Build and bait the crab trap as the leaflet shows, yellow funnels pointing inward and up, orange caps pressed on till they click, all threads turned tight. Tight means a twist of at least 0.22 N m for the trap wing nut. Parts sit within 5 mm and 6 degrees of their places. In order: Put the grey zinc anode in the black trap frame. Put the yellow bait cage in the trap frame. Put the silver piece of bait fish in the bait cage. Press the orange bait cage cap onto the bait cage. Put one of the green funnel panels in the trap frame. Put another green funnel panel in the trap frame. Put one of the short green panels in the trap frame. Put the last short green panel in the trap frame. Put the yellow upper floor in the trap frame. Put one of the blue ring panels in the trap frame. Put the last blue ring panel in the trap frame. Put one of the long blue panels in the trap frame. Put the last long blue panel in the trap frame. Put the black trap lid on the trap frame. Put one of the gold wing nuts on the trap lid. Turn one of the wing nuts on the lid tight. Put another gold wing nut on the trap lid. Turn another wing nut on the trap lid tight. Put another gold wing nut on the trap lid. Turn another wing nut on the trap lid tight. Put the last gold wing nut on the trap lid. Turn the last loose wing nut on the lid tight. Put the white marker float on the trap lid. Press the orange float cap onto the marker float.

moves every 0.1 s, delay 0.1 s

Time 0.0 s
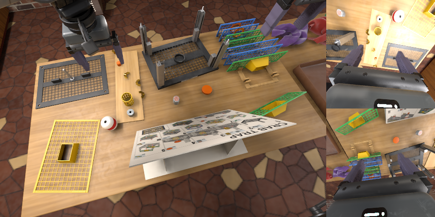C568 R581573339500600500403500474094e602504267 L455591323500600500403500474094e428515252 E486567

hold
R500497500 L500497500
R500491500e500491500 L500491500e500491500
R500483500e501483500 L500483500e500482500
R500477501e499478500 L500477501e500478500
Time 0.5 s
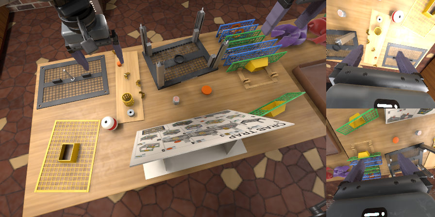C568 R581572339500600500403500474094e602505267 L455591323500600500403500474094e428516252 E486567

R500474500e497477499 L500475500e502478499
R500476500e498478499 L500476500e502479499
R500481500e500480500 L500480500e500480500
R500482500e501481501 L500482500e499481501
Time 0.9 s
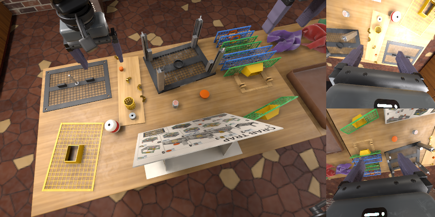C568 R581571339500600500403500474094e601505266 L455589323500600500403500474094e428515252 E486567

R500482500e502481501 L500483500e499481501
R500488500e504484501 L500488500e498484501
R500496500
hold
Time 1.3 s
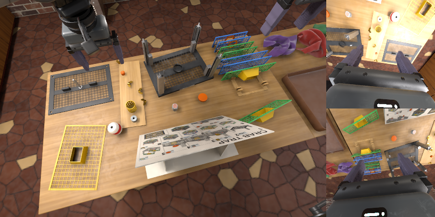C568 R581573339500600500403500474094e602505267 L455591323500600500403500474094e428515252 E486567

hold
hold
hold
hold
L497500500500501500500
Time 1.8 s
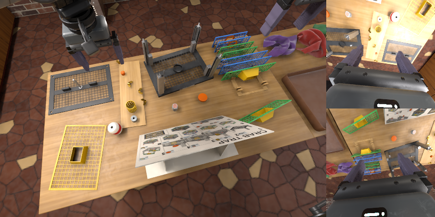C568 R581573339500600500403500474094e602504267 L455591323500600500403500474094e428515252 E486567

L491500499500503500500
L483501498501506501500
L475502496501510501500
L468503494500513501500e477502492
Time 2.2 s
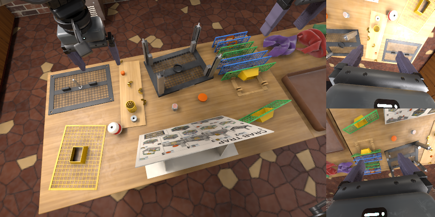C568 R581573339500600500403500474094e602504267 L451592323499600501402499479094e425515251 E486567

L461504492500515501500e472504491
L457507489500517501500e469504487
L454509486500519502500e467505483
L451511482500522502500e465506480
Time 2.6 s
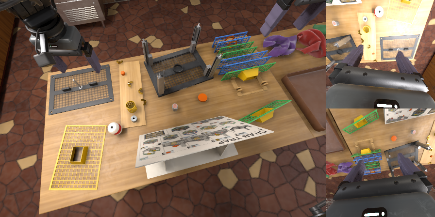C568 R581573339500600500403500474094e602505267 L435594319498600501400498502094e413516246 E486567

L450513478500524502500e464507477
L450516475499525502500e464510475
L453518472498526501500e465513474
L457519470498526500500e466514472
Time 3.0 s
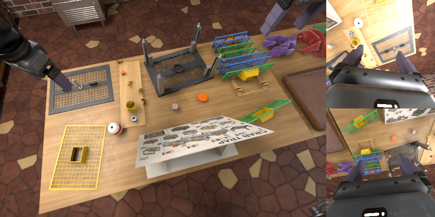C568 R581573339500600500403500474094e602504267 L412600309496600502407496538094e397520236 E486567

L460522468498527500500e467516470
L465523467499527500500e470518470
L471523467499526500500e474518470
L476522469499524500500e477519472
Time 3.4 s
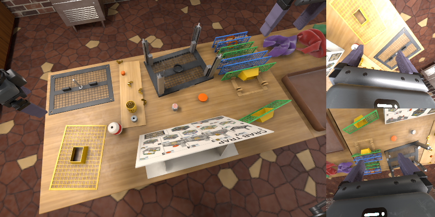C568 R581573339500600500403500474094e602504267 L395609295497600501430497572094e382527223 E486567

L481521471499522499500e481519475
L486520473499521499500e485517478
L489517477499519499500e488515480
L492514481499515499500e490513483
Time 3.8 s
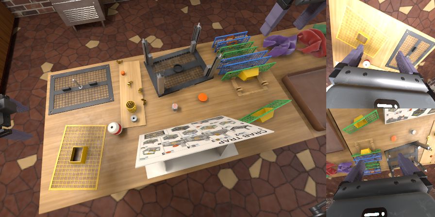C568 R581573339500600500403500474094e602504267 L386619281499600500460499592094e374535210 E486567

L495511485500512499500
L497508490500508500500
L498505495500504500500
L500502498500502500500
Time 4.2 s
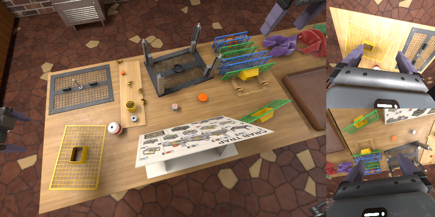C568 R581573339500600500403500474094e602504267 L383624274500600500478500598094e370540204 E486567

hold
hold
hold
R501501500500499500500
R505503501500497499500
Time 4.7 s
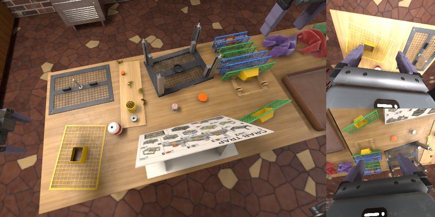C568 R581573339500600500403500474094e602504267 L383625274500600500480500598094e370540203 E486567

R511506502500495499500
R517510503500492499500e502500497
R523513503500489498500e503499495
R528516502500486497500e505499495
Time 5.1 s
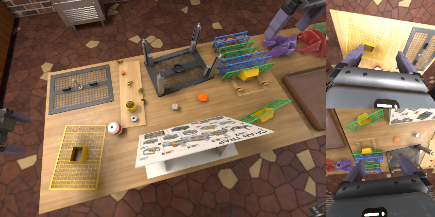C568 R587576340502600500407502464094e603505267 L383625274500600500480500598094e370540203 E486567

R534519501500483497500e506500495
R539522499499481497500e507500494
R544524496499479497500e508500494
R548525493499477497500e509500492
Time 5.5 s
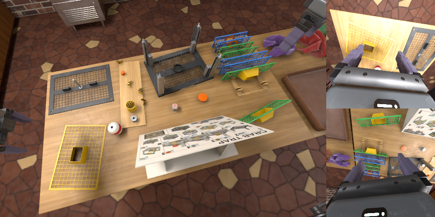C568 R603586341506600500420505440094e605505265 L383625274500600500480500598094e370541203 E486567

R550527488498476497500e509500492
R552528484497475498500e509500491
R552529479497474499500e509500491
R552528473497473499500e510500489
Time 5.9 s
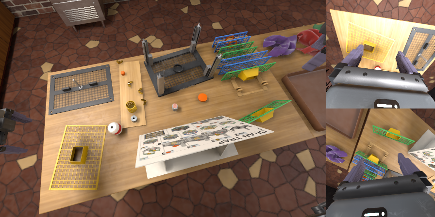C568 R626598335509600499448504415094e609505261 L383625274500600500480500598094e370540203 E486567

R550528468497473500500e510500489
R547527465497474501500e509501489
R544526461497475502500e509501489
R539524458497476502500e509500488
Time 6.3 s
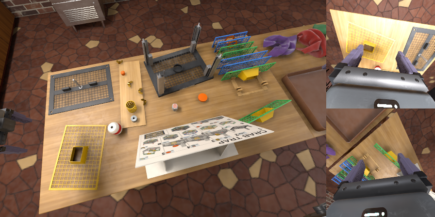C568 R648610321509600498487499401094e614505257 L383625274500600500480500598094e370540203 E486567

R535522458498477502500e508500489
R530520458499479503500e507500489
R525517459500481503500e507500489
R520514461500482503500e506500490
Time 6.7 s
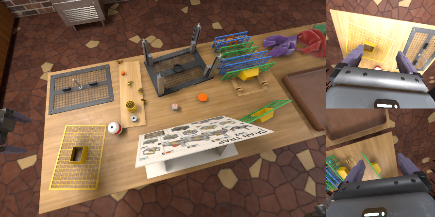C568 R663620302505600498521497402094e618505252 L383625274500600500480500598094e370540203 E486567

R517513464500484502500e505500492
R513511469501487502500e504501493
R509508474501489502500
R506506479500492501500
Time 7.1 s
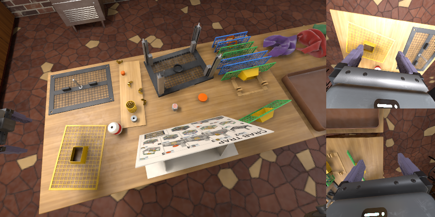C568 R670625287501600500543499410094e620505248 L383625274500600500480500598094e370540203 E486567

R505504485500494501500
R503502491
R501501497500499500500
hold
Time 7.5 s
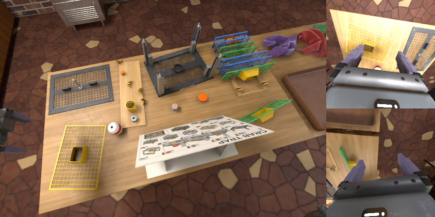C568 R672627281500600500550500414094e621506246 L384625274500600500480500598094e370540203 E486567

hold
hold
hold
B500500503
B499501510
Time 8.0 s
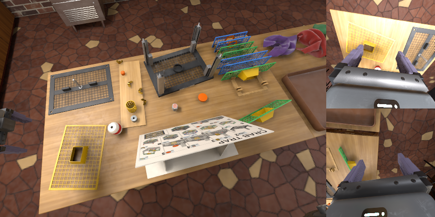C568 R672627281500600500550500414094e621506246 L383625274500600500480500598094e370540203 E486567

B497501520
B496502529
R500500499 B495503537
B494503545
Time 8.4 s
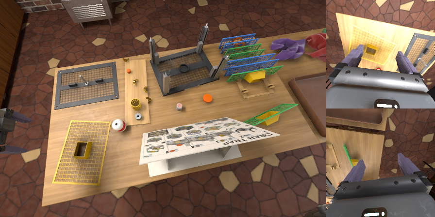C568 R672627281500600500550500414094e621506246 L384625274500600500480500598094e370540203 E486567

B494503553
B493503559
B492504565
B491504570
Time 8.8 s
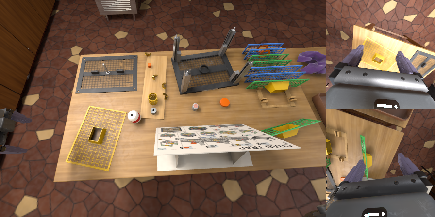C568 R672627281500600500550500414094e621506246 L383625274500600500480500598094e370540203 E486567

B490504574
B490505576
B490505578
B490504579
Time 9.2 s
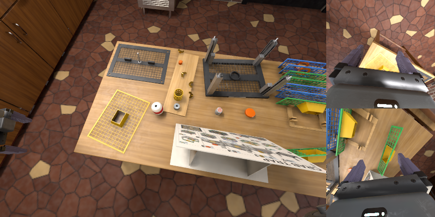C568 R672627281500600500550500414094e621506246 L384625274500600500480500598094e370540203 E486567

B490504579
B490505577
B491505575
B491504570
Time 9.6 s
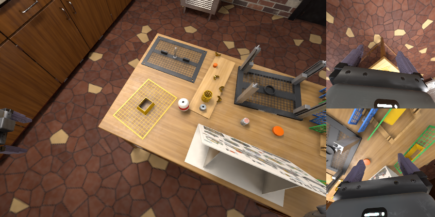C568 R672627281500600500550500414094e621506246 L384625274500600500480500598094e370540203 E486567

B492503566
B493503560
B493503554
B494503547
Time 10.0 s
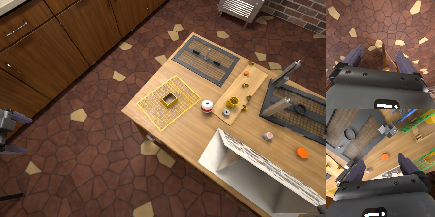C568 R672627281500600499550499414094e621506246 L384625274500600500480500598094e370540203 E486567

B495503539
B496502531
B497501522
B499501513
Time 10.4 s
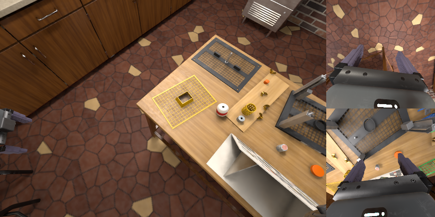C568 R672627281500600500550499414094e621506246 L383625274500600500480500598094e370540203 E486567

hold
hold
hold
hold
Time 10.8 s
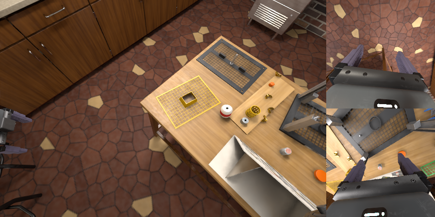C568 R672627281500600500550500414094e621506246 L383625274500600500480500598094e370540203 E486567

hold
hold
E489498
E464493
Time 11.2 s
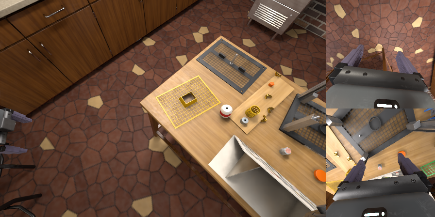C568 R672627281500600500551500414094e621506246 L383625273500600500479500598094e370540203 E486567

E431487
E400481
E379476
E372475
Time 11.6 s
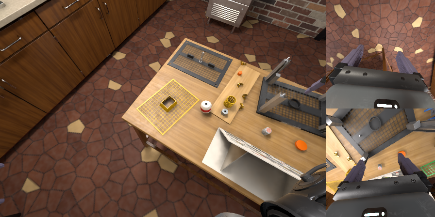C564 R649628331500600500575500434094e612507281 L377626234500600500450500587094e386541163 E468564

E381477
E405482
E439488
hold
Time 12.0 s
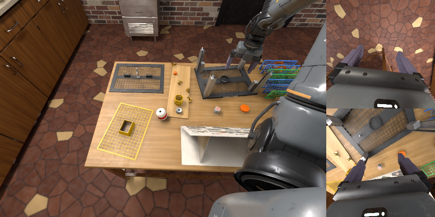C559 R584630387500600500597500477094e575508326 L391627173500600500415500553094e432543115 E439558

hold
hold
hold
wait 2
R500492500
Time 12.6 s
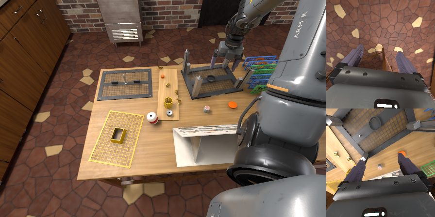C558 R573630392500600500599500484094e569509331 L395628166500600500412500547094e441543110 E436557

R499484499
R495482497e502490488
R489485493500500500475e507491487
R481493488e512495489
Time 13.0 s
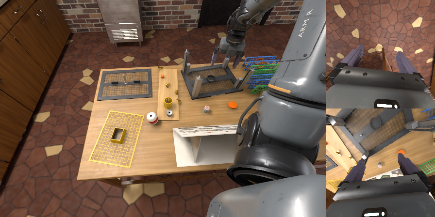C558 R573624392500600500599500484094e569506328 L395628166500600500412500547094e441543110 E436557

R474502484e516499493
R467510480e520505498
R463514477e523511503
R461515475e524516508
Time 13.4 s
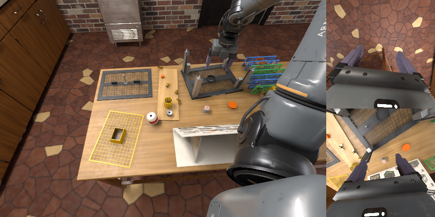C558 R561624385500600500599500484075e576505324 L395628166500600500412500547094e441543110 E436557

R460515475e523522514
R460515476e515522517
R460515476
R460515475
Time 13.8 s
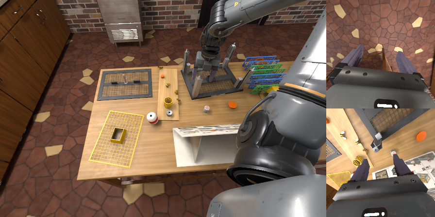C558 R544631374500600500599500484069e585514330 L395628166500600500412500547094e441543111 E436557

R460516475
R460515475
R461515475500501501500
R463517476e476517519
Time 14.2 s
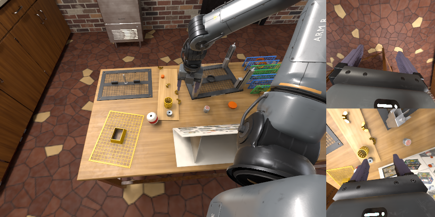C558 R526638362501600500599500484069e579520338 L395628166500600500412500547094e441543111 E436557

R465520478e471517519
R473525483
R481530488
R489530494
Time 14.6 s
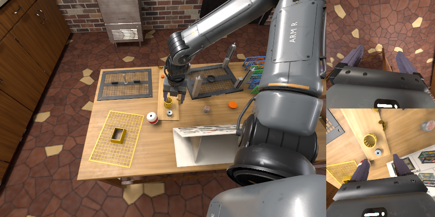C558 R511647353500600500599500483069e567528347 L395628166500600500412500547094e441543111 E436557

R495526498
R499518499
R500511500500500500500
R500505500
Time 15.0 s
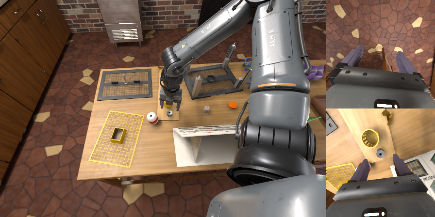C558 R508659351500600500599500483069e561536352 L395628166500600500412500547094e441543111 E436557

hold
R500500500
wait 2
R500507500500500500475
R500514499
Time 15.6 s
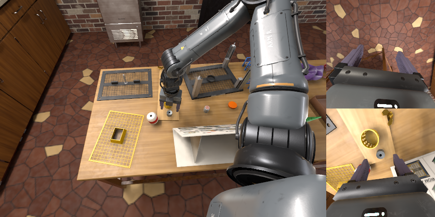C558 R508660351500600500599500483069e560537352 L395628166500600500412500547094e441543110 E436557

R499519499
R500521500
R500520500
R500517499
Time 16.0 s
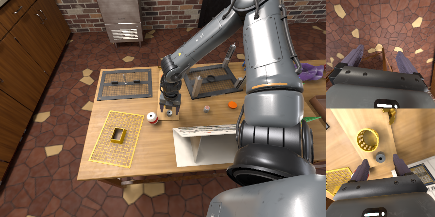C558 R508668351500600500599500483069e557542354 L395628166500600500412500547094e441543111 E436557

R499513500
R499509500
R500504500
hold
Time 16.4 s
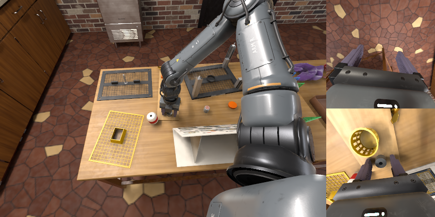C558 R508674350500600500599500483045e554546355 L395628166500600500412500547094e441543111 E436557

hold
hold
hold
R500500500500500500492
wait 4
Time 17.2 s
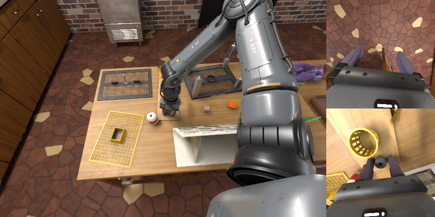C558 R508674350500600500599500483043e554546356 L395628166500600500412500547094e441543110 E436557

R500500500500500500492
hold
R500500500500500500492
hold
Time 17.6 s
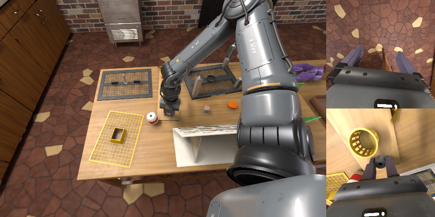C558 R508674350500600500599500483030e554546356 L395628166500600500412500547094e441543110 E436557

hold
hold
hold
hold
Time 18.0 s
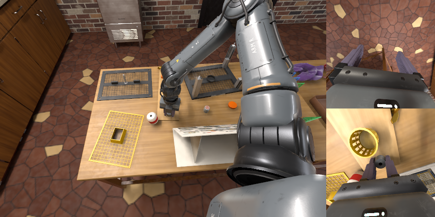C558 R508674350500600500599500483029e554546356 L395628166500600500412500547094e441543110 E436557

hold
hold
R500491500
R500479500e509486495
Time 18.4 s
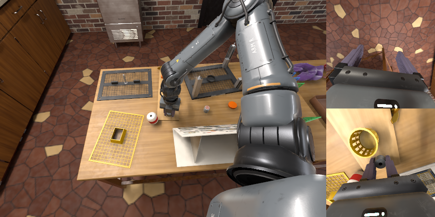C558 R508674350500600500599500483029e554546356 L395628166500600500412500547094e441543110 E436557

R500466501e515478492
R501456501e519472488
R503450504e521468484
R507450509500499500500e524468481
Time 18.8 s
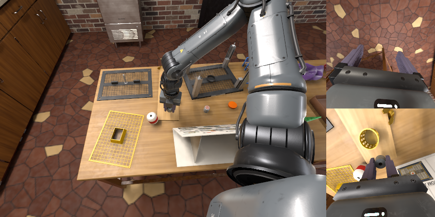C558 R508660351500600500599500483029e560537352 L395628166500600500412500547094e441543110 E436557

R513455517
R520461525499498499500
R525470533
R529479538500498500500
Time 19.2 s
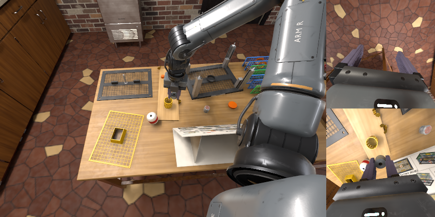C558 R514640358500600500599500485029e572524344 L395628166500600500412500547094e441543110 E436557

R531486540500497500500
R532488542501497500500
R531488542501498500500e503493493
R532488542500498500500e499494496
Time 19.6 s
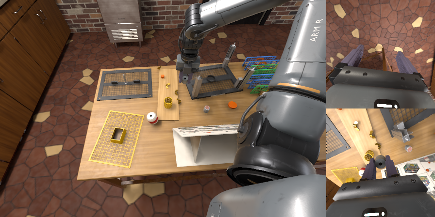C558 R527632376499600499599500488029e579521339 L395628166500600500412500547094e441543110 E436557

R532489542500497499500
R531490541501497500500
R531492540501498500500
R530497539500498500500
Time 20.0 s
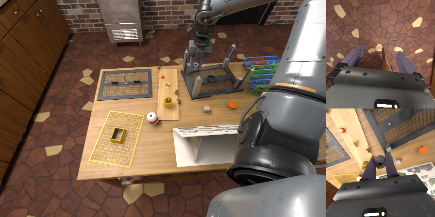C558 R541628394499600499600501492029e578520338 L395628166500600500412500547094e441544110 E436557

R525508533500498500500
R520519526501498499500
R513533517
R507544510
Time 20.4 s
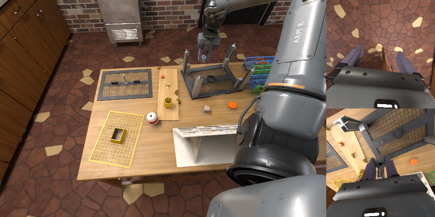C558 R553631409500600499600500496029e575525343 L395628166500600500412500547094e441543110 E436557

R503548504
R501548501
R499541500
R499533500
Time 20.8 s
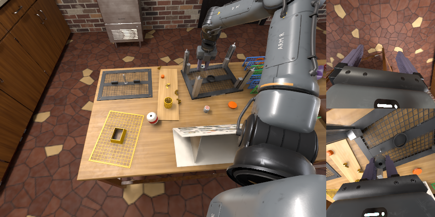C558 R555651412500600500600500496029e575539350 L395628166500600500412500547094e441543111 E436557

R499522500
R500513500
R500505500
R500502500
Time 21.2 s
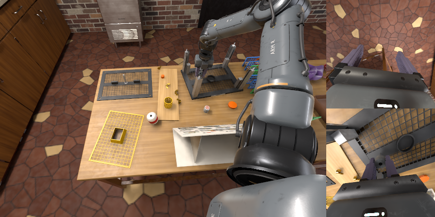C558 R555662412500600500600500496029e575546353 L395628166500600500412500547094e441543111 E436557

R500500500
hold
hold
hold
R500502500
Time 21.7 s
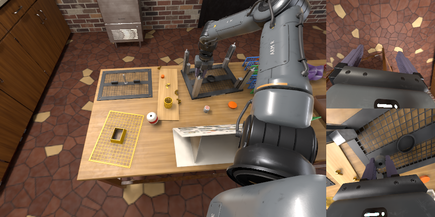C558 R555663412500600500600500496029e575547353 L395628166500600500412500547094e441543111 E436557

R500504500
R500505500
R500505500
R500505500
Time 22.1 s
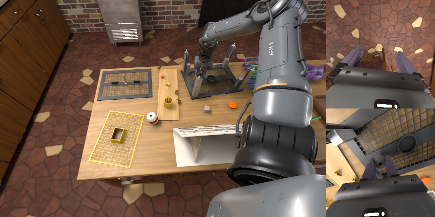C558 R555665412500600500600500496029e575548354 L395628166500600500412500547094e441543110 E436557

R500505500
R500505500
R500505500
R500505500
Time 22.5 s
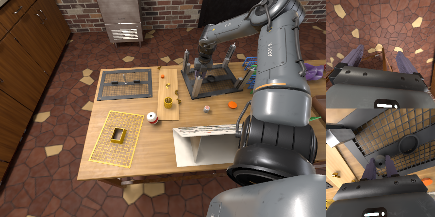C558 R555667412500600500600500496029e575550354 L395628166500600500412500547094e441543110 E436557

R500505501
R500505501
R500504500
R500504500
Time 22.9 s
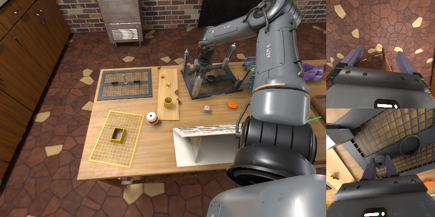C558 R555669412500600500600500496029e575552355 L395628166500600500412500547094e441543111 E436557

R500505500
R500506500
R500505501
R500504501
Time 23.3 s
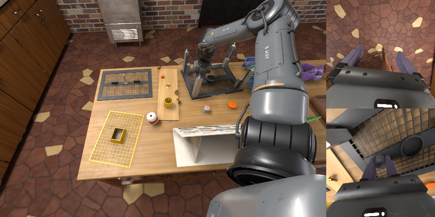C558 R555672412500600500600500496029e575554355 L395628166500600500412500547094e441543111 E436557

R500504500
R500503500
hold
hold
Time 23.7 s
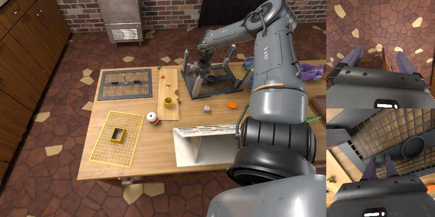C558 R555673412500600500600500496029e575555355 L395628166500600500412500547094e441543111 E436557

hold
R500500500500500500515
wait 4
R500500500
hold
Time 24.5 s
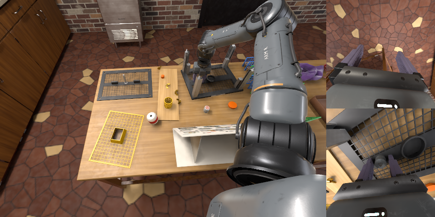C558 R555673412500600500600500496044e575555355 L395628166500600500412500547094e441543110 E436557

hold
R500491500
R500481500
R499468501
R500458501
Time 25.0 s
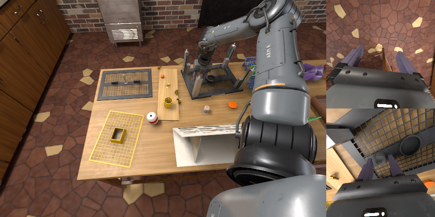C558 R555668412500600500600500496044e575552354 L395628166500600500412500547094e441543110 E436557

R500451501
R500449499e498463486
R497451496
R492454492499500500540
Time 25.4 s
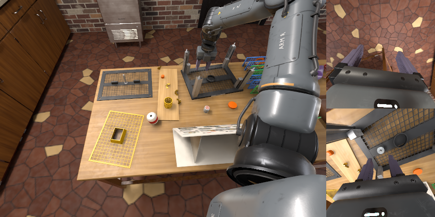C558 R554646412500600501600500496044e575537349 L395628166500600500412500547094e441543110 E436557

R485461486499501500500
R478470480500502500500
R471481473500502500500
R466489468499503500500
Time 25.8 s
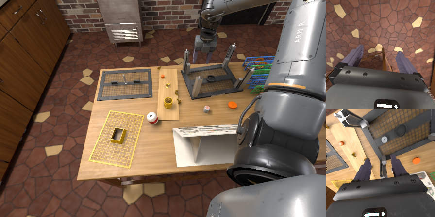C558 R547630404500600501600500494064e576524342 L395628166500600500412500547094e441543110 E436557

R463495465499503500500
R463498465500503500500
R463500464500503500500e496495498
R463500465499502501500e493497500
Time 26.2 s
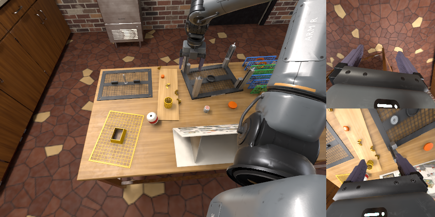C558 R531628389500600500599500489084e576520339 L395628166500600500412500547094e441543111 E436557

R463502465499502501500e492500502
R464506466500503500500
R469514470500503500500
R474523475
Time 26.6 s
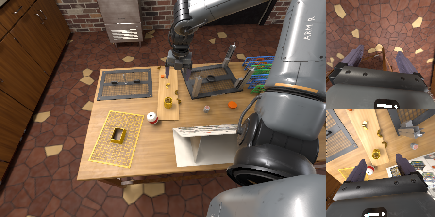C558 R515630373500600500599500485084e572520340 L395628166500600500412500547094e441543111 E435557

R481531482499501501500
R487537489
R494535494500501500500
R498530498
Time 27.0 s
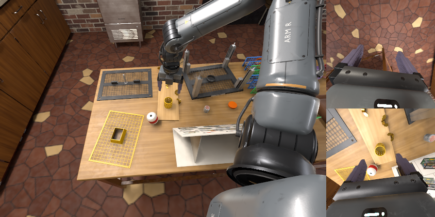C558 R507644366500600500599500483084e565527347 L395628166500600500412500547094e441543111 E436557

R499521500
R500512500
R500505500
hold
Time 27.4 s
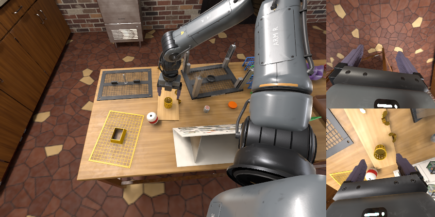C558 R507652365500600500599500483084e562533350 L395628166500600500412500547094e441543111 E436557

hold
hold
R500500500
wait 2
R499509500500500500492e495502502
R499517500
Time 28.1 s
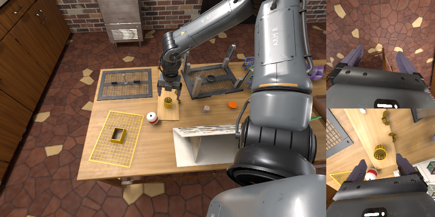C558 R507653366500600500599500483084e562533350 L395628166500600500412500547094e441543110 E436557

R499522500
R499524500
R500523500
R500520500500500500492
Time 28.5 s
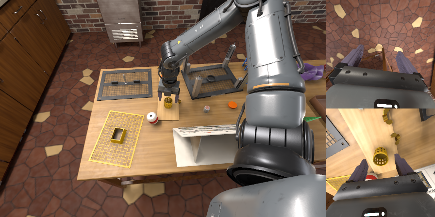C558 R507663365500600500599500483076e558538353 L395628166500600500412500547094e441543110 E436557

R500516500
R500511500500500500492
R500505500
hold
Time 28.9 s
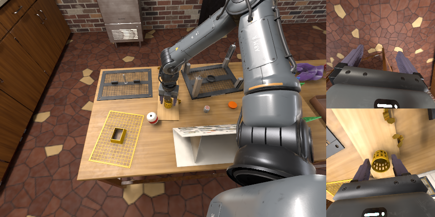C558 R507669365500600499599500483060e555543355 L395628166500600500412500547094e441543111 E436557

hold
R500500500500500501496
hold
R500500500500500500496
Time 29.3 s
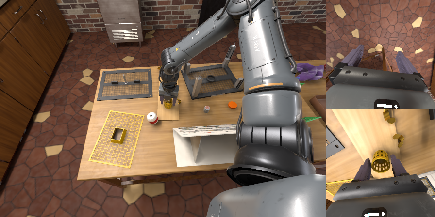C558 R506669365499600499599500483056e555543355 L395628166500600500412500547094e441543110 E436557

hold
R500500500500500500496
hold
R501500500500500500496
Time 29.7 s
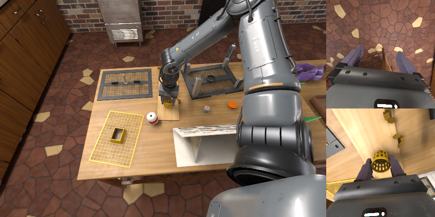C558 R506669365500600499599500483048e555543355 L395628166500600500412500547094e441543110 E436557

hold
R500500500500500500496
hold
R500500500500500500496
R500500500500500500505
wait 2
R500491500
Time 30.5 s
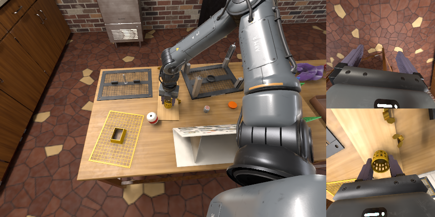C558 R507669365500600499599500483045e555543355 L395628166500600500412500547094e441543110 E436557

R499481500
R500469501
R500458500
R500452500e512470485
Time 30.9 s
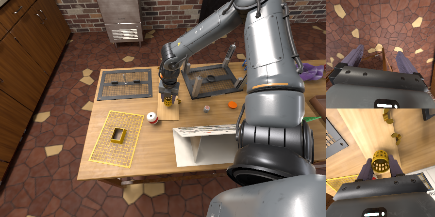C558 R507661366499600500599501483045e559538353 L395628166500600500412500547094e441543110 E436557

R500451500
R500450500
R501450500500500499500
R505454503
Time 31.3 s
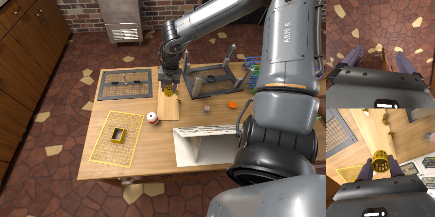C558 R506639366499600500599501483045e565526346 L395628166500600500412500547094e441543110 E436557

R509459507500499500500
R516469512
R523480516500499499500
R530492522500498499500
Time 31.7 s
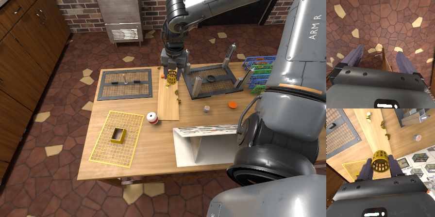C558 R511621369499600500599501484045e572517338 L395628166500600500412500547094e441544110 E436557

R536502527500498500500
R539509528500498500500e512502497
R540512529500498500500
R539512530500498500500
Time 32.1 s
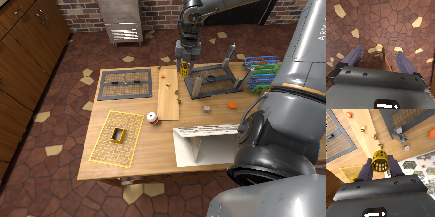C558 R526621380500600499599500487045e578517336 L395628166500600500412500547094e441543110 E436557

R539513529501498499500
R540513529501497499500
R539513529
R539513529500498500500
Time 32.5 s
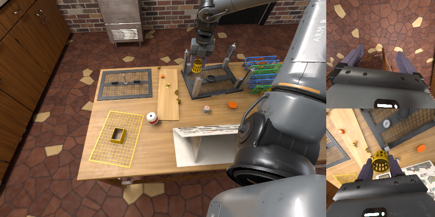C558 R544627393500600500600500490045e581520337 L395628166500600500412500547094e441543110 E436557

R540513529
R539515528501498500500
R538518527501498500500
R533526524500498500500
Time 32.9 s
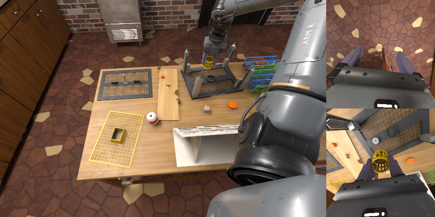C558 R561633406500600500600500493045e582526341 L395628166500600500412500547094e441543110 E436557

R528534521500498499500
R520539515
R512541509
R505538504501500500500
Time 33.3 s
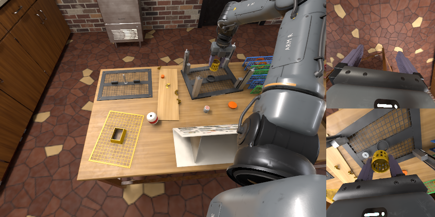C558 R574647416500600499600500496045e582538348 L395628166500600500412500547094e441543110 E436557

R501530501
R500520501
R500512500
R499505500
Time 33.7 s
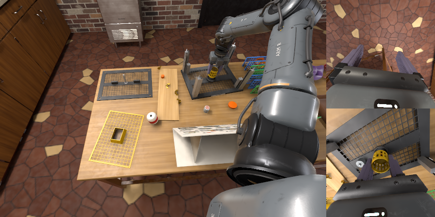C558 R575660417500600500600500496045e582548351 L395628166500600500412500547094e441543111 E436557

hold
hold
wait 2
R500501500
R500503500
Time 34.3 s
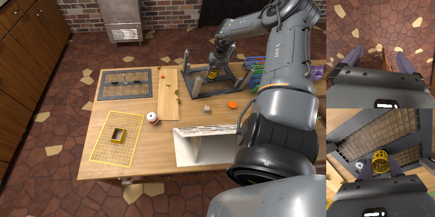C558 R575662417500600500600500496045e582549352 L395628166500600500412500547094e441543111 E436557

R501505500
R501505500
R500505499
R500505499
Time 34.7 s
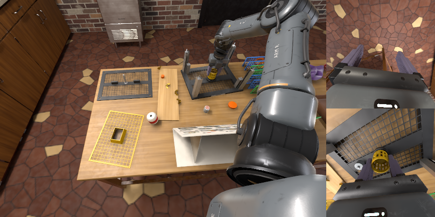C558 R575664417500600500600500496045e582551352 L395628166500600500412500547094e441543111 E436557

R500505500
R500505501
R500505500
R500505500
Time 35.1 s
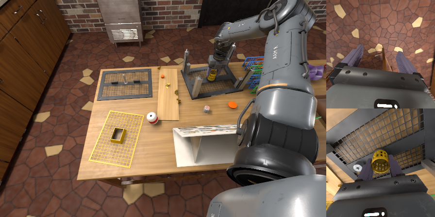C558 R575666417500600500600500496045e582552352 L395628166500600500412500547094e441543110 E436557

R500505500
R500505500
R500504500
hold
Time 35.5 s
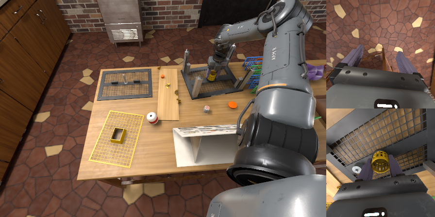C558 R575668417500600500600500496045e582554353 L395628166500600500412500547094e441543110 E436557

hold
R500500500
hold
hold
hold
R500500500500500500515
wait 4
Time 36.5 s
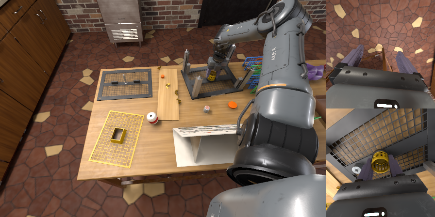C558 R575668417500600500600500496050e582554353 L395628166500600500412500547094e441543110 E436557

hold
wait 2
R500492500
R500484500
R499480498
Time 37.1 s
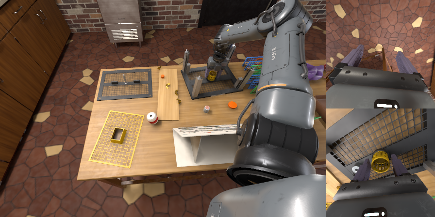C558 R575667417500600500600500496060e582553353 L395628166500600500412500547094e441543111 E436557

R498480493500500500506
R495485483500501500500
R493491473500502500500
R491494463499502500500
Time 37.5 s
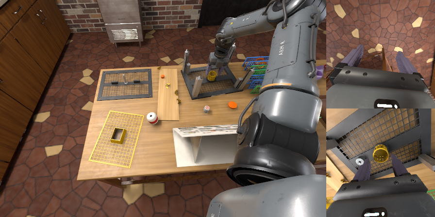C558 R574659413500600500600500495063e584544349 L395628166500600500412500547094e441543110 E436557

R489496457499503500500
R488496454500503500500
R487496453500503501500
R487496453500503501500
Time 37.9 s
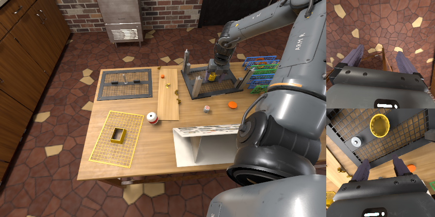C558 R570657395501600500600499491066e588533343 L395628166500600500412500547094e441543110 E436557

R488496453499503500500
R488496455499503500500
R488497457
R490497463500502500500
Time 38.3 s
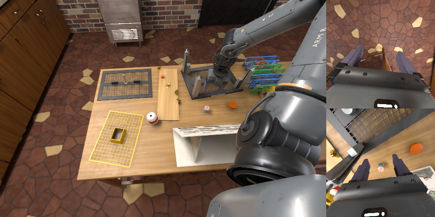C558 R564655374500600500599500486066e592525336 L395628166500600500412500547094e441543110 E436557

R492498470500502500500
R494504478499502500500
R496509486
R498510493
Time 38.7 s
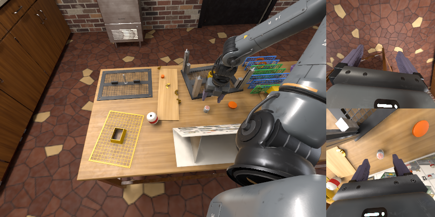C558 R561655360500600500599500483066e594523333 L395628166500600500412500547094e441543111 E436557

R499509497
R500506500
hold
hold
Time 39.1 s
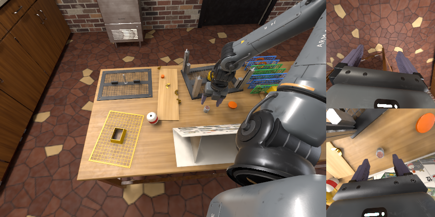C558 R560659358500600500599500483066e593525335 L395628166500600500412500547094e441543111 E436557

hold
hold
R500508501500500500496
R499517501
R499521500501500500496
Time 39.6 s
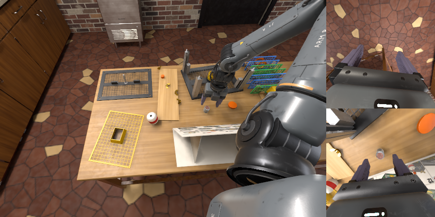C558 R560661358500600500599500483066e593526336 L395628166500600500412500547094e441543110 E436557

R499521500
R500517500
R500512500500500500496
R500506500
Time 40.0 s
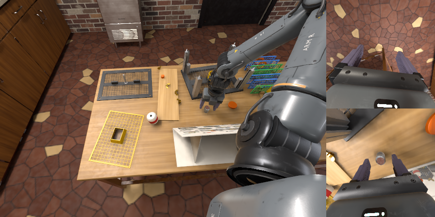C558 R560669358500600501599500483062e593533341 L395628166500600500412500547094e441543110 E436557

hold
hold
R500500501500500500496
hold
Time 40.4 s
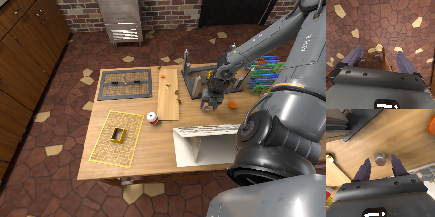C558 R560670358500600501599500483053e592535341 L395628166500600500412500547094e441543110 E436557

R500500500500500500496
hold
R500499500500500500496
hold
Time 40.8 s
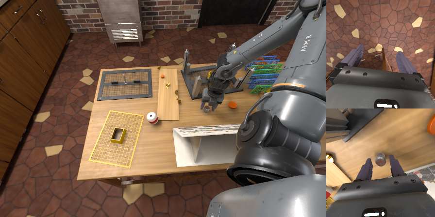C558 R560670358500600501599500483045e592535341 L395628166500600500412500547094e441543110 E436557

R500500500500500500496
hold
R500500500500500500497
hold
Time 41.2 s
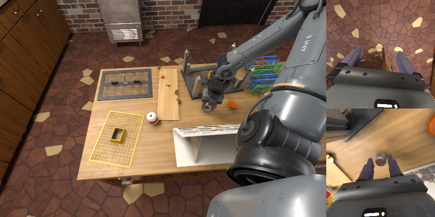C558 R560670358500600501599500483038e592535341 L395628166500600500412500547094e441543110 E436557

R500500500500500500497
hold
R500500500500500500497
hold
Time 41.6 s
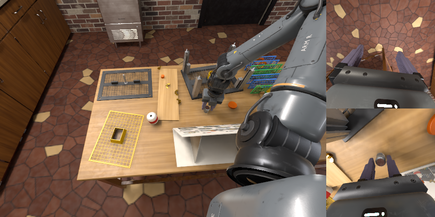C558 R560670358500600501599500483032e592535341 L395628166500600500412500547094e441543110 E436557

R500500500500500500497
hold
R500500500500500500497
hold
R500500500500500500497
hold
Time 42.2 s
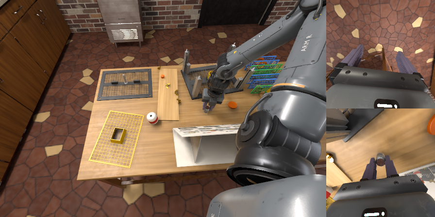C558 R560670358500600501599500483027e592535341 L395628166500600500412500547094e441543110 E436557

R500500500500500500497
hold
R500500500500500500497
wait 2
R500492500
R500483501
R501475505
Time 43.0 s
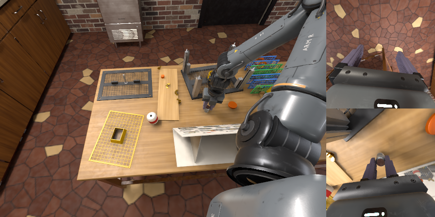C558 R560668358500600501599500483027e592534341 L395628166500600500412500547094e441543111 E436557

R503470510500501500500
R505472519500502500500
R507478527
R510485536499502500500
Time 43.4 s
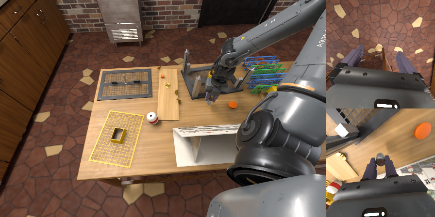C558 R561656365500600501598500481027e593525335 L395628166500600500412500547094e441543111 E436557

R512491543500503500500
R513493546500503500500
R513493546500503500500
R513493546500503500500
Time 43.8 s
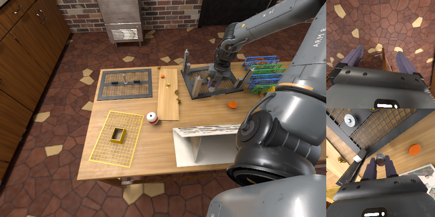C558 R567651384500600500597500477027e592526336 L395628166500600500412500547094e441543110 E436557

R512493546500503500500
R512494545501503500500
R512494542501503500500
R510495536
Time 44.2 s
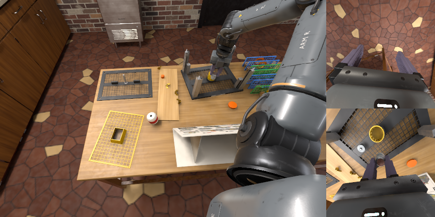C558 R572648404500600500596500473027e588532342 L395628166500600500412500547094e441543110 E436557

R508497529500502500500
R506503521
R504508513
R502510506
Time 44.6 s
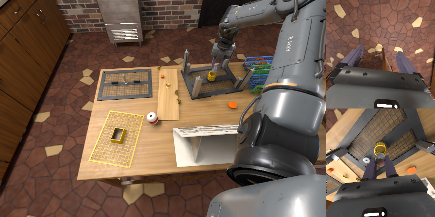C558 R575648416499600500596501471027e584539348 L395628166500600500412500547094e441543110 E436557

R500509502
R500505501
hold
hold
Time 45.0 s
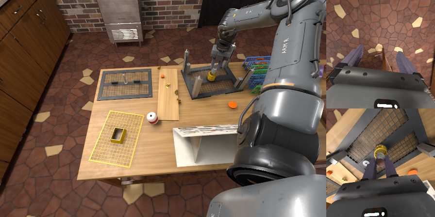C558 R575652417499600500596501471027e583543349 L395628166500600500412500547094e441543111 E436557

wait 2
R501505500
R501510501
R501513501
R500513500
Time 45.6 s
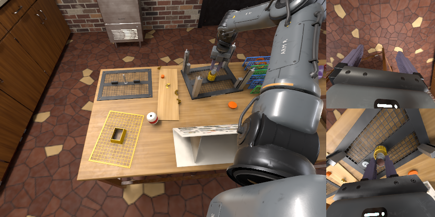C558 R576654417499600500596501471027e583544350 L395628166500600500412500547094e441543110 E436557

R499513500
R499512501
R500510500
R501507500
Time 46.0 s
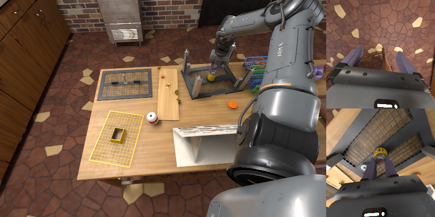C558 R575659417499600500596501471027e583548351 L395628166500600500412500547094e441543110 E436557

R500503500
R500501500
hold
hold
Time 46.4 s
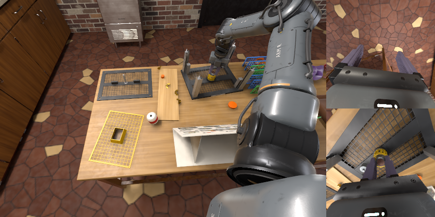C558 R576661417499600500596501471027e583550351 L395628166500600500412500547094e441543110 E436557

R500500500500500500515
hold
hold
hold
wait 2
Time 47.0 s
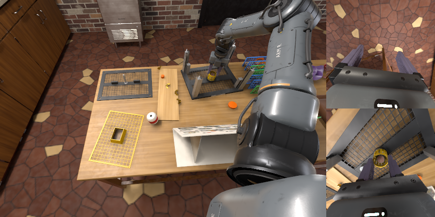C558 R576662417499600500596501471042e583550351 L395628166500600500412500547094e441543110 E436557

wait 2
R500493499
R501487497500500500540
R505489491500500499540
R508495482500499500540
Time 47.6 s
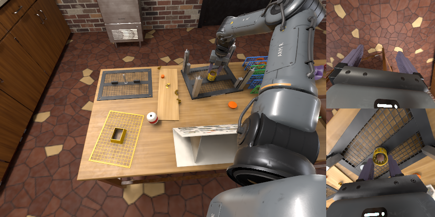C558 R576659417499600500596501471042e583547351 L395628166500600500412500547094e441543110 E436557

R512501471500498500540
R517504462500497500538
R519506457500497500500
R520506455500497500500
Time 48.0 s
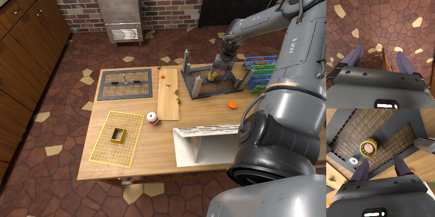C558 R581658405500600501596500473077e589539345 L395628166500600500412500547094e441543110 E436557

R520506455500497500500
R520506456499497500500
R519506458499497500500
R518505460500497500500
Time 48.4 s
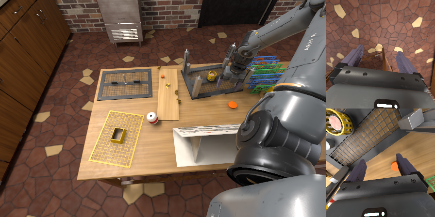C558 R590661385500600500598500478086e594530338 L395628166500600500412500547094e441543110 E436557

R514504467500497500500
R511504474
R508503483500499500500
R505501490
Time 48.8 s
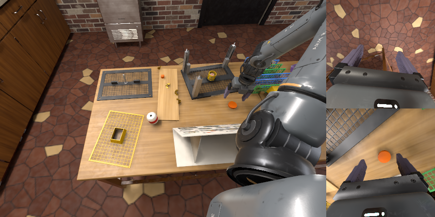C558 R597663370500600501598500482086e597526333 L395628166500600500412500547094e441543110 E436557

R502500495
R501500499
hold
hold
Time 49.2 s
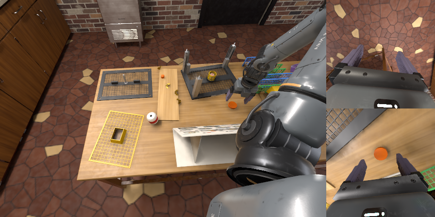C558 R599664367500600501598500482086e597525332 L395628166500600500412500547094e441543110 E436557

hold
R500509500499499500497
R500518500
R500523500
R501523500
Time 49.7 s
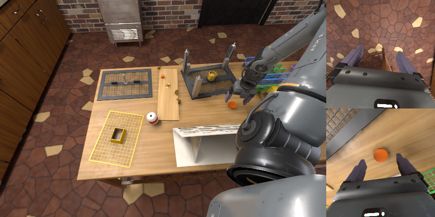C558 R599668367500600500599500483086e597529334 L395628166500600500412500547094e441543110 E436557

R501518501
R500512500500500500497
R500506500
R500502500500500500497
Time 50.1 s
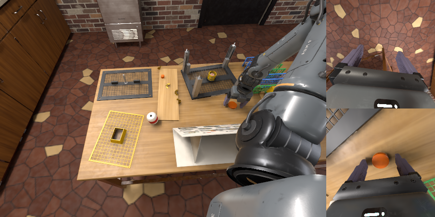C558 R599676367500600499599500483080e598535338 L395628166500600500412500547094e441543110 E436557

R500500500
R500500500500499500497
hold
R500500500500500500497
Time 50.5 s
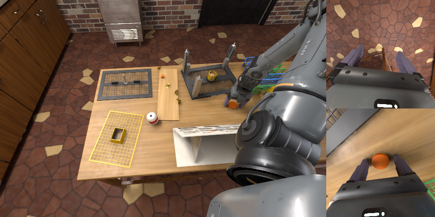C558 R599676367500600499599500484074e597536339 L395628166500600500412500547094e441543110 E436557

hold
R500500500500500500497
hold
R500500500500500500497
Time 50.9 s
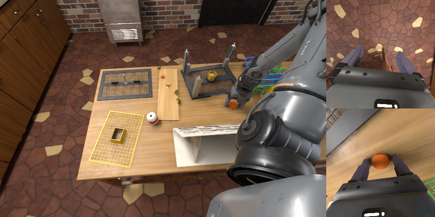C558 R599676367500600499599500484068e597536339 L395628166500600500412500547094e441543110 E436557

hold
R500500500500500500460
R500500500500500500460
R500500500500500500460
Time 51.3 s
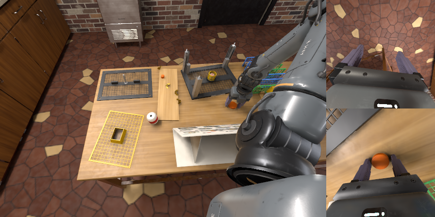C558 R599676367500600499599500484051e597536339 L395628166500600500412500547094e441543110 E436557

R500500500500500500490
R500500500500500500490
R500500500500500500490
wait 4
R499492501
R498484504
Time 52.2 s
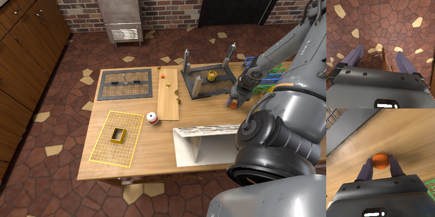C558 R599676367500600499599500484046e597536339 L395628166500600500412500547094e441543110 E436557

R496483511500501500500
R491484520500502500500
R486483530500503500500
R483483538500503500500
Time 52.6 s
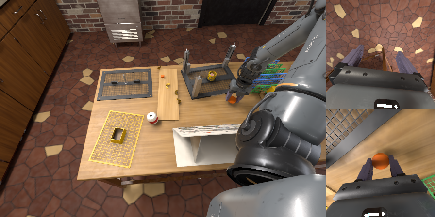C558 R596668374500600500598500482046e597531337 L395628166500600500412500547094e441543111 E436557

R481483541500503500500
R481482542500503499500
R481482542500503500500
R481482541500503500500
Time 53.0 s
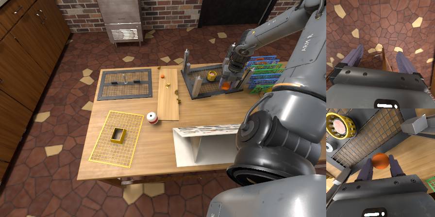C558 R587660392500600499597499477046e593533340 L395628166500600500412500547094e441543111 E435557

R482482540501503500500
R483484538500503500500
R485487532500502500500
R488490526501502500500
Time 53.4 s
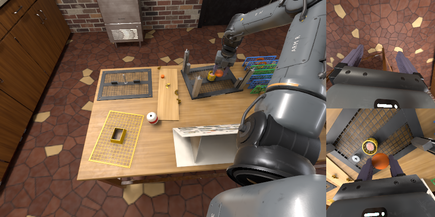C558 R579653409500600499596500472046e588537345 L395628166500600500412500547094e441543111 E435557

R492498519
R495505512500501500500
R497509506
R499509502
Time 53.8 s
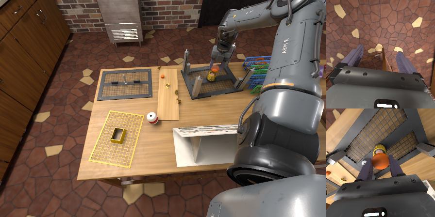C558 R576652417500600500596500471046e583542349 L395628166500600500412500547094e441543111 E436557

R500505500
hold
hold
R500500500
hold
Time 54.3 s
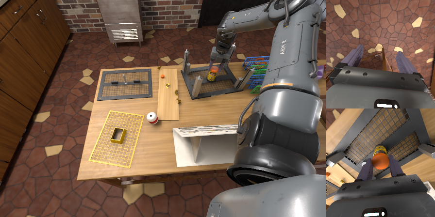C558 R576654417500600500596500471046e583544350 L395628166500600500412500547094e441543110 E436557

hold
R500507501
R499513501
R499514501
R500511501
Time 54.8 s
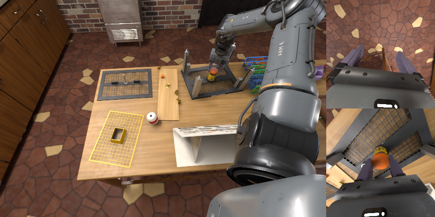C558 R575658417500600500596500471046e583547351 L395628166500600500412500547094e441543111 E436557

R500509501
R500507501
R500507500
R500507500
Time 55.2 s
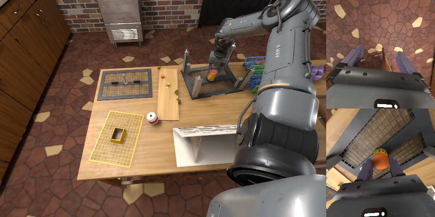C558 R575662417500600499596500471046e583550352 L395628166500600500412500547094e441543110 E436557

R500510500
R500512500
R500514500
R500516500
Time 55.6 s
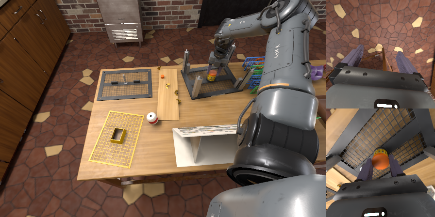C558 R575662417500600499596500471047e582551352 L395628166500600500412500547094e440544110 E436557

hold
hold
hold
R499507498
R499503498500500500500
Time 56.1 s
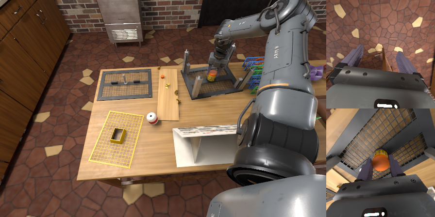C558 R575663417500600499596500471046e582552352 L395628166500600500412500547094e440544110 E436557

R499499499
R500497499499500500515
R500496500
hold
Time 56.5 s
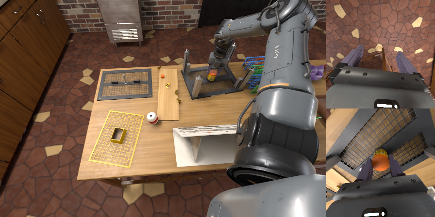C558 R575663417500600499596499471046e582551352 L395628166500600500412500547094e441543111 E436557

hold
hold
hold
hold
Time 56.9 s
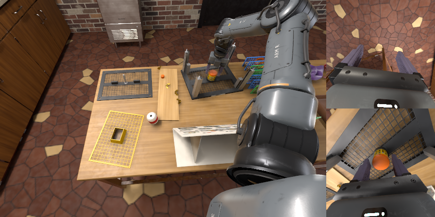C558 R575662417500600499596499471061e582551352 L395628166500600500412500547094e441543110 E436557

hold
R500492499
R500482499
R500469501
R500460500
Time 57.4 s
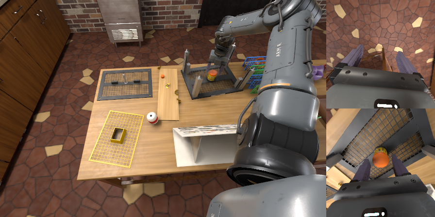C558 R575658417500600499596499471061e582548351 L395628166500600500412500547094e441543111 E436557

R500456500
R500458500
R500463500
R500471500
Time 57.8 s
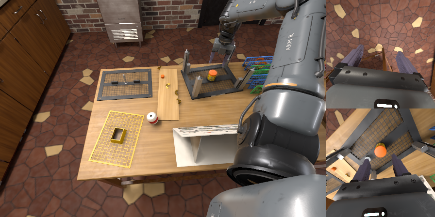C558 R575640417501600499596499471061e582536347 L395628166500600500412500547094e441543110 E436557

R500481500
R500489500
R500494500
hold
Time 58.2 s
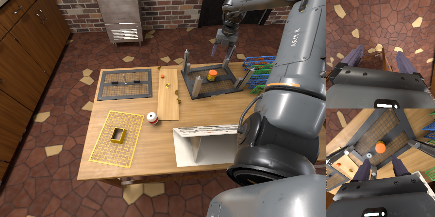C558 R575630417501600499596499471061e581530344 L395628166500600500412500547094e441543110 E436557

hold
hold
B497498497
B487491489
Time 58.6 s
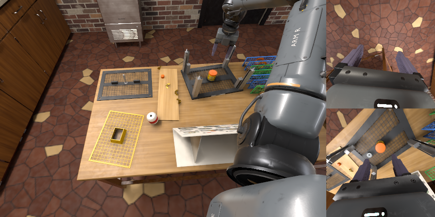C558 R575629417500600499596499471061e581530344 L395628166500600500412500547094e441543110 E436557

R502500500 B473483478
B462476468
B458473464
B460474466
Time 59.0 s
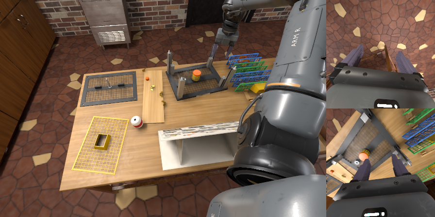C558 R576629417501600499596499471061e576530344 L395628166500600500412500547094e439543109 E436557

B467479473
B480487483
hold
hold
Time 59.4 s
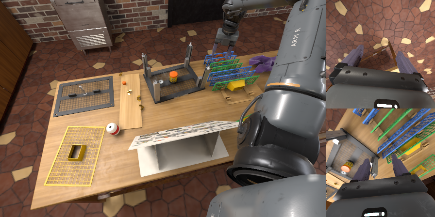C558 R576629417501600499596499471061e580530344 L396628166500600500412500547094e440543110 E435557

hold
hold
hold
hold
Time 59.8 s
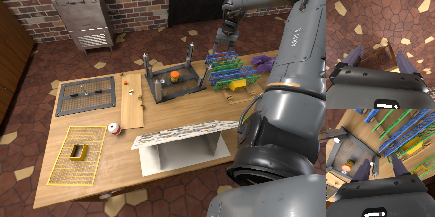C558 R575629417501600499596499471061e581530344 L395628166500600500412500547094e440543110 E436557

hold
hold
hold
R508502498500504500504
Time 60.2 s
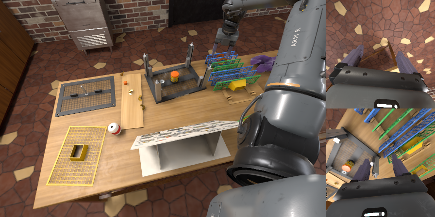C558 R575630417501600499596499471061e581530344 L395628166500600500412500547094e441543110 E436557

R518504495500508501500
R530506491501514501500
R540507489501518501500
R545508487501520501500
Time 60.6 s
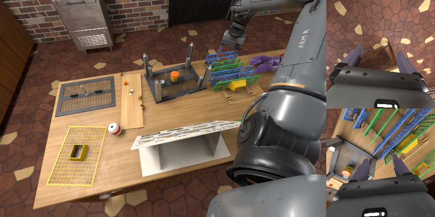C558 R585632414499600500590501455065e586531342 L395628166500600500412500547094e441543110 E436557

R547509487501522501500
R548510487501523501500
R548510487501522501500
R549509486501522501500
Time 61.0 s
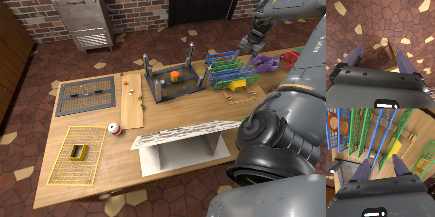C558 R607636409497600502569503428065e598533337 L395628166500600500412500547094e441543110 E436557

R549508487502522500500
R547508487502521500500
R544508488501520500500
R536507490501517500500
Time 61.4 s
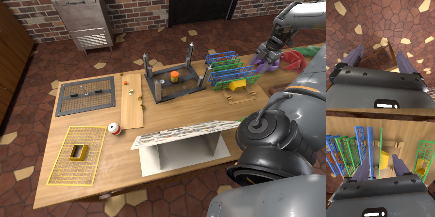C558 R628640403497600505542506409065e608537331 L395628166500600500412500547094e441543110 E436557

R528506493501513500500
R520504495501509500500
R512502497500505500500
R506500499500503500500
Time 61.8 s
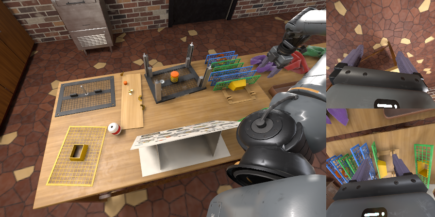C558 R639642400498600507525507403065e613541329 L395628166500600500412500547094e441543110 E436557

hold
hold
hold
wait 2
R491503500500499500461
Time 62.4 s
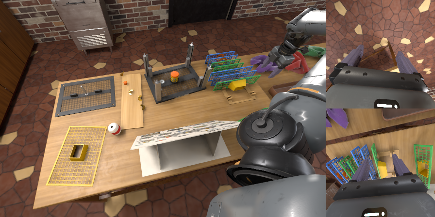C558 R640642400498600507523507403065e613542328 L395628166500600500412500547094e441543110 E436557

R481506500
R469509501500500499500
R459511502
R455512501
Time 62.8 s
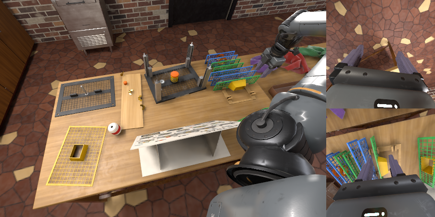C558 R630645400499600507524507403039e613541328 L395628166500600500412500547094e441543111 E436557

R457512501
R465513501
R475515502
R485517502
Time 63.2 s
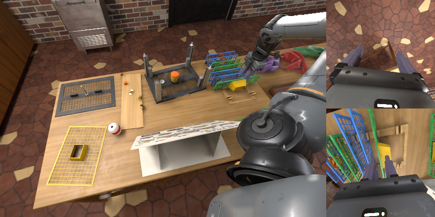C558 R613651401499600507524507403026e612541330 L395628166500600500412500547094e441543111 E436557

R493519501
R499517501
R500511501
R500506500
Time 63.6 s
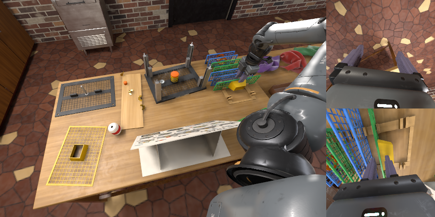C558 R610658401499600507524507403026e611546333 L395628166500600500412500547094e441543111 E436557

R500502500
hold
hold
R500499500500500500474
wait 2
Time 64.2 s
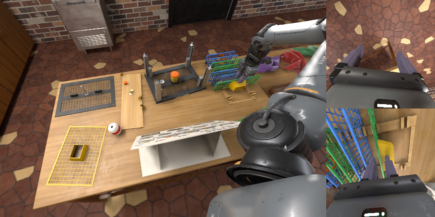C558 R610659401499600507524507403026e610546333 L395628166500600500412500547094e441543110 E436557

hold
hold
hold
hold
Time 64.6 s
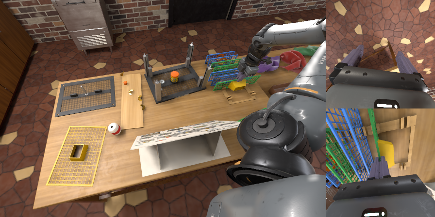C558 R610659401499600507524507403004e610546333 L395628166500600500412500547094e441543110 E436557

hold
R500491500
R500480500
R501467501
R500456500
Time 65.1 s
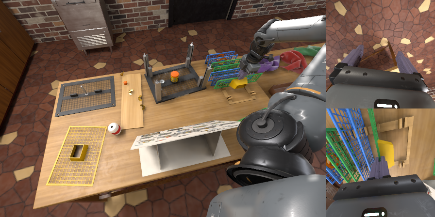C558 R610653401499600507524507403004e611544332 L395628166500600500412500547094e441543111 E436557

R497450500499497500500
R494450500499493500500
R487454499500486500500
R481461497500479500500
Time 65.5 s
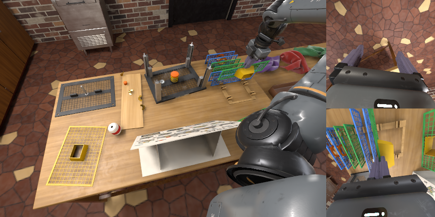C558 R608631401499600506531507405004e610533327 L395628166500600500412500547094e441543110 E436557

R476472496499473500500
R473482496499470500500
R472488496499469500500
R472490496500469499500e490489500
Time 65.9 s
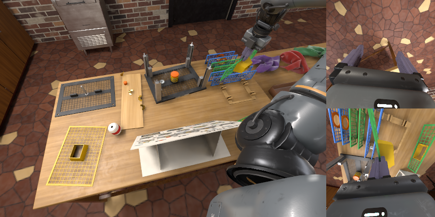C558 R597620399497600504568505427004e604523324 L395628166500600500412500547094e441543111 E436557

R472491496500469499500e490489499
R472491495500468500500
R472490496500468500500
R472490496500469500500
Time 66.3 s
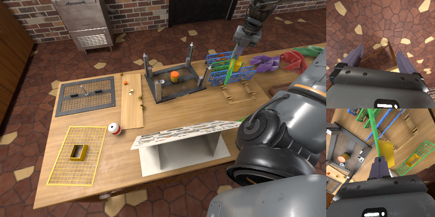C558 R584616397496600503595505468004e599517324 L395628166500600500412500547094e441543111 E436557

R472491495500469500500
R472490496500468499500
R472490496500468499500e491495501
R472491496501469500500e502504502
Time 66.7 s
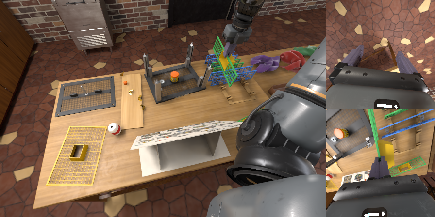C558 R572612395497600501598503517004e592512323 L395628166500600500412500547094e441543111 E435557

R473491496501469500500e503506504
R472490496500468500500e499504505
R472490496500468500500e496502506
R472491496500469500500e496502506
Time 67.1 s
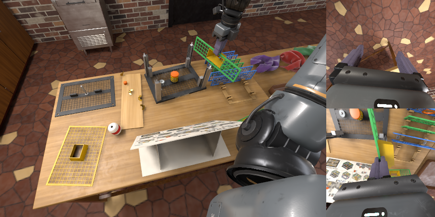C558 R559607393496600500579503562004e592513325 L395628166500600500412500547094e441543111 E436557

R472491496501469500500e493500505
R472490496501468500500e492500505
R473490496500468500500e490499505
R472491496500469501500e491501507
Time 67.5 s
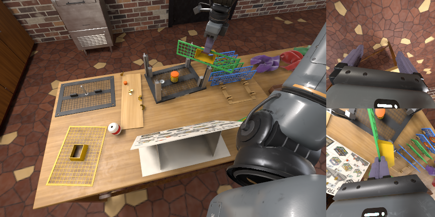C558 R546603391497600500540502592004e589513327 L395628166500600500412500547094e441543111 E436557

R472491496501469501500e489498505
R473491496501469500500e487497505
R474496496500471501500e489501507
R477504497500474501500e489503508
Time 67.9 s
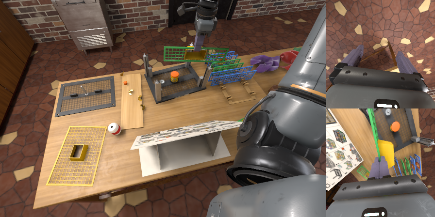C558 R534599389497600499493501600004e583513330 L395628166500600500412500547094e441543111 E435557

R482516497500480501500
R487526498500486501500
R493530499500492500500
R497529500501496500500
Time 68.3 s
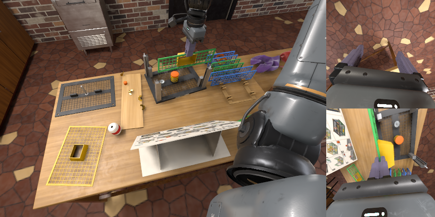C558 R527608388496600498466501594004e580515334 L395628166500600500412500547094e441543111 E436557

R499522499
R500513499
R500506500
hold
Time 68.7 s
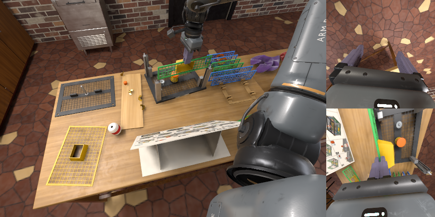C558 R527616387496600498464500593004e580519337 L395628166500600500412500547094e441543111 E436557

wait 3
R501501501
R501503501
R500505500
R500505499500501500500
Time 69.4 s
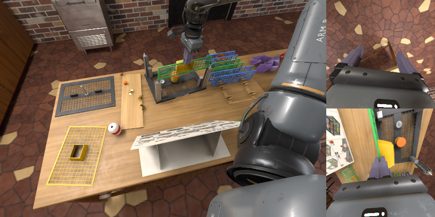C558 R527617387496600498464500593004e580520338 L395628166500600500412500547094e441543110 E436557

R501505500
R503504501
R504503502
R503503501500500499500
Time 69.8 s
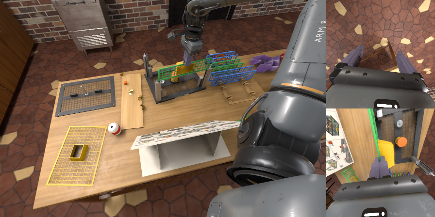C558 R527620388496600498465500593004e580521338 L395628166500600500412500547094e441543110 E436557

R500504500501500498500
R499504500501500497500
R499505499
R499505500500500499500
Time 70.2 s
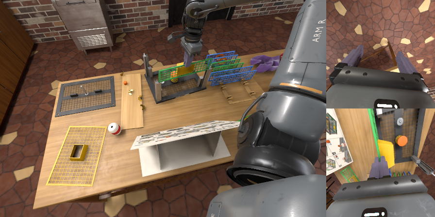C558 R528621388499600499464500593004e579521339 L395628166500600500412500547094e441543111 E436557

R498505499
R498504499
hold
R500501500
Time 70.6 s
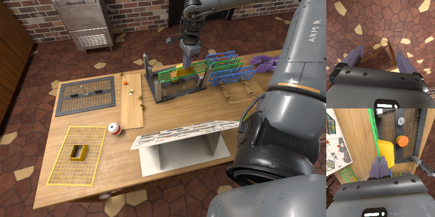C558 R527624387500600499464501593004e578522340 L395628166500600500412500547094e441543111 E436557

hold
hold
R500509500
R500519500
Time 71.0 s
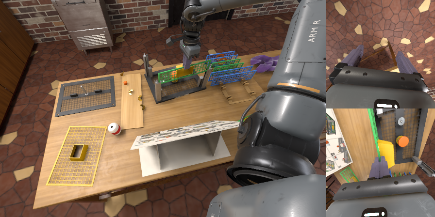C558 R527624387500600499464501593004e578522340 L395628166500600500412500547094e441543111 E436557

R500527500
R499532500501500500500
R499535500
R500535500
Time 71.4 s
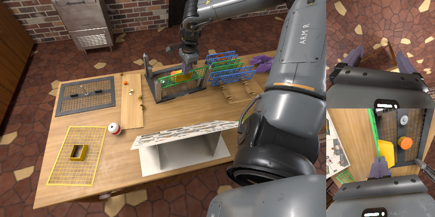C558 R527635387500600500464500593004e577528345 L395628166500600500412500547094e441543110 E436557

R500534500
R500531500
R500525500
R500518500
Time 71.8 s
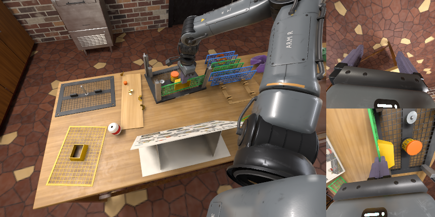C558 R527651387500600500464500593004e576537350 L395628166500600500412500547094e441543111 E436557

R499512500
R500508501
R500504501
R500501500
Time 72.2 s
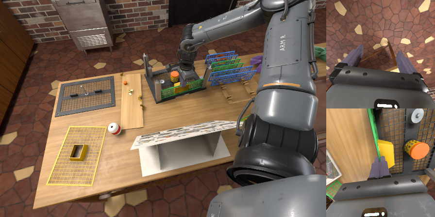C558 R527657387500600500464500593004e575542351 L395628166500600500412500547094e441543111 E436557

hold
hold
R500500500500500500518
hold
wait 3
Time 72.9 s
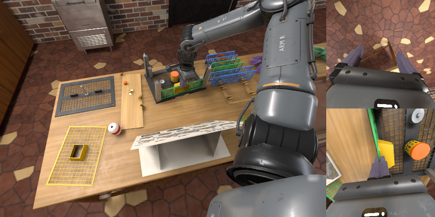C558 R527657387500600500464500593009e575542352 L395628166500600500412500547094e441543110 E436557

hold
hold
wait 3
R500492500
R500483500
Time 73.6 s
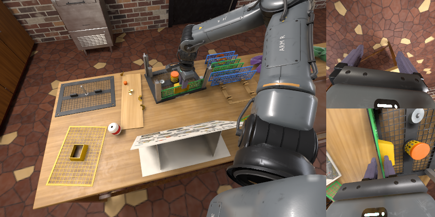C558 R527657387500600500464500593022e575542352 L395628166500600500412500547094e441543110 E436557

R500477500
R500476500
R500481500
R500488500
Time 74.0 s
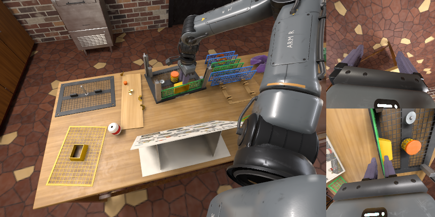C558 R527647387500600500464500593022e576536349 L395628166500600500412500547094e441543110 E436557

R500494500
hold
hold
hold
B499504500
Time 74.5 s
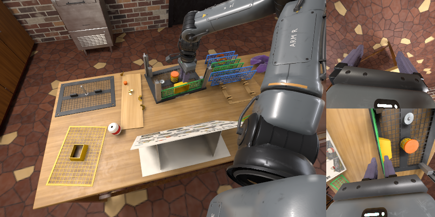C558 R527645387500600500464500593022e576534348 L395628166500600500412500547094e441543110 E436557

B497517500
B493532500
B490541500
B490542500
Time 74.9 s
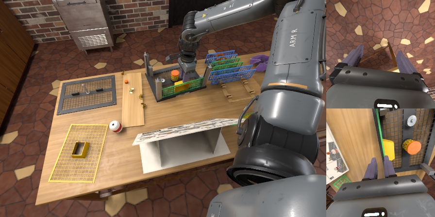C558 R527644388500600500464500593022e576534347 L395628166500600500412500547094e441543110 E435557

B493534499
B496518499
hold
hold
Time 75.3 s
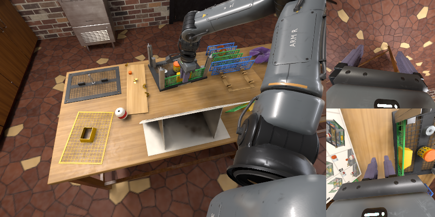C558 R527645387500600500464500593022e577534348 L395627165500600500412500547094e441543111 E436557

hold
hold
hold
hold
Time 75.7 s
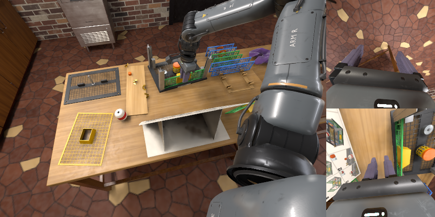C558 R527645387500600500464500593022e576534348 L395628166500600500412500547094e441543111 E436557

R502500500500501500540
R507500498499505500540
R515501495498511499540
R527502493497518499540
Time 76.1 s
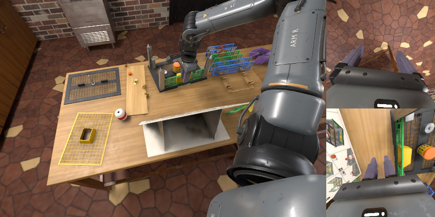C558 R528645387500600499468500595023e577534347 L395628166500600500412500547094e441543110 E436557

R536502491496524500528
R541502489496528500500
R543502488495530500500
R543502489495530501500
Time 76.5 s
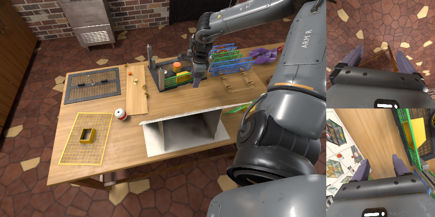C558 R543646383499600494502506600065e586532343 L395628166500600500412500547094e441543110 E436557

R543502489495530501500
R543502488495530501500
R543502489495530502500
R542502490496530503500
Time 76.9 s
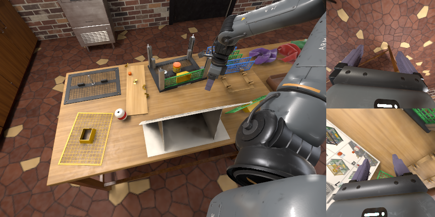C558 R562647378493599488547514587065e597529335 L395628166500600500412500547094e441543110 E436557

R542501490497530503500
R542501490497530504500
R542502490497530504500
R542502490497529504500
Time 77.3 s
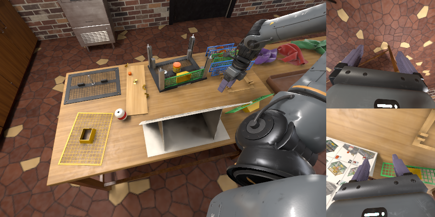C558 R581647374482598488580522555065e608529325 L395628166500600500412500547094e441543110 E436557

R542502491498529504500e527508470
R542502492499530505500
R542502492500530505500
R543501492500530504500
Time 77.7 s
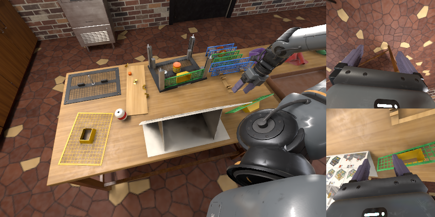C558 R600648370471596496595529513065e620532312 L395628166500600500412500547094e441543110 E436557

R542501492501530504500
R542502493501529504500e509501476
R541503493501528504500e495486493
R542501494502528504500e491483500
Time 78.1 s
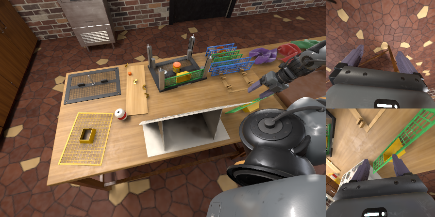C558 R619649367466593512588536470065e628535299 L395628166500600500412500547094e441543111 E436557

R543500494503529504500e495490499
R543501493504529504500e499496497
R541501493504528503500e502500496
R535501495503524502500e503503496
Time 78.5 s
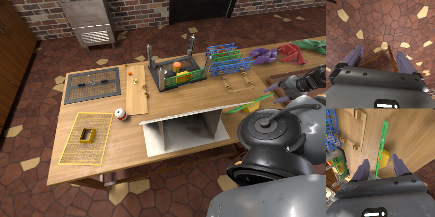C558 R638650364469590530565543437065e625530298 L395628166500600500412500547094e441543110 E436557

R529501496503519502500e503504497
R521500497502513501500e502503498
R512500498501508500500e501501498
R506501500501505500500e501501499
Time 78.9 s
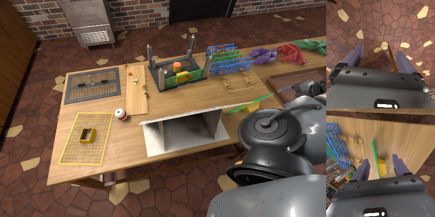C558 R651650362477588541542547422065e627532297 L395628166500600500412500547094e441543111 E436557

R502500500
R500500500
hold
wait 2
R491501499500500500461
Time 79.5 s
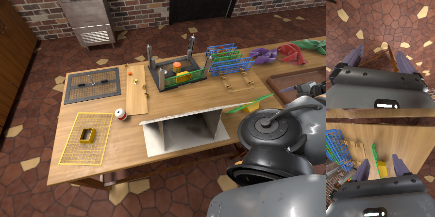C558 R653650362479588543538548421065e627532296 L395628166500600500412500547094e441543110 E436557

R481503498e492491509
R469505497e485487522
R458506497e478484531
R455506496e477486531
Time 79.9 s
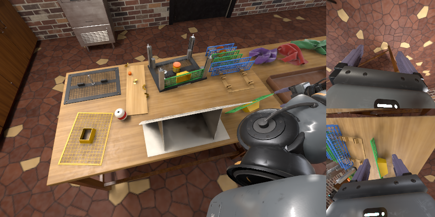C558 R645651361479588543538548421056e623528301 L395628166500600500412500547094e441543111 E436557

R456507496e478490530
R464508498e484496522
R474510501e493502513
R484514505e500508509
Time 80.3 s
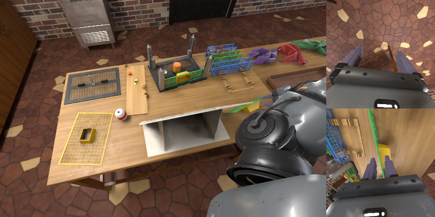C558 R626655359479588543538548421026e614524313 L395628166500600500412500547094e441543110 E436557

R490516507e503512508
R494514507e503511507
R498510505e502508506
R499506502e502504502
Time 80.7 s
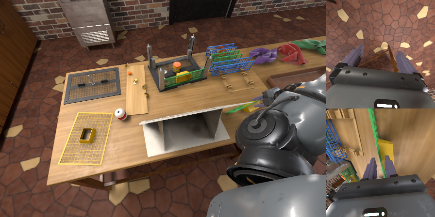C558 R621661362479588543538548421026e614528317 L395627166500600500412500547094e441543110 E436557

hold
hold
hold
R500500500500500499474
hold
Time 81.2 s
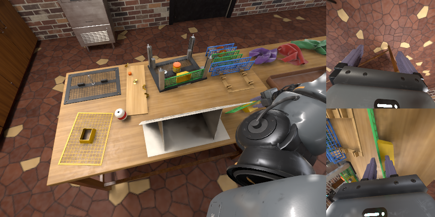C558 R621662363479588543538548421026e615530318 L395628166500600500412500547094e441543110 E436557

R500500500
hold
hold
hold
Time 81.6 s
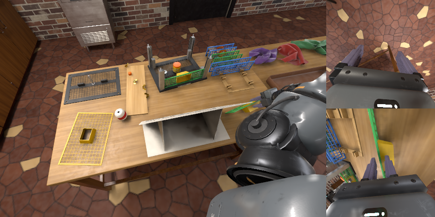C558 R621662363480588543539547421018e615530318 L395628166500600500412500547094e441543110 E436557

hold
hold
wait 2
R500492500
R501482500
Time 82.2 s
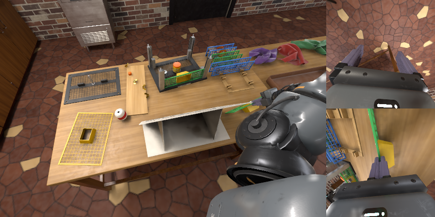C558 R621662363480588543539547421004e615530318 L395628166500600500412500547094e441543110 E436557

R501470500
R501461500e476471499
R500455501e464470510
R499453501e459472513
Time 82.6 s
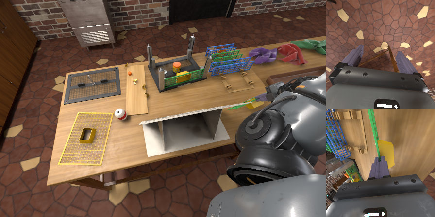C558 R621650362480588543539547421004e608520316 L395628166500600500412500547094e441543111 E436557

R500452501e458477513
R501452501e459482512
R500455500e461488513
R500458500e466493513
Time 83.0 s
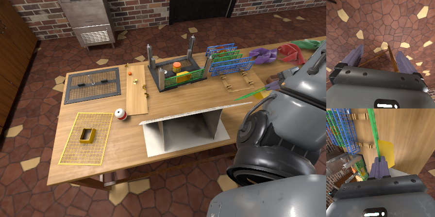C558 R621629363480588543539547421004e589509321 L395628166500600500412500547094e441543111 E436557

R500465500e474497510
R501473500e483499507
R501482500e490500505
R500489501e494501504
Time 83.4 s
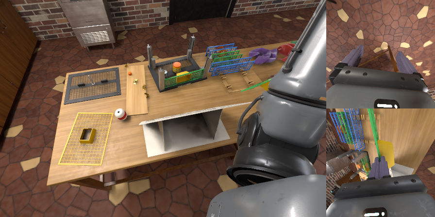C558 R621613362480588543539547421004e576506326 L395628166500600500412500547094e441543111 E436557

R500495500e498502502
R500499500
hold
hold
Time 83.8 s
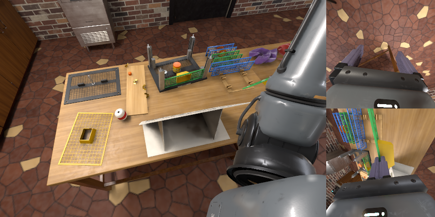C558 R621610363480588543539547421004e574506327 L395628166500600500412500547094e441543111 E436557

B500499501
B501492508
B502478520
B503464533
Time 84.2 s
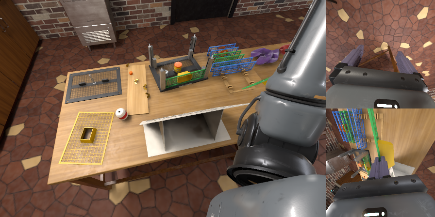C558 R621610362480588543539547421004e575506326 L395627165500600500412500547094e439543111 E436557

B504453543
B506446549
B506444552
B506446551
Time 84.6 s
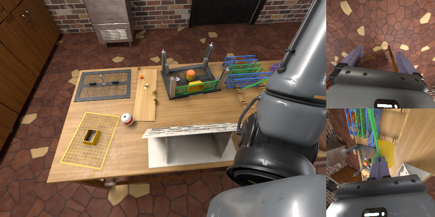C558 R621610363480588543539547421004e575506323 L395628166500600500412500547094e437543109 E435557

B505452544
R499500499500500501500 B503462535
R499500499 B502476522
R500501497 B501492509
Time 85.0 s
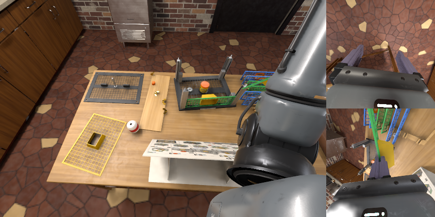C558 R621609363479588543539548421004e575507325 L395628166500600500412500547094e439544110 E435557

hold
hold
hold
hold
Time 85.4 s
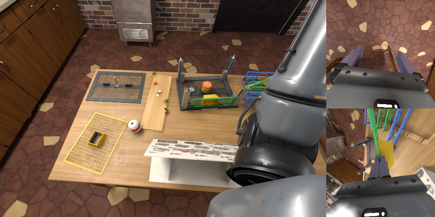C558 R621610363479588543539548421004e575506327 L395628166500600500412500547094e441543111 E436557

hold
hold
R497500507499501499500e491504509
R493500516498502499500e481509517
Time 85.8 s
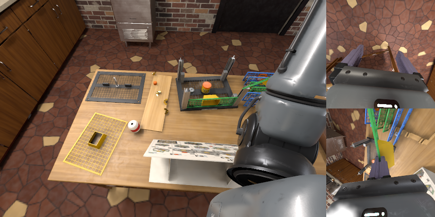C558 R621610363479588543538547421004e575507327 L395628166500600500412500547094e441543111 E436557

R487500526496504498500
R483500534495505497500e468508516
R481500539494505497500e464512518
R480501541493506497500e468511513
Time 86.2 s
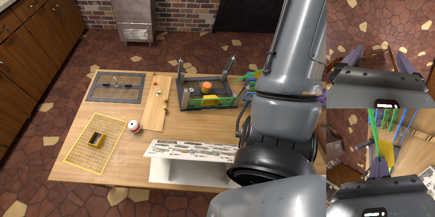C558 R615610376485592537535540415004e564510334 L395628166500600500412500547094e441543111 E435557

R477501541493506497500
R475500540494506496500
R472500537493506497500
R469500535493506497500e480506504
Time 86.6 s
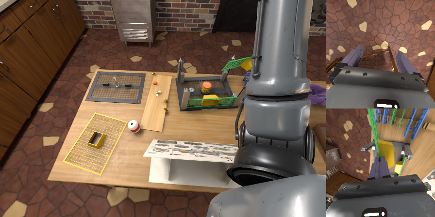C558 R604611393493596528529529409004e551514338 L395628166500600500412500547094e441543111 E435557

R466501532493506497500e480507504
R462501528493506497500e483506503
R460500524493506498500e485505502
R459500521493506498500e488505502
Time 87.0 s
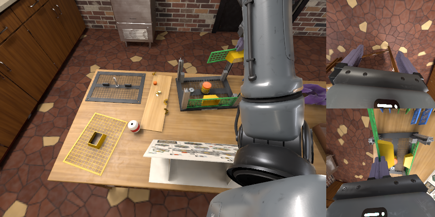C558 R587611407500599517521517404004e543516339 L395628166500600500412500547094e441543111 E436557

R458500519493506498500e494503501
R459500518493506499500
R464499516494505499500
R471501513495504499500
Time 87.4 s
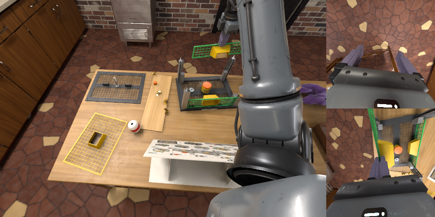C558 R569611415504600506512505401004e539518340 L395628166500600500412500547094e441543111 E436557

R479506509497503500500
R486510505498501500500
R493511503
R498509501
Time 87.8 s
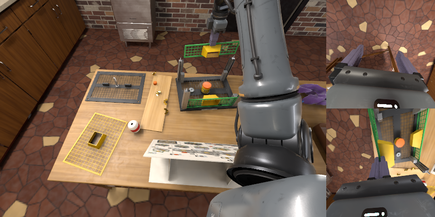C558 R560614418505600501508500400004e540521342 L395628166500600500412500547094e441543111 E435557

R500505500
R500502500500501500500
R500500500
hold
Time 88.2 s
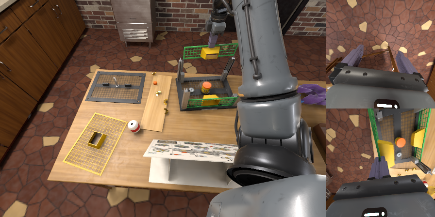C558 R560617418505600501508500400004e539523343 L395628166500600500412500547094e441543111 E436557

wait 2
R500501500
R500503500
R500505500
R501505501
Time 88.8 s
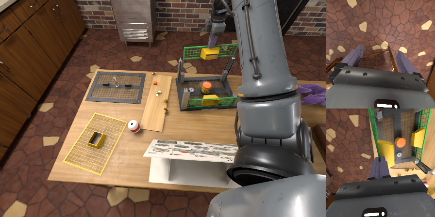C558 R560617418505600501508500400004e539523343 L395628166500600500412500547094e441543110 E436557

R500505501
R498504500
R496503500
R496503500499500501500
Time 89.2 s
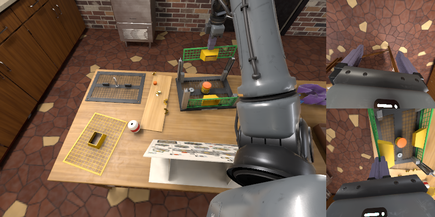C558 R560620419505600501508500400004e539524344 L395628166500600500412500547094e441543111 E436557

R499504500499500502500
R501504500500500503500
R501505500500499503500e503504503
R502505500
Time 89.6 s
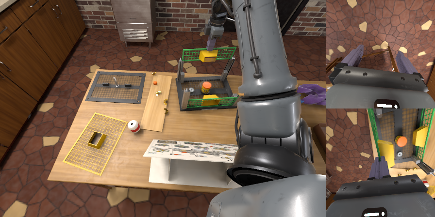C558 R559621419501600500508500400004e541525345 L395628166500600500412500547094e441543110 E436557

R502505500
R502505500
hold
hold
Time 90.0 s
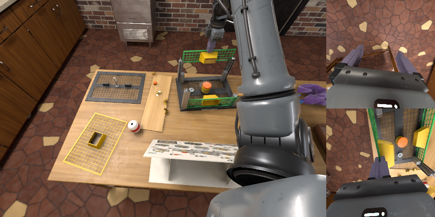C558 R560624418501600500508500400004e541526346 L395628166500600500412500547094e441543111 E436557

hold
R500509501
R500520501
R500528500500501500500
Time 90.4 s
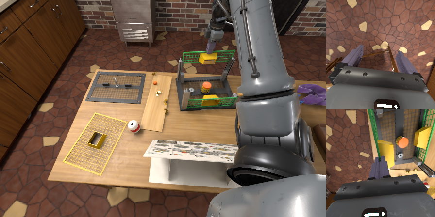C558 R560627419501600500508499400004e541527346 L395628166500600500412500547094e441543110 E436557

R500532500
R501535500
R500535500
R500534500e507514507
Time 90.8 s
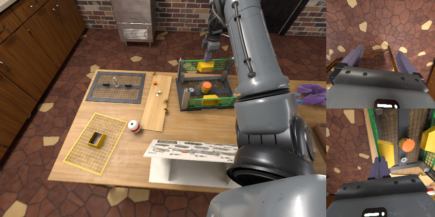C558 R560642419501600499508499400004e541535350 L395628166500600500412500547094e441543111 E436557

R500531500e512510506
R500525500e510508504
R500518500501500500500
R500512500
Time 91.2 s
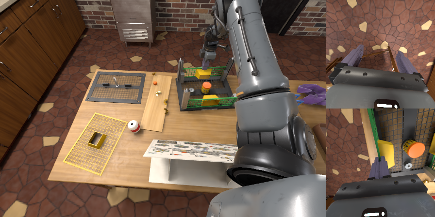C558 R560655419501600500507500400004e545541353 L395628166500600500412500547094e441543111 E436557

R500508500
R500504501
hold
R500500500
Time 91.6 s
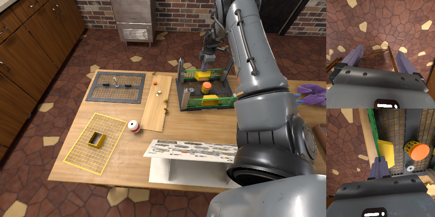C558 R560658419501600500508500400004e545543354 L395628166500600500412500547094e441543110 E436557

hold
R500500500500500500518
hold
hold
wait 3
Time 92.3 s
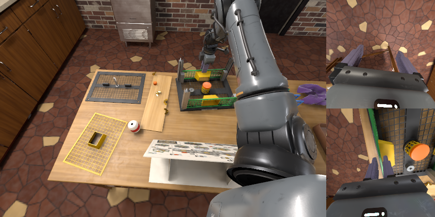C558 R560658419501600500508500400022e545543354 L395628166500600500412500547094e441543110 E436557

hold
hold
R500491500
R500480500
R500467500
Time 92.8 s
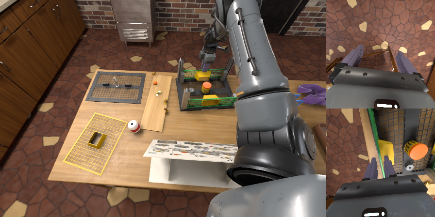C558 R560655419501600500508500400022e545542354 L395628166500600500412500547094e441543111 E436557

R502458499
R509456497500501500500
R517461493499501500540e503476487
R526472489499501500540e505483490
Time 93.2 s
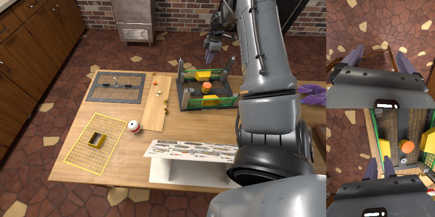C558 R563637418500600501507501400022e546530349 L395628166500600500412500547094e441544110 E436557

R535482486500501500540
R543493482500501500539
R547502481499501500500
R548506480499502500500e517502502
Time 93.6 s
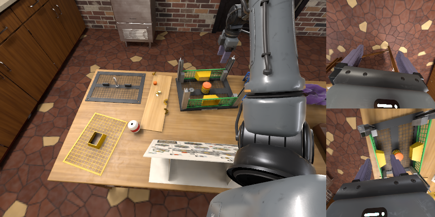C558 R580630411501600500505500400061e551524345 L395628166500600500412500547094e441543110 E436557

R548507480e517504503
R548507481500502500500e520505502
R549507480e522507502
R549507480500501500500
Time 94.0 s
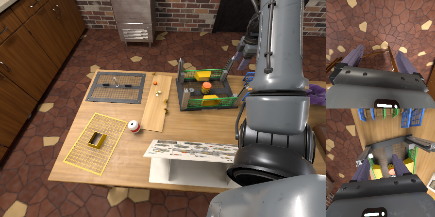C558 R601634403500600500502500400065e559525346 L395628166500600500412500547094e441543110 E436557

R548507480500502500500
R548507480
R548507481500501500500
R548507480500502500500e527515500
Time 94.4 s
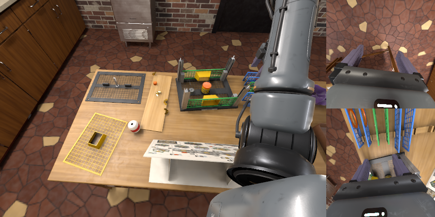C558 R623637394500600500500500400065e571529347 L395628166500600500412500547094e441544110 E436557

R548506480e528517499
R549506481500502499500e531518497
R549507481
R546507481500502500500
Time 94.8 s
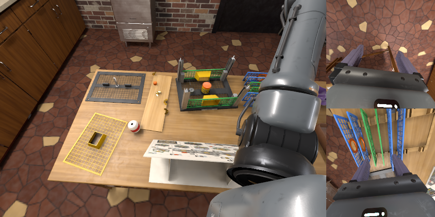C558 R645639385500600500497500400065e585536346 L395628166500600500412500547094e441544110 E436557

R542506483
R536505485
R530504488500501499500e527500481
R522503491e522493481
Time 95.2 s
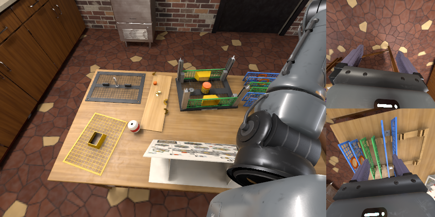C558 R663642378500600499496499400065e599544341 L395628166500600500412500547094e441543110 E436557

R514501494500501500500e514495486
R506501497e506498494
hold
hold
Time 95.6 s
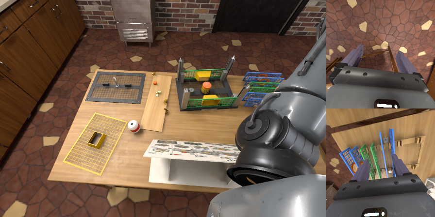C558 R668643376500600500495500400065e607542335 L395628166500600500412500547094e441544110 E435557

hold
hold
R495502503500500500462
R488506506e494495502
R479511510501500500500
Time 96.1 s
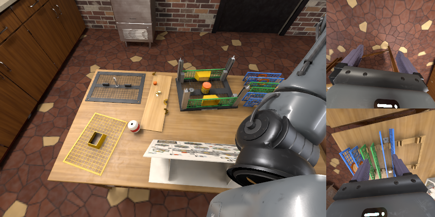C558 R667643377500600500495500400065e606542335 L395628166500600500412500547094e441543111 E436557

R473513513
R472514514
R474514512501500500500
R481515509
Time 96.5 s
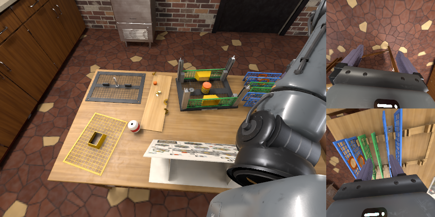C558 R656648382500600501495501400041e600540339 L395628166500600500412500547094e441543111 E436557

R488516506
R494517503
R498517501
R499514500
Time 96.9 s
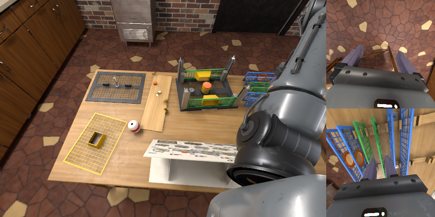C558 R650656385500600501495501400027e598543342 L395628166500600500412500547094e441543110 E436557

R500509500
R501504501
hold
R500500500
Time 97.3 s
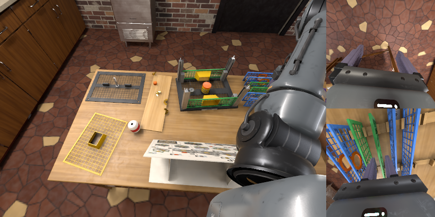C558 R650660385500600501495501400027e599546342 L395628166500600500412500547094e441543110 E436557

hold
hold
hold
R500500500500500500473
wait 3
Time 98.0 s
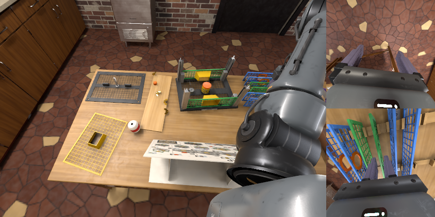C558 R650660385500600501495501400014e599546342 L395628166500600500412500547094e441543110 E436557

hold
hold
hold
hold
R500491500
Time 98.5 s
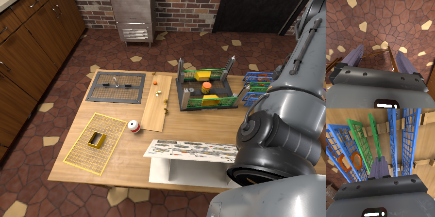C558 R650660385500600501495501400004e599546342 L395628166500600500412500547094e441543110 E436557

R499480500
R498467501500498500500
R494459502500494500500
R487455503500487500500e479471498
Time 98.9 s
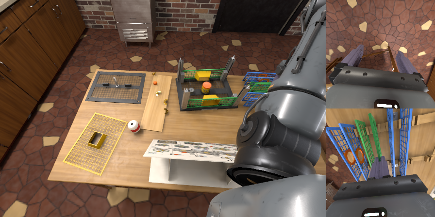C558 R649649385500600502497502400004e597540341 L395628166500600500412500547094e441543111 E436557

R479456504499480499500e472471500
R473462505499474499500e470473500
R469467506500470500500e469478501
R468471506500469500500
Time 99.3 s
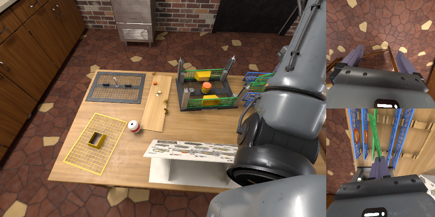C558 R639631387501600502531501405004e585527340 L395628166500600500412500547094e441544111 E436557

R468473507500469499500
R468473507500469499500
R468473507500469500500
R468473507500470500500
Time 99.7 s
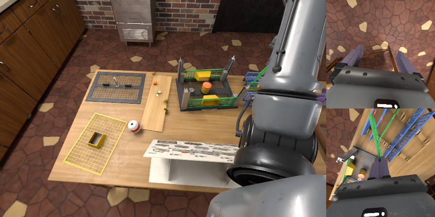C558 R625619389502600503572500430004e570519340 L395628166500600500412500547094e441543111 E436557

R469473506501470500500
R468473506501469500500e472491495
R469475506501470500500
R472483506500473500500
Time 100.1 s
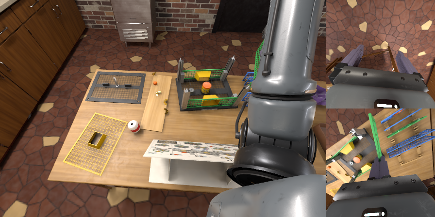C558 R610607392501600504596500471004e558513337 L395628166500600500412500547094e441543111 E435557

R476494505500477500500
R483507504501483500500
R488519503501488500500
R493526501500493500500
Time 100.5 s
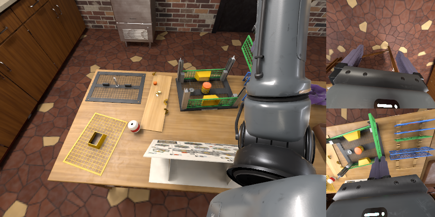C558 R601606394500600505600500503004e550513337 L395628166500600500412500547094e441543111 E436557

R497527501
R500521500
R500513500e498508506
hold
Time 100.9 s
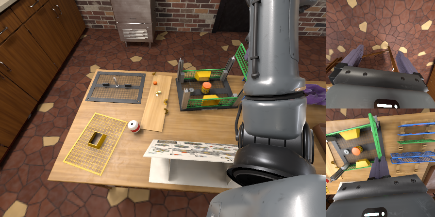C558 R600617394500600505600500507004e548518341 L395628166500600500412500547094e441543111 E436557

R500501500
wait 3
R500501500
R500503500500499500500
R500505500
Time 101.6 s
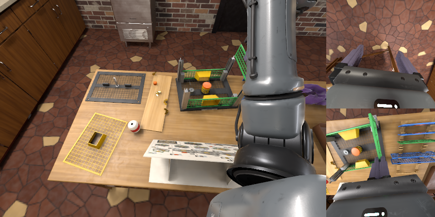C558 R600618394500600505600500507004e548519342 L395628166500600500412500547094e441543110 E436557

R500506500
R501505500
R501504498
R501503496
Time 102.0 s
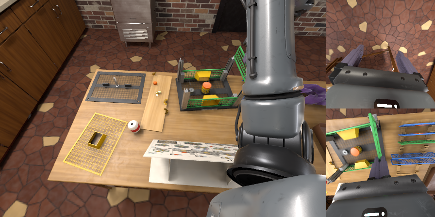C558 R600620394500600505600500508004e548520343 L395628166500600500412500547094e441543110 E436557

R500503497
R500503500498499500500
R500504501496499500500
R500505502496500499500
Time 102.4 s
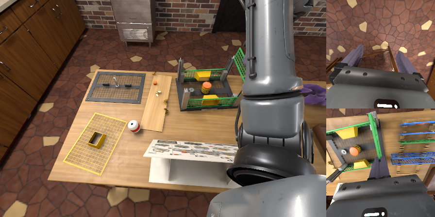C558 R600622393500600504600500508004e548521343 L395628166500600500412500547094e441543111 E436557

R500505502
R500505502
R500505502
R500504501
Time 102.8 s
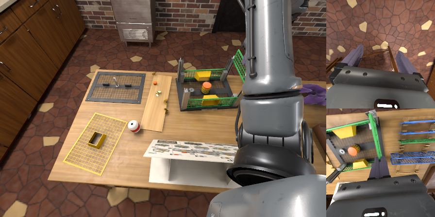C558 R600624394501600500600499508004e549523344 L395628166500600500412500547094e441543111 E436557

hold
hold
hold
R500509500
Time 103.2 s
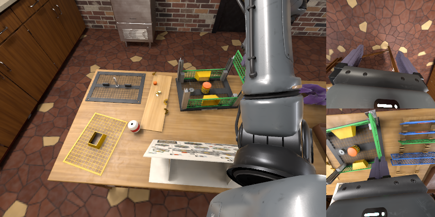C558 R600625394500600501600499509004e549523345 L395628166500600500412500547094e441543111 E436557

R500520500
R500528500
R499532500499500500500e504519511
R500535500e505520511
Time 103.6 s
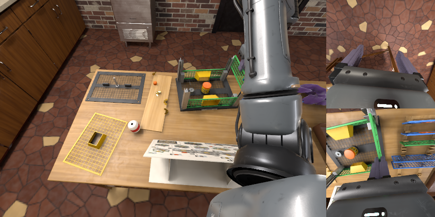C558 R600635394500600500600500508004e550527347 L395628166500600500412500547094e441543111 E436557

R500535500e506519510
R500534500e506518509
R499532500501501501500e507518508
R500525500
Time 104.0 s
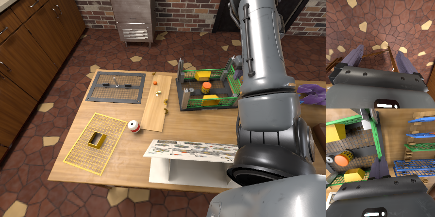C558 R600650394500600499600500508004e553536352 L395628166500600500412500547094e441543111 E436557

R500518499500500500500
R500513500
R499509501
R500504500
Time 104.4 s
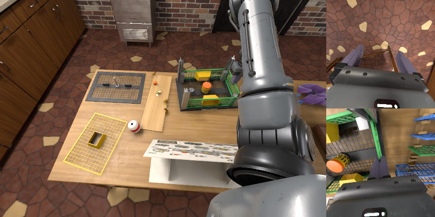C558 R600658394500600500600500508004e555541354 L395628166500600500412500547094e441543111 E436557

hold
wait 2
R500500500500500500518
hold
hold
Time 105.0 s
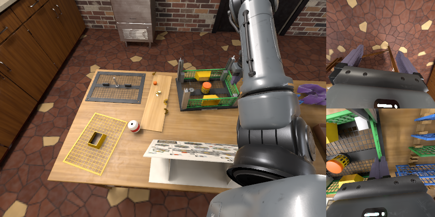C558 R600659394500600500600500508004e555541354 L395628166500600500412500547094e441543110 E436557

hold
hold
hold
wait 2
R500491500
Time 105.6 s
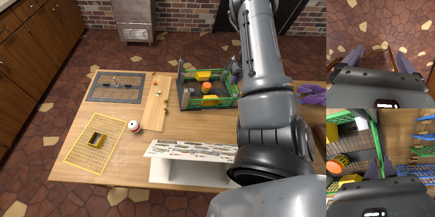C558 R600659394500600500600500508022e555541354 L395628166500600500412500547094e441543110 E436557

R501482500500499500500
R504478502500495500500
R508478503500490500540
R515484504500482500540
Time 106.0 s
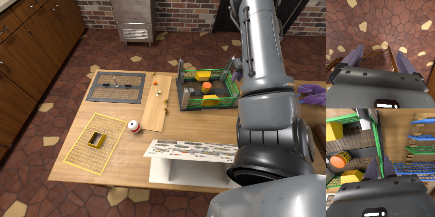C558 R601651395500600500599500513022e554538353 L395628166500600500412500547094e441543110 E436557

R520491506499476500540
R524495506499472500540e514515505
R525496507500470501532e516517505
R525496507500470501500
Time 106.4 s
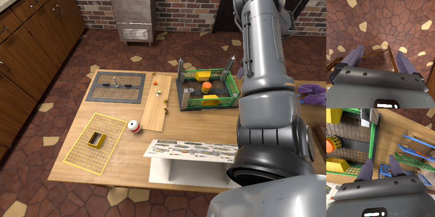C558 R610647397500600499587500550054e558540354 L395628166500600500412500547094e441543110 E436557

R525496507500470500500
R525496507500470500500
R525496507500470501500
R524496507501471501500
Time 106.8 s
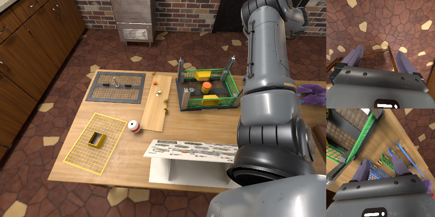C558 R621645401500600499555501584065e567547355 L395628166500600500412500547094e441543110 E436557

R523496506501473500500
R519497505500477500500
R514498504500482500500e519507496
R510498503500488500500e513502496
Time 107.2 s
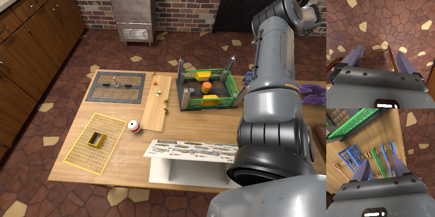C558 R630643403500600499519501598065e578554354 L395628166500600500412500547094e441543110 E436557

R506499502500493500500
R503500501500497500500
R501500500
hold
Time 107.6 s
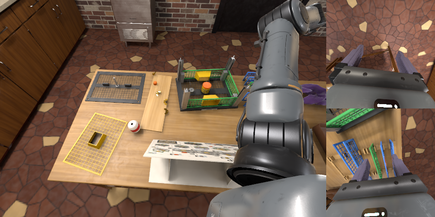C558 R633643404500600499509501600065e582555353 L395628166500600500412500547094e441543110 E436557

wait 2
R506502497500499500461
R513506493
R521510489500499500500e513507496
R527512486501498500500e520510493
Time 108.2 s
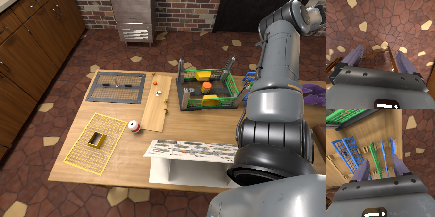C558 R636644402500600499509501600065e584557353 L395628166500600500412500547094e441543110 E436557

R527513486e520513493
R524513487500499500500e519514492
R518514490e516514493
R513515493500499500500e512507495
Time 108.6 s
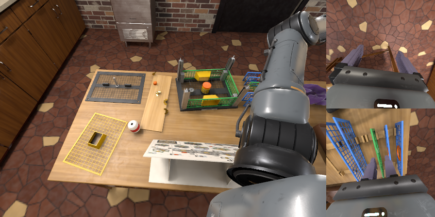C558 R647650397500600499506501600026e593562349 L395628166500600500412500547094e441543110 E436557

R508516497500499499500e506499497
R504518499e504498497
R501515499e502498498
R500511500e501500499
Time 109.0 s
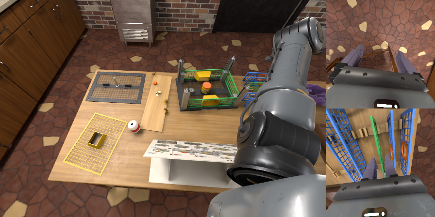C558 R651657395500600499505501600026e596563348 L395628166500600500412500547094e441544110 E436557

R501506501
hold
hold
R500500500
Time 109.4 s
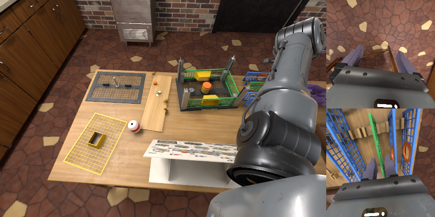C558 R651660395500600499505501600026e597563347 L395628166500600500412500547094e441543110 E436557

R500500500500500500474
hold
R500500500
hold
hold
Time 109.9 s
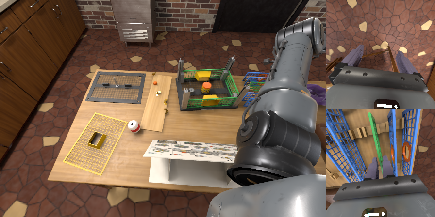C558 R651660395500600499505501600009e597563347 L395628166500600500412500547094e441543110 E436557

hold
hold
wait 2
Re501490498
Re503483496
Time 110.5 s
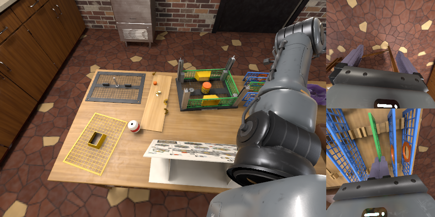C558 R651660395501600499505501600004e597563347 L395628166500600500412500547094e441543110 E436557

Re504483495
R500500500e506485494
Re507487493
Re506488493
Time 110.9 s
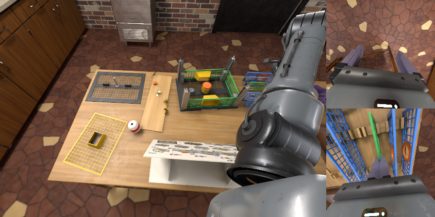C558 R651660395500600499505501600004e599556345 L395628166500600500412500547094e441544110 E436557

Re509490492
Re509491491
Re509494492
Re511496491
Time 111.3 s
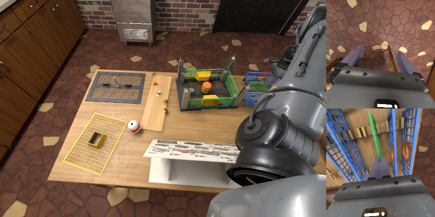C558 R651660395501600499505501600004e602551342 L395628166500600500412500547094e441543110 E436557

Re511498491
Re510500492
Re510502492
Re510504492
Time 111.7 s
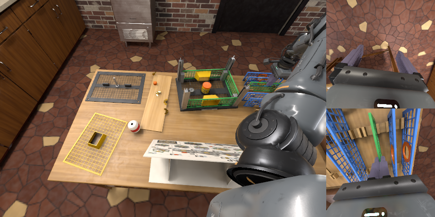C558 R651660395500600499505501600004e607550338 L395628166500600500412500547094e441543110 E436557

Re510506492
R500499500e509507494
R500492500
R500483500
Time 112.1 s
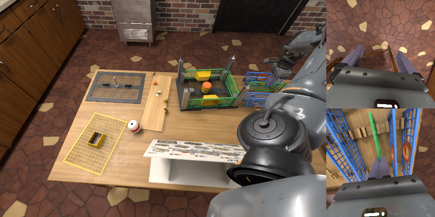C558 R651660395500600499505501600004e611553335 L395628166500600500412500547094e441543111 E436557

R501471500
R500460500
R498453500500501501500
R493452500500502501500
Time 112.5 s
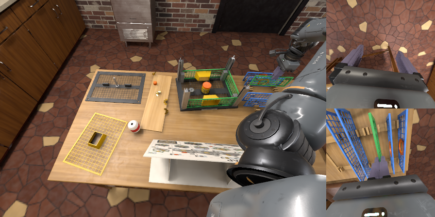C558 R651645395501600500506500600004e610544332 L395628166500600500412500547094e441543111 E436557

R484456499500505500500
R475463499500508500500
R465472498499511501500e494476488
R457479498499514501500e497481487
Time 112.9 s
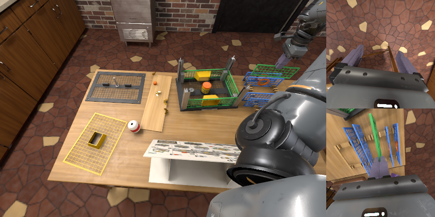C558 R642627394501600500515500599004e607530327 L395628166500600500412500547094e441543111 E436557

R452486498500516501500e501486486
R450491498500517501500e503491488
R450493498500517501500
R450493498500516501500
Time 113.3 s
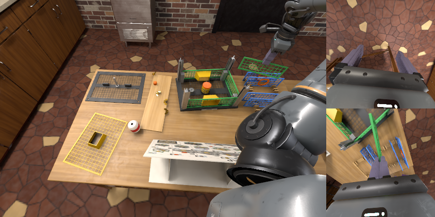C558 R621621393499600500539500592004e607523321 L395628166500600500412500547094e441543111 E436557

R450493498500516501500
R450493498500516501500
R450493498501516501500
R450493498501517501500
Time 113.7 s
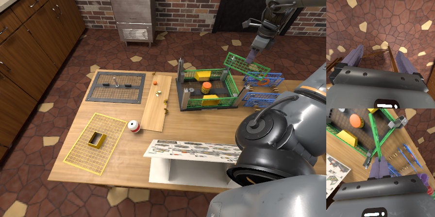C558 R598618392498600501561500580004e607521319 L395628166500600500412500547094e441543111 E436557

R450493498500517501500
R450493499500516501500
R451493499500516501500
R451493498500517501500
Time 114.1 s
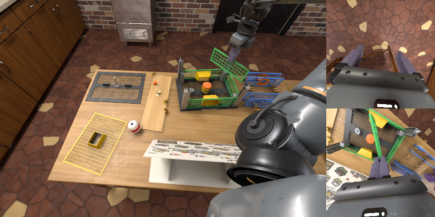C558 R576614391498600502579500562004e606522322 L395628166500600500412500547094e441543111 E436557

R450493498500517500500
R450493498501516500500
R450493498501516501500e483502517
R451492498500516501500e475494515
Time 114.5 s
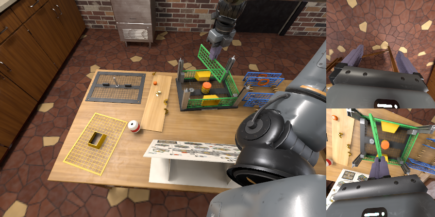C558 R553611389498600504592500540004e601524329 L395628166500600500412500547094e441543111 E436557

R453493498500516500500e472494515
R455494499501515500500e473495513
R462499499501513501500e474494510
R470505499500510501500e479498509
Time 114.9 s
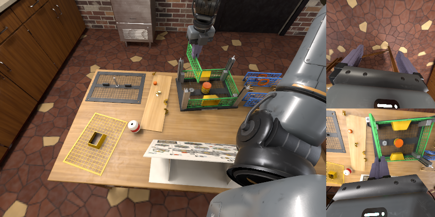C558 R533608388499600505599500517004e589522335 L395628166500600500412500547094e441543111 E436557

R480512499500507501500
R490518499500504500500
R496517499
R499513500
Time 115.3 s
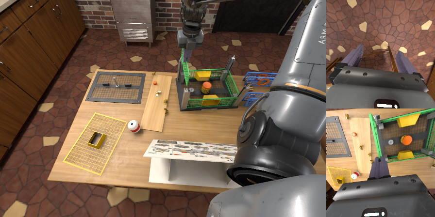C558 R525614388500600505600500508004e582523339 L395628166500600500412500547094e441543111 E436557

R500506501
hold
R500500500
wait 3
R500502500
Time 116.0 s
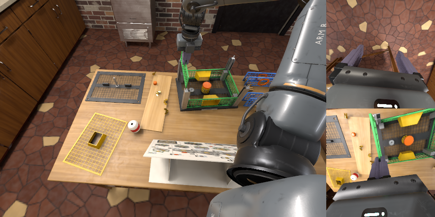C558 R525617388499600505600500508004e582525340 L395628166500600500412500547094e441543110 E436557

R500504500
R500505500
R500505501
R500505499
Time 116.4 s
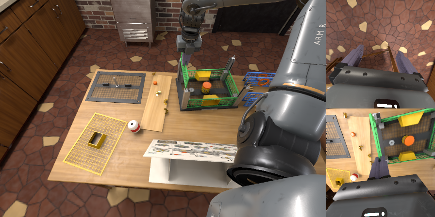C558 R525619388499600505600500508004e582526341 L395628166500600500412500547094e441543110 E436557

R500504497
R500503496
R500503498499500500500
R500504500497500500500
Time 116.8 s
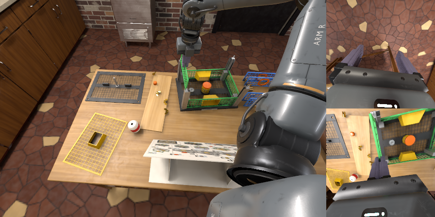C558 R525620387499600505600500508004e583526341 L395628166500600500412500547094e441543110 E436557

R500505501495500500500
R500505501496500499500
R500506500
R500506501
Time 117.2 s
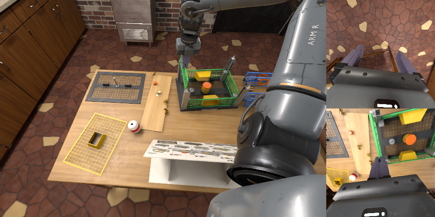C558 R525622388500600500600500508004e580528343 L395628166500600500412500547094e441543110 E436557

R500505501
R500503501
hold
hold
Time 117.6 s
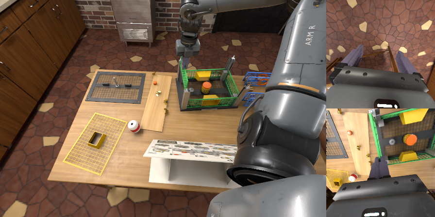C558 R525624388500600500600500508004e580529344 L395628166500600500412500547094e441543110 E436557

R500509500
R500519500
R500528500
R500532500
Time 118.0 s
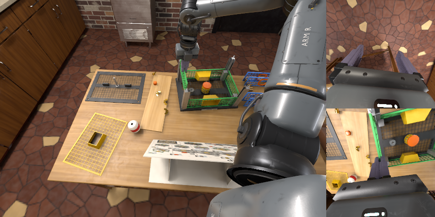C558 R525630388500600500600500508004e580531345 L395628166500600500412500547094e441543110 E436557

R500535500
R499535500500500501500
R499534500
R500531500
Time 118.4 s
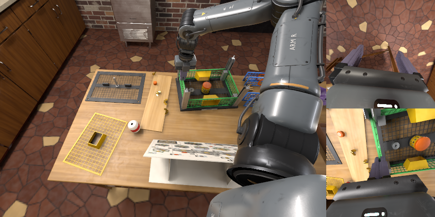C558 R525646388500600499600500508004e579540350 L395628166500600500412500547094e441543110 E436557

R500525500
R500518500
R500512501
R500509501
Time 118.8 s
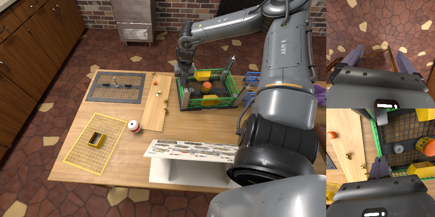C558 R525656388500600499600500508004e578547352 L395628166500600500412500547094e441543111 E436557

hold
R500502499
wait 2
R500500500
hold
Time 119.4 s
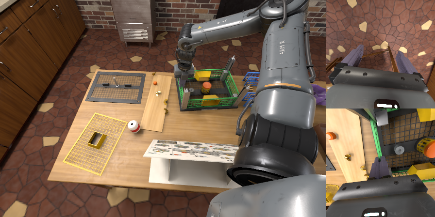C558 R525657388500600500600500508004e578549353 L395628166500600500412500547094e441543110 E436557

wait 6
R500500500500500500518
hold
hold
hold
hold
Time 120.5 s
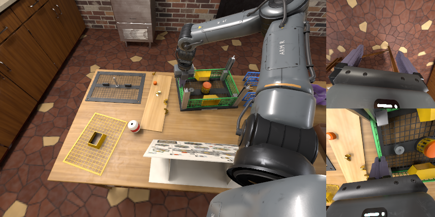C558 R525657388500600500600500508009e578549353 L395628166500600500412500547094e441543110 E436557

hold
hold
hold
hold
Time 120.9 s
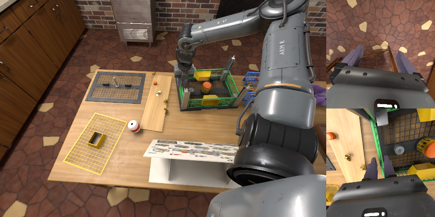C558 R525657388500600500600500508022e578549353 L395628166500600500412500547094e441543110 E436557

hold
hold
hold
hold
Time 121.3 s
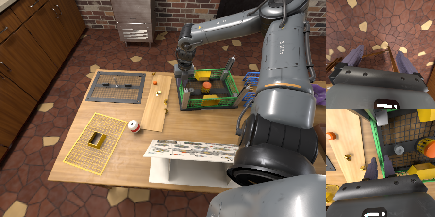C558 R525657388500600500600500508022e578549353 L395628166500600500412500547094e441543110 E436557

hold
R500493499
R500485499
R500478500
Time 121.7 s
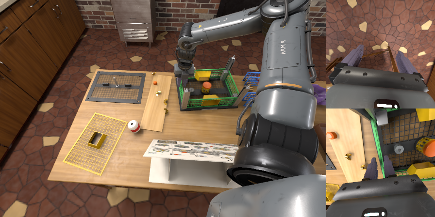C558 R525655388500600500600501508022e578548353 L395628166500600500412500547094e441543111 E436557

R500476500
R500481500
R500488500
R500494500
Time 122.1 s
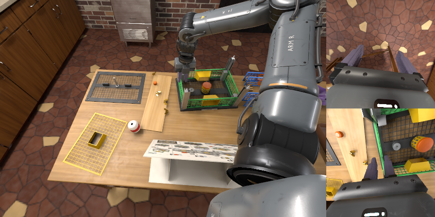C558 R525646388500600500600500508022e579542350 L395628166500600500412500547094e441543110 E436557

hold
hold
hold
hold
B505505502
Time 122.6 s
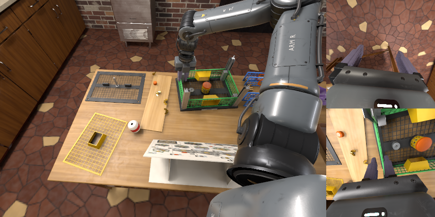C558 R525645388500600500600500508022e579541350 L395628166500600500412500547094e441543110 E436557

B512513504
B521521507
B529529509
B535536511
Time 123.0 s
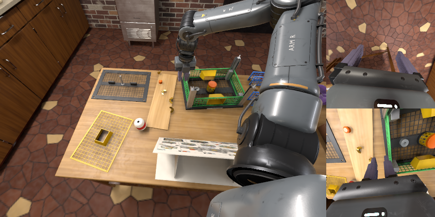C558 R525645388500600500600500508022e582541351 L395628166500600500412500547094e442543112 E435557

B539541513
B542544514
B543545514
B542543514
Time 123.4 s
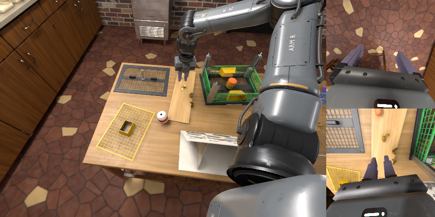C558 R525645388500600500600501508022e583541351 L395628166500600500412500547094e443543112 E435557

R501500500 B539541514
B535537512
B530530510
B523522507
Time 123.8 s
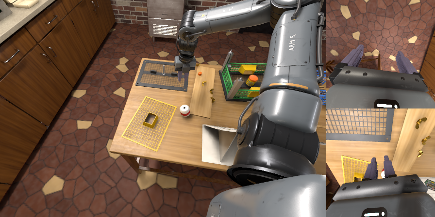C558 R525646388500600500600501508022e582541351 L395627166500600500412500547094e443543112 E436557

B514514504
B506506502
hold
hold
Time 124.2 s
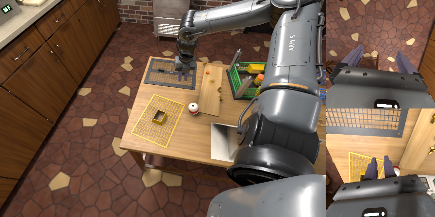C558 R525646388500600500600500508022e579541350 L395627166500600500412500547094e441543111 E436557

hold
hold
hold
hold
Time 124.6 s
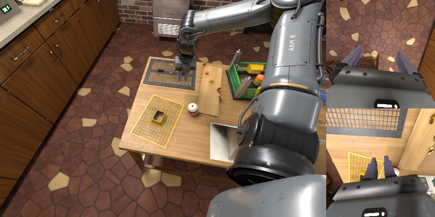C558 R525645388500600500600500508022e579541350 L395628166500600500412500547094e441543111 E436557

R495501495500503500540
R489503488500506500540
R483505479500509500540
R476506473500512500540
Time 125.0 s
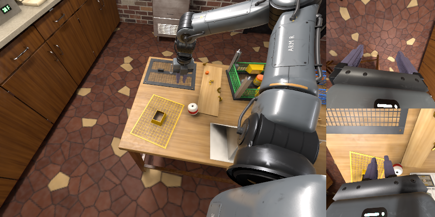C558 R522646384500600500600500502023e579542350 L395628166500600500412500547094e441543110 E436557

R472508469500515500540
R471508467500516500540
R472507468500515500535
R474506471500514500500
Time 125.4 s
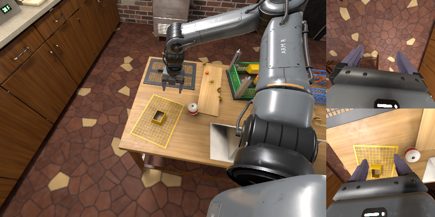C558 R510650370500600500598500479080e575547353 L395628166500600500412500547094e441543111 E436557

R479505476500511500500
R483504481499509500500
R489503487499506500500
R493502492500503500500
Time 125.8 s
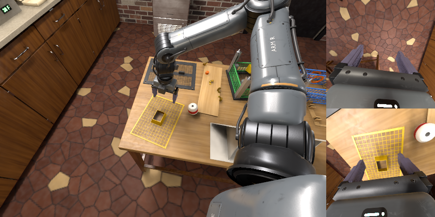C558 R501652360500600500593500463094e566546355 L395628166500600500412500547094e441543111 E435557

R497501496500502500500
hold
hold
hold
hold
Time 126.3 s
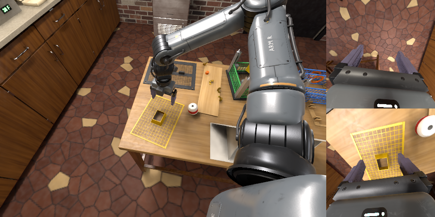C558 R500652358500600500592500461094e563545355 L395628166500600500412500547094e441543110 E436557

hold
R497506495500500500475
R494512488
R491519480
R488524476500500501500
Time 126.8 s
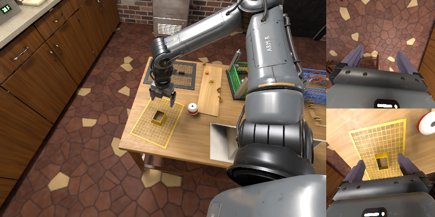C558 R499655356501600500592499461094e561545355 L395628166500600500412500547094e441543110 E435557

R490525477
R492523482
R495521490
R498519495
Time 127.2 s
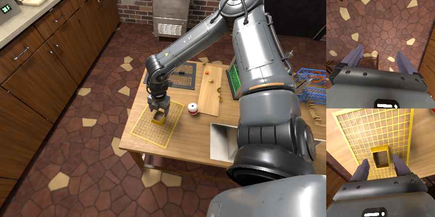C558 R494666346500600500592500461069e550547356 L395628166500600500412500547094e441543111 E436557

R499515498
R500511500
R500505501
hold
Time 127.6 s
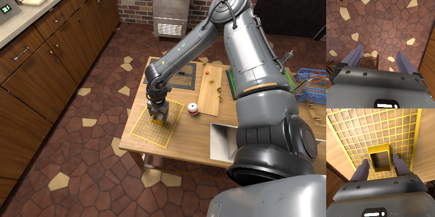C558 R494673345500600500592500461069e545550356 L395628166500600500412500547094e441543111 E436557

R500500500
hold
R500500500500500500492
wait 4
R500500500500500500492
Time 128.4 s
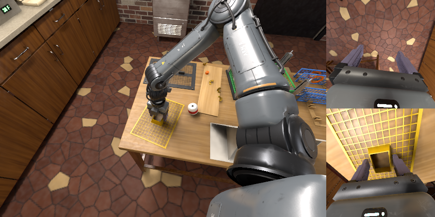C558 R494673345500600500592500461060e545550356 L395628166500600500412500547094e441543110 E436557

hold
R500500500500500500492
hold
hold
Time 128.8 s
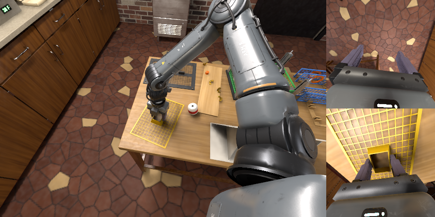C558 R494673345500600500592500461053e545550356 L395628166500600500412500547094e441543110 E436557

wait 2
R500491500
R500481500
R500469500
R500458500
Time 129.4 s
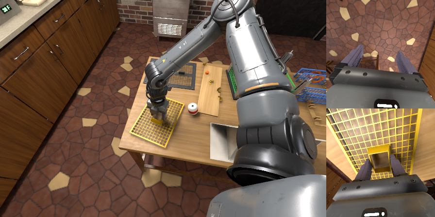C558 R494669345500600500592500461053e547548356 L395628166500600500412500547094e441543110 E436557

R500452500
R500450500
R500449500
R500449500
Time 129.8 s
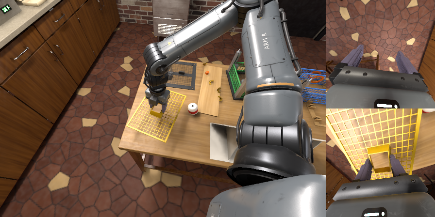C558 R494648345499600500592501461053e557540354 L395628166500600500412500547094e441543110 E436557

R500450500
R500450500e511478488
R500452500e508473485
R499455500e506469481
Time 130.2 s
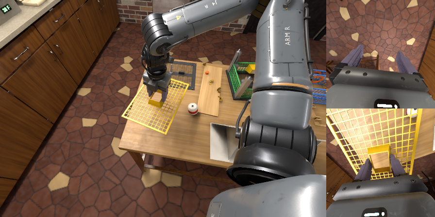C558 R494626345499600500592500461053e564532349 L395628166500600500412500547094e441543110 E436557

R499462500e504471480
R500470500e504480485
R500479500
R500487500
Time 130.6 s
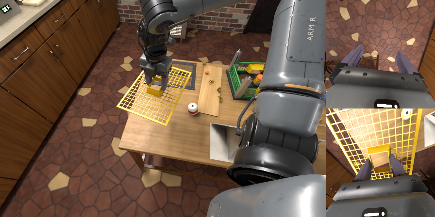C558 R494608345500600500592500461053e567520342 L395627166500600500412500547094e441543110 E436557

hold
hold
hold
hold
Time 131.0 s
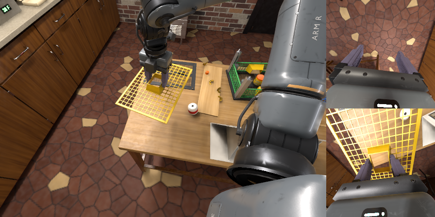C558 R494605345500600500592500461053e567519341 L395627166500600500412500547094e441543110 E436557

B499499500
R500499500 B496497500
B490494500
B482490500
B474485500
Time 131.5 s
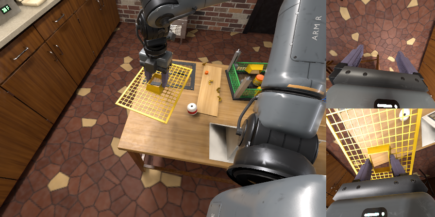C558 R494605345500600500592500461053e567519341 L395627166500600500412500547094e441543111 E436557

B467480501
R501500501 B461477501
B455474501
B451471500
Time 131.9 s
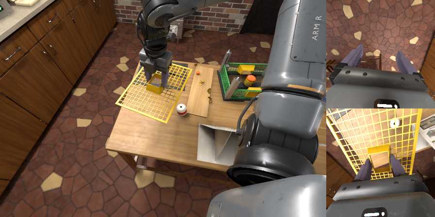C558 R494605345500600500592500461053e567519341 L395627166500600500412500547094e441543110 E436557

B448469500
B445467501
B442466501
B441465501
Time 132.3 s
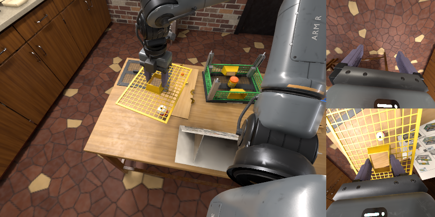C558 R494605345500600500592500461053e567519341 L395627166500600500412500547094e441543110 E436557

B442466501
B444467501
B445468501
B448469501
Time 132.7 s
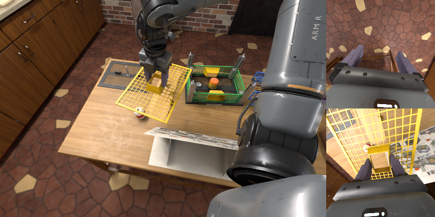C558 R494605345500600500592500461053e567519341 L395627166500600500412500547094e441543110 E435557

B452471500
B457475500
B463478500
B469482501
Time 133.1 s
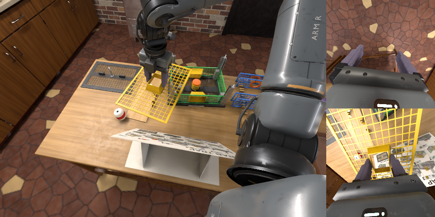C558 R494605345500600500592500461053e567519340 L395628166500600500412500547094e440543110 E435557

B476486501
B483490500
B490494500
hold
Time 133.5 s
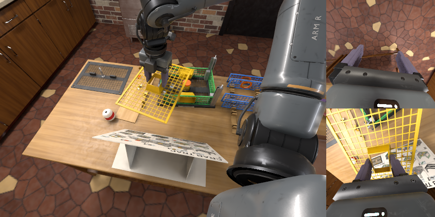C558 R494605345500600500592500461053e567519341 L395628166500600500412500547094e440543110 E435557

hold
hold
hold
hold
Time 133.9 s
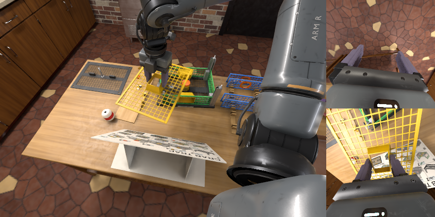C558 R494605345500600500592500461053e567519341 L395627166500600500412500547094e441543111 E436557

R509502501500504500500e508499497
R519505503500510500500e518500495
R532508506500516500500e529502494
R542510507500521500500e538506492
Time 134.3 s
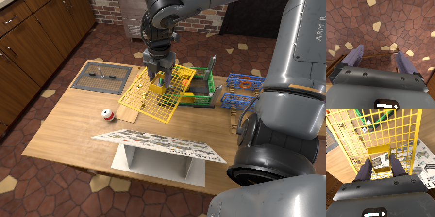C558 R498606346500600500589500454053e571518340 L395627166500600500412500547094e441543110 E436557

R547511508500524500500e541506487
R550513508500525499500e540503482
R551512508500526499500e540504480
R551512508500526499500e538505478
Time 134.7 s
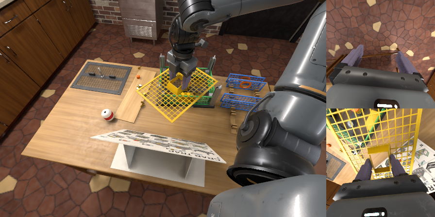C558 R518611349499600500567500426053e589521334 L395627166500600500412500547094e441543110 E436557

R551513508500525499500e535505476
R550513508500525500500e534507475
R548512508500525500500
R546511507500524499500
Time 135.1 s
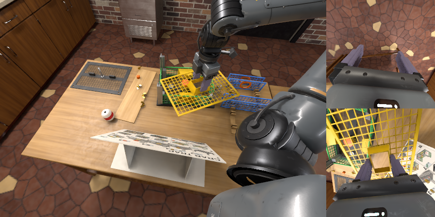C558 R540617353499600500533500406053e606524324 L395627166500600500412500547094e441543110 E436557

R540509506500520499500
R531507505500515499500
R521505504500510499500e510503490
R513503503501506500500e508508495
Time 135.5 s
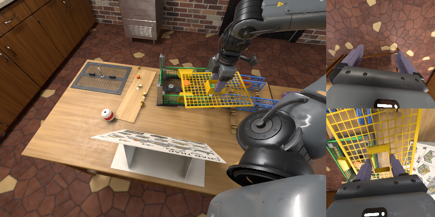C558 R558622356500600500503500400053e613524315 L395628166500600500412500547094e441543110 E436557

R506501501500503500500
hold
hold
hold
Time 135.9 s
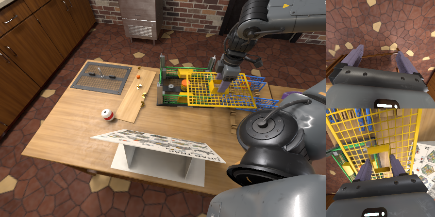C558 R562623357500600500496500400053e616526313 L395627166500600500412500547094e441543110 E436557

hold
R494500508
R488500517
R480499527
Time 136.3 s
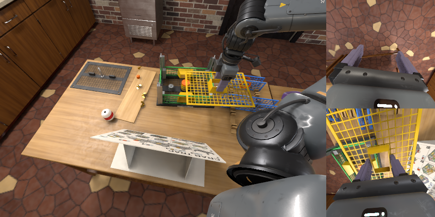C558 R560623359500600500497500400053e615527315 L395627166500600500412500547094e441543111 E435557

R474499535
R471499540
R469499542501500500500e466502533
R470500541e464502530
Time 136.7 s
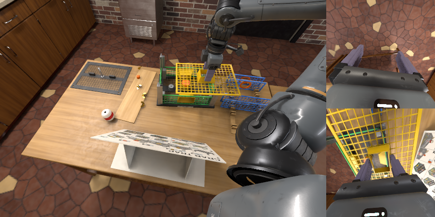C558 R548623375500600499497499400053e605530329 L395628166500600500412500547094e441543111 E436557

R471500539e467508528
R475500535e468503522
R480500528e471498515
R486504519e480501510
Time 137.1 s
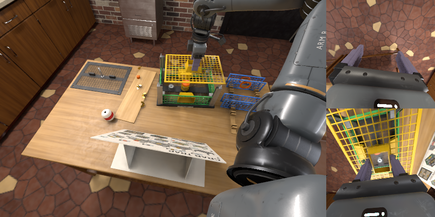C558 R536623391500600500497500400053e589532341 L395627166500600500412500547094e441543111 E436557

R492508511
R496511505
R499513502
R500513501
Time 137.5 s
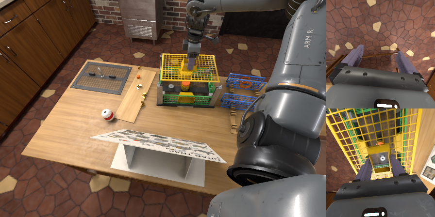C558 R532627395500600500497500400053e583533345 L395627166500600500412500547094e441543111 E436557

R500510500
R500505500
hold
hold
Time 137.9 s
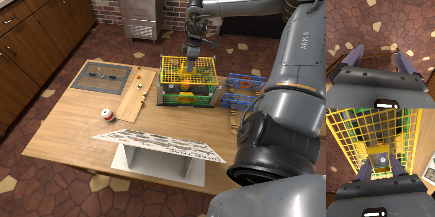C558 R532631395500600500497500400053e583536346 L395627166500600500412500547094e441543110 E436557

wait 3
R500500500
R500501500500501500500
R500503500
R500504500
R500505500
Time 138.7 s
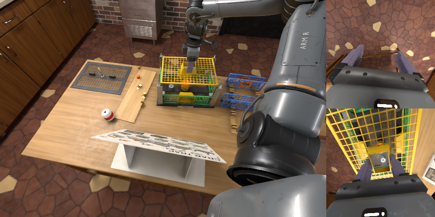C558 R532632395500600500496500400053e583536347 L395627166500600500412500547094e441543110 E436557

R500505500
R500505500
R500503500
R500501500
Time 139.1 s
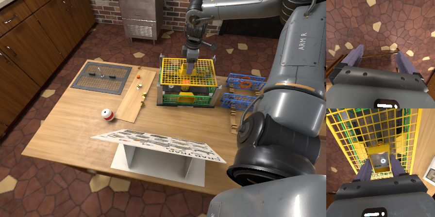C558 R532634395500600500496500400053e583537347 L395627166500600500412500547094e441543110 E436557

hold
hold
R500509500
R501519500
R501527500500499500500
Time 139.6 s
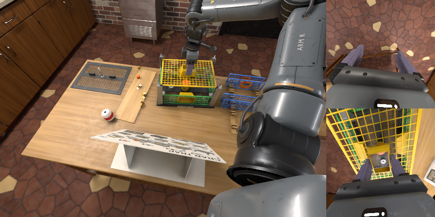C558 R532637395500600500496500400053e583538348 L395627166500600500412500547094e441543110 E436557

R500530500
R500526500
R500519500
R500513500
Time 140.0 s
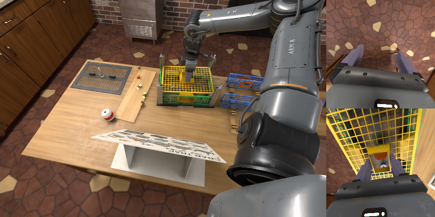C558 R532649395500600500497500400053e582546350 L395627166500600500412500547094e441543111 E436557

R500508500
R500504500
hold
hold
R500501500500500500516
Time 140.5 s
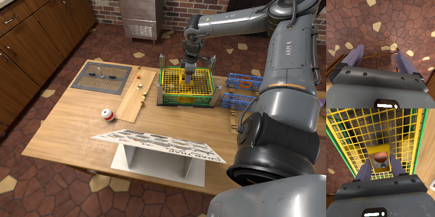C558 R532652395500600500497500400053e582548351 L395627166500600500412500547094e441543110 E436557

hold
hold
hold
hold
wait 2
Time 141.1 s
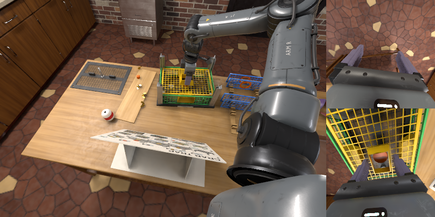C558 R532652395500600500497500400069e582549351 L395627166500600500412500547094e441543110 E436557

hold
R501490500
R502481500500500500496
R509478500
R518481499500501500500
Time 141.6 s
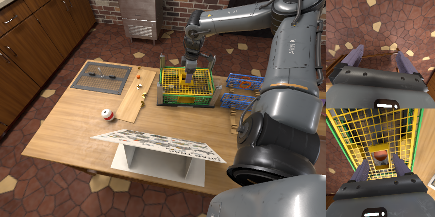C558 R533647395500600500497500400069e583546350 L395627166500600500412500547094e441543110 E435557

R530487498
R542495496499501500500
R550499496499502500500
R552500496499502500500
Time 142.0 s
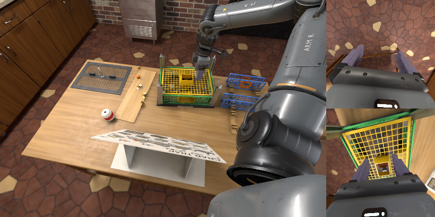C558 R549642394500600500495500400065e589537344 L395627166500600500412500547094e441543110 E436557

R553499497500502500500
R553500496500502500500
R554500496500502500500
R553500496500502499500
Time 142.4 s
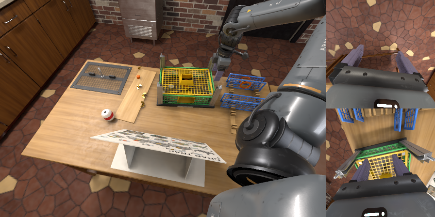C558 R573642393499600499492499400065e597530336 L395627166500600500412500547094e441543110 E436557

R553500497499502499500
R553500497499502500500e507494490
R553499496500502500500
R553499496500502500500
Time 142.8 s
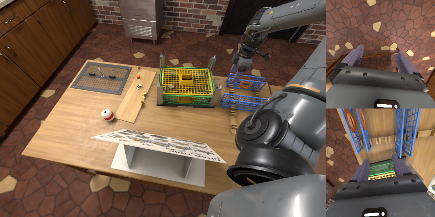C558 R597642392500600499489499401065e602528330 L395627166500600500412500547094e441543110 E436557

R553500497500502500500
R553500497500502500500
R552500497500502500500
R549500496500502499500
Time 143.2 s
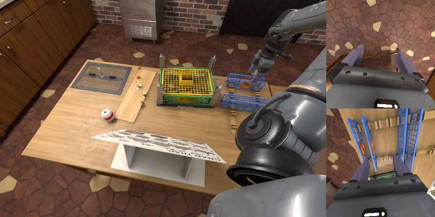C558 R620642390499600498486498401065e605528327 L395627166500600500412500547094e441543110 E436557

R541500497
R533500498500501500500
R522500498
R514500499
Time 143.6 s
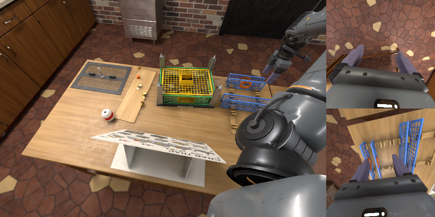C558 R638642389499600498484498401065e608532327 L395627166500600500412500547094e441543110 E436557

R506501500
hold
R500500500
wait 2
R494503503500501500492
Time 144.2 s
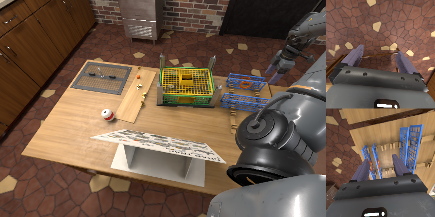C558 R640642389499600498484498401065e609533328 L395627166500600500412500547094e441543110 E436557

R487506507
R478510511
R473513514501500499500
R472515515
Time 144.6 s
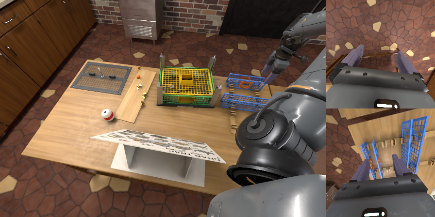C558 R634645392499600498483498401065e608534330 L395627166500600500412500547094e441543111 E436557

R474515513501500500492
R481515510501500500500
R489516506501500500492
R494518503
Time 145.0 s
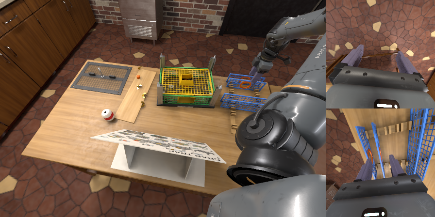C558 R624652397500600500483500401049e606538334 L395627166500600500412500547094e441543110 E436557

R498517501501500500492
R499514500
R500509500500500500493
hold
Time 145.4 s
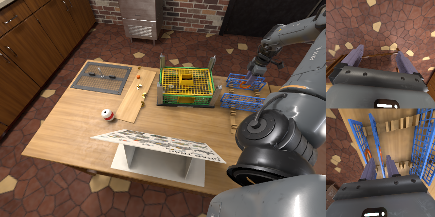C558 R622659398500600501483501401033e606543336 L395627166500600500412500547094e441543111 E436557

R500501500
hold
hold
R500500500500500500474
hold
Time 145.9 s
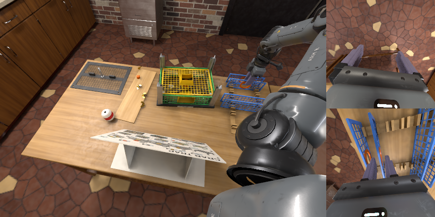C558 R622660398500600500483500401026e606544336 L395627166500600500412500547094e441543110 E436557

hold
hold
hold
hold
R500492500
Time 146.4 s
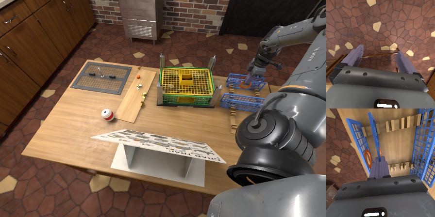C558 R622660398500600500483500401004e606544336 L395627166500600500412500547094e441543110 E436557

R500482500
R499472501500498499500
R495466500500495499500
R486466499499488500500
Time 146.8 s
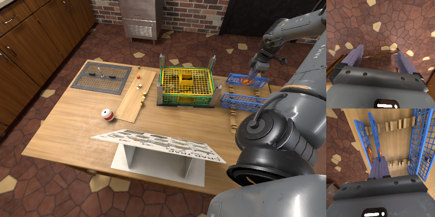C558 R621651398501600501485501401004e605539334 L395627166500600500412500547094e441543110 E435557

R479469498499481500500
R473473498500476500500
R470476498500472500500
R469477498500470499500
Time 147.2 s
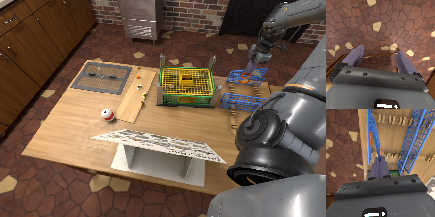C558 R611637397501600501517501401004e601527331 L395627166500600500412500547094e441543111 E436557

R468477498500470499500
R469477498500471499500
R469478498500471500500
R468478498500471500500
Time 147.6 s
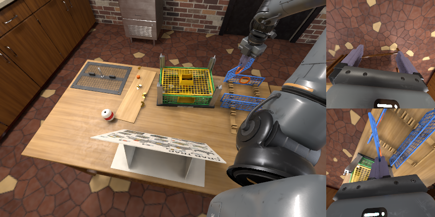C558 R597627396503600502559500420004e593517328 L395627166500600500412500547094e441543111 E436557

R468477498500471499500e477479492
R468477498500470499500e476480491
R469478498500471500500e485485490
R471479499501473500500e496490490
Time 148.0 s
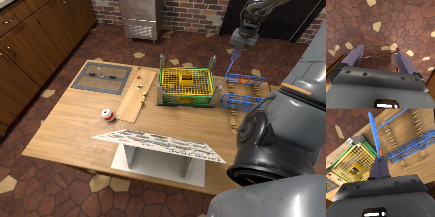C558 R583617395503600504589499455004e583508324 L395627166500600500412500547094e441543111 E436557

R474481499501475500500e502494492
R478489499500479500500e505499496
R483498499500484500500e506504500
R489509499500490500500e509509505
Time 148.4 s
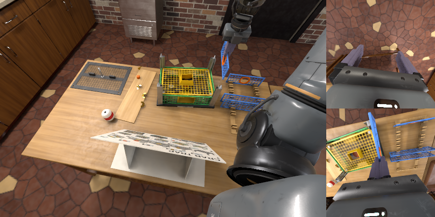C558 R572611394501600505599499489004e583505321 L395628166500600500412500547094e441543110 E436557

R494516500500495500500e512512508
R497515500e512512508
R499511500e509509505
R500506500
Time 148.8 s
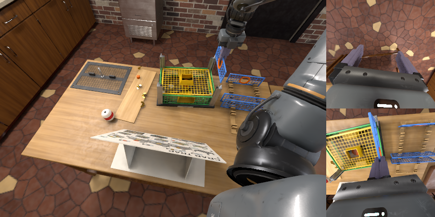C558 R569616394501600505600499496004e587510324 L395627166500600500412500547094e441543110 E436557

R501502500500500500500
hold
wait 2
R500501500
R500503500
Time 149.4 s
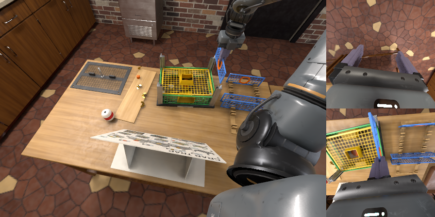C558 R570617394501600505600499496004e588511324 L395627166500600500412500547094e441543110 E436557

R500505499
R501506499500499501500
R501505499
R500504498
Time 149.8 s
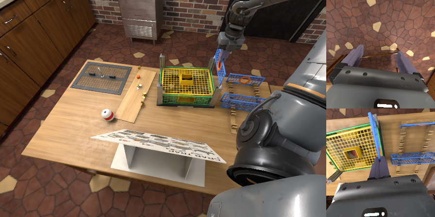C558 R570619394500600505600500496004e589511325 L395627166500600500412500547094e441543110 E436557

R499503496
R500503497499500500500
R500504499498500500500
R500505501497500500500
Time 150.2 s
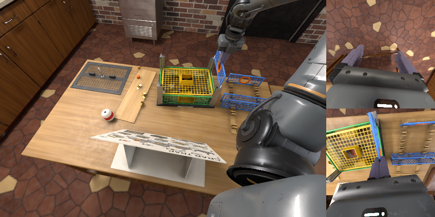C558 R570621393500600505600500497004e590512325 L395627166500600500412500547094e441543111 E436557

R500504502496500500500
R500504503
R500505502
R500505502
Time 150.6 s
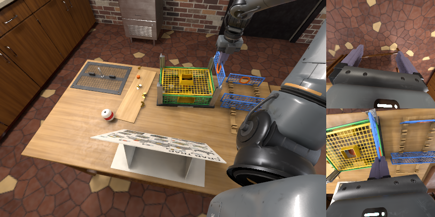C558 R570623393500600500600500497004e588514328 L395627166500600500412500547094e441543110 E436557

R500504501
hold
hold
hold
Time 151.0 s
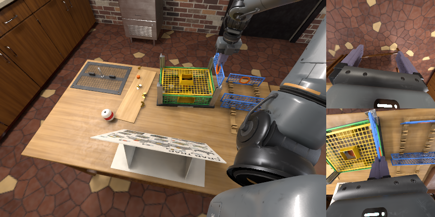C558 R570625394500600500600500497004e588515329 L395627166500600500412500547094e441543110 E436557

R500508501
R500516501
R500522500
R500524500
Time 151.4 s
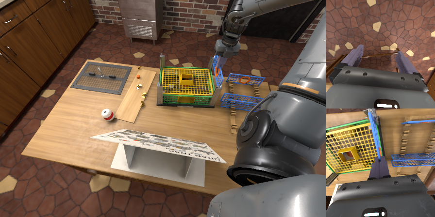C558 R570630394500600500600500497004e588517331 L395627166500600500412500547094e441543111 E436557

R501521500
R501515501499500500500
R500511501
R500507501
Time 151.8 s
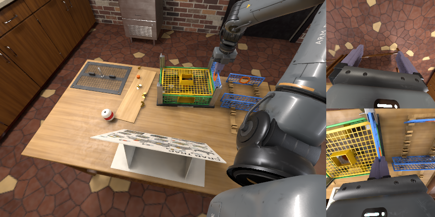C558 R570638394500600499600500497004e589522335 L395627166500600500412500547094e441543111 E436557

R500503501
R500501500
hold
hold
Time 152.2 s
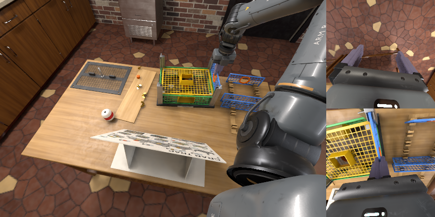C558 R570640394500600500600500497004e589523336 L395627166500600500412500547094e441543110 E436557

R500500500500500500518
hold
hold
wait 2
R500500500
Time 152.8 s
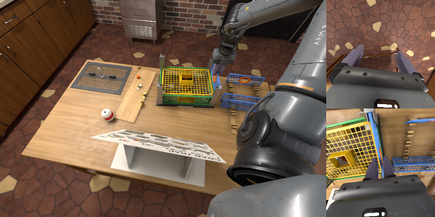C558 R570640394500600500600500497022e589523335 L395627166500600500412500547094e441543110 E436557

hold
hold
R500492500
R501483501500499500500
R504480503500496500500
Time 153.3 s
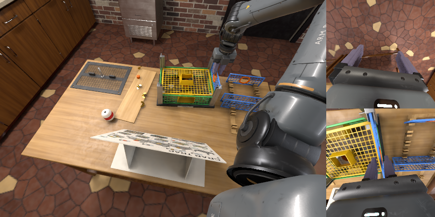C558 R570637394500600500600500497022e589522335 L395627166500600500412500547094e441543111 E436557

R508482506500491500540
R514489510500484501540
R520497514500478501540
R524503516500474500540
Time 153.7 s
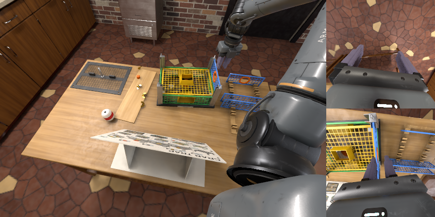C558 R575631398499600500599501516031e588518333 L395627166500600500412500547094e441543110 E436557

R526506518500471500527
R527506518500470500500
R527506518500470500500
R526506518500470501500
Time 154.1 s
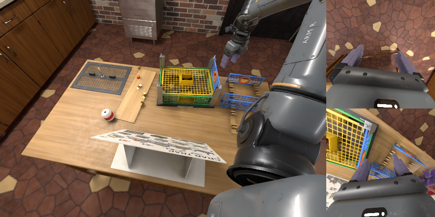C558 R586633406499600499582501557065e584521337 L395627166500600500412500547094e441543110 E436557

R526506518500470501500
R527506518500470500500
R526506517500471500500
R523505515500475500500
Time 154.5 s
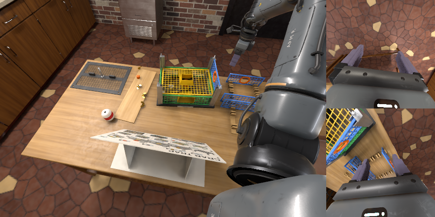C558 R598636414499600498548502588065e581528343 L395627166500600500412500547094e441543110 E436557

R519505513501479500500
R514509509501484500500
R509512506500489500500
R505512503
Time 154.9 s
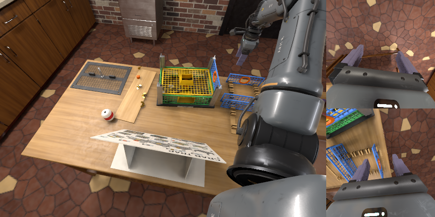C558 R606639419500600498520502598065e581535347 L395627166500600500412500547094e441543110 E436557

R501510501500499500500
R500505501
R500502500
hold
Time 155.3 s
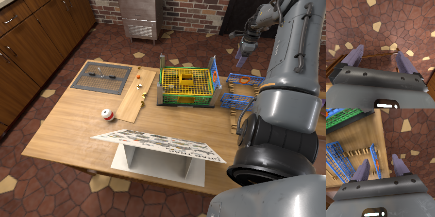C558 R606643420500600498517502599065e582539348 L395627166500600500412500547094e441543110 E436557

R500500500
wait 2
R505503496500500500461
R512506491
R520510486
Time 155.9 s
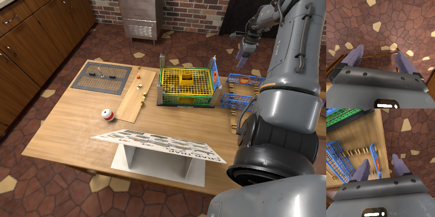C558 R608643418500600498517502598065e582539348 L395627166500600500412500547094e441543110 E436557

R526513483501500500500
R527514482
R525514483501499500500
R518515487
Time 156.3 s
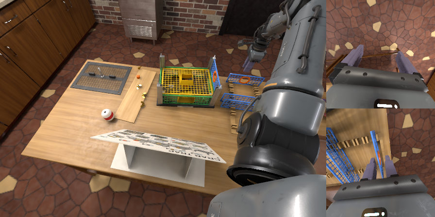C558 R619649411500600499517501599026e587540346 L395627166500600500412500547094e441543110 E436557

R511516492
R506517496
R503517499
R501514500
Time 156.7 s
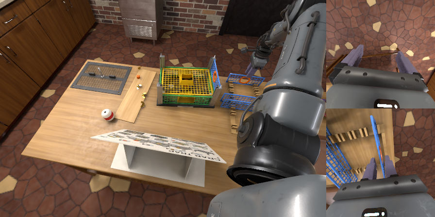C558 R624656408500600499516501599026e590544346 L395627166500600500412500547094e441543110 E436557

R500509500
R500504500
hold
R500500500
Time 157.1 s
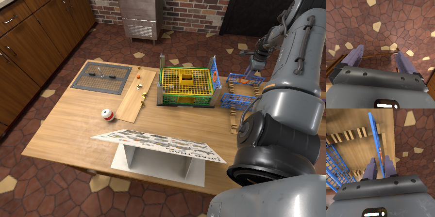C558 R624660408500600499516501599026e591547347 L395627166500600500412500547094e441543110 E436557

hold
R500500500500500500474
hold
hold
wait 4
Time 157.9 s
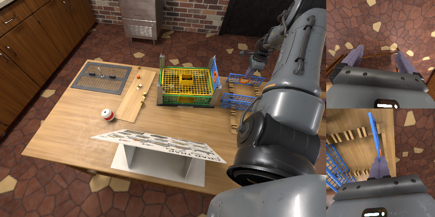C558 R624660408500600499516501599004e591547347 L395627166500600500412500547094e441543110 E436557

hold
R500491500
R500480500
R500466501
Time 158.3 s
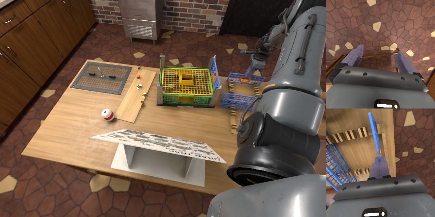C558 R624657408500600499517501599004e591546347 L395627166500600500412500547094e441543111 E436557

R500456500
R500450500
R498449500500501500500
R494450499500502500500
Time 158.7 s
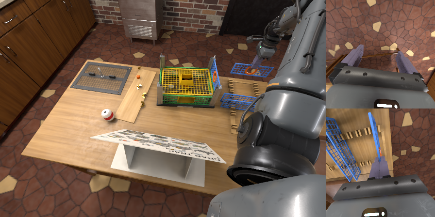C558 R624638408500600500517500599004e588534343 L395627166500600500412500547094e441543110 E436557

R487453499500504500500
R477461498499507501500
R467471497499511501500
R457482497500514500500
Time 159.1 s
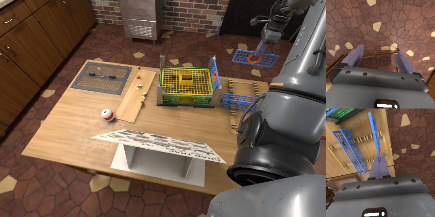C558 R616618407499600499525501597004e583520337 L395627166500600500412500547094e441543110 E436557

R451490497500515501500
R448496496500516501500
R448498496501517501500e492487491
R447499496501517501500e494490492
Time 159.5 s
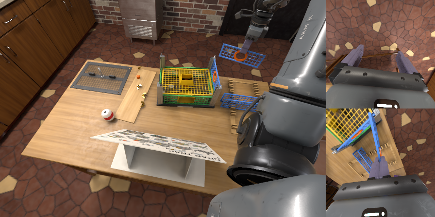C558 R594614405499600500548500588004e576512332 L395627166500600500412500547094e441543111 E436557

R447498496500517501500
R448499496500517500500
R448499497500517500500e496497499
R447499496500516501500e506503502
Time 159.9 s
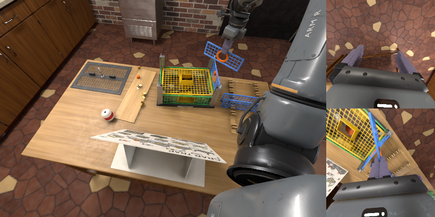C558 R570614403499600502569500572004e573508329 L395627166500600500412500547094e441543111 E435557

R447499497501516501500e511509506
R448499497501517501500e510514511
R448499496500517501500e503514513
R448498496500516500500e491510513
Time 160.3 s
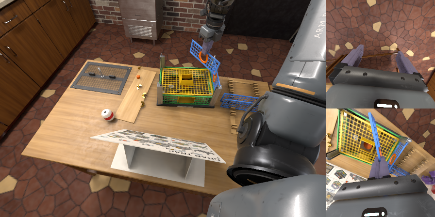C558 R547614401498600503586500552004e576511331 L395628166500600500412500547094e441543111 E436557

R448499496501516500500
R448499496501517500500
R448499496500517501500
R448499497501516501500
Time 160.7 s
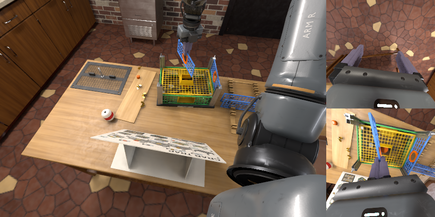C558 R523613399499600504596500528004e569515337 L395627166500600500412500547094e441543111 E436557

R449499497501516500500
R454499497500515500500
R461500497500512501500
R472504498501509500500
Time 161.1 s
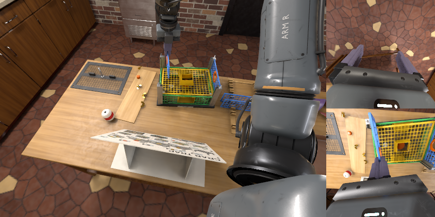C558 R502613397500600505600500505004e555518341 L395627166500600500412500547094e441543111 E436557

R481508498501506500500
R490510499500503501500
R497510500
R500506501500500500500
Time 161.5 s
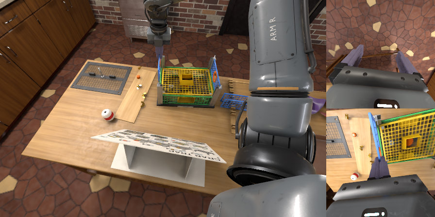C558 R495617397500600506600500497004e548520343 L395627166500600500412500547094e441543111 E436557

R500502500
hold
hold
hold
R500501500
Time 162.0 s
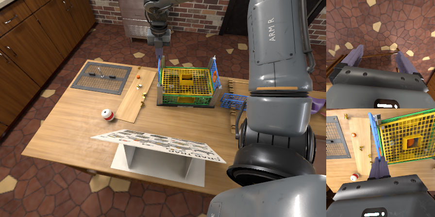C558 R495618397500600506600500497004e548521343 L395627166500600500412500547094e441543110 E436557

R500503500
R501505500
R501506500500501500500
R500505499
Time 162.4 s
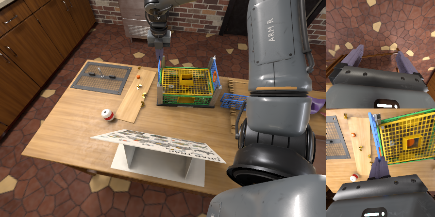C558 R495619397500600506600500496004e548521344 L395627166500600500412500547094e441543110 E436557

R499504497
R500503496
R500503497499500500500
R500503500497500500500
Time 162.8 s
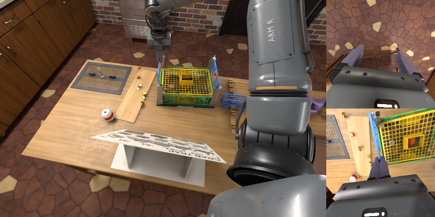C558 R495621395500600506600500496004e549522344 L395627166500600500412500547094e441543111 E436557

R500504501496500500500
R500505502496500500500
R500505501
R501505501
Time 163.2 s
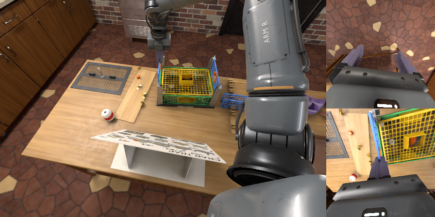C558 R495623396500600500600500496004e547524345 L395627166500600500412500547094e441543110 E436557

R500505502
R500504502
hold
hold
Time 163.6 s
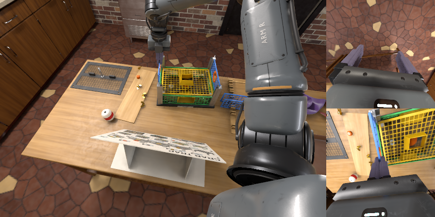C558 R495625397500600500600500496004e546525346 L395627166500600500412500547094e441543110 E436557

R500508500
R500517500
R500523500
R500525500
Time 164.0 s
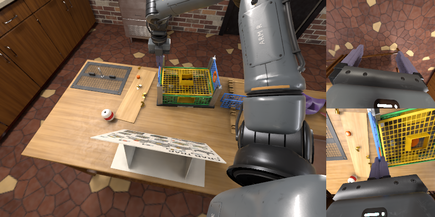C558 R495630397500600500600500496004e546527347 L395627166500600500412500547094e441543110 E436557

R500521500
R500515500
R500510500
R500508500500499500500
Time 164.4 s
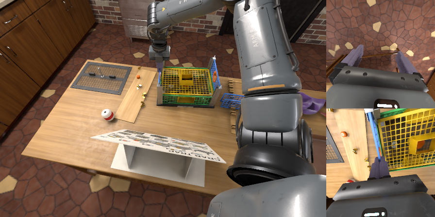C558 R495639397500600500600500496004e545532349 L395627166500600500412500547094e441543110 E436557

hold
hold
hold
R500500500500500500518
hold
R500500500
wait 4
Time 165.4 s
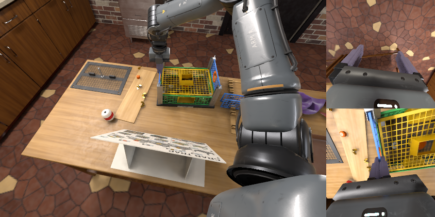C558 R495640397500600500600500497004e544533350 L395627166500600500412500547094e441543110 E436557

hold
hold
hold
hold
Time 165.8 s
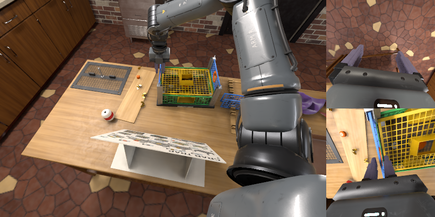C558 R495640397500600500600500497022e544533350 L395627166500600500412500547094e441543110 E436557

hold
R500491500
R502482500500499500500
R509478499500496500500
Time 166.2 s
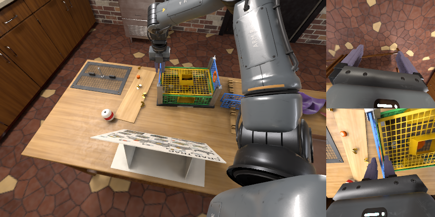C558 R495637397500600500600500497022e545532349 L395627166500600500412500547094e441543111 E436557

R518481497500493500540
R531489494500487500540
R542496492499482500540
R549500491499479500537
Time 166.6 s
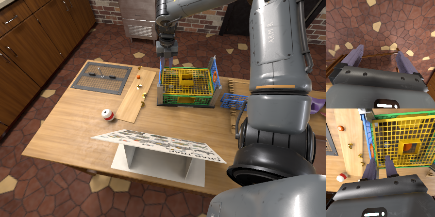C558 R506631395500600500599500513036e553526347 L395627166500600500412500547094e441543110 E436557

R552501490500477500500e535486487
R552502490500477500500e531485484
R552502491500477500500
R553502491500477499500
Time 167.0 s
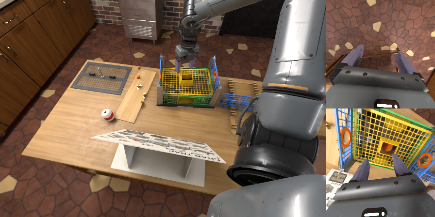C558 R529631391499600500589501546065e569520341 L395628166500600500412500547094e441543110 E436557

R553501491500477499500
R553501490500478500500
R553501490500478500500
R553501491499477500500
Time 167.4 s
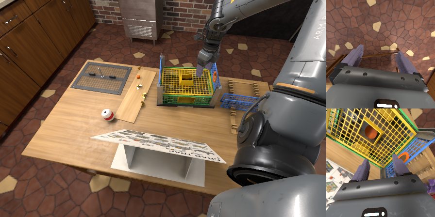C558 R552632387499600500568500574065e580515333 L395627166500600500412500547094e441543110 E436557

R552501491499477500500
R551502491500477500500
R551502491500478499500
R544505492500481499500
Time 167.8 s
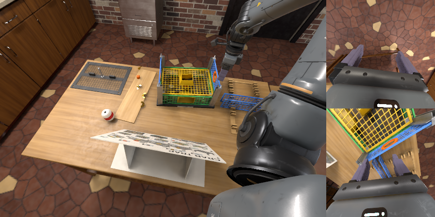C558 R576632383499600499538501593065e585510326 L395628166500600500412500547094e441543110 E436557

R535509494500485500500
R523516496500490500500
R512521498500494500500
R505519499
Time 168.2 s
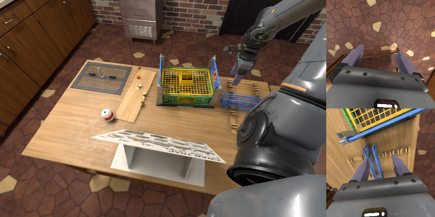C558 R589638381500600499518501598065e587511326 L395628166500600500412500547094e441543110 E436557

R501513500
R500506500
R500502500
hold
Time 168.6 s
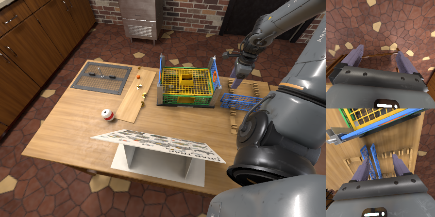C558 R590643381500600499517501599065e588514329 L395628166500600500412500547094e441543110 E436557

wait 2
R508502496500500500461
R517505492
R528509487
R536512483
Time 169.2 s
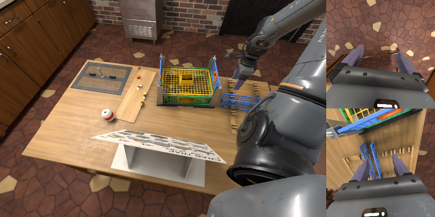C558 R594644379500600499517501599065e589515329 L395628166500600500412500547094e441543110 E436557

R540513481
R539512482
R531513486
R522515490
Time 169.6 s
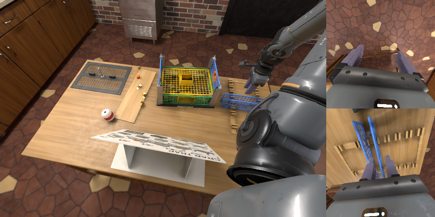C558 R611649372500600499517501599026e594517328 L395628166500600500412500547094e441543110 E436557

R512517494
R506519497501500499500
R502517499
R500511500
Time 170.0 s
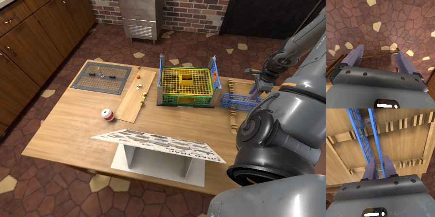C558 R617657368500600500517500599026e597523330 L395628166500600500412500547094e441543110 E436557

R500505500
hold
hold
R500500500
R500500500500500500474
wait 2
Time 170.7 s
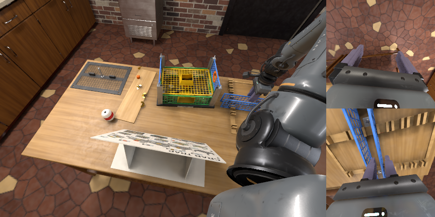C558 R617660368500600500517500599026e598525331 L395628166500600500412500547094e441543110 E436557

hold
hold
hold
hold
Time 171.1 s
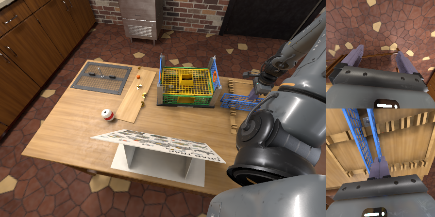C558 R617660368500600500517500599005e598525331 L395628166500600500412500547094e441543110 E436557

hold
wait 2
Re505501497
Re514503491
Re520505486
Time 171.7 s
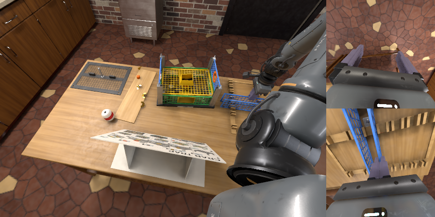C558 R617660368500600500517500599004e598525331 L395628166500600500412500547094e441543110 E436557

R500500500e521506485
Re521508485
Re520509486
Re520511486
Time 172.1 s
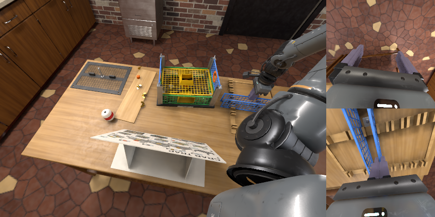C558 R617660369500600500517500599004e608527325 L395627166500600500412500547094e441543110 E436557

Re520513486
Re519514486
R500500500e518515486
Re518517487
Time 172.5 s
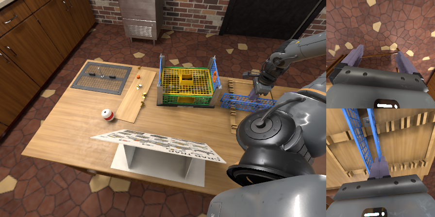C558 R617660368500600500517500599004e616532318 L395627166500600500412500547094e441543110 E436557

Re517518487
R500498500e514516488
R500490500e508505489
R500480500e501492491
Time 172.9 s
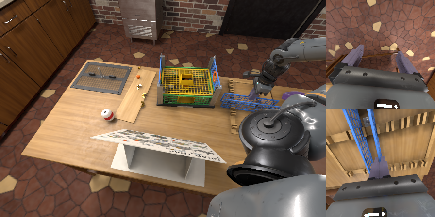C558 R617659368500600500517500599004e624540312 L395627166500600500412500547094e441543110 E436557

R500467501e497482489
R500456501e496477485
R500450501e494474483
R499449501e491474485
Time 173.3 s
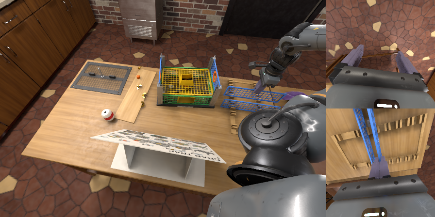C558 R617643369500600500517499599004e623533307 L395627166500600500412500547094e441543110 E436557

R494450504499499500500e500491486
R488453508e509509491
R480461513500499501500e503506503
R473470519500499501500e492496515
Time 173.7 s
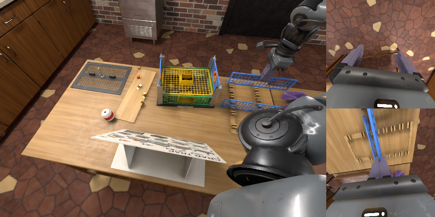C558 R613621371500600500516500599004e624529300 L395627166500600500412500547094e441543111 E436557

R464480524e486495525
R459488528500498501500e482496530
R457493529500497501500e476491532
R456496529e475494532
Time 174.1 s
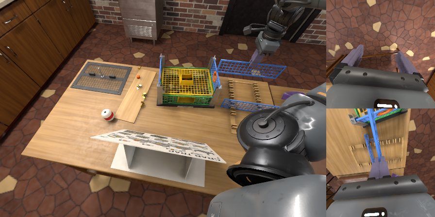C558 R597613382499600500513500599004e618527310 L395627166500600500412500547094e441543111 E436557

R456497529500498501500
R456496529e473499531
R457495528501498501500e469495529
R457496529501498501500
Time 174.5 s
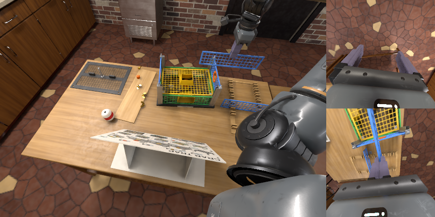C558 R577611394498600499511501599004e606525324 L395627166500600500412500547094e441543111 E435557

R456496529500498501500e464499527
R457496529500498500500e459497525
R457496529501498500500e458501524
R457496529501498501500
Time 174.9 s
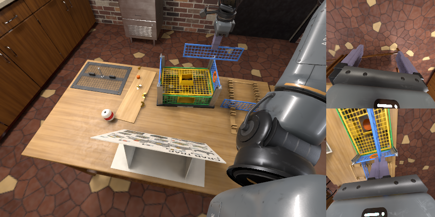C558 R558610407498600500508501600004e589524337 L395628166500600500412500547094e441543111 E436557

R459496527500498501500
R461497526500498501500
R467502522501498500500
R475508516501498500500
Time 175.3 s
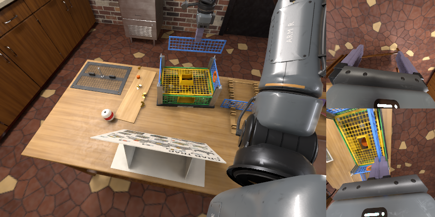C558 R539608419496600499505501600004e568526345 L395627166500600500412500547094e441543111 E435557

R484515510
R492520506
R497518503
R500511501
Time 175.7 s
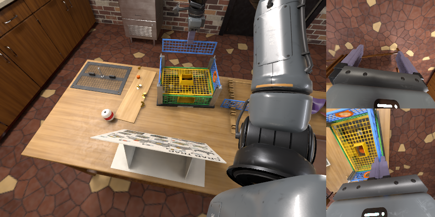C558 R533615423496600500503500600004e560531349 L395627166500600500412500547094e441543111 E436557

R500505500
hold
hold
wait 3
R501502500
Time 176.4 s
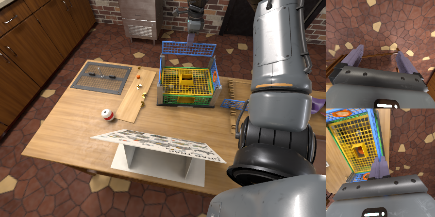C558 R533617423496600500503500600004e560532350 L395627166500600500412500547094e441543110 E436557

R501505500
R501506500
R501505500
R502504500
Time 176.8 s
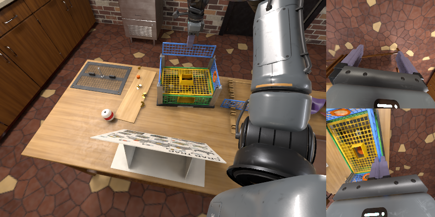C558 R533619423496600500503500600004e561533350 L395627166500600500412500547094e441543111 E436557

R503503500
R504503499
R503504500500501499500
R500504500499501498500
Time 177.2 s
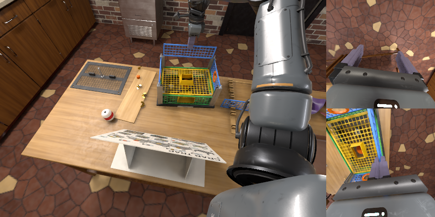C558 R534621422496600500503500600004e562533350 L395627166500600500412500547094e441543110 E436557

R499505500499500497500
R498505500500500497500
R498505500
R498505500
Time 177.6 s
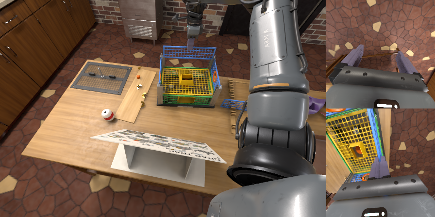C558 R534623423500600500504500600004e559534351 L395627166500600500412500547094e441543110 E436557

R499504500
hold
hold
R500508500
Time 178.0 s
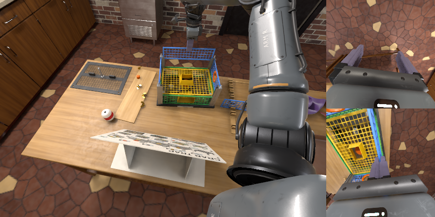C558 R533625423500600500504500600004e559535351 L395627166500600500412500547094e441543111 E436557

R500516500
R500523500
R499525500
R499521500
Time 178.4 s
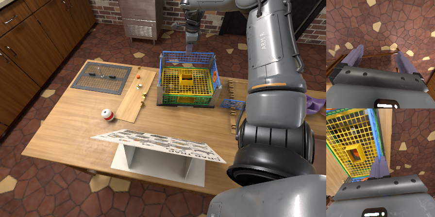C558 R533633423500600499504500600004e559538353 L395627166500600500412500547094e441543110 E436557

R500515500500500501500
R500510500
R500507500
R499504500
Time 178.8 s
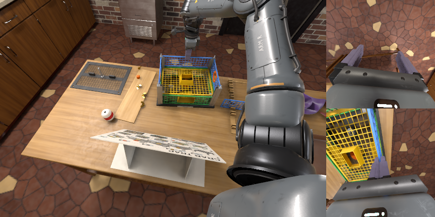C558 R533639423500600500504500600004e559542354 L395627166500600500412500547094e441543111 E435557

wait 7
R499500500500500500518
hold
hold
hold
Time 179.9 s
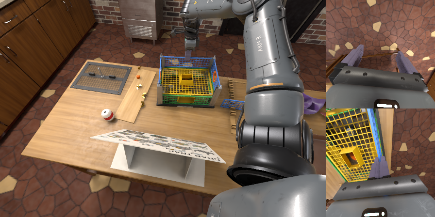C558 R533640423500600500504500600004e559542354 L395627166500600500412500547094e441543110 E436557

hold
hold
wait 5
R501500500
hold
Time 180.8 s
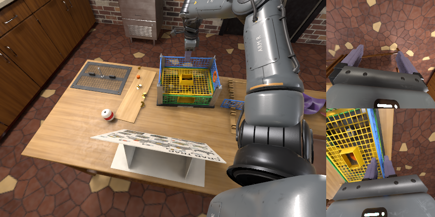C558 R533640423500600500504500600022e559542354 L395627166500600500412500547094e441543110 E436557

hold
hold
R500492500
R500483500
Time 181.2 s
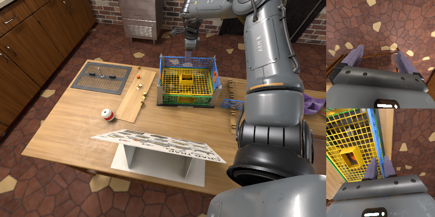C558 R533639422500600499504501600022e559542354 L395627166500600500412500547094e441543110 E436557

R499476501
R500475500e502490496
R500481500
R500489500500500500500
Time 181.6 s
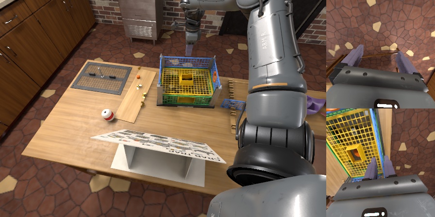C558 R533630423500600500504500600022e559538353 L395628166500600500412500547094e441544110 E436557

R500495500
R500498500
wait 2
B499500500
B491498500
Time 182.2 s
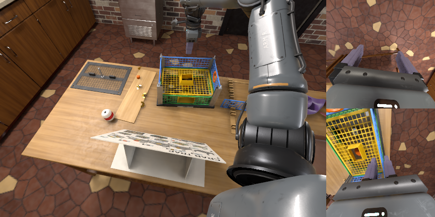C558 R533627423500600500504500600022e559537352 L395628166500600500412500547094e441543110 E436557

B477494499
B464491498
B461490498
B468492499
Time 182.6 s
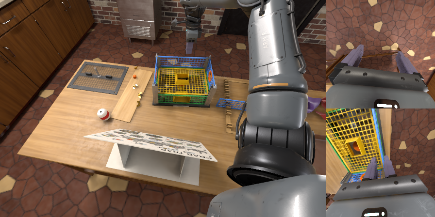C558 R533627423500600500504500600022e559537352 L395628166500600500412500547094e441543111 E436557

B483496500
hold
hold
hold
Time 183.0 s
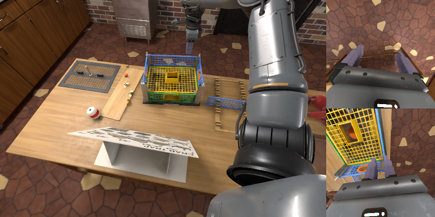C558 R533628423500600500504500600022e559537352 L395628166500600500412500547094e441543110 E435557

hold
hold
hold
R505501493500501500540
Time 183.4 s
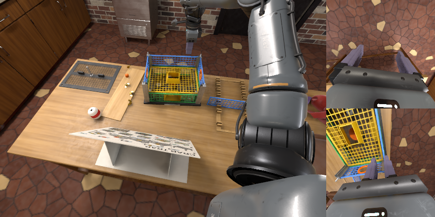C558 R533627423500600500504500600022e559537352 L395628166500600500412500547094e441543111 E435557

R512502484500501500540
R519503474500502500540e535488489
R524503468500502500540e539483483
R527503463500502500531e542485480
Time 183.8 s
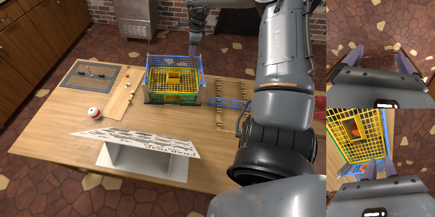C558 R538628416500600500506500600034e569534350 L395628166500600500412500547094e441543110 E436557

R529504460500503500500
R530505459500503500500
R531505458500503500500
R531504458500503500500
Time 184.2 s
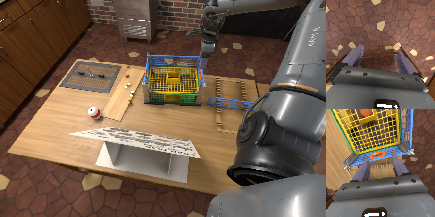C558 R551630399500600501510499600065e588528340 L395628166500600500412500547094e441543110 E436557

R531504459500503500500
R527506463500503500500
R522510469500503500500
R515515479
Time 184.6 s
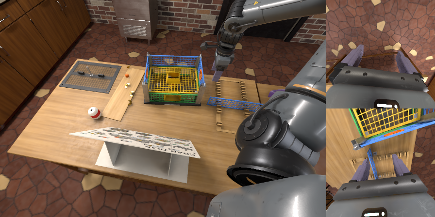C558 R565633381500600502514498599065e601522327 L395628166500600500412500547094e441543110 E436557

R509521488
R505520495
R501515498
R500508500
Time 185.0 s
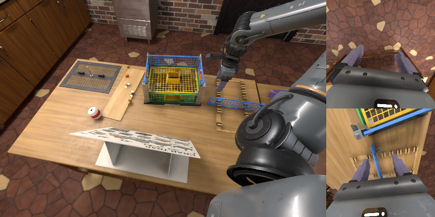C558 R570641375500600502516498599065e604524325 L395628166500600500412500547094e441543110 E436557

hold
hold
hold
hold
R507503497500500500461
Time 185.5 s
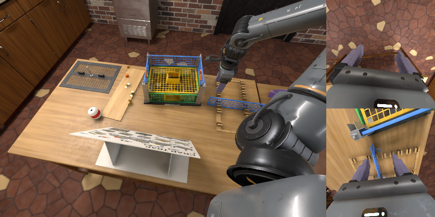C558 R570643375500600502516498599065e604525326 L395628166500600500412500547094e441543110 E436557

R517506492
R528509487499501500500
R537511483
R540512481
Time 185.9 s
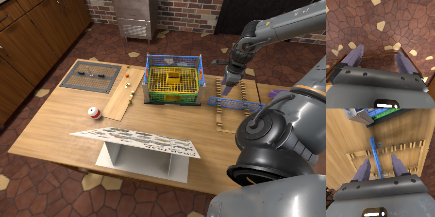C558 R579646370500600501517499599053e606524323 L395628166500600500412500547094e441543110 E436557

R539513482e511500486
R531514485e509503491
R522515490e506505498
R513517494499500499500e504509505
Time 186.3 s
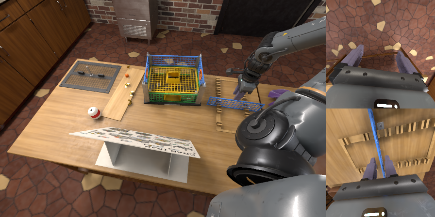C558 R594652363500600501517499599026e610523318 L395628166500600500412500547094e441543110 E435557

R505519497
R501516500
R501511500
R500506500
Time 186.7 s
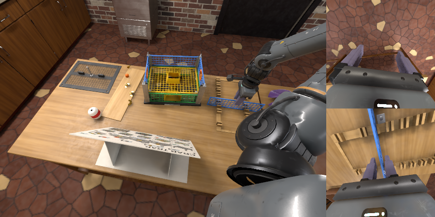C558 R597659362501600500517500599026e611528321 L395628166500600500412500547094e441544110 E436557

hold
hold
hold
R500500500500500500474
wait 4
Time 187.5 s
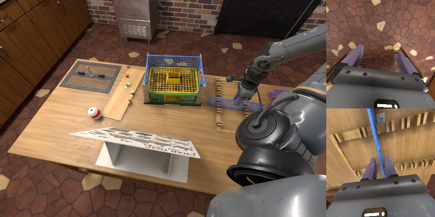C558 R597660362501600500517500599026e611528322 L395628166500600500412500547094e441543110 E436557

hold
hold
hold
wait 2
R500491500
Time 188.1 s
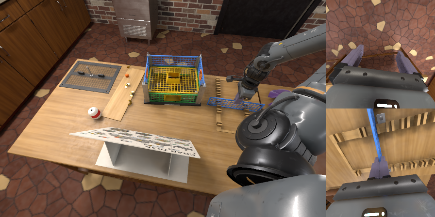C558 R597660362501600500517500599004e611528322 L395628166500600500412500547094e441543110 E436557

R500480500
R501466500
R500459500
R500468500
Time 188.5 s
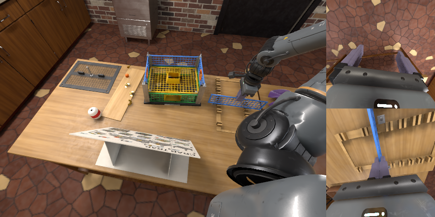C558 R597652362501600500517500599004e610523317 L395628166500600500412500547094e441543110 E436557

R500482500
R500488500
R500488500
R500487500
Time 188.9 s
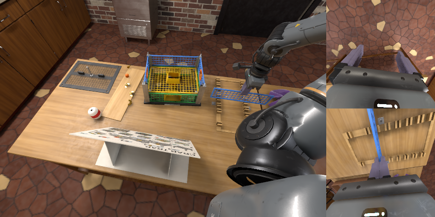C558 R597641362501600500517500599004e609516311 L395628166500600500412500547094e441543110 E436557

R500488500e501496491
R500488502e516509487
R500488501e538532481
R499480500e547548477
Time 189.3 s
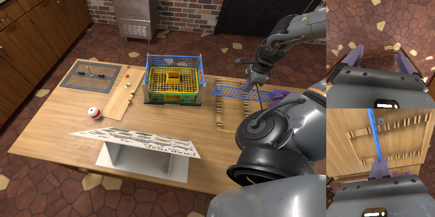C558 R597636363501600500517500599004e611516307 L395628166500600500412500547094e441543110 E436557

R497464500e539548480
R492455501e520529490
R482457502500499500500e501501500
R471465504e487480507
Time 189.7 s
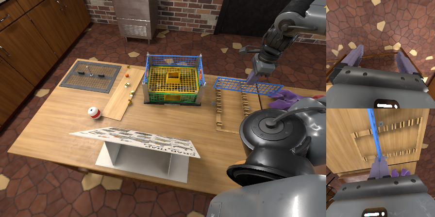C558 R595621363500600500517500599004e627534299 L395628166500600500412500547094e441543110 E436557

R461476505499498500500e481475514
R453486506499497501500e483486521
R449492506500498501500e485495526
R448496506500498501500e480490526
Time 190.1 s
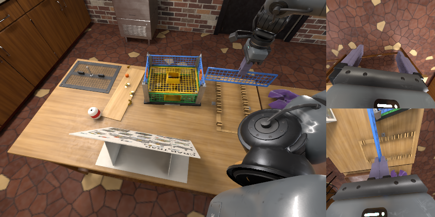C558 R579610364500600500514500599004e620526305 L395628166500600500412500547094e441543111 E436557

R447498506500497501500e477490528
R448499507500497501500e478498531
R448499507500498502500e475498530
R448498506500498501500e470492527
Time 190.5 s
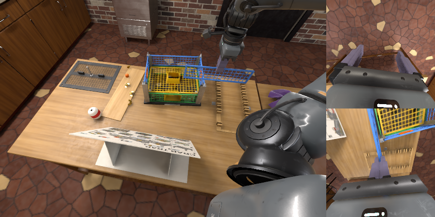C558 R555609367499600500510500600004e610523318 L395628166500600500412500547094e441543111 E436557

R448498506501498501500e468495527
R448498506501498501500e466496525
R450498506500497501500e462491520
R454500506e465494518
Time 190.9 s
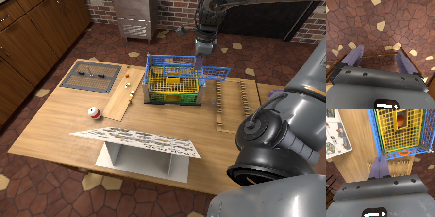C558 R532608369498600501507500600004e595521330 L395628166500600500412500547094e441543111 E436557

R462504505500498501500e472501517
R473510503e480505514
R483517502500499501500e488508512
R491520501e494509509
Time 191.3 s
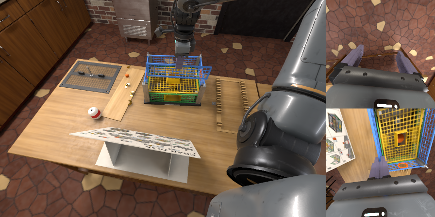C558 R515610371497600500504500600004e581520337 L395628166500600500412500547094e441543111 E436557

R497516501
R500510500
hold
hold
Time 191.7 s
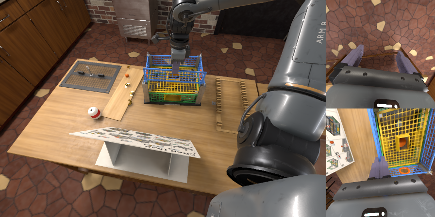C558 R512617371497600500503500600004e579523340 L395627166500600500412500547094e441543111 E436557

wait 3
R500501501
R500503501
R501505500
R501506500
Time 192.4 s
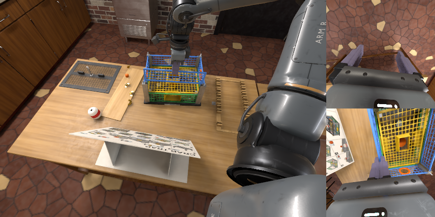C558 R513618371497600500503500600004e579523341 L395627166500600500412500547094e441543110 E436557

R500505501
R501505501
R503504500
R504503499
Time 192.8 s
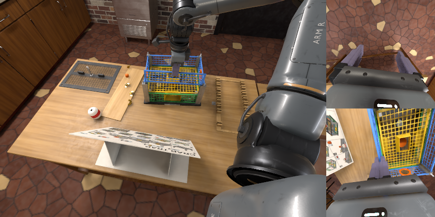C558 R513620372497600500503500600004e579525341 L395627166500600500412500547094e441543110 E436557

R503503500501500499500
R501504500500500498500
R500505500500500497500
R500505500500500496500
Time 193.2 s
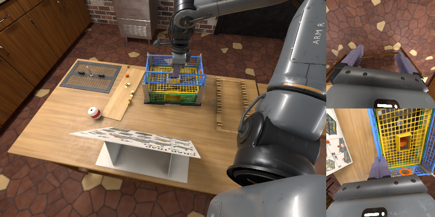C558 R514622371497600500503500600004e579525342 L395627166500600500412500547094e441543110 E436557

R500505500
R500506500
R500506500
hold
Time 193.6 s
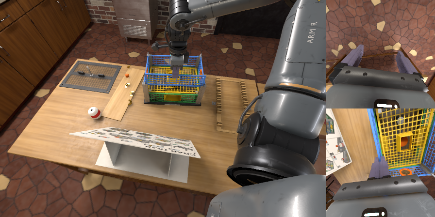C558 R513624371501600500503500600004e576525343 L395627166500600500412500547094e441543111 E436557

R500501500
hold
hold
R500507500
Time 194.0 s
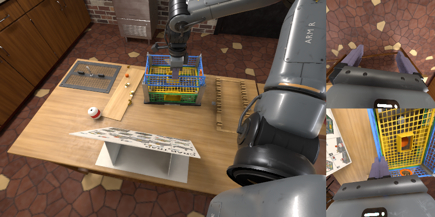C558 R513625371501600500503500600004e576526343 L395627166500600500412500547094e441543110 E436557

R499516500
R499522500
R500524500
R500521500
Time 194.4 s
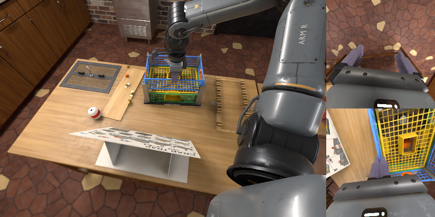C558 R513633371501600500503500600004e574529346 L395627166500600500412500547094e441543111 E436557

R500515500
R500510500
R500507500
R500504500
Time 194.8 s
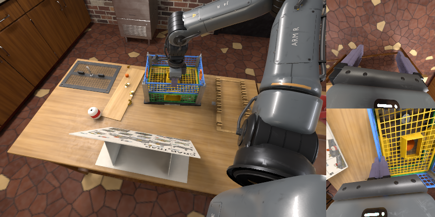C558 R513639371501600500503500600004e573533348 L395627166500600500412500547094e441543111 E436557

hold
hold
R500500500500500500518
hold
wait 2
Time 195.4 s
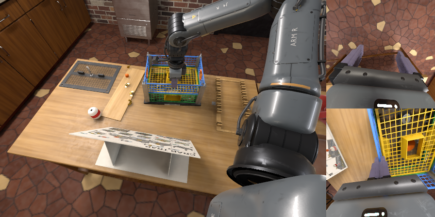C558 R513640371501600500503500600004e573533348 L395627166500600500412500547094e441543111 E436557

hold
hold
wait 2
R500493500
R500485500
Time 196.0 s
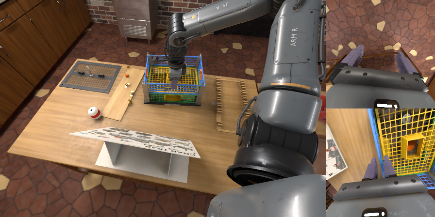C558 R513640371501600500503500600022e573533348 L395628166500600500412500547094e441543110 E436557

R500477500
R500472500
R500472500
R500477500
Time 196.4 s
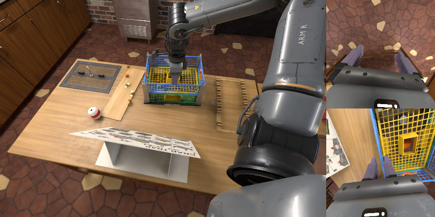C558 R513630371501600501503499600022e575528345 L395628166500600500412500547094e441543110 E436557

R500484500
R500490500
hold
hold
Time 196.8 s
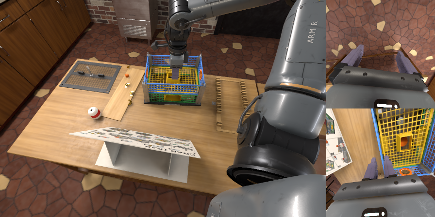C558 R513622371501600500503500600022e576525343 L395628166500600500412500547094e441543110 E436557

hold
B502501500
B507502500
B515504500
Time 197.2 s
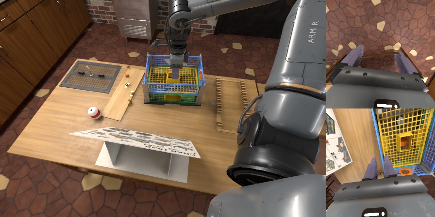C558 R513622371501600500503500600022e576524342 L395628166500600500412500547094e441543110 E435557

B523506500
B530508500
B537510500
B544512500
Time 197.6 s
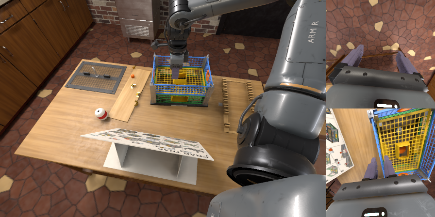C558 R513622371501600500503500600022e578525342 L395628166500600500412500547094e443543110 E435557

B549514500
B554515500
B558516500
B561517500
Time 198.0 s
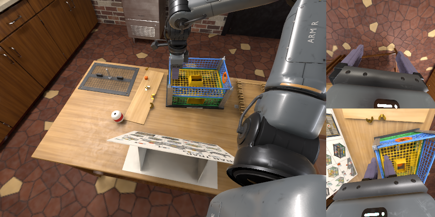C558 R513622371501600500503500600022e579525342 L395628166500600500412500547094e444543110 E435557

B564517500
B565518500
B566518500
B566518500
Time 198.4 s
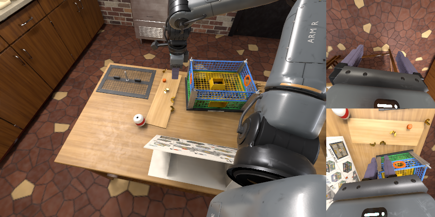C558 R513622371501600500503500600022e580525342 L395628166500600500412500547094e444543110 E436557

B565518500
B563517500
B560516500
B556515499
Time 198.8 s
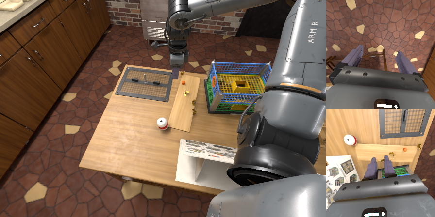C558 R513622371501600500503500600022e579525342 L395627166500600500412500547094e444543110 E436557

B551514499
R501500500 B546513500
B540511501
B533509500
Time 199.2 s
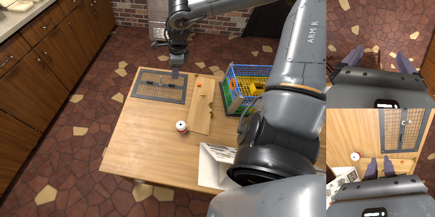C558 R513622371501600500503500600022e578525342 L395627166500600500412500547094e443543110 E436557

B526507500
B519505500
B511503500
hold
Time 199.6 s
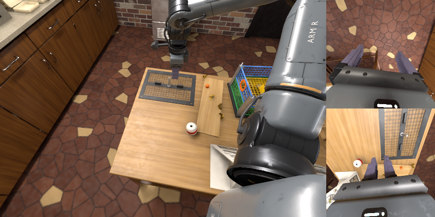C558 R513622371501600500503500600022e577525342 L395627166500600500412500547094e441543110 E436557

hold
hold
hold
hold
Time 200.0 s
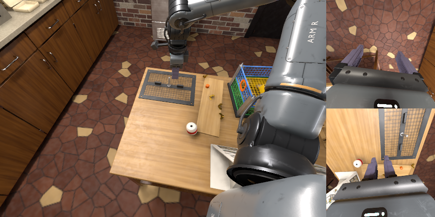C558 R513622371501600500503500600022e576524343 L395628166500600500412500547094e441543110 E435557

hold
R500501501500501500540
R499503506500505500540
R497507512500510500540
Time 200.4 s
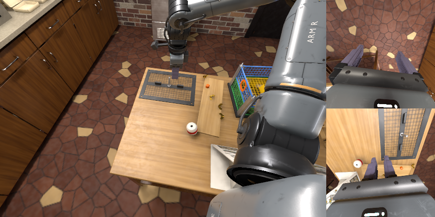C558 R513623372501600500505500600022e576525343 L395628166500600500412500547094e441543110 E436557

R496512521500516500540
R495516528500522500540
R493518533500526501540
R493520536500528501540
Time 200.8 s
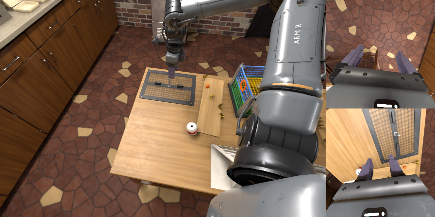C558 R511629382501600500533500594053e571529347 L395628166500600500412500547094e441543110 E436557

R493520536501528500534
R493520535501528500500
R493519534501527500500
R494517531501524500500
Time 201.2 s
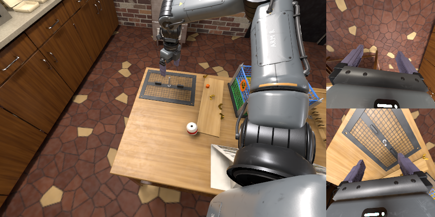C558 R507638398500600499570500572094e561537352 L395627166500600500412500547094e441543111 E436557

R494514526501520501500
R496511520500516501500
R498508514500510500500
R498504508501506500500
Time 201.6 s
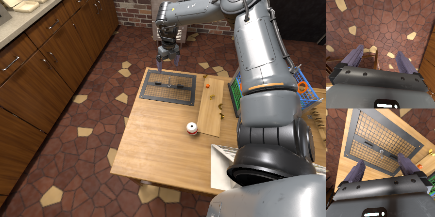C558 R505644409500600499587500549094e551543355 L395628166500600500412500547094e441543111 E436557

R499502504
hold
R500500500500500500500
hold
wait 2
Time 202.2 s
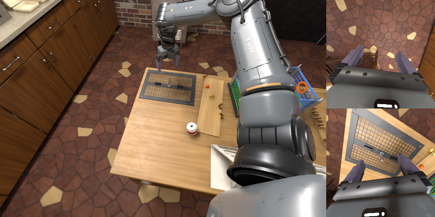C558 R505644410500600500589500545094e549544355 L395627166500600500412500547094e441543110 E436557

R502507496500500500460
R504514492500500500460
R506522488500500500460
R506526486
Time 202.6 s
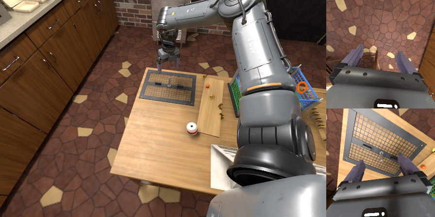C558 R506649408500600500589500545094e551545355 L395627166500600500412500547094e441543110 E436557

R505525488
R503522493500500501460
R502520497500500501460
R501519498500500500470
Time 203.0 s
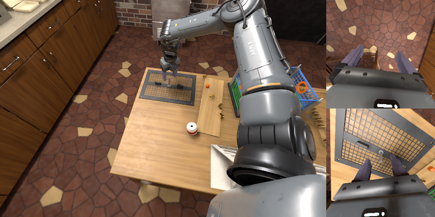C558 R508659403500600500589500545049e554550357 L395627166500600500412500547094e441543110 E436557

R500515499
R500510500
R500505501
hold
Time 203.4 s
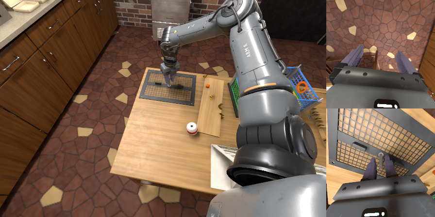C558 R508665403500600500589500545026e552553357 L395627166500600500412500547094e441543111 E436557

hold
hold
R500500499500500500474
hold
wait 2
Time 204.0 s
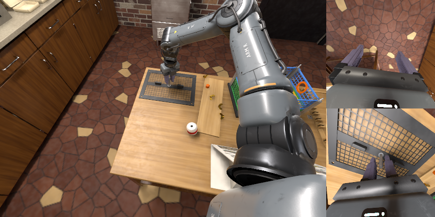C558 R508666403500600500589500545024e552553357 L395627166500600500412500547094e441543110 E436557

hold
hold
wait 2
R500491500
R500479500
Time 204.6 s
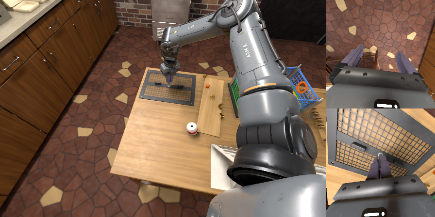C558 R508666403500600500589500545010e552553357 L395628166500600500412500547094e441543110 E436557

R499465501
R500454501
R501447501e513480494
R505447501
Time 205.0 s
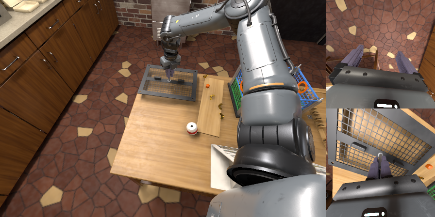C558 R508652403500600500589500545010e556546356 L395627166500600500412500547094e441543110 E436557

R513450499
R522455497500499500500
R534464497e529481487
R543473496500499499500e530478483
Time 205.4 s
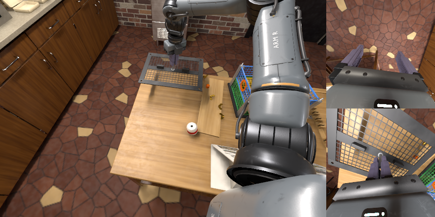C558 R514630403499600500589500546010e566538352 L395628166500600500412500547094e441543110 E436557

R549480495500498499500e533481482
R552486494e535486481
R553490494499499500500e534489480
R552490494500498500500
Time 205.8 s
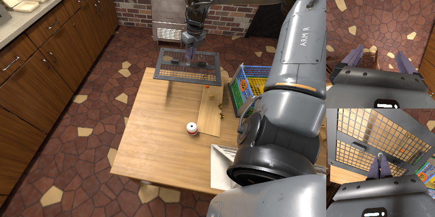C558 R535620401500600500588500548010e581530344 L395627166500600500412500547094e441543110 E436557

R552489495500498500500
R552489495
R552489495500499499500
R552489494500498499500e520492479
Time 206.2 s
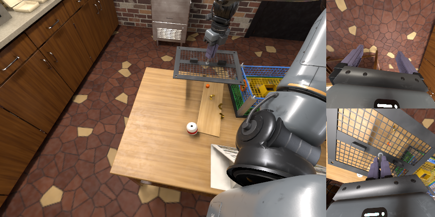C558 R558616398499600500587501550010e594525335 L395627166500600500412500547094e441543110 E436557

R552489494500498500500e519494480
R552490495
R552489495500499499500
R552489494500498499500
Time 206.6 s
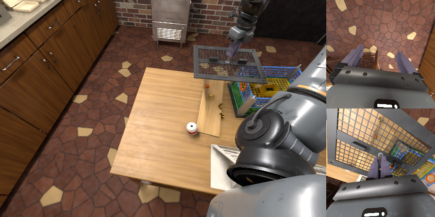C558 R582612396499600500585501553010e602522325 L395628166500600500412500547094e441543110 E436557

R552489495
R552489495500499500500
R550490495500498500500
R546493495
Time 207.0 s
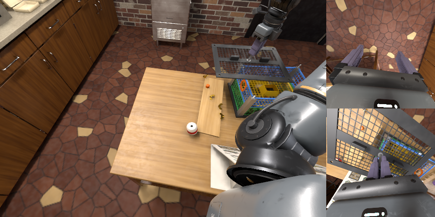C558 R605608393499600500584501555010e605519319 L395628166500600500412500547094e441543110 E436557

R537500496500499499500
R528508497
R518518498
R509524499
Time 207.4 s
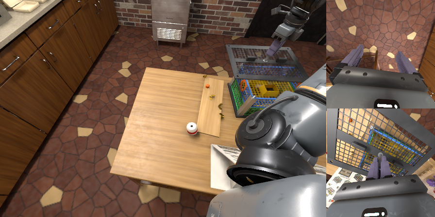C558 R622608392499600500582501557010e606519318 L395628166500600500412500547094e441543110 E436557

R503520500
R501512501
R500505501
hold
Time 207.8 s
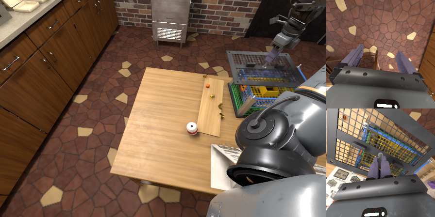C558 R625617392500600500582500557010e609524319 L395627166500600500412500547094e441543111 E436557

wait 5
R501498500
hold
hold
hold
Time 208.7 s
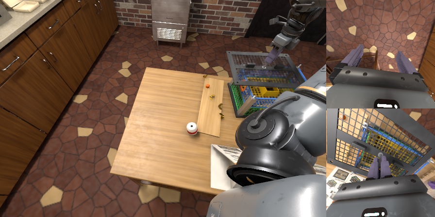C558 R625617392500600500582500557010e609524319 L395628166500600500412500547094e441543111 E436557

R506499496
R512499490500499500500e508501490
R520499483e511500485
R525500478500499500500e510497482
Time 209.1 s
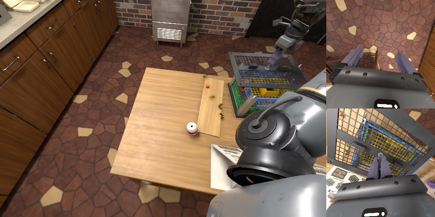C558 R629617389500600500582500557010e611524317 L395628166500600500412500547094e441543110 E436557

R526499478e508496482
R523499480500499500500e506497485
R518500485
R513501489
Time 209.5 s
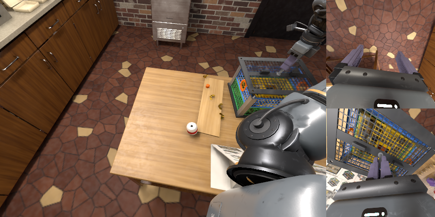C558 R639617379500600500581500558010e615523310 L395627166500600500412500547094e441543110 E436557

R507503494
R503505498
hold
hold
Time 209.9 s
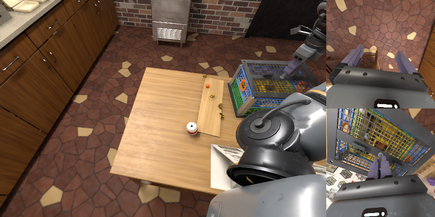C558 R642619377500600500581500558010e616523308 L395627166500600500412500547094e441543111 E436557

hold
R500499500
R500500500
R501501500501499500500
R501502500
R500503500
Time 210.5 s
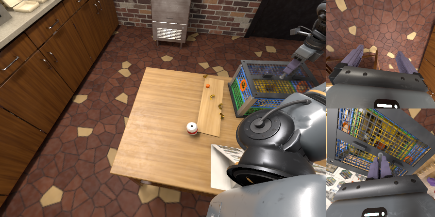C558 R642620377500600500581500559010e617523308 L395627166500600500412500547094e441543111 E436557

R500504500
R500504500
R500504500
R500504500
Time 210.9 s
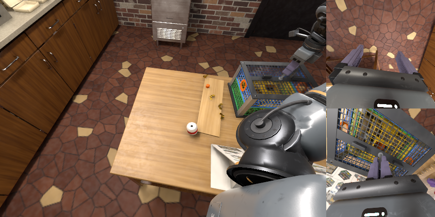C558 R642622377500600501581500559010e617524308 L395627166500600500412500547094e441543111 E436557

R500504501
R500504501
R500504500
R500503500
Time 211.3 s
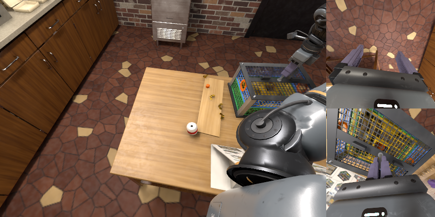C558 R642624377500600501581500559010e618525309 L395627166500600500412500547094e441543111 E436557

hold
hold
R500501500500500500517
hold
hold
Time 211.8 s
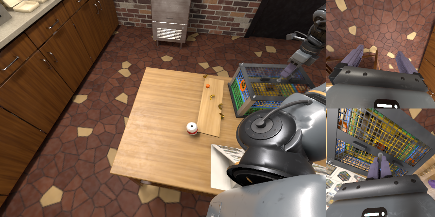C558 R642625377500600500581500559010e618526309 L395627166500600500412500547094e441543110 E436557

hold
hold
hold
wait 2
R500493500
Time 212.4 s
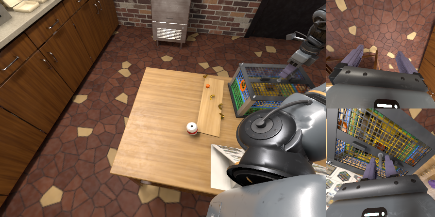C558 R642625377500600501581500559027e618526309 L395627166500600500412500547094e441543110 E436557

R500485500
R500476500
R500471500
R501472500
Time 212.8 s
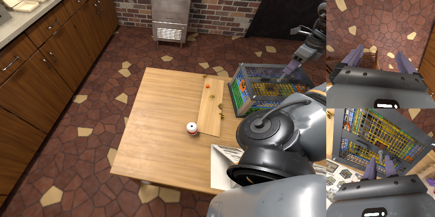C558 R642617377500600501581500559027e616523308 L395627166500600500412500547094e441543110 E436557

R500477501
R500484500
R500491500
R500496500
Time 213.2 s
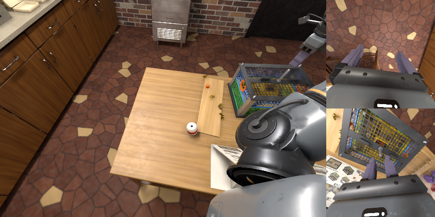C558 R642608377500600501581500559027e613518307 L395627166500600500412500547094e441543110 E436557

hold
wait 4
R500501500
hold
hold
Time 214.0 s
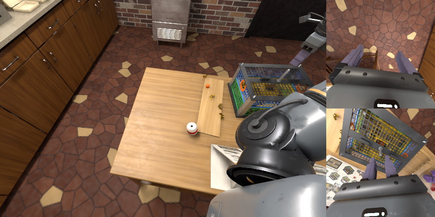C558 R642607377500600501581500559027e612517307 L395627166500600500412500547094e441543110 E436557

hold
B496499498
B485496493
B470493487
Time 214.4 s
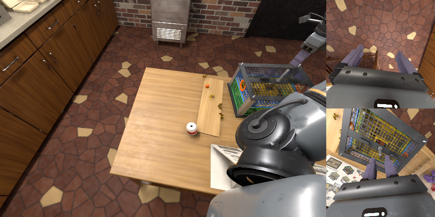C558 R642608377499600501581500559027e612517307 L395627166499600500412500547094e441543110 E436557

R504499499 B457490482
B449489479
B448489478
B454490480
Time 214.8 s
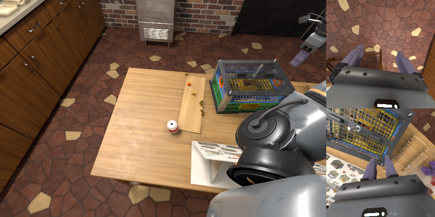C558 R642607377500600501581500559027e608517308 L395627166500600500412500547094e438543110 E436557

B464491484
B478495490
hold
hold
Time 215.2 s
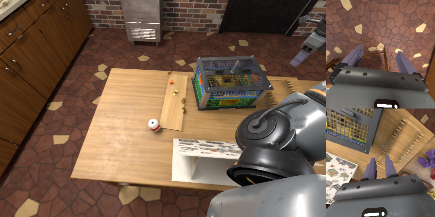C558 R642607377500600501581500559027e611517307 L396628166500600500412500547094e440543110 E435557

hold
hold
hold
hold
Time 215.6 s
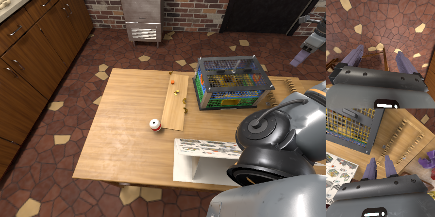C558 R642608377500600501581500559027e612517307 L395627166500600500412500547094e441543110 E436557

hold
hold
R492502499500498500538
R482504497499495499500e503500494
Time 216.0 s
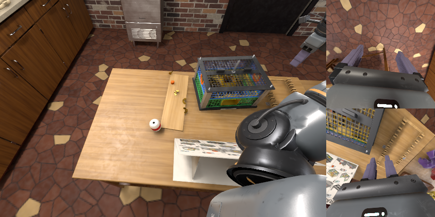C558 R642608377500600501580500559027e612517307 L395627166500600500412500547094e441543110 E436557

R471507495498492499500e515512490
R461508493498490499500e521519489
R456509492498488498500e515515492
R454510492498487498500e506507498
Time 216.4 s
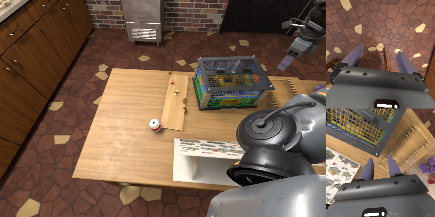C558 R627611374502600498572500570047e618521303 L395627166500600500412500547094e441543111 E436557

R452510492498488498500
R452510492498488498500
R452511492498487498500
R452511492498487498500
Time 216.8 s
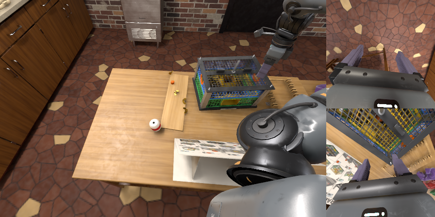C558 R606615370506600496557499582065e619523303 L395627166500600500412500547094e441543111 E436557

R453510492498488498500
R453510492498488497500
R453511492498487497500e490506524
R453511492499487498500e489508526
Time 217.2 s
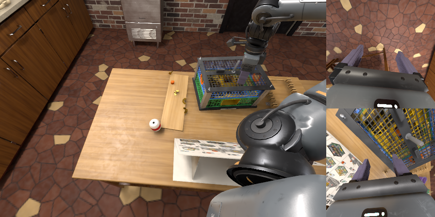C558 R585620366512599495539499592065e615523311 L395627166500600500412500547094e441543111 E435557

R452510493499487498500e481500527
R453510493499487497500e473496529
R452510492499488498500e469495528
R453510492499488498500e467497528
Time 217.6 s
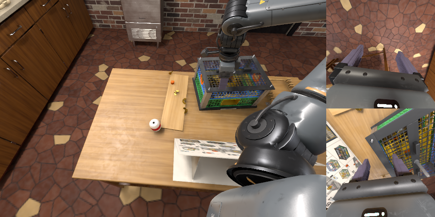C558 R564625363517598497520499598065e606524323 L395627166500600500412500547094e441543111 E436557

R453511493499487497500e462499530
R453512493500487497500e460502529
R455517494500488498500e462512530
R459524494500489498500e463519530
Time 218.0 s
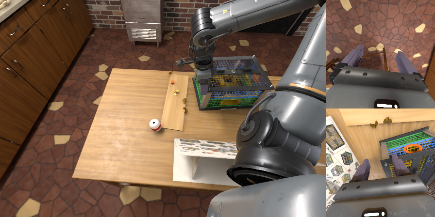C558 R543630359522598500500500600065e589523336 L395627166500600500412500547094e441543111 E436557

R467531495500491498500e459514525
R475538496500494499500e461515521
R485542498500496500500
R494543499500498500500
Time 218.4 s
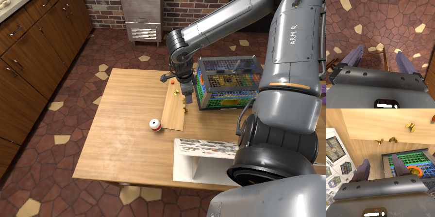C558 R529645357524597503488500599065e571531347 L395627166500600500412500547094e441543111 E436557

R498537500
R500529500
R500519501
R500512500
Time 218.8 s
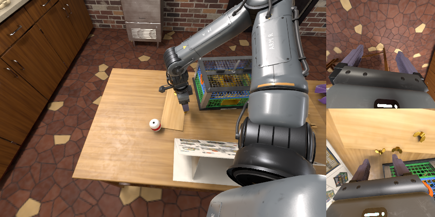C558 R528660357525597503487500599065e564541353 L395627166500600500412500547094e441543111 E436557

R500505500
hold
hold
R500500500
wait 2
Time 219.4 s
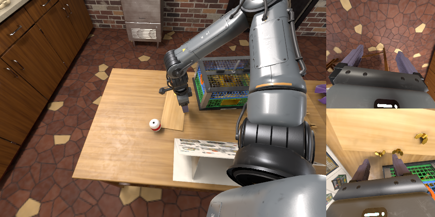C558 R528662357524597503487500599065e563543354 L395627166500600500412500547094e441543110 E436557

hold
hold
hold
R499500500
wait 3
R503502501502500495485
R505504501503499489500
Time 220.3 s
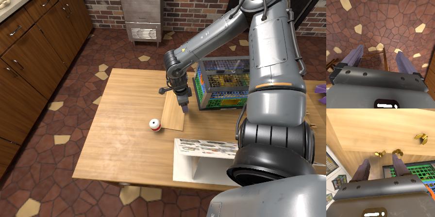C558 R528662357524597503487500599065e563543354 L395627166500600500412500547094e441543110 E436557

R506507501504499484500
R507508501504499481500
R506510499504499483500
R505511499503499488500
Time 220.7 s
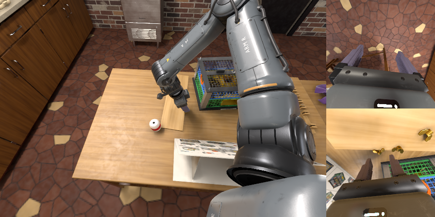C558 R531665358546588509486497599050e541543354 L395627166500600500412500547094e441543111 E436557

R504512500502500493500
R502512501501500496500
R500510501
R500508500
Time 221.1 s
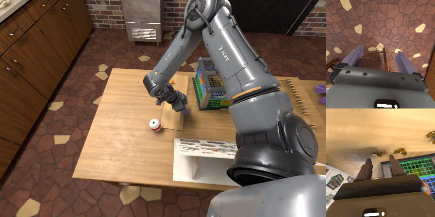C558 R532671357557581512485496599050e528549352 L395627166500600500412500547094e441543111 E436557

R500505500
hold
hold
hold
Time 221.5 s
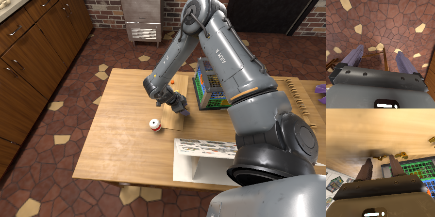C558 R532673357557581513484496599050e526551352 L395627166500600500412500547094e441543110 E436557

R501500500500500500460
R501500500500500500460
R500500500500500500460
hold
R500500500500500500460
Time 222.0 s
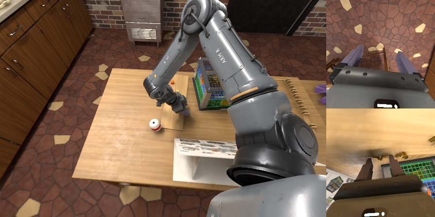C558 R532673357557581513484496599040e526551352 L395627166500600500412500547094e441543110 E436557

hold
hold
hold
hold
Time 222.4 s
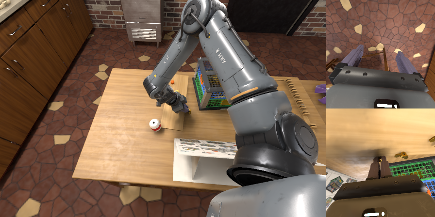C558 R532673357557581513484496599009e526551352 L395627166500600500412500547094e441543110 E436557

hold
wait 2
R500500500500500500540
R500500500500500500540
R500500500500500500540
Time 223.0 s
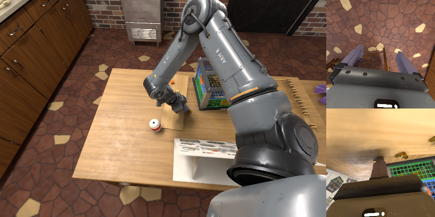C558 R532673357557581513484496599000e526551352 L395627166500600500412500547094e441543110 E436557

R500500500500500500540
R500500500500500500534
hold
hold
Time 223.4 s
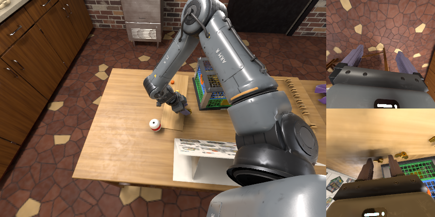C558 R532673357557581513484496599050e526551352 L395627166500600500412500547094e441543110 E436557

hold
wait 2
R500495500
R499489500
R499486500
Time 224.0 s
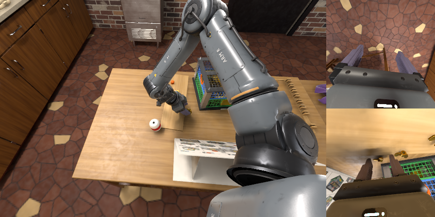C558 R532671357557581513484496599050e527550352 L395627166500600500412500547094e441543111 E436557

R500486500
R500489500
R500493500
hold
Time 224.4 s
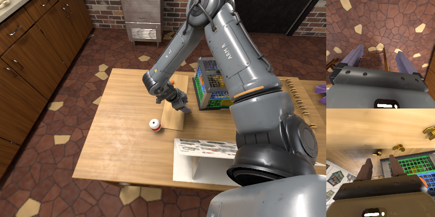C558 R532666357557581513484496599050e529546352 L395627166500600500412500547094e441543110 E436557

hold
R500500500
hold
R500500500500500501490
R501502499499502505500
R503504499498504510500
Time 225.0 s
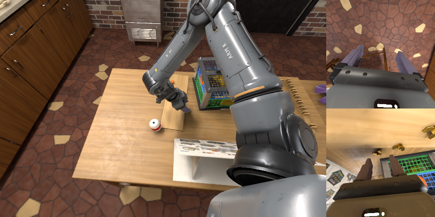C558 R532666357556582513484496599050e530545352 L395627166500600500412500547094e441543110 E436557

R506505499497505516500
R507506498497506520500
R506507497498507520500e567499500
R504507497498506520500e552492493
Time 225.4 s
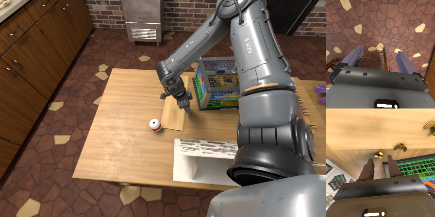C558 R534668357537593505493497600040e553545355 L395627166500600500412500547094e441543110 E436557

R503506498498506519500e541486489
R503506499499506517500e534490489
R504508499500505514500e525496492
R503511499500503509500
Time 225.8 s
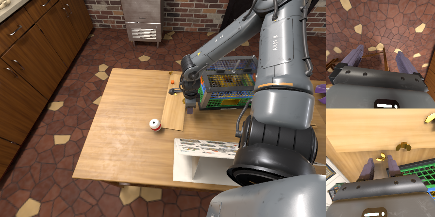C558 R536670356510600500503499600040e573541352 L395627166500600500412500547094e441543110 E436557

R502512500500501505500
R500511500
R500509500
R501506500
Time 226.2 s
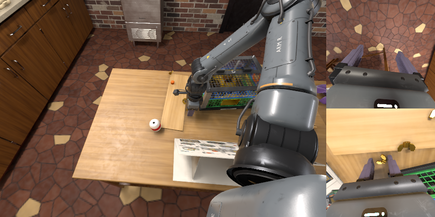C558 R536676356500600500505500600040e577543351 L395628166500600500412500547094e441543110 E436557

hold
hold
R500500500500501500494
hold
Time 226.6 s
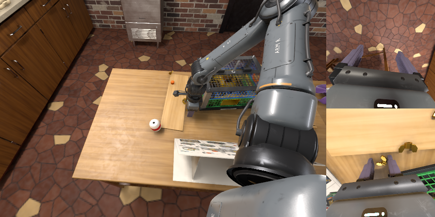C558 R537677356500600500506500600040e577544352 L395628166500600500412500547094e441543110 E436557

R500500500500500500500
R500500500500500500494
R500500500500500500494
R500500500500500500494
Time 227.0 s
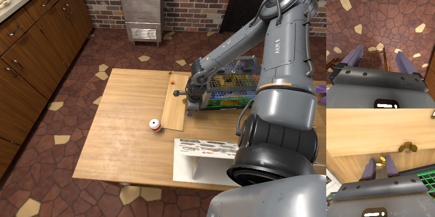C558 R537677356500600500506500600031e577544352 L395628166500600500412500547094e441543110 E436557

hold
R500500500500500500494
hold
R500500500500500500494
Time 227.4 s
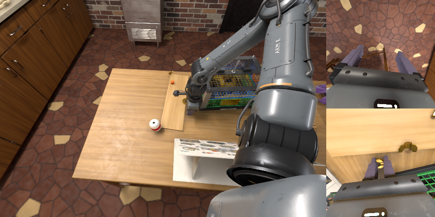C558 R537677356500600500506500600021e577544352 L395628166500600500412500547094e441543110 E436557

hold
R500496500
R499488500
R495483500500502500500
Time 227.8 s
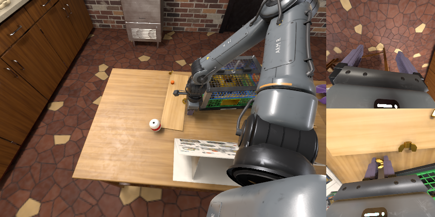C558 R537676355500600500506500600020e577544352 L395628166500600500412500547094e441543111 E436557

R489483499500505500500
R480487497500510500500
R468496496500516500500
R462503494500518500500
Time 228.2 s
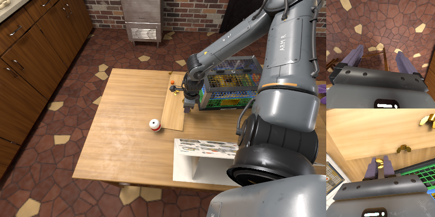C558 R530669355500600500518500598020e577540350 L395628166500600500412500547094e441543110 E436557

R464504494500517500500e496540512
R473505496500514500500e493533509
R483508499500509500500e491520506
R489509500500505500500e489508504
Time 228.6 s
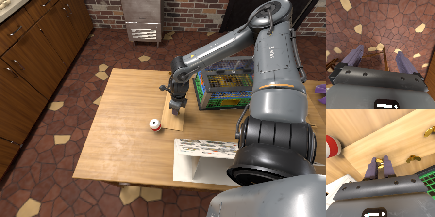C558 R516672352500600500541500591020e575556355 L395628166500600500412500547094e441543111 E436557

R494509499500502501500
R497507500
hold
hold
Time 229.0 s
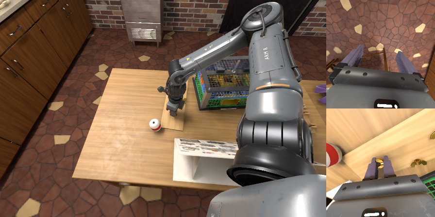C558 R514675352500600500543500590020e571558357 L395627166500600500412500547094e441543111 E436557

R500500500500500500520
hold
hold
hold
hold
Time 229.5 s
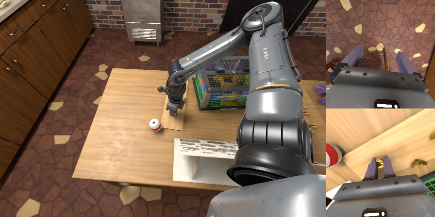C558 R514675352500600500543500590020e571558357 L395627166500600500412500547094e441543110 E436557

R500500500
hold
hold
hold
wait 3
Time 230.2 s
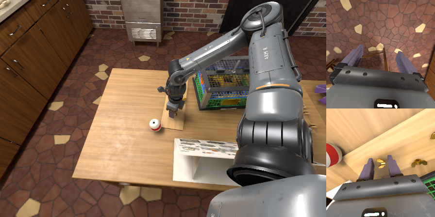C558 R514675352500600500543500590040e571558357 L395627166500600500412500547094e441543110 E436557

hold
hold
hold
hold
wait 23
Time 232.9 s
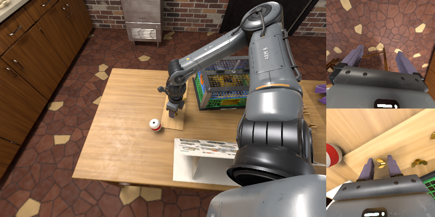C558 R514675352500600500543500590040e571558357 L395627166500600500412500547094e441543110 E436557

hold
hold
hold
hold
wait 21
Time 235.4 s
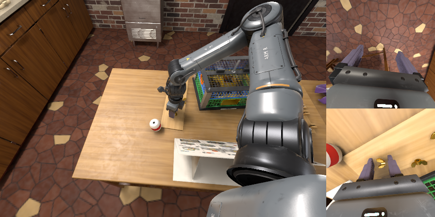C558 R514675352500600500543500590040e571558357 L395627166500600500412500547094e441543110 E436557

hold
hold
hold
hold
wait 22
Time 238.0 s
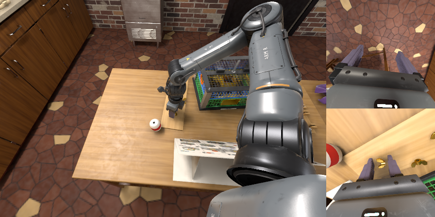C558 R514675352500600500543500590040e571558357 L395627166500600500412500547094e441543110 E436557

hold
hold
hold
hold
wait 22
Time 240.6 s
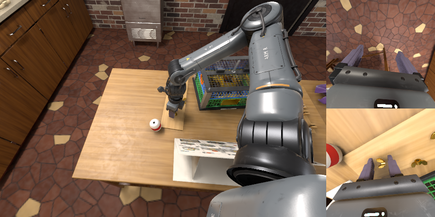C558 R514675352500600500543500590040e571558357 L395627166500600500412500547094e441543110 E436557

hold
hold
hold
hold
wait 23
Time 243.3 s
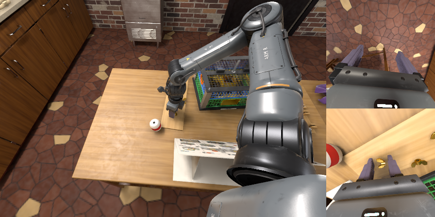C558 R514675352500600500543500590040e571558357 L395627166500600500412500547094e441543110 E436557

hold
hold
hold
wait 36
R500492500
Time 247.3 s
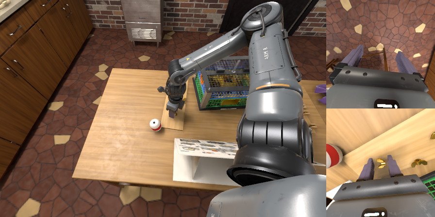C558 R514675352500600500543500590040e571558357 L395627166500600500412500547094e441543110 E436557

R500483500500501500500
R500478500501505500500
R500478499501510501525
R499485498501517502500
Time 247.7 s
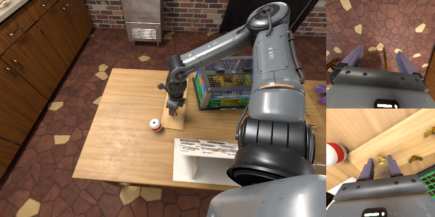C558 R514668352499600501546500589040e575558356 L395627166500600500412500547094e441543110 E436557

R499493498502523503500
R500497499503527503500
R500497498503529503500
R500497499504530502500
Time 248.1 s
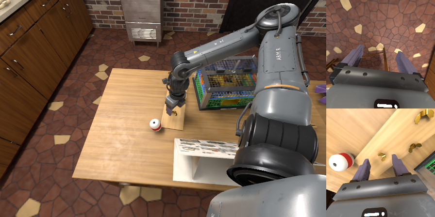C558 R513664352496600504573500569065e580558354 L395627166500600500412500547094e441543110 E436557

R499498499504530502500
R500498499504530502500e496506502
R501497499505530501500e489495503
R501498499505530500500
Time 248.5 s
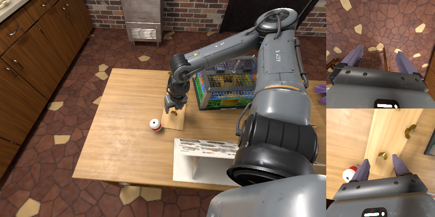C558 R513663351496599512596500529065e580561355 L395628166500600500412500547094e441543111 E436557

R500498498504530500500
R501497498504529500500
R501497498504527500500
R501498498504522499500
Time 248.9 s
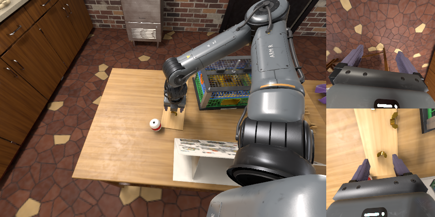C558 R514661350503598520599500483065e570554356 L395627166500600500412500547094e441543111 E436557

R501499498503518499500
R500499499501512499500
R501499500500507499500
R501499500500504500500
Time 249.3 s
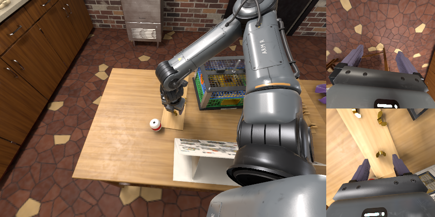C558 R514661349510597522590500457065e561549356 L395627166500600500412500547094e441543111 E436557

hold
hold
hold
hold
R501503503505499497494
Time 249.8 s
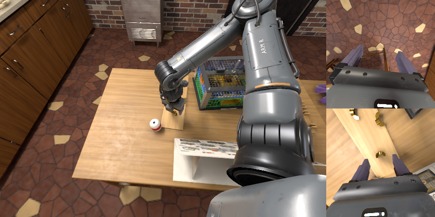C558 R514661349511597522589500454065e560549356 L395627166500600500412500547094e441543110 E436557

R503507505511499494500
R503510506515499492500e436489494
R503511507517498491500e425495488
R502512506515498492494
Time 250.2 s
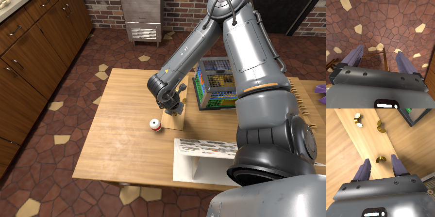C558 R515664352520590539589500455059e543546355 L395627166500600500412500547094e441543111 E436557

R502512504511499495500
R502512503507500497497e466509490
R501512502e471503488
R500511501501500499500e474498487
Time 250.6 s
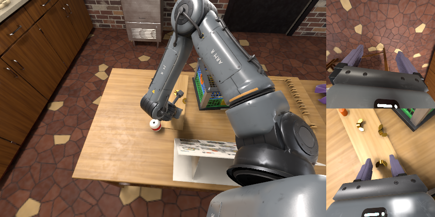C558 R516670354525582552590500456050e520549349 L395627166500600500412500547094e441543111 E435557

R500508500e478496487
R500504500e488496492
Re498498498
hold
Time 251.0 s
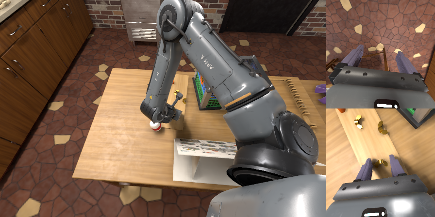C558 R516673354526581552590500456050e511549344 L395627166500600500412500547094e441543111 E436557

hold
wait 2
R501500500500500500460
R501500500500500500460
R500500500500500500460
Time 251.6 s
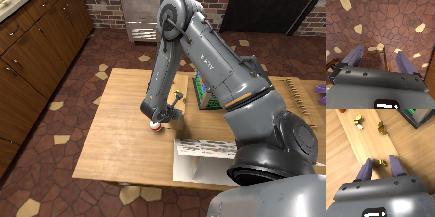C558 R516673354526581552590500456050e511548344 L395627166500600500412500547094e441543110 E436557

R499500500500500500460
R500500500500500500463
hold
hold
hold
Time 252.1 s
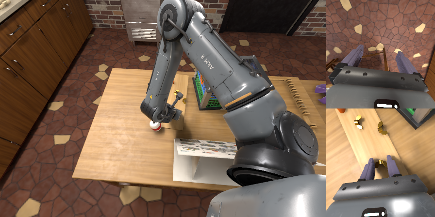C558 R516673354526581552590500456036e511548344 L395627166500600500412500547094e441543110 E436557

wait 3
R499495500499500501500e510497505
R499489499497500502500e524493511
R500491499492500504500e534486512
R500497498486500506500
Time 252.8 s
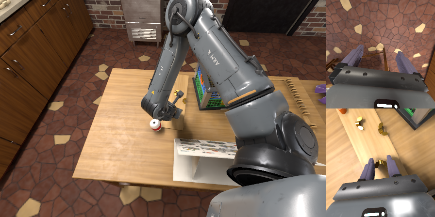C558 R516670353524584549590500456036e516547346 L395627166500600500412500547094e441543110 E436557

R499501496480500510500
R498502494475500513500
R497502493472500514500
R496502492472500514500e578516503
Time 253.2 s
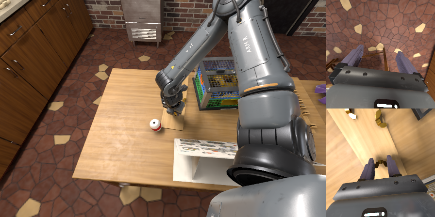C558 R515670352510598519590500456036e546543354 L395627166500600500412500547094e441543110 E436557

R496501492473499514500e561518498
R495499493474499514500e544518496
R496498494477500512500
R498498495481500510500
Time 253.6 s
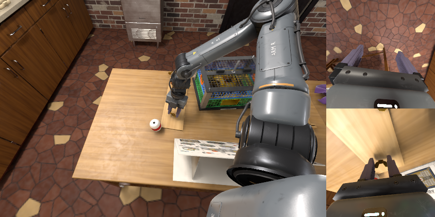C558 R513670348489597477590500457036e574550354 L395628166500600500412500547094e441543110 E436557

R499502497486500507500
R499506498491500504500
R500508499495500502500
R500509500
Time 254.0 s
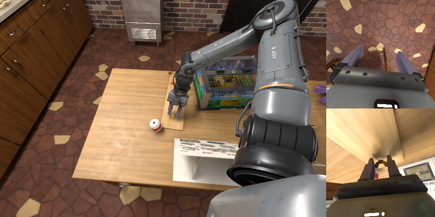C558 R513672347480589459590500457036e578556354 L395628166500600500412500547094e441543110 E436557

hold
hold
hold
R500501500500500500514
hold
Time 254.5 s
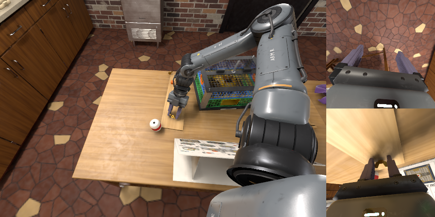C558 R513674347480589459590500457036e579559355 L395628166500600500412500547094e441543110 E436557

hold
hold
hold
hold
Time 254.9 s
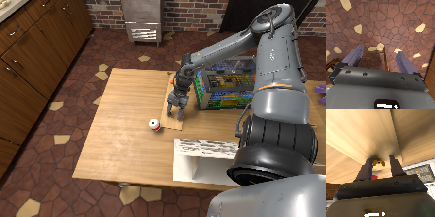C558 R513674347480589458590500457050e579559355 L395628166500600500412500547094e441543110 E436557

hold
hold
R500493500501501500500
R500485500502501499525
R499484501507504496500
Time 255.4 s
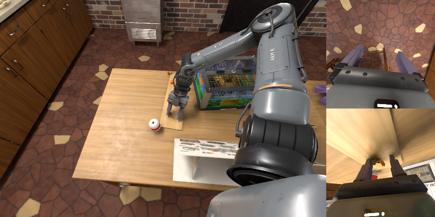C558 R513672347480589459590500456050e579557354 L395628166500600500412500547094e441543111 E436557

R499486501512507493500
R500487500516509490500
R501488501518511488500
R501489501516510489500e487488500
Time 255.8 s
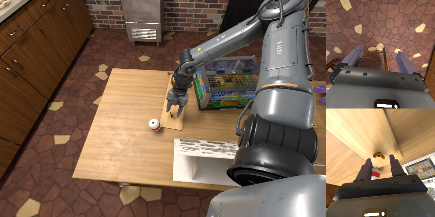C558 R513666347486596477585500448056e577547353 L395628166500600500412500547094e441543110 E436557

R501491500513508491500e483493502
R501493500509505493500
R500496500505503496500
R500499500502502498500
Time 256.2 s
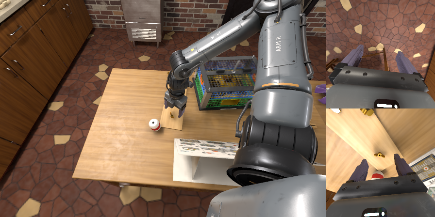C558 R513662347498600498578500437075e571544353 L395627166500600500412500547094e441543111 E436557

hold
hold
hold
hold
R500501500500504500475
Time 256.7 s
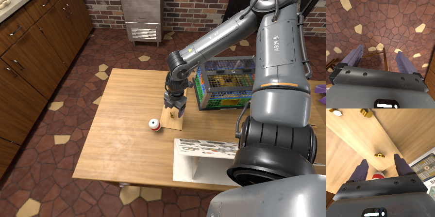C558 R513661347500600500577500436075e570544353 L395628166500600500412500547094e441543110 E436557

R499503500500509500500
R498506500500514500500
R497508500500518500500
R497511500500517500500
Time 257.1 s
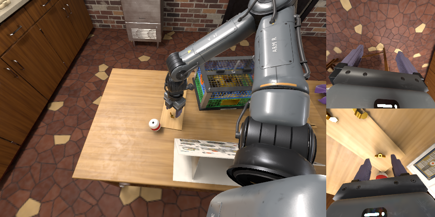C558 R512663347500600500565500424050e570546354 L395628166500600500412500547094e441543110 E436557

R498515500500513500500
R499518499500508500500
R499518500500504500500
R499514500
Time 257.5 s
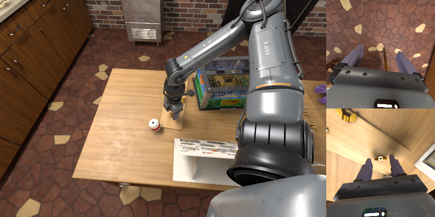C558 R512670347500600500551500414050e567551356 L395628166500600500412500547094e441543111 E436557

R500509500
R500504500
hold
hold
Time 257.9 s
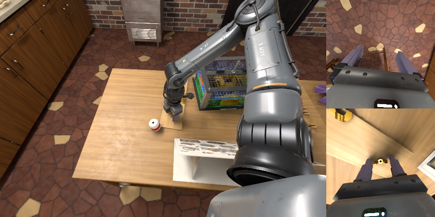C558 R512673347500600500551500414050e565552357 L395628166500600500412500547094e441543111 E436557

R500500500500500500460
R500500500500500500460
R500500500500500500460
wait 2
R500500500500500500462
hold
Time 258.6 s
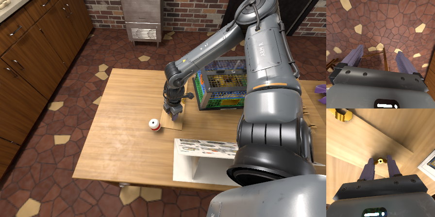C558 R512673347500600500551500414037e565552357 L395628166500600500412500547094e441543110 E436557

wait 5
R500491500
R500481500
R500469500
R500458500e515478491
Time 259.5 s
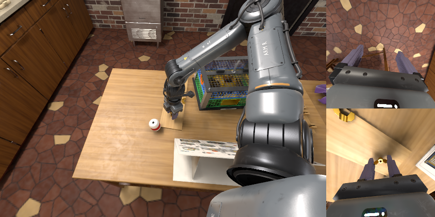C558 R511669347500600500551500414037e567551356 L395628166500600500412500547094e441543110 E436557

R501452501e515472488
R503450502e516470485
R509451506500498499500e520470482
R516454511500497499500e523469478
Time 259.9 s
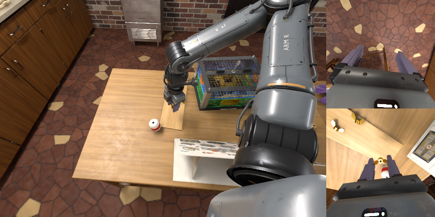C558 R512649348500600500551500414037e575540351 L395627166500600500412500547094e441543110 E436557

R524461516499496500500e527470474
R532469521499495500500e528473471
R538477524500495500500e526477471
R541483526501494500500
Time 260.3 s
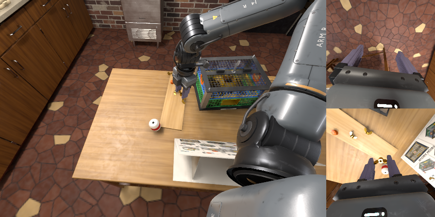C558 R522631354500600500556500417037e587527340 L395627166500600500412500547094e441543110 E436557

R541487527500494500500
R542488527500494499500
R542487527500494499500
R541487527500494500500
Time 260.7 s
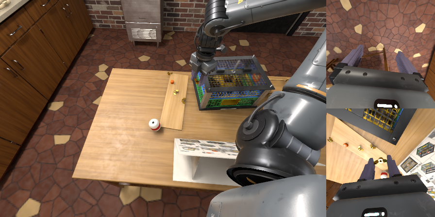C558 R541625366500600500563500422037e596520329 L395627166500600500412500547094e441543110 E436557

R541487528501494500500
R542487528501494500500e509500491
R542488526500494500500e508502495
R541488526500494499500e500498497
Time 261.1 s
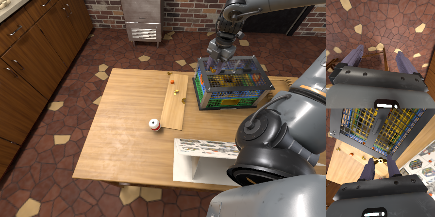C558 R559619379499600500570500429037e600517323 L395627166500600500412500547094e441543110 E436557

R542487527500494499500
R542487527500493500500
R542487527501493500500
R541488527501494499500
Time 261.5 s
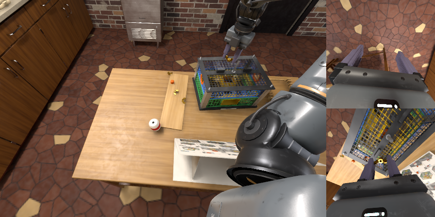C558 R578613391499600499577500436037e599516322 L395627166500600500412500547094e441543110 E436557

R541488527500494499500
R542488527500494500500
R542488527500494500500
R542488527501494499500
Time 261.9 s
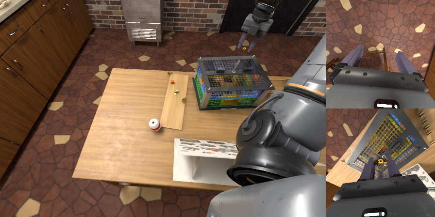C558 R597607403500600499583500444037e593517327 L395627166500600500412500547094e441543110 E436557

R541490527501494499500
R540494526500494500500
R535504522500495500500
R529514518501496499500
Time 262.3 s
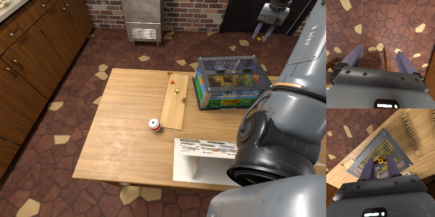C558 R615603416500600499588500452037e587525339 L395627166500600500412500547094e441543110 E436557

R520526513501497499500
R513535509
R507535505
R503529502
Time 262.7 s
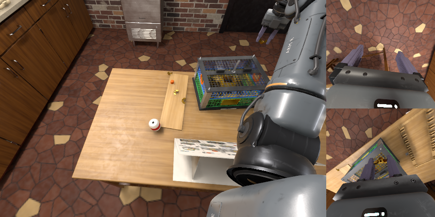C558 R625613422500600499590499456037e588539346 L395627166500600500412500547094e441543110 E436557

R500520501
R499513500
R500506500
R500502500
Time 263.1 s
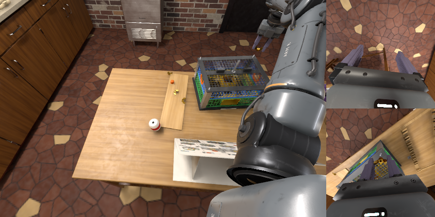C558 R625623422501600500590499456037e590543347 L395627166500600500412500547094e441543110 E436557

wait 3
R500501500
R500503500
R499505500
R499505500
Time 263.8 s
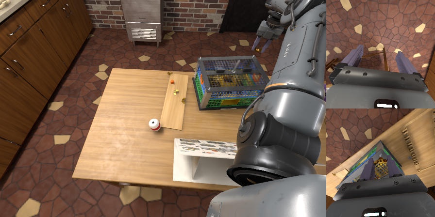C558 R625624422500600500590499456037e590544347 L395627166500600500412500547094e441543110 E436557

R499505500
R500505501
R500505500
R500504500
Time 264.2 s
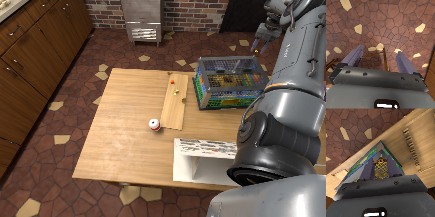C558 R625626422500600500590500456037e590545347 L395627166500600500412500547094e441543110 E436557

R500504500
R500505500
R500506500
R500505500
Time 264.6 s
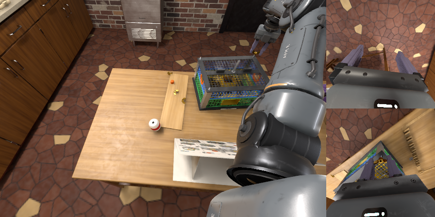C558 R625628422500600500590499456037e590546347 L395627166500600500412500547094e441543110 E436557

R500505500
R500505500
R501505500
R501505500
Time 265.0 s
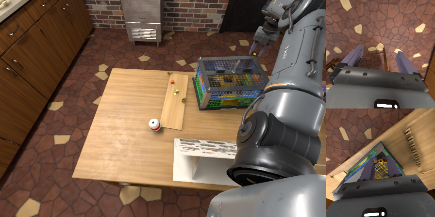C558 R625631422500600500590500456037e591547347 L395627166500600500412500547094e441543110 E436557

R500503500
hold
R500502499500499500500
hold
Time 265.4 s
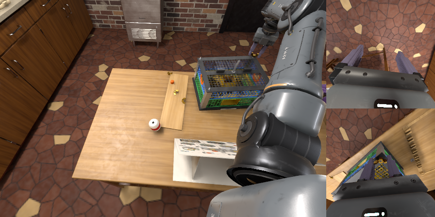C558 R625632422500600500590500456037e591548347 L395627166500600500412500547094e441543110 E436557

hold
R500500500
hold
hold
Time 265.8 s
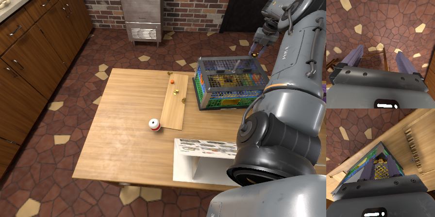C558 R625632422500600500590500457037e591548347 L395627166500600500412500547094e441543110 E436557

hold
R500500500500500500510
hold
hold
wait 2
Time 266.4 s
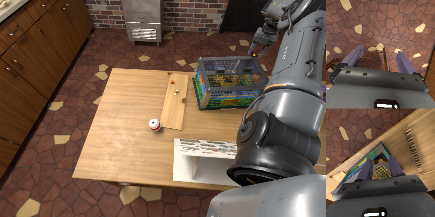C558 R625632422500600500590500457047e591548348 L395627166500600500412500547094e441543110 E436557

hold
R496500490
R491500482
R487499487
R483500496
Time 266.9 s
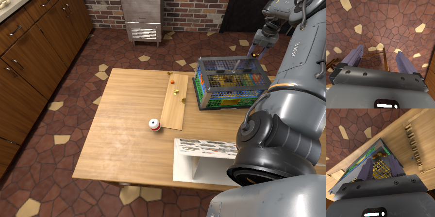C558 R622632418500600500590500457047e593543344 L395627166500600500412500547094e441543111 E436557

R480500505
R482500511
R488500517
R494500522
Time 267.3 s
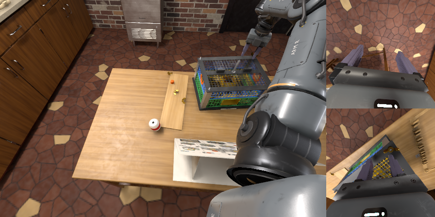C558 R615632421500600500590500457047e591541345 L395627166500600500412500547094e441543111 E436557

R503501524
R511501523
R517500517
R520500508
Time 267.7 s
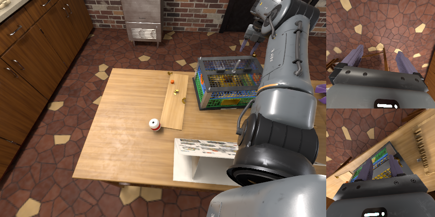C558 R617632430500600499590500457046e584553352 L395627166500600500412500547094e441543110 E436557

R518500497
R513500488
R505500481
R496500475
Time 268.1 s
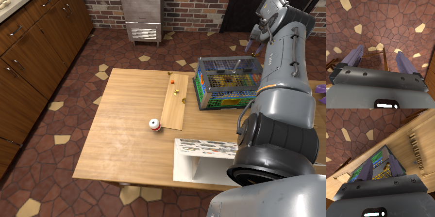C558 R623632428500600501590500457046e586558352 L395627166500600500412500547094e441543110 E436557

R488501475499501500500
R482501480e515479486
R482500491499500500500e506491494
R483499503
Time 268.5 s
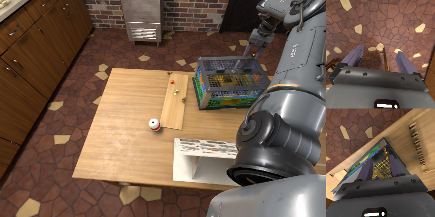C558 R618632420500600501590500456047e593546346 L395627166500600500412500547094e441543111 E436557

R487499514
R493500521
R503501524
R513501523
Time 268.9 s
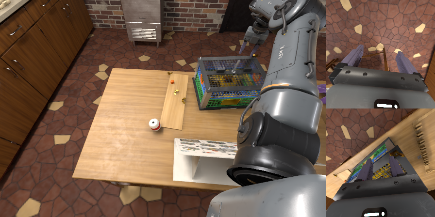C558 R614632426500600500590500456047e587550350 L395627166500600500412500547094e441543111 E436557

R519500515
R520500506
R517500496
R512500488
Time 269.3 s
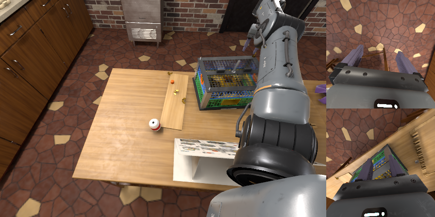C558 R621632431500600499590500456046e584562354 L395627166500600500412500547094e441543111 E435557

R505500482e508485495
R497500478
R490501477
R484501480
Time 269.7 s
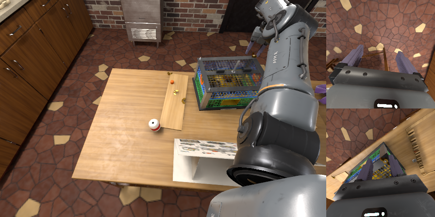C558 R622632423500600501590500456047e587557351 L395627166500600500412500547094e441543110 E435557

R482499489
R483499500e502491497
R486500508e489497505
R491500514e481503510
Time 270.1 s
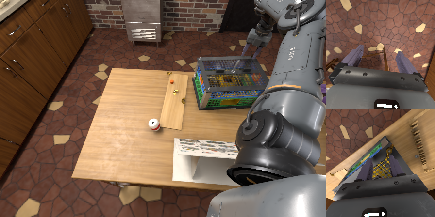C558 R615632421501600500590499456047e592552348 L395627166500600500412500547094e440543111 E435557

R496500518e479509512
R505500521e483513511
R512500522e488521509
R517499516
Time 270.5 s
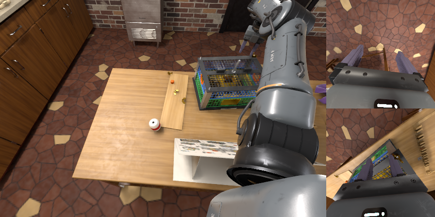C558 R615632428500600499590500456047e584555352 L395627166500600500412500547094e441543111 E436557

R520500507
R518500497
R513500488
R506500482
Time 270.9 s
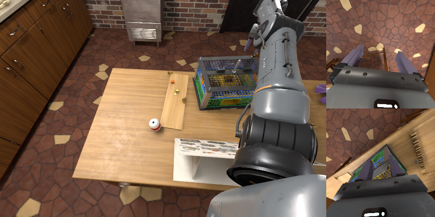C558 R622632430500600500590500456046e584563353 L395627166500600500412500547094e441543110 E436557

R498501477
R497501480e504498499
R503501489
R507501497
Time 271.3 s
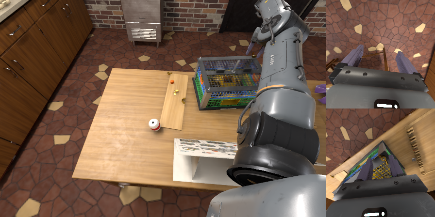C558 R623632422500600501590501456047e586561353 L395627166500600500412500547094e441543111 E435557

R506499501
R503499502
hold
hold
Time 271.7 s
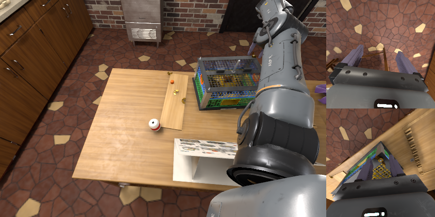C558 R625632422500600500590500456047e586563353 L395627166500600500412500547094e441543110 E436557

R500500500500500500460
R500500500500500500460
R500500500500500500460
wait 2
R500500500500500500466
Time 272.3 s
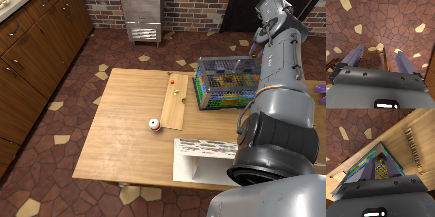C558 R625632422500600500590500456027e586563353 L395627166500600500412500547094e441543110 E436557

hold
hold
hold
hold
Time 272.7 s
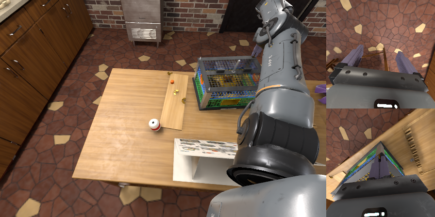C558 R625632422500600500590500456005e586563353 L395627166500600500412500547094e441543110 E436557

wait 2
R500500500500521500500
R500500500500542500500
R500500500500549500500
R499500500500550500500
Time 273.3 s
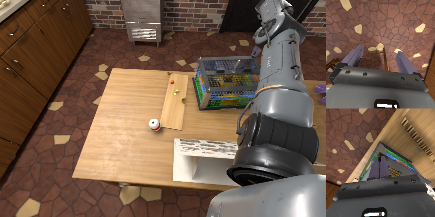C558 R625632422500600500565500424005e585564353 L395627166500600500412500547094e441543110 E436557

R499500499500549500500
R499500499500549500500
R500500500500550500500
R500500500500549500500
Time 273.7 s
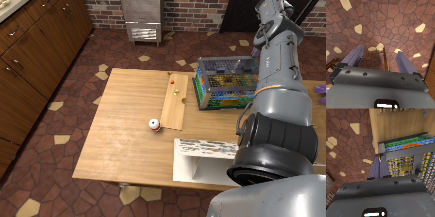C558 R625632422500600500495500400006e585565353 L395627166500600500412500547094e441543110 E436557

R500500499499543500500
R500500499499537500500
R500500499500532500500
R500500499500527500500
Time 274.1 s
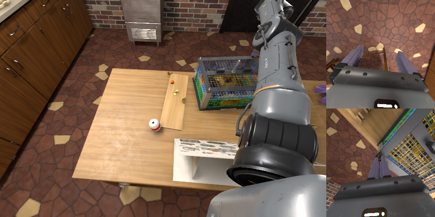C558 R625632422500600500437500422005e585566353 L395627166500600500412500547094e441543110 E436557

R500500499500523500500
R500500499500519500500
R500500499500511500500
hold
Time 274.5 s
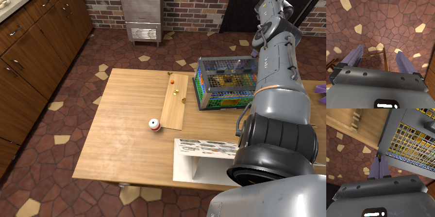C558 R625632423500600500417500444006e584566353 L395627166500600500412500547094e441543110 E436557

hold
R500500499499502501510
hold
R500500499500501500500
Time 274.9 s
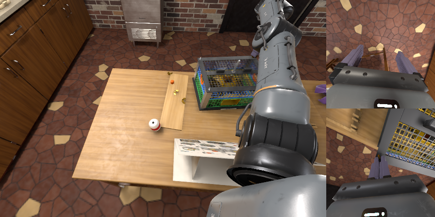C558 R625632423500600500416500445006e584566353 L395627166500600500412500547094e441543110 E436557

hold
hold
hold
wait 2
R500490500
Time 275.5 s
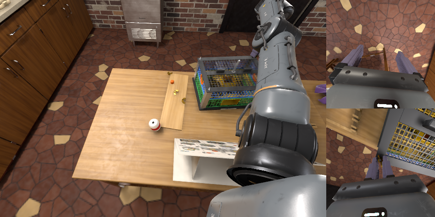C558 R625632422500600500416500446016e584566353 L395627166500600500412500547094e441543110 E436557

R499479500
R498467500500498500500
R496460498500495500500
R491460495500489500500
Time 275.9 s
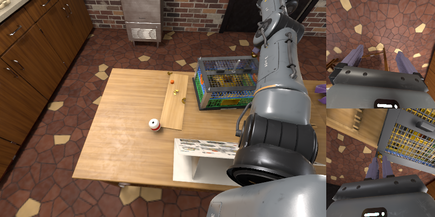C558 R625623422500600500417500445016e584562353 L395627166500600500412500547094e441543110 E436557

R487467492499484500540e493478499
R487481493499484500540
R489493495499487500540
R490498494499489500540e503485495
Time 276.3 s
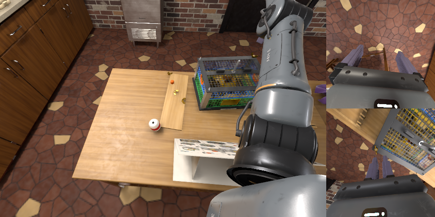C558 R620609420500600500430500429016e581553353 L395627166500600500412500547094e441543110 E436557

R491498494499489500540e512476489
R491497495500489500539e516474486
R490498494500487499500e520476483
R485500492500481499500e523475479
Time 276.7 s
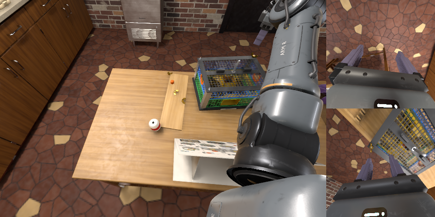C558 R616608417501600499443500418055e585544349 L395627166500600500412500547094e441543110 E436557

R480501490500476500500e521473477
R478502489500472500500e515471477
R476502487500469499500e508472479
R473503486499468499500e506478481
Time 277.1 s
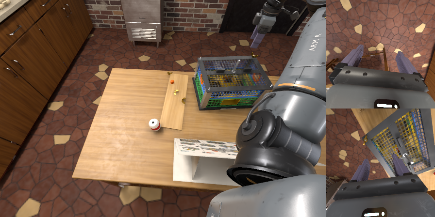C558 R608608413502600500475500403065e594532339 L395627166500600500412500547094e441543110 E436557

R473503486499469500500e505484485
R474502487500468500500
R474502487500468500500
R474502487500468500500e505492489
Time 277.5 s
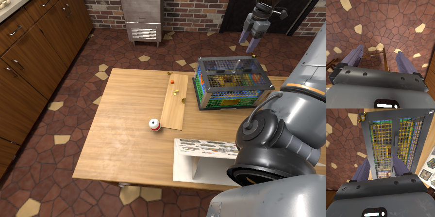C558 R596610407503600501525500403065e596524332 L395627166500600500412500547094e441543110 E436557

R474503487500468500500
R474502487500469500500
R475502487501469499500
R474502487501468500500
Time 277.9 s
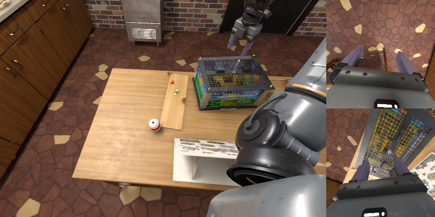C558 R585611401503600503568500427065e598520327 L395627166500600500412500547094e441543111 E436557

R474502487500468500500
R474503487500468500500
R474503487501468500500
R474502487501468500500e503499496
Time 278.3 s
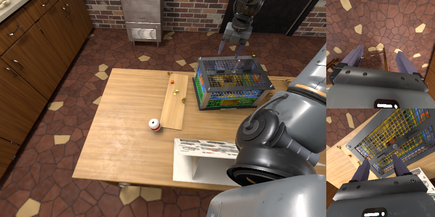C558 R573612395502600505595500468065e597516324 L395627166500600500412500547094e441543110 E436557

R474502487500469500500e505503498
R473502487500469501500e508507501
R473502487501468501500e506506501
R474503487501468500500
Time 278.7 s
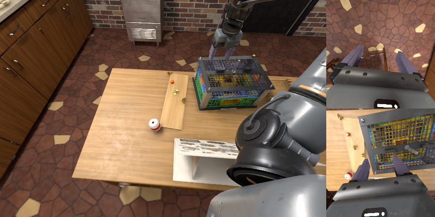C558 R562613389499600506599500517065e598516323 L395627166500600500412500547094e441543110 E436557

R474503486500468500500
R474502486500468501500e502505504
R473502487501468501500e504508506
R473502487501468501500
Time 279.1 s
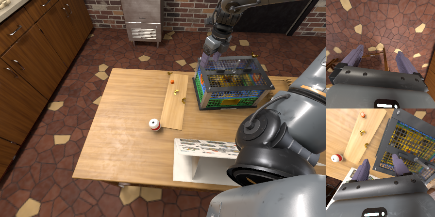C558 R550614383495600506578500562065e598517324 L395627166500600500412500547094e441543110 E436557

R474503486500469501500
R474508486500469501500
R475515487500470501500
R480525489500475501500
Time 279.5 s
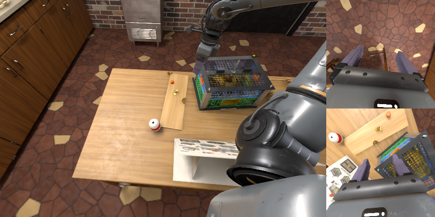C558 R538616376492600504539500592065e596517326 L395627166500600500412500547094e441543111 E436557

R485536492500482501500
R491545495500489500500
R496550497500495500500
R499551499
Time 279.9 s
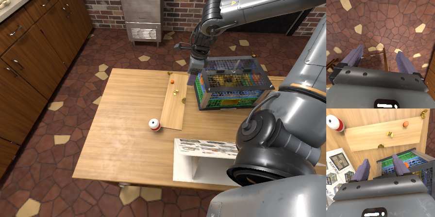C558 R531631373490600501511500599065e592524335 L395627166500600500412500547094e441543111 E436557

R500549500
R500543500e491522517
R500535500
R500524500
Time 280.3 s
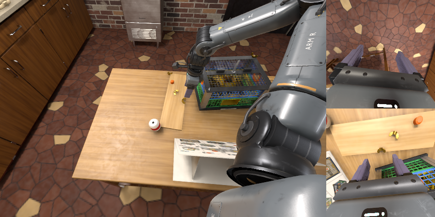C558 R531653372490600501509500600065e588535344 L395627166500600500412500547094e441543110 E436557

R500515500
R500507500
hold
R500500500500499500500
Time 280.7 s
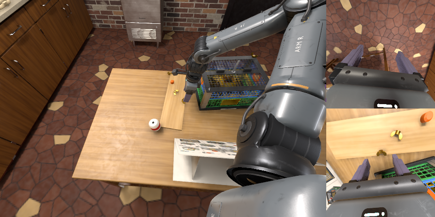C558 R531661372490600501509500600065e587540347 L395627166500600500412500547094e441543110 E436557

hold
R500499500500500500500
hold
hold
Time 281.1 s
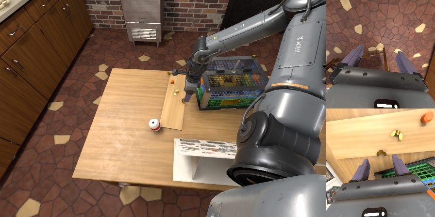C558 R531661372490600501509500600065e587540347 L395627166500600500412500547094e441543110 E436557

hold
R498507501500500504485
R495513502501500507500
R494516502501501508500
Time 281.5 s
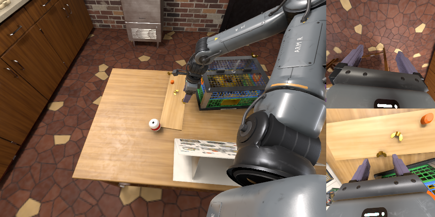C558 R530663373486599501509500600065e587541347 L395627166500600500412500547094e441543110 E436557

R494516502501501508500
R496514501501500506500
R498512500
R498511500500500502500
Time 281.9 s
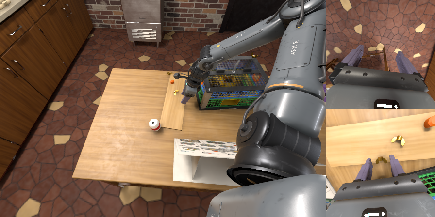C558 R528669373477597502509500600050e589545348 L395627166500600500412500547094e441543110 E436557

R499511500
R500509500
R499507500
hold
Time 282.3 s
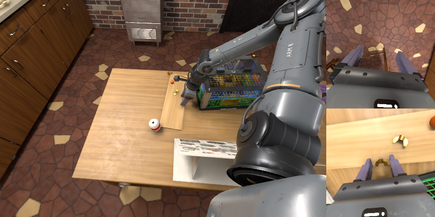C558 R528674373476597502509500600050e588548349 L395627166500600500412500547094e441543110 E436557

R500501500
R500501500
hold
R500501500500500500460
R500501500500500500460
R500501500500500500460
hold
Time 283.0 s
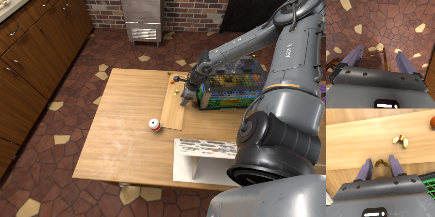C558 R527674373476597502509500600049e588549349 L395627166500600500412500547094e441543110 E436557

R500501500500500500460
R500501500500500500490
R500501500500500500490
R500501500500500500490
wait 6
Re508506498
Re513513497
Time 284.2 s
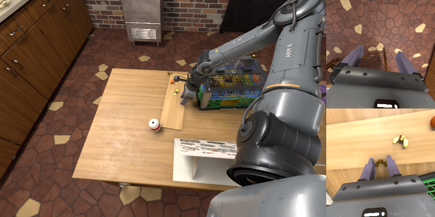C558 R527674373475597502509500600036e588549349 L395627166500600500412500547094e441543110 E436557

Re510512498
Re509510498
Re510510497
Re507510498
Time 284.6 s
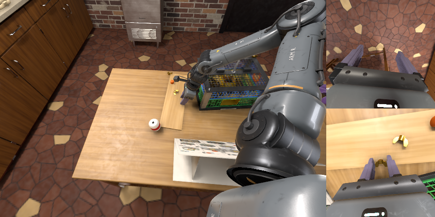C558 R528674373476597502509500600036e593554348 L395627166500600500412500547094e441543110 E436557

Re507509498
Re506510498
Re508510497
Re508510497
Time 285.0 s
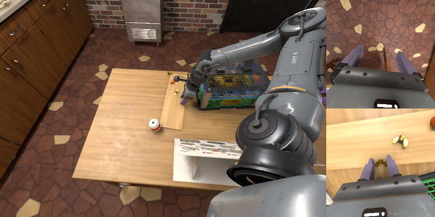C558 R527674373476597502509500600036e596558347 L395627166500600500412500547094e441543110 E436557

hold
Re505508498
Re507512497
hold
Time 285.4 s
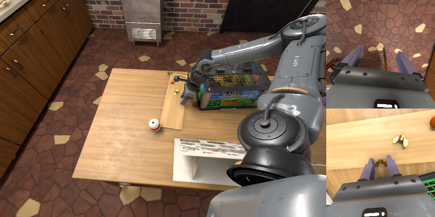C558 R528674373476597502509500600036e599561346 L395627166500600500412500547094e441543110 E436557

Re505509498
Re507511497
Re504510498
Re505510498
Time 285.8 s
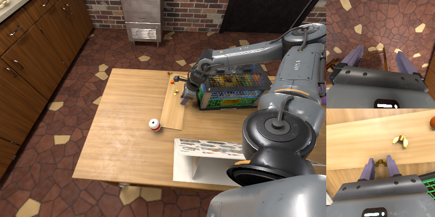C558 R527674373475597502509500600036e601566345 L395627166500600500412500547094e441543110 E436557

Re506510496
Re505511497 Le500500500
Re505512496 Le500500500
Re504513496
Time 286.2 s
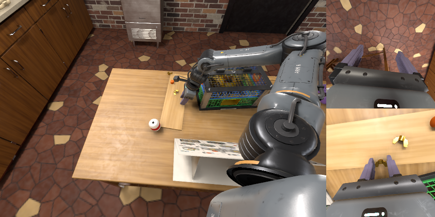C558 R527674373476597502509500600036e603571344 L395627166500600500412500547094e441543110 E436557

Re504513496
R500499500e504512496
R500493499500501499500
R498489496500502497500
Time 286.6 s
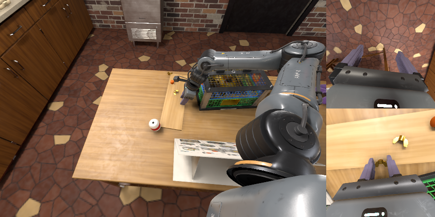C558 R527674373476597502509500600036e605576342 L395628166500600500412500547094e441543110 E436557

R495491491499504491500
R492496485497506484500
R488499478495508477500
R486499473494510472500
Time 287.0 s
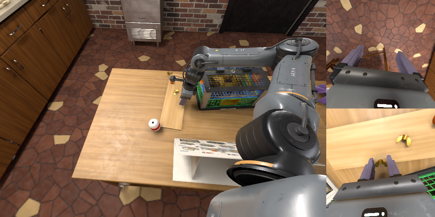C558 R526671369489599501515500599036e598575347 L395627166500600500412500547094e441543111 E435557

R485499470493511471500
R485500467491511471500e406486519 Le500501500
R486499467490511471500e401480508
R486495472490510473500e406482496
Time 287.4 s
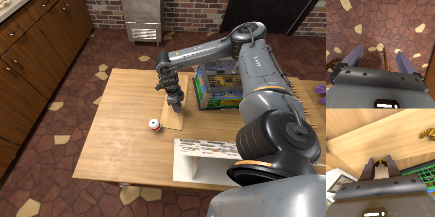C558 R520671356531595489531501595036e561570359 L395627166500600500412500547094e441543111 E436557

R487495475490509477500e419492487
R489497479492508482500e438499485
R493502485494505488500e456505485
R495506490495503492500e469508490
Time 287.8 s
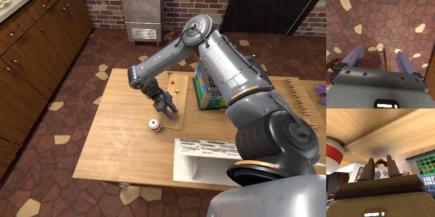C558 R514669344559576471545500590036e526566354 L395627166500600500412500547094e441543111 E436557

R498508495e483507492
R499508498e493503496
R500505500
hold
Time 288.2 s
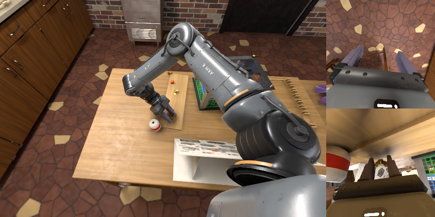C558 R513672342563570466547500588036e517568350 L395627166500600500412500547094e441543111 E436557

hold
R500500500
R500500500500500500514
hold
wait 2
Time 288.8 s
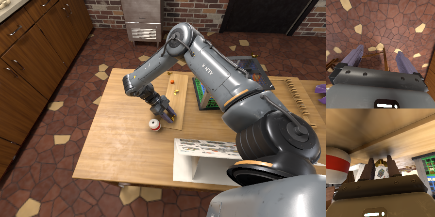C558 R513672342563570466547500588036e517568350 L395627166500600500412500547094e441543110 E436557

hold
hold
hold
hold
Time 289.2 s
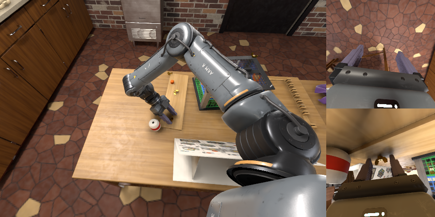C558 R513672342563570466547500588050e517568350 L395627166500600500412500547094e441543110 E436557

hold
R500492500
R500484500
R500479501502498503500
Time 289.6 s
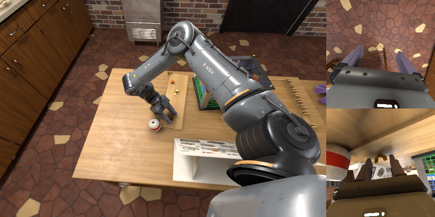C558 R513670342563570466547500588050e517568351 L395627166500600500412500547094e441543111 E436557

R500479501504496508525
R502486501506493514500
R502494501508491518500
R500498501509489522500
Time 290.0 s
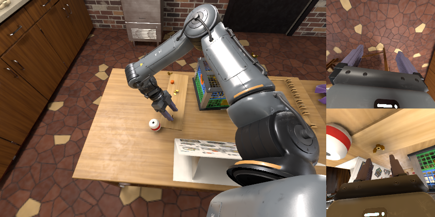C558 R513663342553582477539501592050e529559355 L395627166500600500412500547094e441543110 E436557

R498499501509488524500
R498498500507489524500
R499498500506489523500e569523500
R499498500505491520500
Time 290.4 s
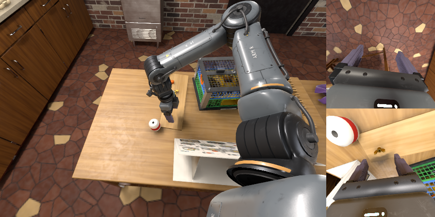C558 R512662342522597494523501597075e556558358 L395627166500600500412500547094e441543110 E436557

R499498500503493515500e546526493
R498498500502495510500
R500499500501497506500
hold
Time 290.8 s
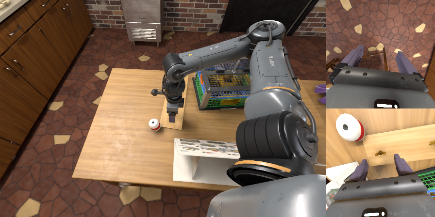C558 R512661342502600500513500599075e577569356 L395627166500600500412500547094e441543110 E436557

R500501500500500501500
hold
hold
hold
hold
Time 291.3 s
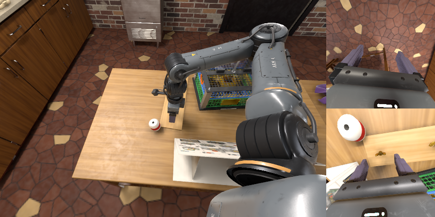C558 R512661342500600500512500599075e580570355 L395627166500600500412500547094e441543110 E436557

R500509500500501500475
R500518500
R500522500500501500500
R500522499e494505502 Le500499500
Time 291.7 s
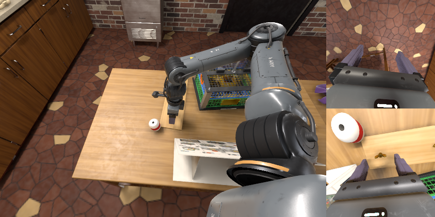C558 R512666342500600500513500599075e579570356 L395627166500600500412500547094e441543110 E436557

R500518500
R501513500
R499506500
hold
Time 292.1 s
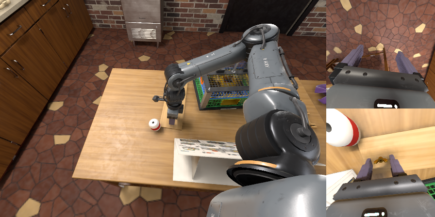C558 R512673342500600500514500599050e576572356 L395627166500600500412500547094e441543111 E436557

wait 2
R500500500500500500460
R500500500500500500460
R500500500500500500460
hold
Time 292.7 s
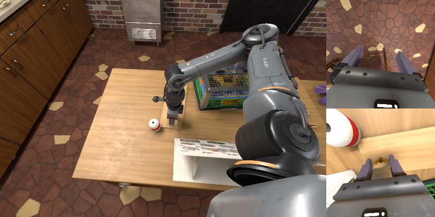C558 R512673342500600500514500599042e576572356 L395627166500600500412500547094e441543111 E436557

R500500500500500500463
hold
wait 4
R500493500
R500484500
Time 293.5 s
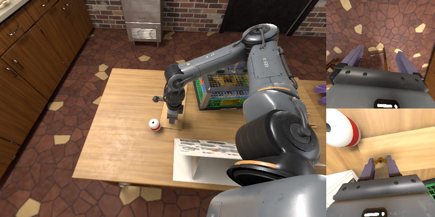C558 R512673342500600500514500599037e576572356 L395627166500600500412500547094e441543111 E436557

R500476501
R500472501
R500473500
R500478500
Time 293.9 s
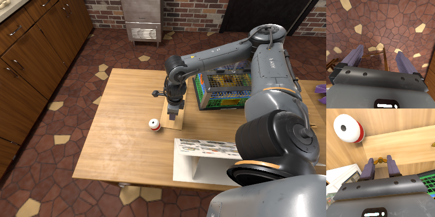C558 R512662342500600500514500599037e579571355 L395627166500600500412500547094e441543110 E436557

R500485500
R500490500
R500495500
hold
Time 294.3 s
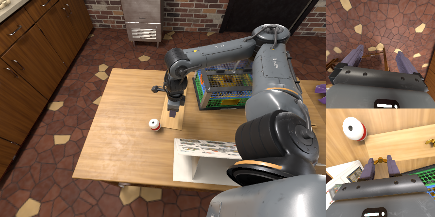C558 R512656342500600500514500599037e581571355 L395627166500600500412500547094e441543110 E436557

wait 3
R501500499500501500500
R501500498
R501500497500501500500
R502500497500502500500
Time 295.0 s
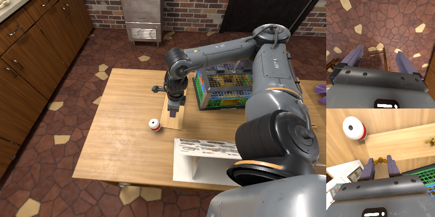C558 R512656342500600500515500599037e581571355 L395627166500600500412500547094e441543111 E436557

R504500497500503500500
R505499497500503500500
R505498497500503500500
R506497498500504500500
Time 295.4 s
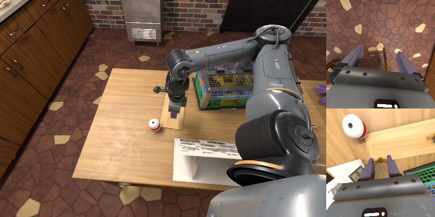C558 R514656341500600500518500598037e583571354 L395627166500600500412500547094e441543111 E436557

R506497500500504500500
R505498500e506500498
R504498500500502500500e505499499
R505497501500502500500e505494498 Le501499500
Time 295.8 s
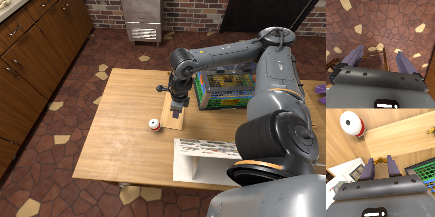C558 R516655340500600500523500597037e585572353 L395628166500600500412500547094e441543111 E436557

R507495502500503500500e507492497 Le501500500
R511492503500504500500e512491495
R516484507500505500500e518485491 Le501499500
R519479511500505500500e522480488
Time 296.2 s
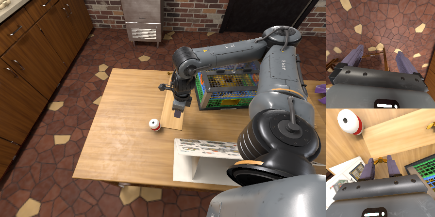C558 R519653341500600500527500596037e589570352 L395628166500600500412500547094e441543111 E436557

R519475513500504500500e520476486
R514476512e515475488
R509481509e509477491
R505482507500499500500e506475492
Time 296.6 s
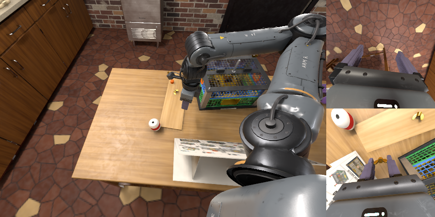C558 R527642346500600500533500594037e598559346 L395627166500600500412500547094e441542111 E436557

R505483505500498500500e503473491
R504483504500497500500e501472491
R502484504500497500500e499472491
R500484503500497500500e496472491
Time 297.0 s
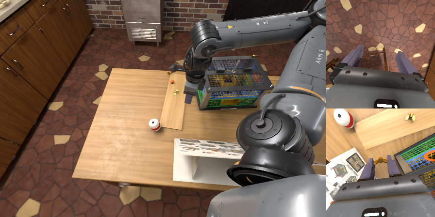C558 R529634348500600500530500595037e599548343 L395627166500600500412500547094e441542111 E436557

R498485502500496500500e497470490
R497486500500495500500e494472490
R496486499499495500500e493474490
R495487498499495500500e493477491
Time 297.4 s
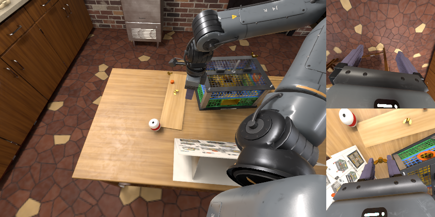C558 R529628349501600501524499597037e597535338 L395627166500600500412500547094e441542111 E436557

R495489498500495500500e493480493
R495492497500495500500e494485494
R495494497500496501500e495489495
R497497498500497501500e497494497
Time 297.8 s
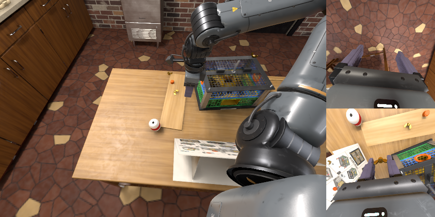C558 R526623348501600500516500599037e594526335 L395627166500600500412500547094e441542111 E436557

hold
R500500500
hold
hold
R507499503
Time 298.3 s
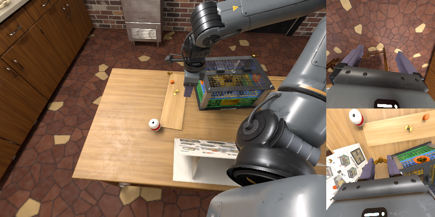C558 R525622348500600500513500599037e594525334 L395627166500600500412500547094e441543111 E436557

R515498507500501499500
R526497512500502499500
R534496516500502500500
R538495518500502500500
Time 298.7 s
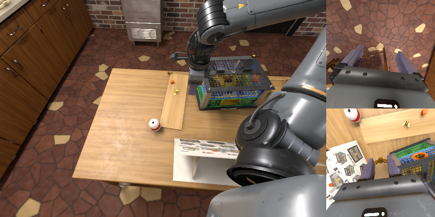C558 R532621351501600500515500599037e598523330 L395627166500600500412500547094e441543111 E436557

R538496518500502499500
R533497516500502499500e517504486
R527498513e517509490
R520503508500501500500
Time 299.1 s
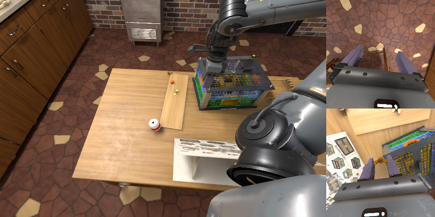C558 R548619359501600500518500598037e606522321 L395627166500600500412500547094e441543111 E436557

R513509505
R505510503
R501509501
hold
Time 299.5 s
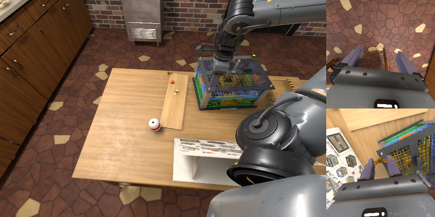C558 R554622361500600500519500598037e609523320 L395627166500600500412500547094e441542111 E436557

R500502500
hold
hold
hold
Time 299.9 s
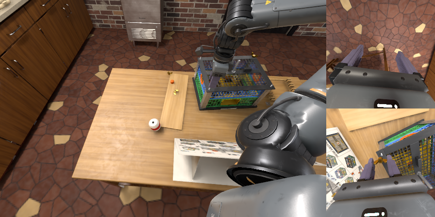C558 R554623362501600500519500598037e609524320 L395627166500600500412500547094e441542111 E436557

R500501500
R500503501
R500504502
R501504502
R501505501
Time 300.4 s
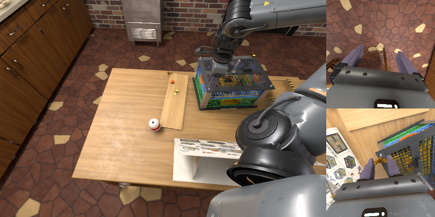C558 R554625362501600500519500598037e608524321 L395627166500600500412500547094e441542111 E436557

R500505501
R499505501
R500505500
R500505500
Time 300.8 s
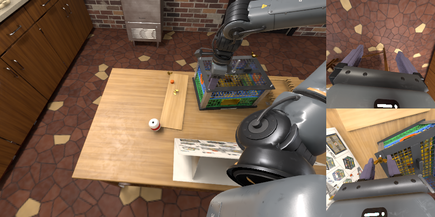C558 R554627362501600500519500598037e608525322 L395627166500600500412500547094e441542111 E436557

R500505500
R500504500
R500504500
R500505500
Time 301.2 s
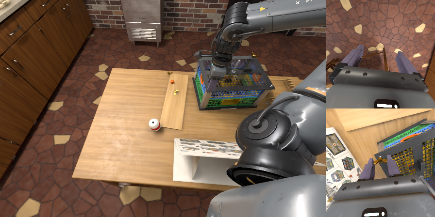C558 R554629362501600500519500598037e608526323 L395627166500600500412500547094e441542111 E436557

R500505500
R500505500
R500505500
R500503500
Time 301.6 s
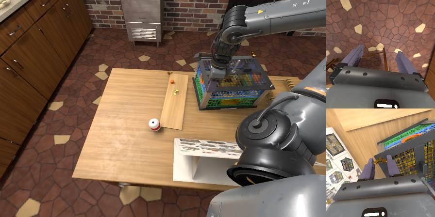C558 R554631362501600500519500598037e608527324 L395627166500600500412500547094e441542111 E436557

R500501500
hold
hold
R500500500500500500510
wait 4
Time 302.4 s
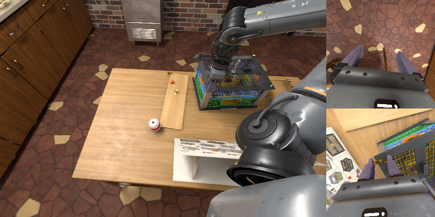C558 R554632362501600500519500598038e608527324 L395627166500600500412500547094e441542111 E436557

hold
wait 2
R510499499
R518497496
R516497490
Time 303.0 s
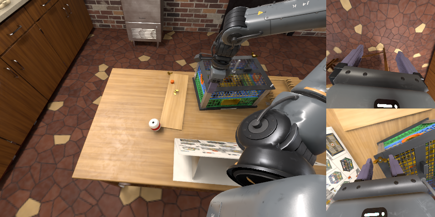C558 R556632362501600500519500598047e608526323 L395627166500600500412500547094e441542111 E436557

R508499484
R500500480
R494500480
R487501484
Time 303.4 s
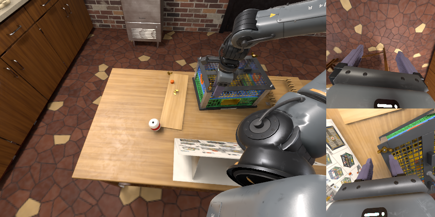C558 R560631356500600500519500598047e612524317 L395627166500600500412500547094e441542111 E436557

R481500490
R476500498
R475500505500500501500
R478500512
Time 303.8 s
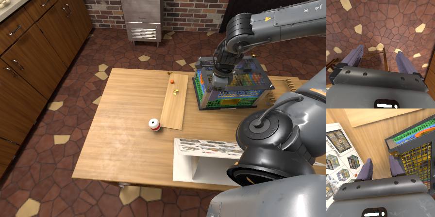C558 R553631351501600500519500598047e609525321 L395627166500600500412500547094e441542111 E436557

R487500516
R498500517
R508500516
R518500511
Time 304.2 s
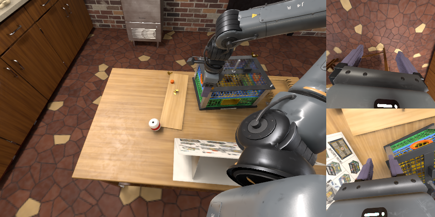C558 R547631357500600499519500598046e606527327 L395627166500600500412500547094e441542111 E436557

R525499504
R527499495e513495481
R523500487
R512500484
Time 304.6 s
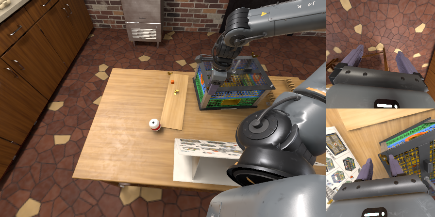C558 R556631359500600500519500598047e610526321 L395627166500600500412500547094e441542111 E436557

R501500483
R490500485
R481501489
R475501497
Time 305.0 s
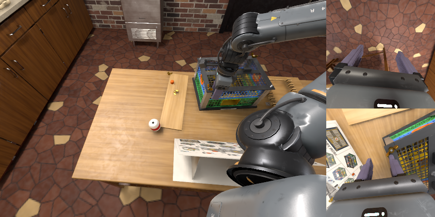C558 R557631352500600501519499598047e612525317 L395627166500600500412500547094e441542111 E436557

R473500505
R478500513
R489500517
R501500517
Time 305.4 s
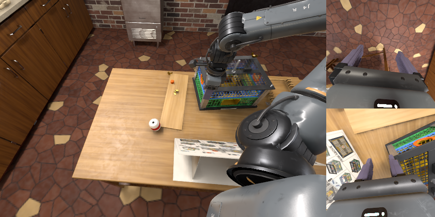C558 R548632354500600500519500598046e607527325 L395627166500600500412500547094e441542111 E436557

R510500515
R519499510
R525499503
R527500494
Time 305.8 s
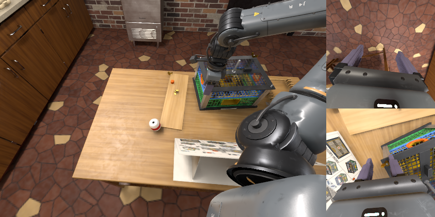C558 R551632359499600500519500598046e607527325 L395627166500600500412500547094e441542111 E436557

R522500486
R510500483
R499500483
R488501486
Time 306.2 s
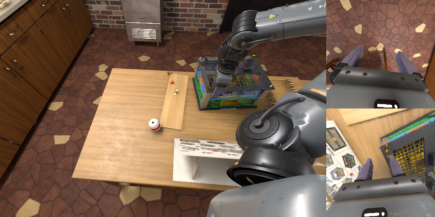C558 R559631355500600500519500598048e611524317 L395627166500600500412500547094e441542111 E435557

R479501490
R474500498
R473500507
R480500514
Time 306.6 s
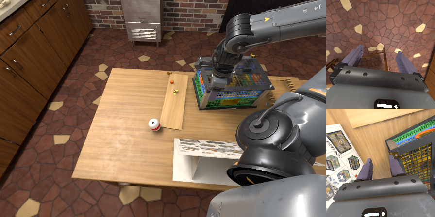C558 R552631351500600500519500598047e609525321 L395627166500600500412500547094e441542111 E435557

R491500517
R503500517
R511500515
R520499509
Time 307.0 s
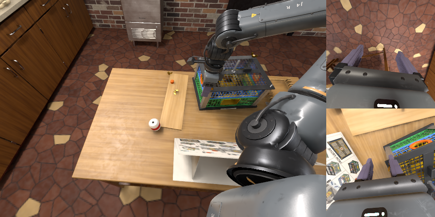C558 R548632357500600499519501598046e606527327 L395627166500600500412500547094e441542111 E435557

R524499503
R517500503
R505500507e501503502
R497500507
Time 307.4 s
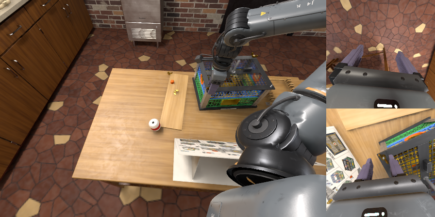C558 R555631360500600500519500598047e608525322 L395627166500600500412500547094e441542111 E436557

R496500505
hold
hold
R500500500500500500460
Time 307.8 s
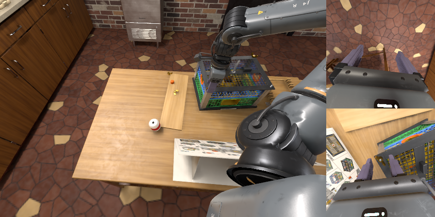C558 R554632362500600500519500598047e608527324 L395627166500600500412500547094e441543111 E436557

R500500500500500500460
R500500500500500500460
R500500500500500500460
R500500500500500500473
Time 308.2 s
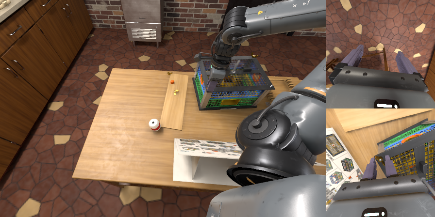C558 R554632362500600500519500598021e608527324 L395627166500600500412500547094e441543111 E436557

hold
hold
hold
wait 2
R500500500500521500500
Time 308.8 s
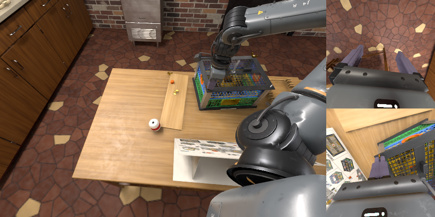C558 R554632362500600500519500598003e608527324 L395627166500600500412500547094e441542111 E436557

R500500500500542500500
R500500501500548500500
R500500501500549500500
R500500501500550500500
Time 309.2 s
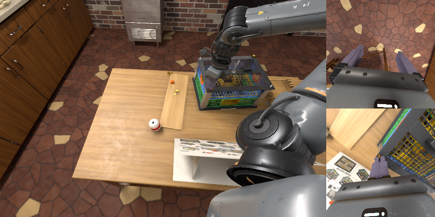C558 R554632362500600500571500570003e609529324 L395627166500600500412500547094e441542111 E436557

R500500501500550500500
R500500501500549500500
R500500501500548499500e504510503
R500499501500543499500
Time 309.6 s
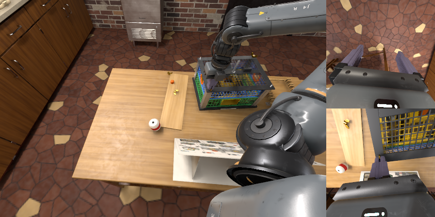C558 R554632362500600500600500502003e611531325 L395627166500600500412500547094e441542111 E436557

R500499501500538500500
R500499501500532500500
R500499501500527500500
R500499501500519500500
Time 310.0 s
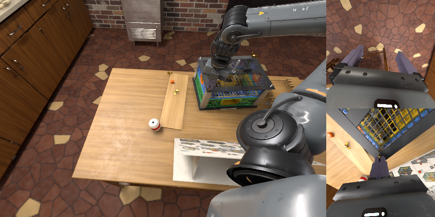C558 R554632362500600500587500451003e612534325 L395627166500600500412500547094e441542111 E436557

R500499501500511500500
R500499501500508500500
R500499501501507500500
R500499501501507500500
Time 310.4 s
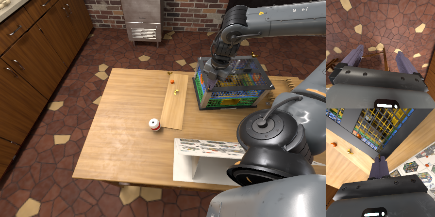C558 R554632362500600500579500438003e612535326 L395627166500600500412500547094e441542111 E436557

R501499501500507500500
R501499501500505500500
hold
hold
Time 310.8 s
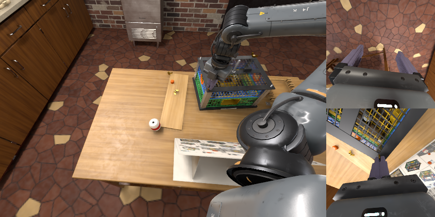C558 R554632362500600500575500434003e612535325 L395627166500600500412500547094e441542111 E436557

R500499501500502500512
hold
hold
hold
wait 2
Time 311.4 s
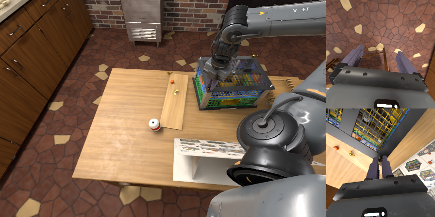C558 R554631363500600500574500433016e612535325 L395627166500600500412500547094e441542111 E436557

R500501499
hold
hold
hold
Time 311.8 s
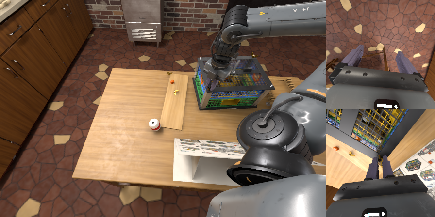C558 R554631362500600500574500433015e612535325 L395627166500600500412500547094e441542111 E436557

R500494500500500500540
R500487500500500500540
R501480500500500500540e499488492
R501475500500500500540e496480489
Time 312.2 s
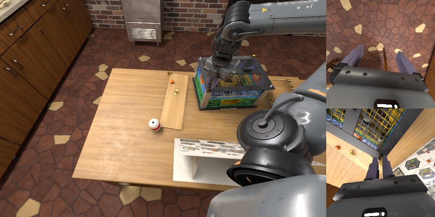C558 R554628362500600500574500433015e612534324 L395627166500600500412500547094e441542111 E436557

R500477500500500500540e497483490
R499481500500500500530
R500486500
R500492500
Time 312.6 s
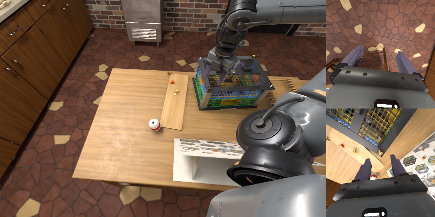C558 R554618362500600500574500433057e612527320 L395627166500600500412500547094e441543111 E436557

R500496500
hold
hold
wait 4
R499500502500498500500
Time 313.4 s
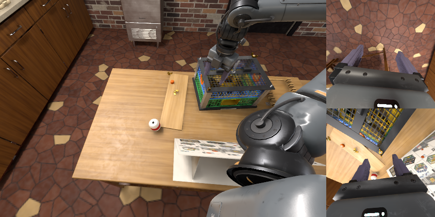C558 R554617362500600500574500433065e612527319 L395627166500600500412500547094e441543111 E436557

R497501505501495500500e495496501
R495502507501492500500e491491502
R493502509501488501500e489489503
R490502513502484501500e486487504
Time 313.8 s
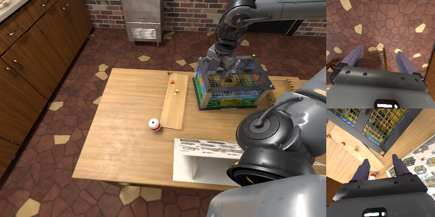C558 R553617364500600501579501438065e609525320 L395627166500600500412500547094e441542111 E436557

R488503516503481501500e482485505
R487504517503478501500e479484505 Le499504499
R485505518503476500500e475484507
R483506519504474500500e472485508
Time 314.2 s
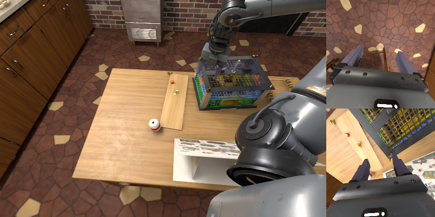C558 R548618371498600504593503463065e601518322 L395627166500600500412500547094e441543111 E436557

R481507519504471500500e470486509
R479509518503470500500e468488510
R479511518503469500500e466490510
R478512517504469500500e466492510
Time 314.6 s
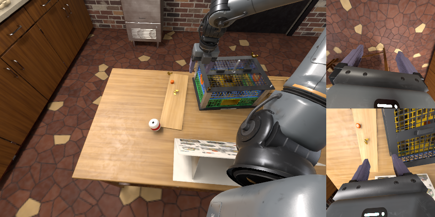C558 R539622379496600507600504507065e587512327 L395627166500600500412500547094e441543110 E436557

R478513514503470500500e467495510
R479513511503470500500e468498510
R480514509502472500500e471500509
R481514507502475500500e473502509
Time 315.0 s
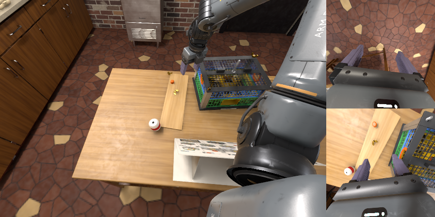C558 R530628385492599509585502552065e572510331 L395627166500600500412500547094e441543110 E436557

R484513505502478500500e476502508
R487511503501482500500e480502506
R489509502501485500500e485503505
R493507500500489500500e490503503
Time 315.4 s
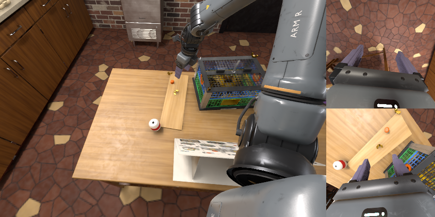C558 R522634387490599508563500578065e561511335 L395627166500600500412500547094e441543110 E436557

R496504500500494500500e494502502
Re498500501
hold
hold
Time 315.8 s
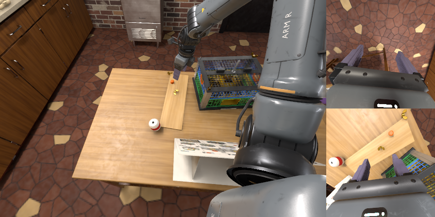C558 R520635388489599507553500585065e557512336 L395627166500600500412500547094e441543110 E436557

hold
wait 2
R500507500e506507505
R500515500e512514511
R500524500e515522517
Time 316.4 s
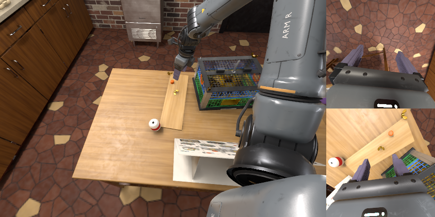C558 R520637388489599507554500584065e559513337 L395627166500600500412500547094e441543110 E436557

R500531500e511525519
R500534499e502525518
R500533499e497522515
R500528500500500501500e497519512
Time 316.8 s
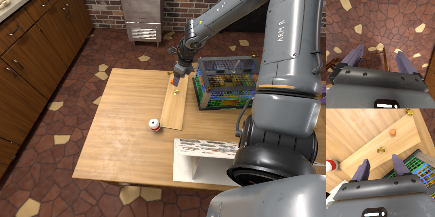C558 R520650388489599507554500584065e562523345 L395627166500600500412500547094e441543110 E436557

R500522500
R500515500
R500509500
R500504500
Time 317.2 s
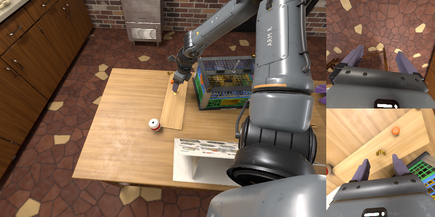C558 R520660388489599507554500584065e561530349 L395627166500600500412500547094e441543110 E436557

hold
hold
hold
hold
R497505502503501503485
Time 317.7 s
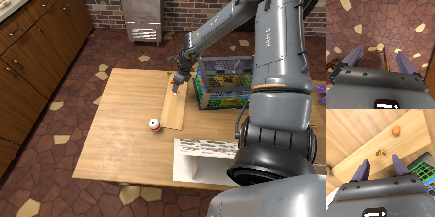C558 R520661388488599507554500584065e561531349 L395627166500600500412500547094e441543110 E436557

R495510503505501507500
R494514503506500508500
R494516504506501508500
R495515503504501507500
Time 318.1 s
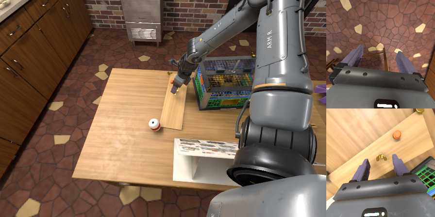C558 R518666389479597514554499584063e565535351 L395627166500600500412500547094e441543110 E435557

R498512503503500504500
R499511502502500502500
R499511501
R499509500
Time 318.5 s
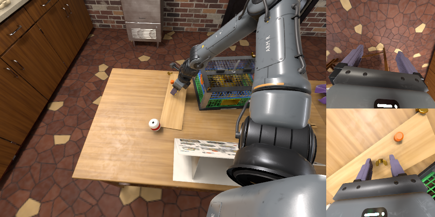C558 R517671390474595518555500584050e568541353 L395627166500600500412500547094e441543110 E436557

R500507500
hold
R500501500
hold
hold
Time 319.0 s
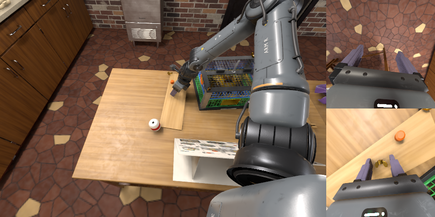C558 R517674390474595518555500584050e569544354 L395627166500600500412500547094e441543110 E436557

R500500500500500501460
R500500500500500501460
R500500499500500500460
hold
R500500500500500500460
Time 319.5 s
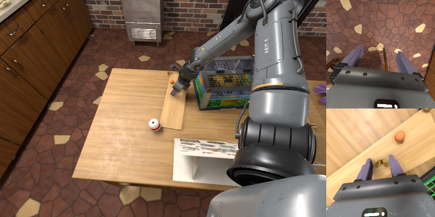C558 R517674390473595518555500584041e569544354 L395627166500600500412500547094e441543110 E436557

hold
hold
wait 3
R500494499500501499500
R500488498499502498500
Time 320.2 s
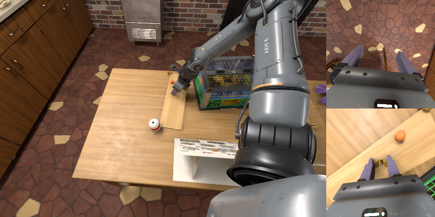C558 R517674390473595518555500584036e569544354 L395627166500600500412500547094e441543110 E436557

R501490494495506494500
R502496489492511490500
R503500484488515486500e476499503
R504500480484518484500e469501504
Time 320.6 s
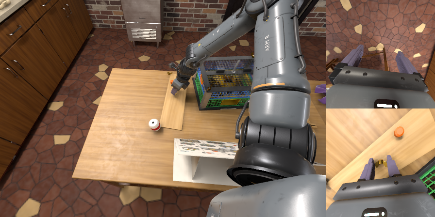C558 R517670387483598514563500578036e566540353 L395627166500600500412500547094e441543110 E435557

R503500478482520484500
R502500477481520485500
R502500476479520487500
R501498476478520488500
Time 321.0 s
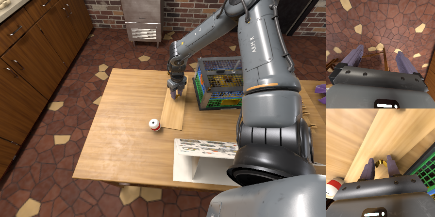C558 R519670377508599489583500556036e553543355 L395627166500600500412500547094e441544110 E436557

R500498476478520490500
R499498477478520492500
R499497480480517495500
R499498484484514497500
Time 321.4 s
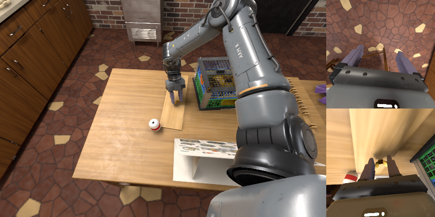C558 R519670367514587453596499527036e545551356 L395627166500600500412500547094e441543110 E436557

R499502488488510498500
R499506492492507499500
R499508496496504500500
R500508499
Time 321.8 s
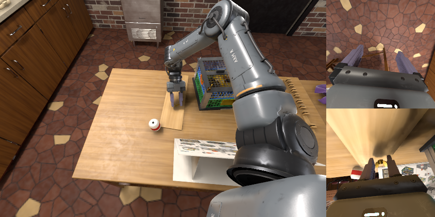C558 R518670361508576436599499511036e545557358 L395627166500600500412500547094e441544110 E435557

R500505500
hold
hold
hold
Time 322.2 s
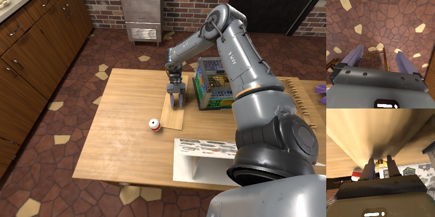C558 R518673361507575435600500510036e544559358 L395627166500600500412500547094e441544110 E436557

R500500500500500500514
hold
hold
hold
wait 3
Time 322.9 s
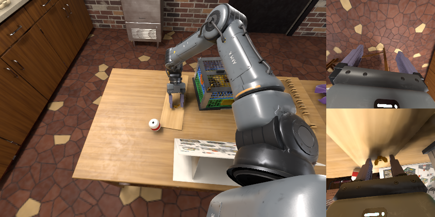C558 R518673361507575435600500510050e545559358 L395627166500600500412500547094e441544110 E436557

hold
hold
R500491500
R500482500501499500525
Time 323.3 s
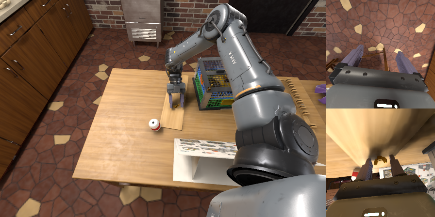C558 R518672361507575435600500510050e545559358 L395627166500600500412500547094e441543110 E436557

R500478501506498501500
R501479501511496501500
R501486501518493502500
R501494501524491504500
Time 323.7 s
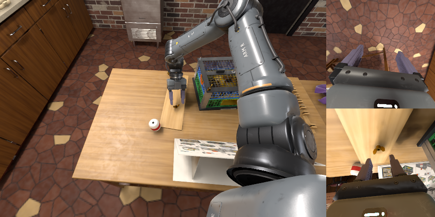C558 R519663361508583445599500514055e550550357 L395628166500600500412500547094e441544110 E436557

R501498501526491505500
R500498502526491506500
R499497503523492506500
R498497503518494505500
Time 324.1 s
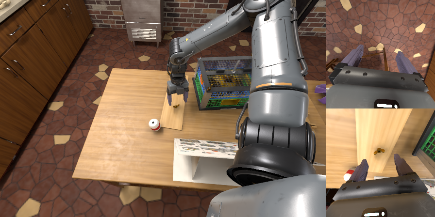C558 R519662362505598482596500528075e565542354 L395627166500600500412500547094e441544110 E436557

R498498502513496504500
R499498501508497503500
hold
hold
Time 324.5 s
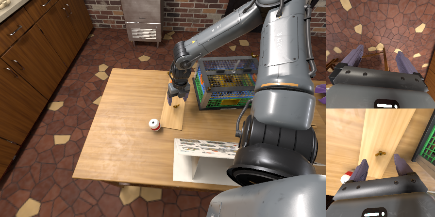C558 R518661362500600499594500534075e570539352 L395627166500600500412500547094e441544110 E436557

hold
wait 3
R500506500501499500475
R500513500e495506503
R500517500
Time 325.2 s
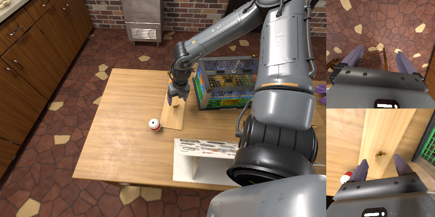C558 R518662363500600500594500534075e570539352 L395627166500600500412500547094e441544110 E436557

R500518500500499500500
R500518500
R500516500
R500512500
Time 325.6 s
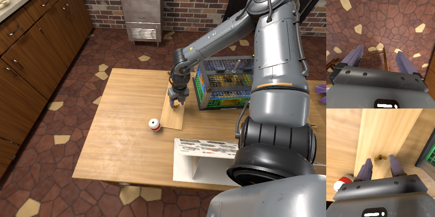C558 R518669362500600500593500536050e568545354 L395627166500600500412500547094e441543110 E436557

R500507500
R500503500
hold
hold
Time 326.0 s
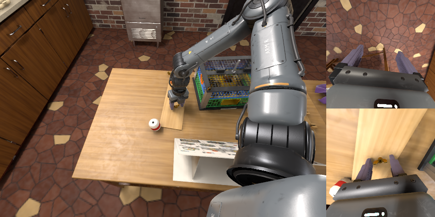C558 R518673362500600500593500536050e568547355 L395627166500600500412500547094e441543110 E436557

R500500500500500500460
R500500500500500500460
R500500500500500500460
R500500500500500500460
R500500500500500500490
R500500500500500500490
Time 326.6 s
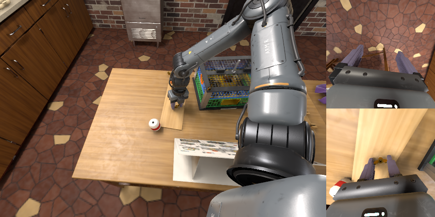C558 R518673362500600500593500536037e568548355 L395627166500600500412500547094e441543110 E436557

R500500500500500500490
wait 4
Re495496500
Re488491499
Re485488498
R500499500e487488498
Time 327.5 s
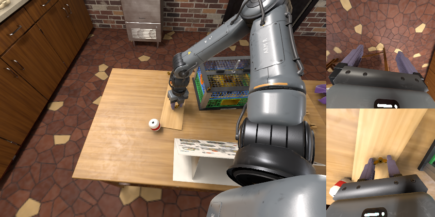C558 R518673363500600500593500535037e565546355 L395627166500600500412500547094e441543110 E435557

R500491500e498491497
R500482502e507489495
R503473510
R505466519
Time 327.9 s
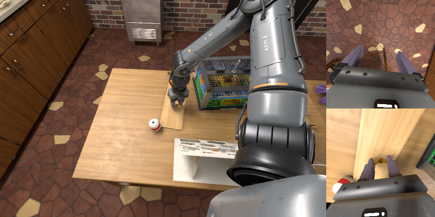C558 R518669363500600500593500535037e564540353 L395627166500600500412500547094e441543110 E436557

R507464528
R509464533
R510463535
R510463536
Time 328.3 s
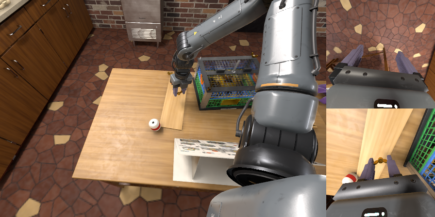C558 R521654374500600500593500536037e568530348 L395627166500600500412500547094e441543110 E436557

R510464535
R512465535
R518466534
R525469531
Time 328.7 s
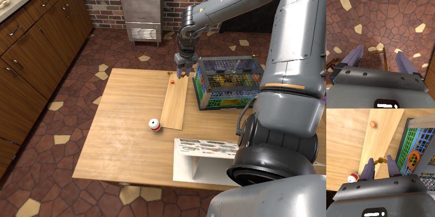C558 R526637390500600500593500535037e569523343 L395627166500600500412500547094e441543110 E436557

R533474527501501499500
R540480523
R546487517
R550493511
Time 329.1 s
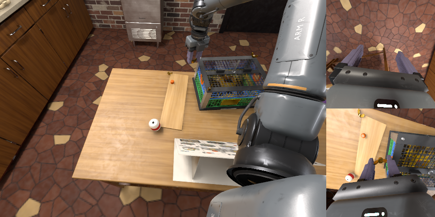C558 R540625403500600501594500535037e571519340 L395627166500600500412500547094e441543110 E436557

R551496508
R551498507500501500500
R551498505
R552498505
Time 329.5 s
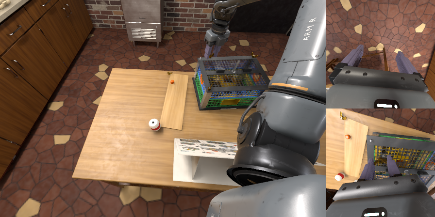C558 R562623407500600501594500534037e579518337 L395627166500600500412500547094e441543110 E436557

R552498501
R551498496
R549498488
R547498481
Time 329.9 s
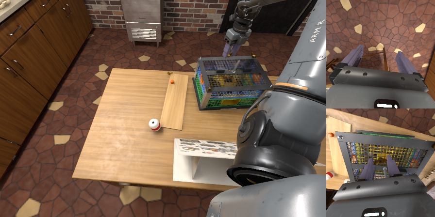C558 R585622408500600501594500534037e585519334 L395627166500600500412500547094e441543110 E436557

R544498473
R540498467
R536498463
R533498461499501500500
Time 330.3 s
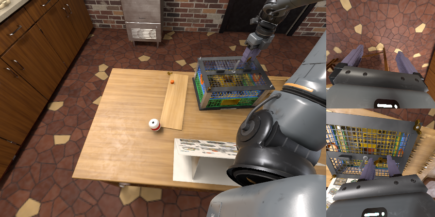C558 R605621397500600501594500534037e594515325 L395627166500600500412500547094e441543110 E436557

R531498460
R530499461e500485479
R524500470e474481498
R516499480e460484513
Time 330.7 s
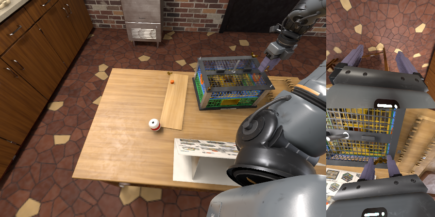C558 R620620379500600500594500533037e598509314 L395627166500600500412500547094e441543110 E436557

R512498484e467491514
R512499484e483496507
R512503485e497499501
R509506489
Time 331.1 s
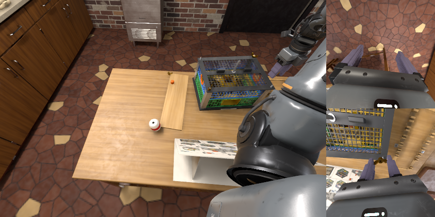C558 R627620371500600500594500533037e585504318 L395627166500600500412500547094e441543110 E436557

R505509494
R501508498
R500504500
hold
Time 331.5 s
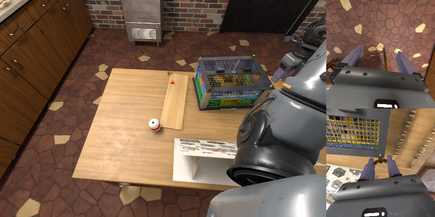C558 R629623368500600500594500533037e586505319 L395627166500600500412500547094e441543110 E436557

hold
R500500500
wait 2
R500501500
R500503499
R500505499
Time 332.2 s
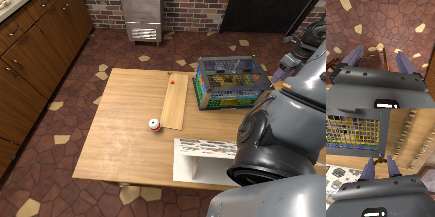C558 R629624368500600500594500533037e586505319 L395627166500600500412500547094e441543110 E436557

R499505499
R499505499
R500505500
R500505500
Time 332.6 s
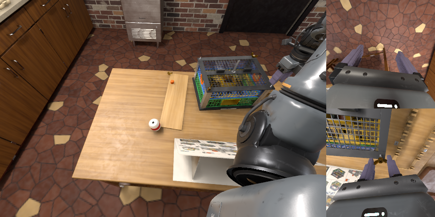C558 R629626367500600500594500533037e587506320 L395627166500600500412500547094e441543110 E436557

R500505500
R500505500
R500505500
R500504500
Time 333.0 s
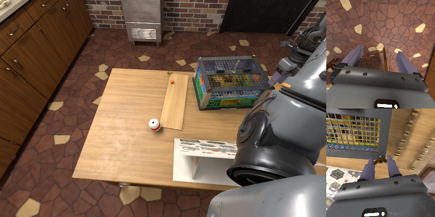C558 R629629367500600500594500533037e588507321 L395627166500600500412500547094e441543110 E436557

R500504500
R500505500
R500505500
R500505500
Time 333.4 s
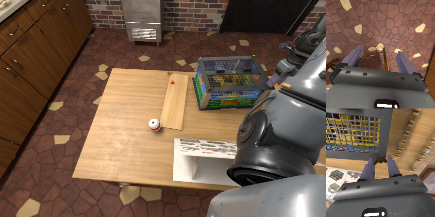C558 R629631367500600500594500533037e588508322 L395627166500600500412500547094e441543110 E436557

R500505500
R500504500
hold
R500500500
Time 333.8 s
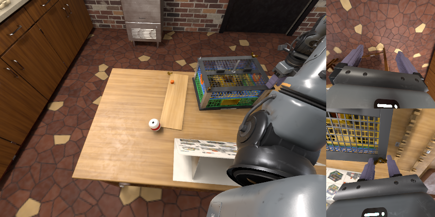C558 R629632367500600500594500533037e589510323 L395627166500600500412500547094e441543110 E436557

hold
hold
R500500500500500500510
hold
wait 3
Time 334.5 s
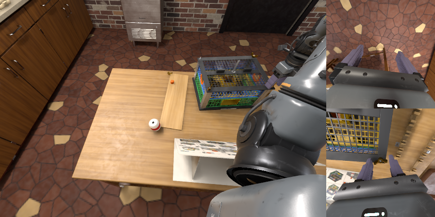C558 R629632367500600500594500533047e589510323 L395627166500600500412500547094e441543110 E436557

hold
R504498491
R506497482
R499498481
R490499485
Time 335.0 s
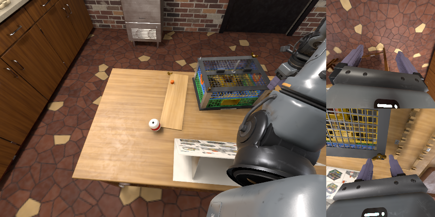C558 R631632363500600500594500533047e589508321 L395627166500600500412500547094e441543110 E436557

R483499491e486493499
R479500495e481494505
R480500503e484496506
R482500511
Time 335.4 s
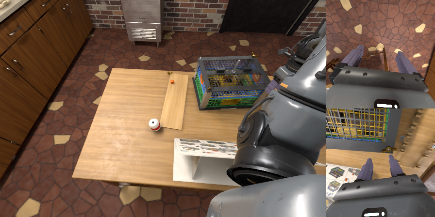C558 R624631359500600500594500533047e584505320 L395627166500600500412500547094e441543110 E436557

R486500519
R491500524
R498500525
R508500520
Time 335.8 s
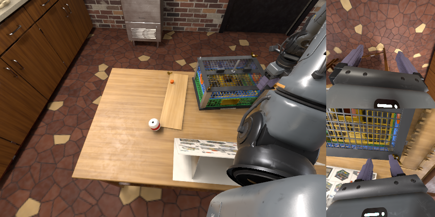C558 R618632366500600500594500533047e581506323 L395627166500600500412500547094e441543111 E435557

R515500509
R518499500
R518499490
R517500481
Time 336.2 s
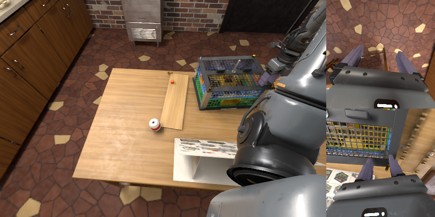C558 R622632370500600500594500533046e584509325 L395627166500600500412500547094e441543110 E436557

R511500474
R501501473
R491500482
R485500491
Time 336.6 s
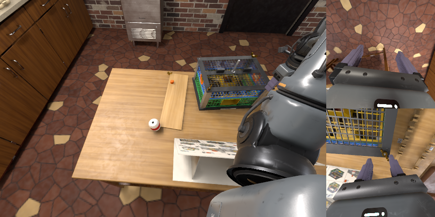C558 R626632361500600500594500533047e584507322 L395627166500600500412500547094e441543110 E435557

R482500501
R481500510
R485500520
R492500526
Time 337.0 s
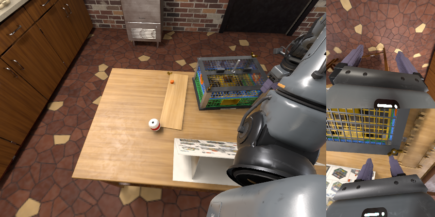C558 R620631361500600500594500533047e581505322 L395627166500600500412500547094e441543111 E435557

R500500526
R508500519
R515500508
R519499499501500500500
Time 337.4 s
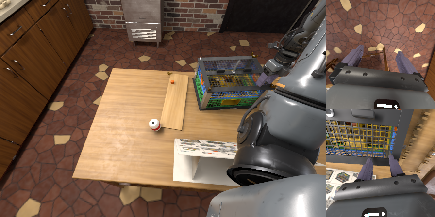C558 R619632370500600499594500533046e582508325 L395627166500600500412500547094e441543110 E436557

R518499488
R516500479
R508501473
R499501474
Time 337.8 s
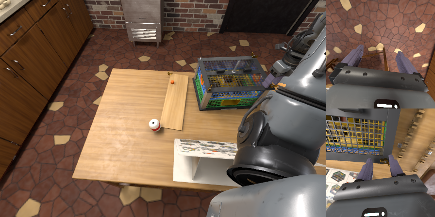C558 R626631366500600501594500533047e585508323 L395627166500600500412500547094e441544110 E436557

R490500484
R485499493
R481500503
R481500513
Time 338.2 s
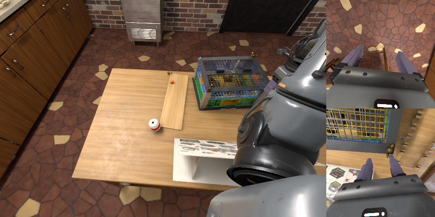C558 R624631359500600501594499533047e583505321 L395627166500600500412500547094e441543110 E436557

R486500521
R493500526
R502500525
R510500517
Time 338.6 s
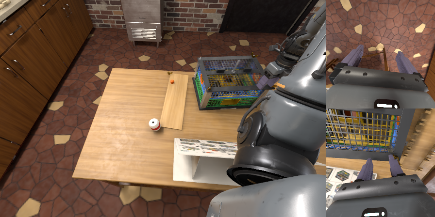C558 R618632367500600500595500533047e581506323 L395627166500600500412500547094e441543110 E436557

R516500506
R519499497
R518499487
R515500481
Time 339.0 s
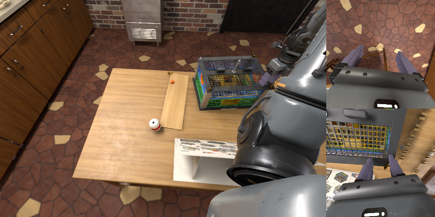C558 R623632370499600500594501533046e584509325 L395627166500600500412500547094e441544110 E436557

R512501486
R508501499
R504500506
R503499505
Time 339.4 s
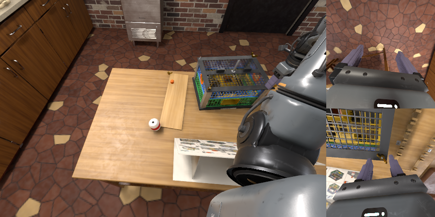C558 R628632366500600500594500533047e586509324 L395627166500600500412500547094e441543111 E436557

R501500502
hold
hold
R500499500500500500460
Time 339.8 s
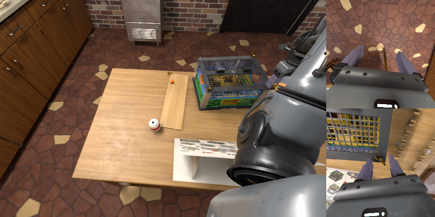C558 R629632367500600500594500533047e586509324 L395627166500600500412500547094e441543110 E436557

R500499500500500500460
R500500500500500500460
hold
hold
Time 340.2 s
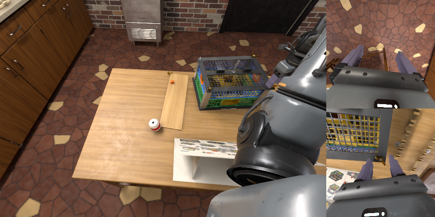C558 R629632367500600500594500533045e586509324 L395627166500600500412500547094e441543110 E436557

R500500500500500500463
hold
hold
hold
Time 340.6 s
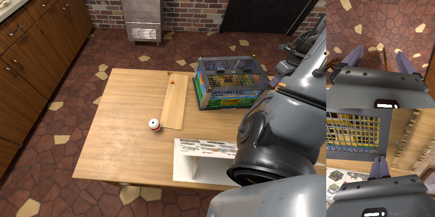C558 R629631367500600500594500533004e586509324 L395627166500600500412500547094e441543110 E436557

hold
hold
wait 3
R500500500500521500500
R500500500500542500500
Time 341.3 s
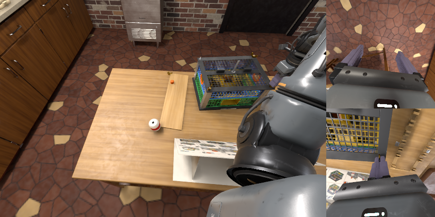C558 R629631367500600500594500533003e586509324 L395627166500600500412500547094e441543110 E436557

R500500501500549500500
R500500501500549500500
R500500501500549500500
R501500500500549500500
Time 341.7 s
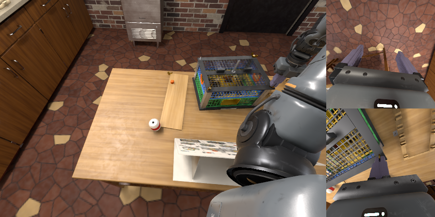C558 R629632367500600500593500465003e592509319 L395627166500600500412500547094e441543110 E436557

R501500500500549500500
R501500500500549500500
R501500500500543500500
R501500500500537500500
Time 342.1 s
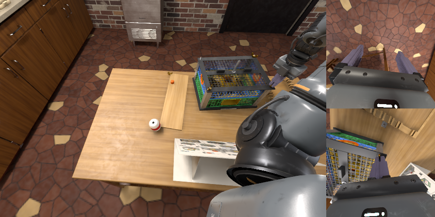C558 R629632367500600500544500410003e599510314 L395627166500600500412500547094e441543110 E436557

R501500500500532500500
R501500500500527500500
R501500499500523500500
R501500499500518500500
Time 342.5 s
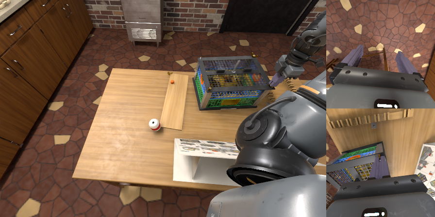C558 R629632367500600500496500400003e604512311 L395627166500600500412500547094e441543110 E436557

R501500499500511500500
hold
hold
R501500499500502500513
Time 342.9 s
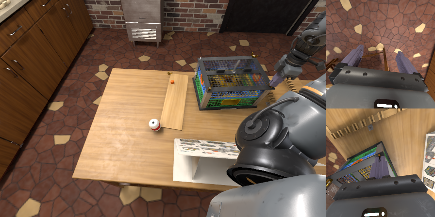C558 R629632368500600500480500402003e606513310 L395627166500600500412500547094e441543110 E436557

hold
hold
hold
R500500500
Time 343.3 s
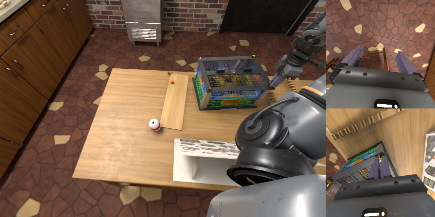C558 R629632367500600500479500402016e606513309 L395627166500600500412500547094e441543110 E436557

hold
hold
hold
R500492500e489492503
R500482501e466481513
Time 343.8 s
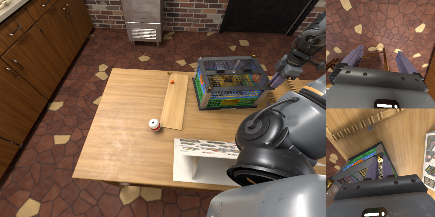C558 R629631367500600500478500402016e606513309 L395627166500600500412500547094e441543110 E436557

R501475501e446477524
R500471500e441483527
R499469499e448490523
R499470499e459496519
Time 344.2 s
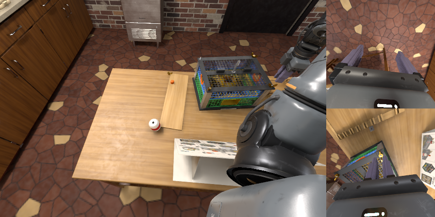C558 R629621367501600500478500402016e585504318 L395627166500600500412500547094e441543110 E436557

R499474500e471500514
R499482501e483501508
R500490501e492501504
R500496500
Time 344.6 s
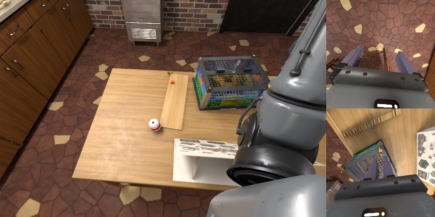C558 R629610367500600500478500402016e571503324 L395627166500600500412500547094e441543110 E436557

hold
hold
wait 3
R501501500
hold
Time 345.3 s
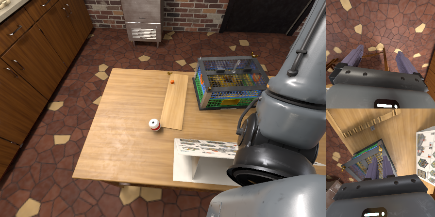C558 R629609367500600500478500402016e570503324 L395627166500600500412500547094e441543110 E436557

hold
hold
B502500503
B511501514
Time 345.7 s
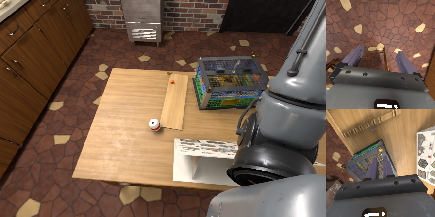C558 R629609367500600500478500402016e571503324 L395627166500600500412500547094e441543110 E435557

B525504531
B539506546
B547507557
B550508561
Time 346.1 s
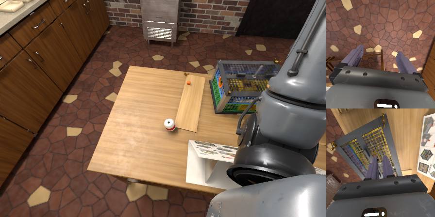C558 R629609367500600500478500402016e576503323 L395627166500600500412500547094e441543112 E435557

B548508559
B542507551
B531505538
B516503520
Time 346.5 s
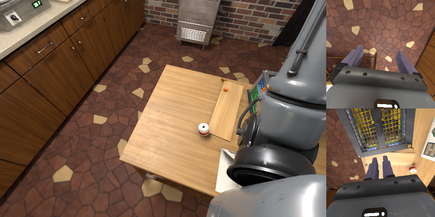C558 R629609367500600500478500402016e574504323 L395627166499600500412500547094e441544111 E436557

hold
R504499499
hold
hold
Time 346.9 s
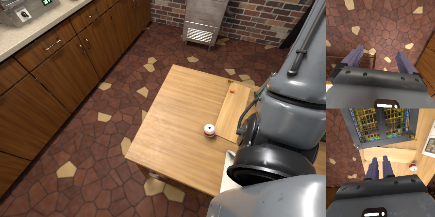C558 R629609367500600500478500402016e570503324 L395627166500600500412500547094e440543110 E435557

hold
hold
hold
hold
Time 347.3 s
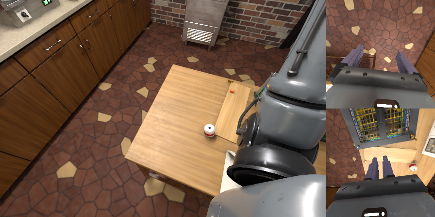C558 R629609367500600500478500402016e571503324 L395627166500600500412500547094e441543110 E435557

R497506505500497500540e497506508
R495513511500493500540e495512517
R492521517500488500540e496516521
R489527523500484500540
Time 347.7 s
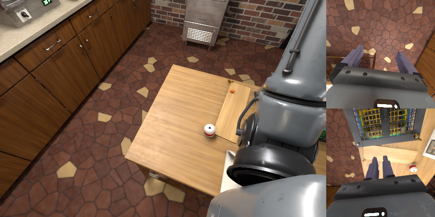C558 R628613371500600500486500401016e570506328 L395627166500600500412500547094e441544110 E436557

R487532526500481500540
R486534529500480500539
R485534530500480500500
R485534529500480500500
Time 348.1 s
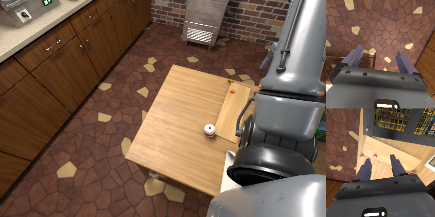C558 R621628383500600500515500401062e570516338 L395627166500600500412500547094e441543110 E436557

R486535529501480500500
R486535529501480500500
R486534529500480500500
R486534529501480500500
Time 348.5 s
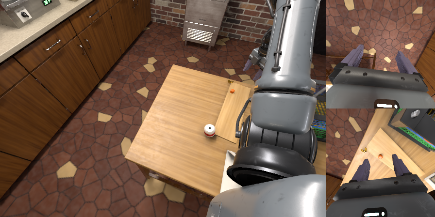C558 R615643396500600500545500411065e571528346 L395627166500600500412500547094e441543110 E436557

R486532527501481500500
R487530525500483499500
R490525521500486499500
R492519517501489500500
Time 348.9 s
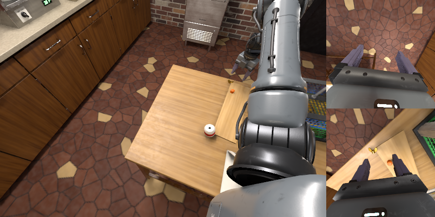C558 R609657407500600499568499427065e572542352 L395627166500600500412500547094e441543110 E435557

R495513511501492500500
R497508506501495500500
R498503504
hold
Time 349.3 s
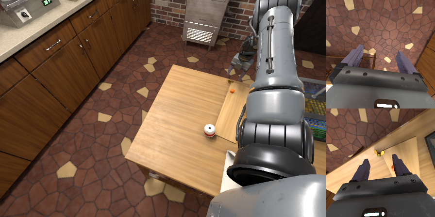C558 R607663412500600500576500435065e573549354 L395627166500600500412500547094e441543110 E436557

R501500500500500500500
hold
hold
hold
R501507500498504499477
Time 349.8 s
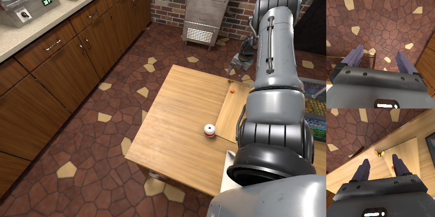C558 R607663412500600500576500435065e573549354 L395627166500600500412500547094e441543110 E436557

R502515501497509497500
R503518501497509497500
R502517501498506498500
R502515501499504499500
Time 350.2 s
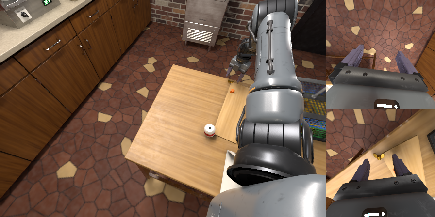C558 R607668412503600496569495428060e575554355 L395627166500600500412500547094e441543110 E436557

R501513500
R501511500500501500500
R500509499
hold
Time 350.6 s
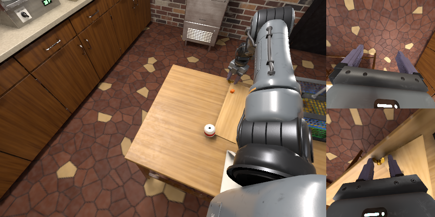C558 R608674413503600495566494425042e577559355 L395627166500600500412500547094e441543110 E436557

R500501500
hold
hold
R500500500500500500460
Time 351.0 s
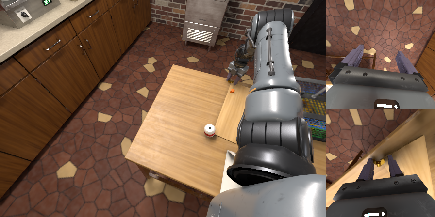C558 R608675412504600495566494425042e577560355 L395627166500600500412500547094e441543110 E436557

R500500500500500500460
R500500500500500500460
hold
R500500500500500500460
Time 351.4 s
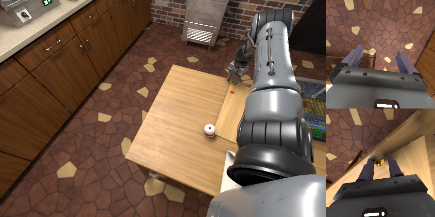C558 R608675412504600495566494425040e577560355 L395627166500600500412500547094e441543110 E436557

hold
hold
hold
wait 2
R499497499
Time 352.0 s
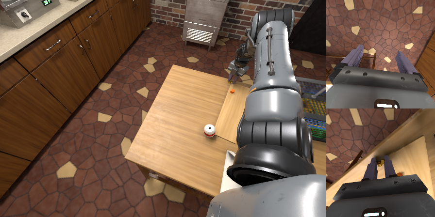C558 R608675413503600496566494425023e577559355 L395627166500600500412500547094e441543110 E436557

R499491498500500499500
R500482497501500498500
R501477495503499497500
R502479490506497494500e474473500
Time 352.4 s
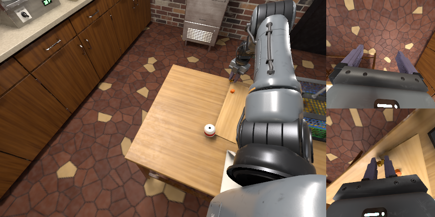C558 R608669411506600497566494425023e575555355 L395627166500600500412500547094e441543110 E436557

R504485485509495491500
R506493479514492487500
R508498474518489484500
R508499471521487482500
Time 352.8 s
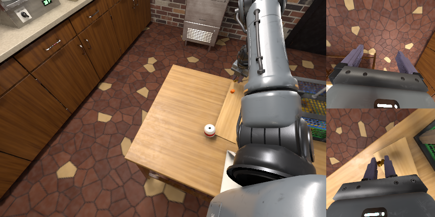C558 R611664404521596516572496431020e561543354 L395627166500600500412500547094e441543110 E436557

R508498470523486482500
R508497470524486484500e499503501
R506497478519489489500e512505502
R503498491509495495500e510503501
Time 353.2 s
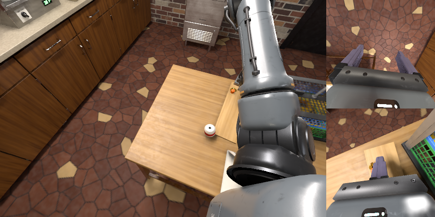C558 R614663391535577553584498447000e553540354 L395627166500600500412500547094e441543111 E436557

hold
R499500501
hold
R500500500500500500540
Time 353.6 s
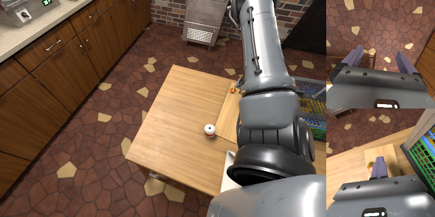C558 R614662390536574557586498449000e555540354 L395627166500600500412500547094e441543110 E436557

R496500505502497499540
R491500510505493498540
R487500512508491497540
R485499514509490497540
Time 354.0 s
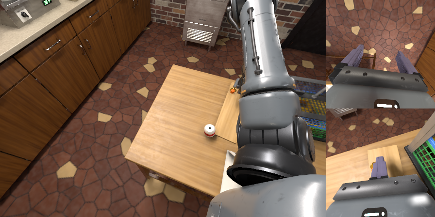C558 R612662393533570563589499455001e555541354 L395627166500600500412500547094e441543110 E436557

R487499512507491498540
R492500508505494498527
R496500504503497499500
hold
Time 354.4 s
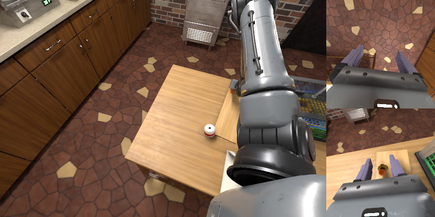C558 R607662397528562573594500465050e557544355 L395627166500600500412500547094e441543110 E436557

hold
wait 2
R499506500501499500500
R499513500502498499500
R501515499503498499500
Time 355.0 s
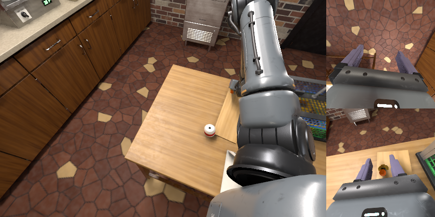C558 R606663397527562574594500466050e558545355 L395627166500600500412500547094e441543110 E436557

R501514498503499499500
R500512499e517508500
R499511500e516506499
R500509500e509506500
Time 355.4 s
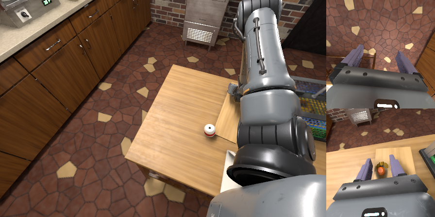C558 R607669397526558577595500467050e565551356 L395627166500600500412500547094e441543110 E436557

R500507500e506505500
hold
hold
hold
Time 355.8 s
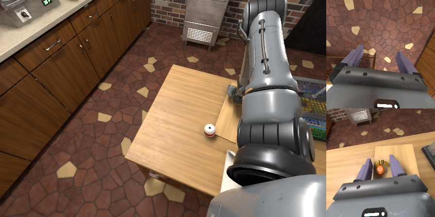C558 R607672397527558577595500467050e568553356 L395627166500600500412500547094e441543110 E436557

hold
R500501500500500500460
R500501500500500500460
R500501499500500500460
hold
R500501500500500501460
R500501500500500501490
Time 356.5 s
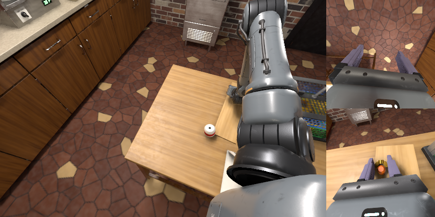C558 R607672397527558577595500468037e568553356 L395627166500600500412500547094e441543110 E436557

R500501500500500500490
R500501500500500500490
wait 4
R501493501499500501500
R502485502497500501500
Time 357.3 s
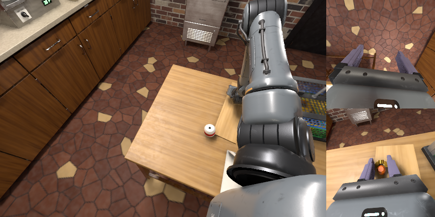C558 R607672397526558577595500467037e568553356 L395627166500600500412500547094e441543110 E436557

R501479501493500502500
R499478498489500504500
R499487493485500506500
R499497488481500507500
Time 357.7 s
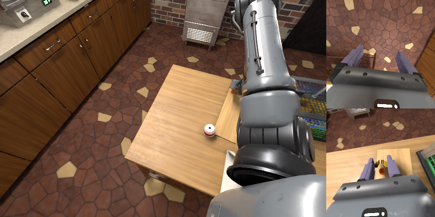C558 R607663396523569568595500468037e559544355 L395627166500600500412500547094e441543110 E435557

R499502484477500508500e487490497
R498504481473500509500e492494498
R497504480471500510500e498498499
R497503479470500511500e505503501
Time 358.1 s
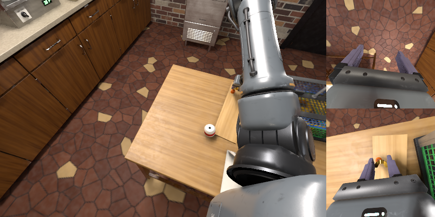C558 R606664389513592538595500467037e554539353 L395627166500600500412500547094e441543110 E436557

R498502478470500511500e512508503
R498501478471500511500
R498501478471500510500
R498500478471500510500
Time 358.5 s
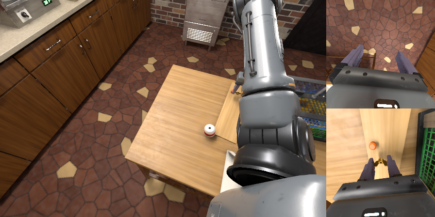C558 R605665379497600494595500467031e558542354 L395627166500600500412500547094e441543110 E436557

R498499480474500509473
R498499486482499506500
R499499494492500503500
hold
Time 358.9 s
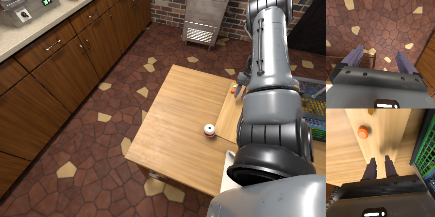C558 R604664372488592462595500468022e570549355 L395627166500600500412500547094e441543110 E435557

hold
R502499507505500498540
R504499515510500496540
R507498524517501494540
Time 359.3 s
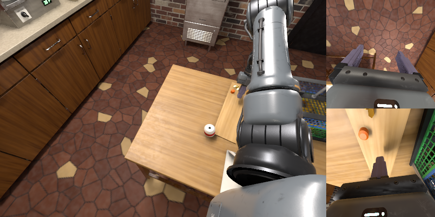C558 R605664374489594466595500467000e570549355 L395627166500600500412500547094e441543110 E435557

R510496531522501492540
R511495535524501491540
R511495535524501491540
R509494529521501492540
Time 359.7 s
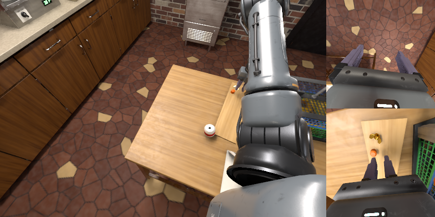C558 R609662388500600499594500466030e563543354 L395627166500600500412500547094e441543110 E436557

R507495523517501494528e489497500
R505497516511500496500e493501501
R503498509507500497500e496499500
R501499504
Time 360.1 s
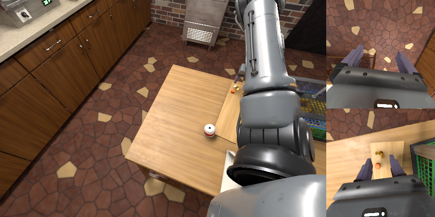C558 R612661398508597521594500465056e559542354 L395627166500600500412500547094e441543110 E436557

R500500501
hold
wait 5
R499500499
hold
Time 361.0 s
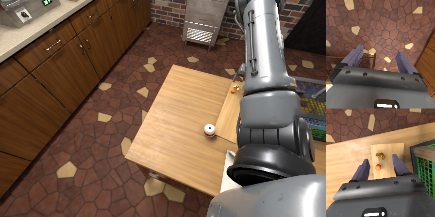C558 R612660398509597523594500465065e559541354 L395627166500600500412500547094e441543110 E436557

hold
hold
R500501501504504498485
R501503502507508497500
R501505503511512494500
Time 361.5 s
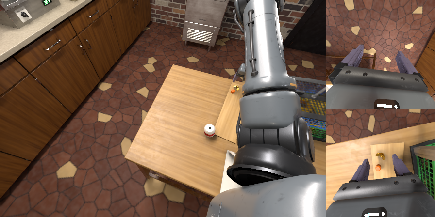C558 R612661398510596525593500463065e558541354 L395627166500600500412500547094e441543110 E436557

R501505504515516492500
R501505503516519489500
R502506502516521487500
R502506502516521486500e486511504
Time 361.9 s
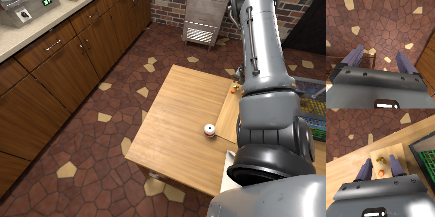C558 R613663399528587539581500442050e554540353 L395627166500600500412500547094e441543110 E436557

R502505501514520485500e491518506
R502504500511518486500e506518506
R502503500509515488500e521518505
R502505500507511490500e526522505
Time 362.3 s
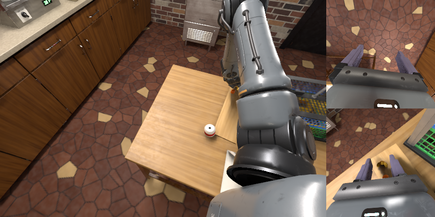C558 R613666400558569543560500420050e552546356 L395627166500600500412500547094e441543111 E436557

R502508500505508492500e525523504
R501510499502505495500e523520502
R501511499501503497500e518517501
R501510500e515513500
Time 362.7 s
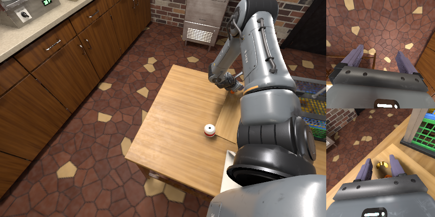C558 R614669400570559540549500413050e563554357 L395627166500600500412500547094e441543110 E436557

R501508500e514509499
hold
R500501500
hold
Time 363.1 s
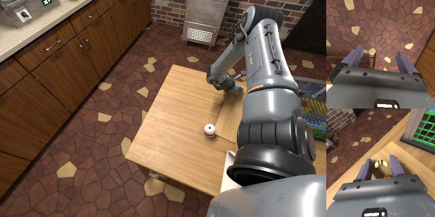C558 R614672400571558540548500412050e568559357 L395627166500600500412500547094e441543110 E436557

hold
R500501500500500500460
R500501500500500500460
R500501499500500500460
hold
R500501500500500501462
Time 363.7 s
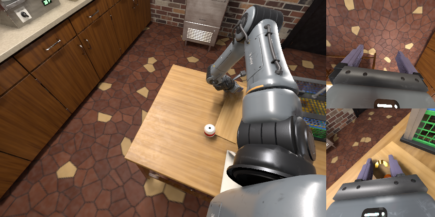C558 R614672400572557540548500412038e568559357 L395627166500600500412500547094e441543110 E436557

hold
hold
hold
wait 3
R499493500
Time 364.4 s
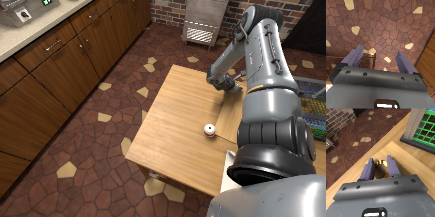C558 R614672400571558540548500412037e568559357 L395627166500600500412500547094e441543110 E436557

R498485499499499501500
R498481497497498504500
R497483494495498509500
R495491490491496515500
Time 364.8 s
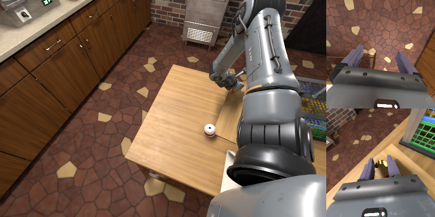C558 R613666399568562539550500414037e565551356 L395627166500600500412500547094e441543110 E436557

R493499485488494519500
R491502482485493522500
R489503481484493524500
R487502480483493525500e512485491
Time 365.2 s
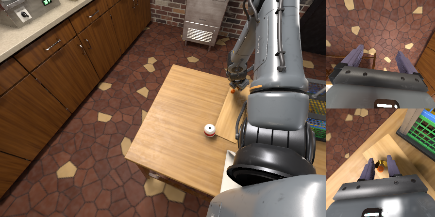C558 R610665392542586529558499418037e564535351 L395627166500600500412500547094e441543110 E436557

R487502479482492524500
R488501479481492523500
R488501479481492523500
R489500478480492522500
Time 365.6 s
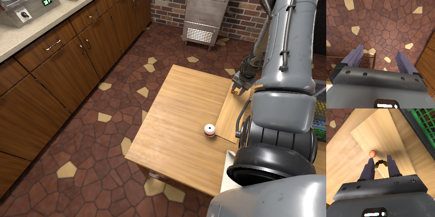C558 R604665382507600506567500426037e571531348 L395627166500600500412500547094e441543110 E436557

R490500478479492521500
R490499479480492519500
R491498481482493517500
R493501484485495513500
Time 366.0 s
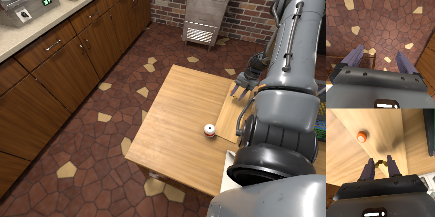C558 R600665373478594474576500435037e581538348 L395627166500600500412500547094e441543110 E436557

R495504488488496510500
R496508492491497507500
R498511495495499504500
R499512497498500502500
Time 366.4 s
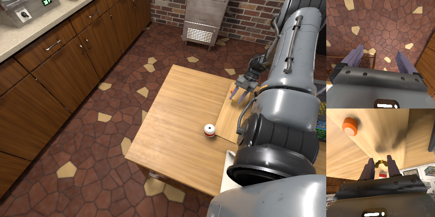C558 R598667368468585458579500439037e587547349 L395627166500600500412500547094e441543110 E436557

R500512499
R500511500
R500509500500500500500
R500505501
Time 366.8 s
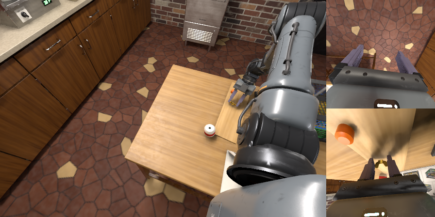C558 R598672367467584457579500439037e589553350 L395627166500600500412500547094e441543110 E436557

hold
R500500500
hold
R500500500500500500513
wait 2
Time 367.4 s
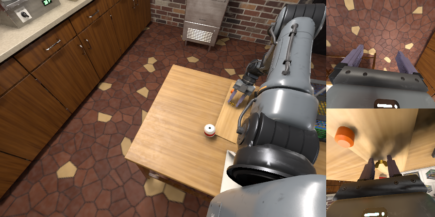C558 R598673368467584457579500439037e589554350 L395627166500600500412500547094e441543110 E436557

hold
hold
hold
hold
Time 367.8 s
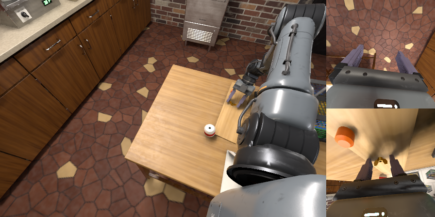C558 R598673368467584457579500439050e589554350 L395627166500600500412500547094e441543110 E436557

hold
R500492500500500499500
R500485500502500498525
R500482501507500495500
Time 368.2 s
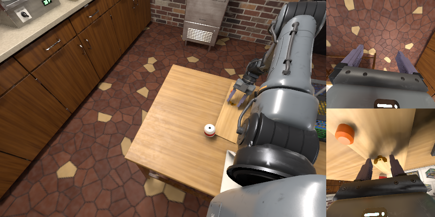C558 R598671368467584457579500439050e589553350 L395627166500600500412500547094e441543110 E436557

R501482500512499490500
R500481500517499486500
R500480500520499485500e460455492
R501482500518499486500
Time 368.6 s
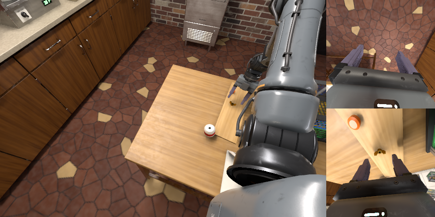C558 R598662368483596477580500440070e579536348 L395627166500600500412500547094e441543110 E436557

R501487501515500488500
R500495501511500491500
R500502500507500494500
R500507500504500497500
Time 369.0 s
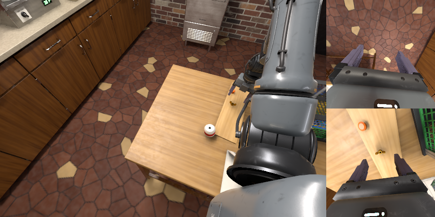C558 R598658368499600497580500440075e567524344 L395627166500600500412500547094e441543110 E436557

R501509500
R501506500
hold
hold
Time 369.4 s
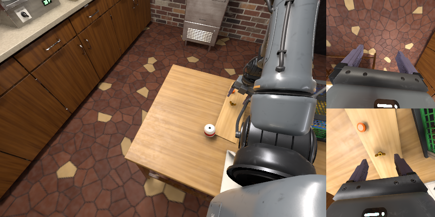C558 R598661368500600500580500440075e567525345 L395627166500600500412500547094e441543110 E436557

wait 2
R499509501500500500475
R498518501501501500500
R499523499
R499522499
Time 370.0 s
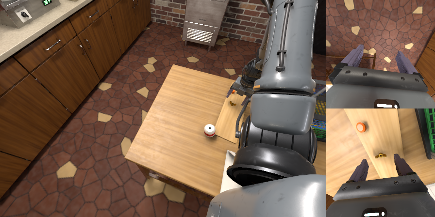C558 R598665368500600500580500440075e568528347 L395627166500600500412500547094e441543110 E436557

R499518500
R500512501
R500506500
hold
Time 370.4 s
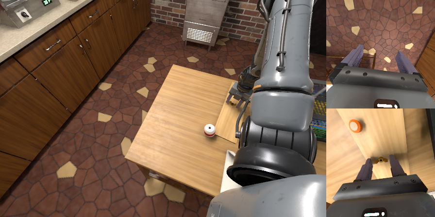C558 R598673368500600500580500440050e571534349 L395627166500600500412500547094e441543110 E436557

R500500500
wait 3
R500500500500500500460
R500500500500500500460
R500500500500500500460
hold
hold
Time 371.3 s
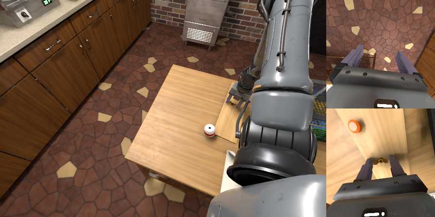C558 R598673368500600500580500440049e571534349 L395627166500600500412500547094e441543110 E436557

R500500500500500500460
R500500500500500500490
R500500500500500500490
R500500500500500500490
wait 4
R500492500
R500482500
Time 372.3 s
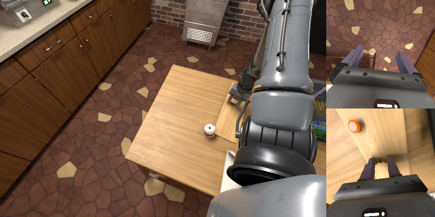C558 R598673368500600500580500440037e571534349 L395627166500600500412500547094e441543110 E436557

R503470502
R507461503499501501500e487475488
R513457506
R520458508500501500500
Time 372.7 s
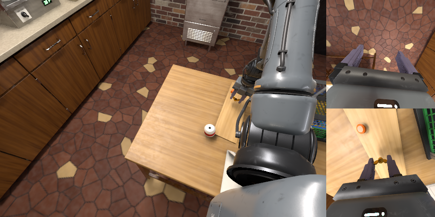C558 R599661369500600500579500439037e567525345 L395627166500600500412500547094e441543110 E436557

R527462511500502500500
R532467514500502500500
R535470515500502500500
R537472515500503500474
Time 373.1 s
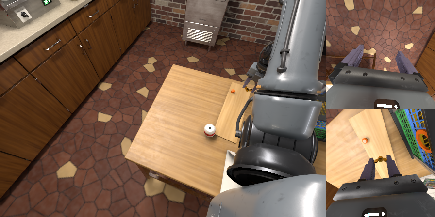C558 R611643374500600500578500437026e568518340 L395627166500600500412500547094e441543110 E436557

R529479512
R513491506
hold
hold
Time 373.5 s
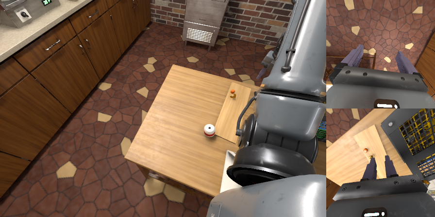C558 R622634379500600500576501435027e573517338 L395627166500600500412500547094e441543110 E435557

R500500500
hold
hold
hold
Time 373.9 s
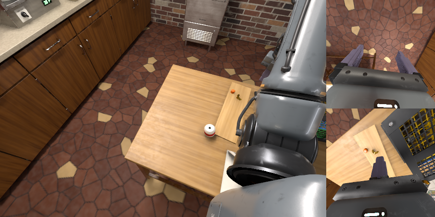C558 R622634379500600500576500435000e573518338 L395627166500600500412500547094e441543110 E436557

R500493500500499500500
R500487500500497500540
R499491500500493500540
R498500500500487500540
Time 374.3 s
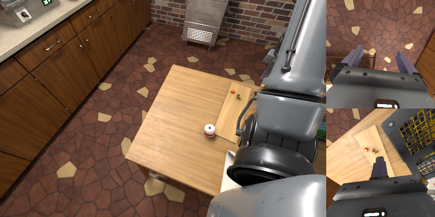C558 R622631379500600500578500437000e572516337 L395627166500600500412500547094e441543110 E436557

R497507501500479500540
R496512501500473500540
R496514500500470500540
R495515500500469500540
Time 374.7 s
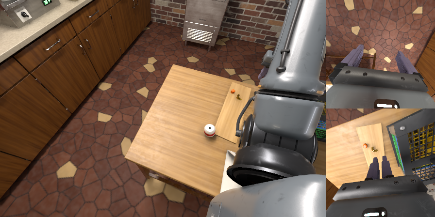C558 R621634379500600500593500463020e570518340 L395627166500600500412500547094e441543110 E436557

R495515501500469500500
R496515501500469500500
R496515501500469500500e492516512
R496515501500468500500
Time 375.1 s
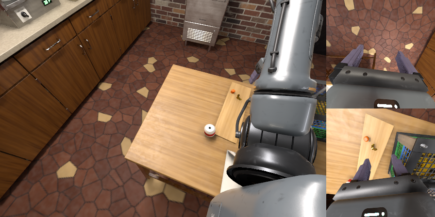C558 R619641379500600500599500510060e567524344 L395627166500600500412500547094e441543110 E436557

R496514500500469500500
R495514500500469500500
R496515501500468500500
R496515501500469500500
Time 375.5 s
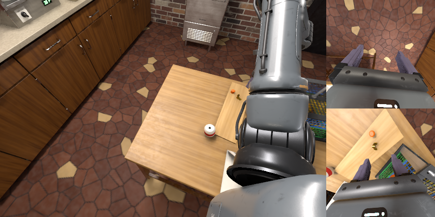C558 R617647379500600500583500556060e564531349 L395627166500600500412500547094e441543110 E436557

R496515501500469500500
R496515500500468500500
R495514500501469500500
R495514501501469500500
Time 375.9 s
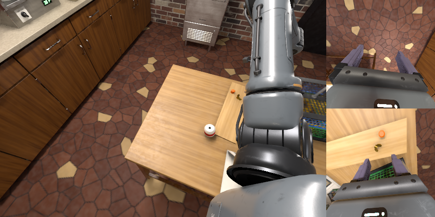C558 R615654380500600499546500589060e562537352 L395627166500600500412500547094e441543110 E436557

R496514501500470500500e495515506
R496513501500472500500e495515506
R497511500500476500500
R497509500500481500500
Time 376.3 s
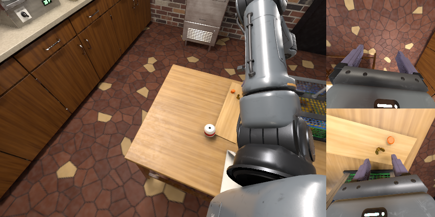C558 R613660380500600500502500600060e560543354 L395627166500600500412500547094e441543110 E436557

R498506500500487500500
R499504501500492500500e502501500
R500502500500496500500e503498499
R500500500
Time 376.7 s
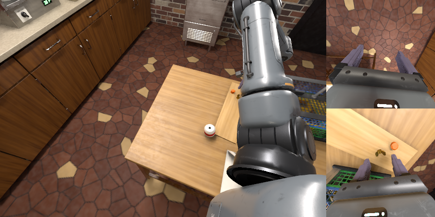C558 R612663380500600500480500598060e560545355 L395627166500600500412500547094e441543110 E436557

hold
hold
hold
R499501500499499503485
R498503500498498507500
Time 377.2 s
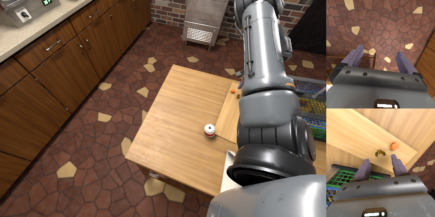C558 R612663380500600500479500598060e560544355 L395627166500600500412500547094e441543110 E436557

R499503499498498508500
R499503499498497508500
R498504499498497508500
R497504499498498509500
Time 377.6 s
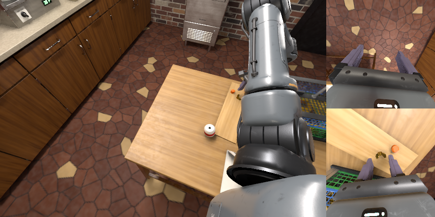C558 R611664380489599497475500597045e567547355 L395627166500600500412500547094e441543110 E435557

R499504499498498508500
R499505499498497508500
R498508500499498506500
R499511500499499503500
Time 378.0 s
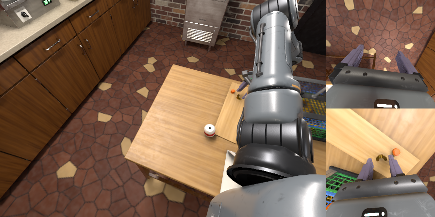C558 R610666380477597493471500596045e576552354 L395627166500600500412500547094e441543110 E436557

R499513500
R500513500500500501500
R500511500
R500509500
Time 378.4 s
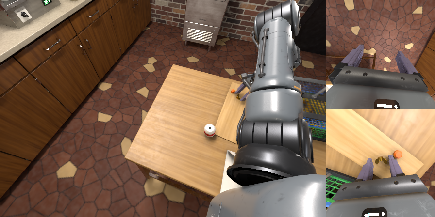C558 R610672380474596491470500596045e580557354 L395627166500600500412500547094e441543110 E436557

hold
R500502500
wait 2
R500502500500500500460
R500502500500500500460
R500502500500500499460
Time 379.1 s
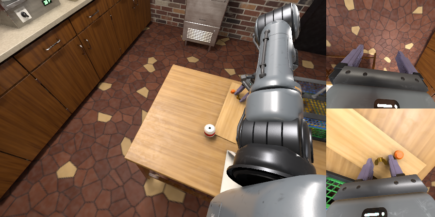C558 R610674380473596492470500595045e580558354 L395627166500600500412500547094e441543110 E436557

hold
R500502499500500500463
hold
hold
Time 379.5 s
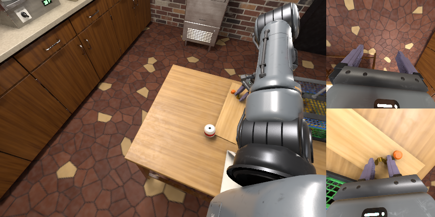C558 R610674380474596492470500595036e580558354 L395627166500600500412500547094e441543110 E436557

hold
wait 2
R500496498500500499500
R500490498501500497500
R499493497503501492500
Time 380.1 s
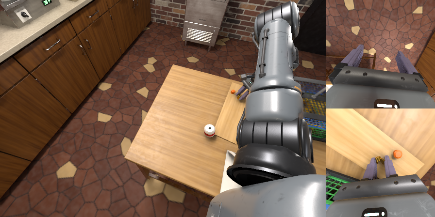C558 R611672380475597492470501595017e579557354 L395627166500600500412500547094e441543110 E436557

R499497496505501485500
R500499494507500478500
R501500492507500473500e451475500
R501501490508500471500e458477496
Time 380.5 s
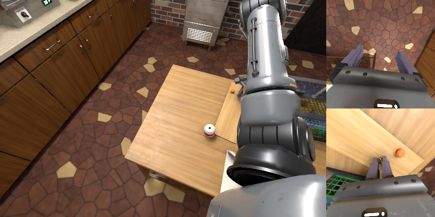C558 R611671378501600501471499596013e565548355 L395627166500600500412500547094e441543110 E435557

R501499490508500470500e464483495
R502497491508500470500e475489496
R501496492508500471500e489498499
R500496493507500474500e501505502
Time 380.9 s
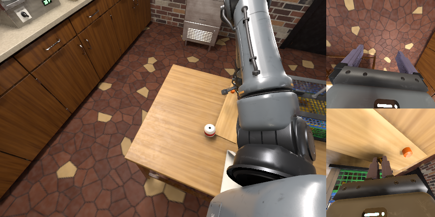C558 R611670373543589513471500596013e550540353 L395627166500600500412500547094e441543110 E436557

R500497495506500479500e502514505
R500501497505500485500e502520507
R500505498503500490500e506520506
R500508499502500495500e511515504
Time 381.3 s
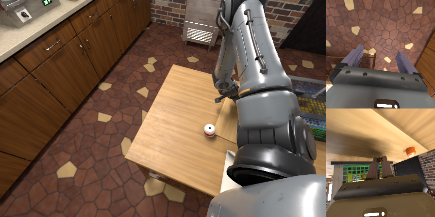C558 R611671371566572520470500596013e550545355 L395627166500600500412500547094e441544110 E435557

R501508499501500498500e512511503
R501505500
hold
hold
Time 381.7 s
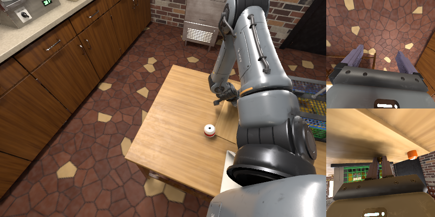C558 R611673371569569521470500596013e554550357 L395628166500600500412500547094e441544110 E436557

hold
R500502500500500501523e505502500
Re510499499
hold
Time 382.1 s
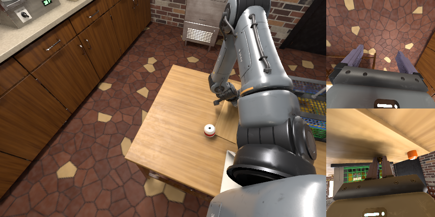C558 R611673371569569521470500596013e555550357 L395627166500600500412500547094e441543110 E436557

hold
hold
hold
hold
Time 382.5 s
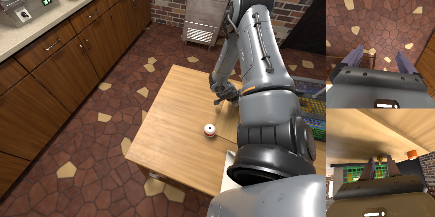C558 R611672371569569521470500595036e557549356 L395627166500600500412500547094e441543110 E436557

R500494499
R499485499500501501500
R500479500499505502500
R501479499499509504539
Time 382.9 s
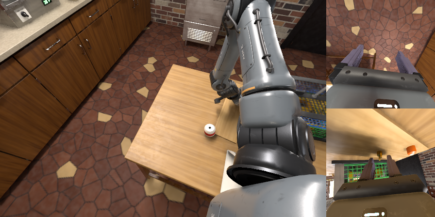C558 R611668371568570520472500596036e555546356 L395627166500600500412500547094e441543110 E436557

R500486498499515508500
R500494497498520510500
R500498497499524512500
R499500497501526513500
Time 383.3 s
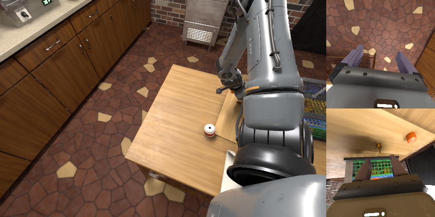C558 R611662370562579502497500600061e557536352 L395627166500600500412500547094e441543110 E436557

R499500497502527513500
R499500497503527513500
R498500498504526512500
R498499500505526511500
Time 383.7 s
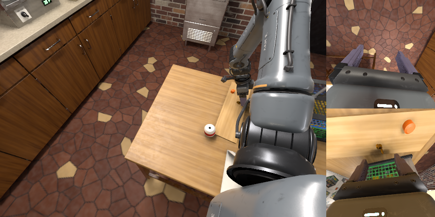C558 R611662368541590483538500592075e567531349 L395627166500600500412500547094e441543110 E436557

R498499501507527511500
R498499501509527511500
R499499501510526510500
R499499502510526508500
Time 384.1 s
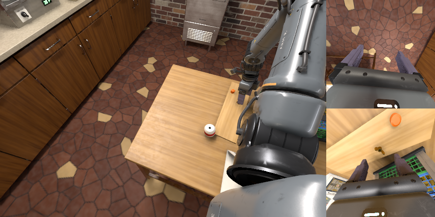C558 R610662369517597482572500569075e579529344 L395627166500600500412500547094e441543110 E436557

R499499502510525507500
R500498503510523506500
R500498503509520504500
R500499502507516503500
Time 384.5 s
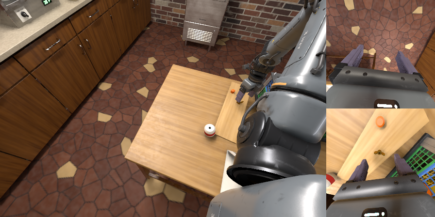C558 R610661370502600493593500538075e589526338 L395627166500600500412500547094e441543110 E436557

R500499501505510502500
R501499501503506500500
R500500501501503500500
hold
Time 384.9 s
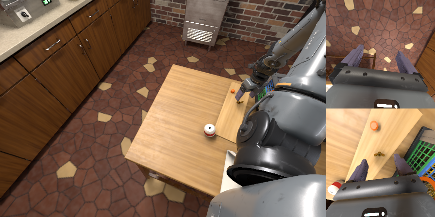C558 R610661370500600500597500524075e593524334 L395627166500600500412500547094e441543110 E436557

R500500500500500500500
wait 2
R500504499500504500475
R499509499500508500500
R498514499500511500500
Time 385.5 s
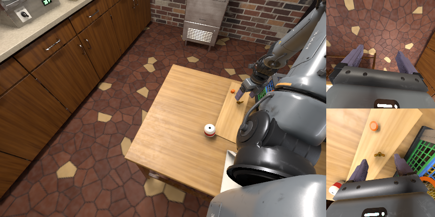C558 R609661370500600500598501521075e594525334 L395627166500600500412500547094e441543110 E436557

R498518499501512499500
R498518499501508499500
R498517500500504500500
R500513501500502500500
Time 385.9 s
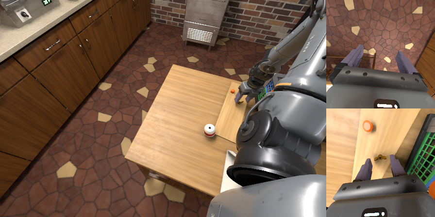C558 R609669370500600500600500506050e596530337 L395627166500600500412500547094e441543110 E436557

R500508500
R500504500
hold
hold
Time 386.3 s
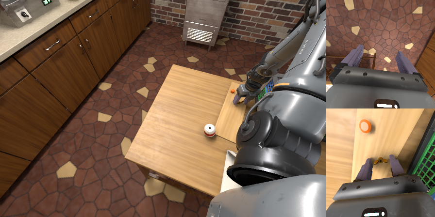C558 R608673370500600500600500504050e596534339 L395627166500600500412500547094e441543110 E436557

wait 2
R500500499500500500460
R500500499500500500460
R500500500500500500460
hold
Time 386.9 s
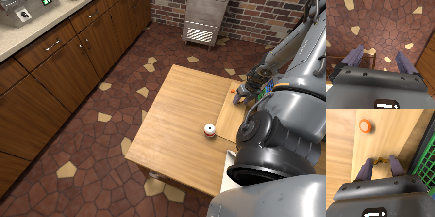C558 R609673370500600500600500504050e596534339 L395627166500600500412500547094e441543110 E436557

hold
R500500500500500500460
hold
hold
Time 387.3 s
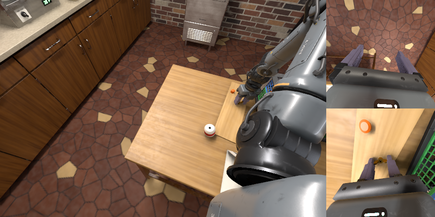C558 R609673370500600500600500504037e596534339 L395627166500600500412500547094e441543110 E436557

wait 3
R500491500
R500480500
R501467501
R502458502
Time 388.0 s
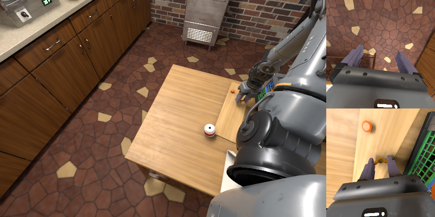C558 R609667370500600500600500504037e596530337 L395627166500600500412500547094e441543110 E436557

R506452503
R512451506
R519454510
R526458513
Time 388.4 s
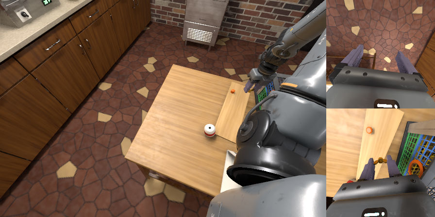C558 R612645372500600501600500504037e592516328 L395627166500600500412500547094e441543110 E436557

R532463516
R535468518
R536471519
R536474518500501500500
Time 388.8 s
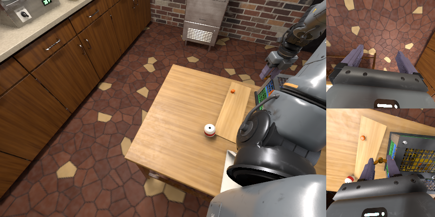C558 R627629380500600500600500504037e592512323 L395627166500600500412500547094e441543110 E436557

R531478516
R524484513
R517493509
R512501506
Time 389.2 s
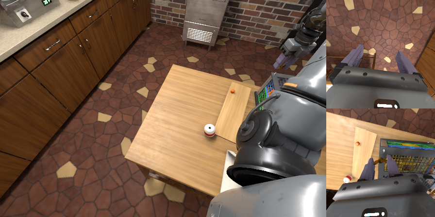C558 R639620386500600500600500503037e595515325 L395627166500600500412500547094e441543110 E436557

R506507503
R502509501
R500506500
hold
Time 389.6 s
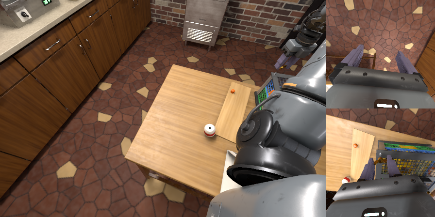C558 R642623388500600500600500503037e597518327 L395627166500600500412500547094e441543110 E436557

R500500500
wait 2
R500501500
R500503501
R500505502
R500505502
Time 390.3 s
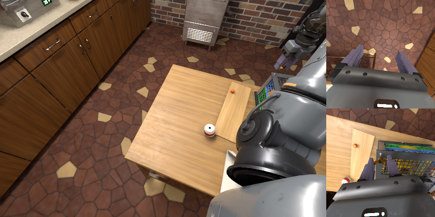C558 R642624388500600500600500503037e597519327 L395627166500600500412500547094e441543110 E436557

R500505501
R500505500
R500505500
R500505500
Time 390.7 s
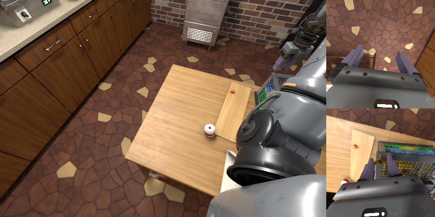C558 R642626388500600500600500503037e597520328 L395627166500600500412500547094e441543110 E436557

R500504500
R500504500
R500505500
R501505500
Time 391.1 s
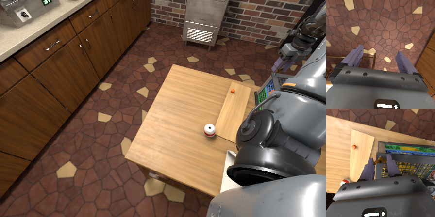C558 R642628388500600500600500503037e598521328 L395627166500600500412500547094e441543110 E436557

R501505500
R500505500
R500506500
R500508499
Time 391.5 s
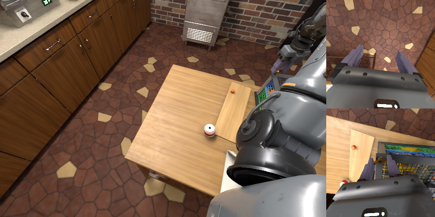C558 R642630388500600500600500503037e598522329 L395627166500600500412500547094e441543110 E436557

R500509498
hold
hold
R500500500
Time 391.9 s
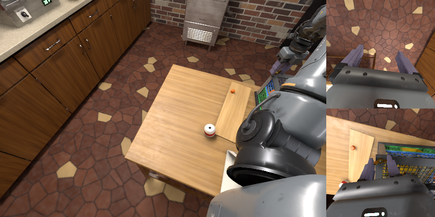C558 R642632388500600500600500503037e599523329 L395627166500600500412500547094e441543110 E436557

hold
hold
R500500500500500500510
hold
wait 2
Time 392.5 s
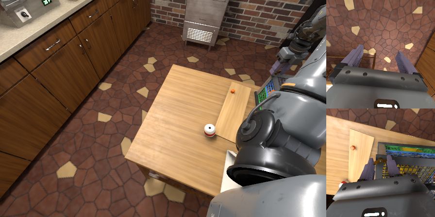C558 R642632388500600500600500503037e599523329 L395627166500600500412500547094e441543110 E436557

hold
hold
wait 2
R501498490
R500496481
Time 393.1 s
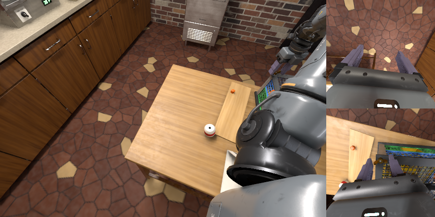C558 R642632388500600500600500503047e599523329 L395627166500600500412500547094e441543110 E436557

R494497482
R486499489
R481499496
R479500501
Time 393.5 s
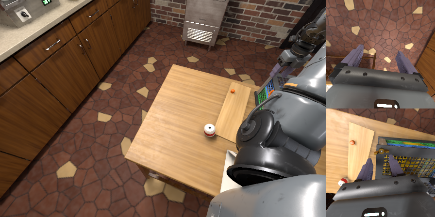C558 R639631381500600500600500503047e597518326 L395627166500600500412500547094e441543110 E435557

R481500509
R486500516
R493500522
R499500526
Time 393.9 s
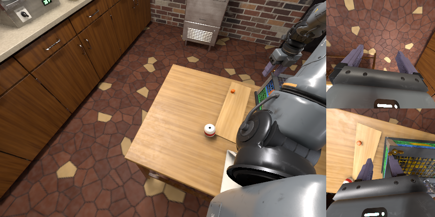C558 R631631384500600500600500503047e594517327 L395627166500600500412500547094e441543110 E436557

R506500525
R513499517
R517500504
R517500495
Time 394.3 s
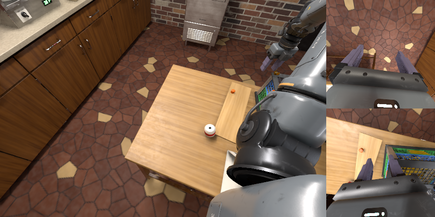C558 R633631394500600500600500503046e595523332 L395627166500600500412500547094e441543110 E436557

R515500485
R510500477
R502500472
R493501474
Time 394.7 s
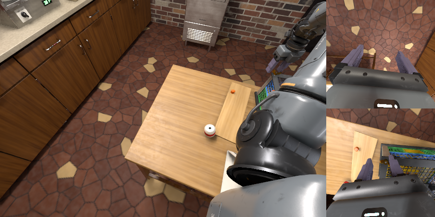C558 R638631389500600501600500504047e597522329 L395627166500600500412500547094e441543110 E436557

R486500485
R483500496
R483500507
R485500516
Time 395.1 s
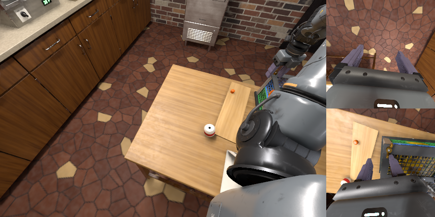C558 R634631382501600500600499503047e595516326 L395627166500600500412500547094e441543110 E436557

R492500524
R499500527
R507499524
R514500515
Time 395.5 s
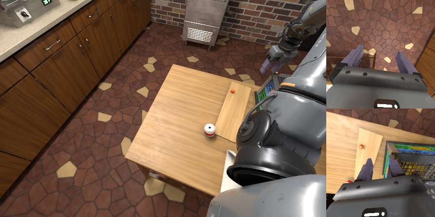C558 R630631391500600500600500503047e594520330 L395627166500600500412500547094e441543111 E436557

R518500503
R517500493
R514500483
R509500476
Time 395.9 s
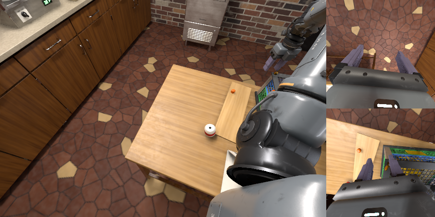C558 R637631393500600500600500503046e597523331 L395627166500600500412500547094e441543110 E436557

R500500472
R491500475
R485500487
R483500498
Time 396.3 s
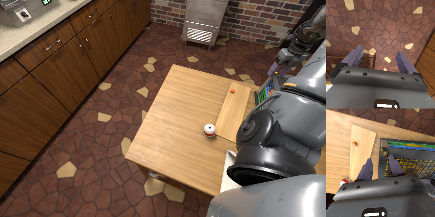C558 R637631383500600501600500503047e596518326 L395627166500600500412500547094e441543111 E436557

R483500509
R485501518
R493500524
R500500527
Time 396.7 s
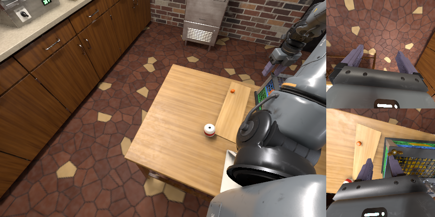C558 R631631385501600500600499503047e594517327 L395627166500600500412500547094e441543111 E436557

R509500523
R515500513
R517500501
R517500492
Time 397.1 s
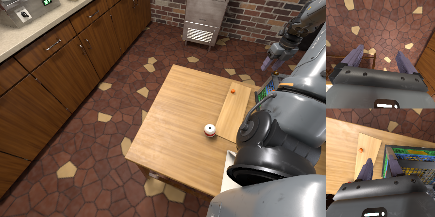C558 R634631394500600499600500503046e595523332 L395627166500600500412500547094e441543110 E436557

R514499482
R509499477
R507501484
R507501497
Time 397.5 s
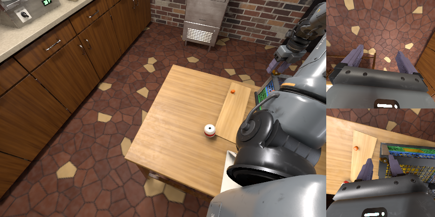C558 R639631388500600500600500503047e597521329 L395627166500600500412500547094e441543110 E436557

R506500504
R505499505
hold
hold
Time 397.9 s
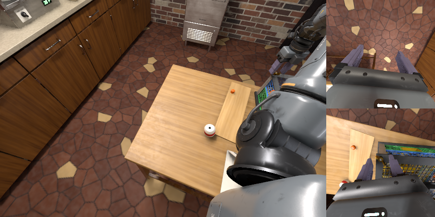C558 R642631388500600500600500503047e598522329 L395627166500600500412500547094e441543110 E436557

R500500500500500500460
R500500500500500500460
R500500500500500500460
hold
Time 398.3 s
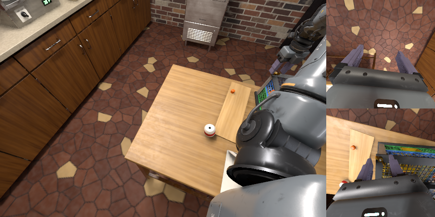C558 R642631388500600500600500503040e598523329 L395627166500600500412500547094e441543110 E436557

R500500500500500500467
hold
R500500500
hold
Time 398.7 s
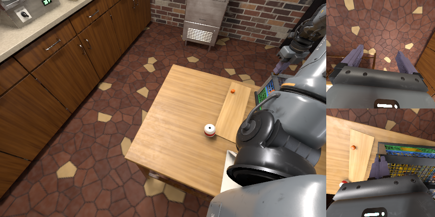C558 R642631388500600500600500503004e598523329 L395627166500600500412500547094e441543110 E436557

hold
hold
R500500500500521500500
R500500500500542500500
R500500500500548500500
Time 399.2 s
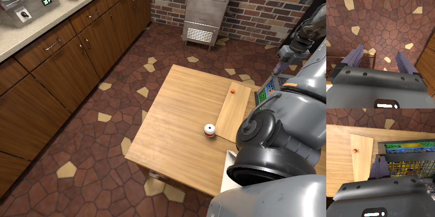C558 R642631388500600500598500481003e599523329 L395627166500600500412500547094e441543110 E436557

R500500500500549500500
R500500500500549500500
R500500500500549500500
R500500500500549500500
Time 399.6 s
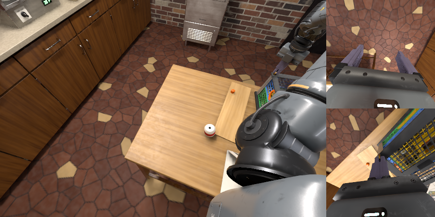C558 R642631388500600500558500419003e605524325 L395627166500600500412500547094e441543110 E436557

R500500500500548500500
R500500500500543500500
R500500500500537500500
R500500500500531500500
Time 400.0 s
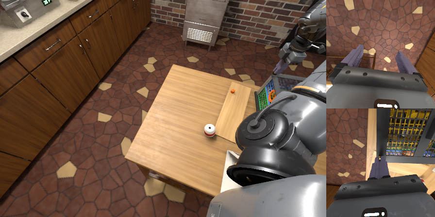C558 R642631388500600500493500400003e610528323 L395627166500600500412500547094e441543110 E436557

R500500500500527500500
R500500500500523500500
R500500500500518500500
R500500500500511500500
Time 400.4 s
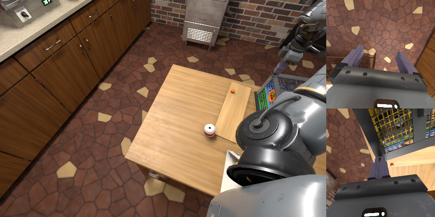C558 R642631388500600500457500410003e613531321 L395627166500600500412500547094e441543110 E436557

hold
hold
R500500500500502500513
hold
hold
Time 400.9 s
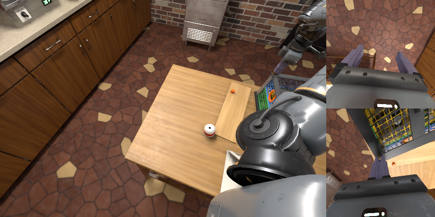C558 R642631388500600500452500412003e613531321 L395627166500600500412500547094e441543110 E436557

hold
hold
hold
R500491500
R500481500
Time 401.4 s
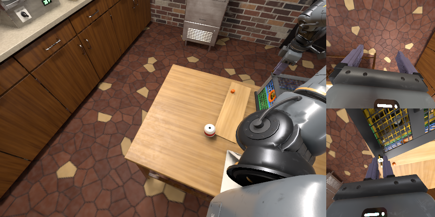C558 R642631388500600500451500413016e613531321 L395627166500600500412500547094e441543110 E436557

R500470500
R500463500
R500464500
R500471500
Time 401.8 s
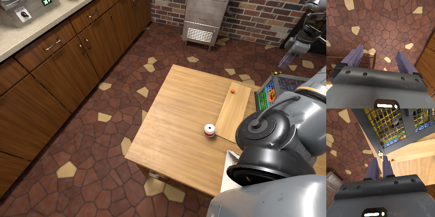C558 R642619388500600500451500413016e610525319 L395627166500600500412500547094e441543110 E436557

R500480500
R500487500
R500494500
hold
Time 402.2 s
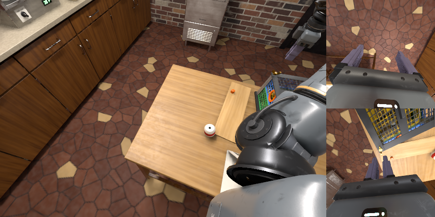C558 R642609388500600500451500413016e607521318 L395627166500600500412500547094e441543110 E436557

hold
B499500500
B493502500
B481506500
B468511499
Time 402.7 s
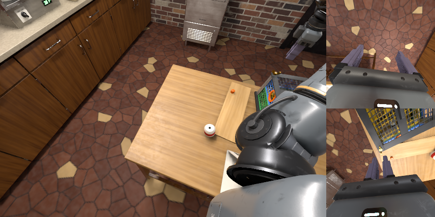C558 R641609388500600500451500413016e608521318 L395627166500600500412500547094e441543110 E436557

R503501497500500500500 B457515499
B449518499
R501500499 B445519500
B444519500
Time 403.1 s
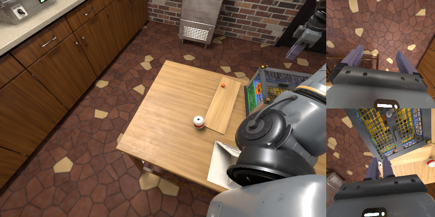C558 R642609388500600500451500413016e607521318 L395627166500600500412500547094e441543110 E436557

B447518499
B453515499
B462512499
B474509500
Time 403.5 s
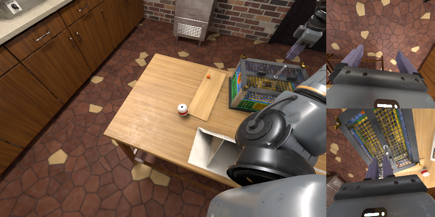C558 R642609388500600500451500413016e607521318 L395627166500600500412500547094e441543111 E435557

B488505500
hold
hold
hold
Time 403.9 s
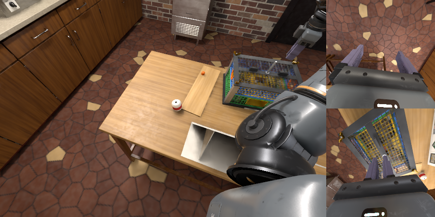C558 R642609388500600500451500413016e607521318 L395627166500600500412500547094e441543110 E435557

hold
hold
hold
hold
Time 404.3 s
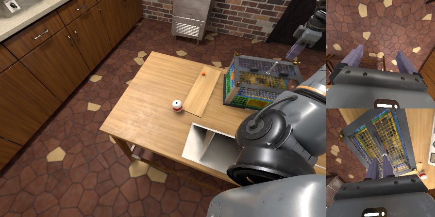C558 R642609388500600500451500413016e607521318 L395627166500600500412500547094e441543110 E435557

R499500500500500500540
R492502498500499500540
R483504496500498499540
R472508494499497499540
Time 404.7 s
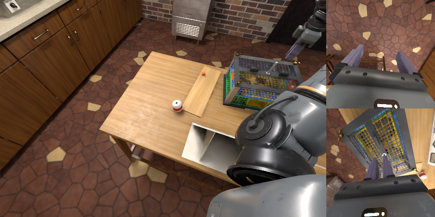C558 R640609388500600500451500413016e608520318 L395627166500600500412500547094e441543110 E436557

R462510492499496499540
R456512491499496498540
R454512490499496498537
R453512490499495498500
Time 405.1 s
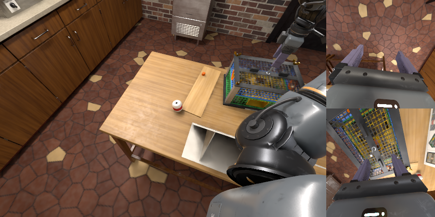C558 R625613384503600499456500410069e608517313 L395627166500600500412500547094e441543110 E436557

R453512490499495498500
R453512490499496498500
R453512490499496498500
R453512490499495499500
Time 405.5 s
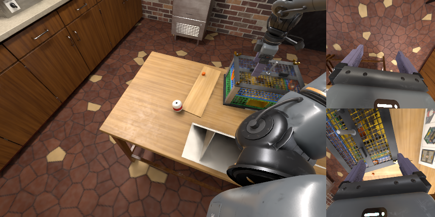C558 R603619379507600498462501407091e608516312 L395627166500600500412500547094e441543110 E436557

R453513490499495499500
R454513490499496498500
R453512491499496498500
R453512490499495498500
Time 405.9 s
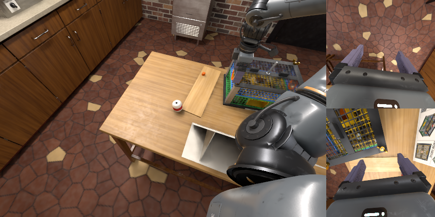C558 R583624375510599498469501405091e605518318 L395627166500600500412500547094e441543110 E436557

R453513490500495498500
R453513490500495498500
R453512490499495498500e480511527
R454512491499496498500
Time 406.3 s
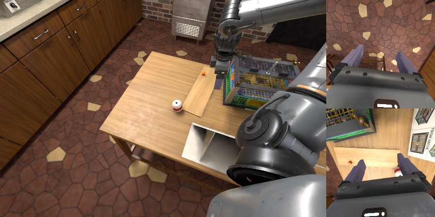C558 R561630370514599498476501403091e599522328 L395627166500600500412500547094e441543111 E436557

R453513491500496498500
R453513490500495498500
R454512490499495498500
R457511491499496499500e471524525
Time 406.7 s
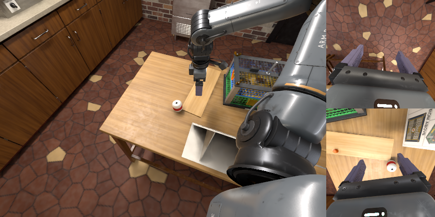C558 R540635365517598499483501401091e588530341 L395627166500600500412500547094e441543111 E436557

R460510493500496499500e468517520
R465511494501497499500e463504513
R469515494500497499500e459492507
R477520495e464496505
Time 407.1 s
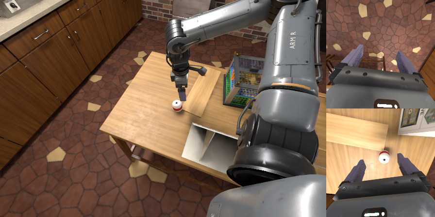C558 R523641362520598499489502401091e573537350 L395627166500600500412500547094e441543111 E436557

R486524497500498500500e476504505
R494521498500499500500e487509505
R499514499e494506503
R500508500e498504502
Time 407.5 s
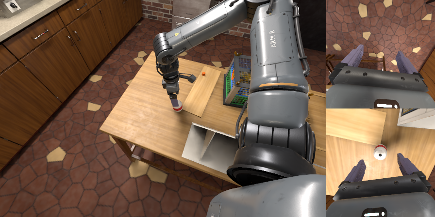C558 R516650360521598500492501400091e560538353 L395627166500600500412500547094e441543111 E436557

hold
hold
hold
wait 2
R500501501500500500475
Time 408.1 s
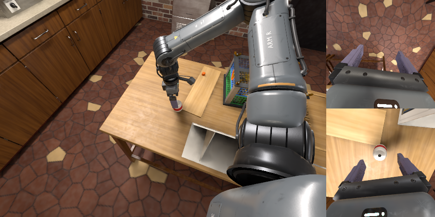C558 R516652360521598500492501400091e560539353 L395627166500600500412500547094e441543110 E436557

R501509501499500499500
R503517502498500498500
R504523502497500497500
R505525501498501498500
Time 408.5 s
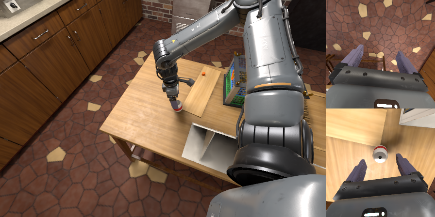C558 R517657361523597497492499400078e557541354 L395627166500600500412500547094e441543110 E436557

R505524500499501499500
R505521500
R504516500
R503511499
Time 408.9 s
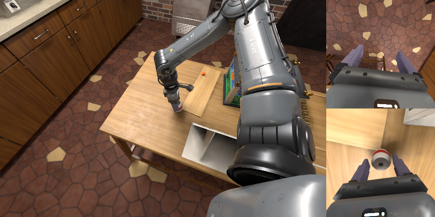C558 R519667361525597496491498400066e553546356 L395627166500600500412500547094e441543110 E436557

R502506499
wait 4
R500500500500500500496
hold
R500500500500500500496
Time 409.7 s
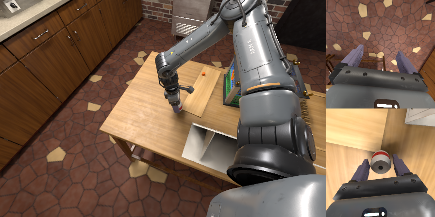C558 R520670361525597496491498400066e552547356 L395627166500600500412500547094e441543110 E436557

hold
R500500500500500500496
hold
R500500500500500500496
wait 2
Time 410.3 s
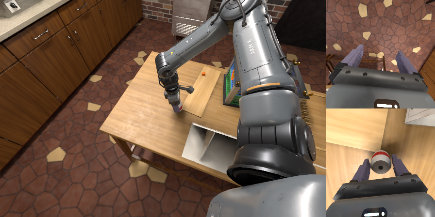C558 R520670361525597496491498400062e552547356 L395627166500600500412500547094e441543110 E436557

R500500500500500500496
hold
R500500500500500500496
hold
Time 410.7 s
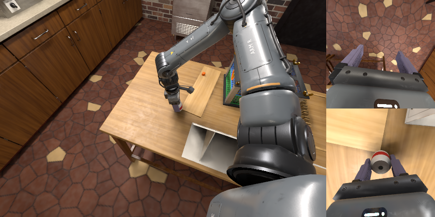C558 R520670361525597496491498400054e552547356 L395627166500600500412500547094e441543110 E436557

R500500500500500500496
hold
R500500500500500500496
R500500500500500500505
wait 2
R500491500
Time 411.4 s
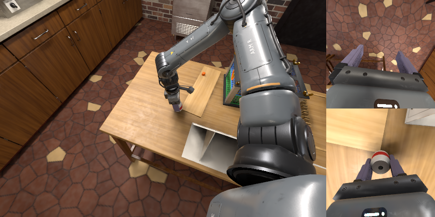C558 R520670361525597496491498400049e552547356 L395627166500600500412500547094e441543110 E436557

R500481500
R500469501
R502459501
R507454502
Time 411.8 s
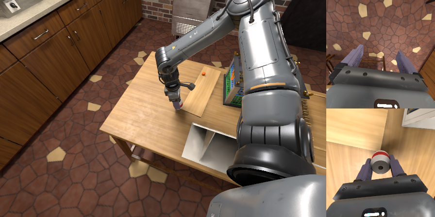C558 R519661361524597496491498400049e556544355 L395627166500600500412500547094e441543110 E436557

R515454504500499500500e529479488
R525458506500499501500e530470481
R533464508500499501500e533469477
R540472510500499502500e537476476
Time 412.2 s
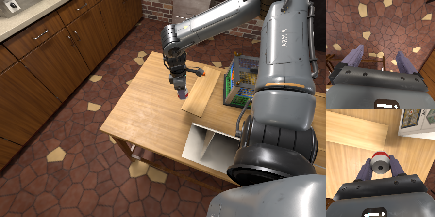C558 R526641362523597496492498400049e570533349 L395627166500600500412500547094e441543110 E436557

R544479510500499503500e537479474
R545483511501498503500
R546484511501498502500e532486472
R547484511500499502500e529488472
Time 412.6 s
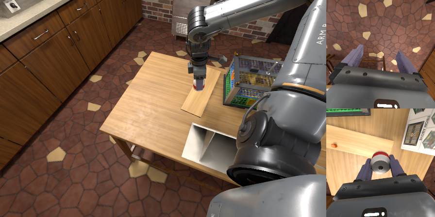C558 R545631367519598497494498400049e586523337 L395627166500600500412500547094e441543110 E436557

R547484512500499503500
R546485512501499503500
R546485511501498502500
R547484512500498502500e523501478
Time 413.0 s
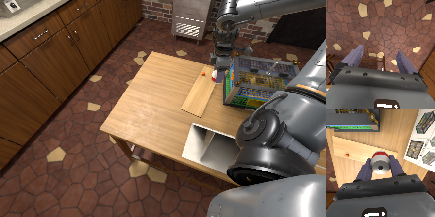C558 R565624373514599498496498400049e598518325 L395627166500600500412500547094e441543110 E436557

R547484512500499503500e525508481
R546484511500499503500e517502482
R546484511501498502500
R546485511501498502500
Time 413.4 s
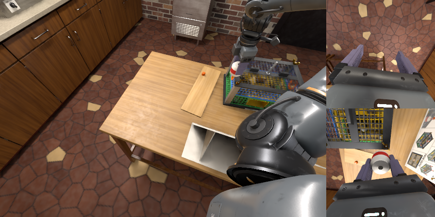C558 R586617378510600498499498400049e607518316 L395627166500600500412500547094e441543110 E435557

R546485511500499502500
R546484512500499503500
R546484512501499503500
R546485511501499502500
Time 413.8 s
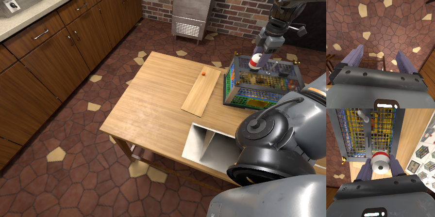C558 R607610383505600499501499400049e608516312 L395627166500600500412500547094e441543110 E436557

R543486510500498502500
R537488509500498502500
R530491508
R521498505500500501500
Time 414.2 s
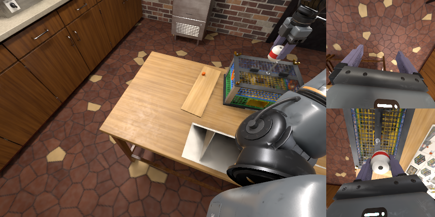C558 R626604388501600499504499400049e606517315 L395627166500600500412500547094e441543110 E436557

R514505503
R507509502
R502509501
R500506500
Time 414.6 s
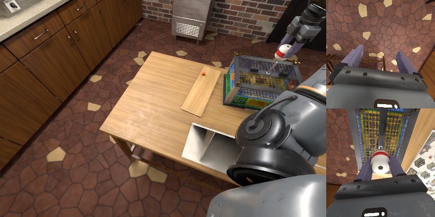C558 R633605390500600499504499400049e606519318 L395627166500600500412500547094e441543110 E436557

hold
hold
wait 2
R500501499
R501503499
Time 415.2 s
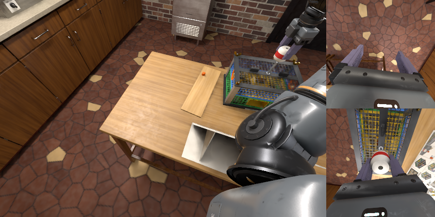C558 R633606390500600499504499400049e607520318 L395627166500600500412500547094e441543110 E436557

R501504499
R500505499
R500505500
R500504500
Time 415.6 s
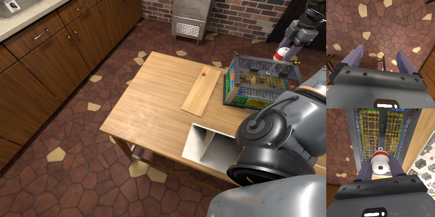C558 R633608389500600499504499400049e608520318 L395627166500600500412500547094e441543110 E436557

R500504500
R501505500
R500505500
R500504500
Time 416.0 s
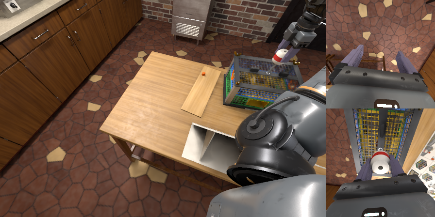C558 R633610389500600499504499400049e608521318 L395627166500600500412500547094e441543110 E436557

R500504500
R500505500
R500504500
hold
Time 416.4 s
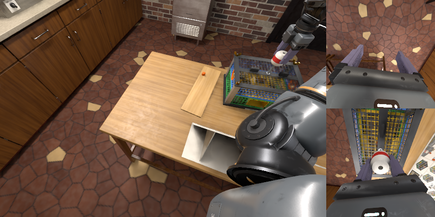C558 R633612389500600499504499400049e609522318 L395627166500600500412500547094e441543110 E436557

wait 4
R500499500
hold
hold
hold
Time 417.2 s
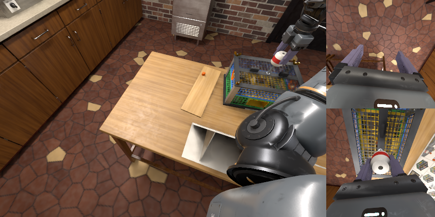C558 R633613389500600499504499400049e609522318 L395627166500600500412500547094e441543110 E436557

R500508501
R500516501
R499521500
R499523500
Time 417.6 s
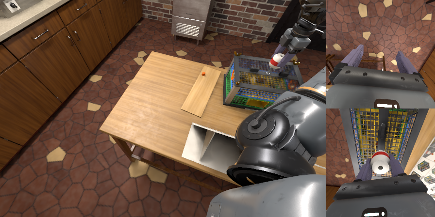C558 R633617389500600499504499400049e610524319 L395627166500600500412500547094e441543110 E436557

R500522500
R500518500
R500513500
R500508501
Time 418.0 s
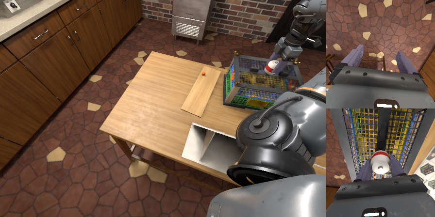C558 R633626389500600499504499400049e613529320 L395627166500600500412500547094e441543110 E436557

R500504500
hold
hold
R500501500500500500517
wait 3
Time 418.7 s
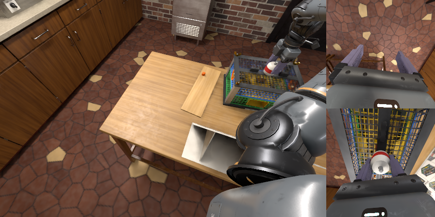C558 R633628389500600499504499400049e613530320 L395627166500600500412500547094e441543110 E436557

hold
hold
hold
hold
R500491500
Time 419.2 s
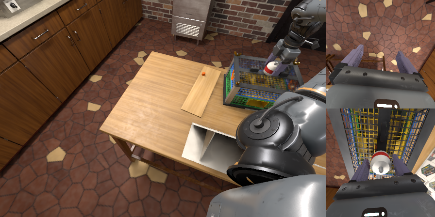C558 R633628389500600499504499400066e613530320 L395627166500600500412500547094e441543110 E436557

R500481500
R500472501
R498467501
R494471503
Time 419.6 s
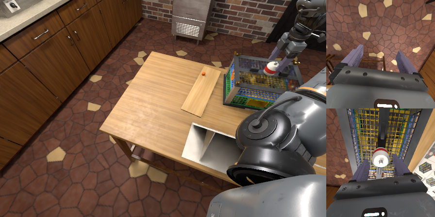C558 R633618390500600499504499400066e611526319 L395627166500600500412500547094e441543110 E436557

R489481506500500501495
R480495511500501501500
R473506516500502500500
R466515519500502500500
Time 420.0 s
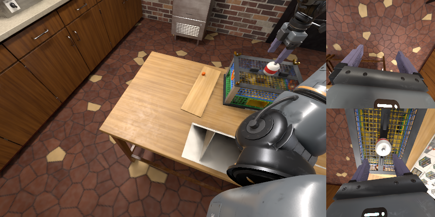C558 R626612393500600500503500400066e608522320 L395627166500600500412500547094e441543110 E436557

R461519522500502500500
R459522523500502500500
R459522523501502500500
R460521523501502500500
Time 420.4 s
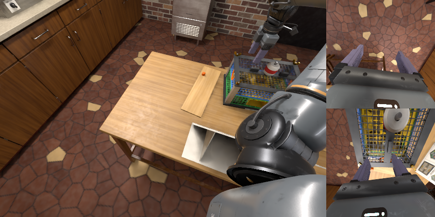C558 R609621403500600499499499400061e604528328 L395627166500600500412500547094e441543110 E436557

R460521523500502500500
R460522523500502500500
R460522523501502500500
R460522523501502500500
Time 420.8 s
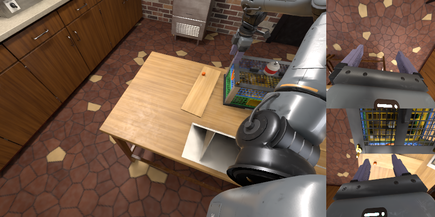C558 R591630413500600500496500400061e597536339 L395627166500600500412500547094e441543110 E436557

R460521523500502500500
R466518520500502500500
R474516515501502500500
R477515513
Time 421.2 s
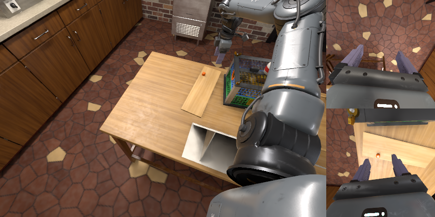C558 R575639422500600500493500400061e586547349 L395627166500600500412500547094e441543110 E436557

R480519512500501501500
R483525511500501501500
R488529508
R494530503
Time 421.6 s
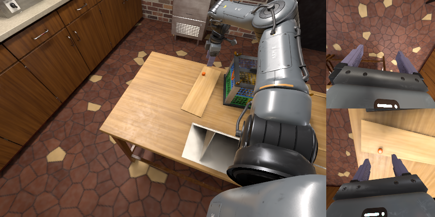C558 R566649427499600500491500400061e578555354 L395627166500600500412500547094e441543110 E436557

R498525501
R499517501
R500510501
hold
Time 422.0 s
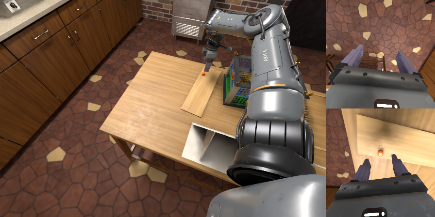C558 R565659427500600500491500400061e574560356 L395627166500600500412500547094e441543110 E436557

hold
hold
hold
hold
R499507500500501499496
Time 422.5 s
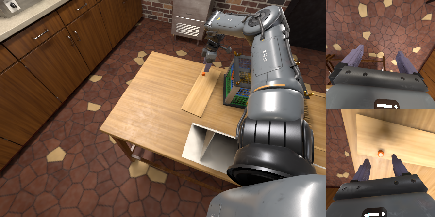C558 R565659427499600500491500400061e575560356 L395627166500600500412500547094e441543110 E436557

R499514501
R499519500500500500496
R499521501500500500500
R500520501
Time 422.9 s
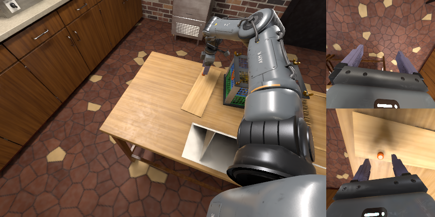C558 R565666427500600500491500400057e572562357 L395627166500600500412500547094e441543110 E436557

R500517500500500500496
R500513501
R500509501500500500496
R500504500500500500496
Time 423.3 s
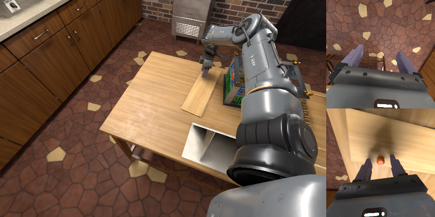C558 R565673427501600500491500400053e569566358 L395627166500600500412500547094e441543110 E436557

R500501500
R500500500500500500496
hold
R500500500500500500496
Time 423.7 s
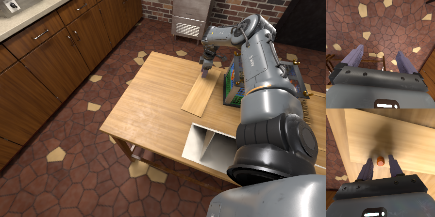C558 R565673427501600500491500400045e569566358 L395627166500600500412500547094e441543110 E436557

hold
R500500500500500500495
hold
hold
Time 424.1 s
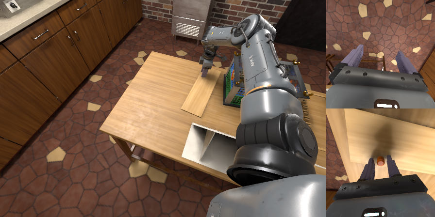C558 R565673427501600500491500400036e569566358 L395627166500600500412500547094e441543110 E436557

R500500500500500500464
hold
hold
hold
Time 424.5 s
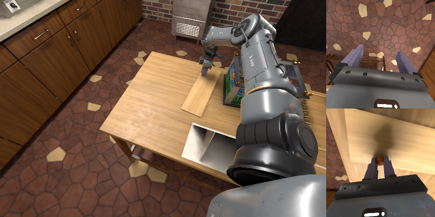C558 R565673427501600500491500400021e569566358 L395627166500600500412500547094e441543110 E436557

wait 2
R500492500
R500482500
R502471500
R504464498500500500500
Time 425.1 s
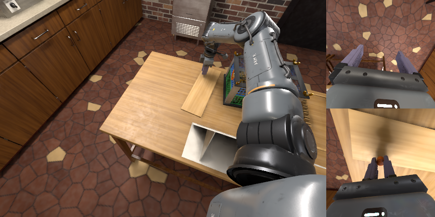C558 R565668427500600500491500400021e570564357 L395627166500600500412500547094e441543110 E436557

R506465496
R508470494
R509473493
R510475493500499500500
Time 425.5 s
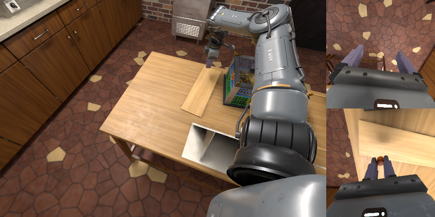C558 R568653426500600500491500400021e577559355 L395627166500600500412500547094e441543110 E436557

R513478492
R515480491500499500500
R515481491
R520479488500499500500
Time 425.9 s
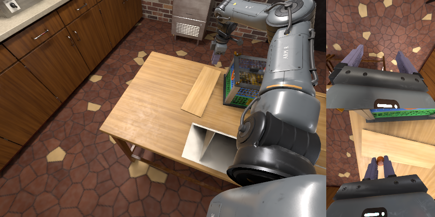C558 R574644422500600500492501400021e585554352 L395627166500600500412500547094e441543110 E436557

R529476483500498500500
R536474479500498500500
R538475478499498500500
R538476478499498500500
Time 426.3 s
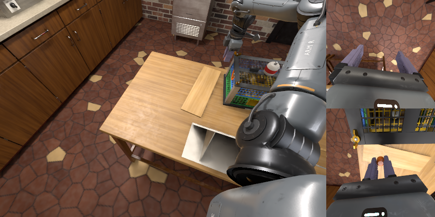C558 R588633414501600501495501400021e595542343 L395627166500600500412500547094e441543110 E436557

R537475478500498500500
R537475478500498500500
R538475479500498500500
R537475479499498500500
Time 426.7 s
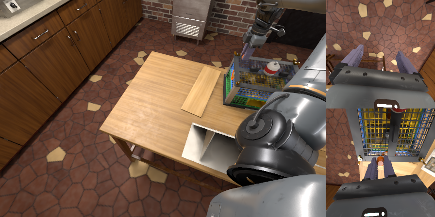C558 R605622405500600501498501400021e603532332 L395627166500600500412500547094e441543110 E436557

R537474479499498500500
R536475479500498500500
R535477479500498500500
R531480482
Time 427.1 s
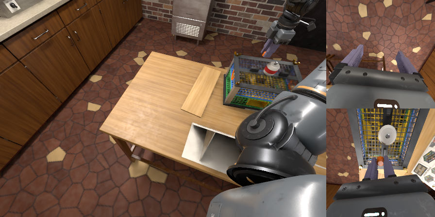C558 R621611395500600501501501400021e607524322 L395627166500600500412500547094e441543110 E436557

R525483486500499500500
R519490490
R514499492500499499500
R507506495
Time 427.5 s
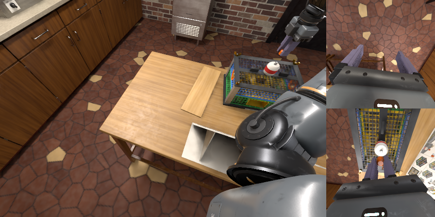C558 R632605390500600501502501400021e609520317 L395627166500600500412500547094e441543110 E436557

R503509498
R501507500
hold
hold
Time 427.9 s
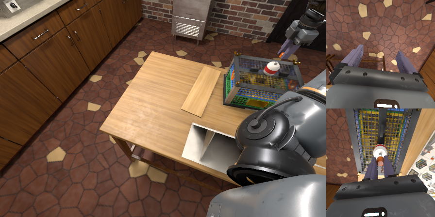C558 R633608389501600501503501400021e610521316 L395627166500600500412500547094e441543110 E436557

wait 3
R499501500
R499503501
R499505501
R499505501
R500505501
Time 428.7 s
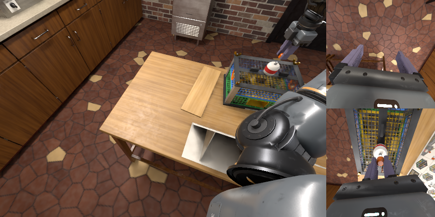C558 R633609389501600501503501400021e610522316 L395627166500600500412500547094e441543110 E436557

R500505501
R500505500
R500505500
R500505500
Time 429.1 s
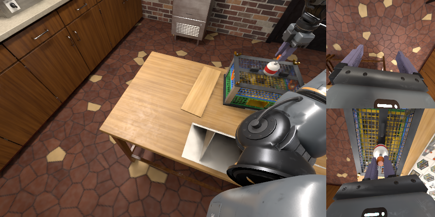C558 R633611389501600501503501400021e611523317 L395627166500600500412500547094e441543110 E436557

R500504500
R500504500
R500505500
R500505500
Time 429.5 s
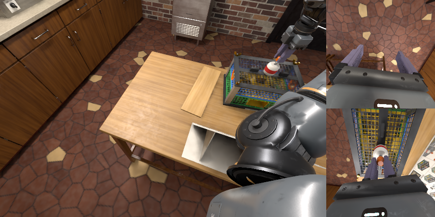C558 R633613389501600501503501400021e612524317 L395627166500600500412500547094e441543110 E436557

R500505500
R500505500
R500505500
R500503500
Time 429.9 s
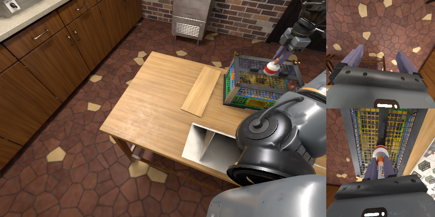C558 R633615389501600501503501400021e612525317 L395627166500600500412500547094e441543110 E436557

hold
hold
R500503500
R499506500
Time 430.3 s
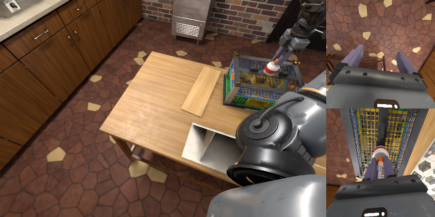C558 R633616389501600501503501400021e612526317 L395627166500600500412500547094e441543110 E436557

R499507500
R500507501
R499510500
R499513500
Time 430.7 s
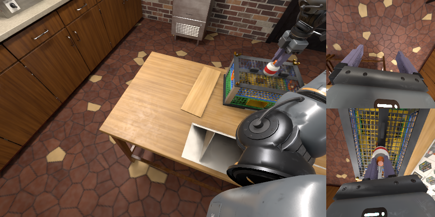C558 R633618389501600500503500400021e613527317 L395627166500600500412500547094e441543110 E436557

R499514501
R499515501
hold
hold
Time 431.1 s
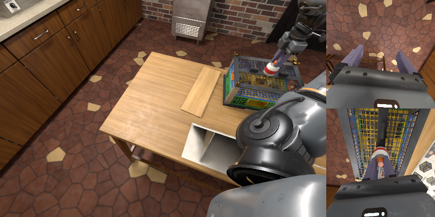C558 R633619389501600500502500400021e613527317 L395627166500600500412500547094e441543110 E436557

hold
R498512501
R498510501
R498506501
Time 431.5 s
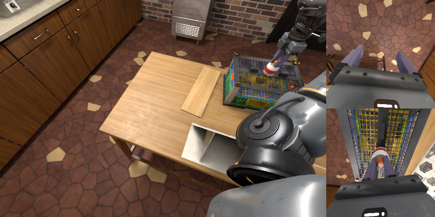C558 R633619389501600500502500400021e613527317 L395627166500600500412500547094e441543110 E436557

R498501501
R498498501
R498495501500500501515
R498494501
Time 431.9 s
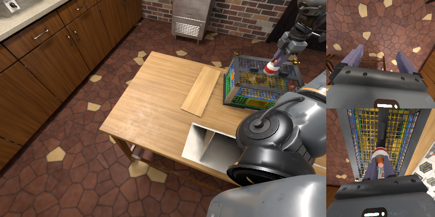C558 R633619389501600500503500400021e613527318 L395627166500600500412500547094e441543110 E436557

hold
hold
hold
R500497500
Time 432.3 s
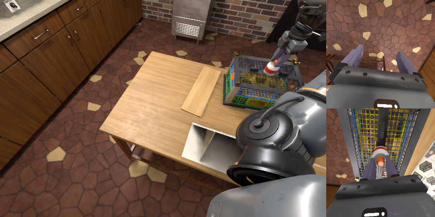C558 R632618389500600500502500400036e613527318 L395627166500600500412500547094e441543110 E436557

hold
hold
hold
R499492500
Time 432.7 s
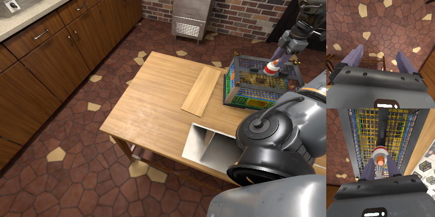C558 R633618389500600500503500400036e613527318 L395627166500600500412500547094e441543110 E436557

R497483500500500500540
R490480501500500500540
R480482503500500500540
R466485504500500500540
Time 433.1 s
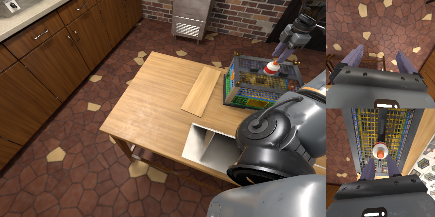C558 R629611390500600500503500400038e611523317 L395627166500600500412500547094e441543110 E436557

R456488504499500500540
R451490505499500500535
R449490506
R449489506
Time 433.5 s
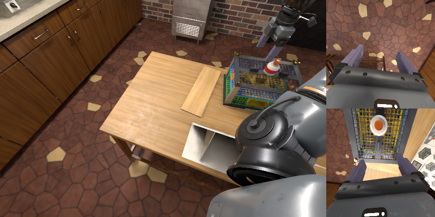C558 R609605392501600500503500400094e608520317 L395627166500600500412500547094e441543110 E436557

R450489505
R451490505
R454491505
R461492504e486495509
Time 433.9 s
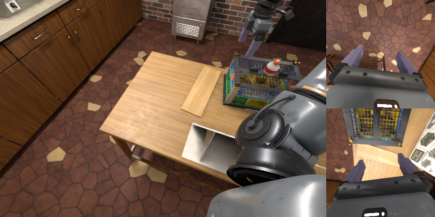C558 R587601394501600500502500400094e603518320 L395627166500600500412500547094e441543111 E436557

R469493503
R479496503
R487498502
R494498501
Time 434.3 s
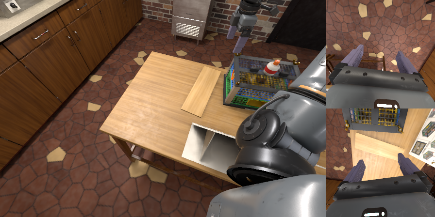C558 R575598395501600500503500400094e597516324 L395627166500600500412500547094e441543110 E436557

hold
hold
hold
hold
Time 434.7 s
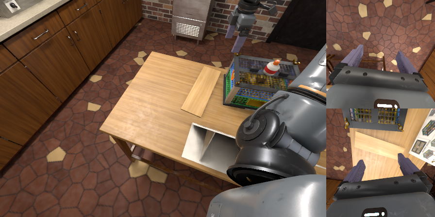C558 R574598395500600500503500400094e597516324 L395627166500600500412500547094e441543110 E436557

hold
hold
hold
hold
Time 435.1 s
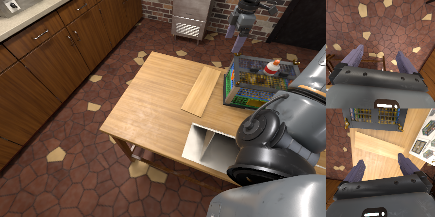C558 R574598395500600500503500400094e597516324 L395627166500600500412500547094e441543110 E436557

done
